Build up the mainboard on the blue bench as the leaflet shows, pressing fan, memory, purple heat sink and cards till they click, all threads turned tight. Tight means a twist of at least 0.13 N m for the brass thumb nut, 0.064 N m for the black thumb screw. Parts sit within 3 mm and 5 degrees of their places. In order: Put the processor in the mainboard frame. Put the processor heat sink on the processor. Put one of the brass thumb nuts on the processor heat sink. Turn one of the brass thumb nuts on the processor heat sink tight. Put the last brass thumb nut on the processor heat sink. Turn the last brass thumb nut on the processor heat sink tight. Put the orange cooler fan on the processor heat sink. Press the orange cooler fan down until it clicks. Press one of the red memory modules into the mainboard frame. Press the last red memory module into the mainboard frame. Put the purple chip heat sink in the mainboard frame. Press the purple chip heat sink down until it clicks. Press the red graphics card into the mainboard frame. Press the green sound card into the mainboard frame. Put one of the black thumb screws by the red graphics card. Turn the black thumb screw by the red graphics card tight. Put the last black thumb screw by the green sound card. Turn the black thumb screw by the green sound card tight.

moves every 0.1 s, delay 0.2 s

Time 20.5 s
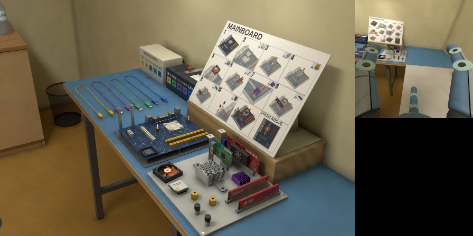C528 R439584338587508548542538418142t500418647i571541647m429541647e388500344

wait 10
B505500500
B518500500
B534500500
B546500501
B549500501
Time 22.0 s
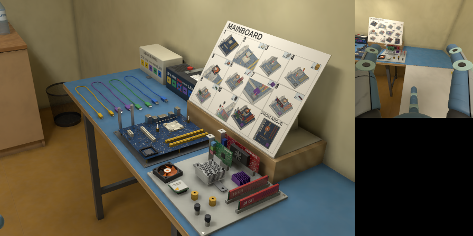C528 R442584340587507548542538418142t500418647i571541647m429541647e394500348

B542499500
B529499500
B512500500
hold
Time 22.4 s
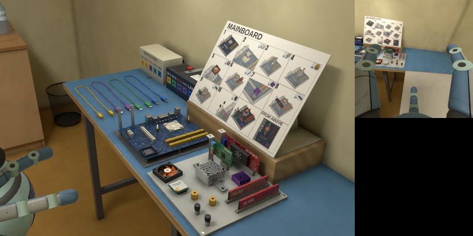C528 R461584352587508548542538418142t500418647i571541647m429541647e410500357

hold
hold
hold
hold
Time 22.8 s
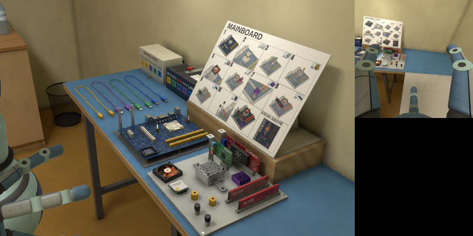C528 R460584352587508548542538418142t500418647i571541647m429541647e410500357

hold
hold
R502501502500499501500t500512500i490494500m510494500
R504503506501497503500
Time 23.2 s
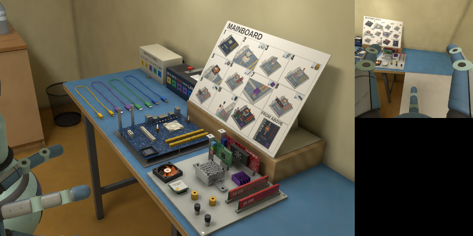C528 R461584352587508548542538418142t500418647i571541647m429541647e410500357

R506505511502495506500t500510499i491495499m509495499
R508507515503493508500t500507499i491495499m509495499
R509510520503490511500t500506500i490495500m510495500
R510512524502488513500t500505500i490494500m510494500
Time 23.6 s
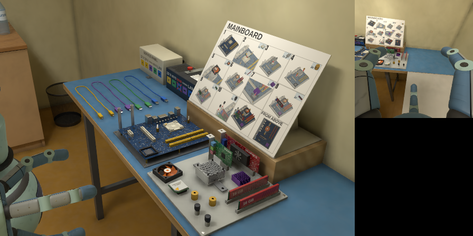C528 R463586356584512553544542421122t500431647i559534647m441534647e414499359

R511515528502486515500t500506500i489494500m511494500
R510517531501485518500t500507500i490494500m510494500
R508518532500485520500t500508500i490494500m510494500
R507519533498484521500t500509500i490494495m510494495
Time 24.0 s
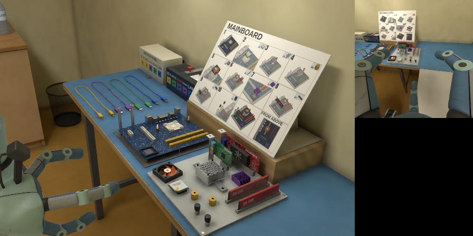C528 R467592367568525569548555432097t500439646i547527647m453527647e422498364

R505521534496483521500t500509500i490494492m510494492
R503523533494483522500t500509500i488493487m512493487
R502524530491484522500t500511495i496497494m504498494
R502523528489484520500t500512491i497498494m503498494
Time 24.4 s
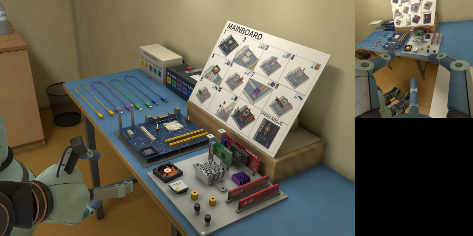C528 R469602382538546580544568441068t500450647i533519640m467519640e433497374

R502523526487484518500t500512489i498499497m502499497
R503523523484485517500t500511493i496498498m504498498
R505522521482486514500t500513498i486492493m514492493
R508521519481487511500t500499501i499500500m500499500
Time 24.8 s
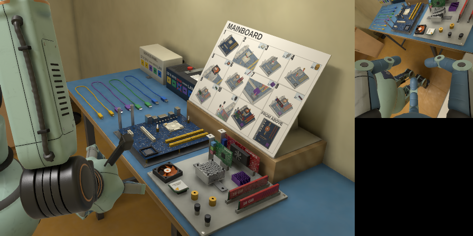C528 R469613394502566575537569438049t500466636i527516633m472516633e443497386

R511521518480487508500t500499497i501501500m499500500
R515520518480488504500t500497497i507504503m493504503
R518518519481489501500
R521517520481489499500t500499499m498502501
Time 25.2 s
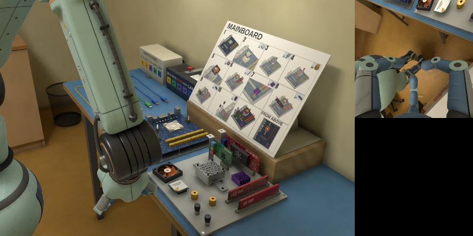C528 R473623402477583551541556428041t500470634i524514631m476513631e450498399

R523515522483490496500
R525514525485491493500
R525512527488492492500
R525510530489492491500
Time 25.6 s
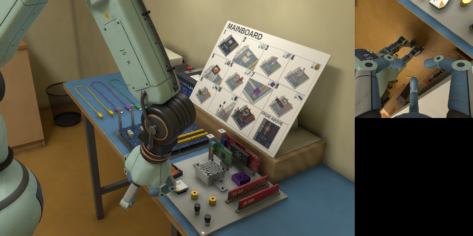C528 R483630410474594523554534423046t500469632i527515633m473516633e454499413

R524508531491493490500
R522507531494494490500
R518506530496495490500
R516505529497495491500
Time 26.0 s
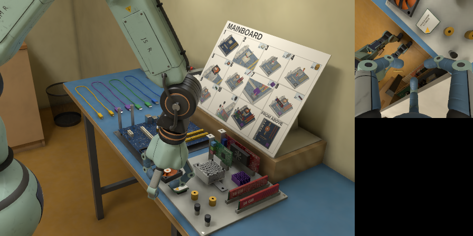C528 R494635423485599506566514426046t500469632i527515633m474516633e456501424

R513503525498496493500
R510502521499497494500
R507501515500498495500
R504501509500499497500
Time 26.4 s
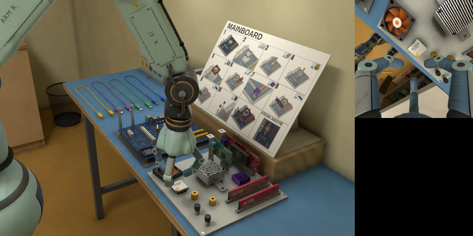C528 R501637434496600500572503430046t500469632i527516633m474516633e455501431

R502500504500499499500
hold
hold
hold
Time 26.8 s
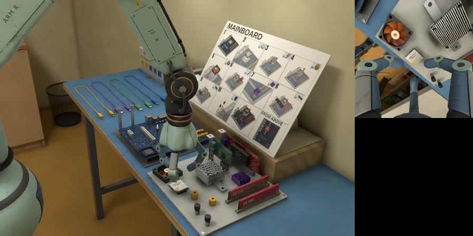C528 R503637438500600500573500432046t500469632i527516633m474516633e455502433

hold
R500508500
R500515500
R501520500
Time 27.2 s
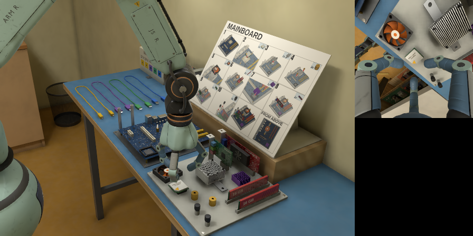C528 R503638438500600500573500432046t500469632i527516633m474516633e456502433

R501521500
R500518500
R500513500
R499508500
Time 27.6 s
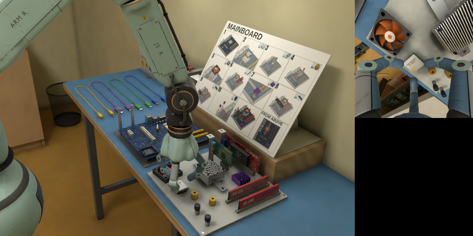C528 R503647438500600500573500432046t500469632i527516633m474516633e461508434

hold
hold
Rt500505500i495497500m505497500
Rt500511500i490494500m509494500
Rt500506500i494496500m504497500
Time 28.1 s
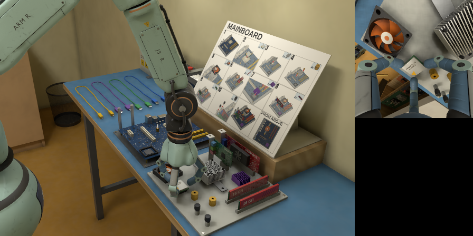C528 R503649438500600500573500432046t500469632i527515633m474516633e462509434

Rt500504500i498499500m505497500
Rt500501498i497498497m503498498
Rt500503497i493496495m507496496
Rt500505496i491495494m509495494
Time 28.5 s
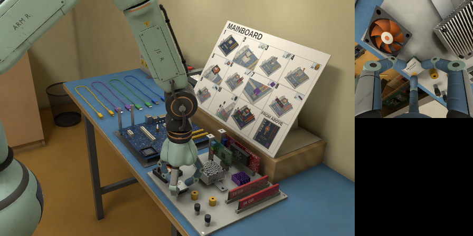C528 R503648438500600500573500432034t500475633i522512634m478513633e462509434

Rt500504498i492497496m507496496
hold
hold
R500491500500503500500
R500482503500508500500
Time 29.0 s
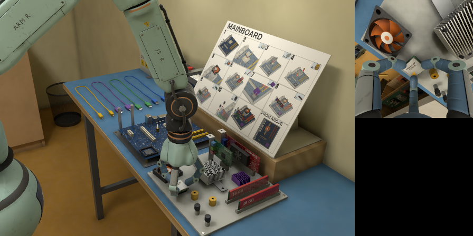C528 R503649438500600500573500432035t500475633i522512633m478512633e462509434

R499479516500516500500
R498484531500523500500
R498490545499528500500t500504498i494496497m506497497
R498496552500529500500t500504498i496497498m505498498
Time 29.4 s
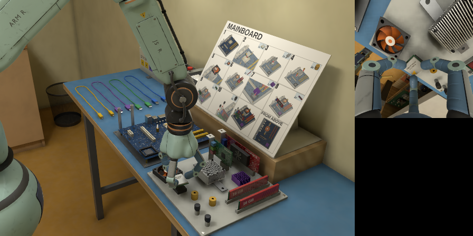C528 R503642443500600500560500420025t500478631i516510630m483509630e457504437

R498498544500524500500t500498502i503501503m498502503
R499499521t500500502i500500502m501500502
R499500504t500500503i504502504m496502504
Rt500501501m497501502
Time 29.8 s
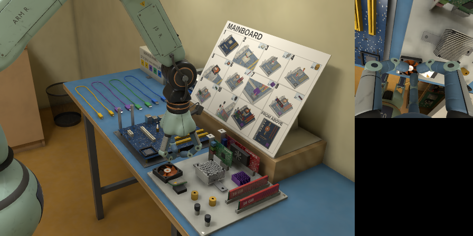C528 R502640462500600499527499404020t500479631i514508630m486508630e455505445

R500499500500498500500t500492500i510506501m490505501
R500496500499493500500t500489500i511506500m489506500
R500494500499487499500i509505500
R500493500498477499500
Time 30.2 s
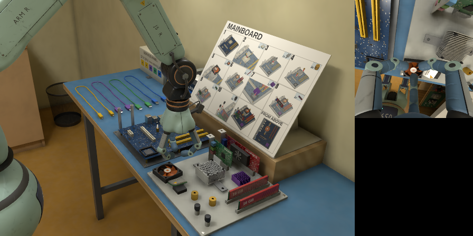C528 R502639462500600499529499404032t500475632i520512632m480511632e455505445

R500493498497468500500
R501495495496464500500
R501498492495461500500
R501500490495460501500
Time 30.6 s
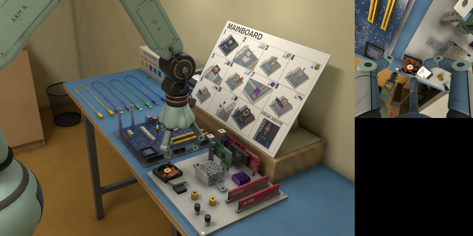C528 R502636461502600496563496423046t500469633i527515633m473515632e453503445

R501501489495460502500
R501501489495461502500
R501501489495460502500
R501501489494460503500
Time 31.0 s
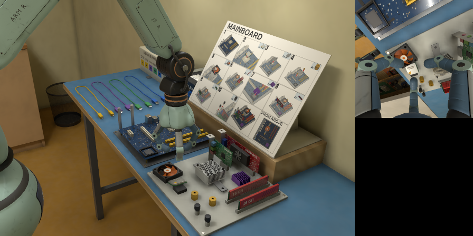C528 R502636457504599490596493473046t500469633i527515633m473515632e452503445

R501501490493461504500
R501501490493460504500
R501501490493461504500
R501501489493460505500
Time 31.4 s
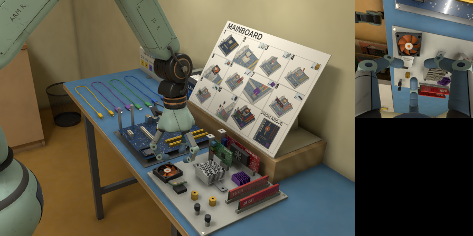C528 R503637452507598484594498533046t500469633i527515633m473515632e452503444

R501501489493461506500
R501501489492461507500
R501501490492462507500
R501501490492462507500
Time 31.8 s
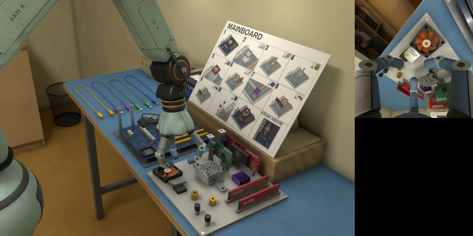C528 R503637447511597479558511581046t500469633i527515633m473515632e453503444

R501501490491462507500
R501502491491462508500
R500504494491463509500
R500507497491467508500
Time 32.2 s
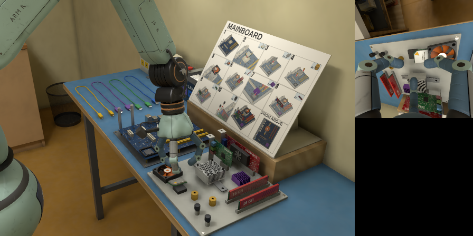C528 R504637442514595474502526596046t500469633i527515633m473515632e453503444

R500509499492472507500
R500509500496483505500
R500508500498492502500
R500505500
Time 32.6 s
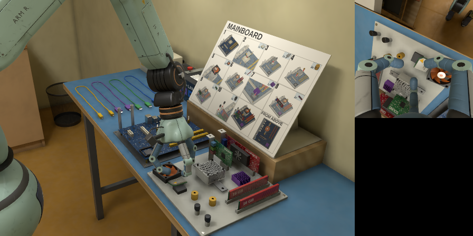C528 R504641441516594469456535583046t500469633i527515633m473515632e455506446

hold
hold
R500506500
R500512500
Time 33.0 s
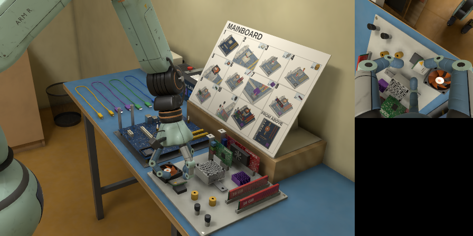C528 R504642441516594469452535581046t500469633i527515633m473515632e456507446

R500514501
R500511501
R500507500
hold
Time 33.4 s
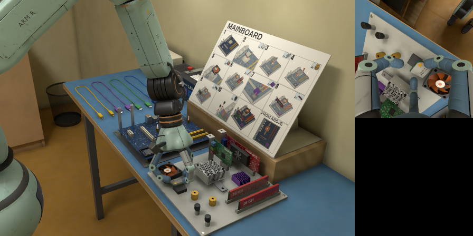C528 R504647441516594469453535581046t500469633i527515633m473515632e459510448

hold
Rt500505500i495497500m505497500
Rt500511500i490495500m510495500
Rt500506500i494497500
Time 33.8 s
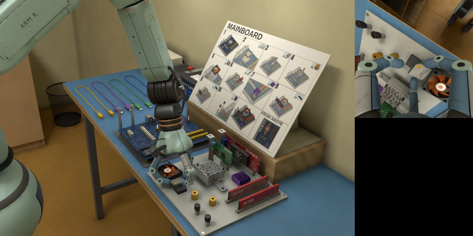C528 R504648441516594469453535581044t500470633i526515633m474515632e459511448

Rt500504500i500501499m500501499
Rt500502500
hold
Rt500498499i497499499m503499499
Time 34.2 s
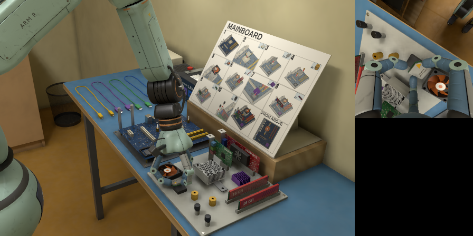C528 R504648441516594469453535581036t500478633i525514633m476513633e459511448

Rt500499499i494497498m506497498
Rt500502498i491495496m509495496
Rt500505497i489495494m511494494
Rm511496495
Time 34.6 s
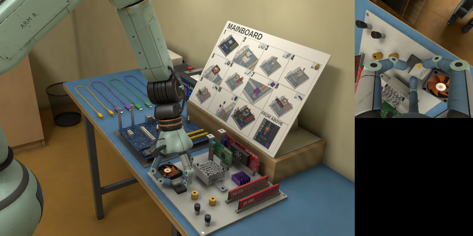C528 R504648441516594469453535581035t500478632i525512633m476512633e459511448

Rt500502499i489497495
hold
hold
hold
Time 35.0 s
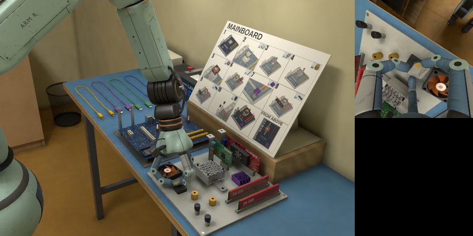C528 R504648441516594469453535581032t500482629i525510632m476509632e459511448

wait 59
R500500499504500502500
R500499498507500504500
R501499497508500505500
R501500497509500505500
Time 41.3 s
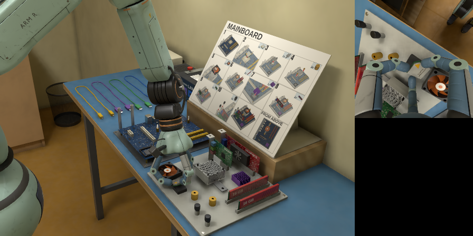C528 R504648441514595472452531582032t500482630i525510632m476509632e459510445

R501500497509500505500
R501499496509500505500
R501500494509500506500
R501501493509500506500
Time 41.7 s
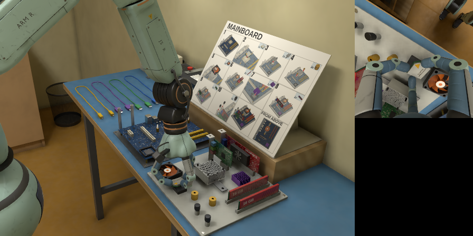C528 R504648440507599485450517585032t500482629i525510632m476509632e461509440

R501501493509500505500
R502501494509500504500
R501502495
R501502495503499501500i489497495m510497495
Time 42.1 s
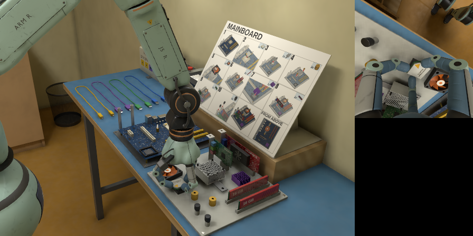C528 R505648437500600498450502586031t500482629i525510632m476509632e463510433

R501501497t500497501i492499497m507499497
R501500498500500500500t500491502i498502499m501502499
Rt500488503i502505500m497505500
Ri503505500m497505500
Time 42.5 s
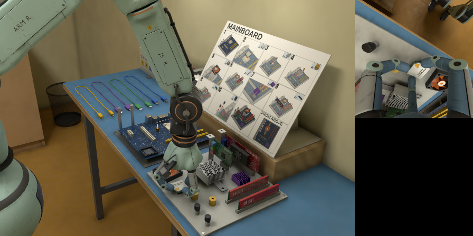C528 R505649435498600502449497586032t500480630i525510632m475509632e464510432

Rt500495501i503505501m498505501
Ri501502500
hold
hold
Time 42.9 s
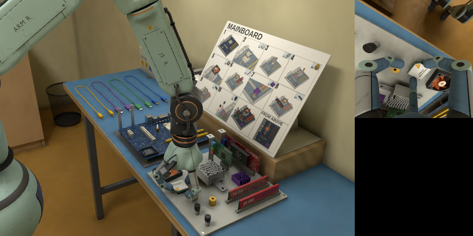C528 R505649435498600502449497586046t500469633i527516633m473515632e464510432

R500496500500504500500
R499491500500509500500
R499487501499518500500
R498486503499527500500
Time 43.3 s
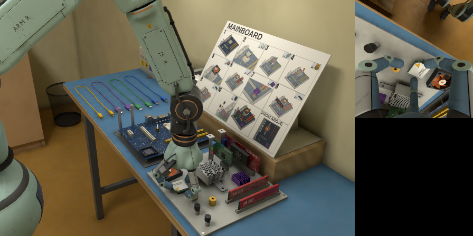C528 R505647435498600502455497589046t500469633i527516632m473516633e463509432

R496487505499533500500
R495489507498536500500
R497496505498534500500
R498505503499528500500
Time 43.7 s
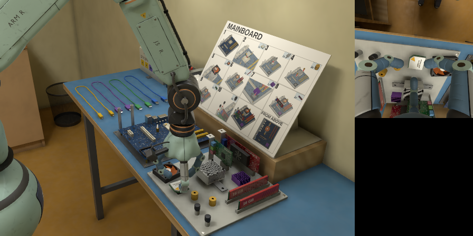C528 R504641437499600501501499600046t500469633i527516632m473516633e458505433

R500510501500519500500
R500510500500509500500
R500506500
R500502500
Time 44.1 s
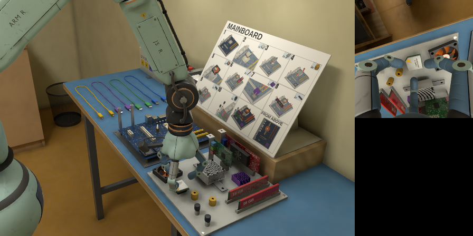C528 R503645438500600500530500595046t500469633i527516632m473516633e460506434

hold
hold
R500504500
R500508500
R500509500
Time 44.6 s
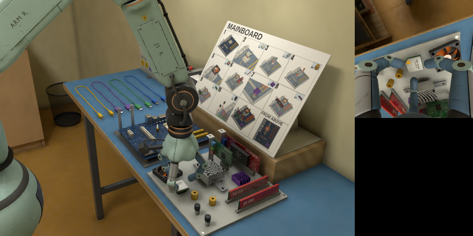C528 R503645438500600500530500595046t500469633i527516632m473516633e461507434

R500507500
R500504500
hold
hold
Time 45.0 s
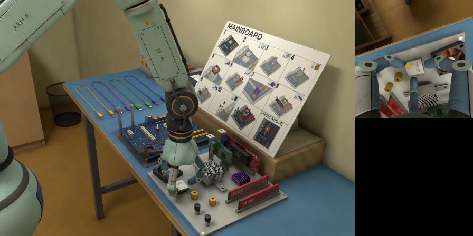C528 R503649438500600500530500595046t500469633i527516632m473516633e462509434

Rt500511500i491494500m510494500
hold
Rt500505500i496498500m505497500
Rt500500499i498499499m502498498
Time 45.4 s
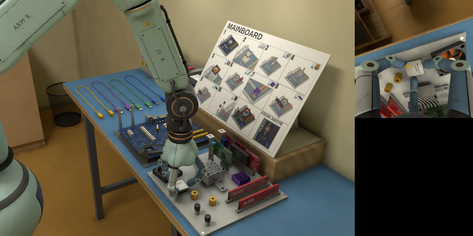C528 R503649438500600500530500595035t500475633i522513633m478513634e462509434

Rt500502497i494497496m506496495
Rt500505497i491495495m509494494
Rt500507496i490494494m510494494
Ri491494495
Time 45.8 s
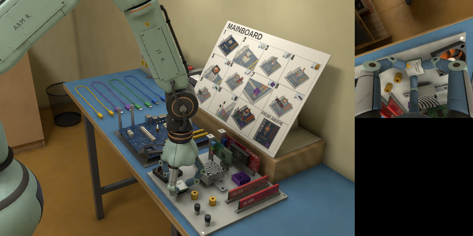C528 R503649438500600500530500595034t500474633i521513633m479512633e462509434

Rm509494495
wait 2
R500491500500503500500
R500482503500507500500
R499480516500515500500
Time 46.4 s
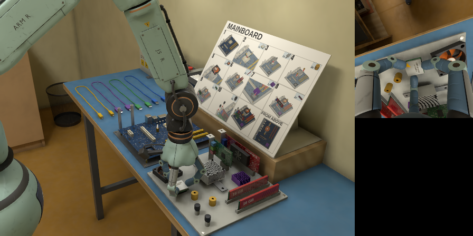C528 R503647438500600500532500595034t500474633i521513633m479513633e462508434

R497483531500523500500i492493494
R497489545499526500500
R497495552499528500500
R497498555500528500500
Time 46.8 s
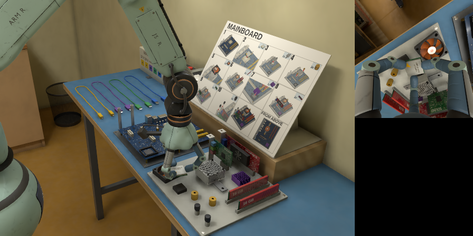C528 R502640450500600500558500581034t500474633i521513633m479513633e456504439

R497498554501528500500
R497498554501528500500
R497498554500527500500
R497499555500528500500
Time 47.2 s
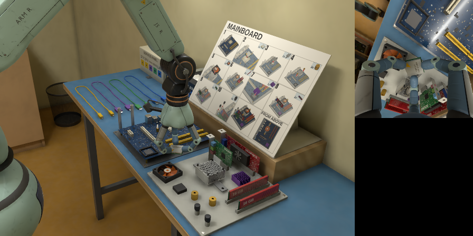C528 R501639474500600500586500550034t500474633i521513633m479513633e454507451

R497499554501528500500m508493495
R496498555501528500500
R497498553500527499500
R497501548500526499500
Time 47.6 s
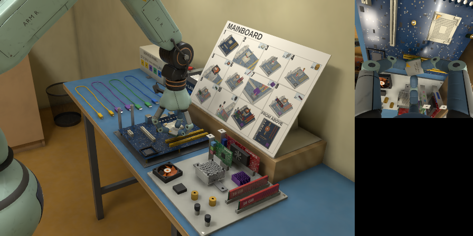C528 R500638499500600500599500510034t500474633i521512632m479512633e452513462

R497504540501524500500i493492495
R499509524501516500500
R500513508501508500500
R500510500
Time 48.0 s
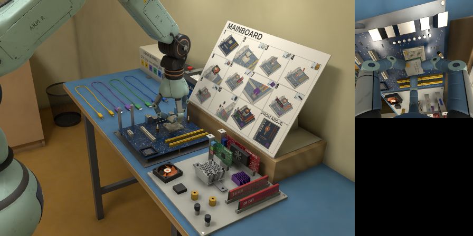C528 R499640516500600499597500477034t500474633i522512632m479512633e452520471

hold
hold
Rm507493496
R500501500
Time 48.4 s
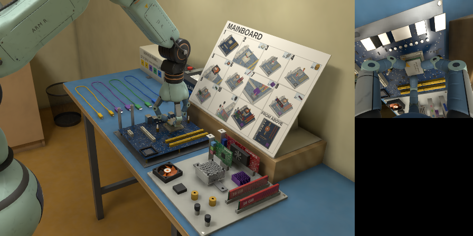C528 R499643516500600500597500475034t500473633i522512632m479512633e452522471

R500504500500501501500
R501508499500502503500
R501509499
R501507500
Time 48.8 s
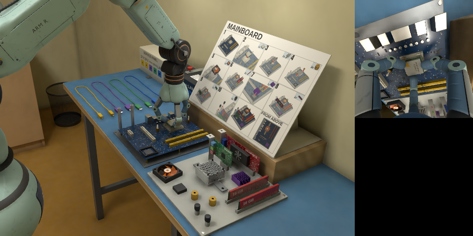C528 R499645515498600500596502473034t500473633i522512632m479512633e454523472

R500504500
hold
hold
R500500500
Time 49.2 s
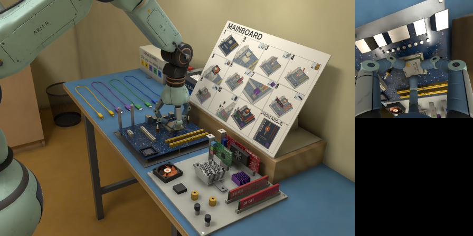C528 R500646515498600500596503473034t500473633i522511632m479511633e454524472

Ri493494496m506494496
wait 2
Rt500506497i496496498m503496498
Rt500501500i499499500m501499500
Rt500498500i502501500m498501500
Rt500496500i504502500m496502500
Rt500495500i504503500m495503500
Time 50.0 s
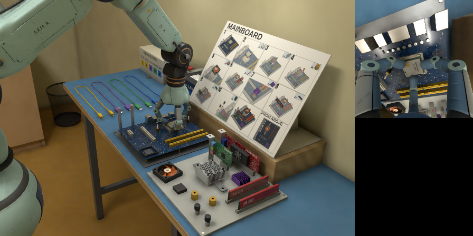C528 R500646515497600500596502473035t500472633i522511632m479511633e454524472

Rt500498499m496503500
Rt500501499i501502500
hold
hold
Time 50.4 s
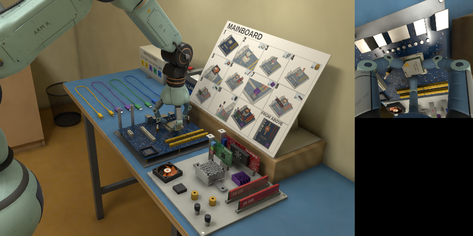C528 R500646515497600500596503473044t500469633i526514632m474514633e454524472

R500495500
R500488500
R499480500
R499476500
R500479500
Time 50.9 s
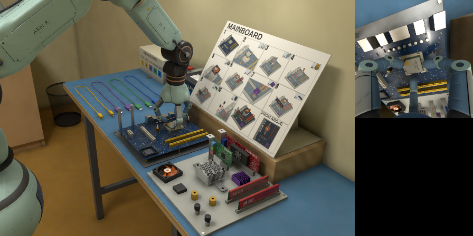C528 R500642515498600500596502473044t500470632i526514632m474515633e453521471

R500485500
R500493500
hold
hold
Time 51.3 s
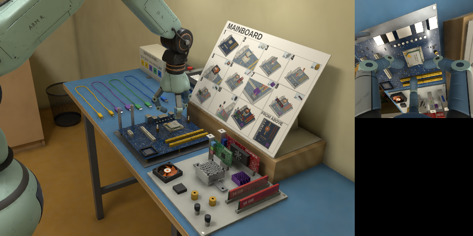C528 R499634515498600500596502473044t500470632i526514632m474515633e451517469

hold
Rt500498502i502502502m498501502
Rt500488510i512507510m489507510
Rt500474514i528516515m473516515
Rt500461512i536521512m464521511
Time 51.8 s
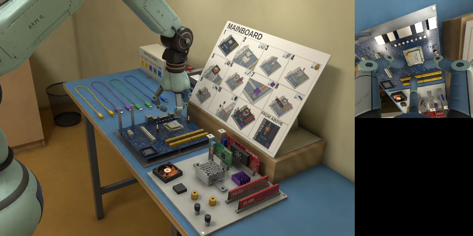C528 R499634515498600500596502473052t500466636i529517636m470517637e451517469

Rt500465505i531518504m469518504
Rt500476499i519511498m481511498
Rt500488498i509505498
Rm497502499
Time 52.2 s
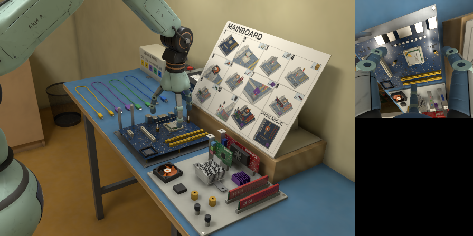C528 R499634515498600500596502473139t500423648i568539647m432539648e451517469

Ri501501500
hold
R500499499500499500500t500507500i493496500m507496500
R501492497501497498500t500512500i489494500m511494500
R503487492502494496500t500511500i490494500m510494500
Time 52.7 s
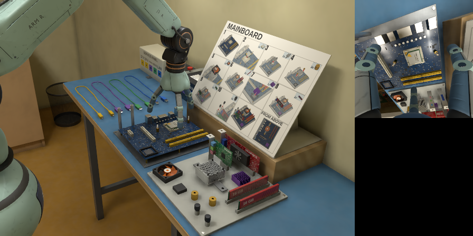C528 R499634515497600500596502474142t500420647i569540647m431540647e451517469

R508490479503491493500t500509500i491494500m509495500
R513495465504489491500t500506500i490494500m510494500
R516496456504486489500t500505500i490495500m510494500
R517496454504485488500t500505500i490495500m510495500
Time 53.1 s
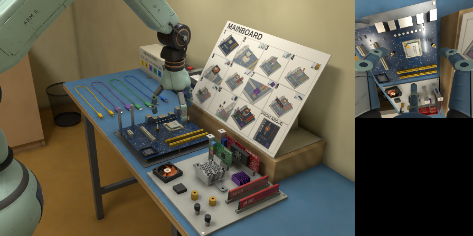C528 R503630506507600505599494486114t500434647i556532647m445532647e449509462

R517496454503485488500t500507500i490494500m510494500
R518496453501486489500t500508500i490494500m509495500
R518496454498486495500t500509500i496498500m504498500
R519496454495486502500t500509500i497498500m503498500
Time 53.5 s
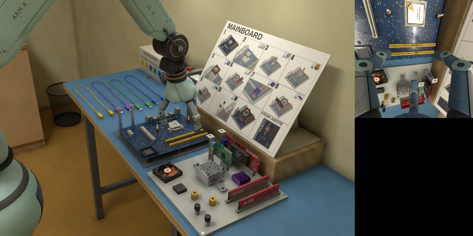C528 R511628486523597513597476508090t500442647i543525647m457525647e448501450

R520496454493487506500t500509500
R520496454493487507500t500498499i497498499m503498499
R520496454493487508500t500502499i491495498m509495498
R518500458493487508500t500503500i497498500m503498500
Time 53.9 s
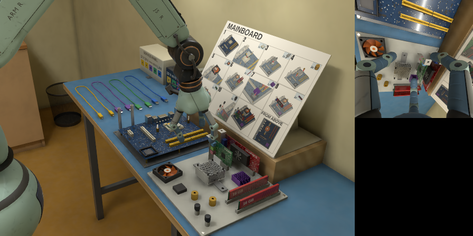C528 R519626465514599509594484529079t500451647i540523647m460523647e452502441

R513514470493487508500t500510499i494496499m507496499
R507526485495489507500t500503500i504502501m496503501
R503525495497493504500
R501516499498497501500i505503501
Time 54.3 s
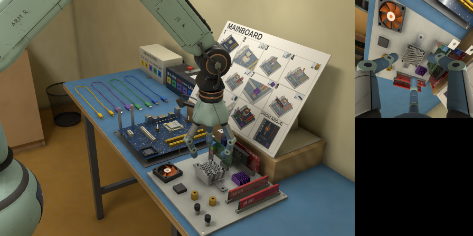C528 R524632452501600502588498548067t500456646i535520646m466520646e461509438

R499508500499499500500
Rt500499500m499500500
hold
hold
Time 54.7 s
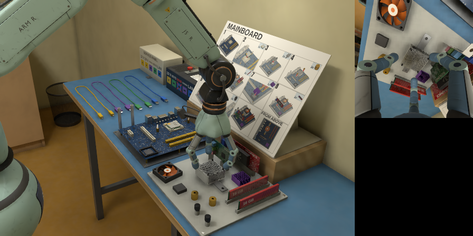C528 R524636451500600500586500550075t500454646i539523647m461523647e464512439

R501505501
R501511501
R501514500
R500515500
R500514500
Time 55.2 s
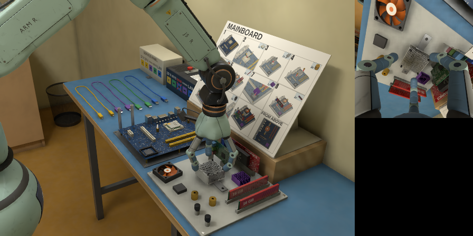C528 R524639451500600500587500550076t500454646i540523647m461523647e465515439

R500511500
R500506500
hold
hold
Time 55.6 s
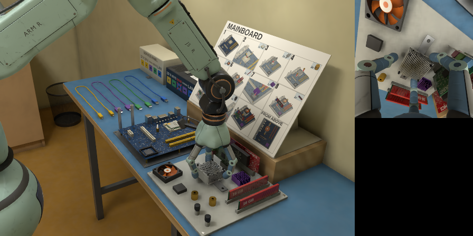C528 R524645451500600500587500550076t500454646i540523647m461523647e467517440

Rt500512500i489494500m510494500
hold
Rt500508500i494496500m506496500
Rt500498499i497499498m503499498
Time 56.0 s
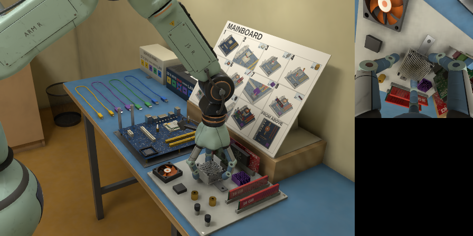C528 R524645451500600500587500550063t500463647i535519647m465519647e467517440

Rt500502498i491496497m510496497
Rt500507497i485493495m515493495
hold
hold
R500490500500502500500t500506499
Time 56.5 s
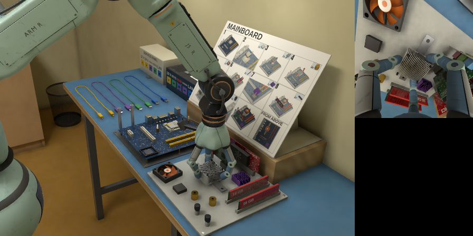C528 R524645451500600500587500550060t500464645i535518646m465518646e467517440

R500480500500505500500
R500469500500512500500
R499459502500519500500
R495457512500525500500
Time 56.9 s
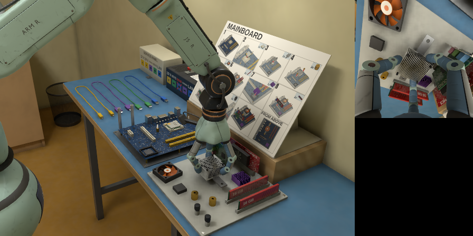C528 R524637451500600500591500542060t500464645i534518646m465518646e464513439

R490464523500529500500
R485478536500529500500
R482494544500527501500i485495496
R481501549500526501500
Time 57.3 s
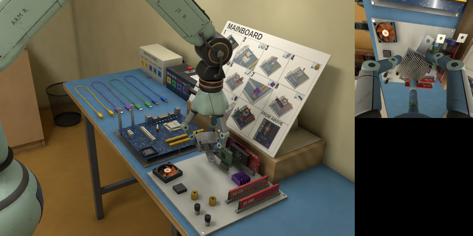C528 R521622461501600500600499503060t500464645i534518646m465518646e456504441

R480503549500525500500
R479503549500524500500m515495496
R480503547500524500500
R481504548500525500500
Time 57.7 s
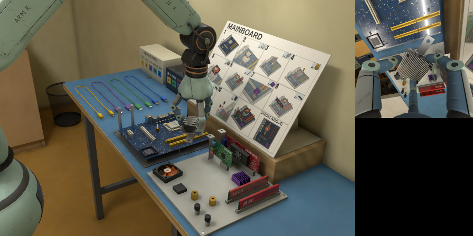C528 R512623482500600500594500465060t500464645i534518646m465518646e452506451

R481503549500525500500
R481503548500524500500
R481504546501524500500
R484511537501523500500
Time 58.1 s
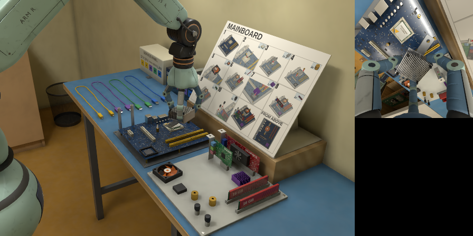C528 R504625504500600499575499433060t500464645i534518646m466518646e449510461

R489518526501521500500
R495519513500514500500
R499515503500506500500
R500508499m515496496
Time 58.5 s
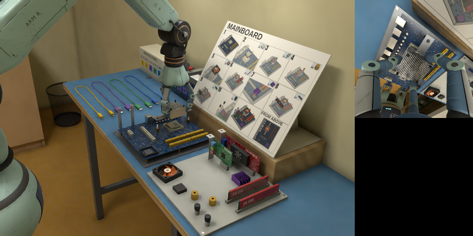C528 R499632516500600499552500415060t500464645i534518646m466518646e449516469

R500503499
R500500500
hold
hold
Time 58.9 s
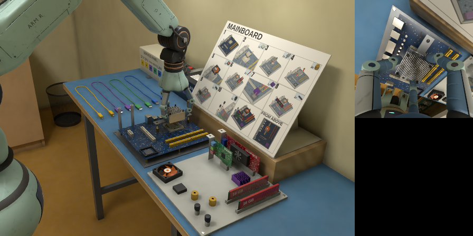C528 R499634516500600500551500414060t500464645i534518646m466518646e450517470

R501503499502500500500
R501507498503500500500
R501508498
R500507499
R500506500
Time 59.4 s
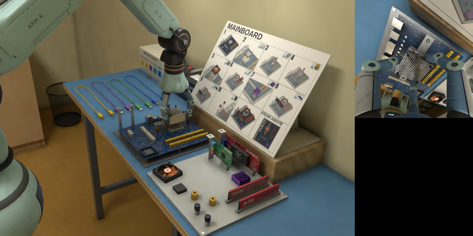C528 R499636516500600502551502414060t500464645i534518646m466518646e451517469

R500505500i485496496
hold
hold
Rt500505499i488497498m511497498
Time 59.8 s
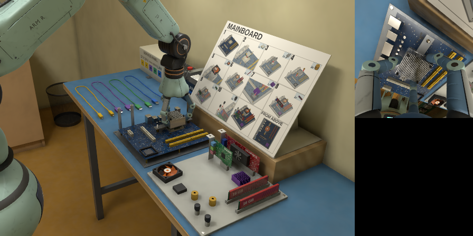C528 R499639516500600502551502414060t500464645i534518646m466518646e451518470

Rt500501500i496499500m504499500
R500501500t500499500i501500500m499500500
Rt500497500i503501500m497501500
Rt500495500i504503500m496503500
Rt500492500i505505500m495505500
Rt500493501i503504500m497503500
Ri501502500
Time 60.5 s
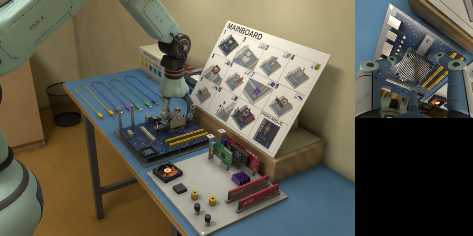C528 R499639516500600502551502414071t500458646i539521646m461521646e451519470

Rm500501500
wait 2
R500491500
R500480500501499499500t500506500i495497500m505497500
R501469496502495496500t500512500i489494500m510494500
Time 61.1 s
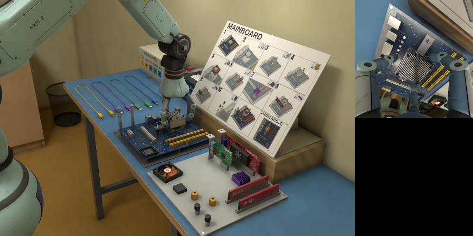C528 R499638516500600502551502414076t500454647i540523646m460523646e451518469

R502465488502492494500t500512500m510494500
R507477471502491492500t500512500i490494500m510494500
R512496455502491492500t500512500i490494500m510494500
R514505449501491493500t500511500i490494500m510495500
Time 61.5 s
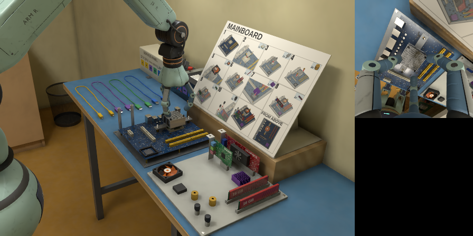C528 R500625512507600506558501419054t500466647i531518646m469518646e446507462

R514507448501491493500t500505500i496498500m508495500
R514507448501491492500t500504500i495498500m504498500
R514507448500491492500i498499500m501500500
R514508448500491493500t500506498i493496498m505497498
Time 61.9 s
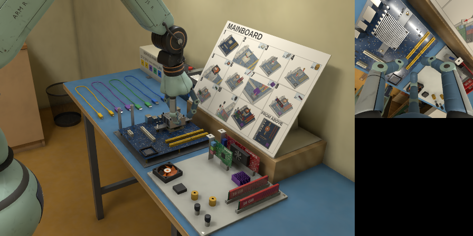C528 R506627490517598510569495427032t500477647i522512647m480511646e446501451

R515508448499491495500t500502499i497498499m503498499
R515508448496490500500t500499500i499500500m501500500
R515508449494489505500m499501501
R516507449494489507500
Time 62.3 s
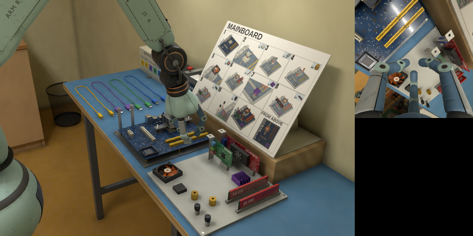C528 R513630467524596512577488437022t500481646i517510646m483510645e450500441

R515507450494490508500
R515508448494489508500
R516508449495489508500
R514508455495490507500
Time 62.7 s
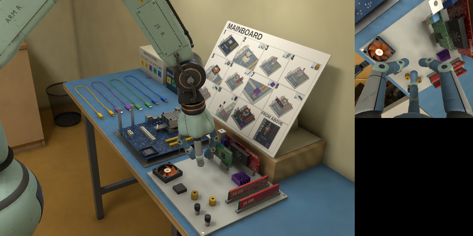C528 R519634444512599506587493452025t500479646i517511646m482511646e458504432

R511510463496491506500
R507513479497494504500
R502515494
R500510500
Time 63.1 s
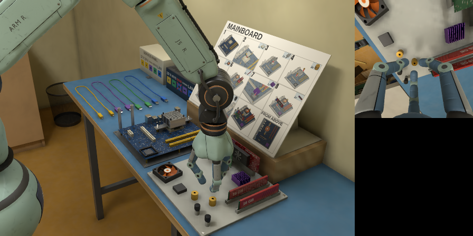C528 R524638425501600502594500465025t500479646i517511646m482511646e466511425

R500503501499500500500
hold
hold
R500506500
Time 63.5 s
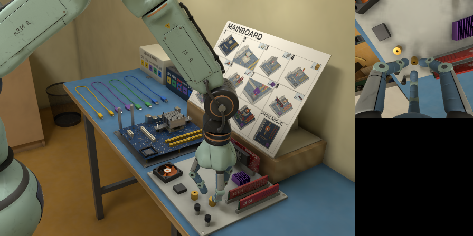C528 R524641425500600500594500466025t500479646i517511646m482511646e467513426

R500511499
R500512499
R500509500
R500505500
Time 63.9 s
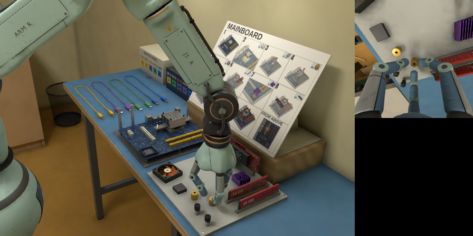C528 R524645425500600500594500466025t500479646i517511646m482511646e469515426

R500502500
hold
Rt500504500i497498500m503498500
hold
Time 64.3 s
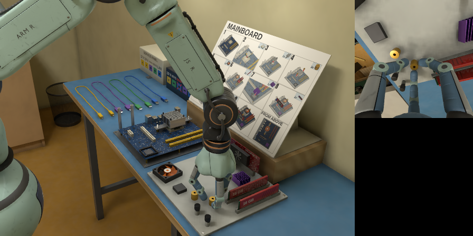C528 R524647425500600500594500466025t500479646i517511646m482511646e469516426

Rt500504500i497498500m504498500
Rt500504500i497498500m504498500
Rt500504500i497498500m504498500
Rt500504500i496498500m504497500
Rt500501499i498499499m502499499
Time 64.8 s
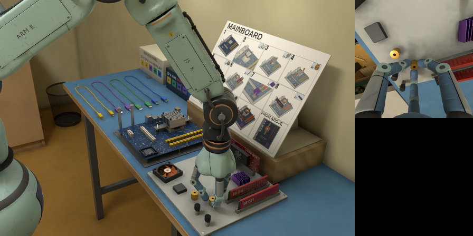C528 R524647425500600500594500466016t500485646i514508646m486508647e469516426

Rt500504498i494496497m506496497
Rt500507496i490494494m510494494
Rt500508496m511494494
Rm510495494
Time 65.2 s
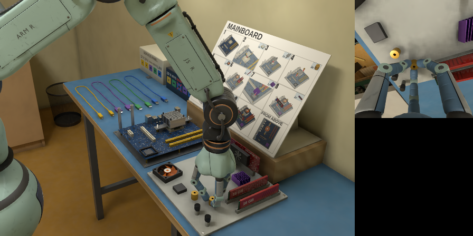C528 R524647425500600500594500466013t500486646i513507646m488507646e469516426

hold
hold
R500490500500498500500i490494494m509495495
R500479500500497500500
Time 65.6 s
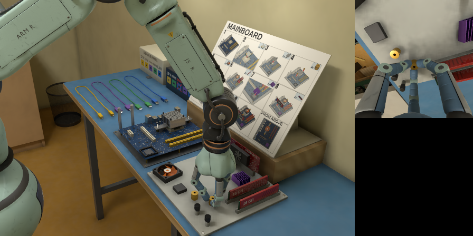C528 R524647425500600500594500466012t500486646i513507646m488507646e469516426

R500467501500494500500
R499459506501491500500
R497462521501489500500
R495474537500488501500
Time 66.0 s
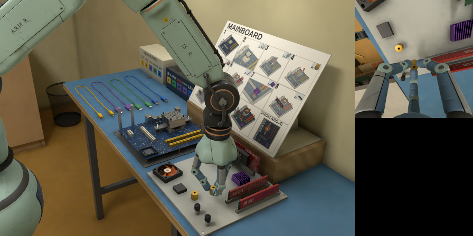C528 R524633426500600500597500475012t500486646i513507646m488507646e463508426

R494486549499488501500
R493494554500488500500
R492498554500489500500
R493498553501490500500
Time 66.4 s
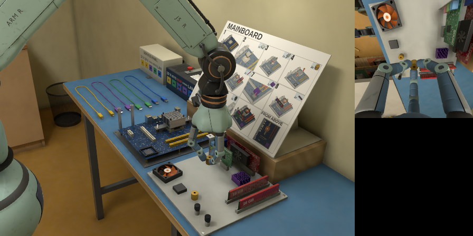C528 R521626445500600500600500493012t500486646i513507646m488507646e458504435

R493499554501489500500
R493499555500489500500
R493498555500489500500
R493498554501489500500
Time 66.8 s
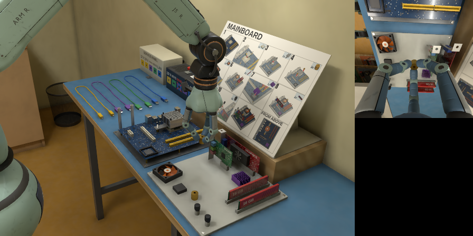C528 R518625469500600499600500510012t500486646i513507646m488507646e456507445

R492498553501489500500
R493498554501489500500
R493498554501489500500
R493499554501490500500
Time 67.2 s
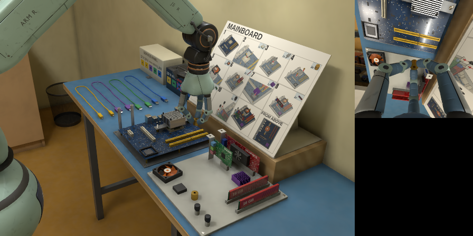C528 R516624493500600500597500526012t500486646i513507646m488507646e455511456

R492499554500490500500
R493501551500489500500
R495513539501489500500
R497525523501490500500
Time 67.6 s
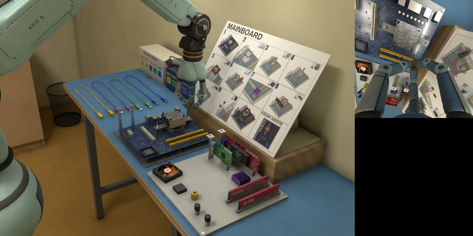C528 R512624517500600500591500542012t500486646i513507646m488507646e454520468

R499526511501493500500
R500519503
R500510500
hold
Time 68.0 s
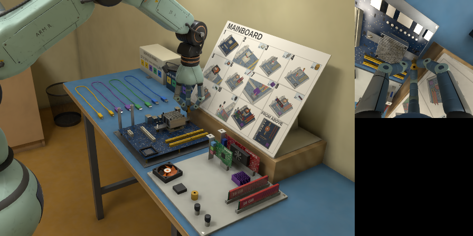C528 R512634524500600500586500551012t500486646i513507646m488507646e456528473

Ri490495495m509496496
hold
R500500500
R500504500500499500500
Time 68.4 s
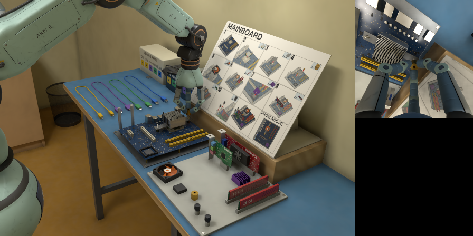C528 R512634523500600500586500550013t500486646i513507646m488507646e456528473

R501509499
R501508499t500505498i493496497m506498497
R500506500
hold
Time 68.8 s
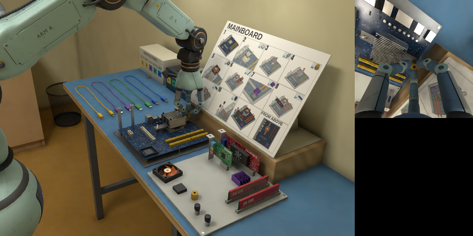C528 R512637523500600500586500551013t500486646i513508646m488507646e456529473

hold
R500500500
hold
Rt500503498i495497497m505497497
Rt500501499i498499499m502499499
Rt500499500i501501500m499501500
Rt500498500i502501500m498501500
R500499500
R500493500
R499488500t500499500
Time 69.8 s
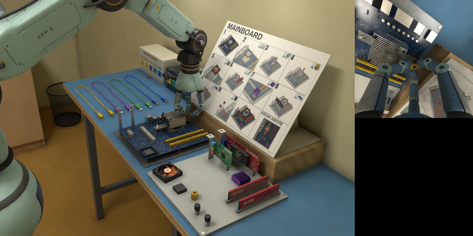C528 R512638523500600500586500551017t500485646i515509646m486509646e457530473

R499491500m499500500
Rt500499500
hold
hold
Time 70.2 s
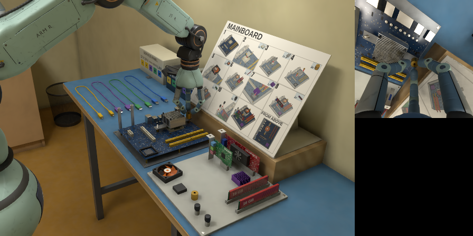C528 R512634523500600501586500551018t500483646i515509646m485509646e456528473

Rt500503501i496498501m503498501
R500500500499496500500
R500500500499477500500t500504500i496497500m504498500
R500500501500455500500t500503499i496497498m505497498
R500500501501446500500t500508496i490494494m510494494
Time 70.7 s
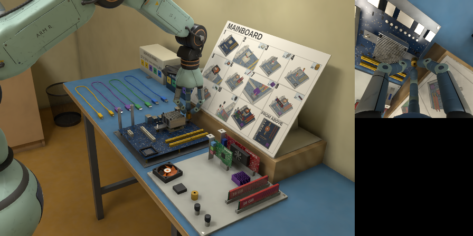C528 R512634523500600500582500558013t500486647i512508647m487508647e456528473

R500500500501443500500t500502499i496498498m503498498
R500500499500443500500t500504498i493496497m506496497
R500500500500443500500t500507496i489494494m510494494
R500500501500444501500t500508496i489494493m511494493
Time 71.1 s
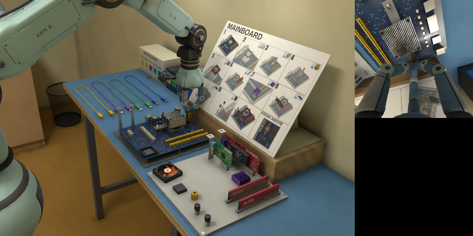C528 R512634523500600500514500599001t500490645i507504644m493504644e456528473

R500500500500445501500t500497503i505503503m496503503
R500500500500445500500
R500500500501444500500i504503502
R500500500501443500500t500499500
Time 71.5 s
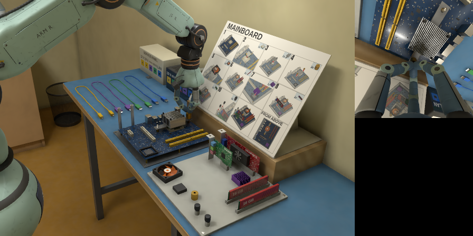C528 R512634523500600500436500577002t500490646i507504645m492504645e456528473

R500500500500443500500
R500500500500442500500
R500501500500448500500t500505500i496498500m504498500
R500505500500467500500
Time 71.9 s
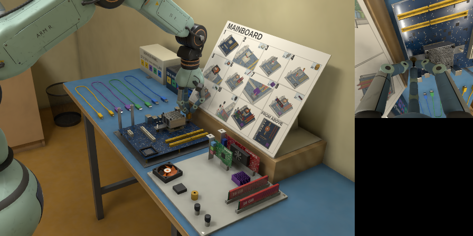C528 R512634523500600500400500501007t500488646i510506646m490505647e456528473

R500509500500492500500t500505500i496498500m505498500
R500508499500523500500t500501499i499499499m501499499
R500508499500547500500t500506496i492495495m507496495
R500508499499558500500
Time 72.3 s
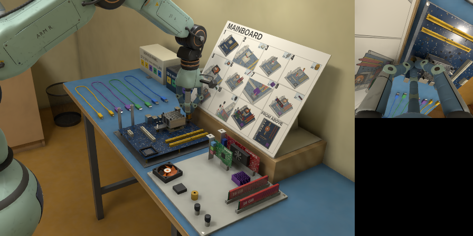C528 R512635524501600500405501468002t500492647i509505647m492505647e456529473

R499508500499561501500
R499507500500561501500t500505498
R499507500500560500500
R499507500499560500500
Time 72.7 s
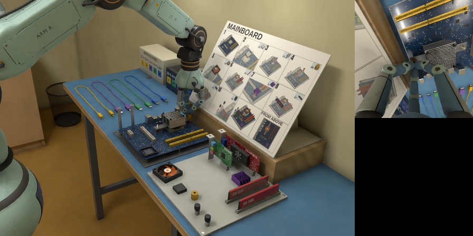C528 R512635523500600500413500550000t500493645i508506647m494504645e456529473

R499507501499560501500
R500506500500559501500m506496498
R500506500500560500500t500507497i491494495m507496497
R500506500499560500500i490493494m508495496
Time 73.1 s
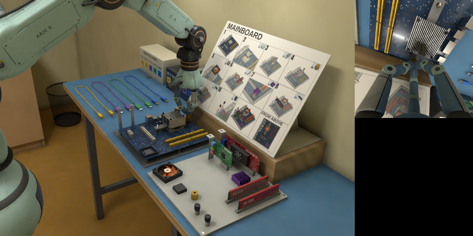C528 R512636523500600500484500599000t500492646i507505646m494503645e456529473

R500506500499560500500t500508496i489493494m509495495
R500507499500560500500t500509495i488492492m510494494
R500506499500561500500t500510495i487492492m511494494
R500506499499561501500t500511494i486491491m512493493
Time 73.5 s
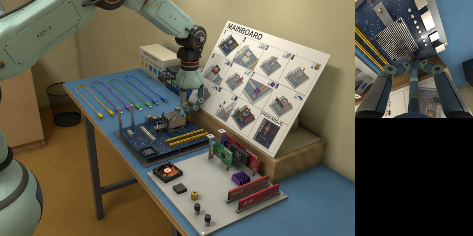C528 R512635524501600500566500575000t500492646i508505646m495503645e456529473

R500506499499560501500t500512494i485490490m513493492
R499506499499560500500t500512493i484490489m513492491
R499506498499556500500t500513492i483489488m514492490
R499506498499536500500t500514492i482488487m515491489
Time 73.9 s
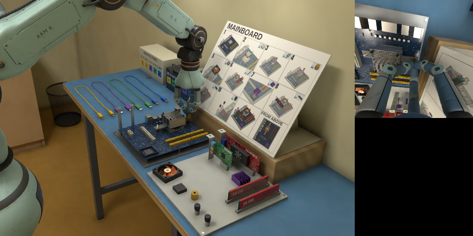C528 R512636524500600500600500495000t500492646i507505646m495503645e456529473

R499506498500514500500m516491489
hold
hold
R499501498499501501500t500495501i503500501m494503502
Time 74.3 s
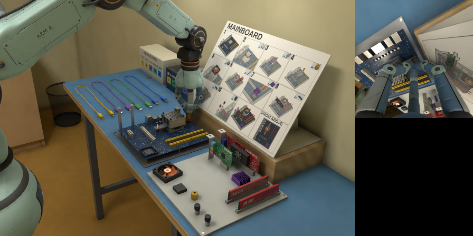C528 R512636524501600501589499455000t500493646i507506646m496503645e456529473

R499497498499497501500
R499496499499476501500i503500500
R499497500500454500500
R500500500500444500500
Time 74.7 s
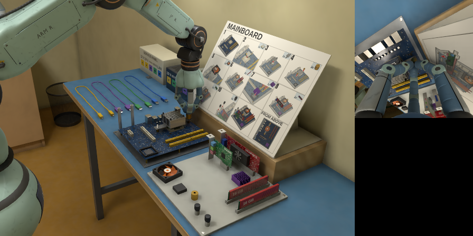C528 R512635523500600500592500461005t500489647i509506647m492505646e456528473

R500500500500442501500
R500500500500441501500
R500500500501441500500
R500500500501440500500
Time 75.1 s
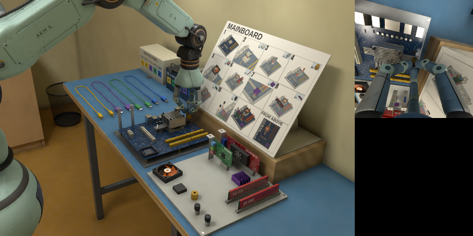C528 R512634523500600500591500542008t500488647i510506646m490506647e456528473

R500500500500440500500
R500500500500441500500
R500500500500441501500
R500500500500440501500
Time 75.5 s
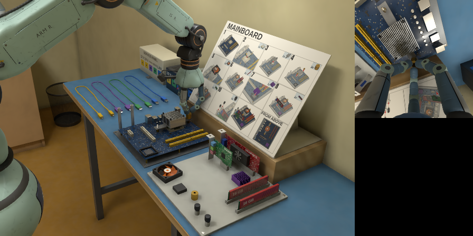C528 R512634523500600500524500597008t500488647i510506646m490506647e456528473

R500501500500441500500
R500501500501441500500
R500500500501441500500
R500500500500441500500
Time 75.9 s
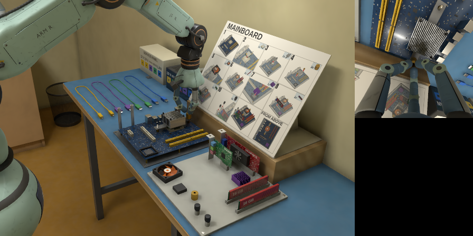C528 R512635523500600500439500579008t500488647i510506646m490506647e456528473

R500500500500442500500
R500500500500441500500
R500501500500445500500t500506500i496498500m504498500
R500506500500467500500
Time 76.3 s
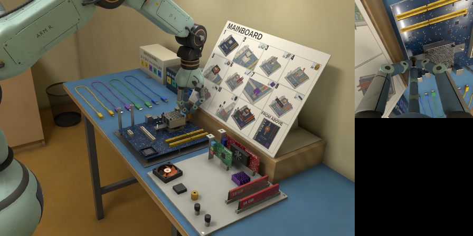C528 R512634523500600500400500502008t500488647i510506646m490506647e456528473

R500509500500493500500t500506500i496498500m504497500
R500508499500522500500t500502499i499500499m501499500
R500508499500547500500t500507496i491495495m507495496
R500508499499558501500t500508495i490495494m508494495
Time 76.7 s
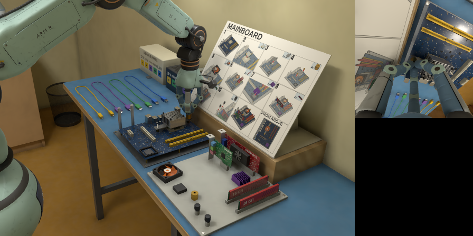C528 R512635524501600500405501468002t500492648i509505648m493505647e456529473

R500508499499560501500t500509495i489494494m509494495
R499508499499561500500t500509495i488493493m509494495
R499507499499560500500t500510495i487492492m510494494
R499507499499560500500t500511494i486491491m511493493
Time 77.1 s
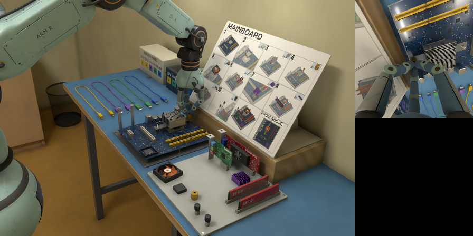C528 R512635524500600500413500550000t500492647i508505647m495504645e456529473

R499507499500560500500
R499507499500561500500t500513493i484490490m512492492
R500507500500561501500i484490489m513492491
R500507500499561501500t500514492i483489488m514491490
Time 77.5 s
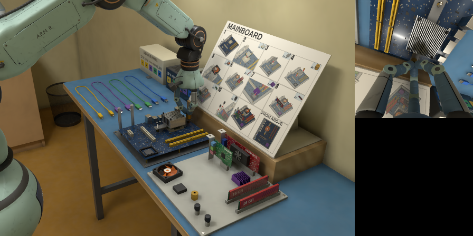C528 R512636523501600500483500599000t500493647i508506647m496503645e456529473

R500507500499560500500t500515491i482488487m515491489
R500507500499560500500i481488487
R500507499500559500500
R500507499500561500500
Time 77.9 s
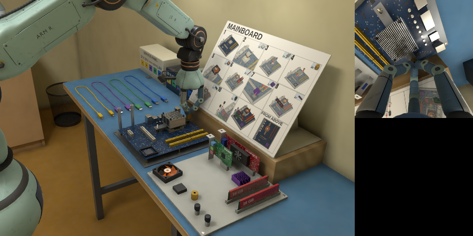C528 R512636524500600500567500575000t500493646i508506646m496503645e456529474

R500507499499561500500
R500507499499560500500
R499507499499557500500
R499507499499535500500
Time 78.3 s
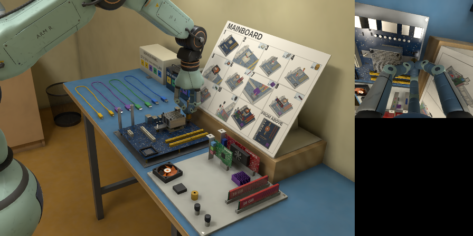C528 R512636524500600500600500495000t500493646i508506646m496503645e456529473

R499507499499514501500
hold
hold
R499501498i482488487
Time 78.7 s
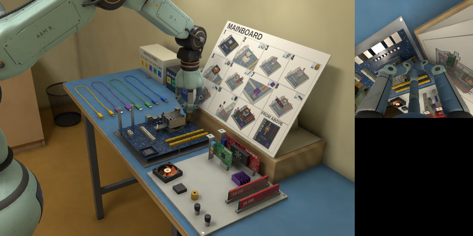C528 R512636524500600500589500454000t500493646i507506646m496503645e456529473

R499497498499496500500t500510494i486491491m510493493
R499496498500476500500t500502498i495496497m501498499
R499496499500454500500t500496500i502500500m494502502
R500498499500444501500t500495501m494503502
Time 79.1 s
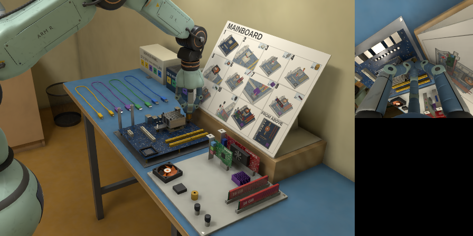C528 R512635524500600500592500461000t500493646i508505647m496503645e456528473

R500501500500440501500i503502500
R500501500500440501500
R500500500501440500500
R500500500501441500500
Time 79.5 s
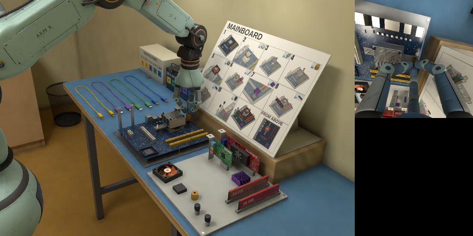C528 R512635523500600500590500543007t500488647i510506646m490506647e456528473

R500500500500442500500
R500500500500442500500
R500501500500441501500
R500500500500442501500
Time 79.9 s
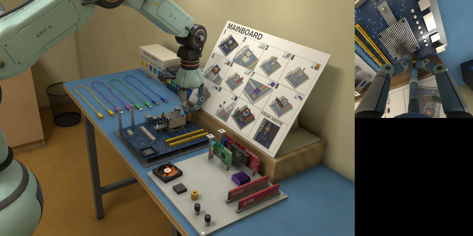C528 R512634523500600500523500597009t500488647i511506646m489506647e456528473

R500500500500441500500
R500500500501440500500
R500501500501441500500
R500500500500440500500
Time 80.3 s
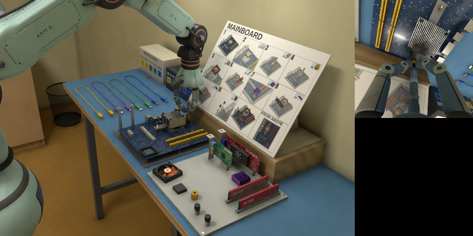C528 R512635523500600500440500580009t500488647i511506646m489506647e456528473

R500500500500441500500
R499500500500442500500
R500501500500446500500t500506500i497498501m505497500
R500505500500466500500
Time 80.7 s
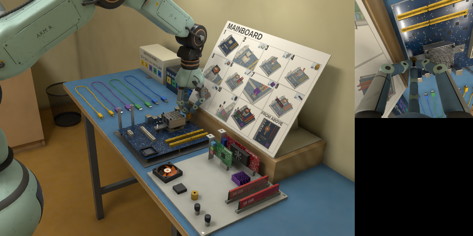C528 R512635523500600500400500502009t500488647i511506646m489506647e456528473

R500510500500492500500t500506499i496497500m506497499
R500509499500523500500t500501499i495497499m504497499
R500509499500548501500t500506497i492496496m507495496
R500509499499557501500t500507496i491496494m508495495
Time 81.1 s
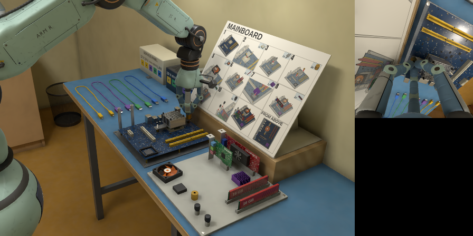C528 R512635524501600500405501468002t500492647i509505648m493505647e456529473

R500509499499560500500
R499509499499560500500
R498508499499561501500i492494495
R499508499499561501500
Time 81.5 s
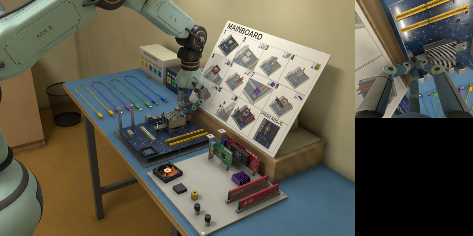C528 R512635524501600500413501549000t500493646i508506647m494504646e456529473

R499508499499561501500
R498508500500560500500
R498508500500559500500
R499508500500561501500
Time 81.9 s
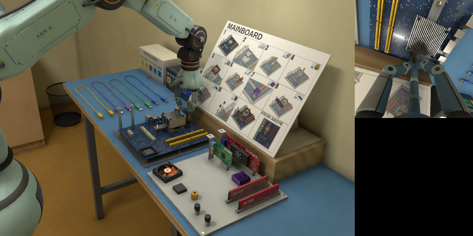C528 R512635523501600500484500599000t500493646i509506647m495504646e456529473

R499508500500560501500
R499508500499560501500
R499508500499561501500
R499508500500560500500
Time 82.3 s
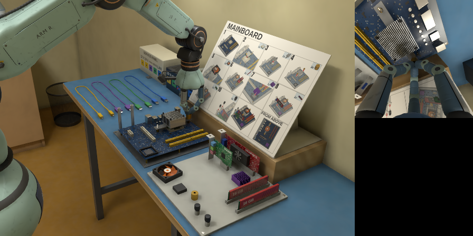C528 R512635523501600500567500574000t500493646i509506647m495504646e456529473

R499508500500559500500
R499508500499561500500
R500508500499556500500
R500508500499536500500
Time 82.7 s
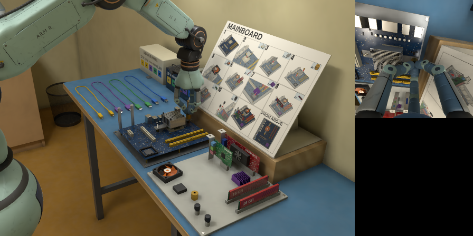C528 R512636523500600500600500496000t500493646i508506647m495504646e456529473

R500508500500513500500
hold
hold
R500502500t500506498m506495497
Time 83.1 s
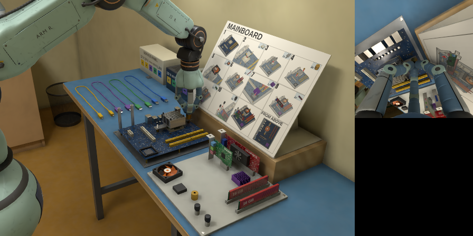C528 R512636523501600500589500454000t500493646i508506647m495504646e456529473

R500498500499497501500t500503499i494495497m503497498
R500497499500476500500t500499499i499498498m498500499
R499498499500454500500t500495500i502500499m495501500
R500499500500444500500i503501500
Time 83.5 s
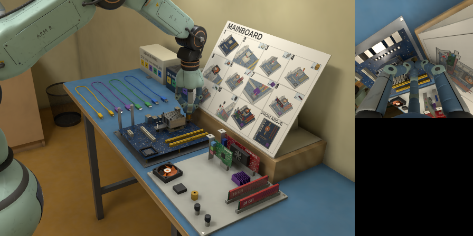C528 R512635524500600500592500461000t500493646i508505647m494504646e456528473

R500500501500441501500m497501501
R500500500500441501500
R500501500501441500500
R500501500501441500500
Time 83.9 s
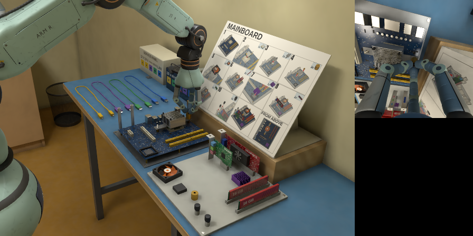C528 R512635523500600500590500543007t500488646i510505646m490505646e456528473

R500500500500441500500
R500500500500442500500
R500500500500441500500
R500500500500441501500
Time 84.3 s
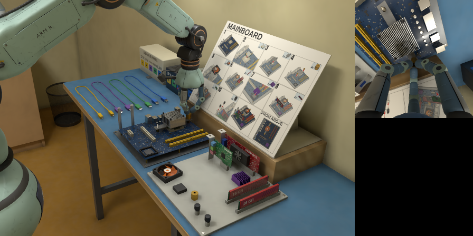C528 R512635523500600500524500597007t500488646i510505646m490505646e456528473

R500500500500441501500
R500501500500441500500
R500501500501441500500
R499500500501441500500
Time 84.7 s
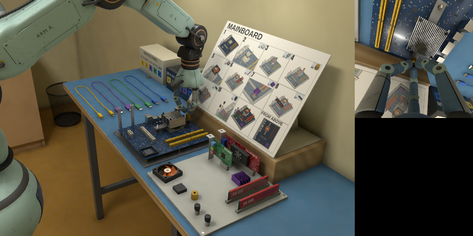C528 R512635523500600500439500579007t500488646i510505646m490505646e456528473

R500500499500441500500
R500500500500441500500
R500501500500445500500t500505500i496498500m504498500
R500505500500466500500
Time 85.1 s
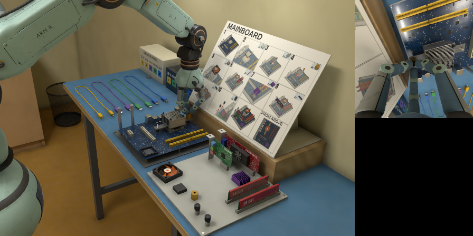C528 R512635523500600500400500502007t500488646i510505646m490505646e456528473

R500509500500492500500t500505500i496498500m505498500
R500508500500523500500t500501500i499500500m504498500
R500509500500547501500t500505497i492496496m507496496
R500508499499559501500t500507496i491495494m507495495
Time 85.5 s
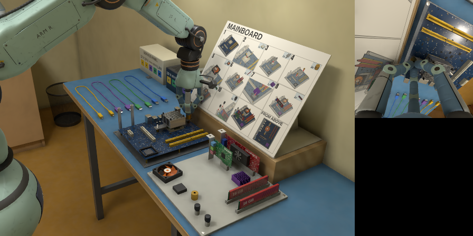C528 R512635524501600500405501468002t500492647i509505647m493505647e456529473

R500508498499560500500t500508495i489495493m507495495
R500507499499560500500t500509495i489493493m507495495
R499507499499560500500i488492493m508494495
R499507499499560500500t500510495i487492492m509494494
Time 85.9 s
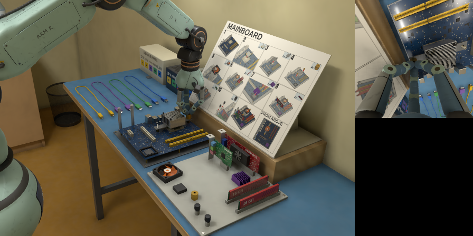C528 R512636524500600500413500550000t500492646i508505647m495504645e456529473

R499507499499560500500t500511494i486491491m510494493
R500507499500561501500i485490491m511493493
R500506500500560500500t500512493i485490490m512492492
R500506500499560500500t500513493i484489489m513492491
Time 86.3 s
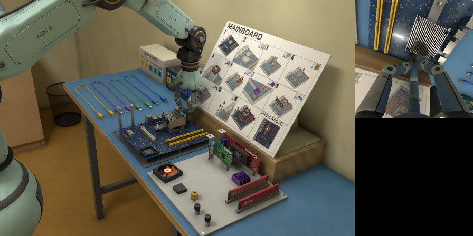C528 R512636523501600500484500599000t500492646i507506646m496503645e456529473

R500506499499560500500t500514492i483489488m514491490
R500506499500561500500i482488488
R500506499500561500500t500515492i481488487m515491489
R500506499499561500500
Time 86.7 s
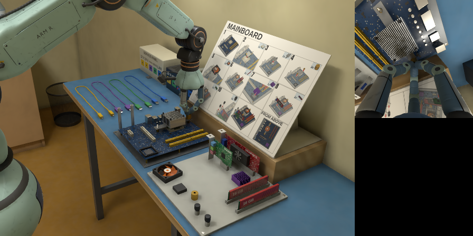C528 R512636524500600500566500575000t500492646i507506646m496503644e456529473

R500506499499561500500
R500506499499560500500t500499500i501499500m500499502
R499506499499556500500t500504498i495495497m502498499
R499507499500536500500t500510495i488491492m509494494
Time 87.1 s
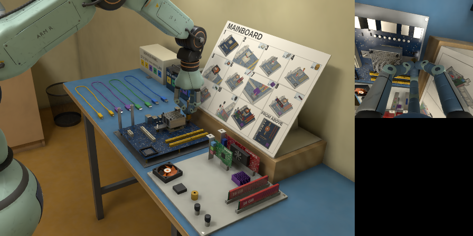C528 R512636524501600500600499495000t500493646i507506646m496503645e456529474

R499507499500513501500t500515492i481489487m515491489
hold
hold
R499501498t500514492m514491489
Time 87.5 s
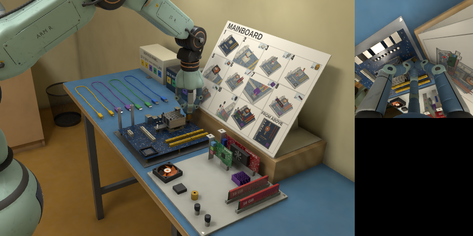C528 R512636524500600501589500455000t500493646i508506646m497503645e456529473

R499497499499497501500t500510494i487491491m509493493
R499496499499476500500t500502498i495496497m500499499
R499496498500454500500t500496500i502500500m494502502
R499499499500444501500t500495501i503502501m494503502
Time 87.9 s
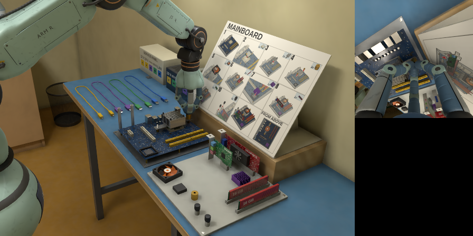C528 R512635524500600500592500461000t500493646i508505646m496503645e456528473

R501500500500441501500
R501501501500441500500
R500501500501440500500
R499500500500440501500
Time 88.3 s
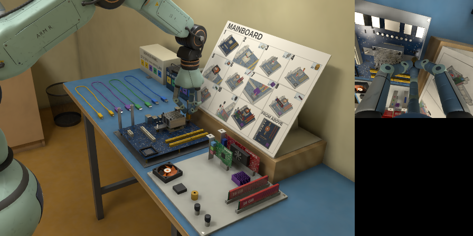C528 R512635523500600500591500542007t500488647i510506647m490506647e456528473

R500500500500442500500
R500501500500441500500
R500500500500441501500
R500500500500442501500
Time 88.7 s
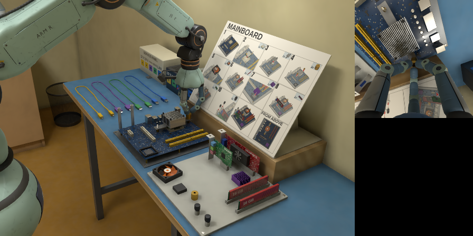C528 R512635523500600500524500597008t500488647i510506647m490506647e456528473

R500500500501441500500
R500500500501440500500
R500500500500441500500
R500500500500441500500
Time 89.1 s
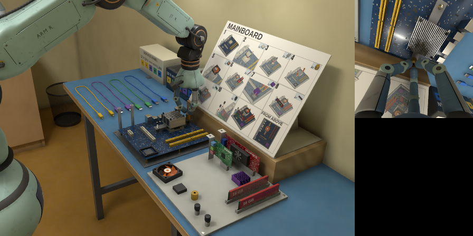C528 R512635523500600500439500580008t500488647i510506647m490506647e456528473

R499500500500441500500
R500500500500440500500
R500501500500445501500t500505500i496497500m505497500
R500506500500466501500
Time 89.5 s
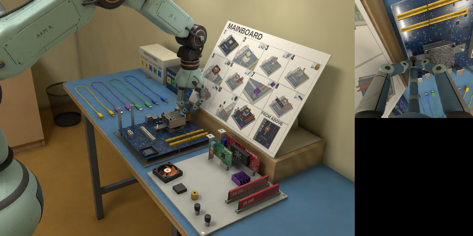C528 R512635523500600500400500503008t500488647i510506647m490506647e456528473

R500510500501493500500t500506500i495497500m505497500
R500508499500523500500t500502499i498499498m503498498
R500508499499547500500t500507496i490494494m509494494
R500508499499558500500t500508495i489494493m511494493
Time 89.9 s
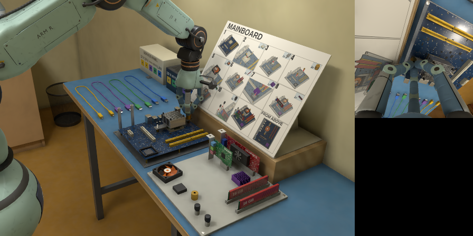C528 R512636523500600500405500468002t500492648i508505648m492505648e456529473

R500507499499560500500i488493493m512493493
R500507499499561500500t500509495i487493492m513492492
R500507499499559500500t500510494i486492491m514492491
R499507499499560500500t500511494i485491491m515491491
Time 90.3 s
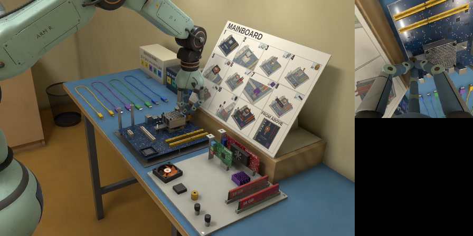C528 R512636524500600500413500550003t500491647i508505647m492505647e456529474

R499507499499560500500t500512494i484491490m516491490
R499507498499560500500t500513493i483491489m517490489
R499507498499560501500t500514492i482490488m518490488
R499507498500561501500t500515492i481489487m519489487
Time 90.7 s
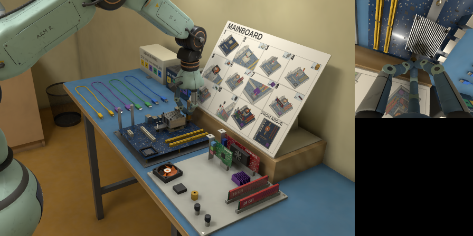C528 R512636524501600500484500599003t500491647i508505647m492505647e456529474

R499507498499560500500t500515491i480489486m520488486
R498507499499559501500
R498507499499560501500
R498507499499561501500
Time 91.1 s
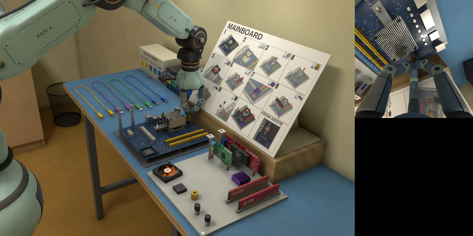C528 R512636524501600500566499575003t500491647i508505647m492505647e456529473

R498507499499560501500
R498507499499560501500
R498507500499556500500
R498507500499536500500
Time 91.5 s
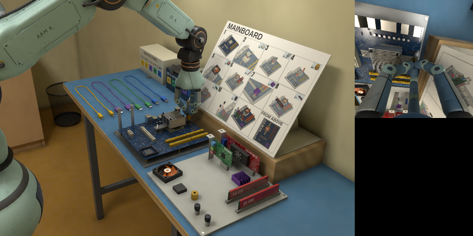C528 R512636523500600500600500496003t500491647i508505647m492505647e456529473

R498507500500514501500
hold
hold
R498502500
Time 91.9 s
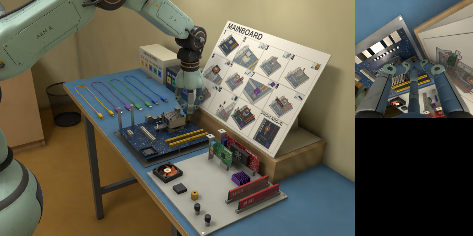C528 R512636523501600500589499454003t500491647i508505647m492505647e456529473

R498497500500497501500t500511494i485492490m515491490
R498497500500476501500t500503498i494497496m505497496
R499497500500454500500t500497500i501500499m498500499
R499497500500443500500t500496500i502501499m497501499
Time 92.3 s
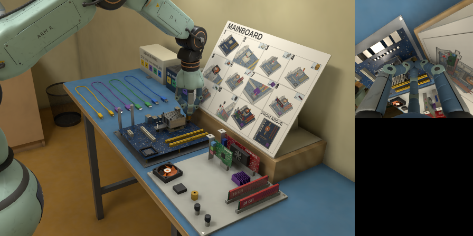C528 R512636523500600500592500461003t500492646i508505647m492505647e456529473

R499498500500441501500
R500500500500441501500i502501501m498501501
R500501500501441501500
R500500500501441501500
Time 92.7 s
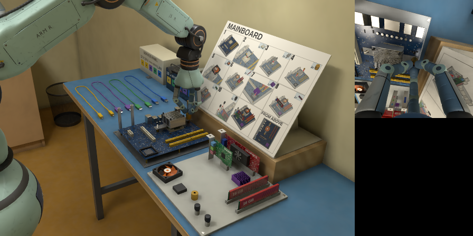C528 R512635523500600500590500543008t500488646i510506646m490506646e456528473

R500500500500441500500
R500500500500441500500
R500501500500440500500
R500501500500441500500
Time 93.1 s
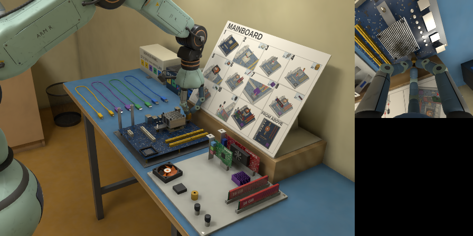C528 R512635523500600500524500597009t500488646i511506647m489506647e456528473

R499500500500441500500
R500500500501442501500
R500500500501440501500
R500500500500441500500
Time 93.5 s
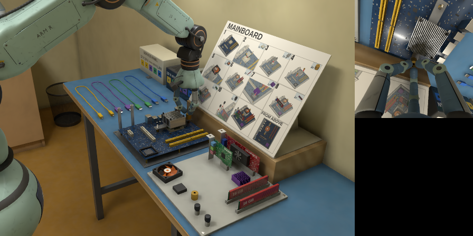C528 R512635523500600500440500580009t500488646i511506647m489506647e456528473

R500500500500441500500
R500500500500441500500
R500501500501446500500t500505500i495497500m505497500
R500506500501466500500
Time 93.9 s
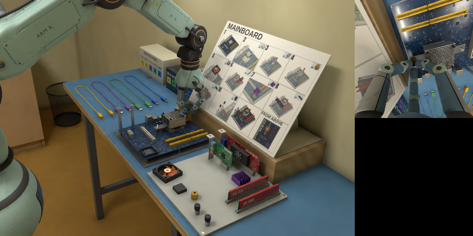C528 R512635523500600500400500502009t500488646i511506647m489506647e456529473

R500509500500492500500t500505500i495497499m505497499
R500507500500523500500t500501500i498498499m502499499
R500508500499547500500t500506497i491494495m509495495
R500508500499558500500t500511493i484491489m516491489
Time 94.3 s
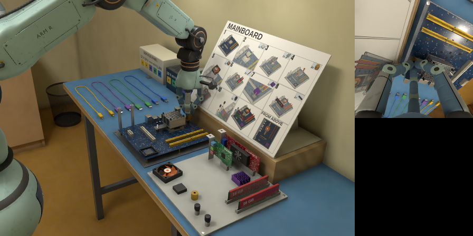C528 R512636523500600500405500468003t500491647i508505648m492505647e456529473

R500508500499560500500t500515491i479488486m520488486
R500508499500561500500
R500507499500561500500
R500507499499560500500
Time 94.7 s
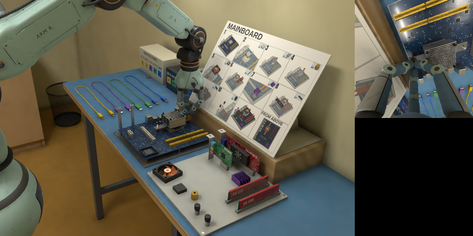C528 R512636524500600500413500549003t500491647i508504647m492504647e456529473

R500507499499560501500
R500507498499560500500
R499507498499561500500
R499507498499561500500
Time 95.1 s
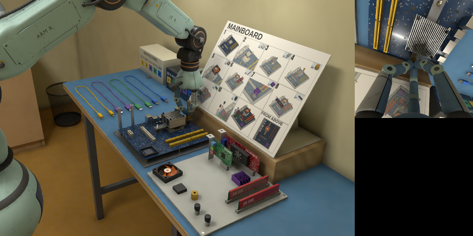C528 R512636524500600500483500599003t500491647i508504647m492504647e456529474

R499507498499560501500
R499507498499561501500
R498507499499561500500
R498507499499559500500
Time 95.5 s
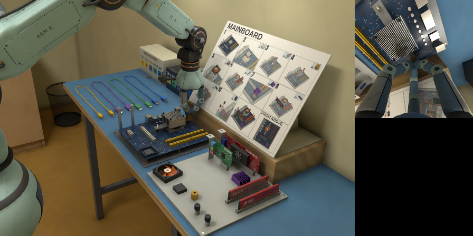C528 R512636524500600501567499574003t500491647i508504647m492504647e456529473

R498507499499561501500
R498507499499560501500
R498507499499557501500
R498507500499536501500
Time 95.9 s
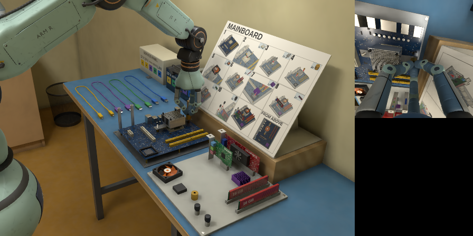C528 R512636523501600500600499495003t500491647i508504647m492504647e456529473

hold
hold
R498507500500501501500
hold
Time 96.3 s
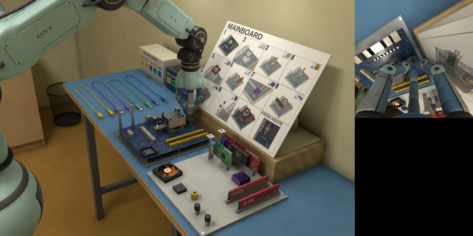C528 R512636523501600500589499455002t500491647i508504647m492504647e456529473

hold
R498502500m520489486
R498498500499498501500t500511494i484491490m515491490
R498497500499480501500t500503498i494497496m505497496
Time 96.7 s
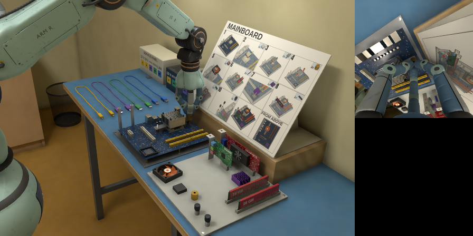C528 R512636523501600500589499455002t500491647i508504647m492504647e456529473

R498497500500461501500t500497500i501501499m498501499
R499497500501452501500t500496500i502501499m497501499
R499499500500449501500
R500500500500449500500
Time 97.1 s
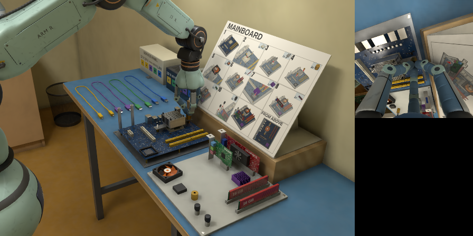C528 R512635523500600500600500492003t500491646i508505646m492505646e456528473

R500500500500450500500
R500500500500449501500
R500501500500450501500
R500501500501449500500
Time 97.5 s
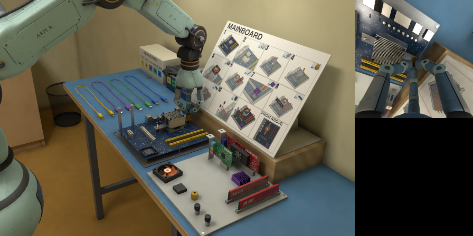C528 R512635523500600500577500563008t500488647i510506646m489506646e456529473

R500501500501452500500t500505500i496498500m504498500
R500505500500470500500
R500509500500493500500t500505500i496497500
R500508500500520500500t500503500i499499500m500501500
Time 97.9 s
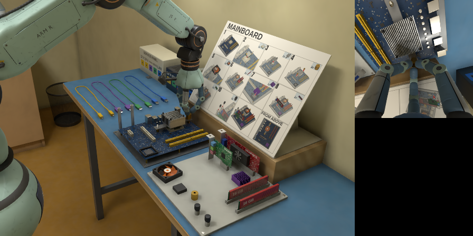C528 R512635523500600500518500598005t500490647i509505647m491505646e456529473

R499508499499541500500t500504497i493497496m505498498
R499508499499550501500t500510494i486492491m512494493
R499508500499551501500t500514491i480488486m518490488
R499507499499551500500
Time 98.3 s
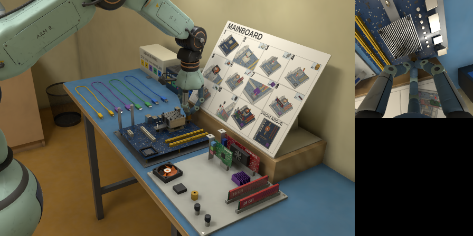C528 R512636524501600500551499586002t500492647i508505647m492504645e456529473

R500507499499552500500i482488487
R500507499499552500500
R500506498499551500500
R500506498499551500500
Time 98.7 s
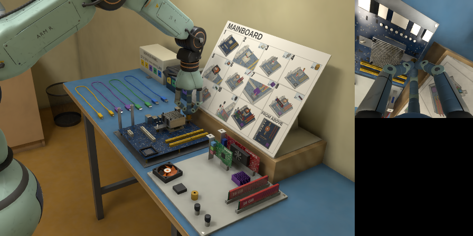C528 R512636524500600500597500526000t500493646i507506646m496503644e456529474

R499506498499548500500
R499506498500531500500
hold
hold
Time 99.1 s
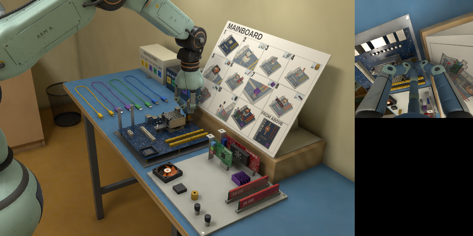C528 R512636524501600500591499458000t500492646i507505646m496503644e456529473

hold
R499501498t500512493i484489488m512493491
R499496498500500500500t500505496i492494494m505497496
R499495498t500497500i501499499m496502501
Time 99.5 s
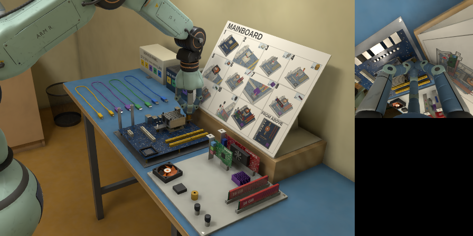C528 R512636524501600501589499455000t500492646i507505646m496503644e456529473

R499495498t500494500i505502500m493504502
Rt500494501m494504502
hold
hold
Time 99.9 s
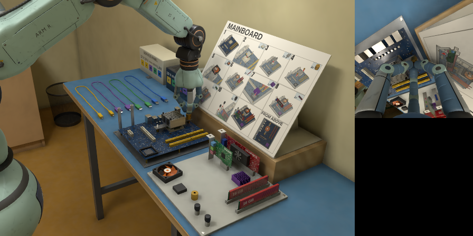C528 R512635523502600501589499455009t500487646i511506646m490506646e455527473

hold
R499492500500500499500t500493500i506504500m494504500
R500483498501498498500
R500478488502496496500
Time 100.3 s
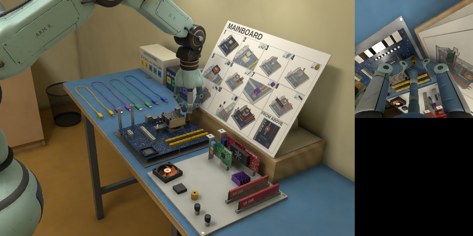C528 R512634523502600501589499455015t500484646i513508646m487508646e455526472

R500480476503495494500
R500490462503494493500
R500501452502493493500
R500506448502493493500
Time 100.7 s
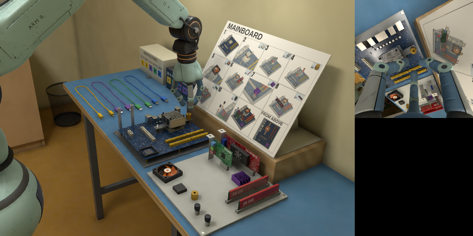C528 R512626514510599505592493461026t500479646i518511646m482511646e451513465

R500507449502494493500
R500507449502494493500
R501506449501494494500
R501506448500494496500
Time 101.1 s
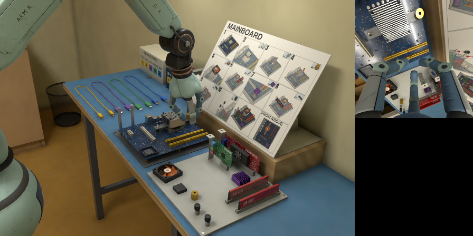C528 R512629491520597510594483470026t500479646i518511646m482511646e449504453

R501507449499494498500
R501507449497493502500
R502506449495493506500
R502506448494493508500
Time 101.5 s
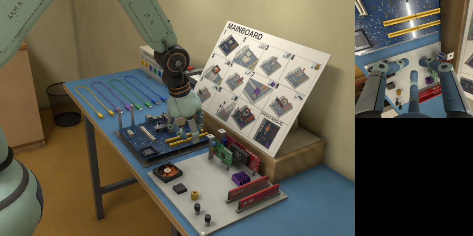C528 R512632468522597511596480480026t500479646i518511646m482511646e450501443

R502506450494493508500
R502507450494493508500
R502507451495493507500
R502508455495493507500
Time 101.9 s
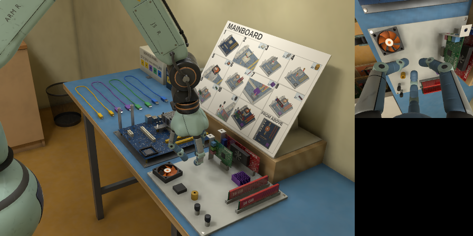C528 R513634446510599505599491491026t500479646i518511646m482511646e455502435

R501510464496494506500
R502513481497496504500
R501514494
R500509501
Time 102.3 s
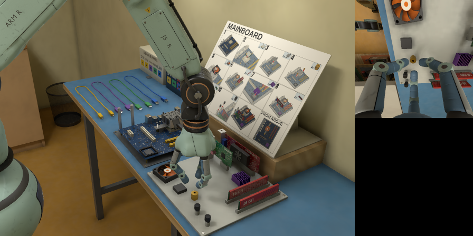C528 R513639430501600501600499500026t500479646i518511646m482511646e461506429

hold
hold
hold
R501505500
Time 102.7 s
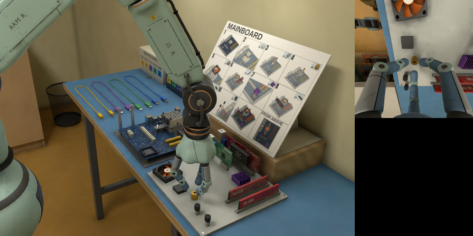C528 R513641430500600500600500501026t500479646i518511646m482511646e462508429

R501511500
R500512500
R500510500
R500506500
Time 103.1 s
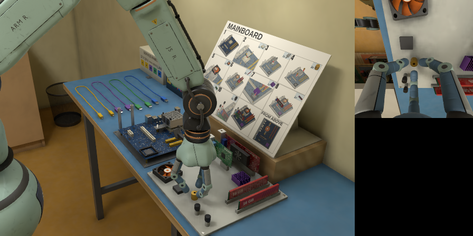C528 R513645430500600500600500501026t500479646i518511646m482511646e464510429

hold
hold
Rt500505500i496498500m504497500
hold
Rt500505500i496497500
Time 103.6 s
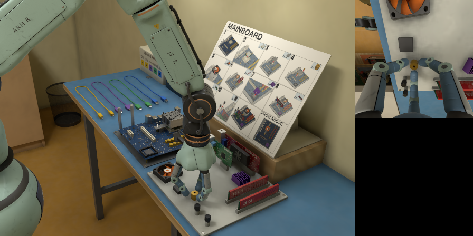C528 R513646430500600500600500501024t500480646i517510646m483510646e465511429

Rt500505500i496497500m504498500
Rt500504500i496497500m504498500
Rt500501500i499500500m501500500
Rt500503498i496497497m504497497
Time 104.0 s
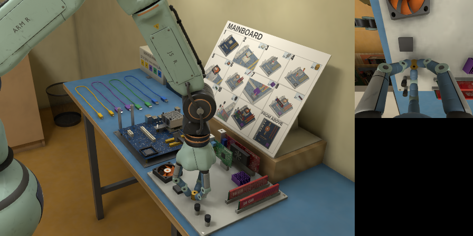C528 R513646430500600500600500501015t500485647i513508647m487508647e465511429

Rt500506497i491495495m508495495
Rt500509496i489493494m511494494
hold
Rt500508496
hold
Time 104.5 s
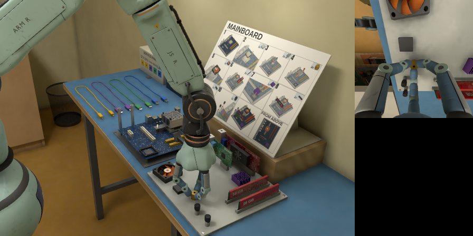C528 R513646430500600500600500501013t500486646i513507646m488507646e465511429

hold
R500491500500495501500
R499484504500488501500
R494485518500477500500
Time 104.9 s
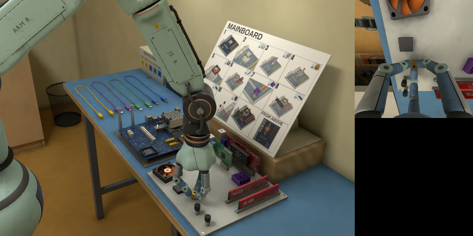C528 R513646430500600500600500501013t500486646i513507646m488507646e464510429

R488490532500467500500
R485492541500462500500
R483492546501459500500
R483492547501457500500
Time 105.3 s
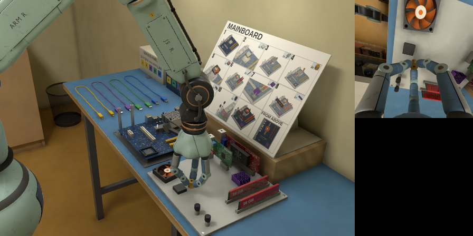C528 R510640440500600499592500539013t500486646i513507646m488507646e459506435

R484493546501458501500
R484493546500459501500
R484492545500459500500
R483492547501457500500
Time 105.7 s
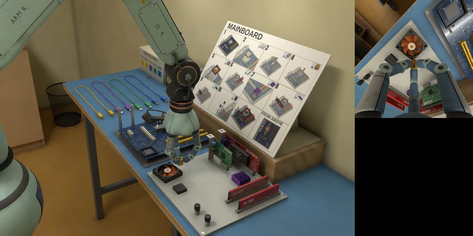C528 R503637461500600500550501587013t500486646i513507646m488507646e453504445

R483493547501457501500
R483493546501458501500
R484493546501458501500
R483493545501458500500
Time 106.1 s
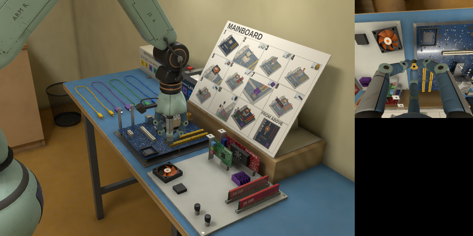C528 R495633481500600499487501599013t500486646i513507646m488507646e448503454

R483493546501458500500
R486496540501462500500
R489500532501467501500
R493507518500477501500
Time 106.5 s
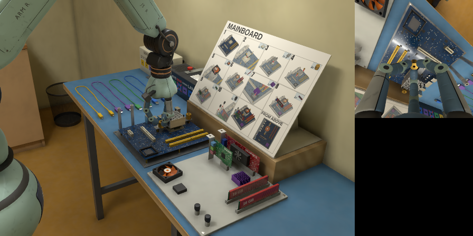C528 R488631501500600499431500573013t500486646i513507646m488507646e444505462

R498513506500488500500
R500510500
hold
R501499499501500500500
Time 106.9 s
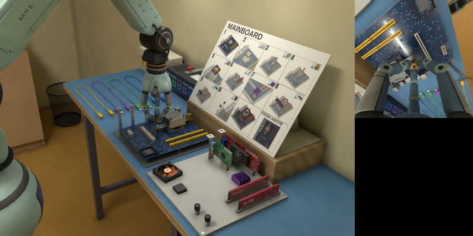C528 R486634508500600499413500549013t500486646i513507646m488507646e444508466

R500499500
R500500500
R500501500
R500504501
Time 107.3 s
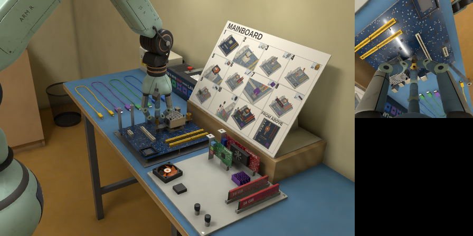C528 R486634508500600500413500549013t500486646i513507646m488507646e444508466

R500508501
R500508501
R501506500
Rm508495496
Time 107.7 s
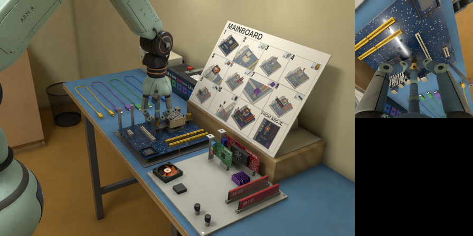C528 R486636508500600500413500549012t500487646i513508646m488507646e445509466

hold
hold
R499500500
R499500500
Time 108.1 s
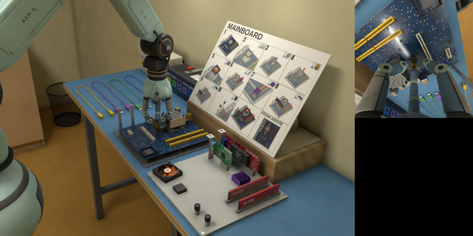C528 R486638508500600500413500549013t500487646i513507646m488507646e446510467

hold
Rt500504498i495497497m505498498
Rt500501500i499500500m501500500
Rt500498500i502501500m498501500
Ri502501500
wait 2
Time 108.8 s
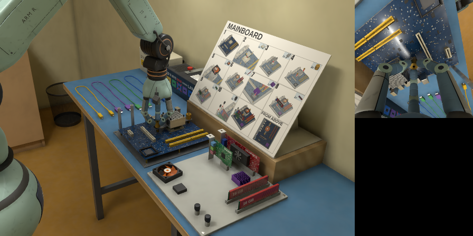C528 R486638508500600500413500549016t500484647i514508647m486508646e445510467

R500497500
R499491500
R499489500
Rt500499500
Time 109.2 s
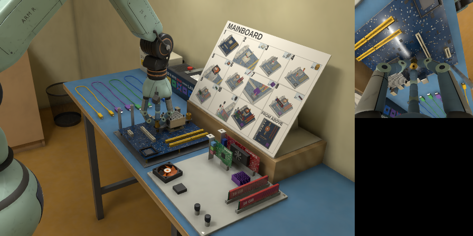C528 R486636508500600500413500549018t500484646i515508646m485508646e445509466

Rm499501500
hold
Rt500499500
Rt500504500i496498500m503498500
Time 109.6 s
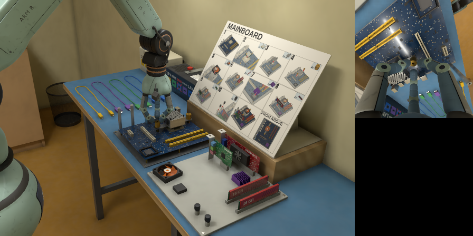C528 R486634508500600500413500549019t500483646i515508646m485509646e444508466

hold
Rt500504500i496498500m504498500
Rt500501500i498499499m501500500
Rt500505498i492496496m507496497
Rt500502499i497498498m503498498
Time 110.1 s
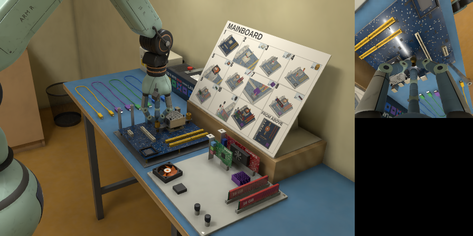C528 R486634508500600500413500549011t500487646i511506647m488507646e444508466

R500500500500490500500t500507497i492495496m509495496
R500500500500471500500t500497501i504502502m497502502
R500500500500459500500t500502499i497498499m503498499
R500500500500455500500t500497502i503502502m497502502
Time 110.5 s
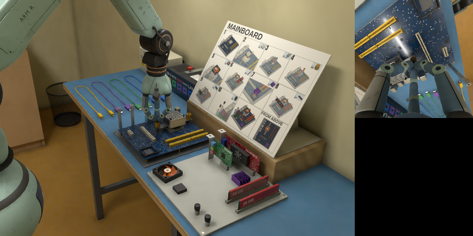C528 R486634508500600500408500538000t500491645i506503644m493504644e444508466

R500500500501454500500t500502499i497498498m504498498
R500500500501453500500t500498502i503502502m498502502
R500502499500464500500t500503501i499500502m502499502
R500507500500483500500i499500502
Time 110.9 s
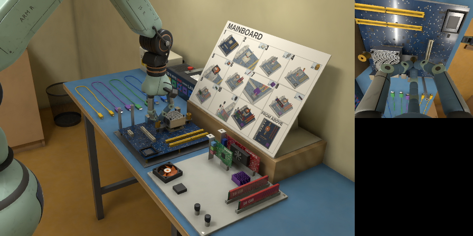C528 R486634508500600500404500471002t500490645i507504644m492504645e444508466

R500509500500509500500t500505500i497498500m504498500
R500507500500537500500t500500499i496498500m501499499
R500507501499554500500t500500499
R501507501499560500500t500505498i497499499m506497497
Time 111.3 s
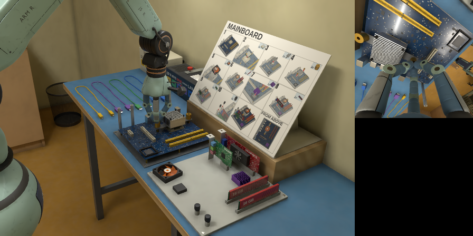C528 R486635508500600500407500462002t500491647i507504646m492505648e445509466

R501507501500560500500t500511496i491495495m513493493
R501507500500561500500t500516492i485492489m520489487
R500507500499560500500t500517490i483490487m522487485
R499507499499560500500i485491488
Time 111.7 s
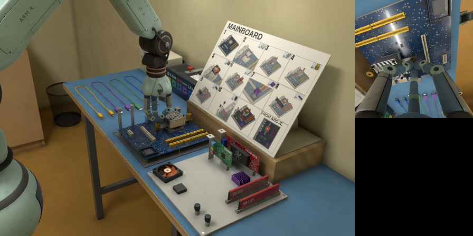C528 R486635508500600500412500547000t500492647i505503645m492506647e445509466

R499507499499561500500t500516491
R499506499499559501500i486491490
R498506499499560501500
R498506499499561501500
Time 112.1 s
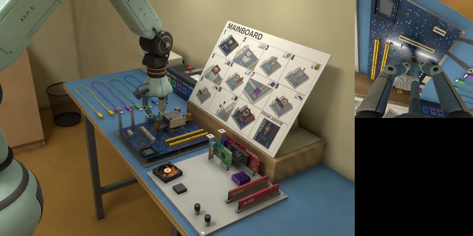C528 R486635508501600500481500598000t500492647i503502644m494508647e445509466

R498506500499561500500
R498506500499559500500
R498506500500560500500
R498506500500560501500
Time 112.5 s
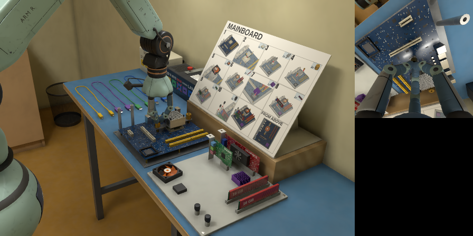C528 R486635508501600500565500576000t500492647i504502644m494508647e445509466

R498506501500560501500
R499506501499560500500m519484486
R499506501499560500500
R499506501500561500500
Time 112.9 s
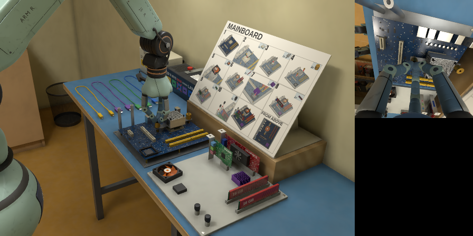C528 R486636508500600500600500498000t500492647i504502644m494509647e445509466

R499506501500561500500
R500506501500561500500
R500506501500546500500
R500506500500524500500
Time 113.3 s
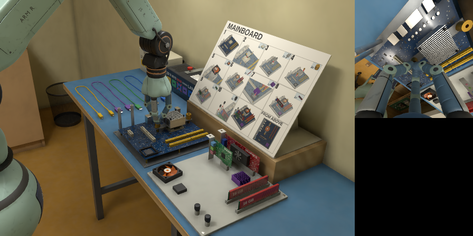C528 R486636508500600500561500421000t500493646i504502644m495509647e445509466

hold
hold
R501501500i486492490m519485486
R501497500499497500500t500511494i490494493m513488490
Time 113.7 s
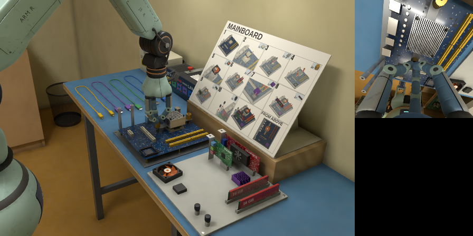C528 R486636508500600500534500406000t500492646i504502644m495509647e445509466

R500496500500476500500t500502498i499500499m503494496
R500497500501453500500t500497500i506504502m496498499
R500499500501443500500t500496500m495499500
R500500500500441500500
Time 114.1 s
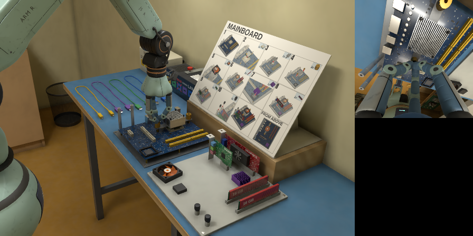C528 R486634508500600500556500417000t500492646i506503645m494507646e444508466

R500500500500442500500
R500500500500441501500
R500500500500441501500
R500500500501440500500
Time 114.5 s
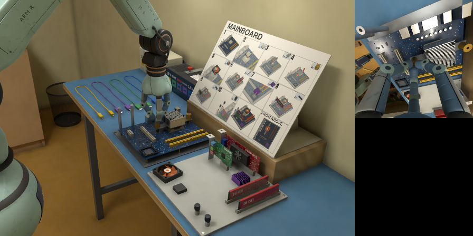C528 R486634508500600500600500490007t500488647i510506646m490506647e444508466

R500500500501441500500
R500500500500441501500
R500501500500442501500
R500501500501441500500
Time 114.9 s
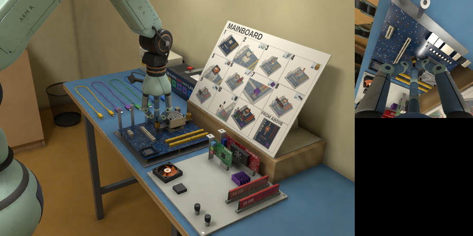C528 R486634508500600500569500572008t500488647i510506646m490506647e444508466

R500500500501441500500
R500500500500441500500
R500500500500442500500
R500500500501441500500
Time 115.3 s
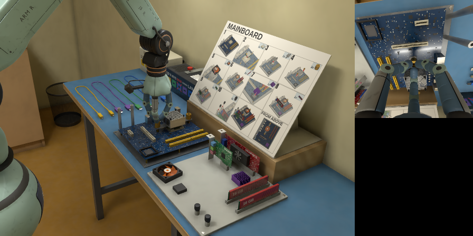C528 R486634508500600500488500599008t500488647i510506646m490506647e444508466

R500500500501442500500
R500500500500442500500
R500500500500441500500
R500500500500441500500
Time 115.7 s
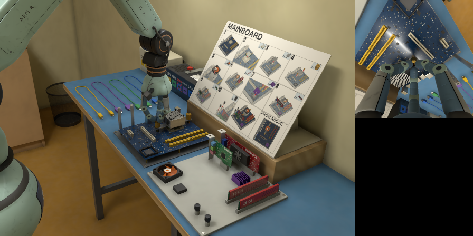C528 R486634508500600500415500553008t500488647i510506646m490506647e444508466

R500500500500441500500
R500501500501446501500t500505500i496498500m504497500
R500506500500466501500
R500509500500492500500t500505500i496498500m505497500
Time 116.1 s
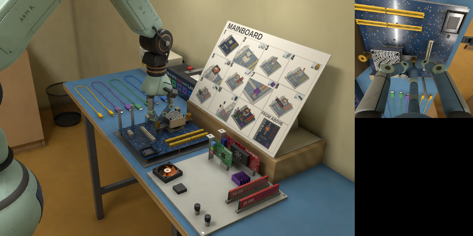C528 R486634508500600500405500468007t500488647i510506646m490506647e444508466

R499508500500523500500t500501499i499499499m501499499
R500508499499547500500t500506497i491495495m507495496
R500507499499558500500t500508496i490495494m508495495
R500507499499560500500t500509495i489494493m509495495
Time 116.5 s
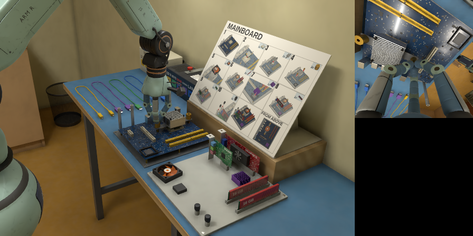C528 R486635508500600500404500472002t500491647i509505647m493504646e445509466

R500506499499561500500i488492493m509495495
R499506500499560500500t500509495i488491492m510494494
R499506500499561500500t500510494i487491491m510493493
R500506499499561500500t500511494i486490491m511493493
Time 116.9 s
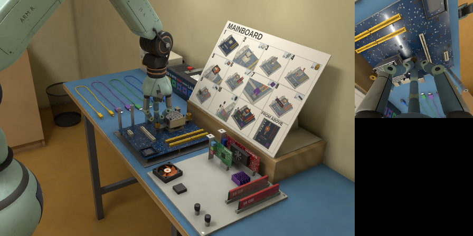C528 R486636508500600500417500556000t500492646i508506647m495503645e445509466

R500506499499561500500t500512494i485490490m512493492
R500506499500560500500t500513493i484489489m513492491
R500506499500559500500i483488488m514492490
R500506499499559500500t500514492i482488487m515491489
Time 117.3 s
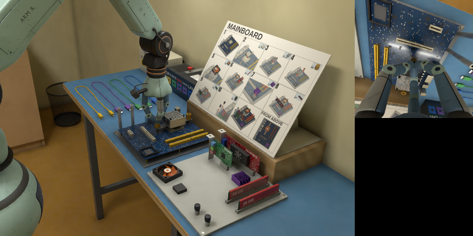C528 R486636508500600500493500600000t500492646i507506646m496503645e445509466

R499506499499560500500t500515492i482487487
R500506499499560500500
R500506499499559500500i482487487
R500506499499561500500
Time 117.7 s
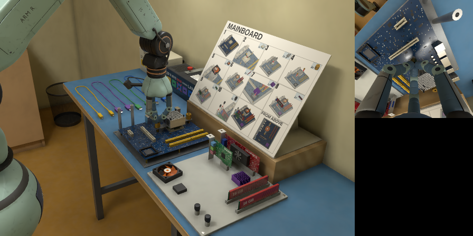C528 R486636509500600500573500569000t500493646i507507646m496503644e445509466

R499506499499560500500t500499500i502499500m500499502
R499506499499560500500t500504498i495495497m502498499
R499506499499561500500t500509495i488491492m509494494
R499506499499561500500t500514492i481488487m514491489
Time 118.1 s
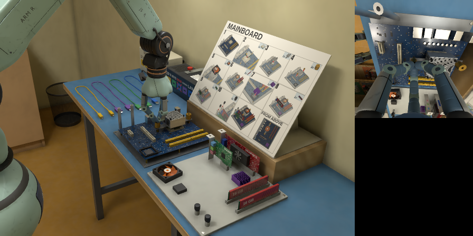C528 R486636509500600500599500487000t500492646i508506646m497503645e445509466

R499506499499560500500t500514492
R499506499499557500500
R498505499500536500500
R498505499500514500500
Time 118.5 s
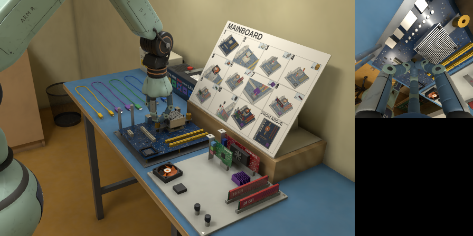C528 R486636509500600500553500415000t500493646i508506646m497503644e445509466

hold
R498505499499501501500
hold
hold
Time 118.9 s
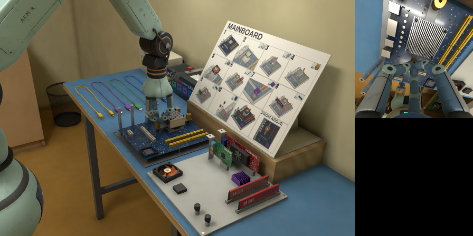C528 R486636509501600501534500406000t500493646i508506646m497503644e445509466

R498500499m514491490
R498496499500497501500t500510495i486491492m509494494
R498496499500476501500t500502498i495497497m500499499
R498497499500453500500t500496501i501500500m494503502
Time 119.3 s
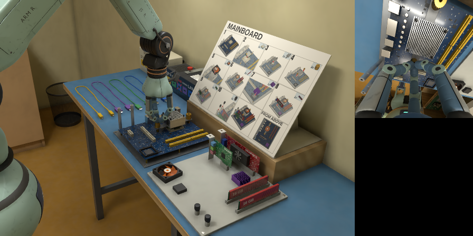C528 R486636508500600500534500406000t500492646i508505646m497503644e445509466

R500499500500443500500i503502501m494503502
R501500500501442500500
R500500500501441501500i502501500
R500500500500441501500t500499500
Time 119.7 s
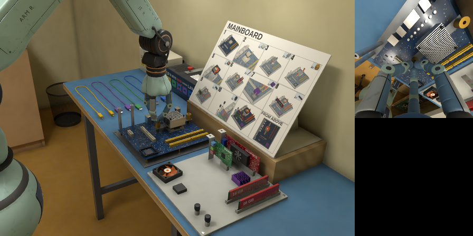C528 R486635508500600500586500449005t500489647i509505647m491505646e444508466

R500500500500441500500
R500500500501440500500
R500500500501441500500
R500501500500441500500
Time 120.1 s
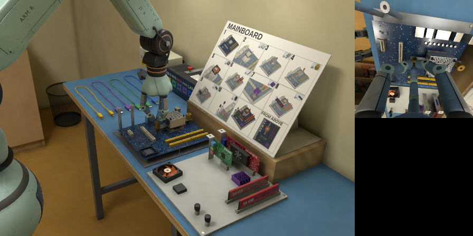C528 R486634508500600500594500535008t500488647i510506646m490506647e444508466

R500501500500442500500
R500500500500442501500
R500500500500442501500
R500500500501441500500
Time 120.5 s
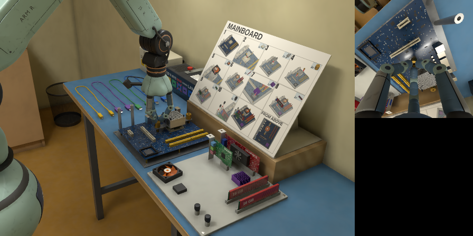C528 R486635508500600500531500595008t500488647i510506646m490506647e444508466

R500500500501441500500
R500500500500441500500
R500500500500440500500
R500500500501440500500
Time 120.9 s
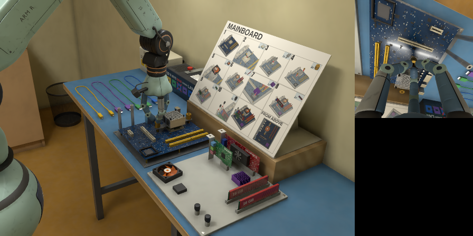C528 R486635508500600500447500585008t500488647i510506646m490506647e444508466

R500500500501442501500
R500500500500442500500
R500500500500441500500
R499501500500446500500t500505500i496498500m504497500
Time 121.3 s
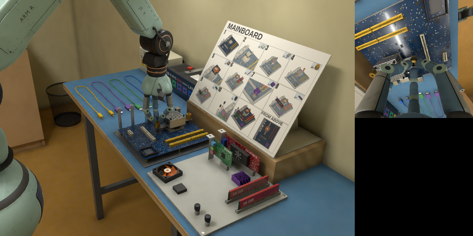C528 R486635508499600500401499511008t500488647i510506646m490506647e444508466

R500506500501465500500
R500510500500491500500t500505500i496498500m505497500
R500508500500523500500t500501500i497498501m501500500
R500508500500547500500
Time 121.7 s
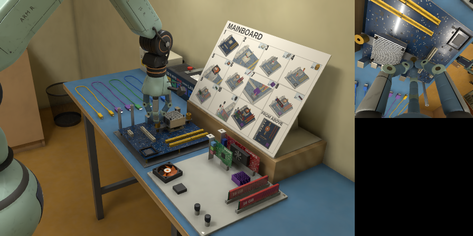C528 R486635508500600500413500450002t500491647i507505646m491505647e445509466

R500508500499558500500i496498500
R500508501499561500500t500508496i494496496m510495494
R500508501500560500500t500514493i488493492m517491490
R501508500500559500500t500518490i483490487m523488485
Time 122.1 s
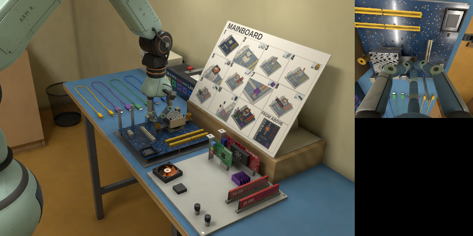C528 R486635508500600500401500516002t500491648i506504646m491505648e445509466

R499507499499560501500
R498507499499560501500
R498507499499560501500m518484486
R497507499499560501500
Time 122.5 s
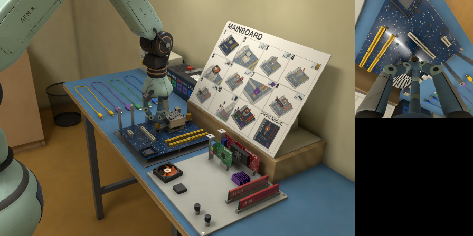C528 R487636508500600500450500587000t500492647i504502645m495508647e445509466

R497507500499561500500
R497507500499560500500
R498507500500561501500
R498507500500561501500
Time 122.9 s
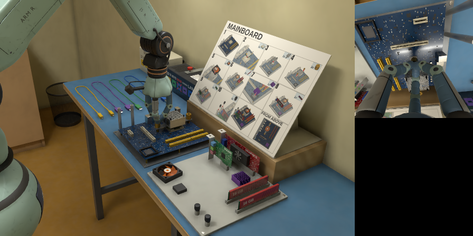C528 R487636508501600500536500593000t500493647i504502645m495508647e445509466

R498507501499560501500
R498507501499560500500
R498507501500559500500
R499507501500560500500
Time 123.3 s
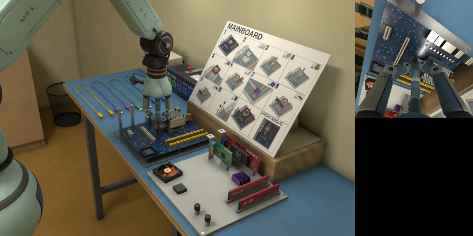C528 R486636508500600500595500530000t500493647i504502645m495508647e445509466

R499507501500561500500
R500507501500560500500
R500507501499560500500
R500507501499557500500
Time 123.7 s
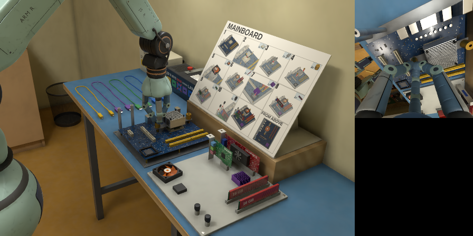C528 R486636508500600500584500446000t500493647i504502645m495509647e445509466

R500507501500535500500
R501507500500514500500
hold
hold
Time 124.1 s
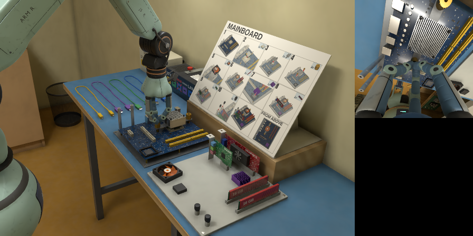C528 R486636508500600500535500406000t500493647i504502645m495509647e445509466

R501506500m519485486
R501502500t500513492i487493491m516487488
R501497500500496500500t500506496i495497496m507492494
R501496500500476500500t500498499i503502501m498497499
R500497500501454500500t500496500i506504502m495499500
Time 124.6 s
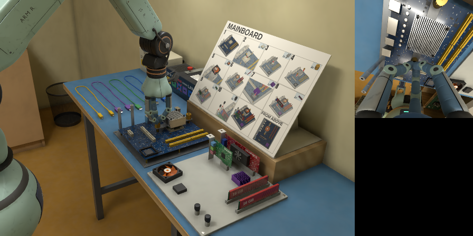C528 R486636508499600500535500406000t500493647i505502645m495508647e445509466

R499499500501443500500m495499500
R500500500500441500500i503502501
R500501500500442500500t500499500
R500501500501441501500
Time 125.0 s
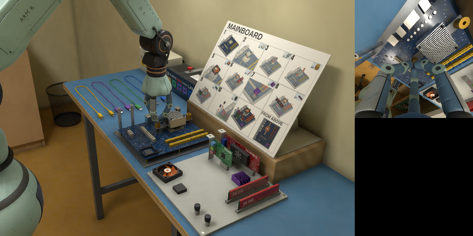C528 R486635508500600500586500449007t500489646i510506646m490506646e444508466

R500500500501442501500
R500500500500441500500
R500500500500441500500
R500500500501441500500
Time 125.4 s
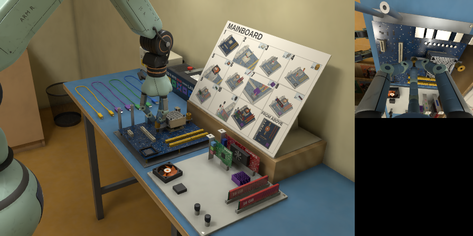C528 R486635508500600500594500535008t500488646i510506646m489506646e444508466

R500500500501441500500
R500500500500441500500
R500500500500440500500
R500501500500440501500
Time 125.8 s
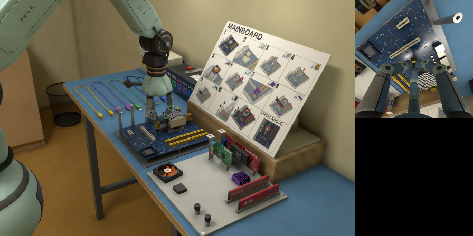C528 R486635508500600500532500595008t500488646i510506646m489506646e444508466

R500500500500440501500
R500500500501442500500
R500500500501441500500
R500500500500441500500
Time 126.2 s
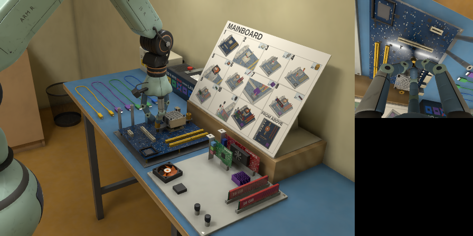C528 R486635508499600500446500584008t500488646i510506646m489506646e444508466

R500500500500441500500
R500500500501441500500
R500500500501440500500
R500501500500445500500t500505500i496498500m504498500
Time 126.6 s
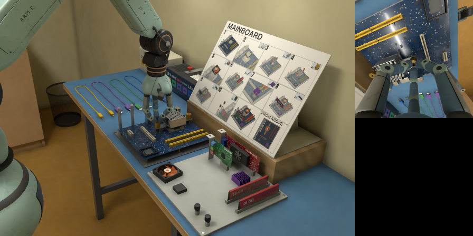C528 R486635508500600500401500511008t500488646i510506646m489506646e444508466

R500506500500467500500
R500509500500492500500t500505500i496498500m504498500
R500508499500523500500t500499500i496497500
R499508499500547500500t500499500m500500499
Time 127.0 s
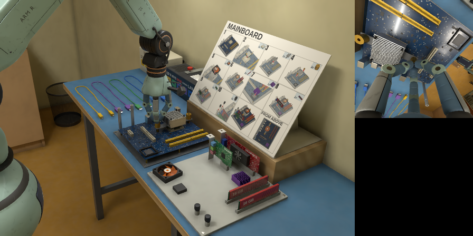C528 R486635508500600500413500450002t500492647i508505647m492505647e445509466

R500507500500557500500t500504498i497498498m505497497
R500507501499560501500t500509496i493497496m511494494
R500507501499560501500t500510495i492496495m512493493
R500507500499561500500t500510495i491495495m512492493
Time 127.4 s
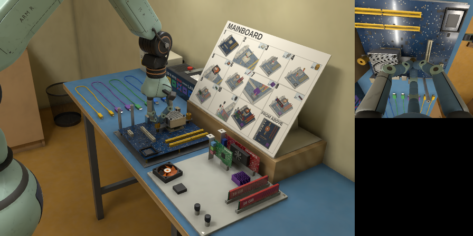C528 R486636508500600500401500515001t500491647i506503646m491505647e445509466

R500507500499561500500t500511495i490495494m513491492
R500507499499560500500t500511494i489494493m514490491
R499507499499561500500
R498506499499560500500t500512494i488493492m515488490
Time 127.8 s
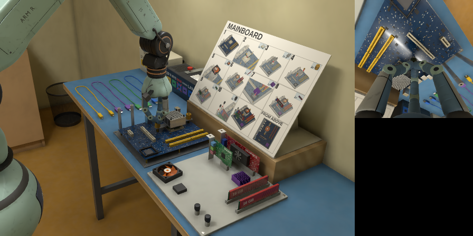C528 R486636508500600500450500587000t500492646i505503645m493507647e445509467

R498506499499560501500t500513493i487493491m516487489
R498506499500560501500t500514492i486492490m517487488
R498506499500561500500t500515492i485491490m518486487
R498506500499561500500i485491489
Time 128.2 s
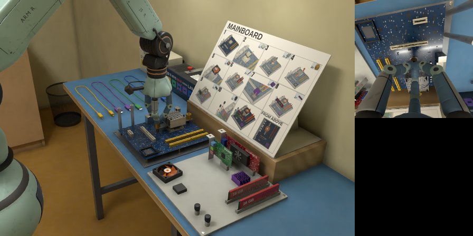C528 R486636508500600500535500594000t500492646i504503645m494508647e445509466

R498506500499560501500
R498506500500561501500
R499506500500561500500
R499506501499560500500
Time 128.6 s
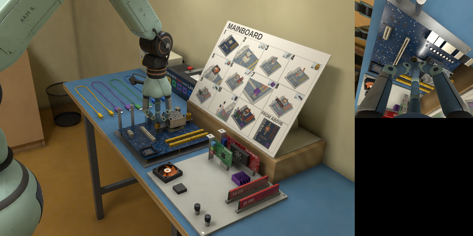C528 R486636508500600500595500531000t500493646i504503645m494508647e445509466

R499506501499559501500
R499506501500560500500
R499506500500561500500
R500506500500556500500
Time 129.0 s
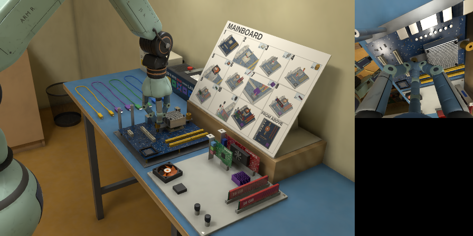C528 R486636508500600500583500445000t500493646i504503645m494509647e445509467

R500506500499536500500
R500506500500513500500
hold
hold
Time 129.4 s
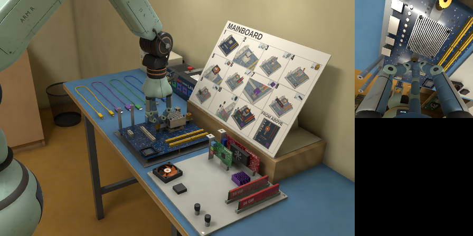C528 R486636508500600500534500406000t500493646i504503645m494509647e445509466

R500501500m518486487
R500497500499497500500t500510494i490494493m513488491
R500496500500477500500t500502498i499499499m504494497
R500496500501456500500t500496500i505503502m497498500
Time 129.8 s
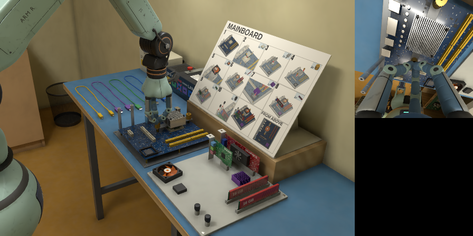C528 R486636508500600500534500406000t500493646i504503645m494508647e445509466

R500498500500445500500t500495501i505503502m496499500
R500500500500444500500
R500501500500443501500
R500500500501444501500
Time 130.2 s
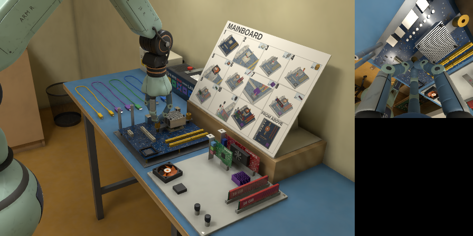C528 R486635508500600500584500446005t500489647i509505646m491506646e444508466

R500500500501443500500
R500500500500444500500
R500501500500443500500
R500501500501444501500
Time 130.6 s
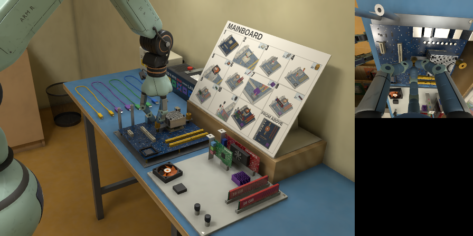C528 R486635508500600500596500529007t500488647i510506647m490506647e444508466

R500500500501443501500
R500500500500443500500
R500500500500444500500
R500500500500443500500
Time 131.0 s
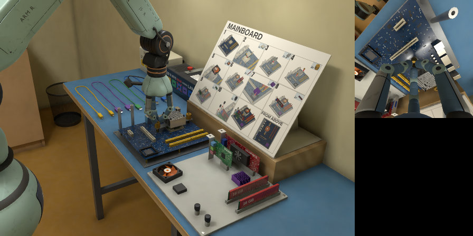C528 R486635508499600500542500591007t500488647i510506647m490506647e444509466

R500500500501443500500
R500500500501443500500
R500500500500445500500
R500500500500444500500
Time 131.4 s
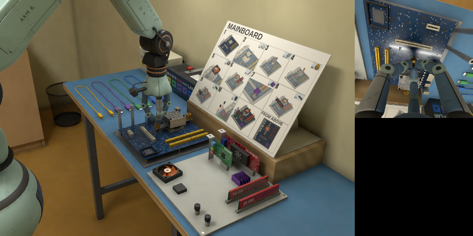C528 R486635508500600500459500591007t500488647i510506647m490506647e444508466

R500500500500444501500
R500501500500447501500t500506500i495497500m504497500
R500506500501466500500
R499509500501493500500t500506500i495497500m504497500
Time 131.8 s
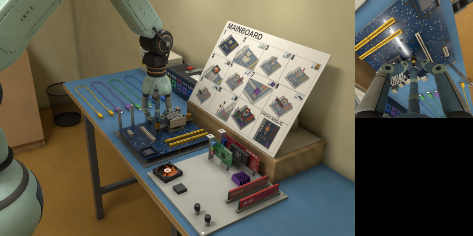C528 R486635508499600500405500530007t500488647i510506647m490506647e445509466

R499508500500522500500t500504498i496498498m503498498
R500509500499545500500t500508495i491495494m509496494
R500509500499555500500t500509494i490495494m510495494
R500508500499557500500t500510495i490494494m510495494
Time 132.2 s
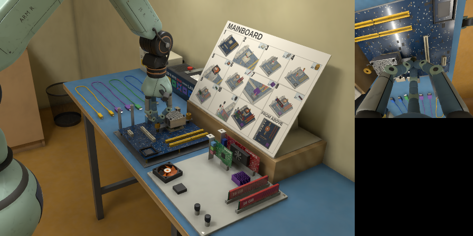C528 R486636508500600500406500534000t500491648i507503647m493503646e445509466

R499507500499558500500t500510495i489494494m511494494
R499507499499557500500t500511494i488493493m511494493
R499507499499558500500t500512493i487493492m512493492
R499507499500558500500t500513493i486492491m513493491
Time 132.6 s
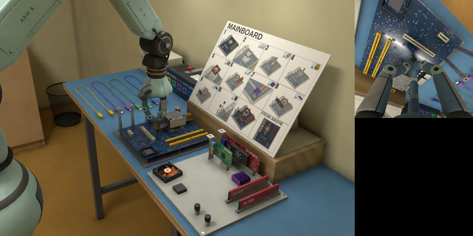C528 R486636508500600500463500593000t500492647i506503646m494503645e445509466

R500507500500559500500t500513493i485492491m514492491
R500507500499557501500t500514492i484491490m515492490
R500506500499557501500i483491489m516491490
R499506499499558500500t500515491i482490488m517491488
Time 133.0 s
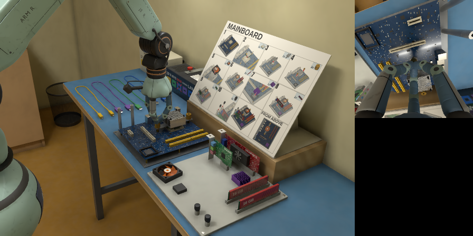C528 R486636508500600500545500589000t500493646i506503645m494503645e445509466

R499506499499558500500
R499506499499558500500
R500506499499558500500m517491489
R499506499499557500500
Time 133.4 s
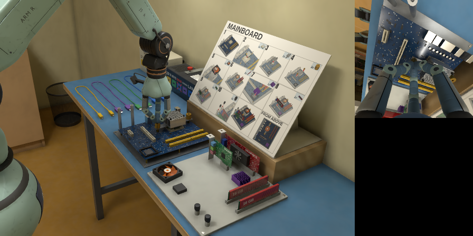C528 R486636509500600500597500524000t500493646i506503645m495503645e445509467

R499506499499558500500
R499506499499557500500
R499506499500558500500
R499506499500554500500
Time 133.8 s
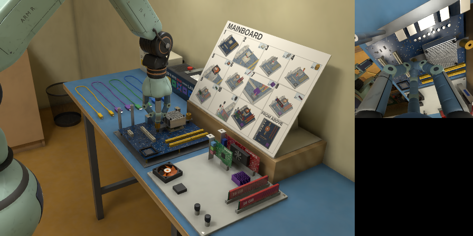C528 R486636509500600500582500443000t500493646i506502645m495503645e445509467

R500506498499535501500
R499506499499513501500
R499506499m516491489
hold
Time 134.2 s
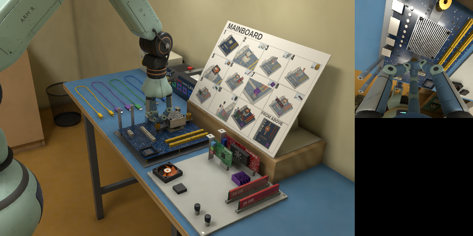C528 R486636509500600500535500406000t500493646i506502645m495503645e445509467

Rt500515492
R499501499t500510494i487494492m511494492
R499497499500498500500t500502498i497500498m502499498
R500496499500479500500t500496500i504503501m496503501
R500497499500459500500t500496500i504503501m496503501
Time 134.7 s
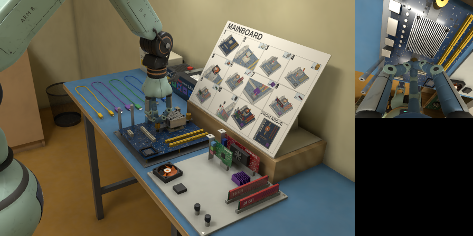C528 R486636508500600500535500406000t500492646i506503645m494503645e445509466

R500500500500450501500
R500500500500448501500m498501501
R500500500501448500500
R500500500501448500500
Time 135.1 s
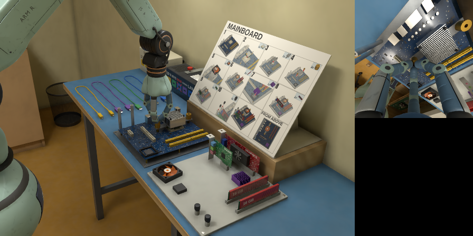C528 R486635508500600499588500452007t500488646i510505646m490506646e445509466

R500500500501447500500
R500501500500447501500
R500501500500447500500
R500500500501448500500
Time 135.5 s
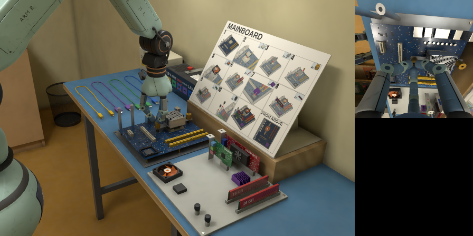C528 R486635508500600500596500528007t500488646i510506646m490506647e445509466

R500500500500448500500
R500500500500448500500
R500500500500447501500
R500500500500448501500
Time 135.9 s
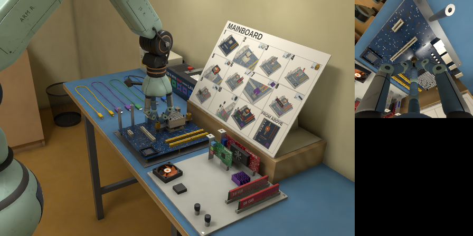C528 R486635508500600500547500588007t500488646i510506646m490506647e444509466

R500500500501447500500
R500500500501448500500
R500500500500447500500
R500501500500452500500
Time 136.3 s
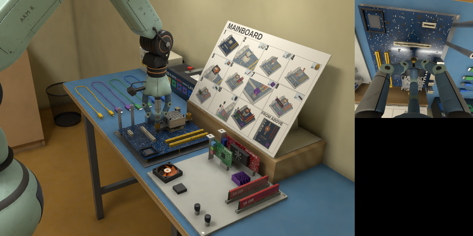C528 R486635508500600500470500595007t500488646i510506646m490506647e445508466

R500503500500469500500
R500505500500490500500
R499507500500498500500
R499509500t500504500i496498500m504498500
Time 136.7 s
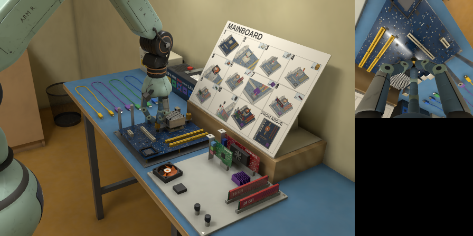C528 R486636508500600500430500572007t500488646i510506646m490506647e445509466

R499511499
R499514499t500504500
R499516499t500505500i495497500m504498501
Rt500506500
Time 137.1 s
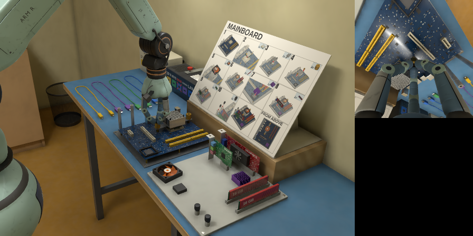C528 R486636509501600501430500571005t500490647i510505647m491505646e445509467

Ri494497499m504498500
Rt500502499i496498498m502499499
R499517499499503501500t500508495i488494493m510494494
R499517499499518501500t500514491i480489487m518490488
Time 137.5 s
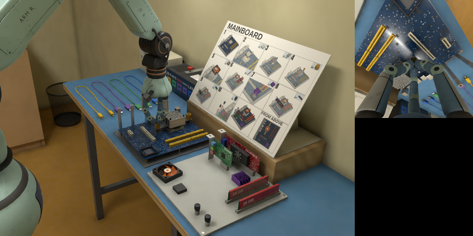C528 R486636508501600501430500571004t500492648i509505648m491505647e445509467

R499516499499535501500t500519489i475486483m523487484
R499516499499543501500
R498516499499544501500
R498516499499544501500
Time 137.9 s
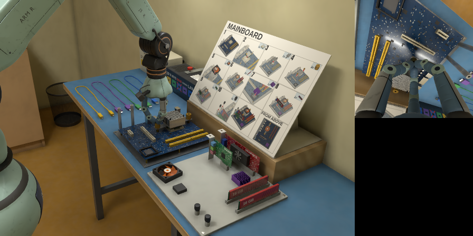C528 R486636509501600501465500594003t500492647i509504647m492505646e445510467

R498516499499544501500
R498516499499544501500
R498516499499545501500
R498516499499545501500
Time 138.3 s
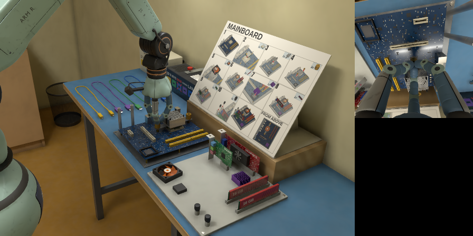C528 R486636508501600501528499596003t500492647i509504647m492505646e445510467

R498516499499544501500
R498516499499544501500
R498516499499544501500
R498516500499544501500
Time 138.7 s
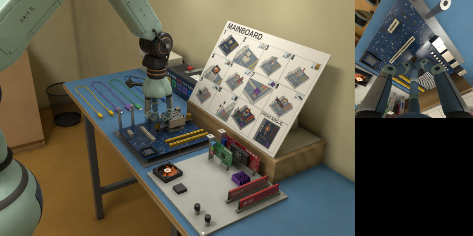C528 R486636508501600501581499559003t500492647i509504647m492505646e445509467

R498516500499545501500
R498516500499545501500
R498516500499544501500
R498516500499544501500
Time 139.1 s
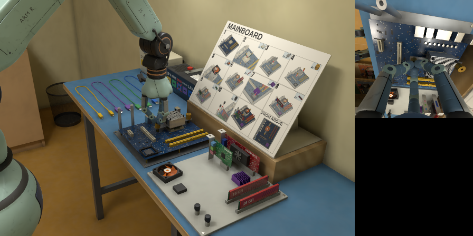C528 R486636508501600501600499498003t500492647i510504647m493505646e445509466

R498516501499545501500
R498516501499544501500
R499516501499544501500
R499516501499544502500
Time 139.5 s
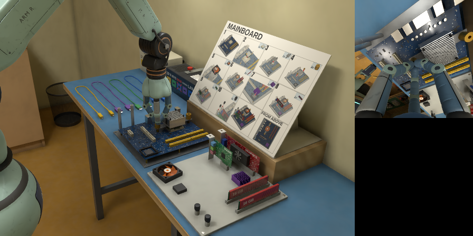C528 R486636508501600501578500438003t500492647i511503647m494507646e445509466

R499516501499542502500
R499516501499526501500
hold
R500516500499503501500
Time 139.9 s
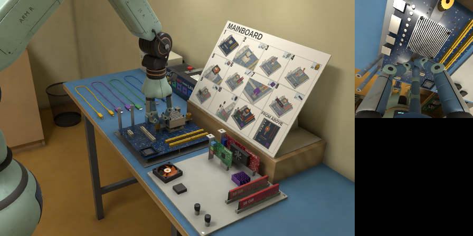C528 R486636508501600501536501407004t500493646i512501647m495509646e445509466

R502501502500500500500
hold
hold
R501502501
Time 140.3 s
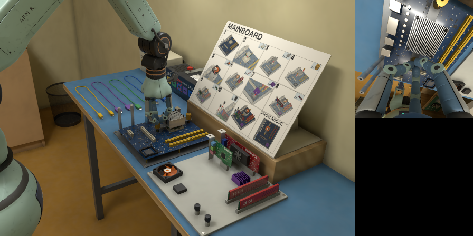C528 R486636508501600501536500407004t500493646i511502648m495509647e444509466

hold
Ri474489482m520484483
R501498501500497500500t500514491i477491485m517486486
R501493501500491500500t500505496i487497493m508491494
R502486502500481500500t500497500i497502498m499497499
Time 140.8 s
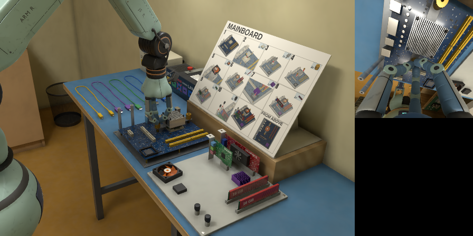C528 R486636508501600501536500407004t500493647i511502648m495509647e445509466

R503481503500471500500t500493502i501504500m496499500
R508487505500464500500i501504500m494500501
R516494509500461500500t500497501i501502500
R521499512500459501500
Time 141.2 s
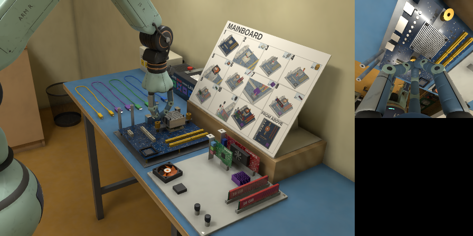C528 R487630509501600501566500425004t500490646i509505647m492506646e443507465

R523500513500458501500
R523500513500459500500
R522500513500459500500
R523500514500457500500
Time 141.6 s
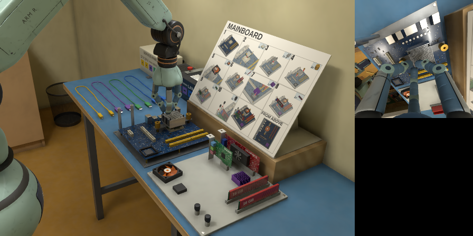C528 R497629514500600501597500477008t500488647i510506647m490506647e448513467

R522500514501458500500
R522501513501458500500
R520503511500459500500
R514508508500461499500
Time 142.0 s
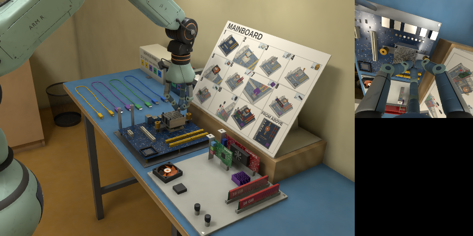C528 R507629520500600500592500540008t500488647i510506647m490506647e453521471

R507514505501465499500
R502515502501473500500
R501512500500483500500
R500507500500492500500
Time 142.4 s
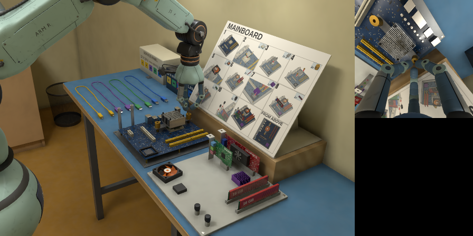C528 R512633523500600500557500582008t500488647i510506647m490506647e456528473

R500503500500497500500
hold
hold
R499502500
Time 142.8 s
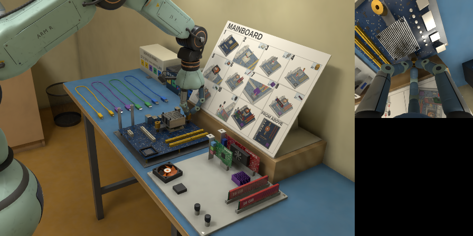C528 R512636523500600500547500588008t500488647i510506647m490506647e456529473

R499504500
R500507500
R500510500t500505500i496498500m504497500
R499514499
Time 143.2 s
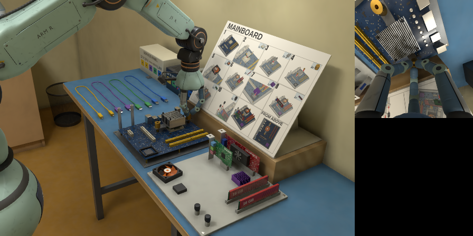C528 R512636523500600500547500588007t500488647i510505646m490506646e456529473

R498518498t500500499
R498519498t500499499i495499500m505498500
hold
R498519498
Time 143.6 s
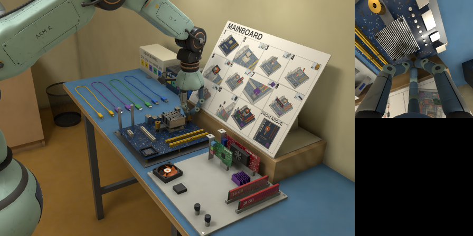C528 R512636524501600501547498588006t500489647i510503647m490504647e456529473

Ri494500500m506499500
R498519497498502501500i494500500
R498519497498514502500
R498519497498527502500t500505498i493500497m507499497
R497520497498534502500t500511495i485496492m515494492
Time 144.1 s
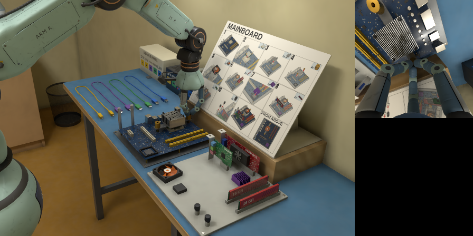C528 R512636524502600501550498587005t500488647i510502647m491503647e456529473

R497519497499535502500t500516491i478492485m521489485
R497519498499535502500t500516491i475491485m521486485
R497519499498535501500
R497519500498535501500m519484485
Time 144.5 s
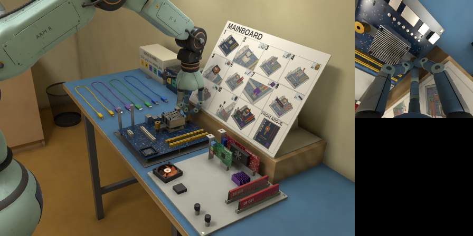C528 R512636523501600502585498553004t500491646i512501646m495507646e457529473

R497518500499535501500
R498518500499535501500
R498518501499533501500
R499517502499522501500
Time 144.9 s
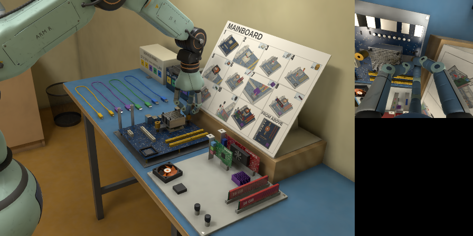C528 R512637523501600501600499505007t500493645i515497646m499511645e456529473

R500517503
hold
hold
R501506503t500512494i475494486m513484488
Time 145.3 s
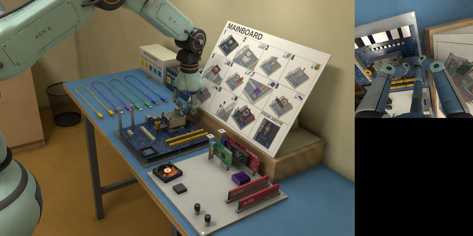C528 R511637522500600501598500480008t500493644i515495646m502513644e456529473

R501497503499497500500t500505497i483499492m505488494
R501495503500477500500t500498501i493504498m495494500
R501495503501455500500t500495502i498507501m491498502
R500496501500444500500i500508501m493498501
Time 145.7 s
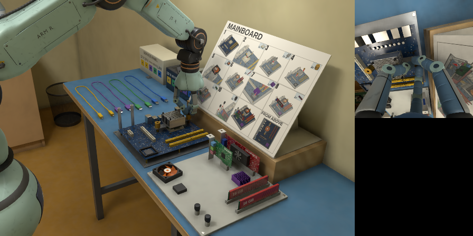C528 R512636523500600500600500494007t500492645i513495645m498512646e456529473

R499500500500444500500i500505501m492496502
R500501500500443500500i498506501m495496501
R500501500500447500500i498504500m498497500
R500503500500467500500
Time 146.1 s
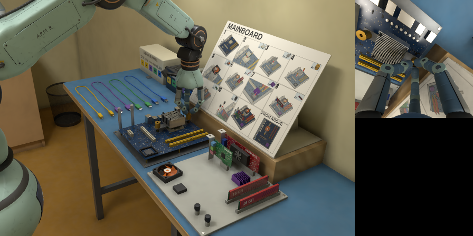C528 R512635523500600500571500571009t500488647i512503647m490507647e456529473

R499506500500489501500
R499508500
R500510499t500505500i496498500m504498500
R499514499500501500500
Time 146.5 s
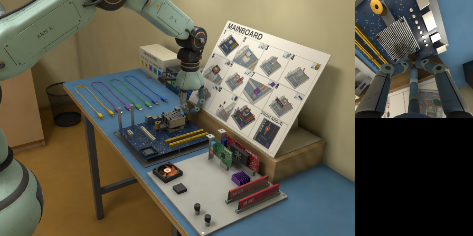C528 R512636523500600500546500589007t500488647i510505646m490505646e456529474

R498518498t500500499
Rt500499499i495499500m504498500
R498519498m505498500
hold
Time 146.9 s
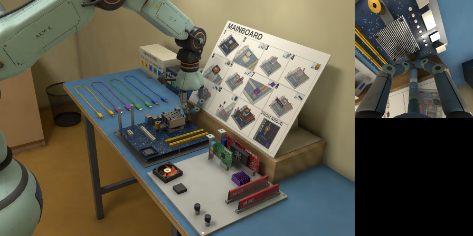C528 R512636524501600501547498588006t500489647i510503646m490504646e456529473

R498519497i494500500
R498519497498503502500
R498519497498514502500i494500500m506499500
R498519497498527502500t500504499i494500498m506499498
R498519497498534501500t500510495i486496492m514494492
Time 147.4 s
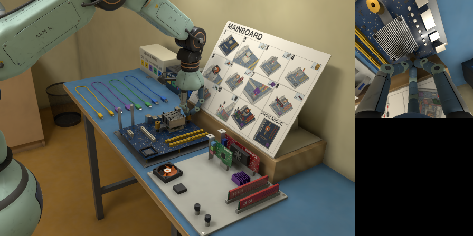C528 R512636524501600501550498587006t500488647i510502647m490503647e456529474

R497519497498535501500t500516491i479492486m520489486
R497519498499535502500t500516491i476491485m521487485
R497519498499535502500
R497518499499536501500
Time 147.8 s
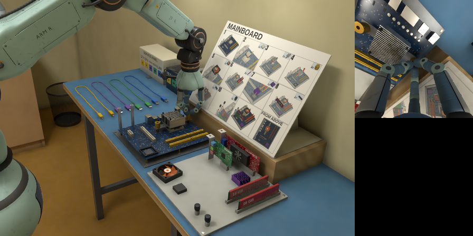C528 R512636523501600501585499553005t500491645i512500646m494507646e457530473

R497518500499535501500
R498518500498536501500
R499518501498533501500
R499517502499521501500
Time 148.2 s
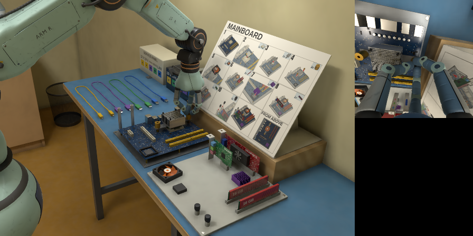C528 R512637523501600501600499505007t500493644i514497646m499512645e456529473

hold
hold
R501506503i473496486m512481488
R501496503499498500500t500508496i477498490m508484492
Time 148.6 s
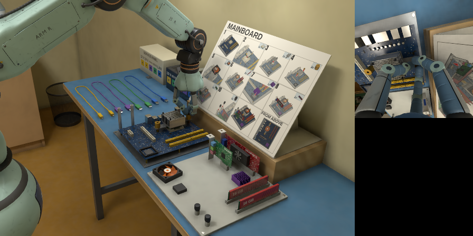C528 R511637522500600501598500481008t500493644i515494645m502513644e457529473

R501495503500478500500t500501500i487504496m498489498
R501495502501455499500t500496502i497509500m491494501
R500496500501445500500t500495502i500510501m492496501
R499499500500443500500i500507501m493496501
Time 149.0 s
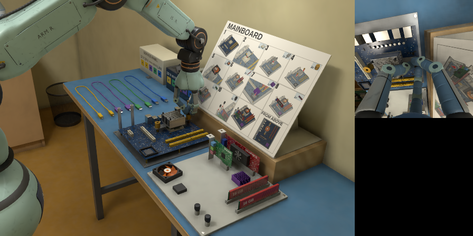C528 R512636523500600500600500503005t500493645i512495646m497511646e456529473

R500501500500443500500i499505501m496499501
R500502500500447500500i499503500
R500503500500468500500
R499506500500488500500
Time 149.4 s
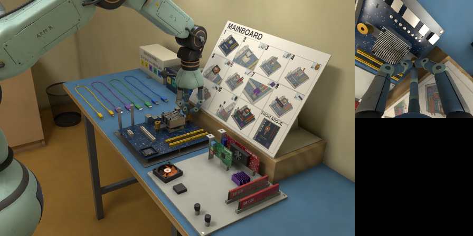C528 R512635523500600500563500578008t500488647i511505647m490506647e456529473

R499508500
R499510499t500506500i496498500m504498500
R499514499
R499517499t500500499
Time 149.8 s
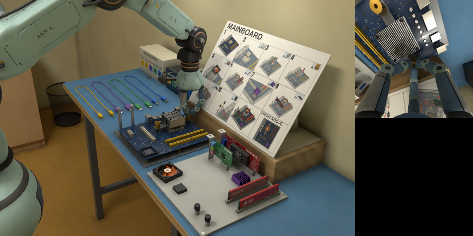C528 R512636523501600500547500588008t500488647i510505646m490505646e456529473

R499519498i495498500m505498500
Rt500499499
hold
R498519497m506499500
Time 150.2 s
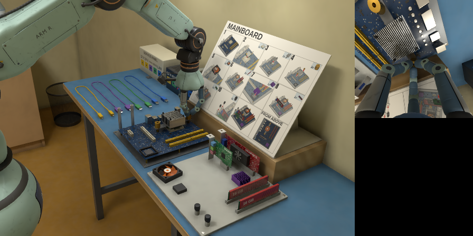C528 R512636524502600501547498588006t500488647i510503646m490504647e456529474

R498519497498502502500
R498519497498514502500i494500500
R497519497498528502500t500504498i493499497m506499497
R497519497499534502500t500511495i485496492m514494492
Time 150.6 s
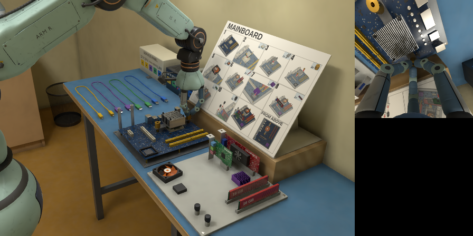C528 R512636524501600501554498584006t500488647i511502647m491503647e456529474

R497519497499535502500t500516491i478492486m521489485
R497519498498534501500t500516491i476491485m521486485
R497518499498533501500
R497518499499526502500
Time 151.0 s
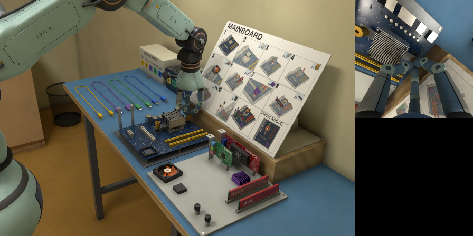C528 R512637523501600501588498548005t500491645i512500646m495508646e456529473

R497518500499518502500
R497518500498514501500
R497518500498512501500
R497518501499512501500
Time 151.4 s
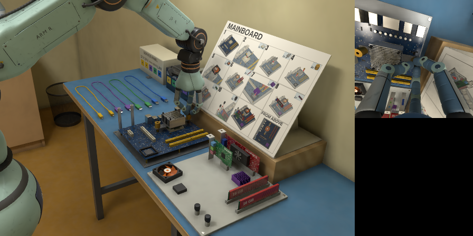C528 R512637523501600501598499520006t500492645i514498646m497510645e457529473

R498517501499514501500
R498517501499522501500
R501502502500499500500
R502501503500489500500
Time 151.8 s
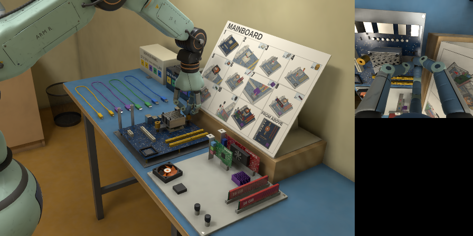C528 R512637523501600501600499498007t500493644i515496646m500512645e456529473

hold
hold
hold
R500499502i475493484m518485485
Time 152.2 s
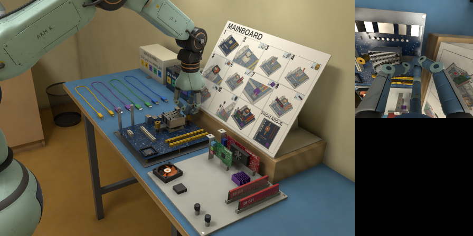C528 R512637523500600500600500508006t500492645i514496646m498511645e456529473

R499496503t500511494i478494487m515487488
R499495503t500503498i488499494m505493495
Rt500496501i498505499m495499500
Rt500494502i502507501m493500501
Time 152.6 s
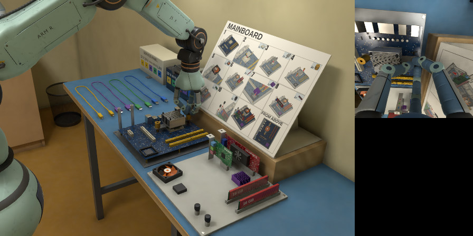C528 R512636523500600500600500508006t500492645i512495646m497511646e456529473

Rm490498502
R500499500t500492501i503510501m490500501
R500492499501499499500t500483500i513514500m483506500
R499484497502497497500t500473500i522517500m476513500
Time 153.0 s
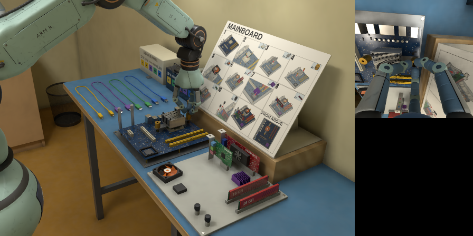C528 R512635524501600501600499507013t500485647i514504647m488508646e456528473

R496481488503494495500t500473500i524515500m475514500
R493482476504491493500i517510500
R491492463504490491500
R489503453504491491500
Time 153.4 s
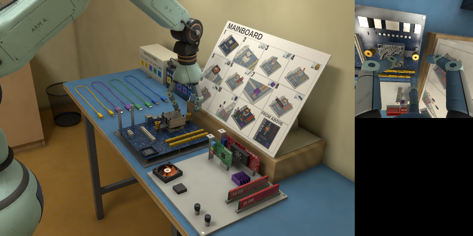C528 R511627519508600505598491516071t500455647i537521647m463522647e451516467

R487509449504491491500
R487509449503490492500
R487509449500490495500
R488509450498490498500
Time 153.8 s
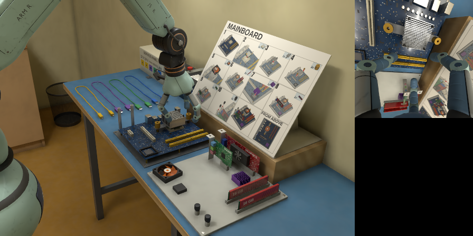C528 R506630498520597514593476529078t500453647i540523647m460523646e446503456

R489509451495490502500
R488509450492489507500
R489508451492489509500
R489509451492489509500
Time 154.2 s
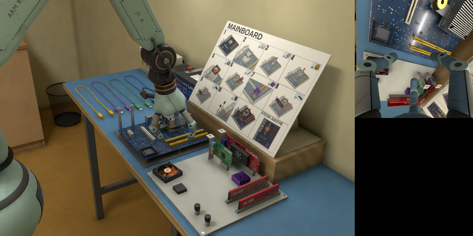C528 R500633476516598510587481545078t500453647i540523647m459523646e447499447

R491510458493489509500
R492512467494491508500
R496514481495494505500
R499515493497497503500
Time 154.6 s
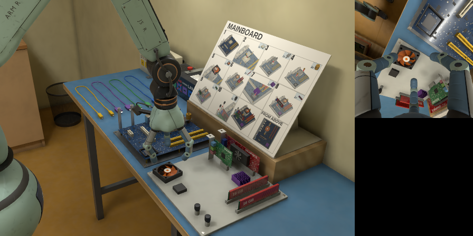C528 R495638457503600503580496559078t500453647i541523647m459523646e451500442

R500510500
hold
R500500500
hold
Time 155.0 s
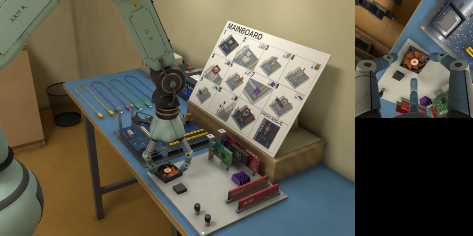C528 R495642455500600500579500562078t500453647i541523647m459523646e454503442

R500501500
R500507500
R500513501500499500500
R500515501
R500513500
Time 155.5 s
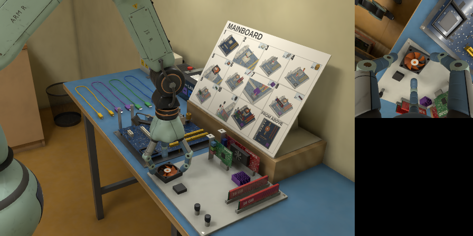C528 R495644455500600500579500562078t500453647i541523647m459523646e456505443

R499508500
hold
hold
Rt500506500i495497500m505497500
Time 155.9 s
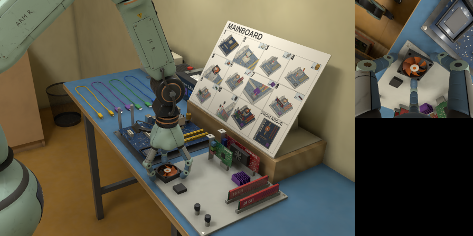C528 R495648455500600500578500562078t500453647i541523647m459524646e458508444

Rt500512500i490494500m510494500
Rt500512500i490494500m510494500
Rt500501500i498499500m502499500
Rt500501499i492497498m508496499
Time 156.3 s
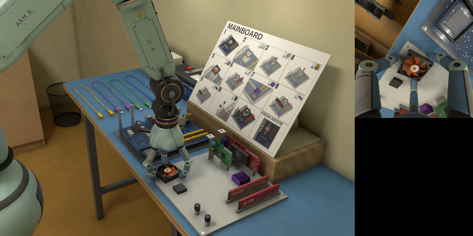C528 R495648455500600500578500562065t500462647i536520647m463521646e458508444

Rt500507497i485493495m514493496
Rt500510497i483492495m517491495
hold
hold
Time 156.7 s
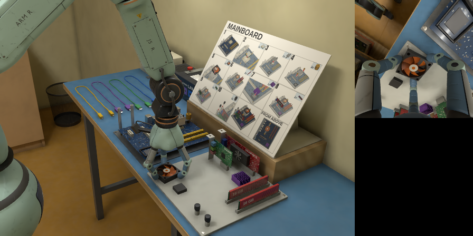C528 R495648455500600500578500562061t500464646i535518646m464519646e458508444

R501491500500501500500
R501481502m517493496
R501476515500502500500
R501477531
R502480543500502500500
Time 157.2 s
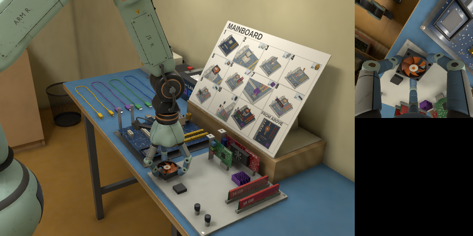C528 R495643456500600500579500561061t500464646i535518646m464519646e454504444

R502483550500503500500
R502484551500503500500
R503484552500503500500
R503485551500503500500
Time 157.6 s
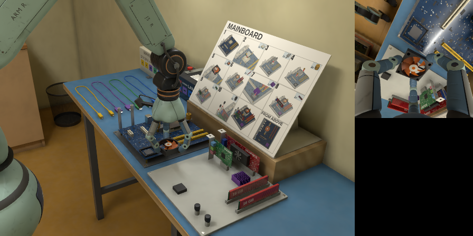C528 R496634476500600500581500558061t500464646i535518646m464519646e449503452

R502485551501503500500
R502484552501503500500
R502486551501503500500
R502495544501502500500
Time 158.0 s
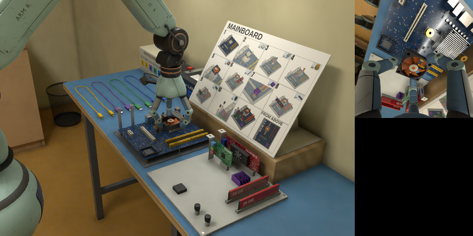C528 R497627499500600500584500554061t500464646i535518646m464519646e447506460

R501506532500502500500
R501513517500502500500
R501515505
R500510500
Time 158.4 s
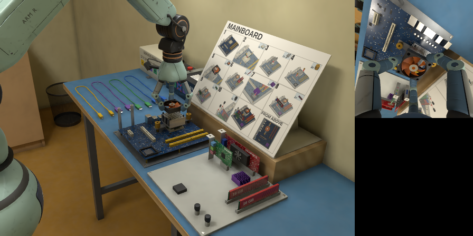C528 R498627516500600499586500551061t500464646i535518646m464519646e448513468

hold
Ri483494496m517494496
hold
R501501500
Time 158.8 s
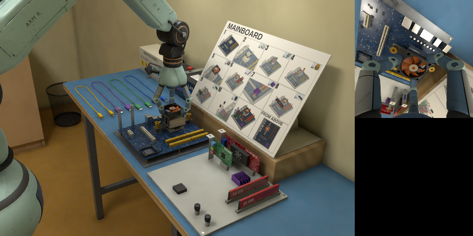C528 R498630516500600500586500551061t500464646i535518646m464519646e448514469

R502503500
R503506500
R502507500500500499500
R501505501
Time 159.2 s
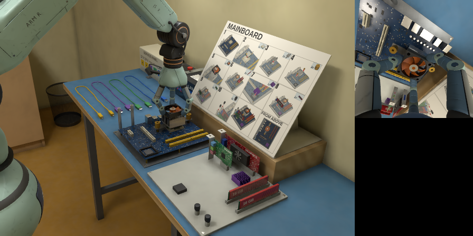C528 R499632516500600500586500551061t500464646i535518646m464519646e449515469

R500503500
hold
hold
Rt500505498i488496497m512496497
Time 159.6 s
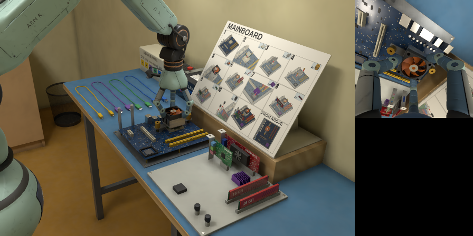C528 R499633516501600500586499551063t500464646i536518646m464520646e449516469

Rt500502500i496499500m504499500
Rt500499500i501501500m499501500
Rt500497500i503502500m497502500
Rt500493500i504503500m496503500
Rt500489501i506505500m493505500
Rt500492501i504504500m497503500
hold
R500499500i500501500
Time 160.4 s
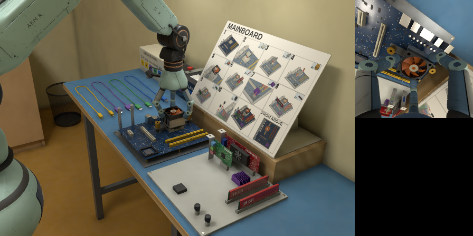C528 R499633516501600500586499551077t500454646i541522646m458523646e449516469

R500493500
R500488500500500501500
R500489500
R500493500t500507500i494497500m506496500
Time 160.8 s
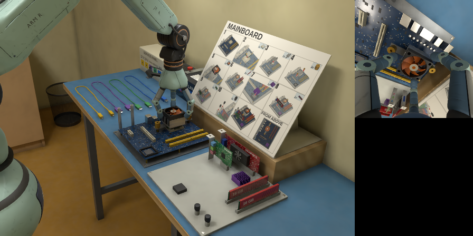C528 R499631516501600500586499551080t500453647i542524646m458524646e449515469

R500496500t500512500i490494500m510494500
Rt500512500i490494500m510494500
Rt500512500i490494500m510494500
R500501500t500505500i496498500m505497500
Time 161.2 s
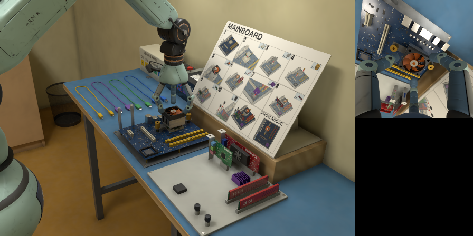C528 R499628516500600500586500551064t500461647i535520646m465520646e448514468

Rt500504500i496498500m504498500
Ri499500500m501500500
Rt500507498i491495498m508496498
Rt500501500i499500500m501500500
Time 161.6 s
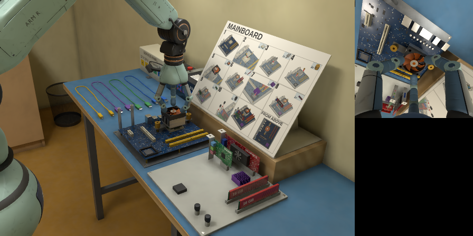C528 R499629516500600500586500551048t500469647i528516646m472516646e448514468

Rt500507498i491495497m509495497
R500503500t500497501i501501501m499500501
R500505500
R500506500
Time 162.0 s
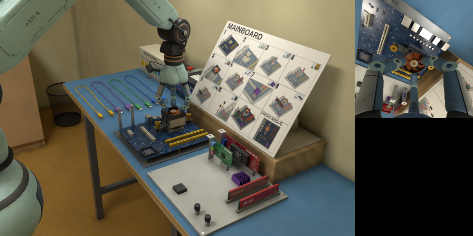C528 R499629516500600500586500551035t500475645i522513645m478513645e449514468

R500507500i503501501m497502501
R500509500t500497501i504502501
R500512500t500496501i504502502m496503502
R500514500i505503502
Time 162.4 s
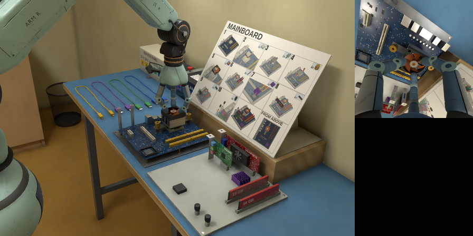C528 R499629516501600500586500551038t500473646i523513645m477513645e449514468

R500515499t500496502
R501501500t500496502i506504503m495504503
Rt500495503
Rt500498501i506503503m494503503
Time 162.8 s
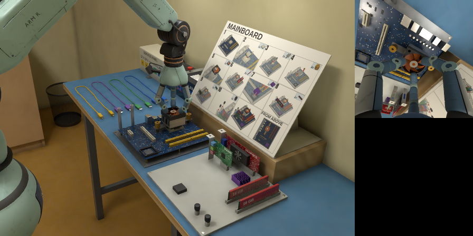C528 R499630516500600500586500551038t500473645i523514645m477513645e449515468

Rt500501500
Rt500502499m495503502
R500503500t500502499
R499501500i504503501
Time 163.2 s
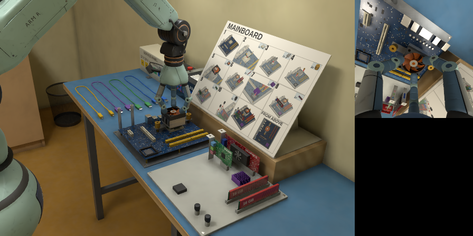C528 R499629516501600500586500551044t500469647i525515647m475515647e449514468

R499497499m495503501
R500496499
Ri499499499m501499499
Ri497498499m503498499
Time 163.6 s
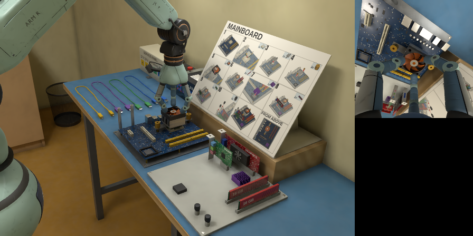C528 R499628516500600500586500551049t500470647i529517648m471517648e448514468

Ri497498499m504498499
hold
R501496499501498499500t500512500i489493499m511493499
R502489497501495498500t500503499i495497498m505497498
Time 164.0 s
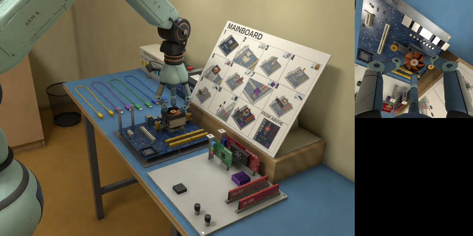C528 R499628516500600500586500551044t500471647i526515647m474515647e448514468

R506488488502490496500t500510496i486492494m514492494
R514495474503484493500t500505500i496498500m504498500
R522500463503480491500t500502501i499500502m501499502
R526502457502478490500t500500502i501500503m499500503
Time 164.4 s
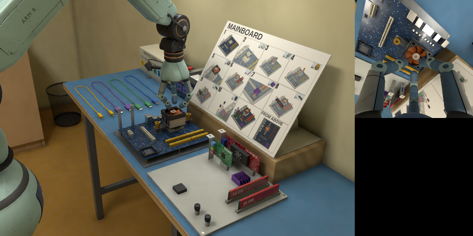C528 R502624510507600503577493563020t500481645i515509644m485509644e447508463

R525502456501477489500t500504498i494496497m506496497
R526501455500476488500t500514494i483490490m517490490
R526501456499477487500t500503499i496498498m504498498
R526502455499477487500t500505498i494497497m507496497
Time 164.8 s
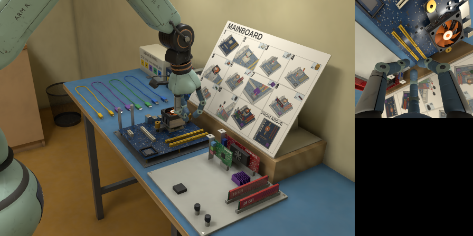C528 R514625491520597510549481585008t500486644i509505643m491505643e448503452

R526502455497478491500t500493504i509505505m491506505
R527501456494479497500i508505505
R529501456491479502500t500494503m492505504
R528501457491479505500
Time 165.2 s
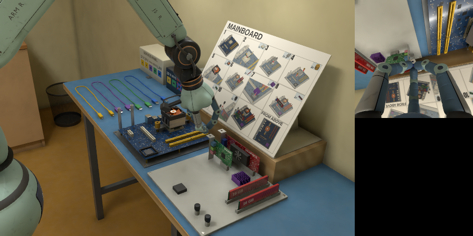C528 R526625471528595514516481597014t500484646i512507645m488507645e452502443

R528502457491479506500
R528501456491479506500
R528502457492479507500
R529502457493479508500
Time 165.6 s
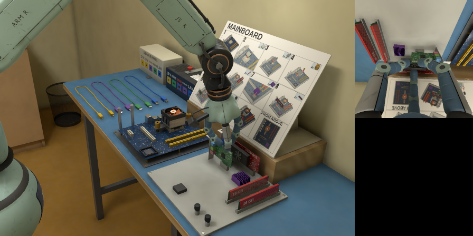C528 R537626452516598508486494599020t500482647i515509647m485509646e461508435

R523510464494480507500
R514523478495481507500
R507528490496484506500
R503523497498491503500
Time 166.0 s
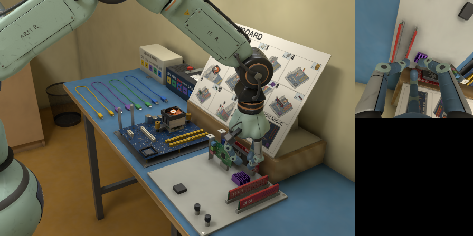C528 R547631436503600503457499590020t500482647i515509647m485509646e472521430

R501513500499497500500
hold
hold
R500500500500500500500
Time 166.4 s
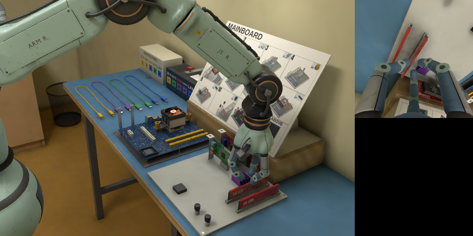C528 R547638436500600500449500586020t500482647i515509647m485509646e475527430

hold
R500504500
R500509500
R500512500
R500511500
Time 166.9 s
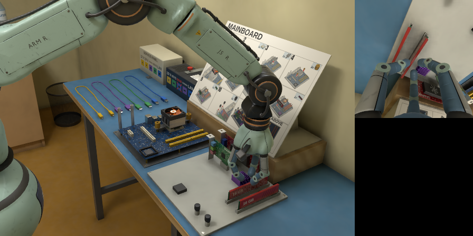C528 R547639436500600500449499586020t500482647i515509647m485509646e476528430

R500508500
hold
R500501500
Rt500505500i496497500m504498500
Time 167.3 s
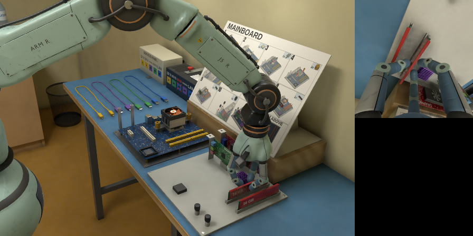C528 R547643436500600500449499586020t500482647i515509647m485509646e477530430

hold
Rt500505500i495497500m504498500
Rt500505500i495497500m504497500
Rt500500499i499500500m504497500
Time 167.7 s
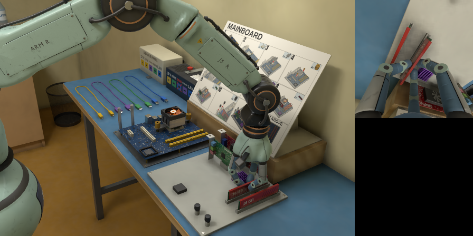C528 R547643436500600500449500586012t500486647i512507647m488507647e477530430

Rt500500499i500500499m505497500
Rm505496499
Ri499499499m502499499
Rt500515493i482489489m517490488
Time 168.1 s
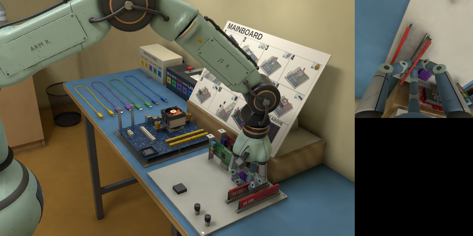C528 R547643436500600500449500586009t500486647i511507647m491506648e477530430

Rt500527483i468481473m531481472
Rt500534474i463478460m537477458
Rm535478460
Ri465479462m535478460
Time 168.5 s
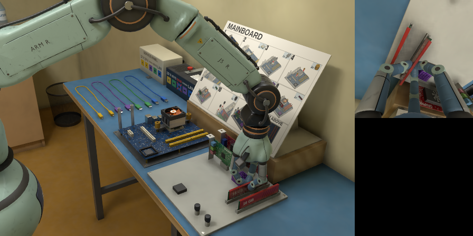C528 R547643435500600500449500586000t500489646i506504644m496504645e477530430

hold
hold
R500493500
R500486500
R499484500
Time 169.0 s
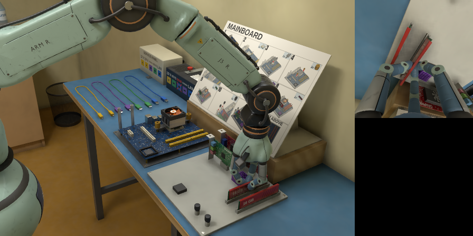C528 R547643435500600500449500586000t500489645i505504644m496504645e477529430

R499488500
R500493500
hold
hold
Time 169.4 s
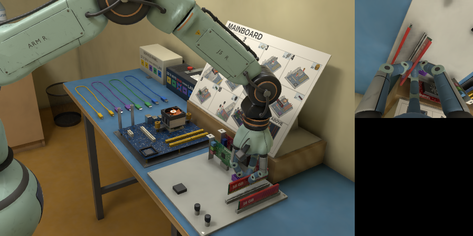C528 R547637435500600500449500586000t500489645i505505644m496504645e475526430

R500500500
R500498500
R500491500
R499481501
R495472508
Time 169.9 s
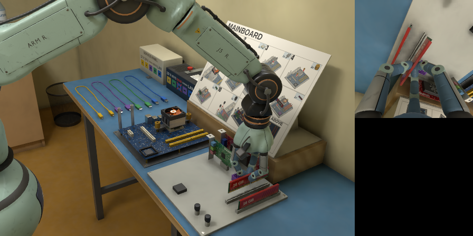C528 R547636435500600500449499586000t500489645i505505644m496504645e474525430

R490468517
R482477530
R474490541
R471495547
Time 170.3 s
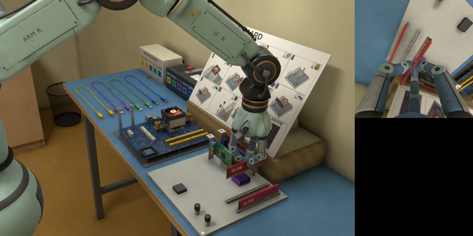C528 R544624441500600500449500586000t500489645i505505644m496504645e469517433

R470496547
R471497546
R472496545
R471496546
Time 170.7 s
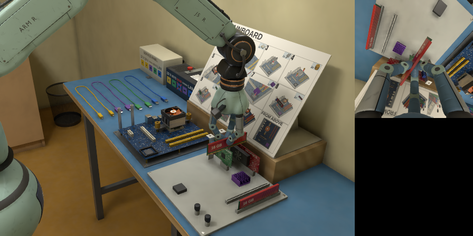C528 R532622461500600500449500586000t500489645i505505644m496504645e461511442

R471497546
R471496547500500501500
R471497546
R473504543500500500500
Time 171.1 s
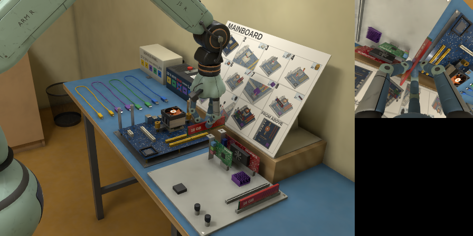C528 R519621482500600500449500586000t500489645i505505644m496504645e454508451

R476514539
R485527524
R495536509
R499532501
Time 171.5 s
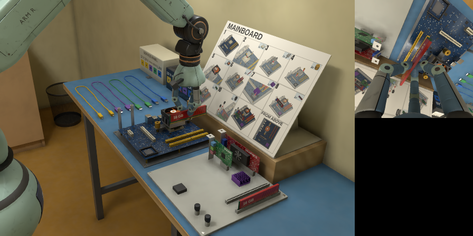C528 R508625500500600500449500586000t500489645i505505644m496504645e452511460

R500522500
R500510500
hold
R500500499
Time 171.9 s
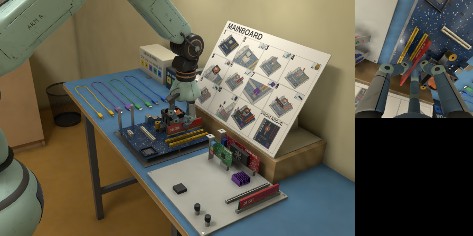C528 R508637501500600500449500586000t500489645i505505644m496504645e455516463

hold
hold
R501501500502500501500
R501502499503501501500
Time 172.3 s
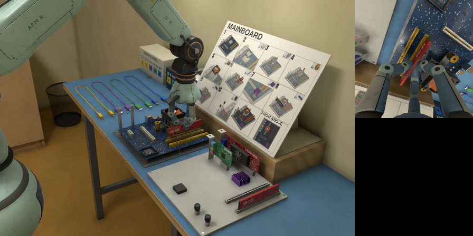C528 R508637501500600500449500586000t500489645i505505644m496504645e455516462

R501504499
R500505500
R499506500
R500506500
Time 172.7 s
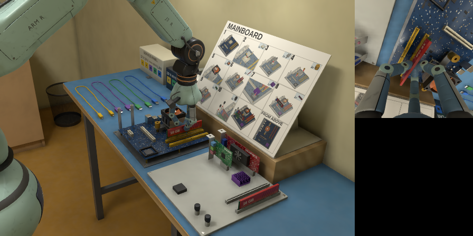C528 R508638500499600503450497587000t500489645i505505644m496504645e456517462

R500506500
R500506500t500532476
R500508500
R500510500
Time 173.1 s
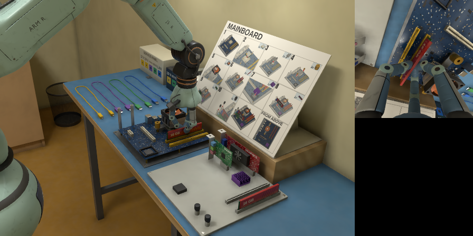C528 R508640500499600503450497587000t500489645i505505644m496505645e457518462

R499513500
R499515500
R501501501500500500500
R500500501500500501500
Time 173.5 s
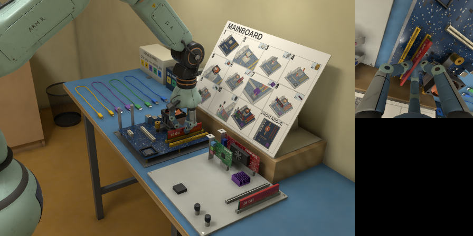C528 R508640500500600503450497587000t500490644i505505644m496505644e457518462

hold
hold
hold
hold
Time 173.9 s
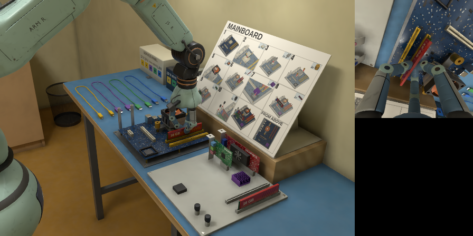C528 R508640500499600503450497587000t500490645i505505644m496505645e457518462

R499501500
R499500500
R499498500
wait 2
R499499501t500518490i480487484m521487483
R499500501t500500499i499500500m501500500
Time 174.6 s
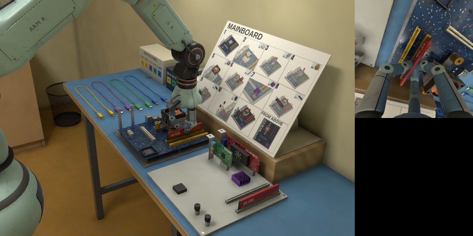C528 R508640500499600503450497587000t500489645i505505644m496505645e457518462

Rt500498500i501501500m498501500
Rt500497500i503502500m497502500
hold
Rt500499499
R500498500
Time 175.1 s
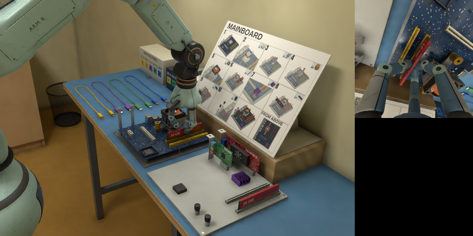C528 R508640500499600503450497587007t500485646i508506645m493507645e457518462

R500491500
R500482499500500499500t500499500i501500500m499500500
R501471497501500496500
R504465493502500492500t500500501i504501501m495502501
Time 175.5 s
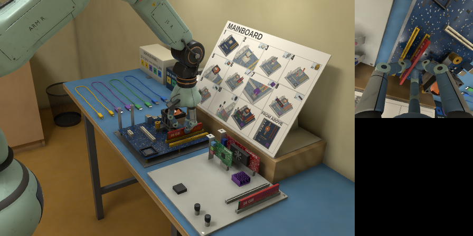C528 R508637500499600503450497587009t500485645i509507645m492507645e455515461

R512474478502500490500t500499501i505502501m494502501
R521489464503500490500t500499501i505502501
R526499457503500490500i503501501m497501501
R527502456502500490500t500499501m498500500
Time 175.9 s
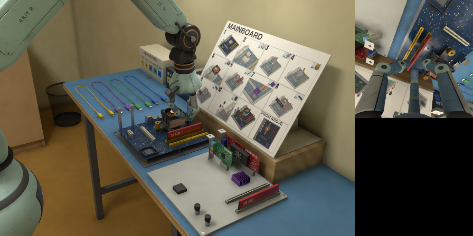C528 R512626494511599506450500587015t500484646i513508645m487508646e450505453

R526503456502500490500i501500501
R526503456502500491500m499500500
R527504456501500493500
R527504456
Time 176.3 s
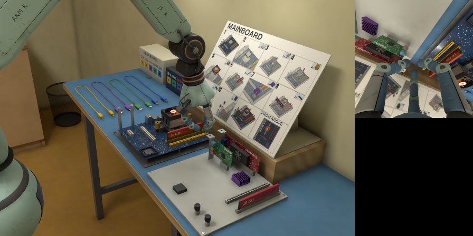C528 R524626474526596510450504587019t500482647i515509646m485509646e453503444

R528503457498500502500
R528502457497500507500
R528503458496500510500
R529503457496500510500
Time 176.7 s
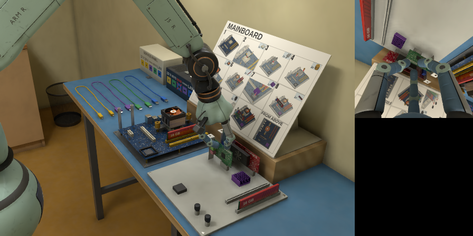C528 R536628455527596509450506586019t500482647i515509647m485509646e460507436

R529503457496500510500
R527504458496500510500
R522511466496500510500
R516518477496500509500
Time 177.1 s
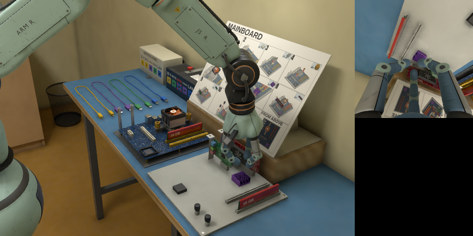C528 R547629436511599504449502586019t500482647i515509647m485509646e471519428

R508520489497500505500
R502517497499500502500
R500509500
hold
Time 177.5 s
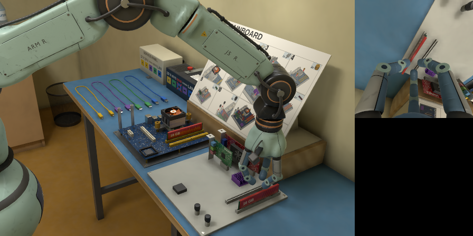C528 R553636427500600500449500586019t500482647i515509647m485509646e478530426

hold
hold
R500506501
R500511500
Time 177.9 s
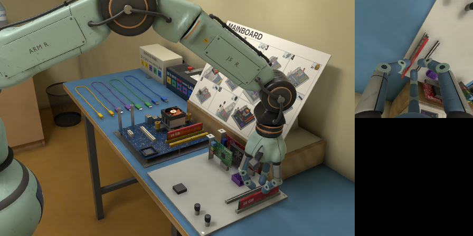C528 R553637427500600500449500586019t500482647i515509647m485509646e478531426

R500512500
R500509500
R500506500
hold
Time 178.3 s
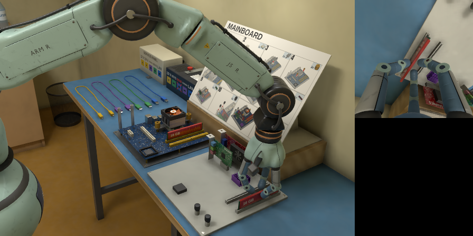C528 R553642427500600500449500586019t500482647i515509647m485509646e479533426

hold
Rt500505500i495497500m504498500
hold
Rt500506500i495497500m504498500
Rt500506500i495497500m504497500
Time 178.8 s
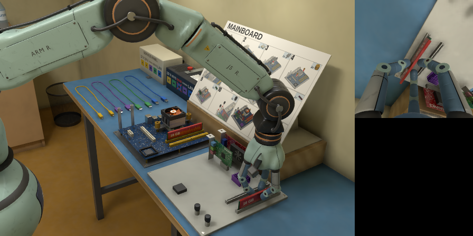C528 R553643427500600500449500586015t500485647i513508647m486508647e479534426

Rt500500499i495497499m504497500
Ri494496499m500499500
Rt500502499m502499499
Rt500518492i483489488m518490488
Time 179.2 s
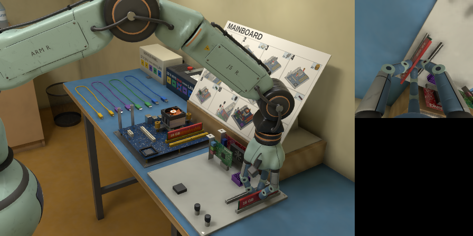C528 R553643427500600500449500586009t500486647i509506648m490506647e479534426

Rt500530482i469481471m532481473
Rt500537471i463476455m537477459
Rt500536472i464477457m535478462
Ri464477458m535478461
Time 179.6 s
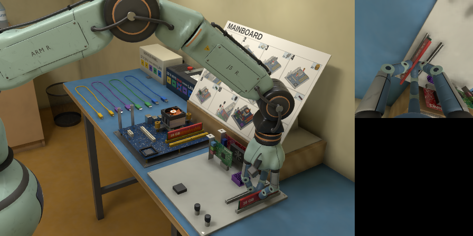C528 R553643427500600500449500586001t500489647i505505646m494505645e479534426

Rt500535473
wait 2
R500493501
R500486501
R499484500
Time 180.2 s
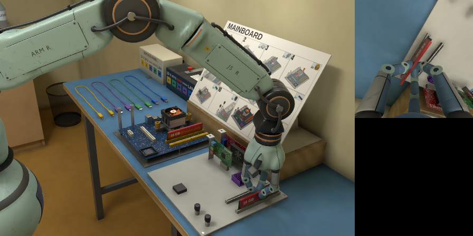C528 R553643427500600500449500586000t500490646i504505646m495505644e479533426

R500487500
R500493500
hold
hold
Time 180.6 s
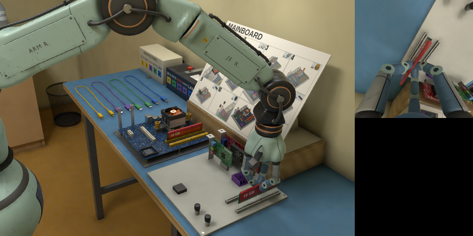C528 R553637427500600500449500586000t500490646i504505646m495505644e477530426

hold
R500492500500506500500
R499484502500514500500
R494482510499523500500
R487485520499531500500
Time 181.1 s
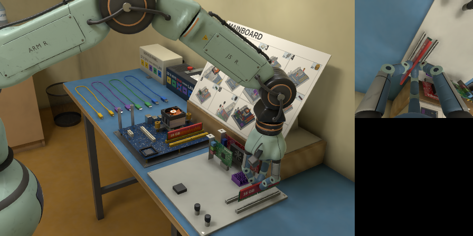C528 R553634427500600500455500589000t500490646i504505646m495505644e476528426

R481487530500537500500
R477490536500539500500
R476491539500541501500
R476491538500540501500
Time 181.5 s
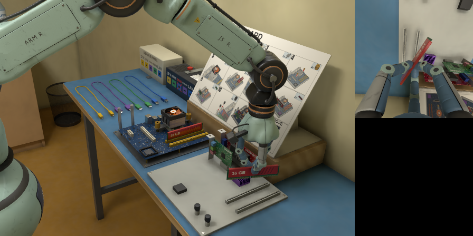C528 R546628437500600500502500600000t500490646i504505646m495505644e471519432

R475491539499541501500
R476492538499541500500
R476492538500541500500
R475491538500541500500
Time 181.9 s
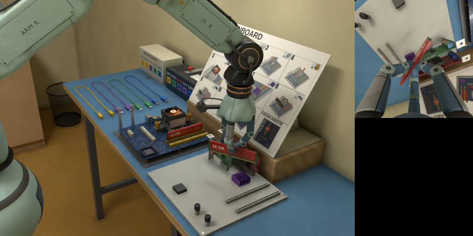C528 R536624455500600499559501581000t500490646i504505646m495505644e464513440

R475491539500541500500
R476492538500540500500
R476492538500541500500
R477492538500542500500
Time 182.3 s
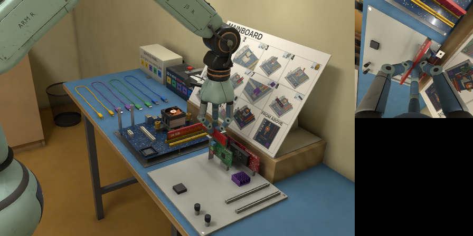C528 R525620472500600499595500531000t500490646i504505646m495505644e457508447

R478496535500541500500
R480502531500541500500
R485514523500541500500
R491526513500540500500
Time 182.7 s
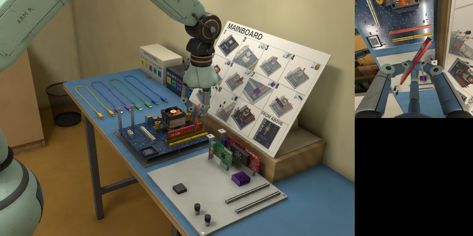C528 R515618488500600499595500470000t500490646i504505646m495505644e452507454

R496533506500538500500
R500533501500532500500
R500527500501521500500
R500519500501511500500
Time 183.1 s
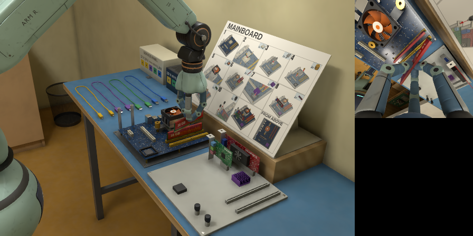C528 R512629493499600499564500423000t500490646i504505646m495505644e456513458

R500508500
R500502500
hold
hold
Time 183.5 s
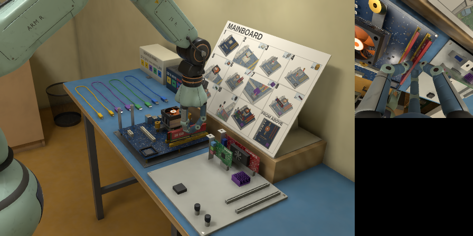C528 R512636493499600500551500414000t500490646i504505646m495505644e457516459

R500500500500500499500
R500502500500500498500
R500504501500500497500
R500505500
R500505500
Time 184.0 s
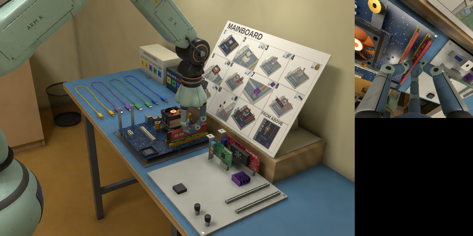C528 R512637493501600500551499414000t500490646i504505646m495505644e457515459

R500505500
R499505500
R499506500
R499508500
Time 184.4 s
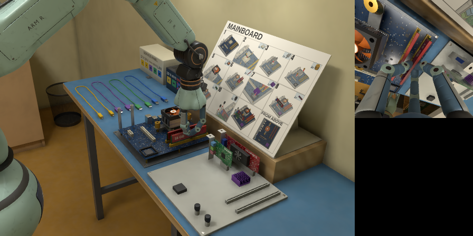C528 R512639494502600500551499414000t500490646i504505646m495505644e457516460

R499510500
R499512500499500501500
R499514500
R499516500
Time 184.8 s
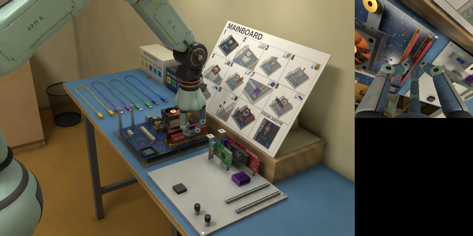C528 R512639494503600500551499414000t500490646i504505645m495506644e458517460

R501501501500500500500
R500500500
hold
hold
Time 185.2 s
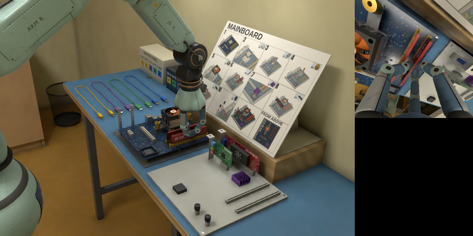C528 R512639494503600500551499414000t500491645i504506645m495506644e457517460

hold
hold
R500500500499500501500
R500498499
hold
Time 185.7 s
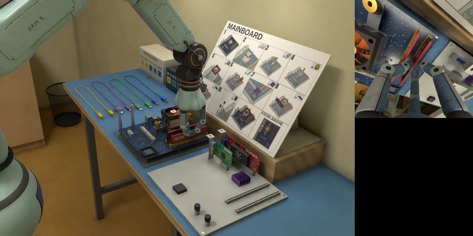C528 R512639494502600499551498414000t500490645i504506646m495506644e457517460

hold
R500499500t500527482i470481471m528481473
R500500500t500510495i488492492m511493493
Rt500499500i501500500m499500500
Rt500497500i502501500m498501500
Rt500497499i503501499m497501499
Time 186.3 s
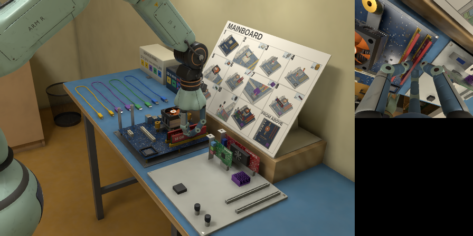C528 R512639494502600499551498414003t500489646i506506646m494506645e457517460

hold
R499499500
R499491500501498499500t500497500
R499482500501495498500t500491501i508504501m494503501
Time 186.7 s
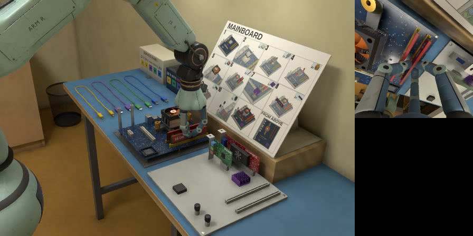C528 R512639493502600499551498414008t500487645i508507645m492507644e457517460

R501471498501487495500t500480501i520510501m482509502
R503466493502477491500t500483501i519509501m482509502
R513474480502471488500m486506501
R522487466501469486500
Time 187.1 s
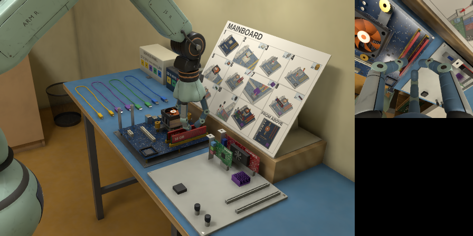C528 R513628492510599503567495426040t500469646i523515646m478514646e452508456

R527498460500470486500
R529501458499470486500i501500500
R530503457496471491500m499501500
R530502458492471496500
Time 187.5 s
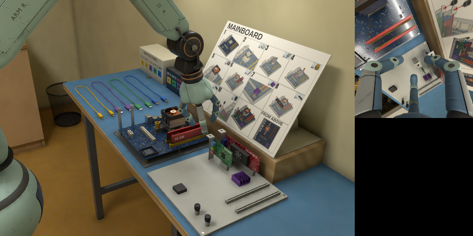C528 R524625476527595512590479463051t500466647i529517647m471516646e451502445

R531502459490471502500
R531503459489471507500
R530507461489469510500
R528513464489468511500
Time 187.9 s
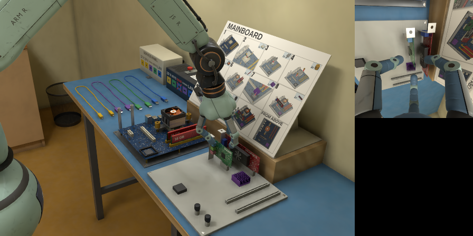C528 R537626457521597510597479508052t500466647i529517647m471517646e460508438

R517524478492471510500
R507532492494476508500
R502528499496484505500
R500519501498492503500
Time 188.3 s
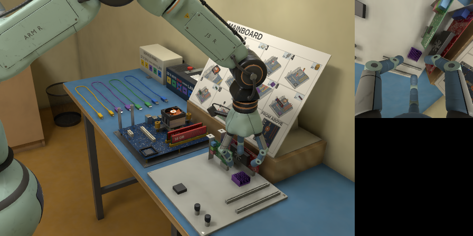C528 R544636446502600502586497550052t500466647i529517647m471517646e472523435

R500509500
R500503500
hold
hold
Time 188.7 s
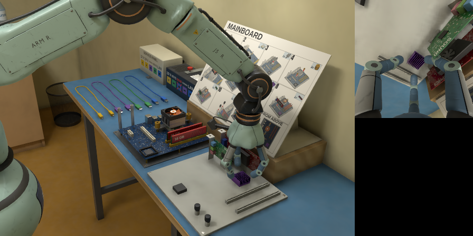C528 R544641447499600500582500557052t500466647i529517647m471517646e475528436

R500506501
R500513501500500499500
R500515501
R500513500
R500507500
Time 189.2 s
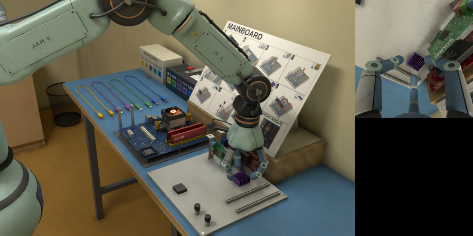C528 R544644447500600500582500557052t500466647i529517647m471517646e476530436

R500502500
hold
Rt500512500i490494500m510494500
hold
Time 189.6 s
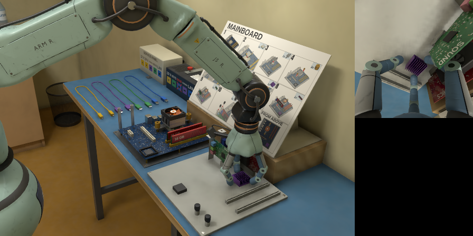C528 R544647447500600500582500557052t500466647i529517647m471517646e476531436

Rt500512500i489494500m510494500
Rt500500499i497499498m502499499
Rt500501498i492497496m507497497
Rt500505496i487494493m512494494
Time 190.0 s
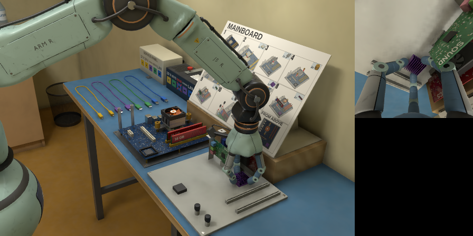C528 R544647447500600500582499557036t500478647i524512648m475513648e476531436

Rt500508497i486493494m514493494
Rt500507497i486495494m514494494
hold
hold
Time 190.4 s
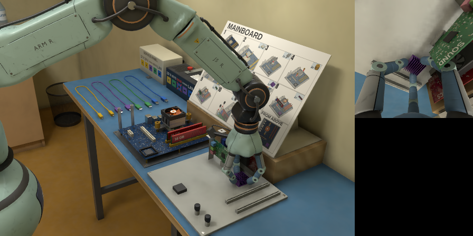C528 R544647447500600500582500557033t500478645i523511646m476512646e476531436

R500491500500503500500t500506498
R500481500500506500500
R500469500500512500500
R498461501500518501500
R487459506500525501500
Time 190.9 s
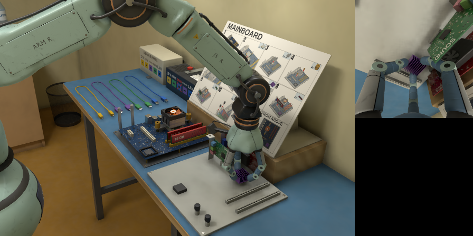C528 R544641447500600500586499551033t500478645i523511646m476512646e474526436

R474467512499530500500
R463484517499529500500
R457499520500526501500
R454507522500524501500
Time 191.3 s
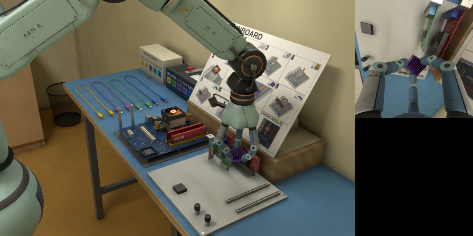C528 R537626451501600500599499514033t500478645i523511646m476512646e465513438

R453508522500524501500m514496495
R452508522500524500500
R453508522500524500500
R453508522500524501500
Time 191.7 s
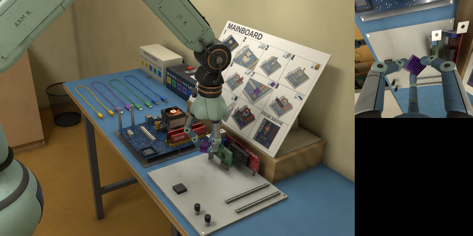C528 R517629460500600500597500477033t500478645i523511646m476512646e455505443

R454508521500523501500
R454508522500524501500
R455508521500523501500
R460510518500521500500
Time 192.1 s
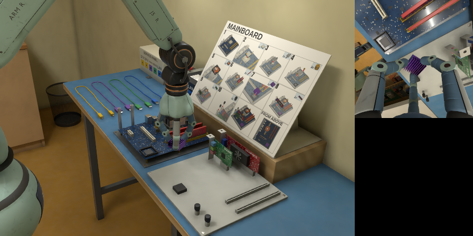C528 R496632471500600500583500444033t500479645i523511646m476512646e448500448

R467512515500520500500
R481514509500513501500
R495514503500506501500i485496494m514495494
R500509500
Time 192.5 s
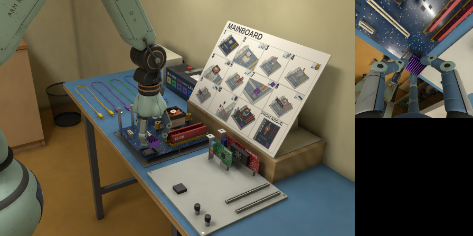C528 R480637478500600500562500422033t500479645i523511646m476512646e444500453

hold
hold
R500500500
hold
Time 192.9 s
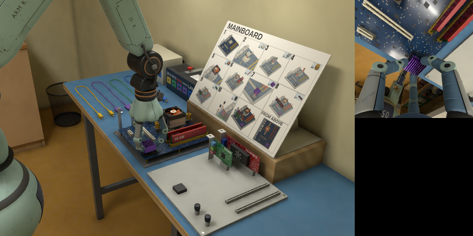C528 R480640478500600500560500420033t500479645i523511646m476512646e445502454

R501502500500502499500
R502504499500503499500
R502506499
R501505500
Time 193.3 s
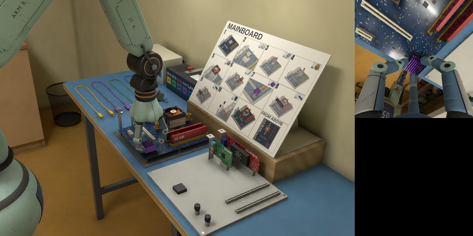C528 R480641478500600500558500419033t500479645i523511646m476512646e446502455

hold
hold
hold
Rt500503499i492498498m507498498
Rt500499500i499500500m501500500
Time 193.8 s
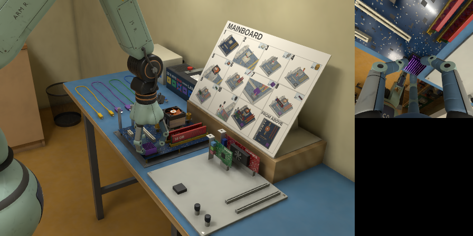C528 R480643478501600500558500418033t500479645i523511646m476512646e447503455

Rt500498500i502501500m498501500
Rt500496500i503502500m497502500
R500501500t500490501i506505500m494504500
Rt500490501i506505500m494505500
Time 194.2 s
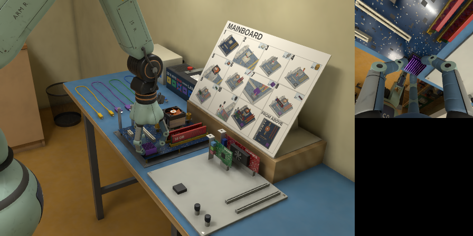C528 R480643478501600500558500418038t500476645i525512646m474513646e447503455

Ri503503500m498503500
hold
R500497500t500498500
R500491500
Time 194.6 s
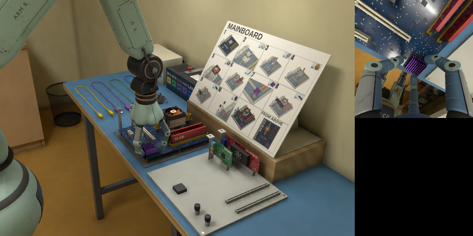C528 R480643478501600500558500418053t500467646i530517646m470518646e447503455

R500489499
R501491499
R502495498t500511500i490495500m510494500
R501497499
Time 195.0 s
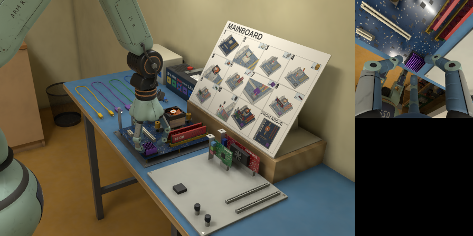C528 R480639478501600500558500418053t500465646i530517646m470518646e445501453

Rt500511500i489494500m510494500
R500500500t500511500i490494500m510494500
R500501500t500505498i493496497m507496497
Rt500503500i496498500m503498500
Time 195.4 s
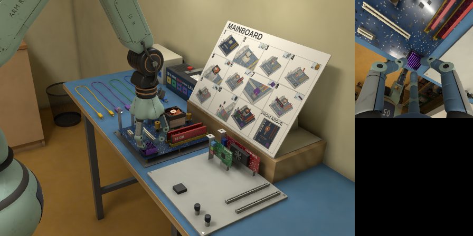C528 R481638478501600500558500418026t500479646i518510647m481511647e444500453

Rt500504498i494496497m506496497
Rt500512495i485491492m515492492
Rt500500501i499499500m501500500
Rt500504499i494497497m506497497
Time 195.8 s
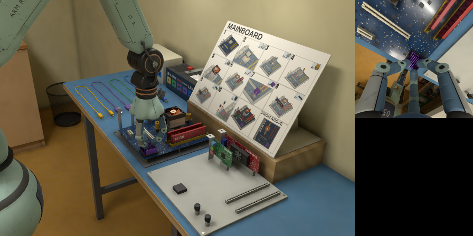C528 R481638478501600500558500418007t500487644i509505643m491505643e445500453

Rt500494503i506504504m493504504
R500503500t500503499i496498499m504498499
R500505500t500496502i505503503m495503503
R500506500t500504499i496498498m504497498
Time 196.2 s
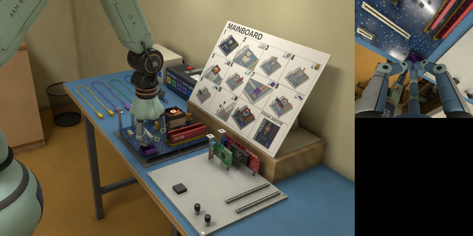C528 R481639478501600500558500418007t500486645i509505644m491506644e445501453

R500506500t500497502i506504503m495503503
R500508500
R501509499t500495503
R501511499t500494504i507504504m494503504
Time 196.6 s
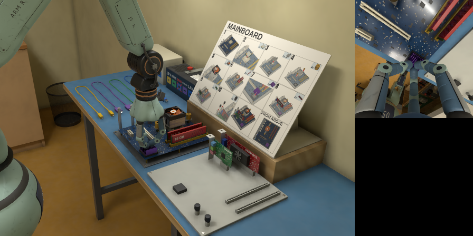C528 R481640478501600500558500418005t500488644i508505644m491505644e446501454

R500514499t500493504i508504504m493504504
R501500500t500492505i509505504m492504504
R501500499t500491505i510505505m491504505
hold
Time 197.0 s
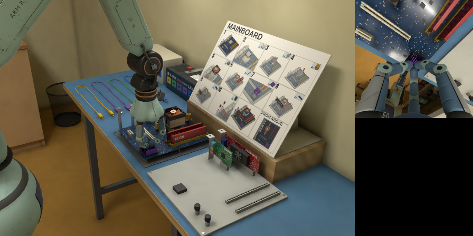C528 R481640478500600500558500418011t500486646i512507646m489507646e445501453

R500504500500500500500i503501501m497502501
R500504500t500495502
Ri502501501
R499502499
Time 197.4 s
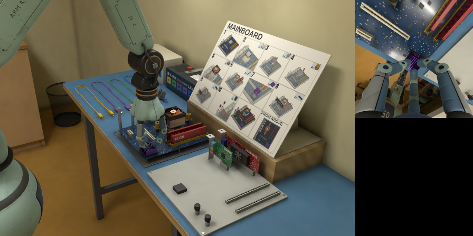C528 R481639478501600501558500418016t500484647i514508647m486508647e445501453

R499498499
R499496499i501501501m499501501
R500497500t500502499i499500500m501499500
Rt500504498i498499499m502499499
Rt500504498m502499499
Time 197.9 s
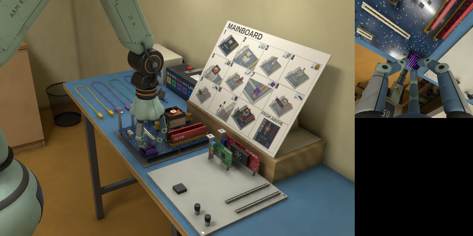C528 R481638478500600500558500418022t500480649i516509648m484509648e444500453

hold
R500496500500499500500t500496499i504502499m496502499
R500488500500495498500
R506483498501489496500t500496500
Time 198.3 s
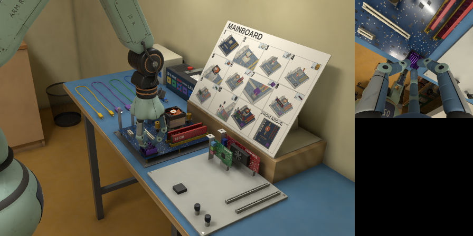C528 R481638478500600500558500418017t500484647i514508647m486508647e444500453

R518484496502482494500
R532487493503478492500
R543491491502475490500
R548494490501474489500
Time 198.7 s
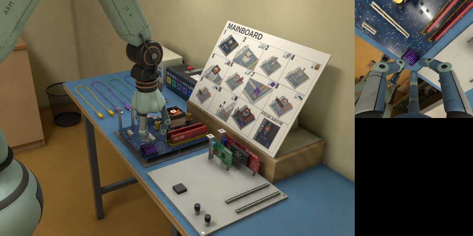C528 R486631477507600503573497432026t500479647i518510646m482510646e442496448

R549496490500474488500
R549496491498474490500
R549496491496473494500
R549495491494473498500
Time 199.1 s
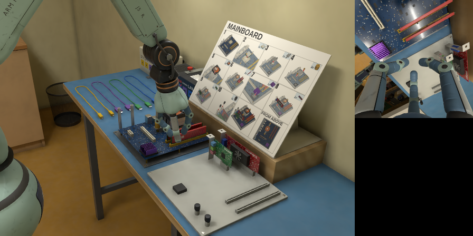C528 R507629472521597509592484464026t500479647i518510646m482510646e447499444

R549495491492473503500
R551495491491472507500
R550495491492472508500
R546497492493473508500
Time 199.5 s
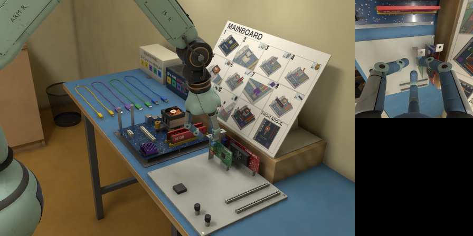C528 R529626468516598507598484506026t500479647i518510646m482510646e459509443

R540501494494475507500
R529506496496480506500
R514510498498489503500
R503510499499495501500
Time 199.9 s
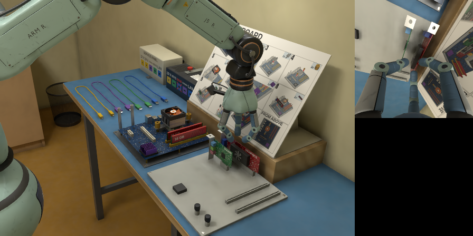C528 R547626464501600501589498545026t500479647i518510646m482510646e472527443

R500505500
hold
hold
hold
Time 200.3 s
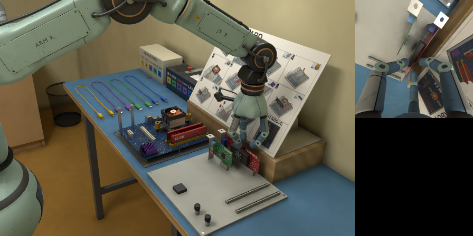C528 R549629464499600499586501551026t500479647i518510646m482510646e474530443

R500505500501501499500
R500511500
R500515500
R500515501
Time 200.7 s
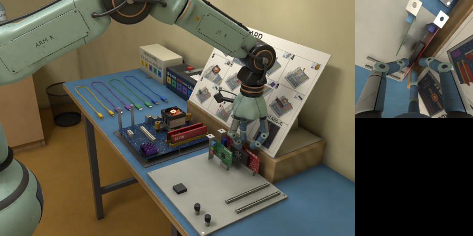C528 R549632464500600500586500550026t500479647i518510646m482510646e474530443

R500514501
R500511500
R500506500
Ri500501501m500501501
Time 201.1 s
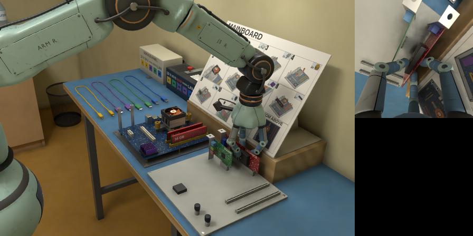C528 R549638464500600500586500550026t500479647i518509646m481510646e475533444

Ri500502501
Rt500505500i496499501m504499501
Ri495499500m505498500
Rt500505500i494498500m506498500
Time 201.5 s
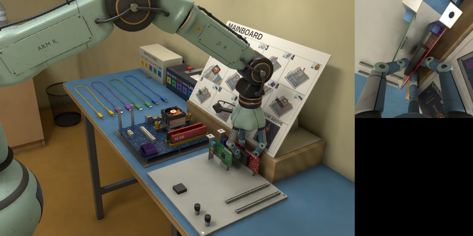C528 R549638464500600500586500550025t500480647i518509647m482510647e475533444

Rt500500499i499500499m506497499
Rt500499499m506496499
Rm506496499
Rm506496499
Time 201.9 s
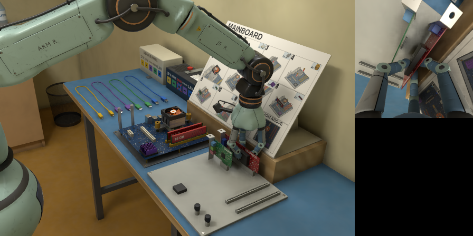C528 R549638464500600500586500550019t500481647i515509647m487508647e475533444

Rm506496499
Rm506496499
Rm506495499
Rt500508497i491496496m511493493
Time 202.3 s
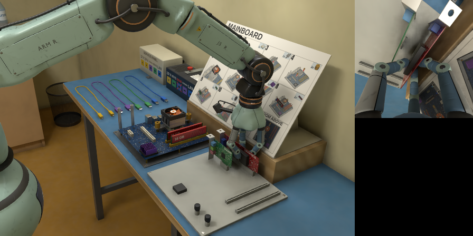C528 R549638464500600500586500550017t500479647i515508646m491507648e475533444

Rt500522488i475486483m526483477
Rt500533478i464480468m537477459
Rt500535475i468480468m535476458
Rt500534477i469480468m534476460
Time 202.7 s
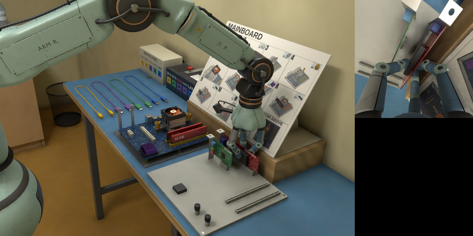C528 R549638464500600500586500550007t500482646i507506643m497506645e475534444

hold
Rm534475460
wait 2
R500490499
R500480499
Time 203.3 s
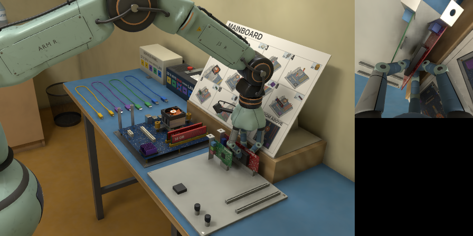C528 R549638464500600500586500550006t500483645i507507642m497506645e475534444

R500468500
R498461501
R487458507
R474463514
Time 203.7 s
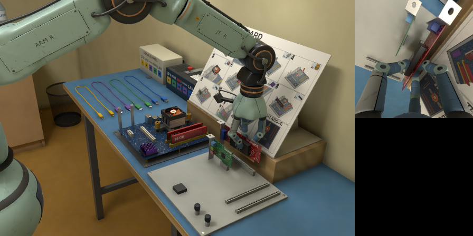C528 R549626464500600500586500550006t500483645i507506642m497506645e472527443

R461477520
R454492523m533474460
R451499526
R451500526
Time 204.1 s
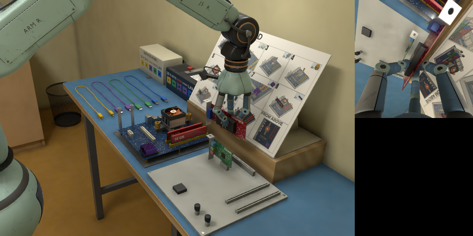C528 R533615472501600500586499550006t500483645i507506642m497506645e461512446

R450499526
R451499525
R451499525
R451499525
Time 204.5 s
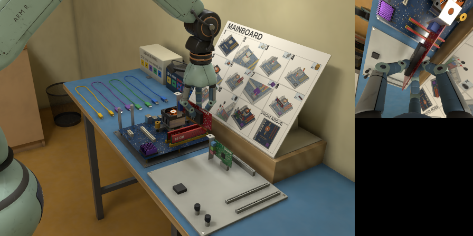C528 R512615484501600500586499550006t500483645i507506642m497506645e449502450

R451499525500500501500
R452501525
R454506524
R458514522m532473460
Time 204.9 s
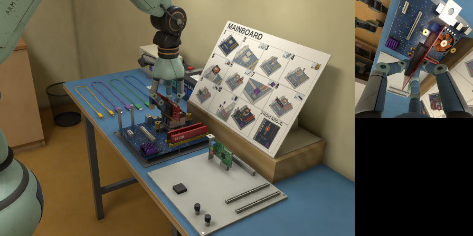C528 R490615495500600500586500550006t500483645i507506642m497506645e439496453

R474528514
R490538505
R499533501
R500521500500500500500
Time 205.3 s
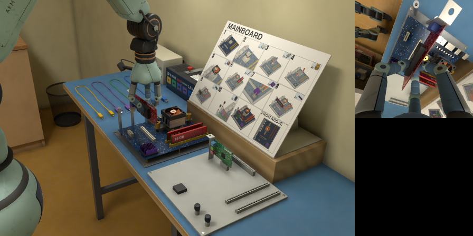C528 R478627502500600500586500550006t500483645i507506642m497506645e438500460

R500510499
hold
hold
hold
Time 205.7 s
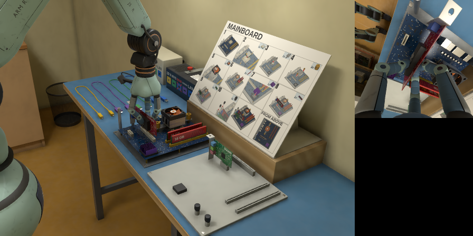C528 R478633502500600500586500550006t500483645i507506642m497506645e440502462

R501500500501501501500
R502500500502502501500
R502501499502502501500
R501503499m532472461
R500505500
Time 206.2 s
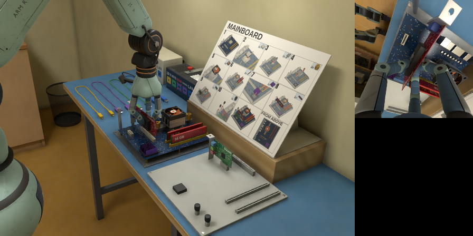C528 R479633502499600502587500549006t500483645i507506642m497506645e441503462

R500506500
R500506500
R500505500
R500505500
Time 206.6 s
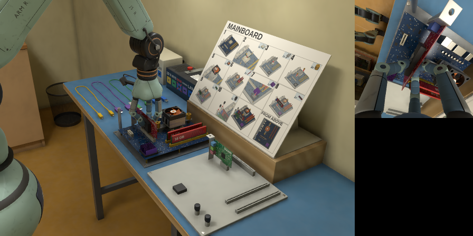C528 R479635502499600502588500548006t500483645i507506642m497506645e442504462

R500506500
R500508500
R500510500
R500512500m534476459
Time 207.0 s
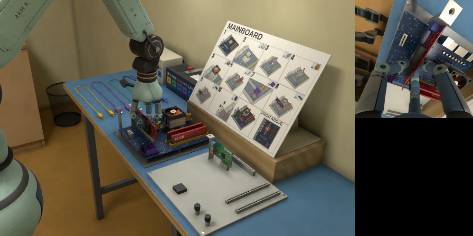C528 R479636502499600502588500548006t500483645i507506642m497506645e442504463

R500515500
R501500501
R501499501
hold
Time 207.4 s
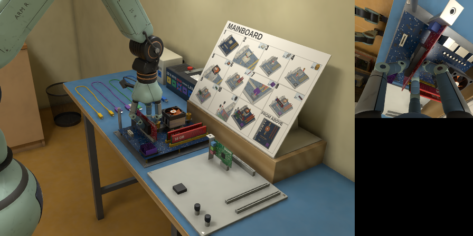C528 R479636501499600502588500548006t500483645i507507642m497506645e442505463

hold
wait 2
R500499500
R500498500
hold
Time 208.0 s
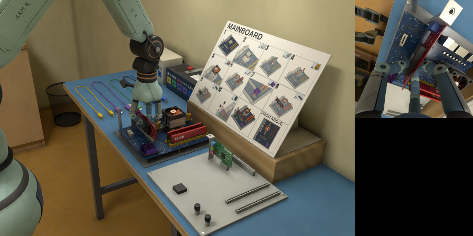C528 R479636502499600502588500548006t500483645i507506642m497506645e442504463

hold
Rt500518491i482488487m520485483
R500499501t500499500i499500500m501500500
Rt500498500i502501500m498501500
R500500500t500497500i503502500m498501500
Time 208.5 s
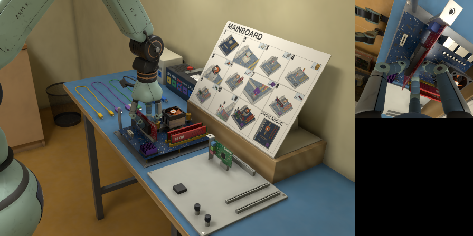C528 R479636502499600502588500548008t500482645i507507643m496507646e442504463

Rm499501499
hold
R500499500
R500492500t500502500
R501482499501500498500t500503501i503499503m493499501
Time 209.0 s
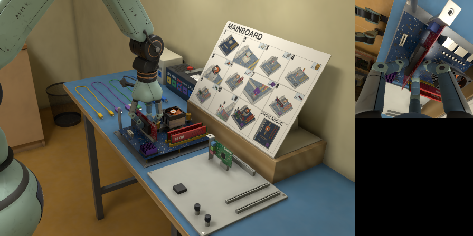C528 R479636502499600502588500548014t500479645i510509643m494509645e442504463

R505473495503500494500t500500501
R512471490505500491500t500511495i490492494m510490492
R525482482506500489500t500524486i473484479m527483477
R538495475506500489500t500502501i503501502m496502502
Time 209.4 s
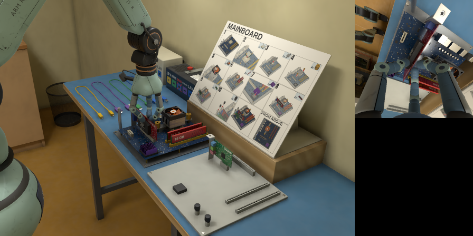C528 R481627501505600505587493548015t500481646i512508645m489507646e437497456

R543501472505500489500t500498502i498501501m501501501
R543502471505500489500t500509496i485494491m513494491
R543502471504500491500t500499500i499500500m499501500
R544502471501500495500t500495504i507505504m492506504
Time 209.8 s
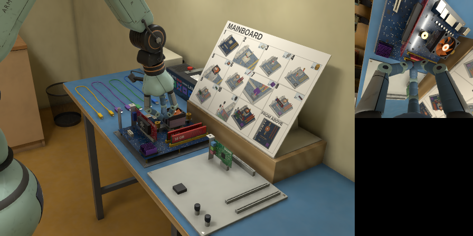C528 R497624490521597514585475547002t500488644i507504643m494503643e440495449

R545501472497499502500
R545501473494499509500
R546501473493500512500
R544501473492500512500
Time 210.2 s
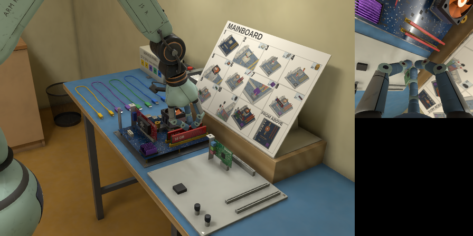C528 R516625477523596514584474548012t500485647i512507646m488507646e450501445

R539504476493499511500
R532507481494499510500
R518511490496500507500
R506513497498500503500
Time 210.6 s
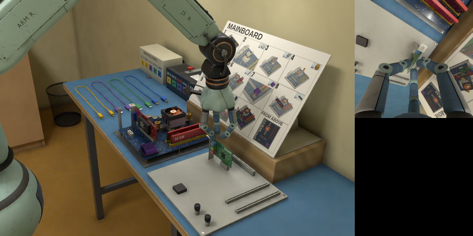C528 R534626465504600504586495550014t500485647i513507646m487508647e464515443

R500509500499500500500
hold
hold
hold
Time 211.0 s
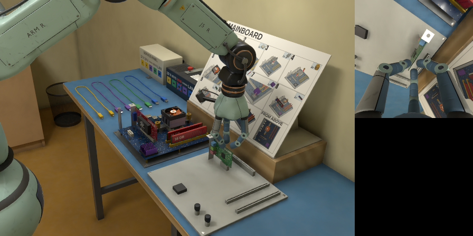C528 R537630463500600501586500551014t500485647i513507646m487508647e467519443

R500506500
R500512500
R500513501
R500510501
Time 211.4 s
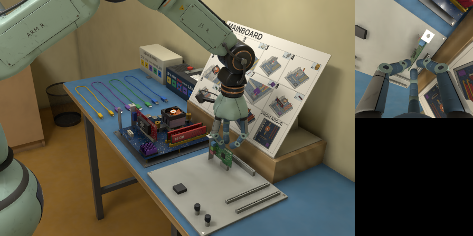C528 R537632463500600501586500550014t500485647i513507646m487508647e468520443

R500506500
hold
hold
Rt500506499i496498500m504498500
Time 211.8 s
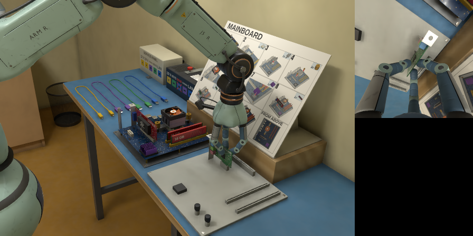C528 R537636464500600501586500551014t500485647i513507646m487508647e469522444

hold
Rt500506500i496498500m504497500
Rt500504500i496497500m505497500
Rt500499500i500499500m505497500
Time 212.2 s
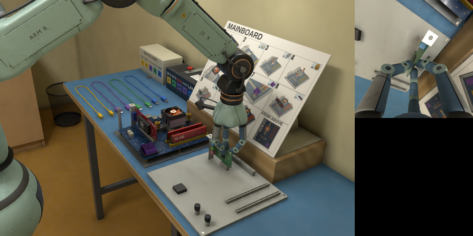C528 R537636464500600501586500550006t500490647i510506647m490506647e469522444

Rm506497499
Rt500509496i490494494m509494494
Rt500523487i474485480m524485479
Rt500533476i463479463m535479462
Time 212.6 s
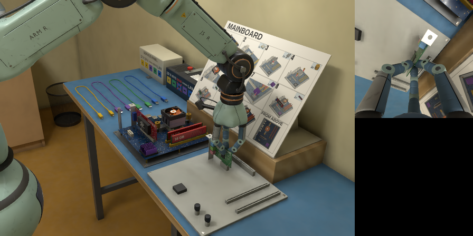C528 R537636464500600501586500550002t500490647i508505646m494504647e469522444

Rt500534473i462478459m537477457
Ri463478459m536478458
hold
hold
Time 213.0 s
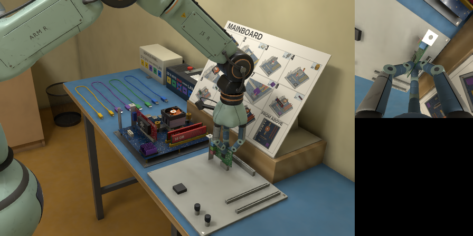C528 R537636464500600501586500550000t500493646i506504645m496504645e469522444

R500491500
R499481500
R496470502
R490465506
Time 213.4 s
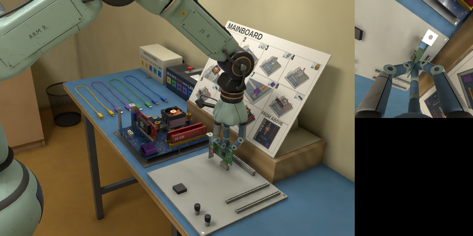C528 R536632464500600501586500550000t500493645i506504645m496504645e468519443

R474472514
R459482522
R453488525
R453489525499500501500
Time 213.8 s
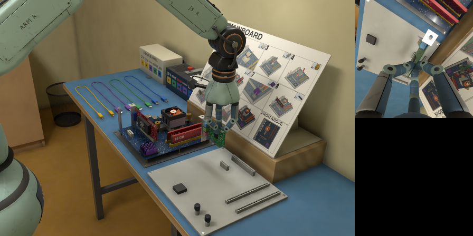C528 R526620470500600501586499550000t500493645i506504645m496504645e458508445

R452489526
R452489526
R453489525
R453489525
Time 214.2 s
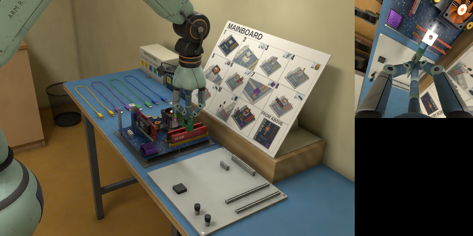C528 R505615481500600500586500550000t500493645i506504645m496504645e445498448

R453490525
R452490526
R453490526
R453493525
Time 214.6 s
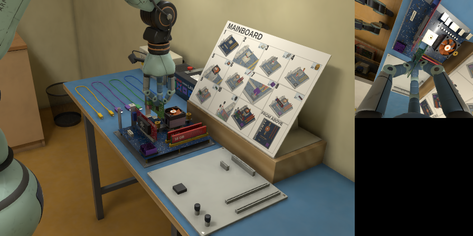C528 R484610493500600500586500550000t500493645i506504645m496504645e433492450

R460510521
R471528516
R484539510
R494542503
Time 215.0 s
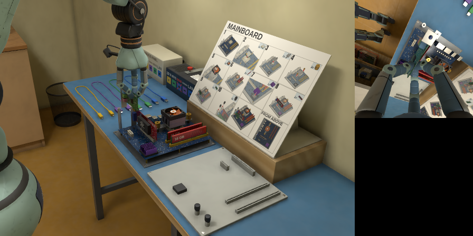C528 R466614502500600500586500550000t500493645i506504645m496504645e428491454

R500533500
R501521499
R500510499
hold
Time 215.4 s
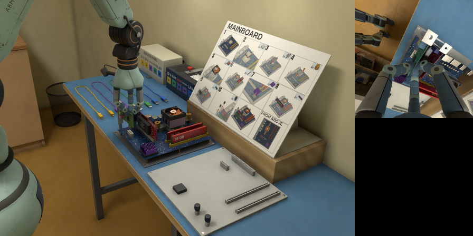C528 R465629503499600500586501550000t500493645i506504645m496504645e433497461

R500500500
hold
hold
R500500500502501500500
R500501500504502500500
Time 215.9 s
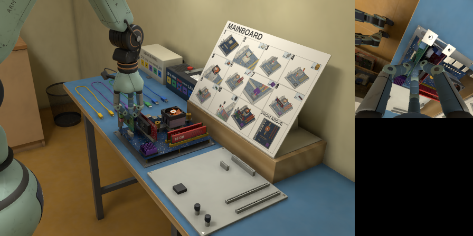C528 R465630503499600500586501550000t500493645i506504645m496504645e433498462

R500503499504502500500
R500504500
R500505500500500500500
R500506500
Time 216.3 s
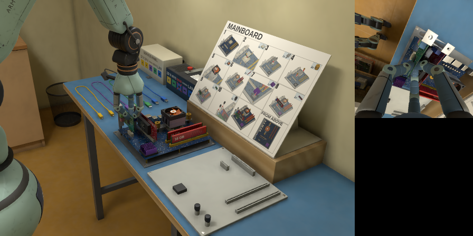C528 R465631503499600505588498548000t500493645i506504645m496504645e434498461

R500506500
R500506500
R500505500
R500507500
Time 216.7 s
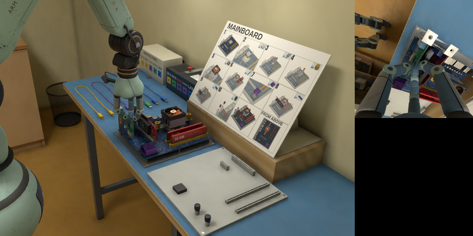C528 R465633503500600504587498548000t500493645i506504645m496504645e435499462

R500509500
R500511500
R500513500m535477459
R500515500
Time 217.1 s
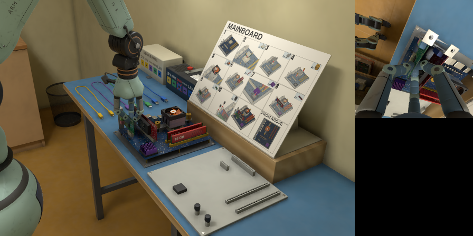C528 R465634503500600505587498548000t500494645i506504645m496505645e435499462

R501500501500500500500
hold
hold
R500501501
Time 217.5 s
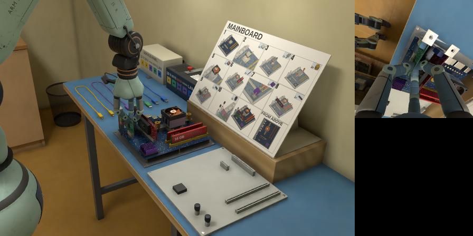C528 R465634503500600505588498548000t500493645i505504645m496504645e435499462

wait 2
R500500500
R500499500
hold
R500498500
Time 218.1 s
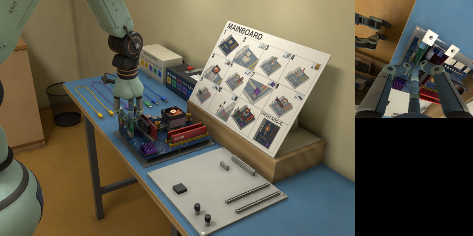C528 R465634503500600505588498548000t500493645i506504645m496504645e435499462

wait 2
R500499500t500518489i478487483m521487483
R500500500t500501500i499500500m501500500
Rt500498500i502501500m499501500
Rt500496499i503501499m497501499
Rt500494499i504502499m494502499
R500501500t500493500i504502500m494502500
R500499500t500496501i504501501m494501501
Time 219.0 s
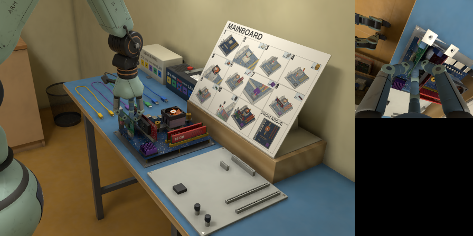C528 R465633503500600505587498548004t500489645i508506645m493506645e435499462

R500491500499499500500
R501483498499498499500t500496501i505502501m495502501
R506481488500494498500
R513485475501490497500
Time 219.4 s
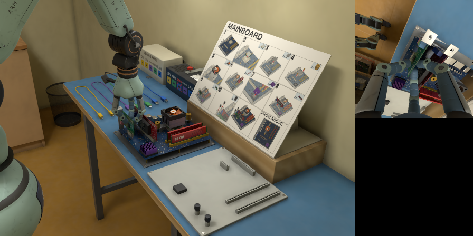C528 R465631503500600504587498549014t500484646i513507646m487508646e433497460

R521492463500488496500
R525501457500487495500m499500500
R526506455500487495500
R527506453499488495500
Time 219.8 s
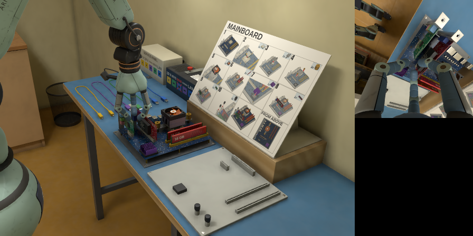C528 R472626491505600505578493562022t500480647i516510646m484510646e433492451

R527506452499488495500
R527506453499488495500
R527506453498487497500
R526506454497487498500
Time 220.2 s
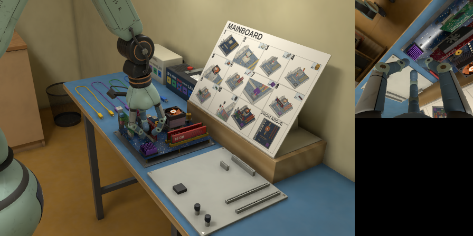C528 R484628470511599507564488576023t500480647i516510646m483509646e438492443

R527506453497487500500
R528505454496487502500
R527506454496487503500
R528506453496487504500
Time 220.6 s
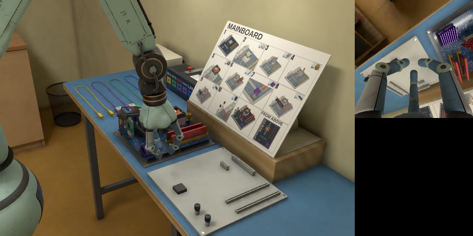C528 R495631449511599505549490587023t500480647i516510646m483509646e446495435

R527506454497487504500
R527506454497487503500
R525507459497488503500
R521509466497489503500
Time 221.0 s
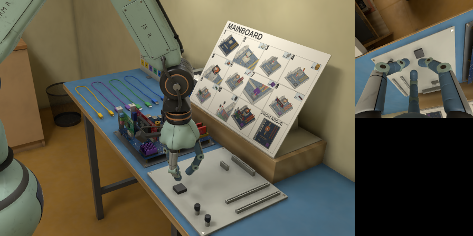C528 R507633428504600502531496595023t500480647i516510646m483509646e455500426

R512513480498492502500
R504515494499496501500
R500510500
hold
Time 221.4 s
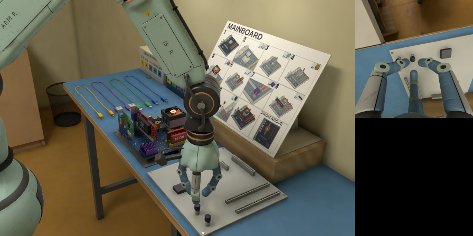C528 R514638416499600500517500599023t500480647i516510646m483509646e462507422

hold
hold
R500505500
R501510499
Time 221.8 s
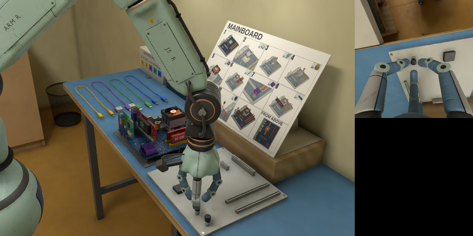C528 R514640416500600499517501599023t500480647i516510646m483509646e462507422

R501512499
R500510500
R500506501
R500502500
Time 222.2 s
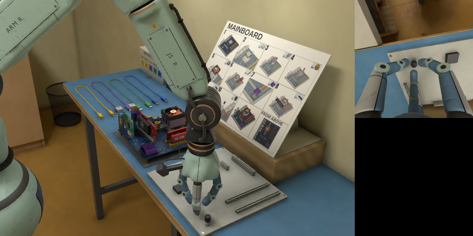C528 R514644416499600499517501599023t500480647i516510646m483509646e465510422

hold
Rt500505500i496498500m504498500
hold
Rt500505500i496498500m504498500
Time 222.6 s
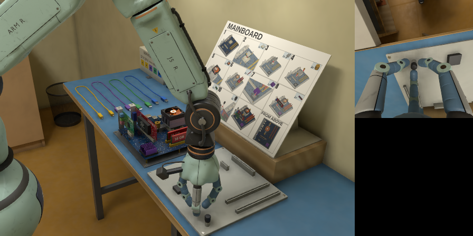C528 R514645416500600499517501599021t500482647i516509646m484509647e465510422

Rt500505500i496497500m504498500
Rt500505500i496497500m504498500
Rt500501500i500499500m504497500
Rt500503498i496497498m504497498
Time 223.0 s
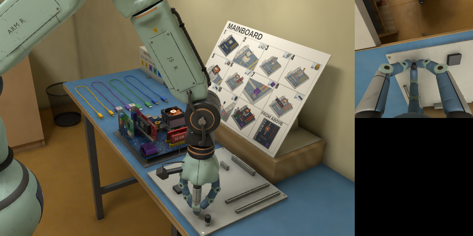C528 R514645416500600499517501599011t500487647i512507647m488507647e465510422

Rt500507496i492495495m508495495
Rm507496495
hold
Rt500506497
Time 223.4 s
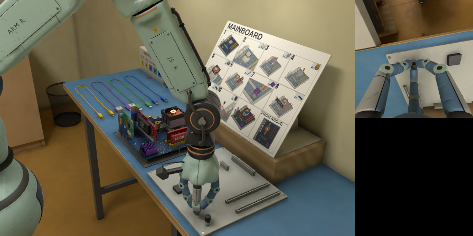C528 R514645416500600499517501599010t500488647i511506646m489506647e465510422

hold
hold
R500491500500499500500
R499483502500497500500
R494481511500490500500
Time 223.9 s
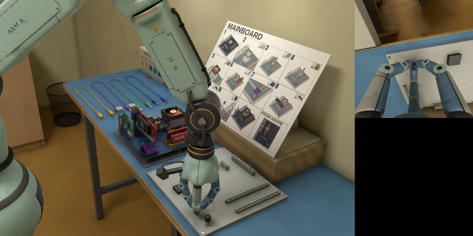C528 R514645416500600499516501599010t500488646i511507646m489506646e464509422

R489484523500481500500
R484486535500474500500
R479489543501471500500
R477491547501470500500
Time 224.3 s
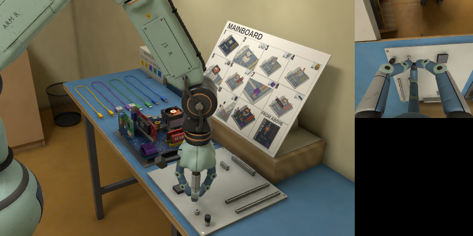C528 R511637423500600499496501600010t500488646i511507646m489506646e458503427

R477492546500470500500
R478491547500470501500
R478491547501470501500t500507496i491495495m509495495
R477491547501470501500i490495495
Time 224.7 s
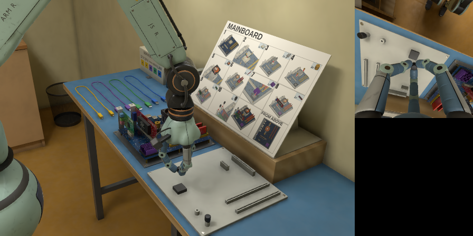C528 R501633443501600499452501588010t500488646i511507646m489506646e451498436

R478491545501471500500t500508496i490494494m510494494
R478491546501471500500i489494494
R478491546500471501500
R478491546500470501500
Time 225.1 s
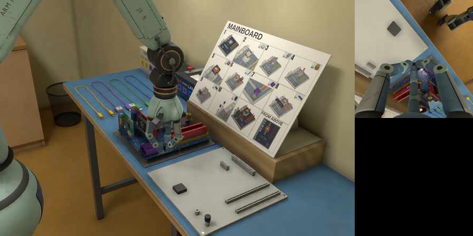C528 R492629464501600500418501558009t500488646i511507646m489506646e443496444

R477491547501470500500
R477492546501471500500t500507497i491495495m509495495
R478492546501471501500t500508496i490494494m510494494
R478491546501470501500
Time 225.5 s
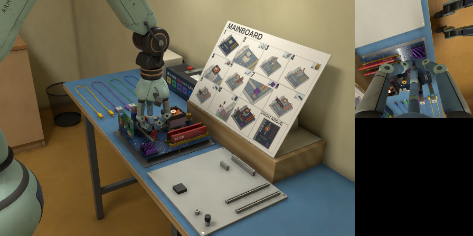C528 R482625485501600499401501516009t500488646i511507646m489506646e437495452

R478491547501470501500
R478491547501471500500
R479492545501471500500
R481495540500473501500
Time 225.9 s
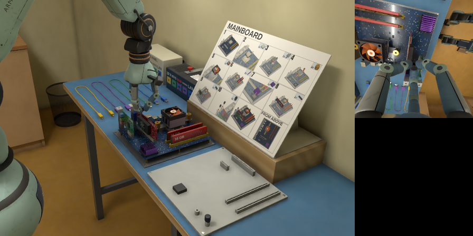C528 R472621506500600499404500471009t500488646i511506646m489506646e432496460

R484500534500476501500
R491507519501484500500
R497512505501492500500
R500509500
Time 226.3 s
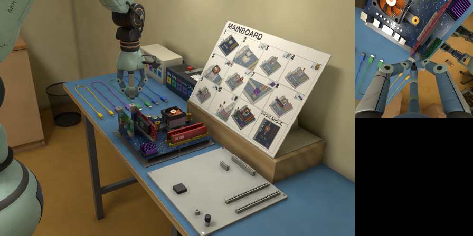C528 R464620522500600499423500437009t500488646i511506646m489506646e430500467

hold
hold
hold
R500504499
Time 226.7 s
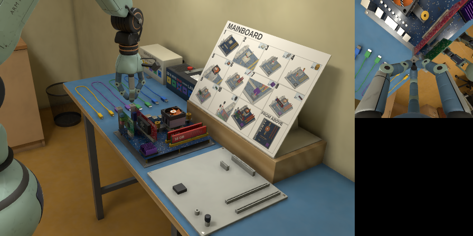C528 R464623523500600500425500434009t500488646i511506646m489506646e431501468

R501507499
R501507500
R500504500
R500503500
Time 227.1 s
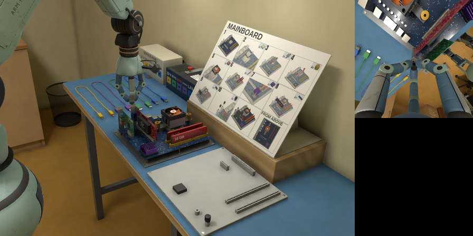C528 R464625523500600500425500434009t500488646i511506646m489506646e431502469

R500501500
Rt500505498i493496497m507497497
hold
R500500499500504500500i493496496
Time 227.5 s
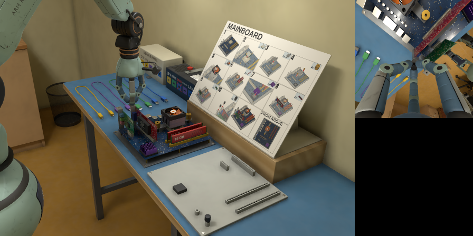C528 R464626523500600500425500434009t500488646i511506646m489506646e432502469

R500500500500524500500
R500500500500546500500
R500500500500556500500t500506497m508496496
R500500500500558500500t500507497i491495495m508495495
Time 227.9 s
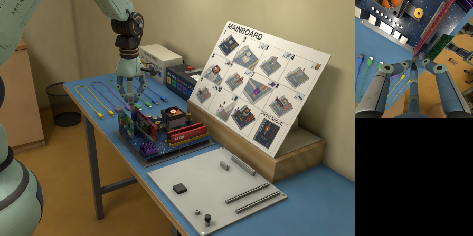C528 R464626523500600500407500464010t500488646i511506646m489507646e432502469

R500500500499558500500t500508496i490494494m509494494
R499500500499558500500i489494494m510493494
R499500500500558500500t500508496
R500500500500557500500
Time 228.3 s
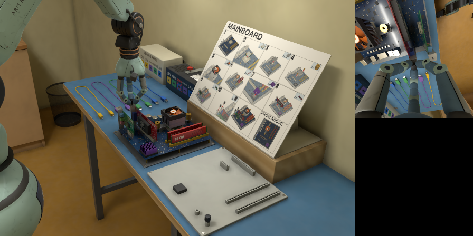C528 R464626523500600500413500549009t500488646i511506646m489506646e432502469

R500500500499558500500
R500500500499557500500
R499500500500558500500
R499500500500558499500
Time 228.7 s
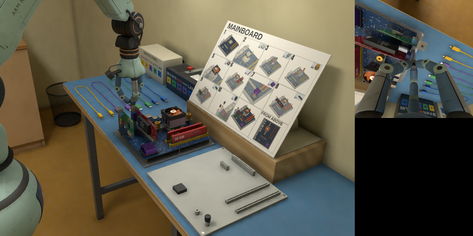C528 R464626523500600500480500598009t500488646i511506646m489506646e432503470

R499500500500558499500
R499500500500559500500
R500500500500558500500
R500500500500558500500
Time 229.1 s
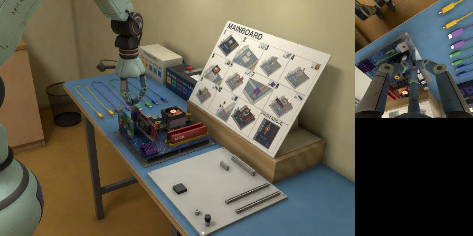C528 R464626523500600500563500577009t500488646i511506646m489506646e432502469

R499500500500558500500
R499500500500557500500
R500500500499558500500
R500500500499558500500
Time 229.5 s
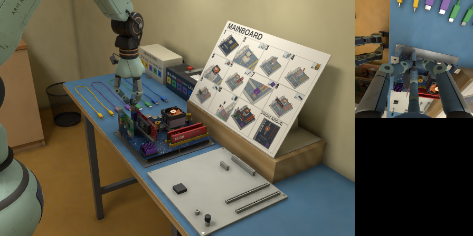C528 R464626523500600500600500502009t500488646i511506646m489506646e432502469

R499500500500557500500
R499500500500558499500
R499500500500558499500
R499500500500557500500
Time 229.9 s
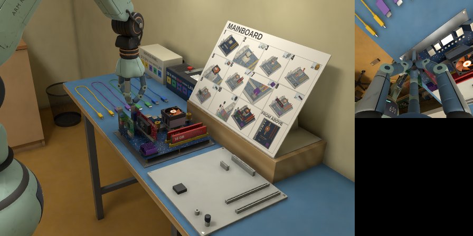C528 R464626523500600500565500424009t500488646i511506646m489506646e432502470

R500500500500559500500
R500500500499553500500
R499499500500533500500
R499500500500512500500
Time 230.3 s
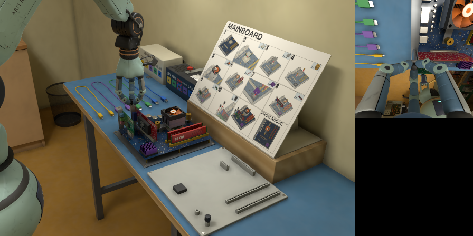C528 R464626523500600500486500401009t500488646i511506646m489506646e432502470

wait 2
Rt500506497i491497495m507495496
Rt500502499i497499499m502498499
Rt500499500i501500500m499501500
R500500500500500500500t500497500i503501500m497502500
R500500500
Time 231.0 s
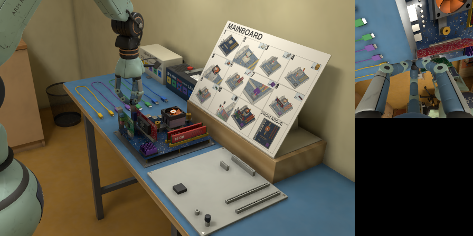C528 R464626523500600500475500403011t500487646i513506646m489507646e432502470

hold
R500500500500496500500t500499500i500501500
R500500500500475500500t500499500i500501500m499500500
R500500500500454500500
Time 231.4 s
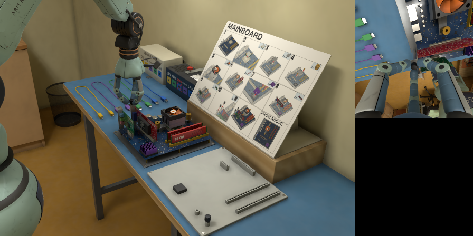C528 R464626523500600500477500403016t500484646i514507646m487508646e432502470

R500500500500444500500t500499500
R500500500501441500500
R500500500501441501500
R500500500500442501500
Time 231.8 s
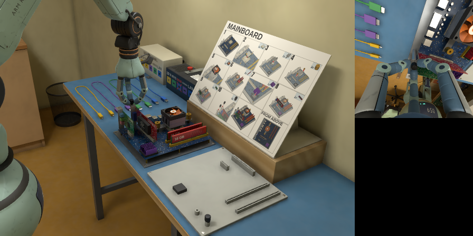C528 R464626523500600500552500415017t500483646i514508646m486508646e432502469

R500500500500442500500
R500500500500442500500
R500500500500442500500
R500500500500442500500
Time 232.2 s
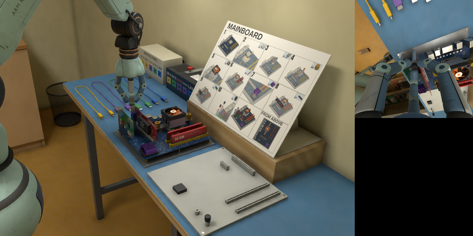C528 R464626523500600500599500486017t500483646i514508646m486508646e432502470

R500500500500442501500
R500500500500442501500
R500500500500443500500
R500500500501443500500
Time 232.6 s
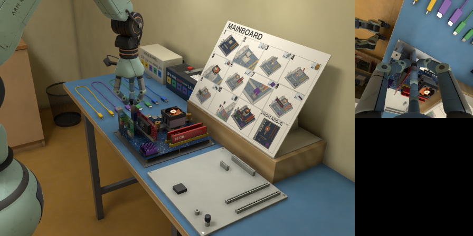C528 R464626523500600500574500568017t500483646i514508646m486508646e432502470

R500500500500442501500
R500500500500441500500
R500500500500442500500
R500500500500442500500
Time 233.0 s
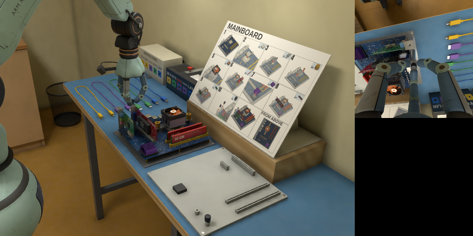C528 R464626523500600500495500600017t500483646i514508646m486508646e432502469

R500500500500441501500
R500500500500441501500
R500500500500442500500
R500500500501441500500
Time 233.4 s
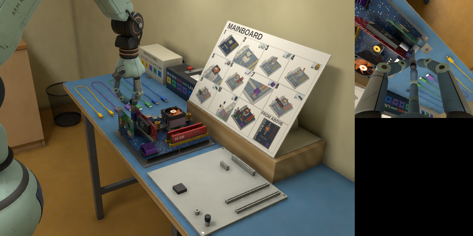C528 R464626523500600500420500560017t500483646i514508646m486508646e432502470

R500500500501443500500
R500500500500443500500t500504500i496498500m503498500
R500500500500441500500
R500500500500446500500t500504500m503498500
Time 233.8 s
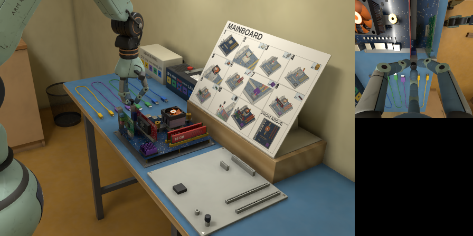C528 R464626523500600500403500476016t500484646i514508646m486508646e432502470

R500500500500467500500t500499500i501500500m504498500
R500500500500488500500t500501500i499499500m501500500
Rt500507497i491494496m507496496
Rt500512494i485491491m513493491
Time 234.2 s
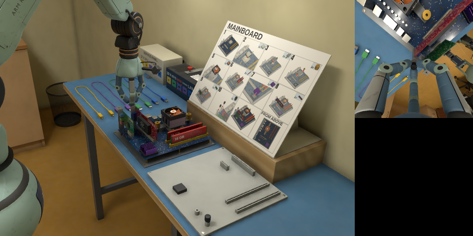C528 R464626523500600500428500431012t500485647i512508647m489506647e432502470

R500500500500505500500t500512494m513493491
R500500500500525500500m513493492
R500500500500546500500
R500499500500556500500i486491491
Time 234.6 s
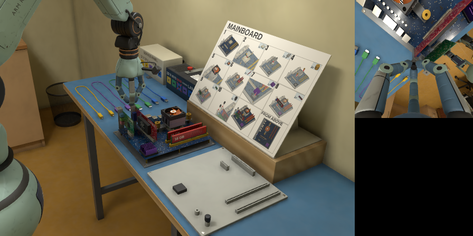C528 R464626523500600500418500443009t500487646i510507646m490506645e432502470

R500499500500559500500t500513494i484490490m515491491
R500500500500558500500t500515492i482489488m517490489
R500500500500558500500i481489487m518490488
R499499499499559500500
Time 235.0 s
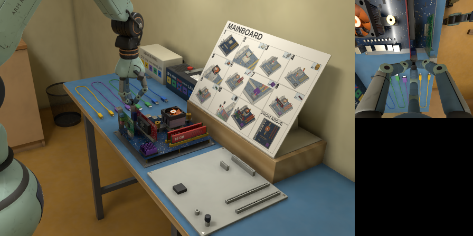C528 R464626523500600500403500525008t500487646i510507646m490506645e432502469

R499499499499558500500
R499500500500557500500
R499500499500558500500
R499499499499559500500
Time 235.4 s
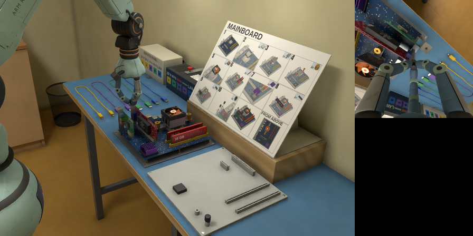C528 R464626523500600500458500591008t500487646i510507646m490505645e432502470

R499500500499558500500
R499500500500559500500
R499499500500558500500
R499500500500559500500
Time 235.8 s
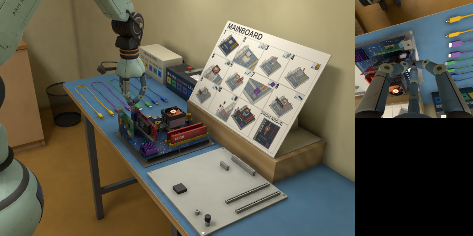C528 R464626523500600500543500590008t500488646i510507646m490506645e432503470

R499500500500559500500
R499499500500559500500
R499499500499558500500
R499500500499558500500
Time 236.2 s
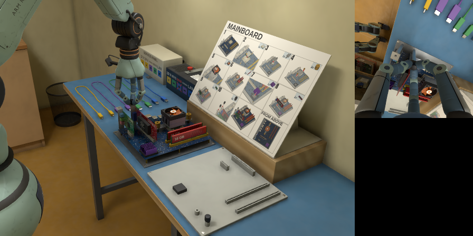C528 R464626523500600500597500524008t500488646i510507646m490506645e432502469

R499500500500558499500
R499499500500559499500
R499499501500559500500
R499499501500559500500
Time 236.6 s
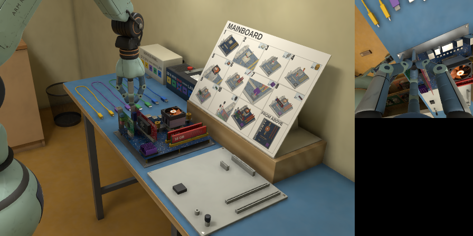C528 R464626522500600500581500441008t500488646i510507646m490506645e432502469

R499499500500559500500
R499499500499558500500m517489489
R500499500499555500500
R500499500500535499500
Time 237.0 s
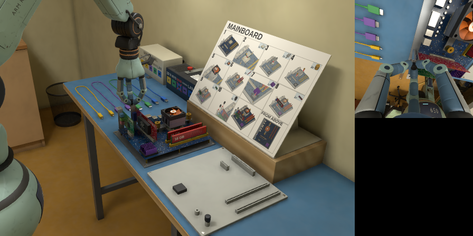C528 R464626523500600500506500400008t500488646i510507646m490506645e432502470

hold
R499499500500502500500
Rt500513493i484490490m514491491
Rt500508496i490494494m508495495
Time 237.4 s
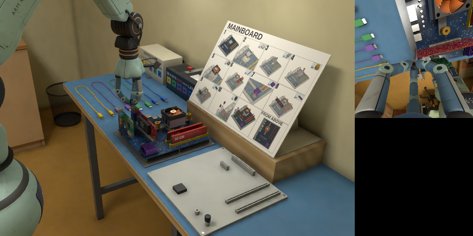C528 R464626523500600500475500403008t500488646i510507646m490506646e432502469

Rt500503499i496498499m503498499
R500499500500495500500t500499500i501500500m499500500
R500500500500475500500t500497500i502501500m497501500
R500500500500454501500
R500500501500445501500
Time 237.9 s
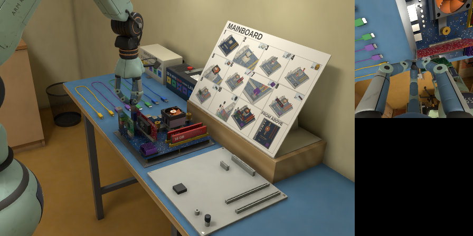C528 R464626523500600500483500401012t500486647i512508647m489506646e432502469

R500500501500442500500
R500500500501441500500
R500500500501441501500
R500500500500441501500
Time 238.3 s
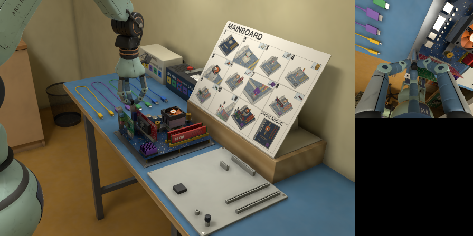C528 R464626523500600500560500420015t500484646i513508647m487507646e432502470

R500500500500441500500
R500500500501443500500
R500500500501442500500
R500500500500441500500m501501500
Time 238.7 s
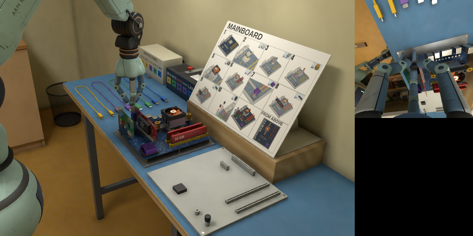C528 R464626523500600500600500496015t500484646i513508647m486507646e432502470

R500500500500442500500
R500500500500441501500m501501499
R500500500500442501500
R500500500500442500500m501500499
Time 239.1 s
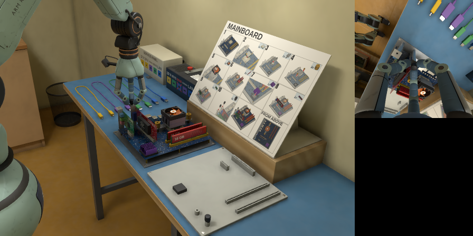C528 R464626523500600500566500575015t500484646i513508647m487508646e432502469

R500500500500442500500m501500500
R500500500500442500500
R500500500500442500500
R500500500500442501500m500499500
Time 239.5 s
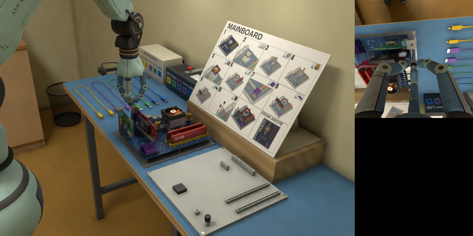C528 R464626523500600500484500599015t500484646i513508647m487508645e432502470

R500500500500442501500
R500501500501442500500i501500500m499500501
R500500500501441500500
R500500500500441500500t500499500m499501501
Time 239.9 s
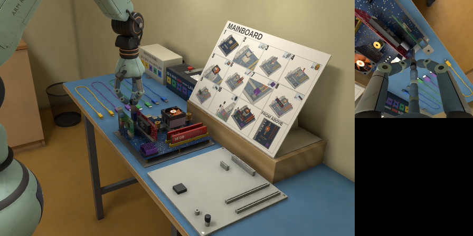C528 R464626523500600500414500551015t500484646i513508647m487507646e432502470

R500500500500443500500t500505500i496497500m504498500
R500500500500443501500t500505500
R500500500500446501500t500505500i496497500m504497500
R500500500501467500500t500501499i499499499m501500499
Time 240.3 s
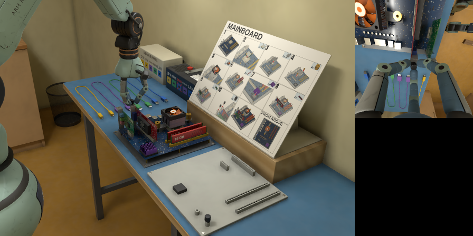C528 R464626523500600500406500465013t500486647i512507647m488507647e432503470

R500500500501488500500t500507496i491494495m508496495
Rt500513493i484490489m515491490
Rt500517491i479487486m520489487
R500500500500505500500i480487486
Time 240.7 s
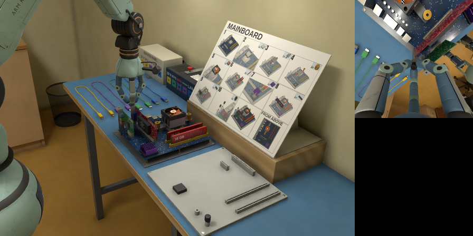C528 R464626523500600500428500431010t500487647i511507647m489506646e432502469

R499500500500525500500
R500500500499546500500t500511494i487490491m513493492
R500500500499556500500t500512494i485490491m513492492
R500500500499559499500t500514493i483490489m515490490
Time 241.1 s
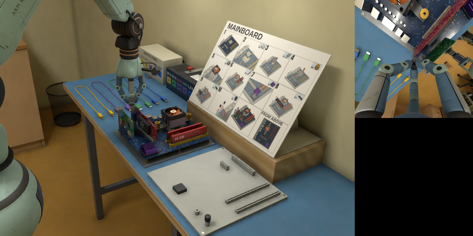C528 R464626523500600500413500451008t500488646i510506646m491506646e432503470

R500500500500559499500t500515492i481489487m516489489
R500500500500558500500t500516491i480488486m517488488
R499500499500559500500
R499500500499557500500
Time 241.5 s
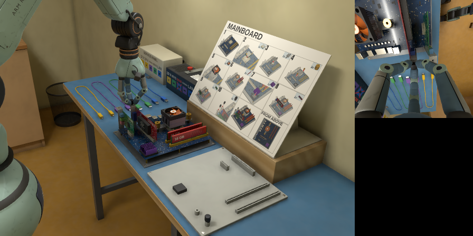C528 R464626523500600500407500536008t500488646i511506646m491506646e432503470

R499500500499558500500
R499500499500558500500
R499500499500558500500
R499500500499557500500
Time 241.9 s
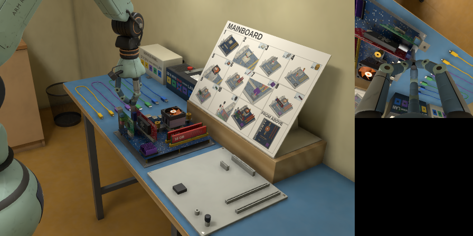C528 R464626523500600500469500595008t500488646i510506646m490506646e432503470

R499500500499559500500
R499500500500559500500
R499500500500559499500
R499500500500558499500
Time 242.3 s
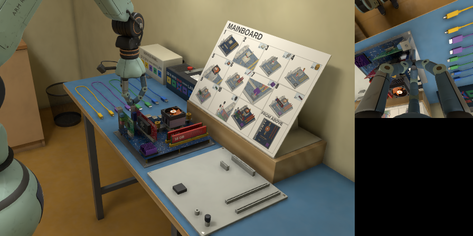C528 R465626523500600500553500585008t500488646i510506646m490506646e432503470

R499500500500559500500
R499500500500558500500
R499500500500557500500
R499499501500558500500
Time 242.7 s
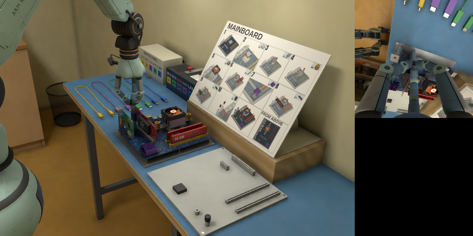C528 R464626523500600500599500513008t500488646i510506646m491506646e432503470

R499499501499558500500
R499500501499559500500
R499500501500558499500
R499499501500557499500m517487488
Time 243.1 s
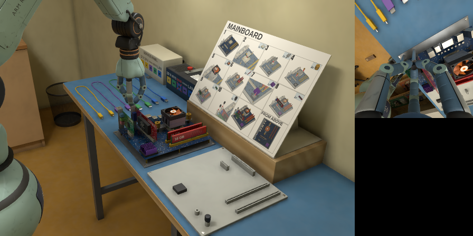C528 R464626522500600499573500431008t500488646i510506646m491506646e432503470

R499499501500558500500
R500500501500554500500
R500499500500533499500
R500499500500512500500
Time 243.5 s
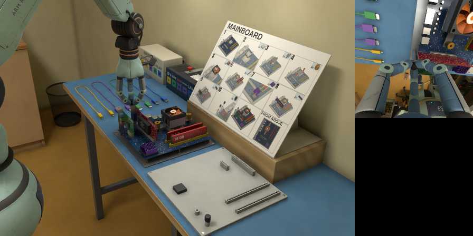C528 R464626523500600500495500400008t500488646i510506646m491506646e432503470

R500500501500502500500
hold
hold
Rt500512494i485491491m512490492
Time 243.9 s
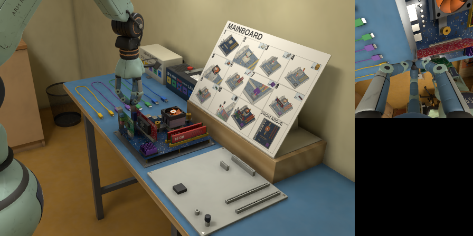C528 R464626523500600500475500403008t500488646i510506646m491506646e432503470

Rt500504498i495497497m504496497
Rt500499500i501500500m499500500
Rt500497500i503501500m497501500
R500500500t500497500m498501500
hold
R500500500500496500500
R500500500500476500500i501501500m499500500
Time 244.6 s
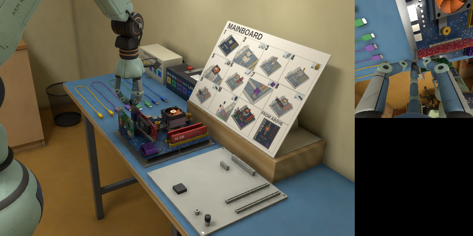C528 R464626523500600500475500403015t500484646i513508647m488508646e432502470

R500500500500454500500m498500500
R500500500500444501500t500499500
R500500500500443501500
R500500500500442500500
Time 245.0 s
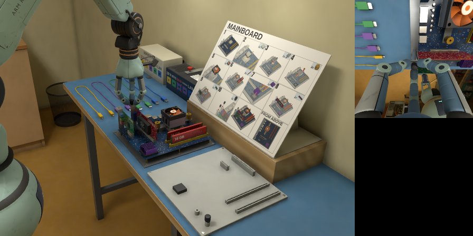C528 R464626523500600500522500402016t500484646i514508647m487508646e432503470

R500500500501441500500
R500500500501442501500
R500500499500442501500
R500500500500442500500
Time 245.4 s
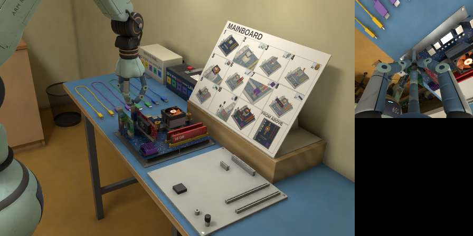C528 R464626523500600500589500454017t500483646i514509647m486508646e432503470

R500500500500442500500
R500500500500441500500
R500500500501441501500
R500500500500442501500
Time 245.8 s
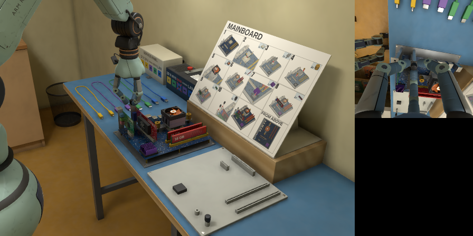C528 R464626523500600500592500540018t500483646i515509647m486508646e432503470

R500500500500441500500
R500500500500442500500
R500500500500441501500
R500500500500441501500
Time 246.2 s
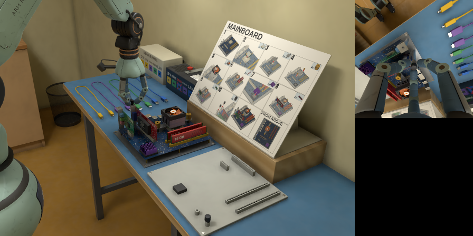C528 R464626523500600500528500596018t500483646i515509647m486508646e432503470

R500500500501442500500
R500500500501442500500
R500500500500443500500
R500500500500441500500
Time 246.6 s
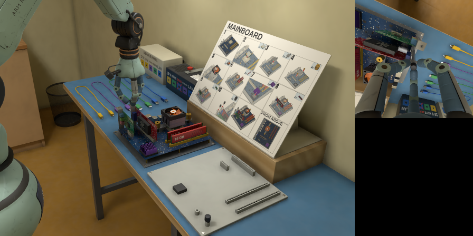C528 R464626523500600500444500583018t500483646i515509647m486508646e432502470

R500500500500441500500
R500500500500442501500
R500500500500442501500t500505500i496497500m503498500
R500500500501442500500
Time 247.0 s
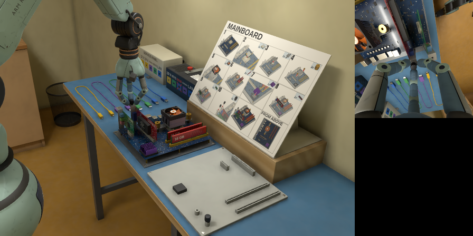C528 R464626523500600500400500509018t500483646i515509647m486508646e432503470

R500500500501445500500t500505500i496497500m504498500
R500500500500466500500t500499500i499500500m504498501
Rt500504498i496497497m503499498
Rt500510495i488492493m511495493
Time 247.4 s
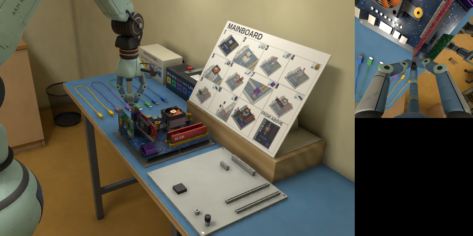C528 R464626523500600500425500434011t500486647i512507647m488506647e432503470

Rt500513494i485490491m514493491
R500500500500504500500
R499500500500524500500i486490491
R499500500500546500500t500512494m514492492
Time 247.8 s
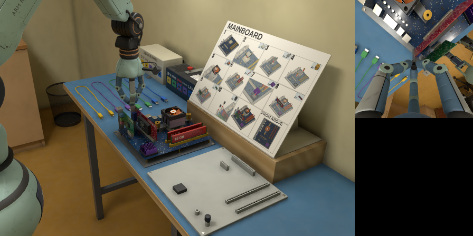C528 R464626523500600500427500432009t500488646i510507646m490506646e432503470

R500500500500557500500t500513493i484490490m514492491
R500500500500559500500t500514492i482489488m516491489
R500500500499559500500t500516491i480488487m517490488
R499500500499558500500
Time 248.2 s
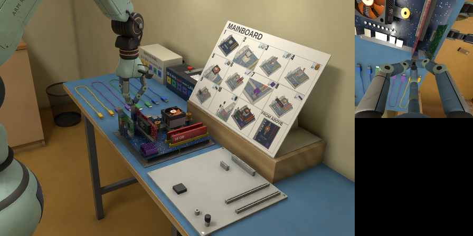C528 R464626523500600500400500492008t500488646i511506646m490506646e432503470

R499500499500559500500
R499500499500559499500
R499500500499557500500
R499500500499559500500
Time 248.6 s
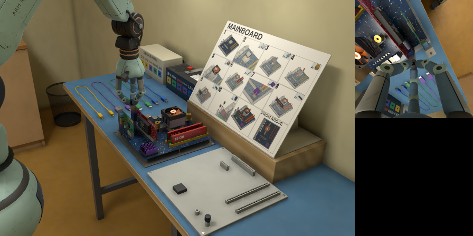C528 R464626523500600500431500572008t500488646i510506646m490506646e432502470

R499500500500558500500
R499500500500558500500
R499500500500558500500
R499500500500558500500
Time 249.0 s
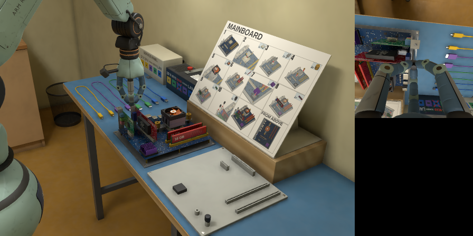C528 R464626523500600500512500599008t500488646i510506646m490505646e432503470

R499500500500559500500
R499500500499558500500
R499500500499558500500
R499500500500558499500
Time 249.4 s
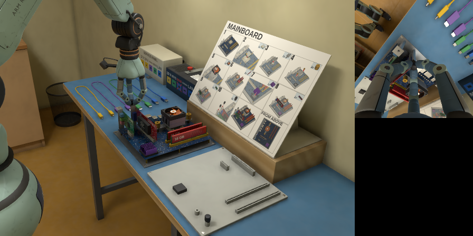C528 R464626523500600500584500554008t500488646i510507646m490506646e432503470

R499500500500558499500
R499500500500559500500
R499500501500558500500
R499500500500558500500t500515492i482487487m518489488
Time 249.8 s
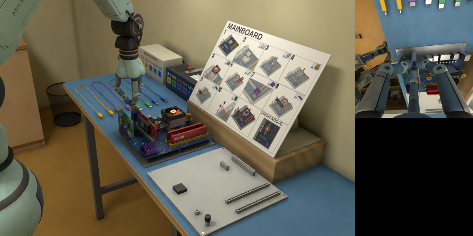C528 R464626523500600500595500470008t500488646i510507646m490506646e432503470

R500500500500557500500
R500500500499558500500
R500499501499558500500
R500500501500554500500
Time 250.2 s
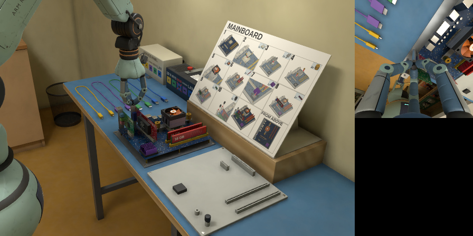C528 R464626523500600500537500407008t500488646i511506646m490506646e432503470

R500500500500534500500
hold
hold
R500499500500500500500
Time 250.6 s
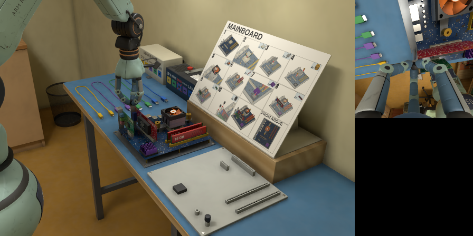C528 R464626523500600500475500403008t500488646i511506646m490506646e432503470

hold
Rt500512494i485490491m513491492
R500500500t500504498i495497497m505497497
R500500500500496500500t500499500i501500500m499501500
R500500500500476500500t500497500i503501500m497502500
R500500500500455500500i502501500
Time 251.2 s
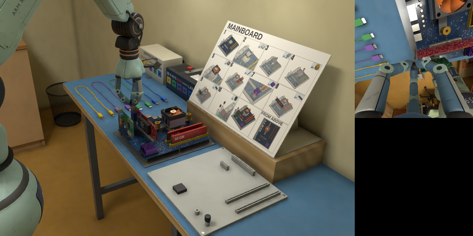C528 R464626523500600500477500403010t500487647i512507647m489506646e432503470

R500500500500446500500
R500500500501445500500t500499500
R500500500501444500500t500499500i501501500
R500500500500443500500t500499500m499501501
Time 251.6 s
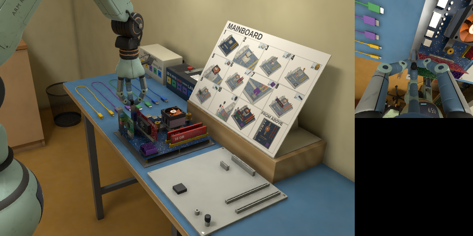C528 R464626523500600500549500413015t500485646i514508647m487508646e432503470

R500500500500443500500t500499500
R500501500500444501500
R500500500500444501500m499500500
R500500500500443500500
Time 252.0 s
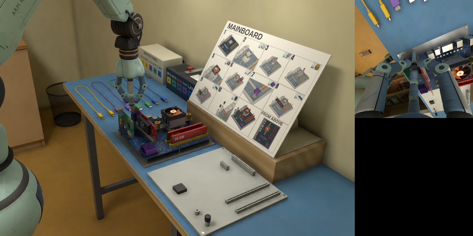C528 R464626523500600500598500480017t500483646i514508647m486508647e432503470

R500500500500444500500
R500500500500443500500
R500500500500444501500
R500500500500445501500
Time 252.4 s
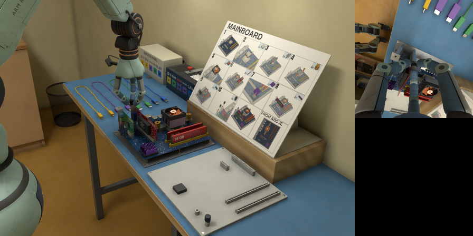C528 R464626523500600500579500562018t500483646i514508647m485508647e432503470

R500500500500443500500
R500500500501443500500
R500500500500444500500
R500500500500447500500t500505500i496497500m504498500
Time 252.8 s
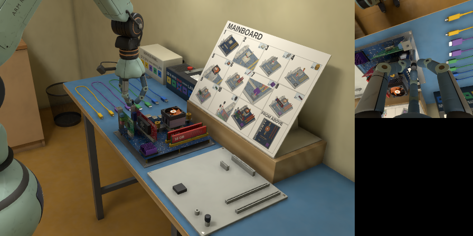C528 R464626523500600500506500600018t500483646i514509647m485508647e432503470

R500500500500467500500
R500500500t500505500i495497500m505498500
Rt500499500i495497500m501500500
Rt500510495i487493493m512493493
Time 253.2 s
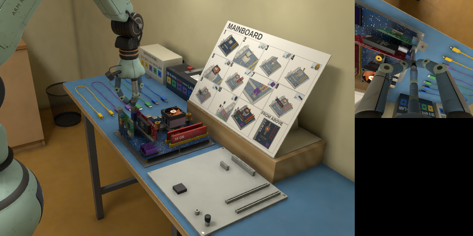C528 R464626523500600500457500590011t500487647i512507647m488507647e432503470

Rt500520488i476486482m524486482
Rt500522487i475486479m526485480
Rt500519489i478487482m523487483
Ri478487483
Rt500519489i477487482m523486483
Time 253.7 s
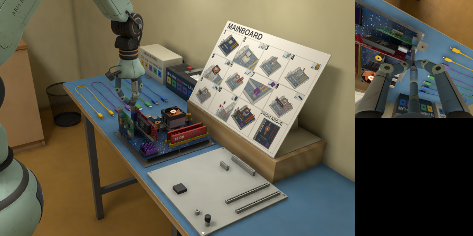C528 R464627523500600500457500590007t500488646i509505646m490506646e432503470

Ri476486482
Rt500520488i476486481m524485482
Rm525485481
Rt500521487i475485480
Rt500522487i474485479m526484480
hold
Rt500522486i473484478m527484479
Rt500523486i473484477m527483478
Rt500523485i472483476
R500499500500512500500t500524485m528482477
R500499500500534500500t500524484i471483475m529482476
R500499500500549500500t500525484i470483474m529482475
R500499500500554500500
R500499500500553500500
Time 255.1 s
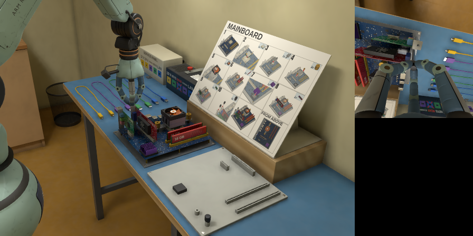C528 R464627523500600500500500600007t500488646i509505646m490506646e432503470

R500499500500554500500
R500499500500554500500
R500499500500554500500i470482474m530481475
R500499500500554500500
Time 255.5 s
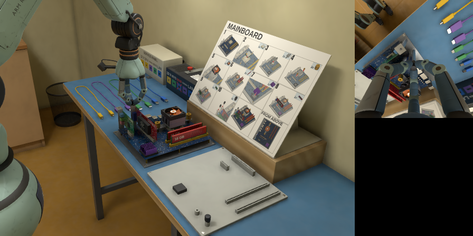C528 R464627523500600500573500568007t500488646i509506646m490506646e432503470

R500499500499554500500
R500499500499548500500
R499499500500537500500
R499499500500528499500
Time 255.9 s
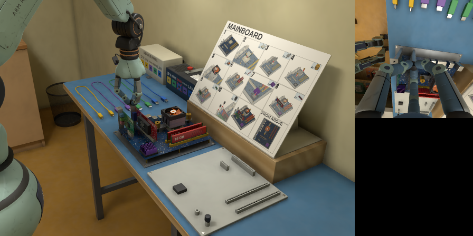C528 R464627523500600500600500497007t500488646i509505646m490506646e432503470

R499499500500526499500
R499499500500525500500
R499499500500525500500
R499499500500525500500i470481473m529480474
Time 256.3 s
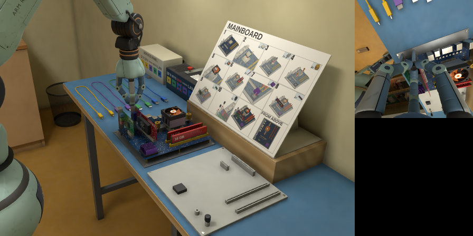C528 R464627523500600500591500458007t500489646i509506646m490506646e432503470

R499499500500525500500
R499499500500525500500
R499499500500525500500
R499499500500525500500
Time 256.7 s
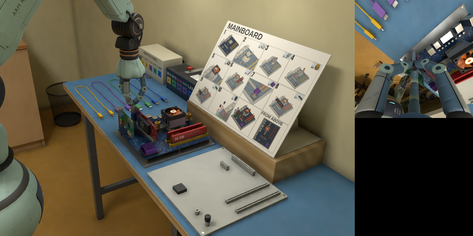C528 R464627523500600500568500427007t500489646i511504646m491508646e432503470

R500499500500525500500i467485472m526478475
R500499501500525500500
R500498501500525500500i465488472m523476476
R500498501500525500500
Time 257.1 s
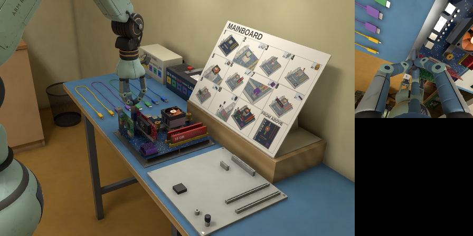C528 R464627523500600500536500407007t500489646i512501646m493509645e432503470

R500499501500526500500i465490472m522474476
R500498500500525499500t500522486i467492476m519474479
R500498500500525499500t500524484i465491473m521472475
R500499500499521500500
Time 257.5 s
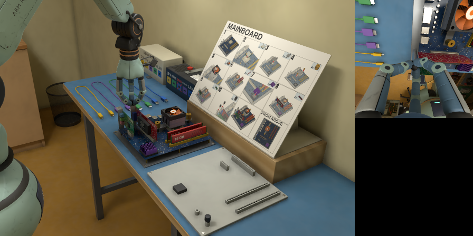C528 R464627523500600500499500400007t500489645i512500646m494510645e432503470

R500498500500514500500t501524484i464493473m521470475
R500498500500508500500
Rt501525484i464495474m520468475
hold
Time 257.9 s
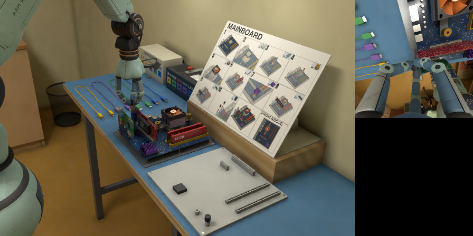C528 R464627523500600500476500403007t500489645i511500645m494511645e432503470

Rt501525484i464496475m519467475
Rt501525483i464497474m519466474
Rt501513493i479497489m514482488
R500499500t500500501i500499500m501500500
Rt500498500i502501500m498501500
Rt500496500i503502500m496501500
Rt500496499i502502499m496500499
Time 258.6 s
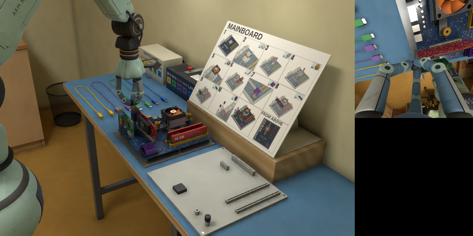C528 R464626523500600500476500403011t500487646i514500646m493513646e432503470

hold
Rt500499500i502502500m498500500
Rt500499501i501504501m496499501
Rt500499501i501505501m496498501
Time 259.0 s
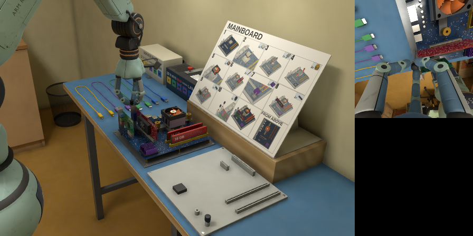C528 R464626523500600500475500403016t500484646i516502645m490513645e432503470

R500501500t500498500i500505500m496498501
Rt500499500i500503500m497498501
hold
hold
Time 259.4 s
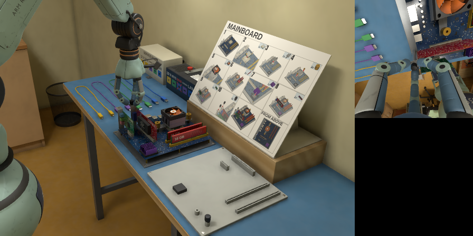C528 R464627523500600500475500403020t500482646i516508646m485510646e432503470

R500491500500499500500i500501500
R500483498500496499500t500499500i501502500m499500500
R505481489501488498500
R511484477502481496500
R517493465502479496500i501500501
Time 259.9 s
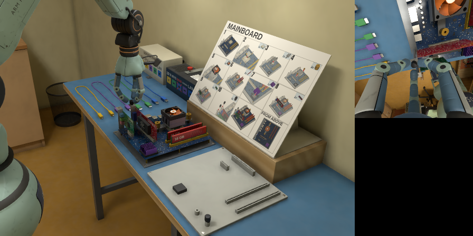C528 R465622522501600500481501402021t500481646i516509646m484509647e430499466

R520502457501478496500
R522507454500477495500
R522507453500476494500
R522507454500477494500
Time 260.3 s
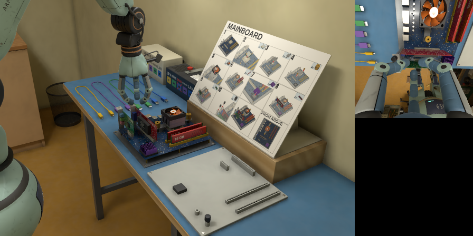C528 R472620506507600504513503401023t500481646i517510647m484509647e431494456

R522507453499477494500
R522507454498477494500
R522507454498477494500
R522507454498477494500
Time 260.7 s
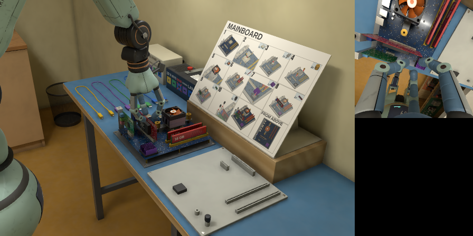C528 R482623485514599507547500412023t500481646i517510647m484510647e434491447

R523507453498477494500
R523507453496477497500
R523507453494476500500
R523507454493475501500
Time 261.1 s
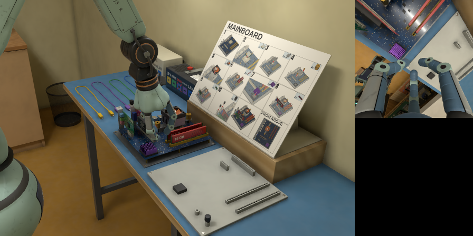C528 R492626465519598510574493433023t500481646i517510647m484510647e439491439

R523507455494475502500
R523507454494476503500
R524507453494476503500
R523507454495475503500
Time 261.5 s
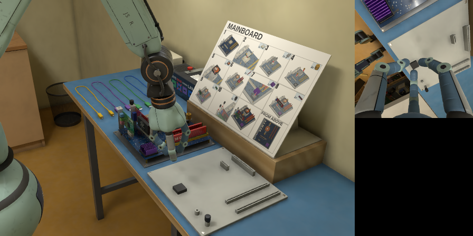C528 R502629444513599507593490464023t500481646i517510647m484510647e447495432

R523507455495475503500
R523507455495476503500
R523507454496476503500
R520509460497478503500
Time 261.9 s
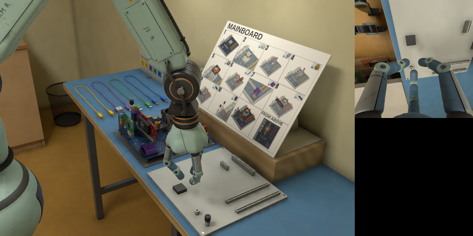C528 R512632423506600504600494501023t500481646i517510647m484510647e457501423

R516511469497481503500
R509513483498487502500
R503514494499493501500
R500509500
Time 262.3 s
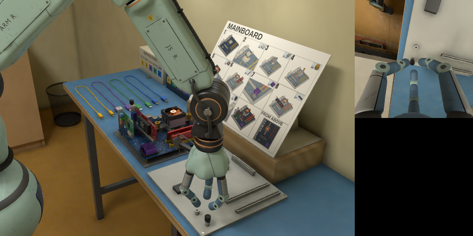C528 R519637407500600501595499532023t500481646i517510647m484510647e464508417

R500503501
hold
hold
R500505500
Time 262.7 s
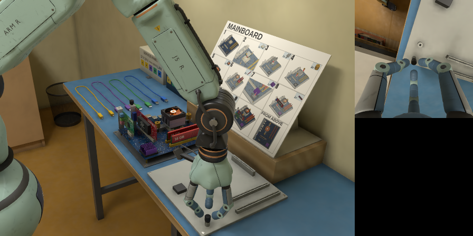C528 R519640407500600500594500535023t500481646i517510647m484510647e465510416

R500510500
R500512501
R500510501
R500506500
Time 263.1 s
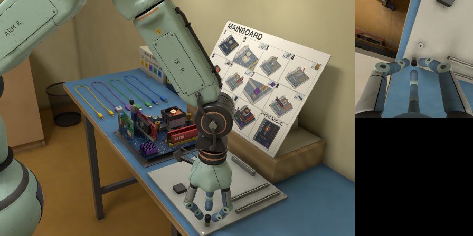C528 R519643407500600500594500535023t500481646i517510647m484510647e467512416

hold
hold
Rt500504500i495497500m504498500
hold
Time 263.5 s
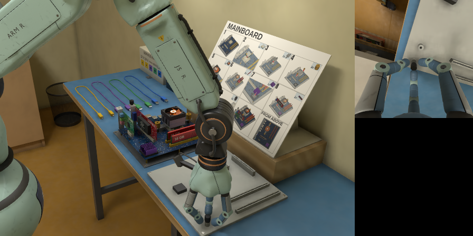C528 R519645407500600500594500535023t500481646i517510647m484510647e468513416

Rt500504500i495497499m504497500
Rt500504500i495497499m504497500
Rt500504500i495497500m504497500
Rt500501500i499500500m501499500
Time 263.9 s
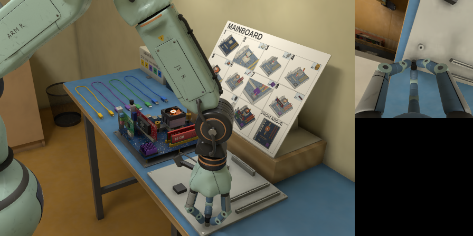C528 R519645407500600500594500535012t500486646i512507647m488507647e468513416

Rt500503498i495497497m505497497
Rt500506496i491495494m510495494
Rt500508496i489494493m512494493
Rt500508496m511494494
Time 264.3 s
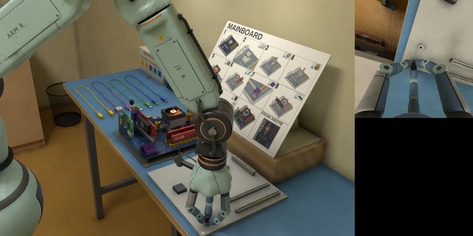C528 R519645407500600500594500535010t500486646i511506646m489506647e468513416

hold
hold
R500492500
R499483502500497500500
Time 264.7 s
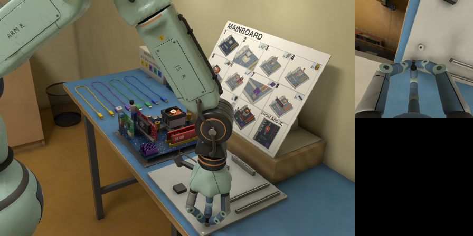C528 R519645407500600500594500535009t500487646i510506646m489506646e468513416

R493481510500486500500
R487483520500475500500
R481487532500467500500
R476490541500462500500
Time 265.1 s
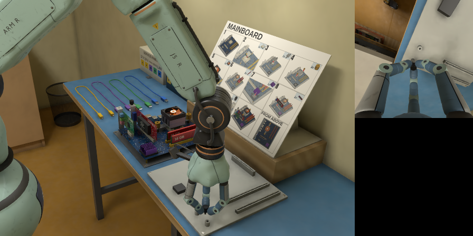C528 R517638411500600500585500553009t500487646i510506646m489506646e463507419

R473492544500460500500
R473492544501460500500
R473492543501461501500
R473492544500460501500i491494495
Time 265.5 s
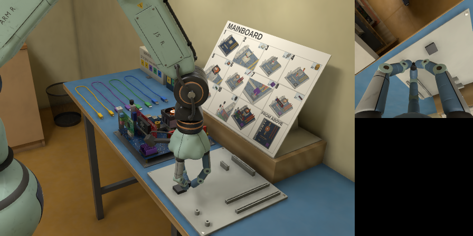C528 R506634430501600500541500591009t500487646i510506646m489506646e455500429

R473492544500460500500
R474492543501461500500
R474492543501461501500
R473492544500460501500
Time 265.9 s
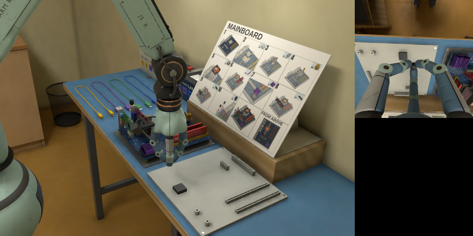C528 R494630450501600500481501598009t500487646i511506646m489506646e446496437

R473492545500460501500
R473492544501461501500
R473492544501460501500
R473492544501460500500
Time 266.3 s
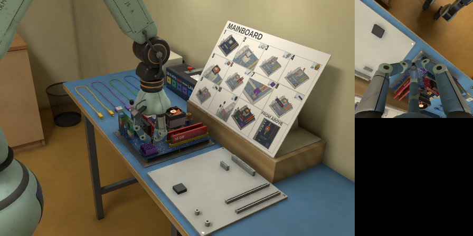C528 R482627469500600499428501570009t500487646i511506646m489506646e439493445

R474492543501461500500
R474492543501461501500
R474492544500461501500
R473493545500460501500
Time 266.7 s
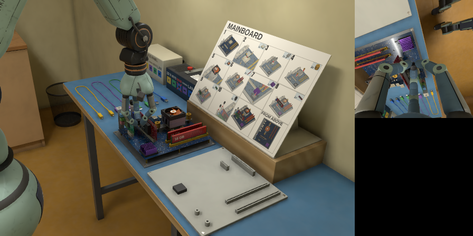C528 R471623489501600500401501516009t500487646i511506646m489506646e432492452

R474493544501460501500
R475493542501462501500
R477495538501464500500
R482500530501469500500
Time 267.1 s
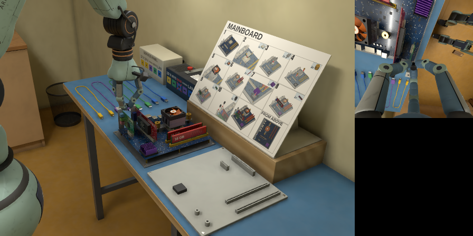C528 R459620509500600499410500456009t500487646i511506646m489506646e427493459

R490507517501479501500
R497513505500490501500
R501510500
R501503500501499500500
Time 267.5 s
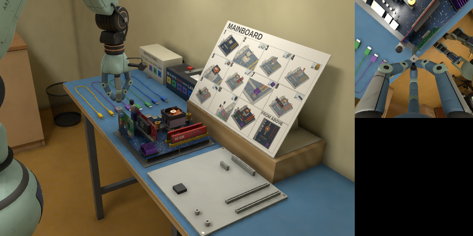C528 R454623517500600499429500430009t500487646i511506646m489506646e426496465

R500500500501500500500
hold
hold
R500504499
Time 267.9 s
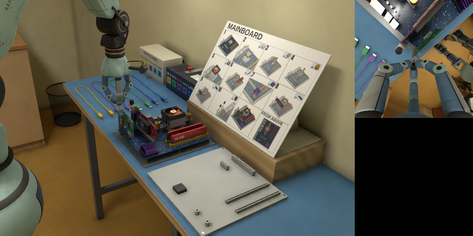C528 R454623517500600500429500429009t500487646i511506646m489506646e426497465

R500507499
R500507500
R500505500
hold
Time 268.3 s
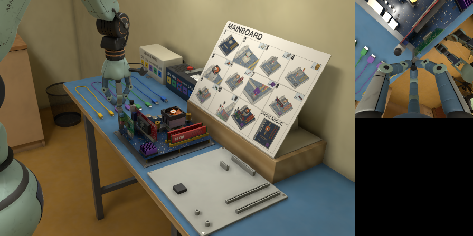C528 R454626517500600500429500429009t500487646i511506646m489506646e427498466

Rm509493494
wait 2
R500501501500524500500
R500501501500549500500
R500501500500558499500
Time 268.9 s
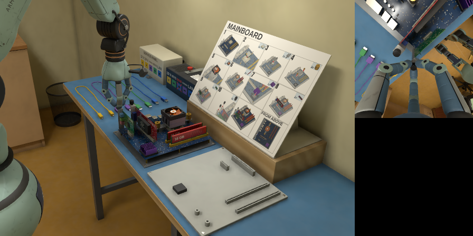C528 R454626517500600500426500432009t500487646i511506646m489506646e427498466

R500501500499558499500
R500501500500559500500
R500501500500557500500
R500500500500557500500
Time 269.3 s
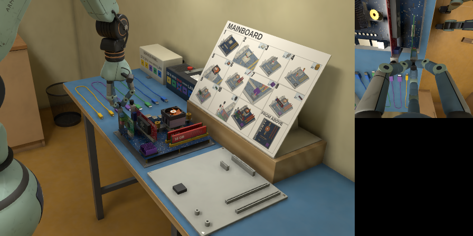C528 R454626517500600500401501512009t500487646i511505646m489506646e427498466

R500501500500558500500
R500501500500559500500
R500500500500558500500
R500500500499557500500
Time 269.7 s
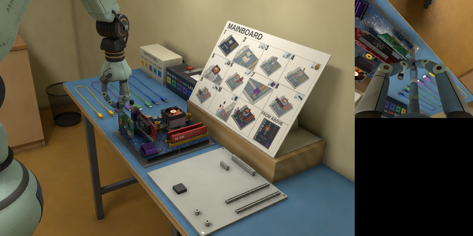C528 R454626517500600500446500584009t500487646i511505646m489506646e427498466

R500500500499559500500
R500500500500557500500
R500500500500558499500
R500500500500557499500
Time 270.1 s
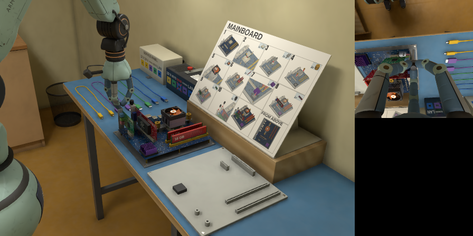C528 R454626517500600500530500595009t500487646i511505646m489506646e427498467

R499500500500558500500
R499500500500559500500
R500500500500558500500
R499500500500558499500
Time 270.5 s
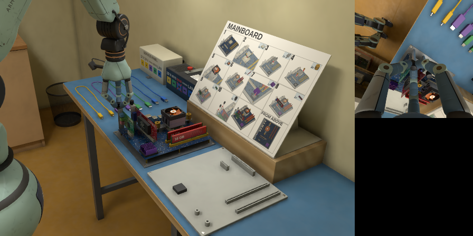C528 R455626517500600500592500539009t500487646i510506646m489506646e427498467

R499500500500558499500
R499500500500557500500
R500500500500557500500
R499500501500558500500
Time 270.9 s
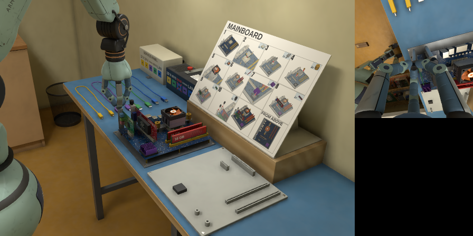C528 R455626517500600500589500454009t500487646i511506646m489506646e427498466

R499500501500558499500
R500500501500557499500
R500500501500553500500i490493494
R500500501500534500500
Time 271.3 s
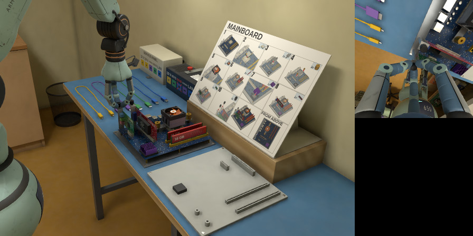C528 R454626517500600500522500402009t500487646i511506646m489506646e427498466

R500500501500512500500
hold
hold
Rt500503498i494497497m504496497
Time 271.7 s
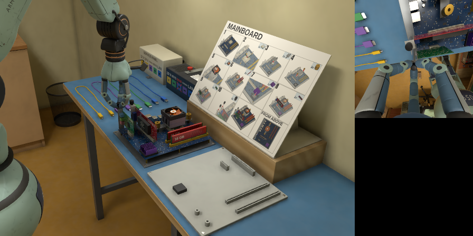C528 R454626517500600500481500402009t500487646i511506646m489506646e427498466

Rt500499500i499500500m501500500
Rt500498500i502501500m498501500
Rt500498500i502501500m498501500
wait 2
R500500500500487500500
R500500500500464500500
R500500500500447500500
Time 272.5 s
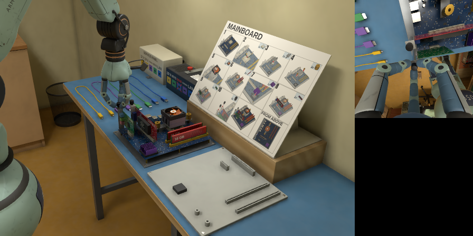C528 R454626517500600500483500401015t500485646i513507647m487508646e427498467

R500500500500442500500i501501500m499500500
R500500500500442501500
R500500500500442501500
R500500499500442500500
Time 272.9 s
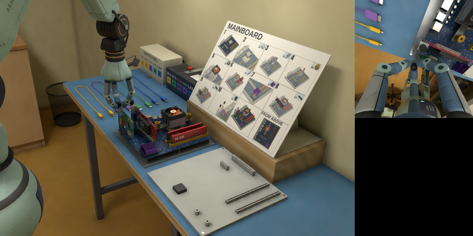C528 R454626517501600500557499418015t500485646i514508647m486508646e427498467

R500500499500442500500t500499501m499501500
R500500500500442501500
R500500500500443501500
R500500500500442501500t500499500
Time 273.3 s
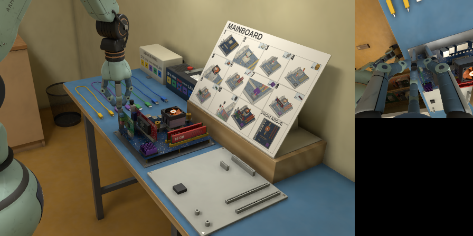C528 R454626517501600500600499492017t500484646i514508647m486508646e427498467

R500500500500442500500
R500500500500442500500
R500500500500441501500
R500500500500443501500
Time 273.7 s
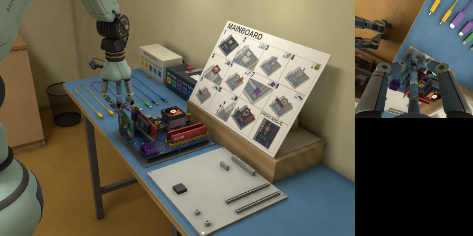C528 R454626517501600500570500572018t500483646i514508647m485509646e427498467

R500500500500442500500
R500500500500441500500
R500500500500441501500
R500500500500442501500
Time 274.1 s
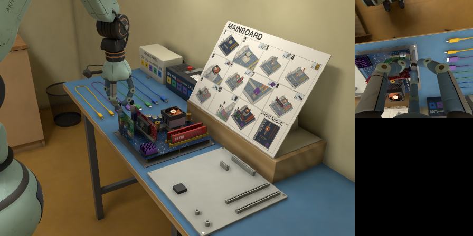C528 R454626517501600500489500599018t500483646i514508647m485509646e427498466

R500500500500443500500
R500500500500441500500
R500500500500442500500
R500500500500441501500
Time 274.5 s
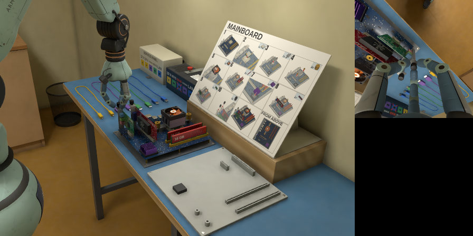C528 R454626517500600500417501556018t500483646i514508647m485509646e427498467

R500500500500442501500
R500500500501442500500t500505500i496497500m504498500
R500500500501441500500
R500500500500455500500t500505500i495497500m504498500
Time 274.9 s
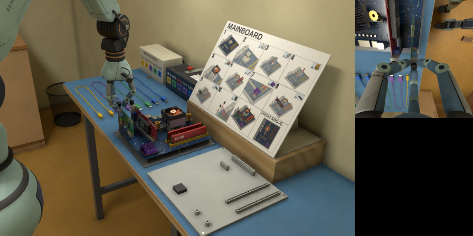C528 R454626517500600500404500471018t500483646i514508647m485509646e427498466

R500500501500479500500t500500499i500500499m504497500
Rt500503498i495497497m504498498
Rt500510495i487492492m511494493
Rt500514493i481488488m516491489
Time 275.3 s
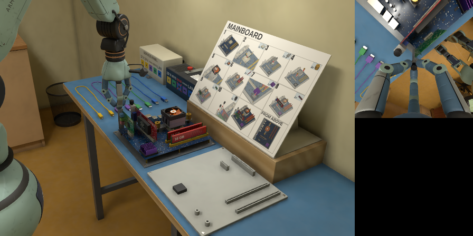C528 R454626517500600500432500426012t500486647i512508647m489507647e427498466

R500500500500514500500t500511495i484490491m513493492
R500500500500537500500
R500500500500553500500
R500500500500558500500i484490490m513492492
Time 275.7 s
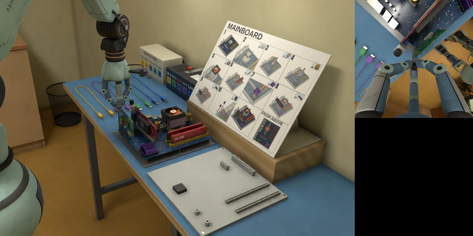C528 R454626517500600500422500438009t500488646i511507647m490506646e427498467

R500500500500557500500t500513493i482489488m515491490
R500500500499559500500t500514493i480488487m517491489
R500500500499558500500t500515492i479487486m518490488
R499500500500558499500i480487486
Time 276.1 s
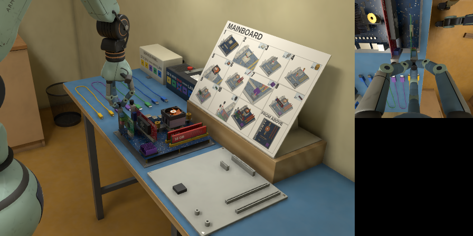C528 R455626517500600500402500519008t500488646i511506647m490506646e427498467

R499500500500559499500
R500500500500559500500
R500500500500559500500
R499500500500558500500
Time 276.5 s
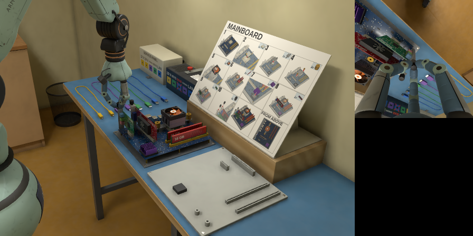C528 R455626517501600500453500588008t500488646i511506646m490506646e427498467

R499500500500558500500
R499500500500558500500
R499500501500557500500
R499500501500559500500
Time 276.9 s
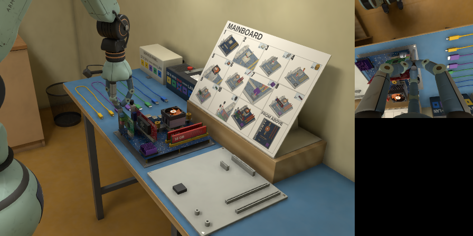C528 R455626517500600500538500593008t500488646i511506646m490506646e427498467

R499500501500559499500
R499500501500558499500
R499500501500557500500
R500500501500559500500
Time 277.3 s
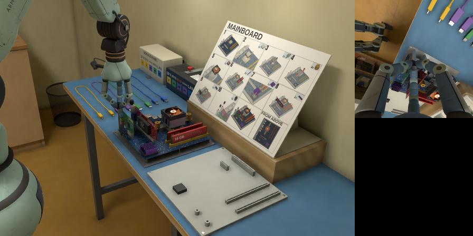C528 R454626517501600500595500530008t500488646i510506646m490506646e427498467

R500500501500559500500
R500500501500559499500
R500500501500557499500i481486486m519491488
R500500501500558500500
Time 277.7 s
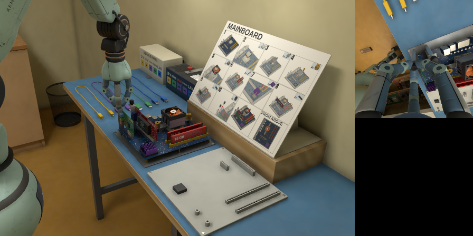C528 R454626517500600500583500445008t500488646i510506646m490506646e427498467

R500500501500558500500
R500500501500559499500
R500500501500546499500
R500500500500522500500
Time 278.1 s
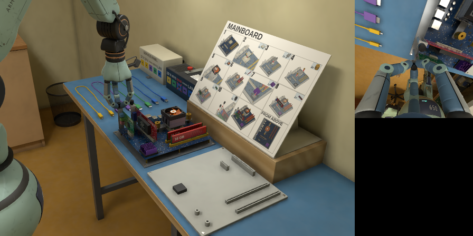C528 R454626517500600500512500401008t500488646i511506646m490506646e427498467

hold
R501500500500501500500
hold
hold
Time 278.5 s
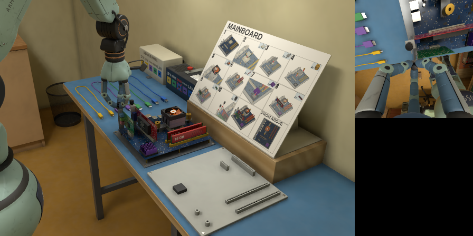C528 R454626517500600500481500402008t500488646i511506647m491507646e427498467

Rt500507497i489493494m509495495
Rt500501500i499500500m501500500
Rt500498500i502501500m498501500
Rt500497500i503501500m498502500
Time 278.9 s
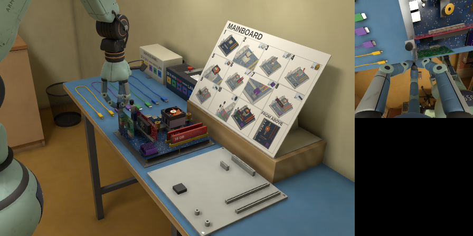C528 R454626517500600500481500402010t500488646i512506647m490507646e427498466

R500500500
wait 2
Rt500499500i500501500m499500500
R500500500500487500500m498500500
R500500500500463500500t500499500
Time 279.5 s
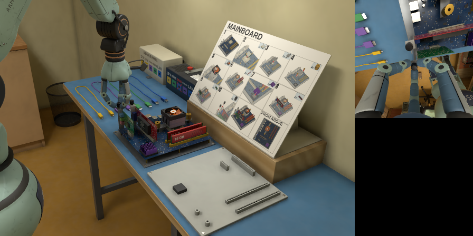C528 R454626517500600500481500402015t500485646i515507647m488509646e427498466

R500500500500447501500t500499500m498500500
R500500500500443501500
R500500500500442500500
R500500500500441500500
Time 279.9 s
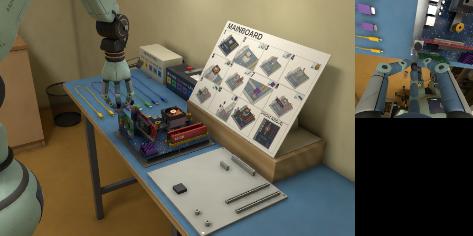C528 R454626517500600500537500407017t500483646i514508647m486509646e427498467

R500500500500441500500
R500500500500441501500
R500500500500443501500
R501500500500441501500
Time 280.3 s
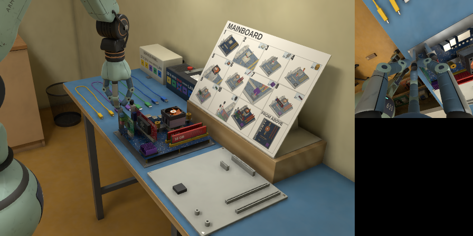C528 R454626517501600500595499470018t500483646i514508647m485509646e427498467

R500500500500441500500
R500500500500443500500
R500500500500441501500
R500500500500441501500
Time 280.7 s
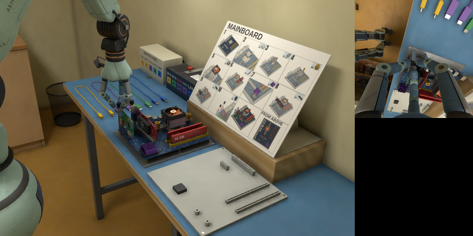C528 R454626517501600500584500554018t500483646i514508647m485509646e427498467

R500500500500441500500
R500500500500441500500
R500500500500442501500
R500500500500442501500
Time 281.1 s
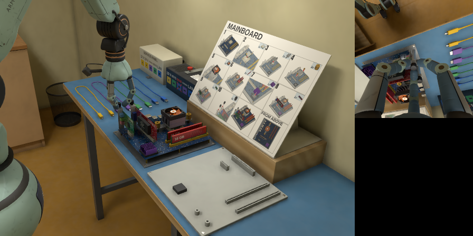C528 R454626517501600500511500599018t500483646i514508647m485509646e427498467

R500500500500442500500
R500500500500442500500
R500500500500443501500
R500500500500441501500
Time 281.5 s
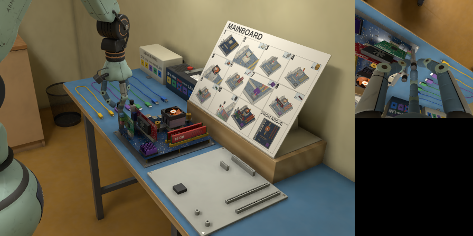C528 R454626517500600500431501572018t500483646i514508647m485509646e427498467

R500500500501442500500
R500500500501442500500
R500500500500443500500t500505500i495497499m504498500
R500500500500442500500
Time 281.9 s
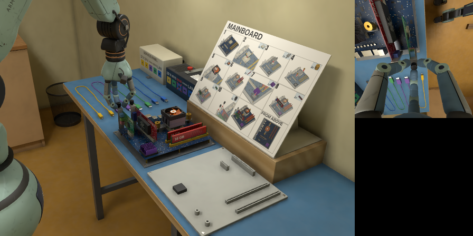C528 R454626517500600500400500492018t500483646i514508647m485509646e427498466

R500500500500454500500t500505500i495497500m504498500
R500500500500479500500t500499500i500500499m504497500
Rt500503498i496497497m504498498
Rt500510495i488492492m511494493
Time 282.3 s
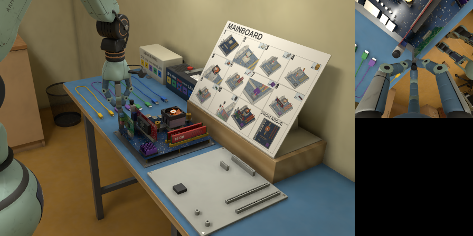C528 R455626517500600500431500428011t500487647i511507648m488507647e427498467

R500500500500500500500t500513494i485490491m514493491
R500500500m513493492
R500500500500513500500
R500500500500536500500
R500500500500552500500
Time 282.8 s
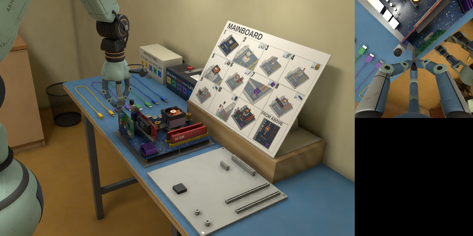C528 R454626517500600500430500429009t500488646i511507646m490506646e427498467

R500500500500557500500i485490491m514493492
R500500500500559500500t500513493i483489489m515492490
R500500500500559500500t500515492i481488488m517490489
R499500500499558500500i480488487m518490488
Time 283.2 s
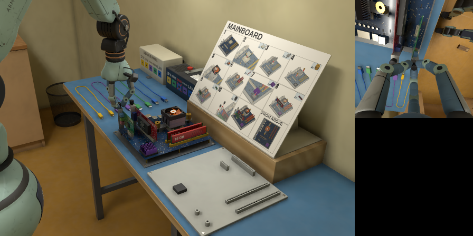C528 R455626517500600500400500498009t500488646i511506646m490506646e427498467

R499500500499558500500
R500500500500558499500
R500500500500558499500
R499500500500558500500
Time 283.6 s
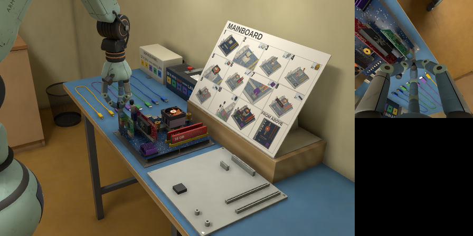C528 R455627517500600500435500576008t500488646i511506646m490506646e427498467

R499500500500559500500
R499500500500559500500
R499500501500558500500
R500500501500558500500
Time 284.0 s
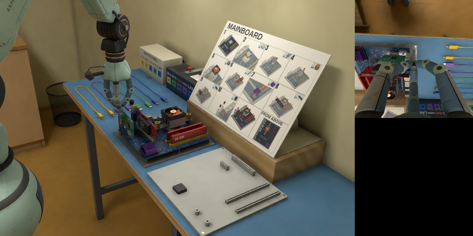C528 R455627517500600500517500599008t500488646i510506646m490506646e427498467

R500500501500557500500
R499500501500558499500
R499500501500558499500
R500500501500558500500
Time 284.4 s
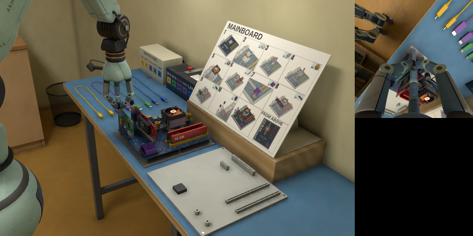C528 R455627517500600500587500550008t500488646i510506646m490506646e427498467

R500500501500558500500
R500500501500559499500i482487488m519491488
R500500501500559499500
R500500501500559500500
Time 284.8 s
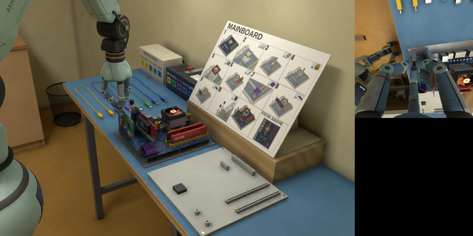C528 R454627517500600500594500466008t500488646i510507646m490506646e427498467

R500500501500559500500
R500500501500558499500
R500500500500558499500
R500500500500546500500
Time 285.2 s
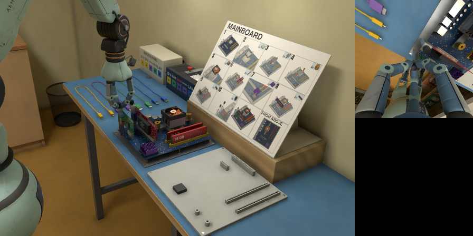C528 R454627517500600500533500405008t500488646i511506646m490506646e427498467

R500500500500521500500
Rt500513493i484489489m515492490
Rt500510495i486491492m513494493
R500500500500500500500
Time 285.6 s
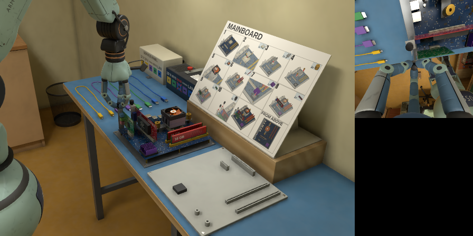C528 R454627517500600500481500402008t500488646i511506646m490506646e427498467

hold
Rm513493492
Rt500505497i493495496m507496496
Rt500501500i499500500m501500500
R500499500500487501500t500498500i502501500m498501500
R500500500500464501500t500497500i503502500m497502500
R500500500500447500500
R500500500500442500500
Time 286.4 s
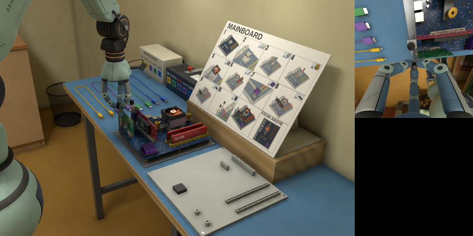C528 R454626517500600500506500400014t500486647i513508647m488508646e427498467

R500500500500442501500t500499500
R500500500500442501500t500499500m499500500
R500500500501442500500t500499500
R500500500501441500500
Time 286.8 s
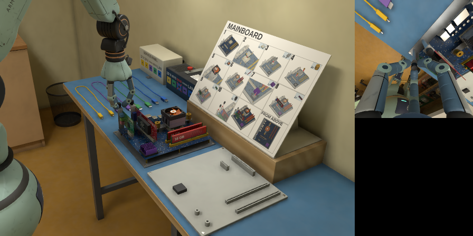C528 R454626517500600499580500440017t500484646i515509647m487509646e427498467

R500500500500441501500
R500500500500443501500
R501500500500442500500
R500500500500442500500m499500500
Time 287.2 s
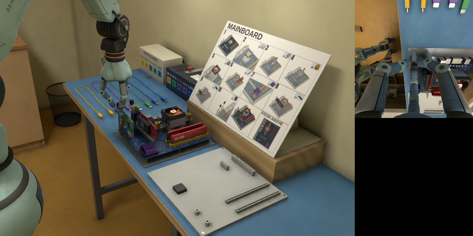C528 R454626517500600500597500525017t500483646i515509647m486508646e427498467

R500500500500441501500
R500500500500442501500
R500500500501443500500
R500500500501442500500
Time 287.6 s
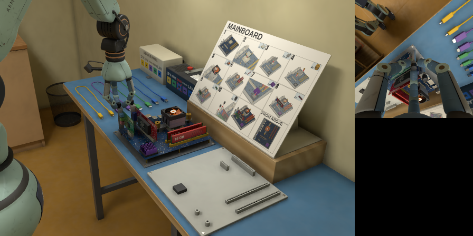C528 R454626517500600500543500590018t500483646i515509647m485508646e427498467

R500500500500442500500
R500500500500442500500
R500500500500441500500
R500500500500441500500
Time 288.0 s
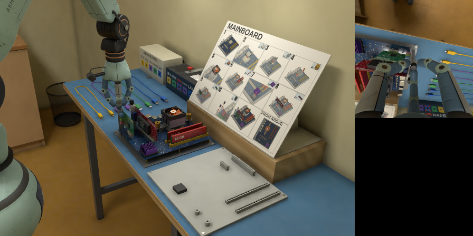C528 R454626517500600500458500591018t500483646i515509647m485508646e427498466

R500500500500442501500
R500500500500442501500
R500500500500441500500
R500500500500442500500
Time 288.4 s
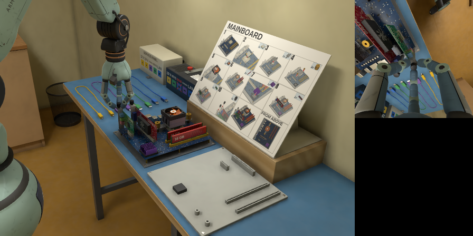C528 R454626517500600500403500525018t500483646i515509647m485508646e427498467

R500500500500442500500t500505500i495497499m504498500
R500500500501442500500
R500500500501455501500t500505500i496497500
R500500500500478500500t500499500i501500500m504498500
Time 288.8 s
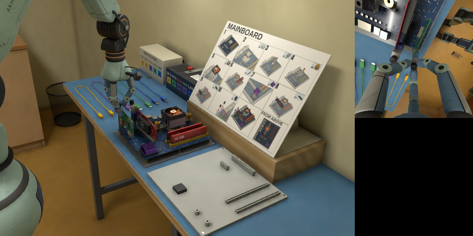C528 R454626517500600500419500442012t500486647i512508647m487507646e427498467

Rt500504498i497497498m504498498
Rt500509495i489493493m511494493
R500500500500500500500t500513494i484491491m514492492
R500500500500513500500i485491491m513493492
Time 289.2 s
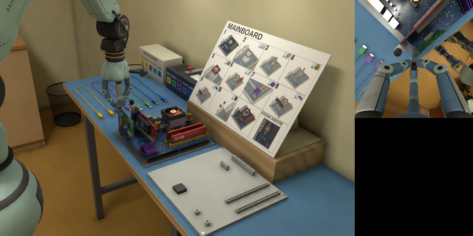C528 R454626517500600500432500427010t500487646i511507646m489506646e427498467

R500500500500537500500
R500500500500553500500
R500500500500558500500t500512494i485491491m513493492
R500500500500559500500t500513493i483490489m515491490
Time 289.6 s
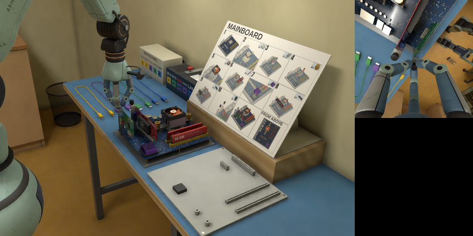C528 R454627517500600500406500465009t500488646i511507646m490506646e427498467

R499500500499558500500t500515492i481489488m517490489
R499500500499558500500i480488487m518490488
R500500500500559500500t500516491
R500500500500558499500i481489487
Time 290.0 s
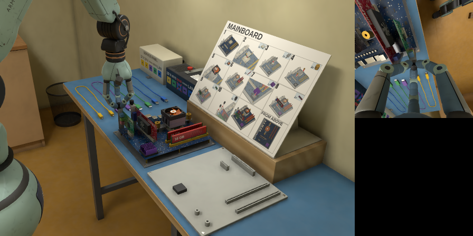C528 R455627517500600500414500550008t500488646i510506646m490505646e427498467

R499500500499558500500
R499500500500559500500
R499500500500559500500
R499500501500559500500
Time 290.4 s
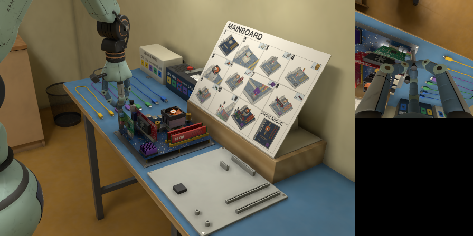C528 R455627517500600500484500599008t500488646i510507646m490505646e427498467

R500500501499559500500
R500500501499558500500
R499500501500558499500
R500500500500559499500
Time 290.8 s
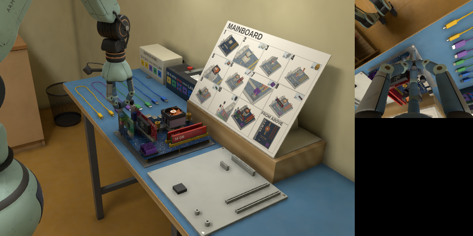C528 R454627517500600499566501575008t500488646i510507646m489505646e428498467

R500500501500559500500
R500500501500557500500
R500499501500559499500
R500499501500558499500
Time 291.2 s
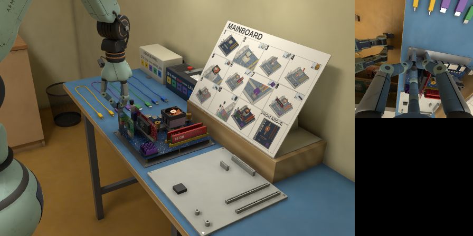C528 R454627517500600500600500497008t500488646i510507646m489506646e428498467

R500500500500558500500
R500500500500559500500
R500499500499559499500
R500499500499559499500
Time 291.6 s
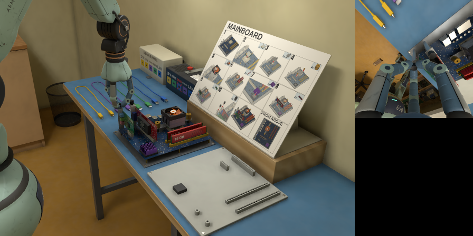C528 R454627517500600500562500421008t500488646i510507646m490506646e427498467

R500500500500559500500
R500499500500546500500
R500499500500522500500t500515492i481488487m519491488
Rt500513493i484489489m516493490
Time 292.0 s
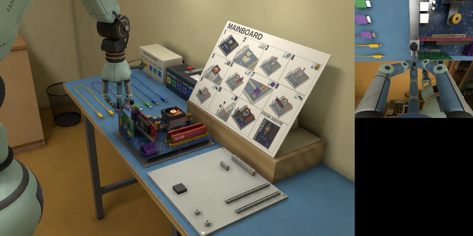C528 R454627517500600500485500401008t500488646i510507646m490506646e427498467

Rt500510495i487491492m513495493
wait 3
R500499500
hold
hold
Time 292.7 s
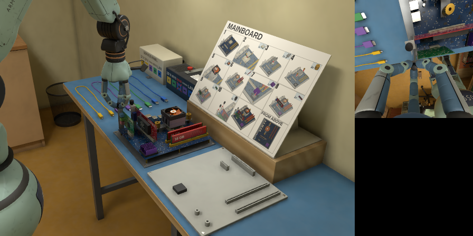C528 R454626517500600500481500402011t500487647i512508647m489507646e427498467

Rt500505497i493495496m507497496
Rt500499500i499500500m501500500
Rt500498500i502501500m498501500
Rt500497500i503501500m497502500
hold
Rm499501500
R500500500500487500500t500499500
R500500500500465500500t500499500m499500500
R500500500500450500500
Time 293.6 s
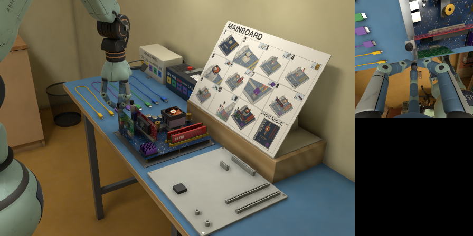C528 R454626517500600500484500401016t500484646i514508647m486508646e427498467

R500500500500445500500
R500500500500443500500
R500500500500443501500
R500500500500443501500
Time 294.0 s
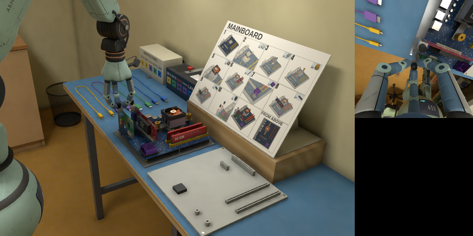C528 R454626517500600500554500416017t500483646i514508647m486508646e427498467

R500500500501443501500
R500500500501443500500
R500500499500443500500
R500500500500443500500
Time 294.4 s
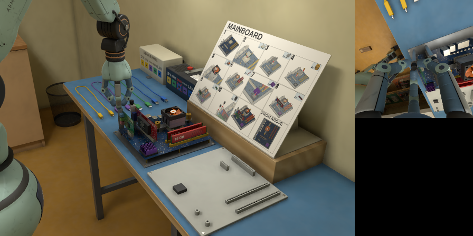C528 R454626517500600500599500486017t500483646i514508647m485508646e427498467

R500500500500444501500
R500500500500444501500
R500500500500443500500
R500500500500443500500
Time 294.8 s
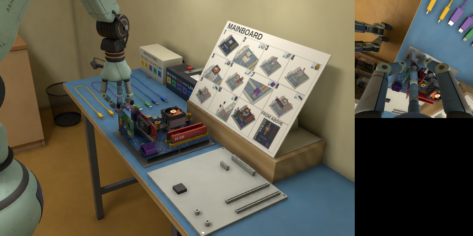C528 R454626517500600500576500566017t500483646i514508647m485508646e427498467

R500500500500443501500
R500500500500443501500
R500500500500444500500
R500500500500456500500t500505500i496497500m504498500
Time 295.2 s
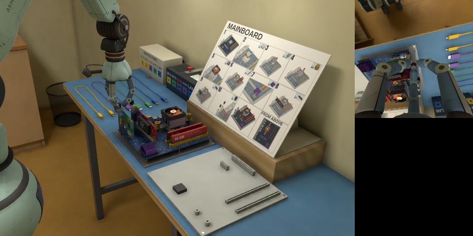C528 R454626517500600500500500600017t500483646i514508647m485508646e427498467

R500500500500480500500
R500500500500495500500t500505500i496497500
Rt500501500i499500500m501500500
Rt500510495i487492492m512493493
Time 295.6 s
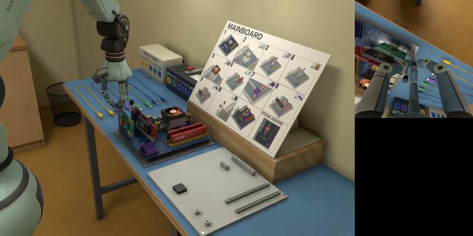C528 R454626517500600500452500587012t500487647i512507647m488507647e427498467

Rt500520488i475486482m524486483
Rt500527482i468482472m531482473
Ri469482473m530483474
Rt500525483i470482474m529483475
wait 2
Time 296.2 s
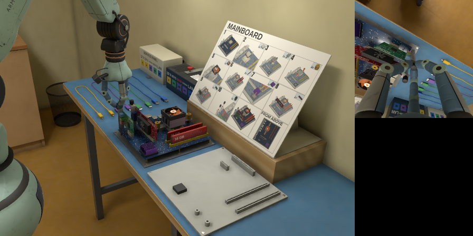C528 R454627517500600499452501587007t500489646i510506646m490506645e427498467

R500499500500523500500
R500499500500546500500
R500500500500554500500
R500500500500554499500
R500499500500554499500
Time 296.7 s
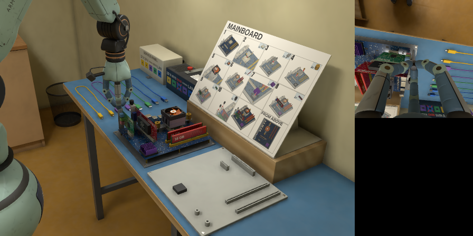C528 R454627517500600500504500600007t500489646i510506646m490506645e427498467

R500499500500554500500
R500500500500554500500
R500500500500554500500
R500500500500554500500
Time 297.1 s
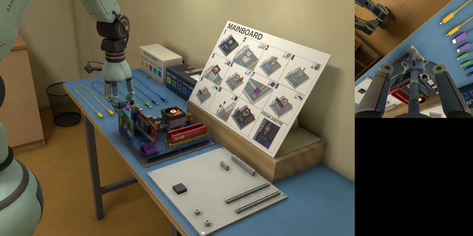C528 R454627517500600500576500565007t500489646i510506646m490506645e427498467

R500500500499553499500
R500500500499542499500
R500499500500530500500
R500499500500526500500m528481475
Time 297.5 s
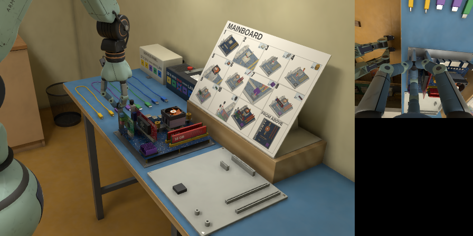C528 R454627517500600499600500497007t500489646i510506646m490506645e427498467

R500500500500526500500
R500500500500526500500
R500499500500526500500
R500499500500525500500
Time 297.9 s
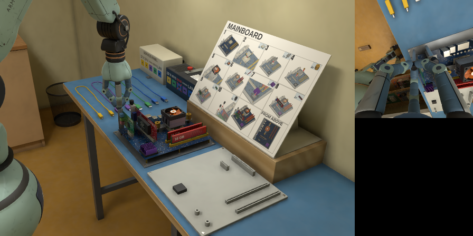C528 R454627517500600500591500459007t500489646i511504646m491507645e427498467

R500499501500525499500i467486474
R500499501500526499500m525478477
R500499501500525500500
R500499501500525500500i466488473m523476476
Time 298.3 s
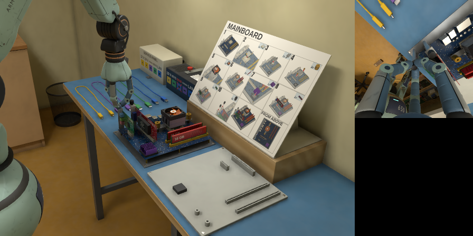C528 R454627517500600500569500428007t500489645i512502646m493509645e427498467

R501499501500526500500
R500499500500525500500i465490473m522474476
R500499500500525500500i464492474m521473477
R500499500500525500500
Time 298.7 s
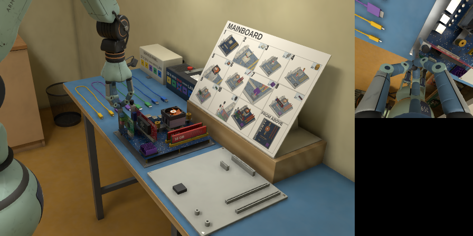C528 R454627517500600500537500407007t500489645i512500645m494510645e427498467

R501499500499526500500t501524484i463493473m520472476
R500499500499525500500t501524484i464494474m520470476
R499499500500524499500t501524484i465496475
R499499499500518499500t501524484i465497475m519468475
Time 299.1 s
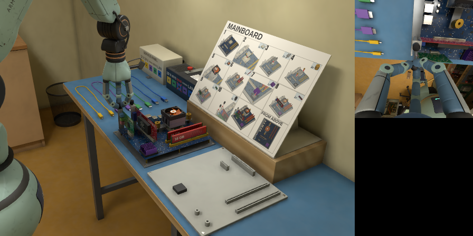C528 R455627517500600500500500400007t500490645i511499645m495511645e428498467

R499499499500510500500t501524484i465499476m518466475
R499499499500505500500t502524484i465500477m517465475
Rt502524484i465501477
Rt502524484i466503478m516464475
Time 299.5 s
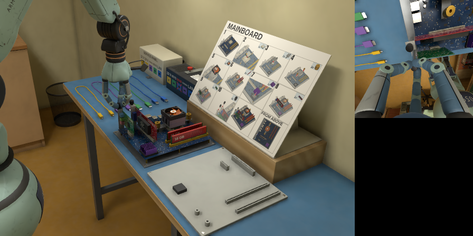C528 R455627517500600500481500402006t500490645i510498644m495512644e428498467

Rt502525484m516463474
R499500500500500500500t502525483i466504478
Rt502525483i466505478
Rt502524483
Rt502524484i465506478
Rt502521487i469501480m518467476
Rt501509495i486502494m511486491
Rt500499500i501500500m500501500
Rt500497500i502502500m498501500
Rt500496500i503503500m495501500
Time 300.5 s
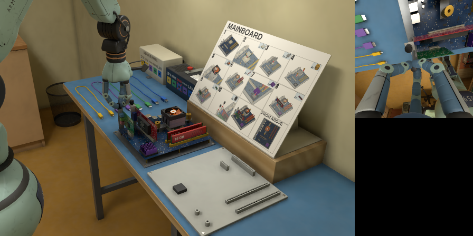C528 R455627517500600500480501402007t500489645i510498645m495513645e428498467

Rt500493501i506508501m492500501
Rt500493501i507509501m489497502
Rt500496501i505509502m493497502
Ri501505501m496497501
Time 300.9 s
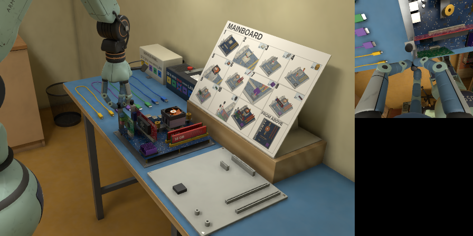C528 R455627517500600500481500402018t500483646i515503645m489514645e427498467

hold
Rm499499500
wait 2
R500491500t500490500i508505500m491505500
R499480500t500487500i511507500m488506500
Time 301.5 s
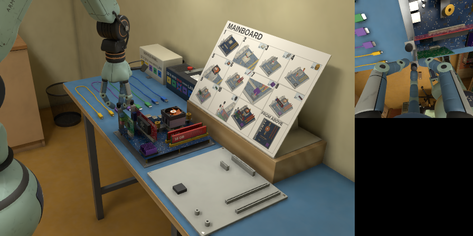C528 R455627517500600500481500402024t500480646i517510646m483510647e427498467

R499468499503500499500
R498460497506500496500m495503500
R493457488508500494500
R487459480509500494500
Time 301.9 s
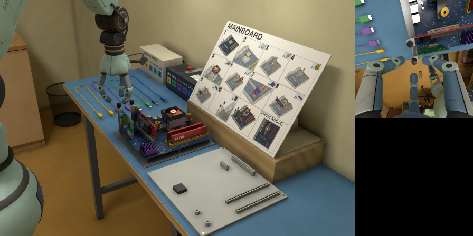C528 R454616517502600504481504402048t500468646i527516646m472516647e422491458

R485464476509500495500
R485471477507500496500
R489479482505500497500
R493486489503500498500
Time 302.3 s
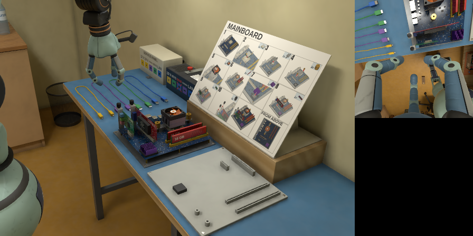C528 R449599509511598517482519404050t500467646i528516646m472516647e410480437

R497494495501500499500
R499499499
hold
hold
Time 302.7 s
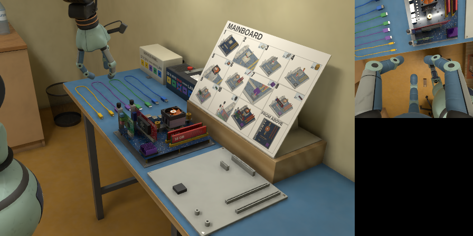C528 R446594504514597521482524404050t500467646i528516646m472516647e407478431

hold
hold
hold
hold
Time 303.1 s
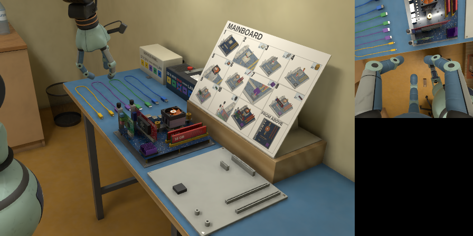C528 R446594505514597521482523404050t500467646i528516646m472516647e407478431

hold
hold
hold
hold
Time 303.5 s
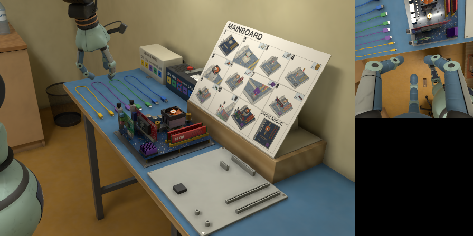C528 R446594505514597521482523404050t500467646i528516646m472516647e407478431

hold
hold
hold
hold
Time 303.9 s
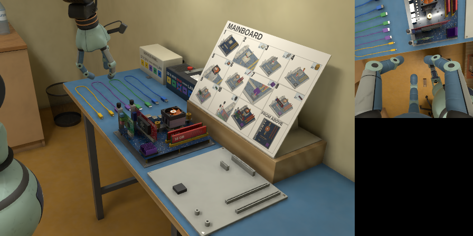C528 R446594505514597521482523404050t500467646i528516646m472516647e407478431

done
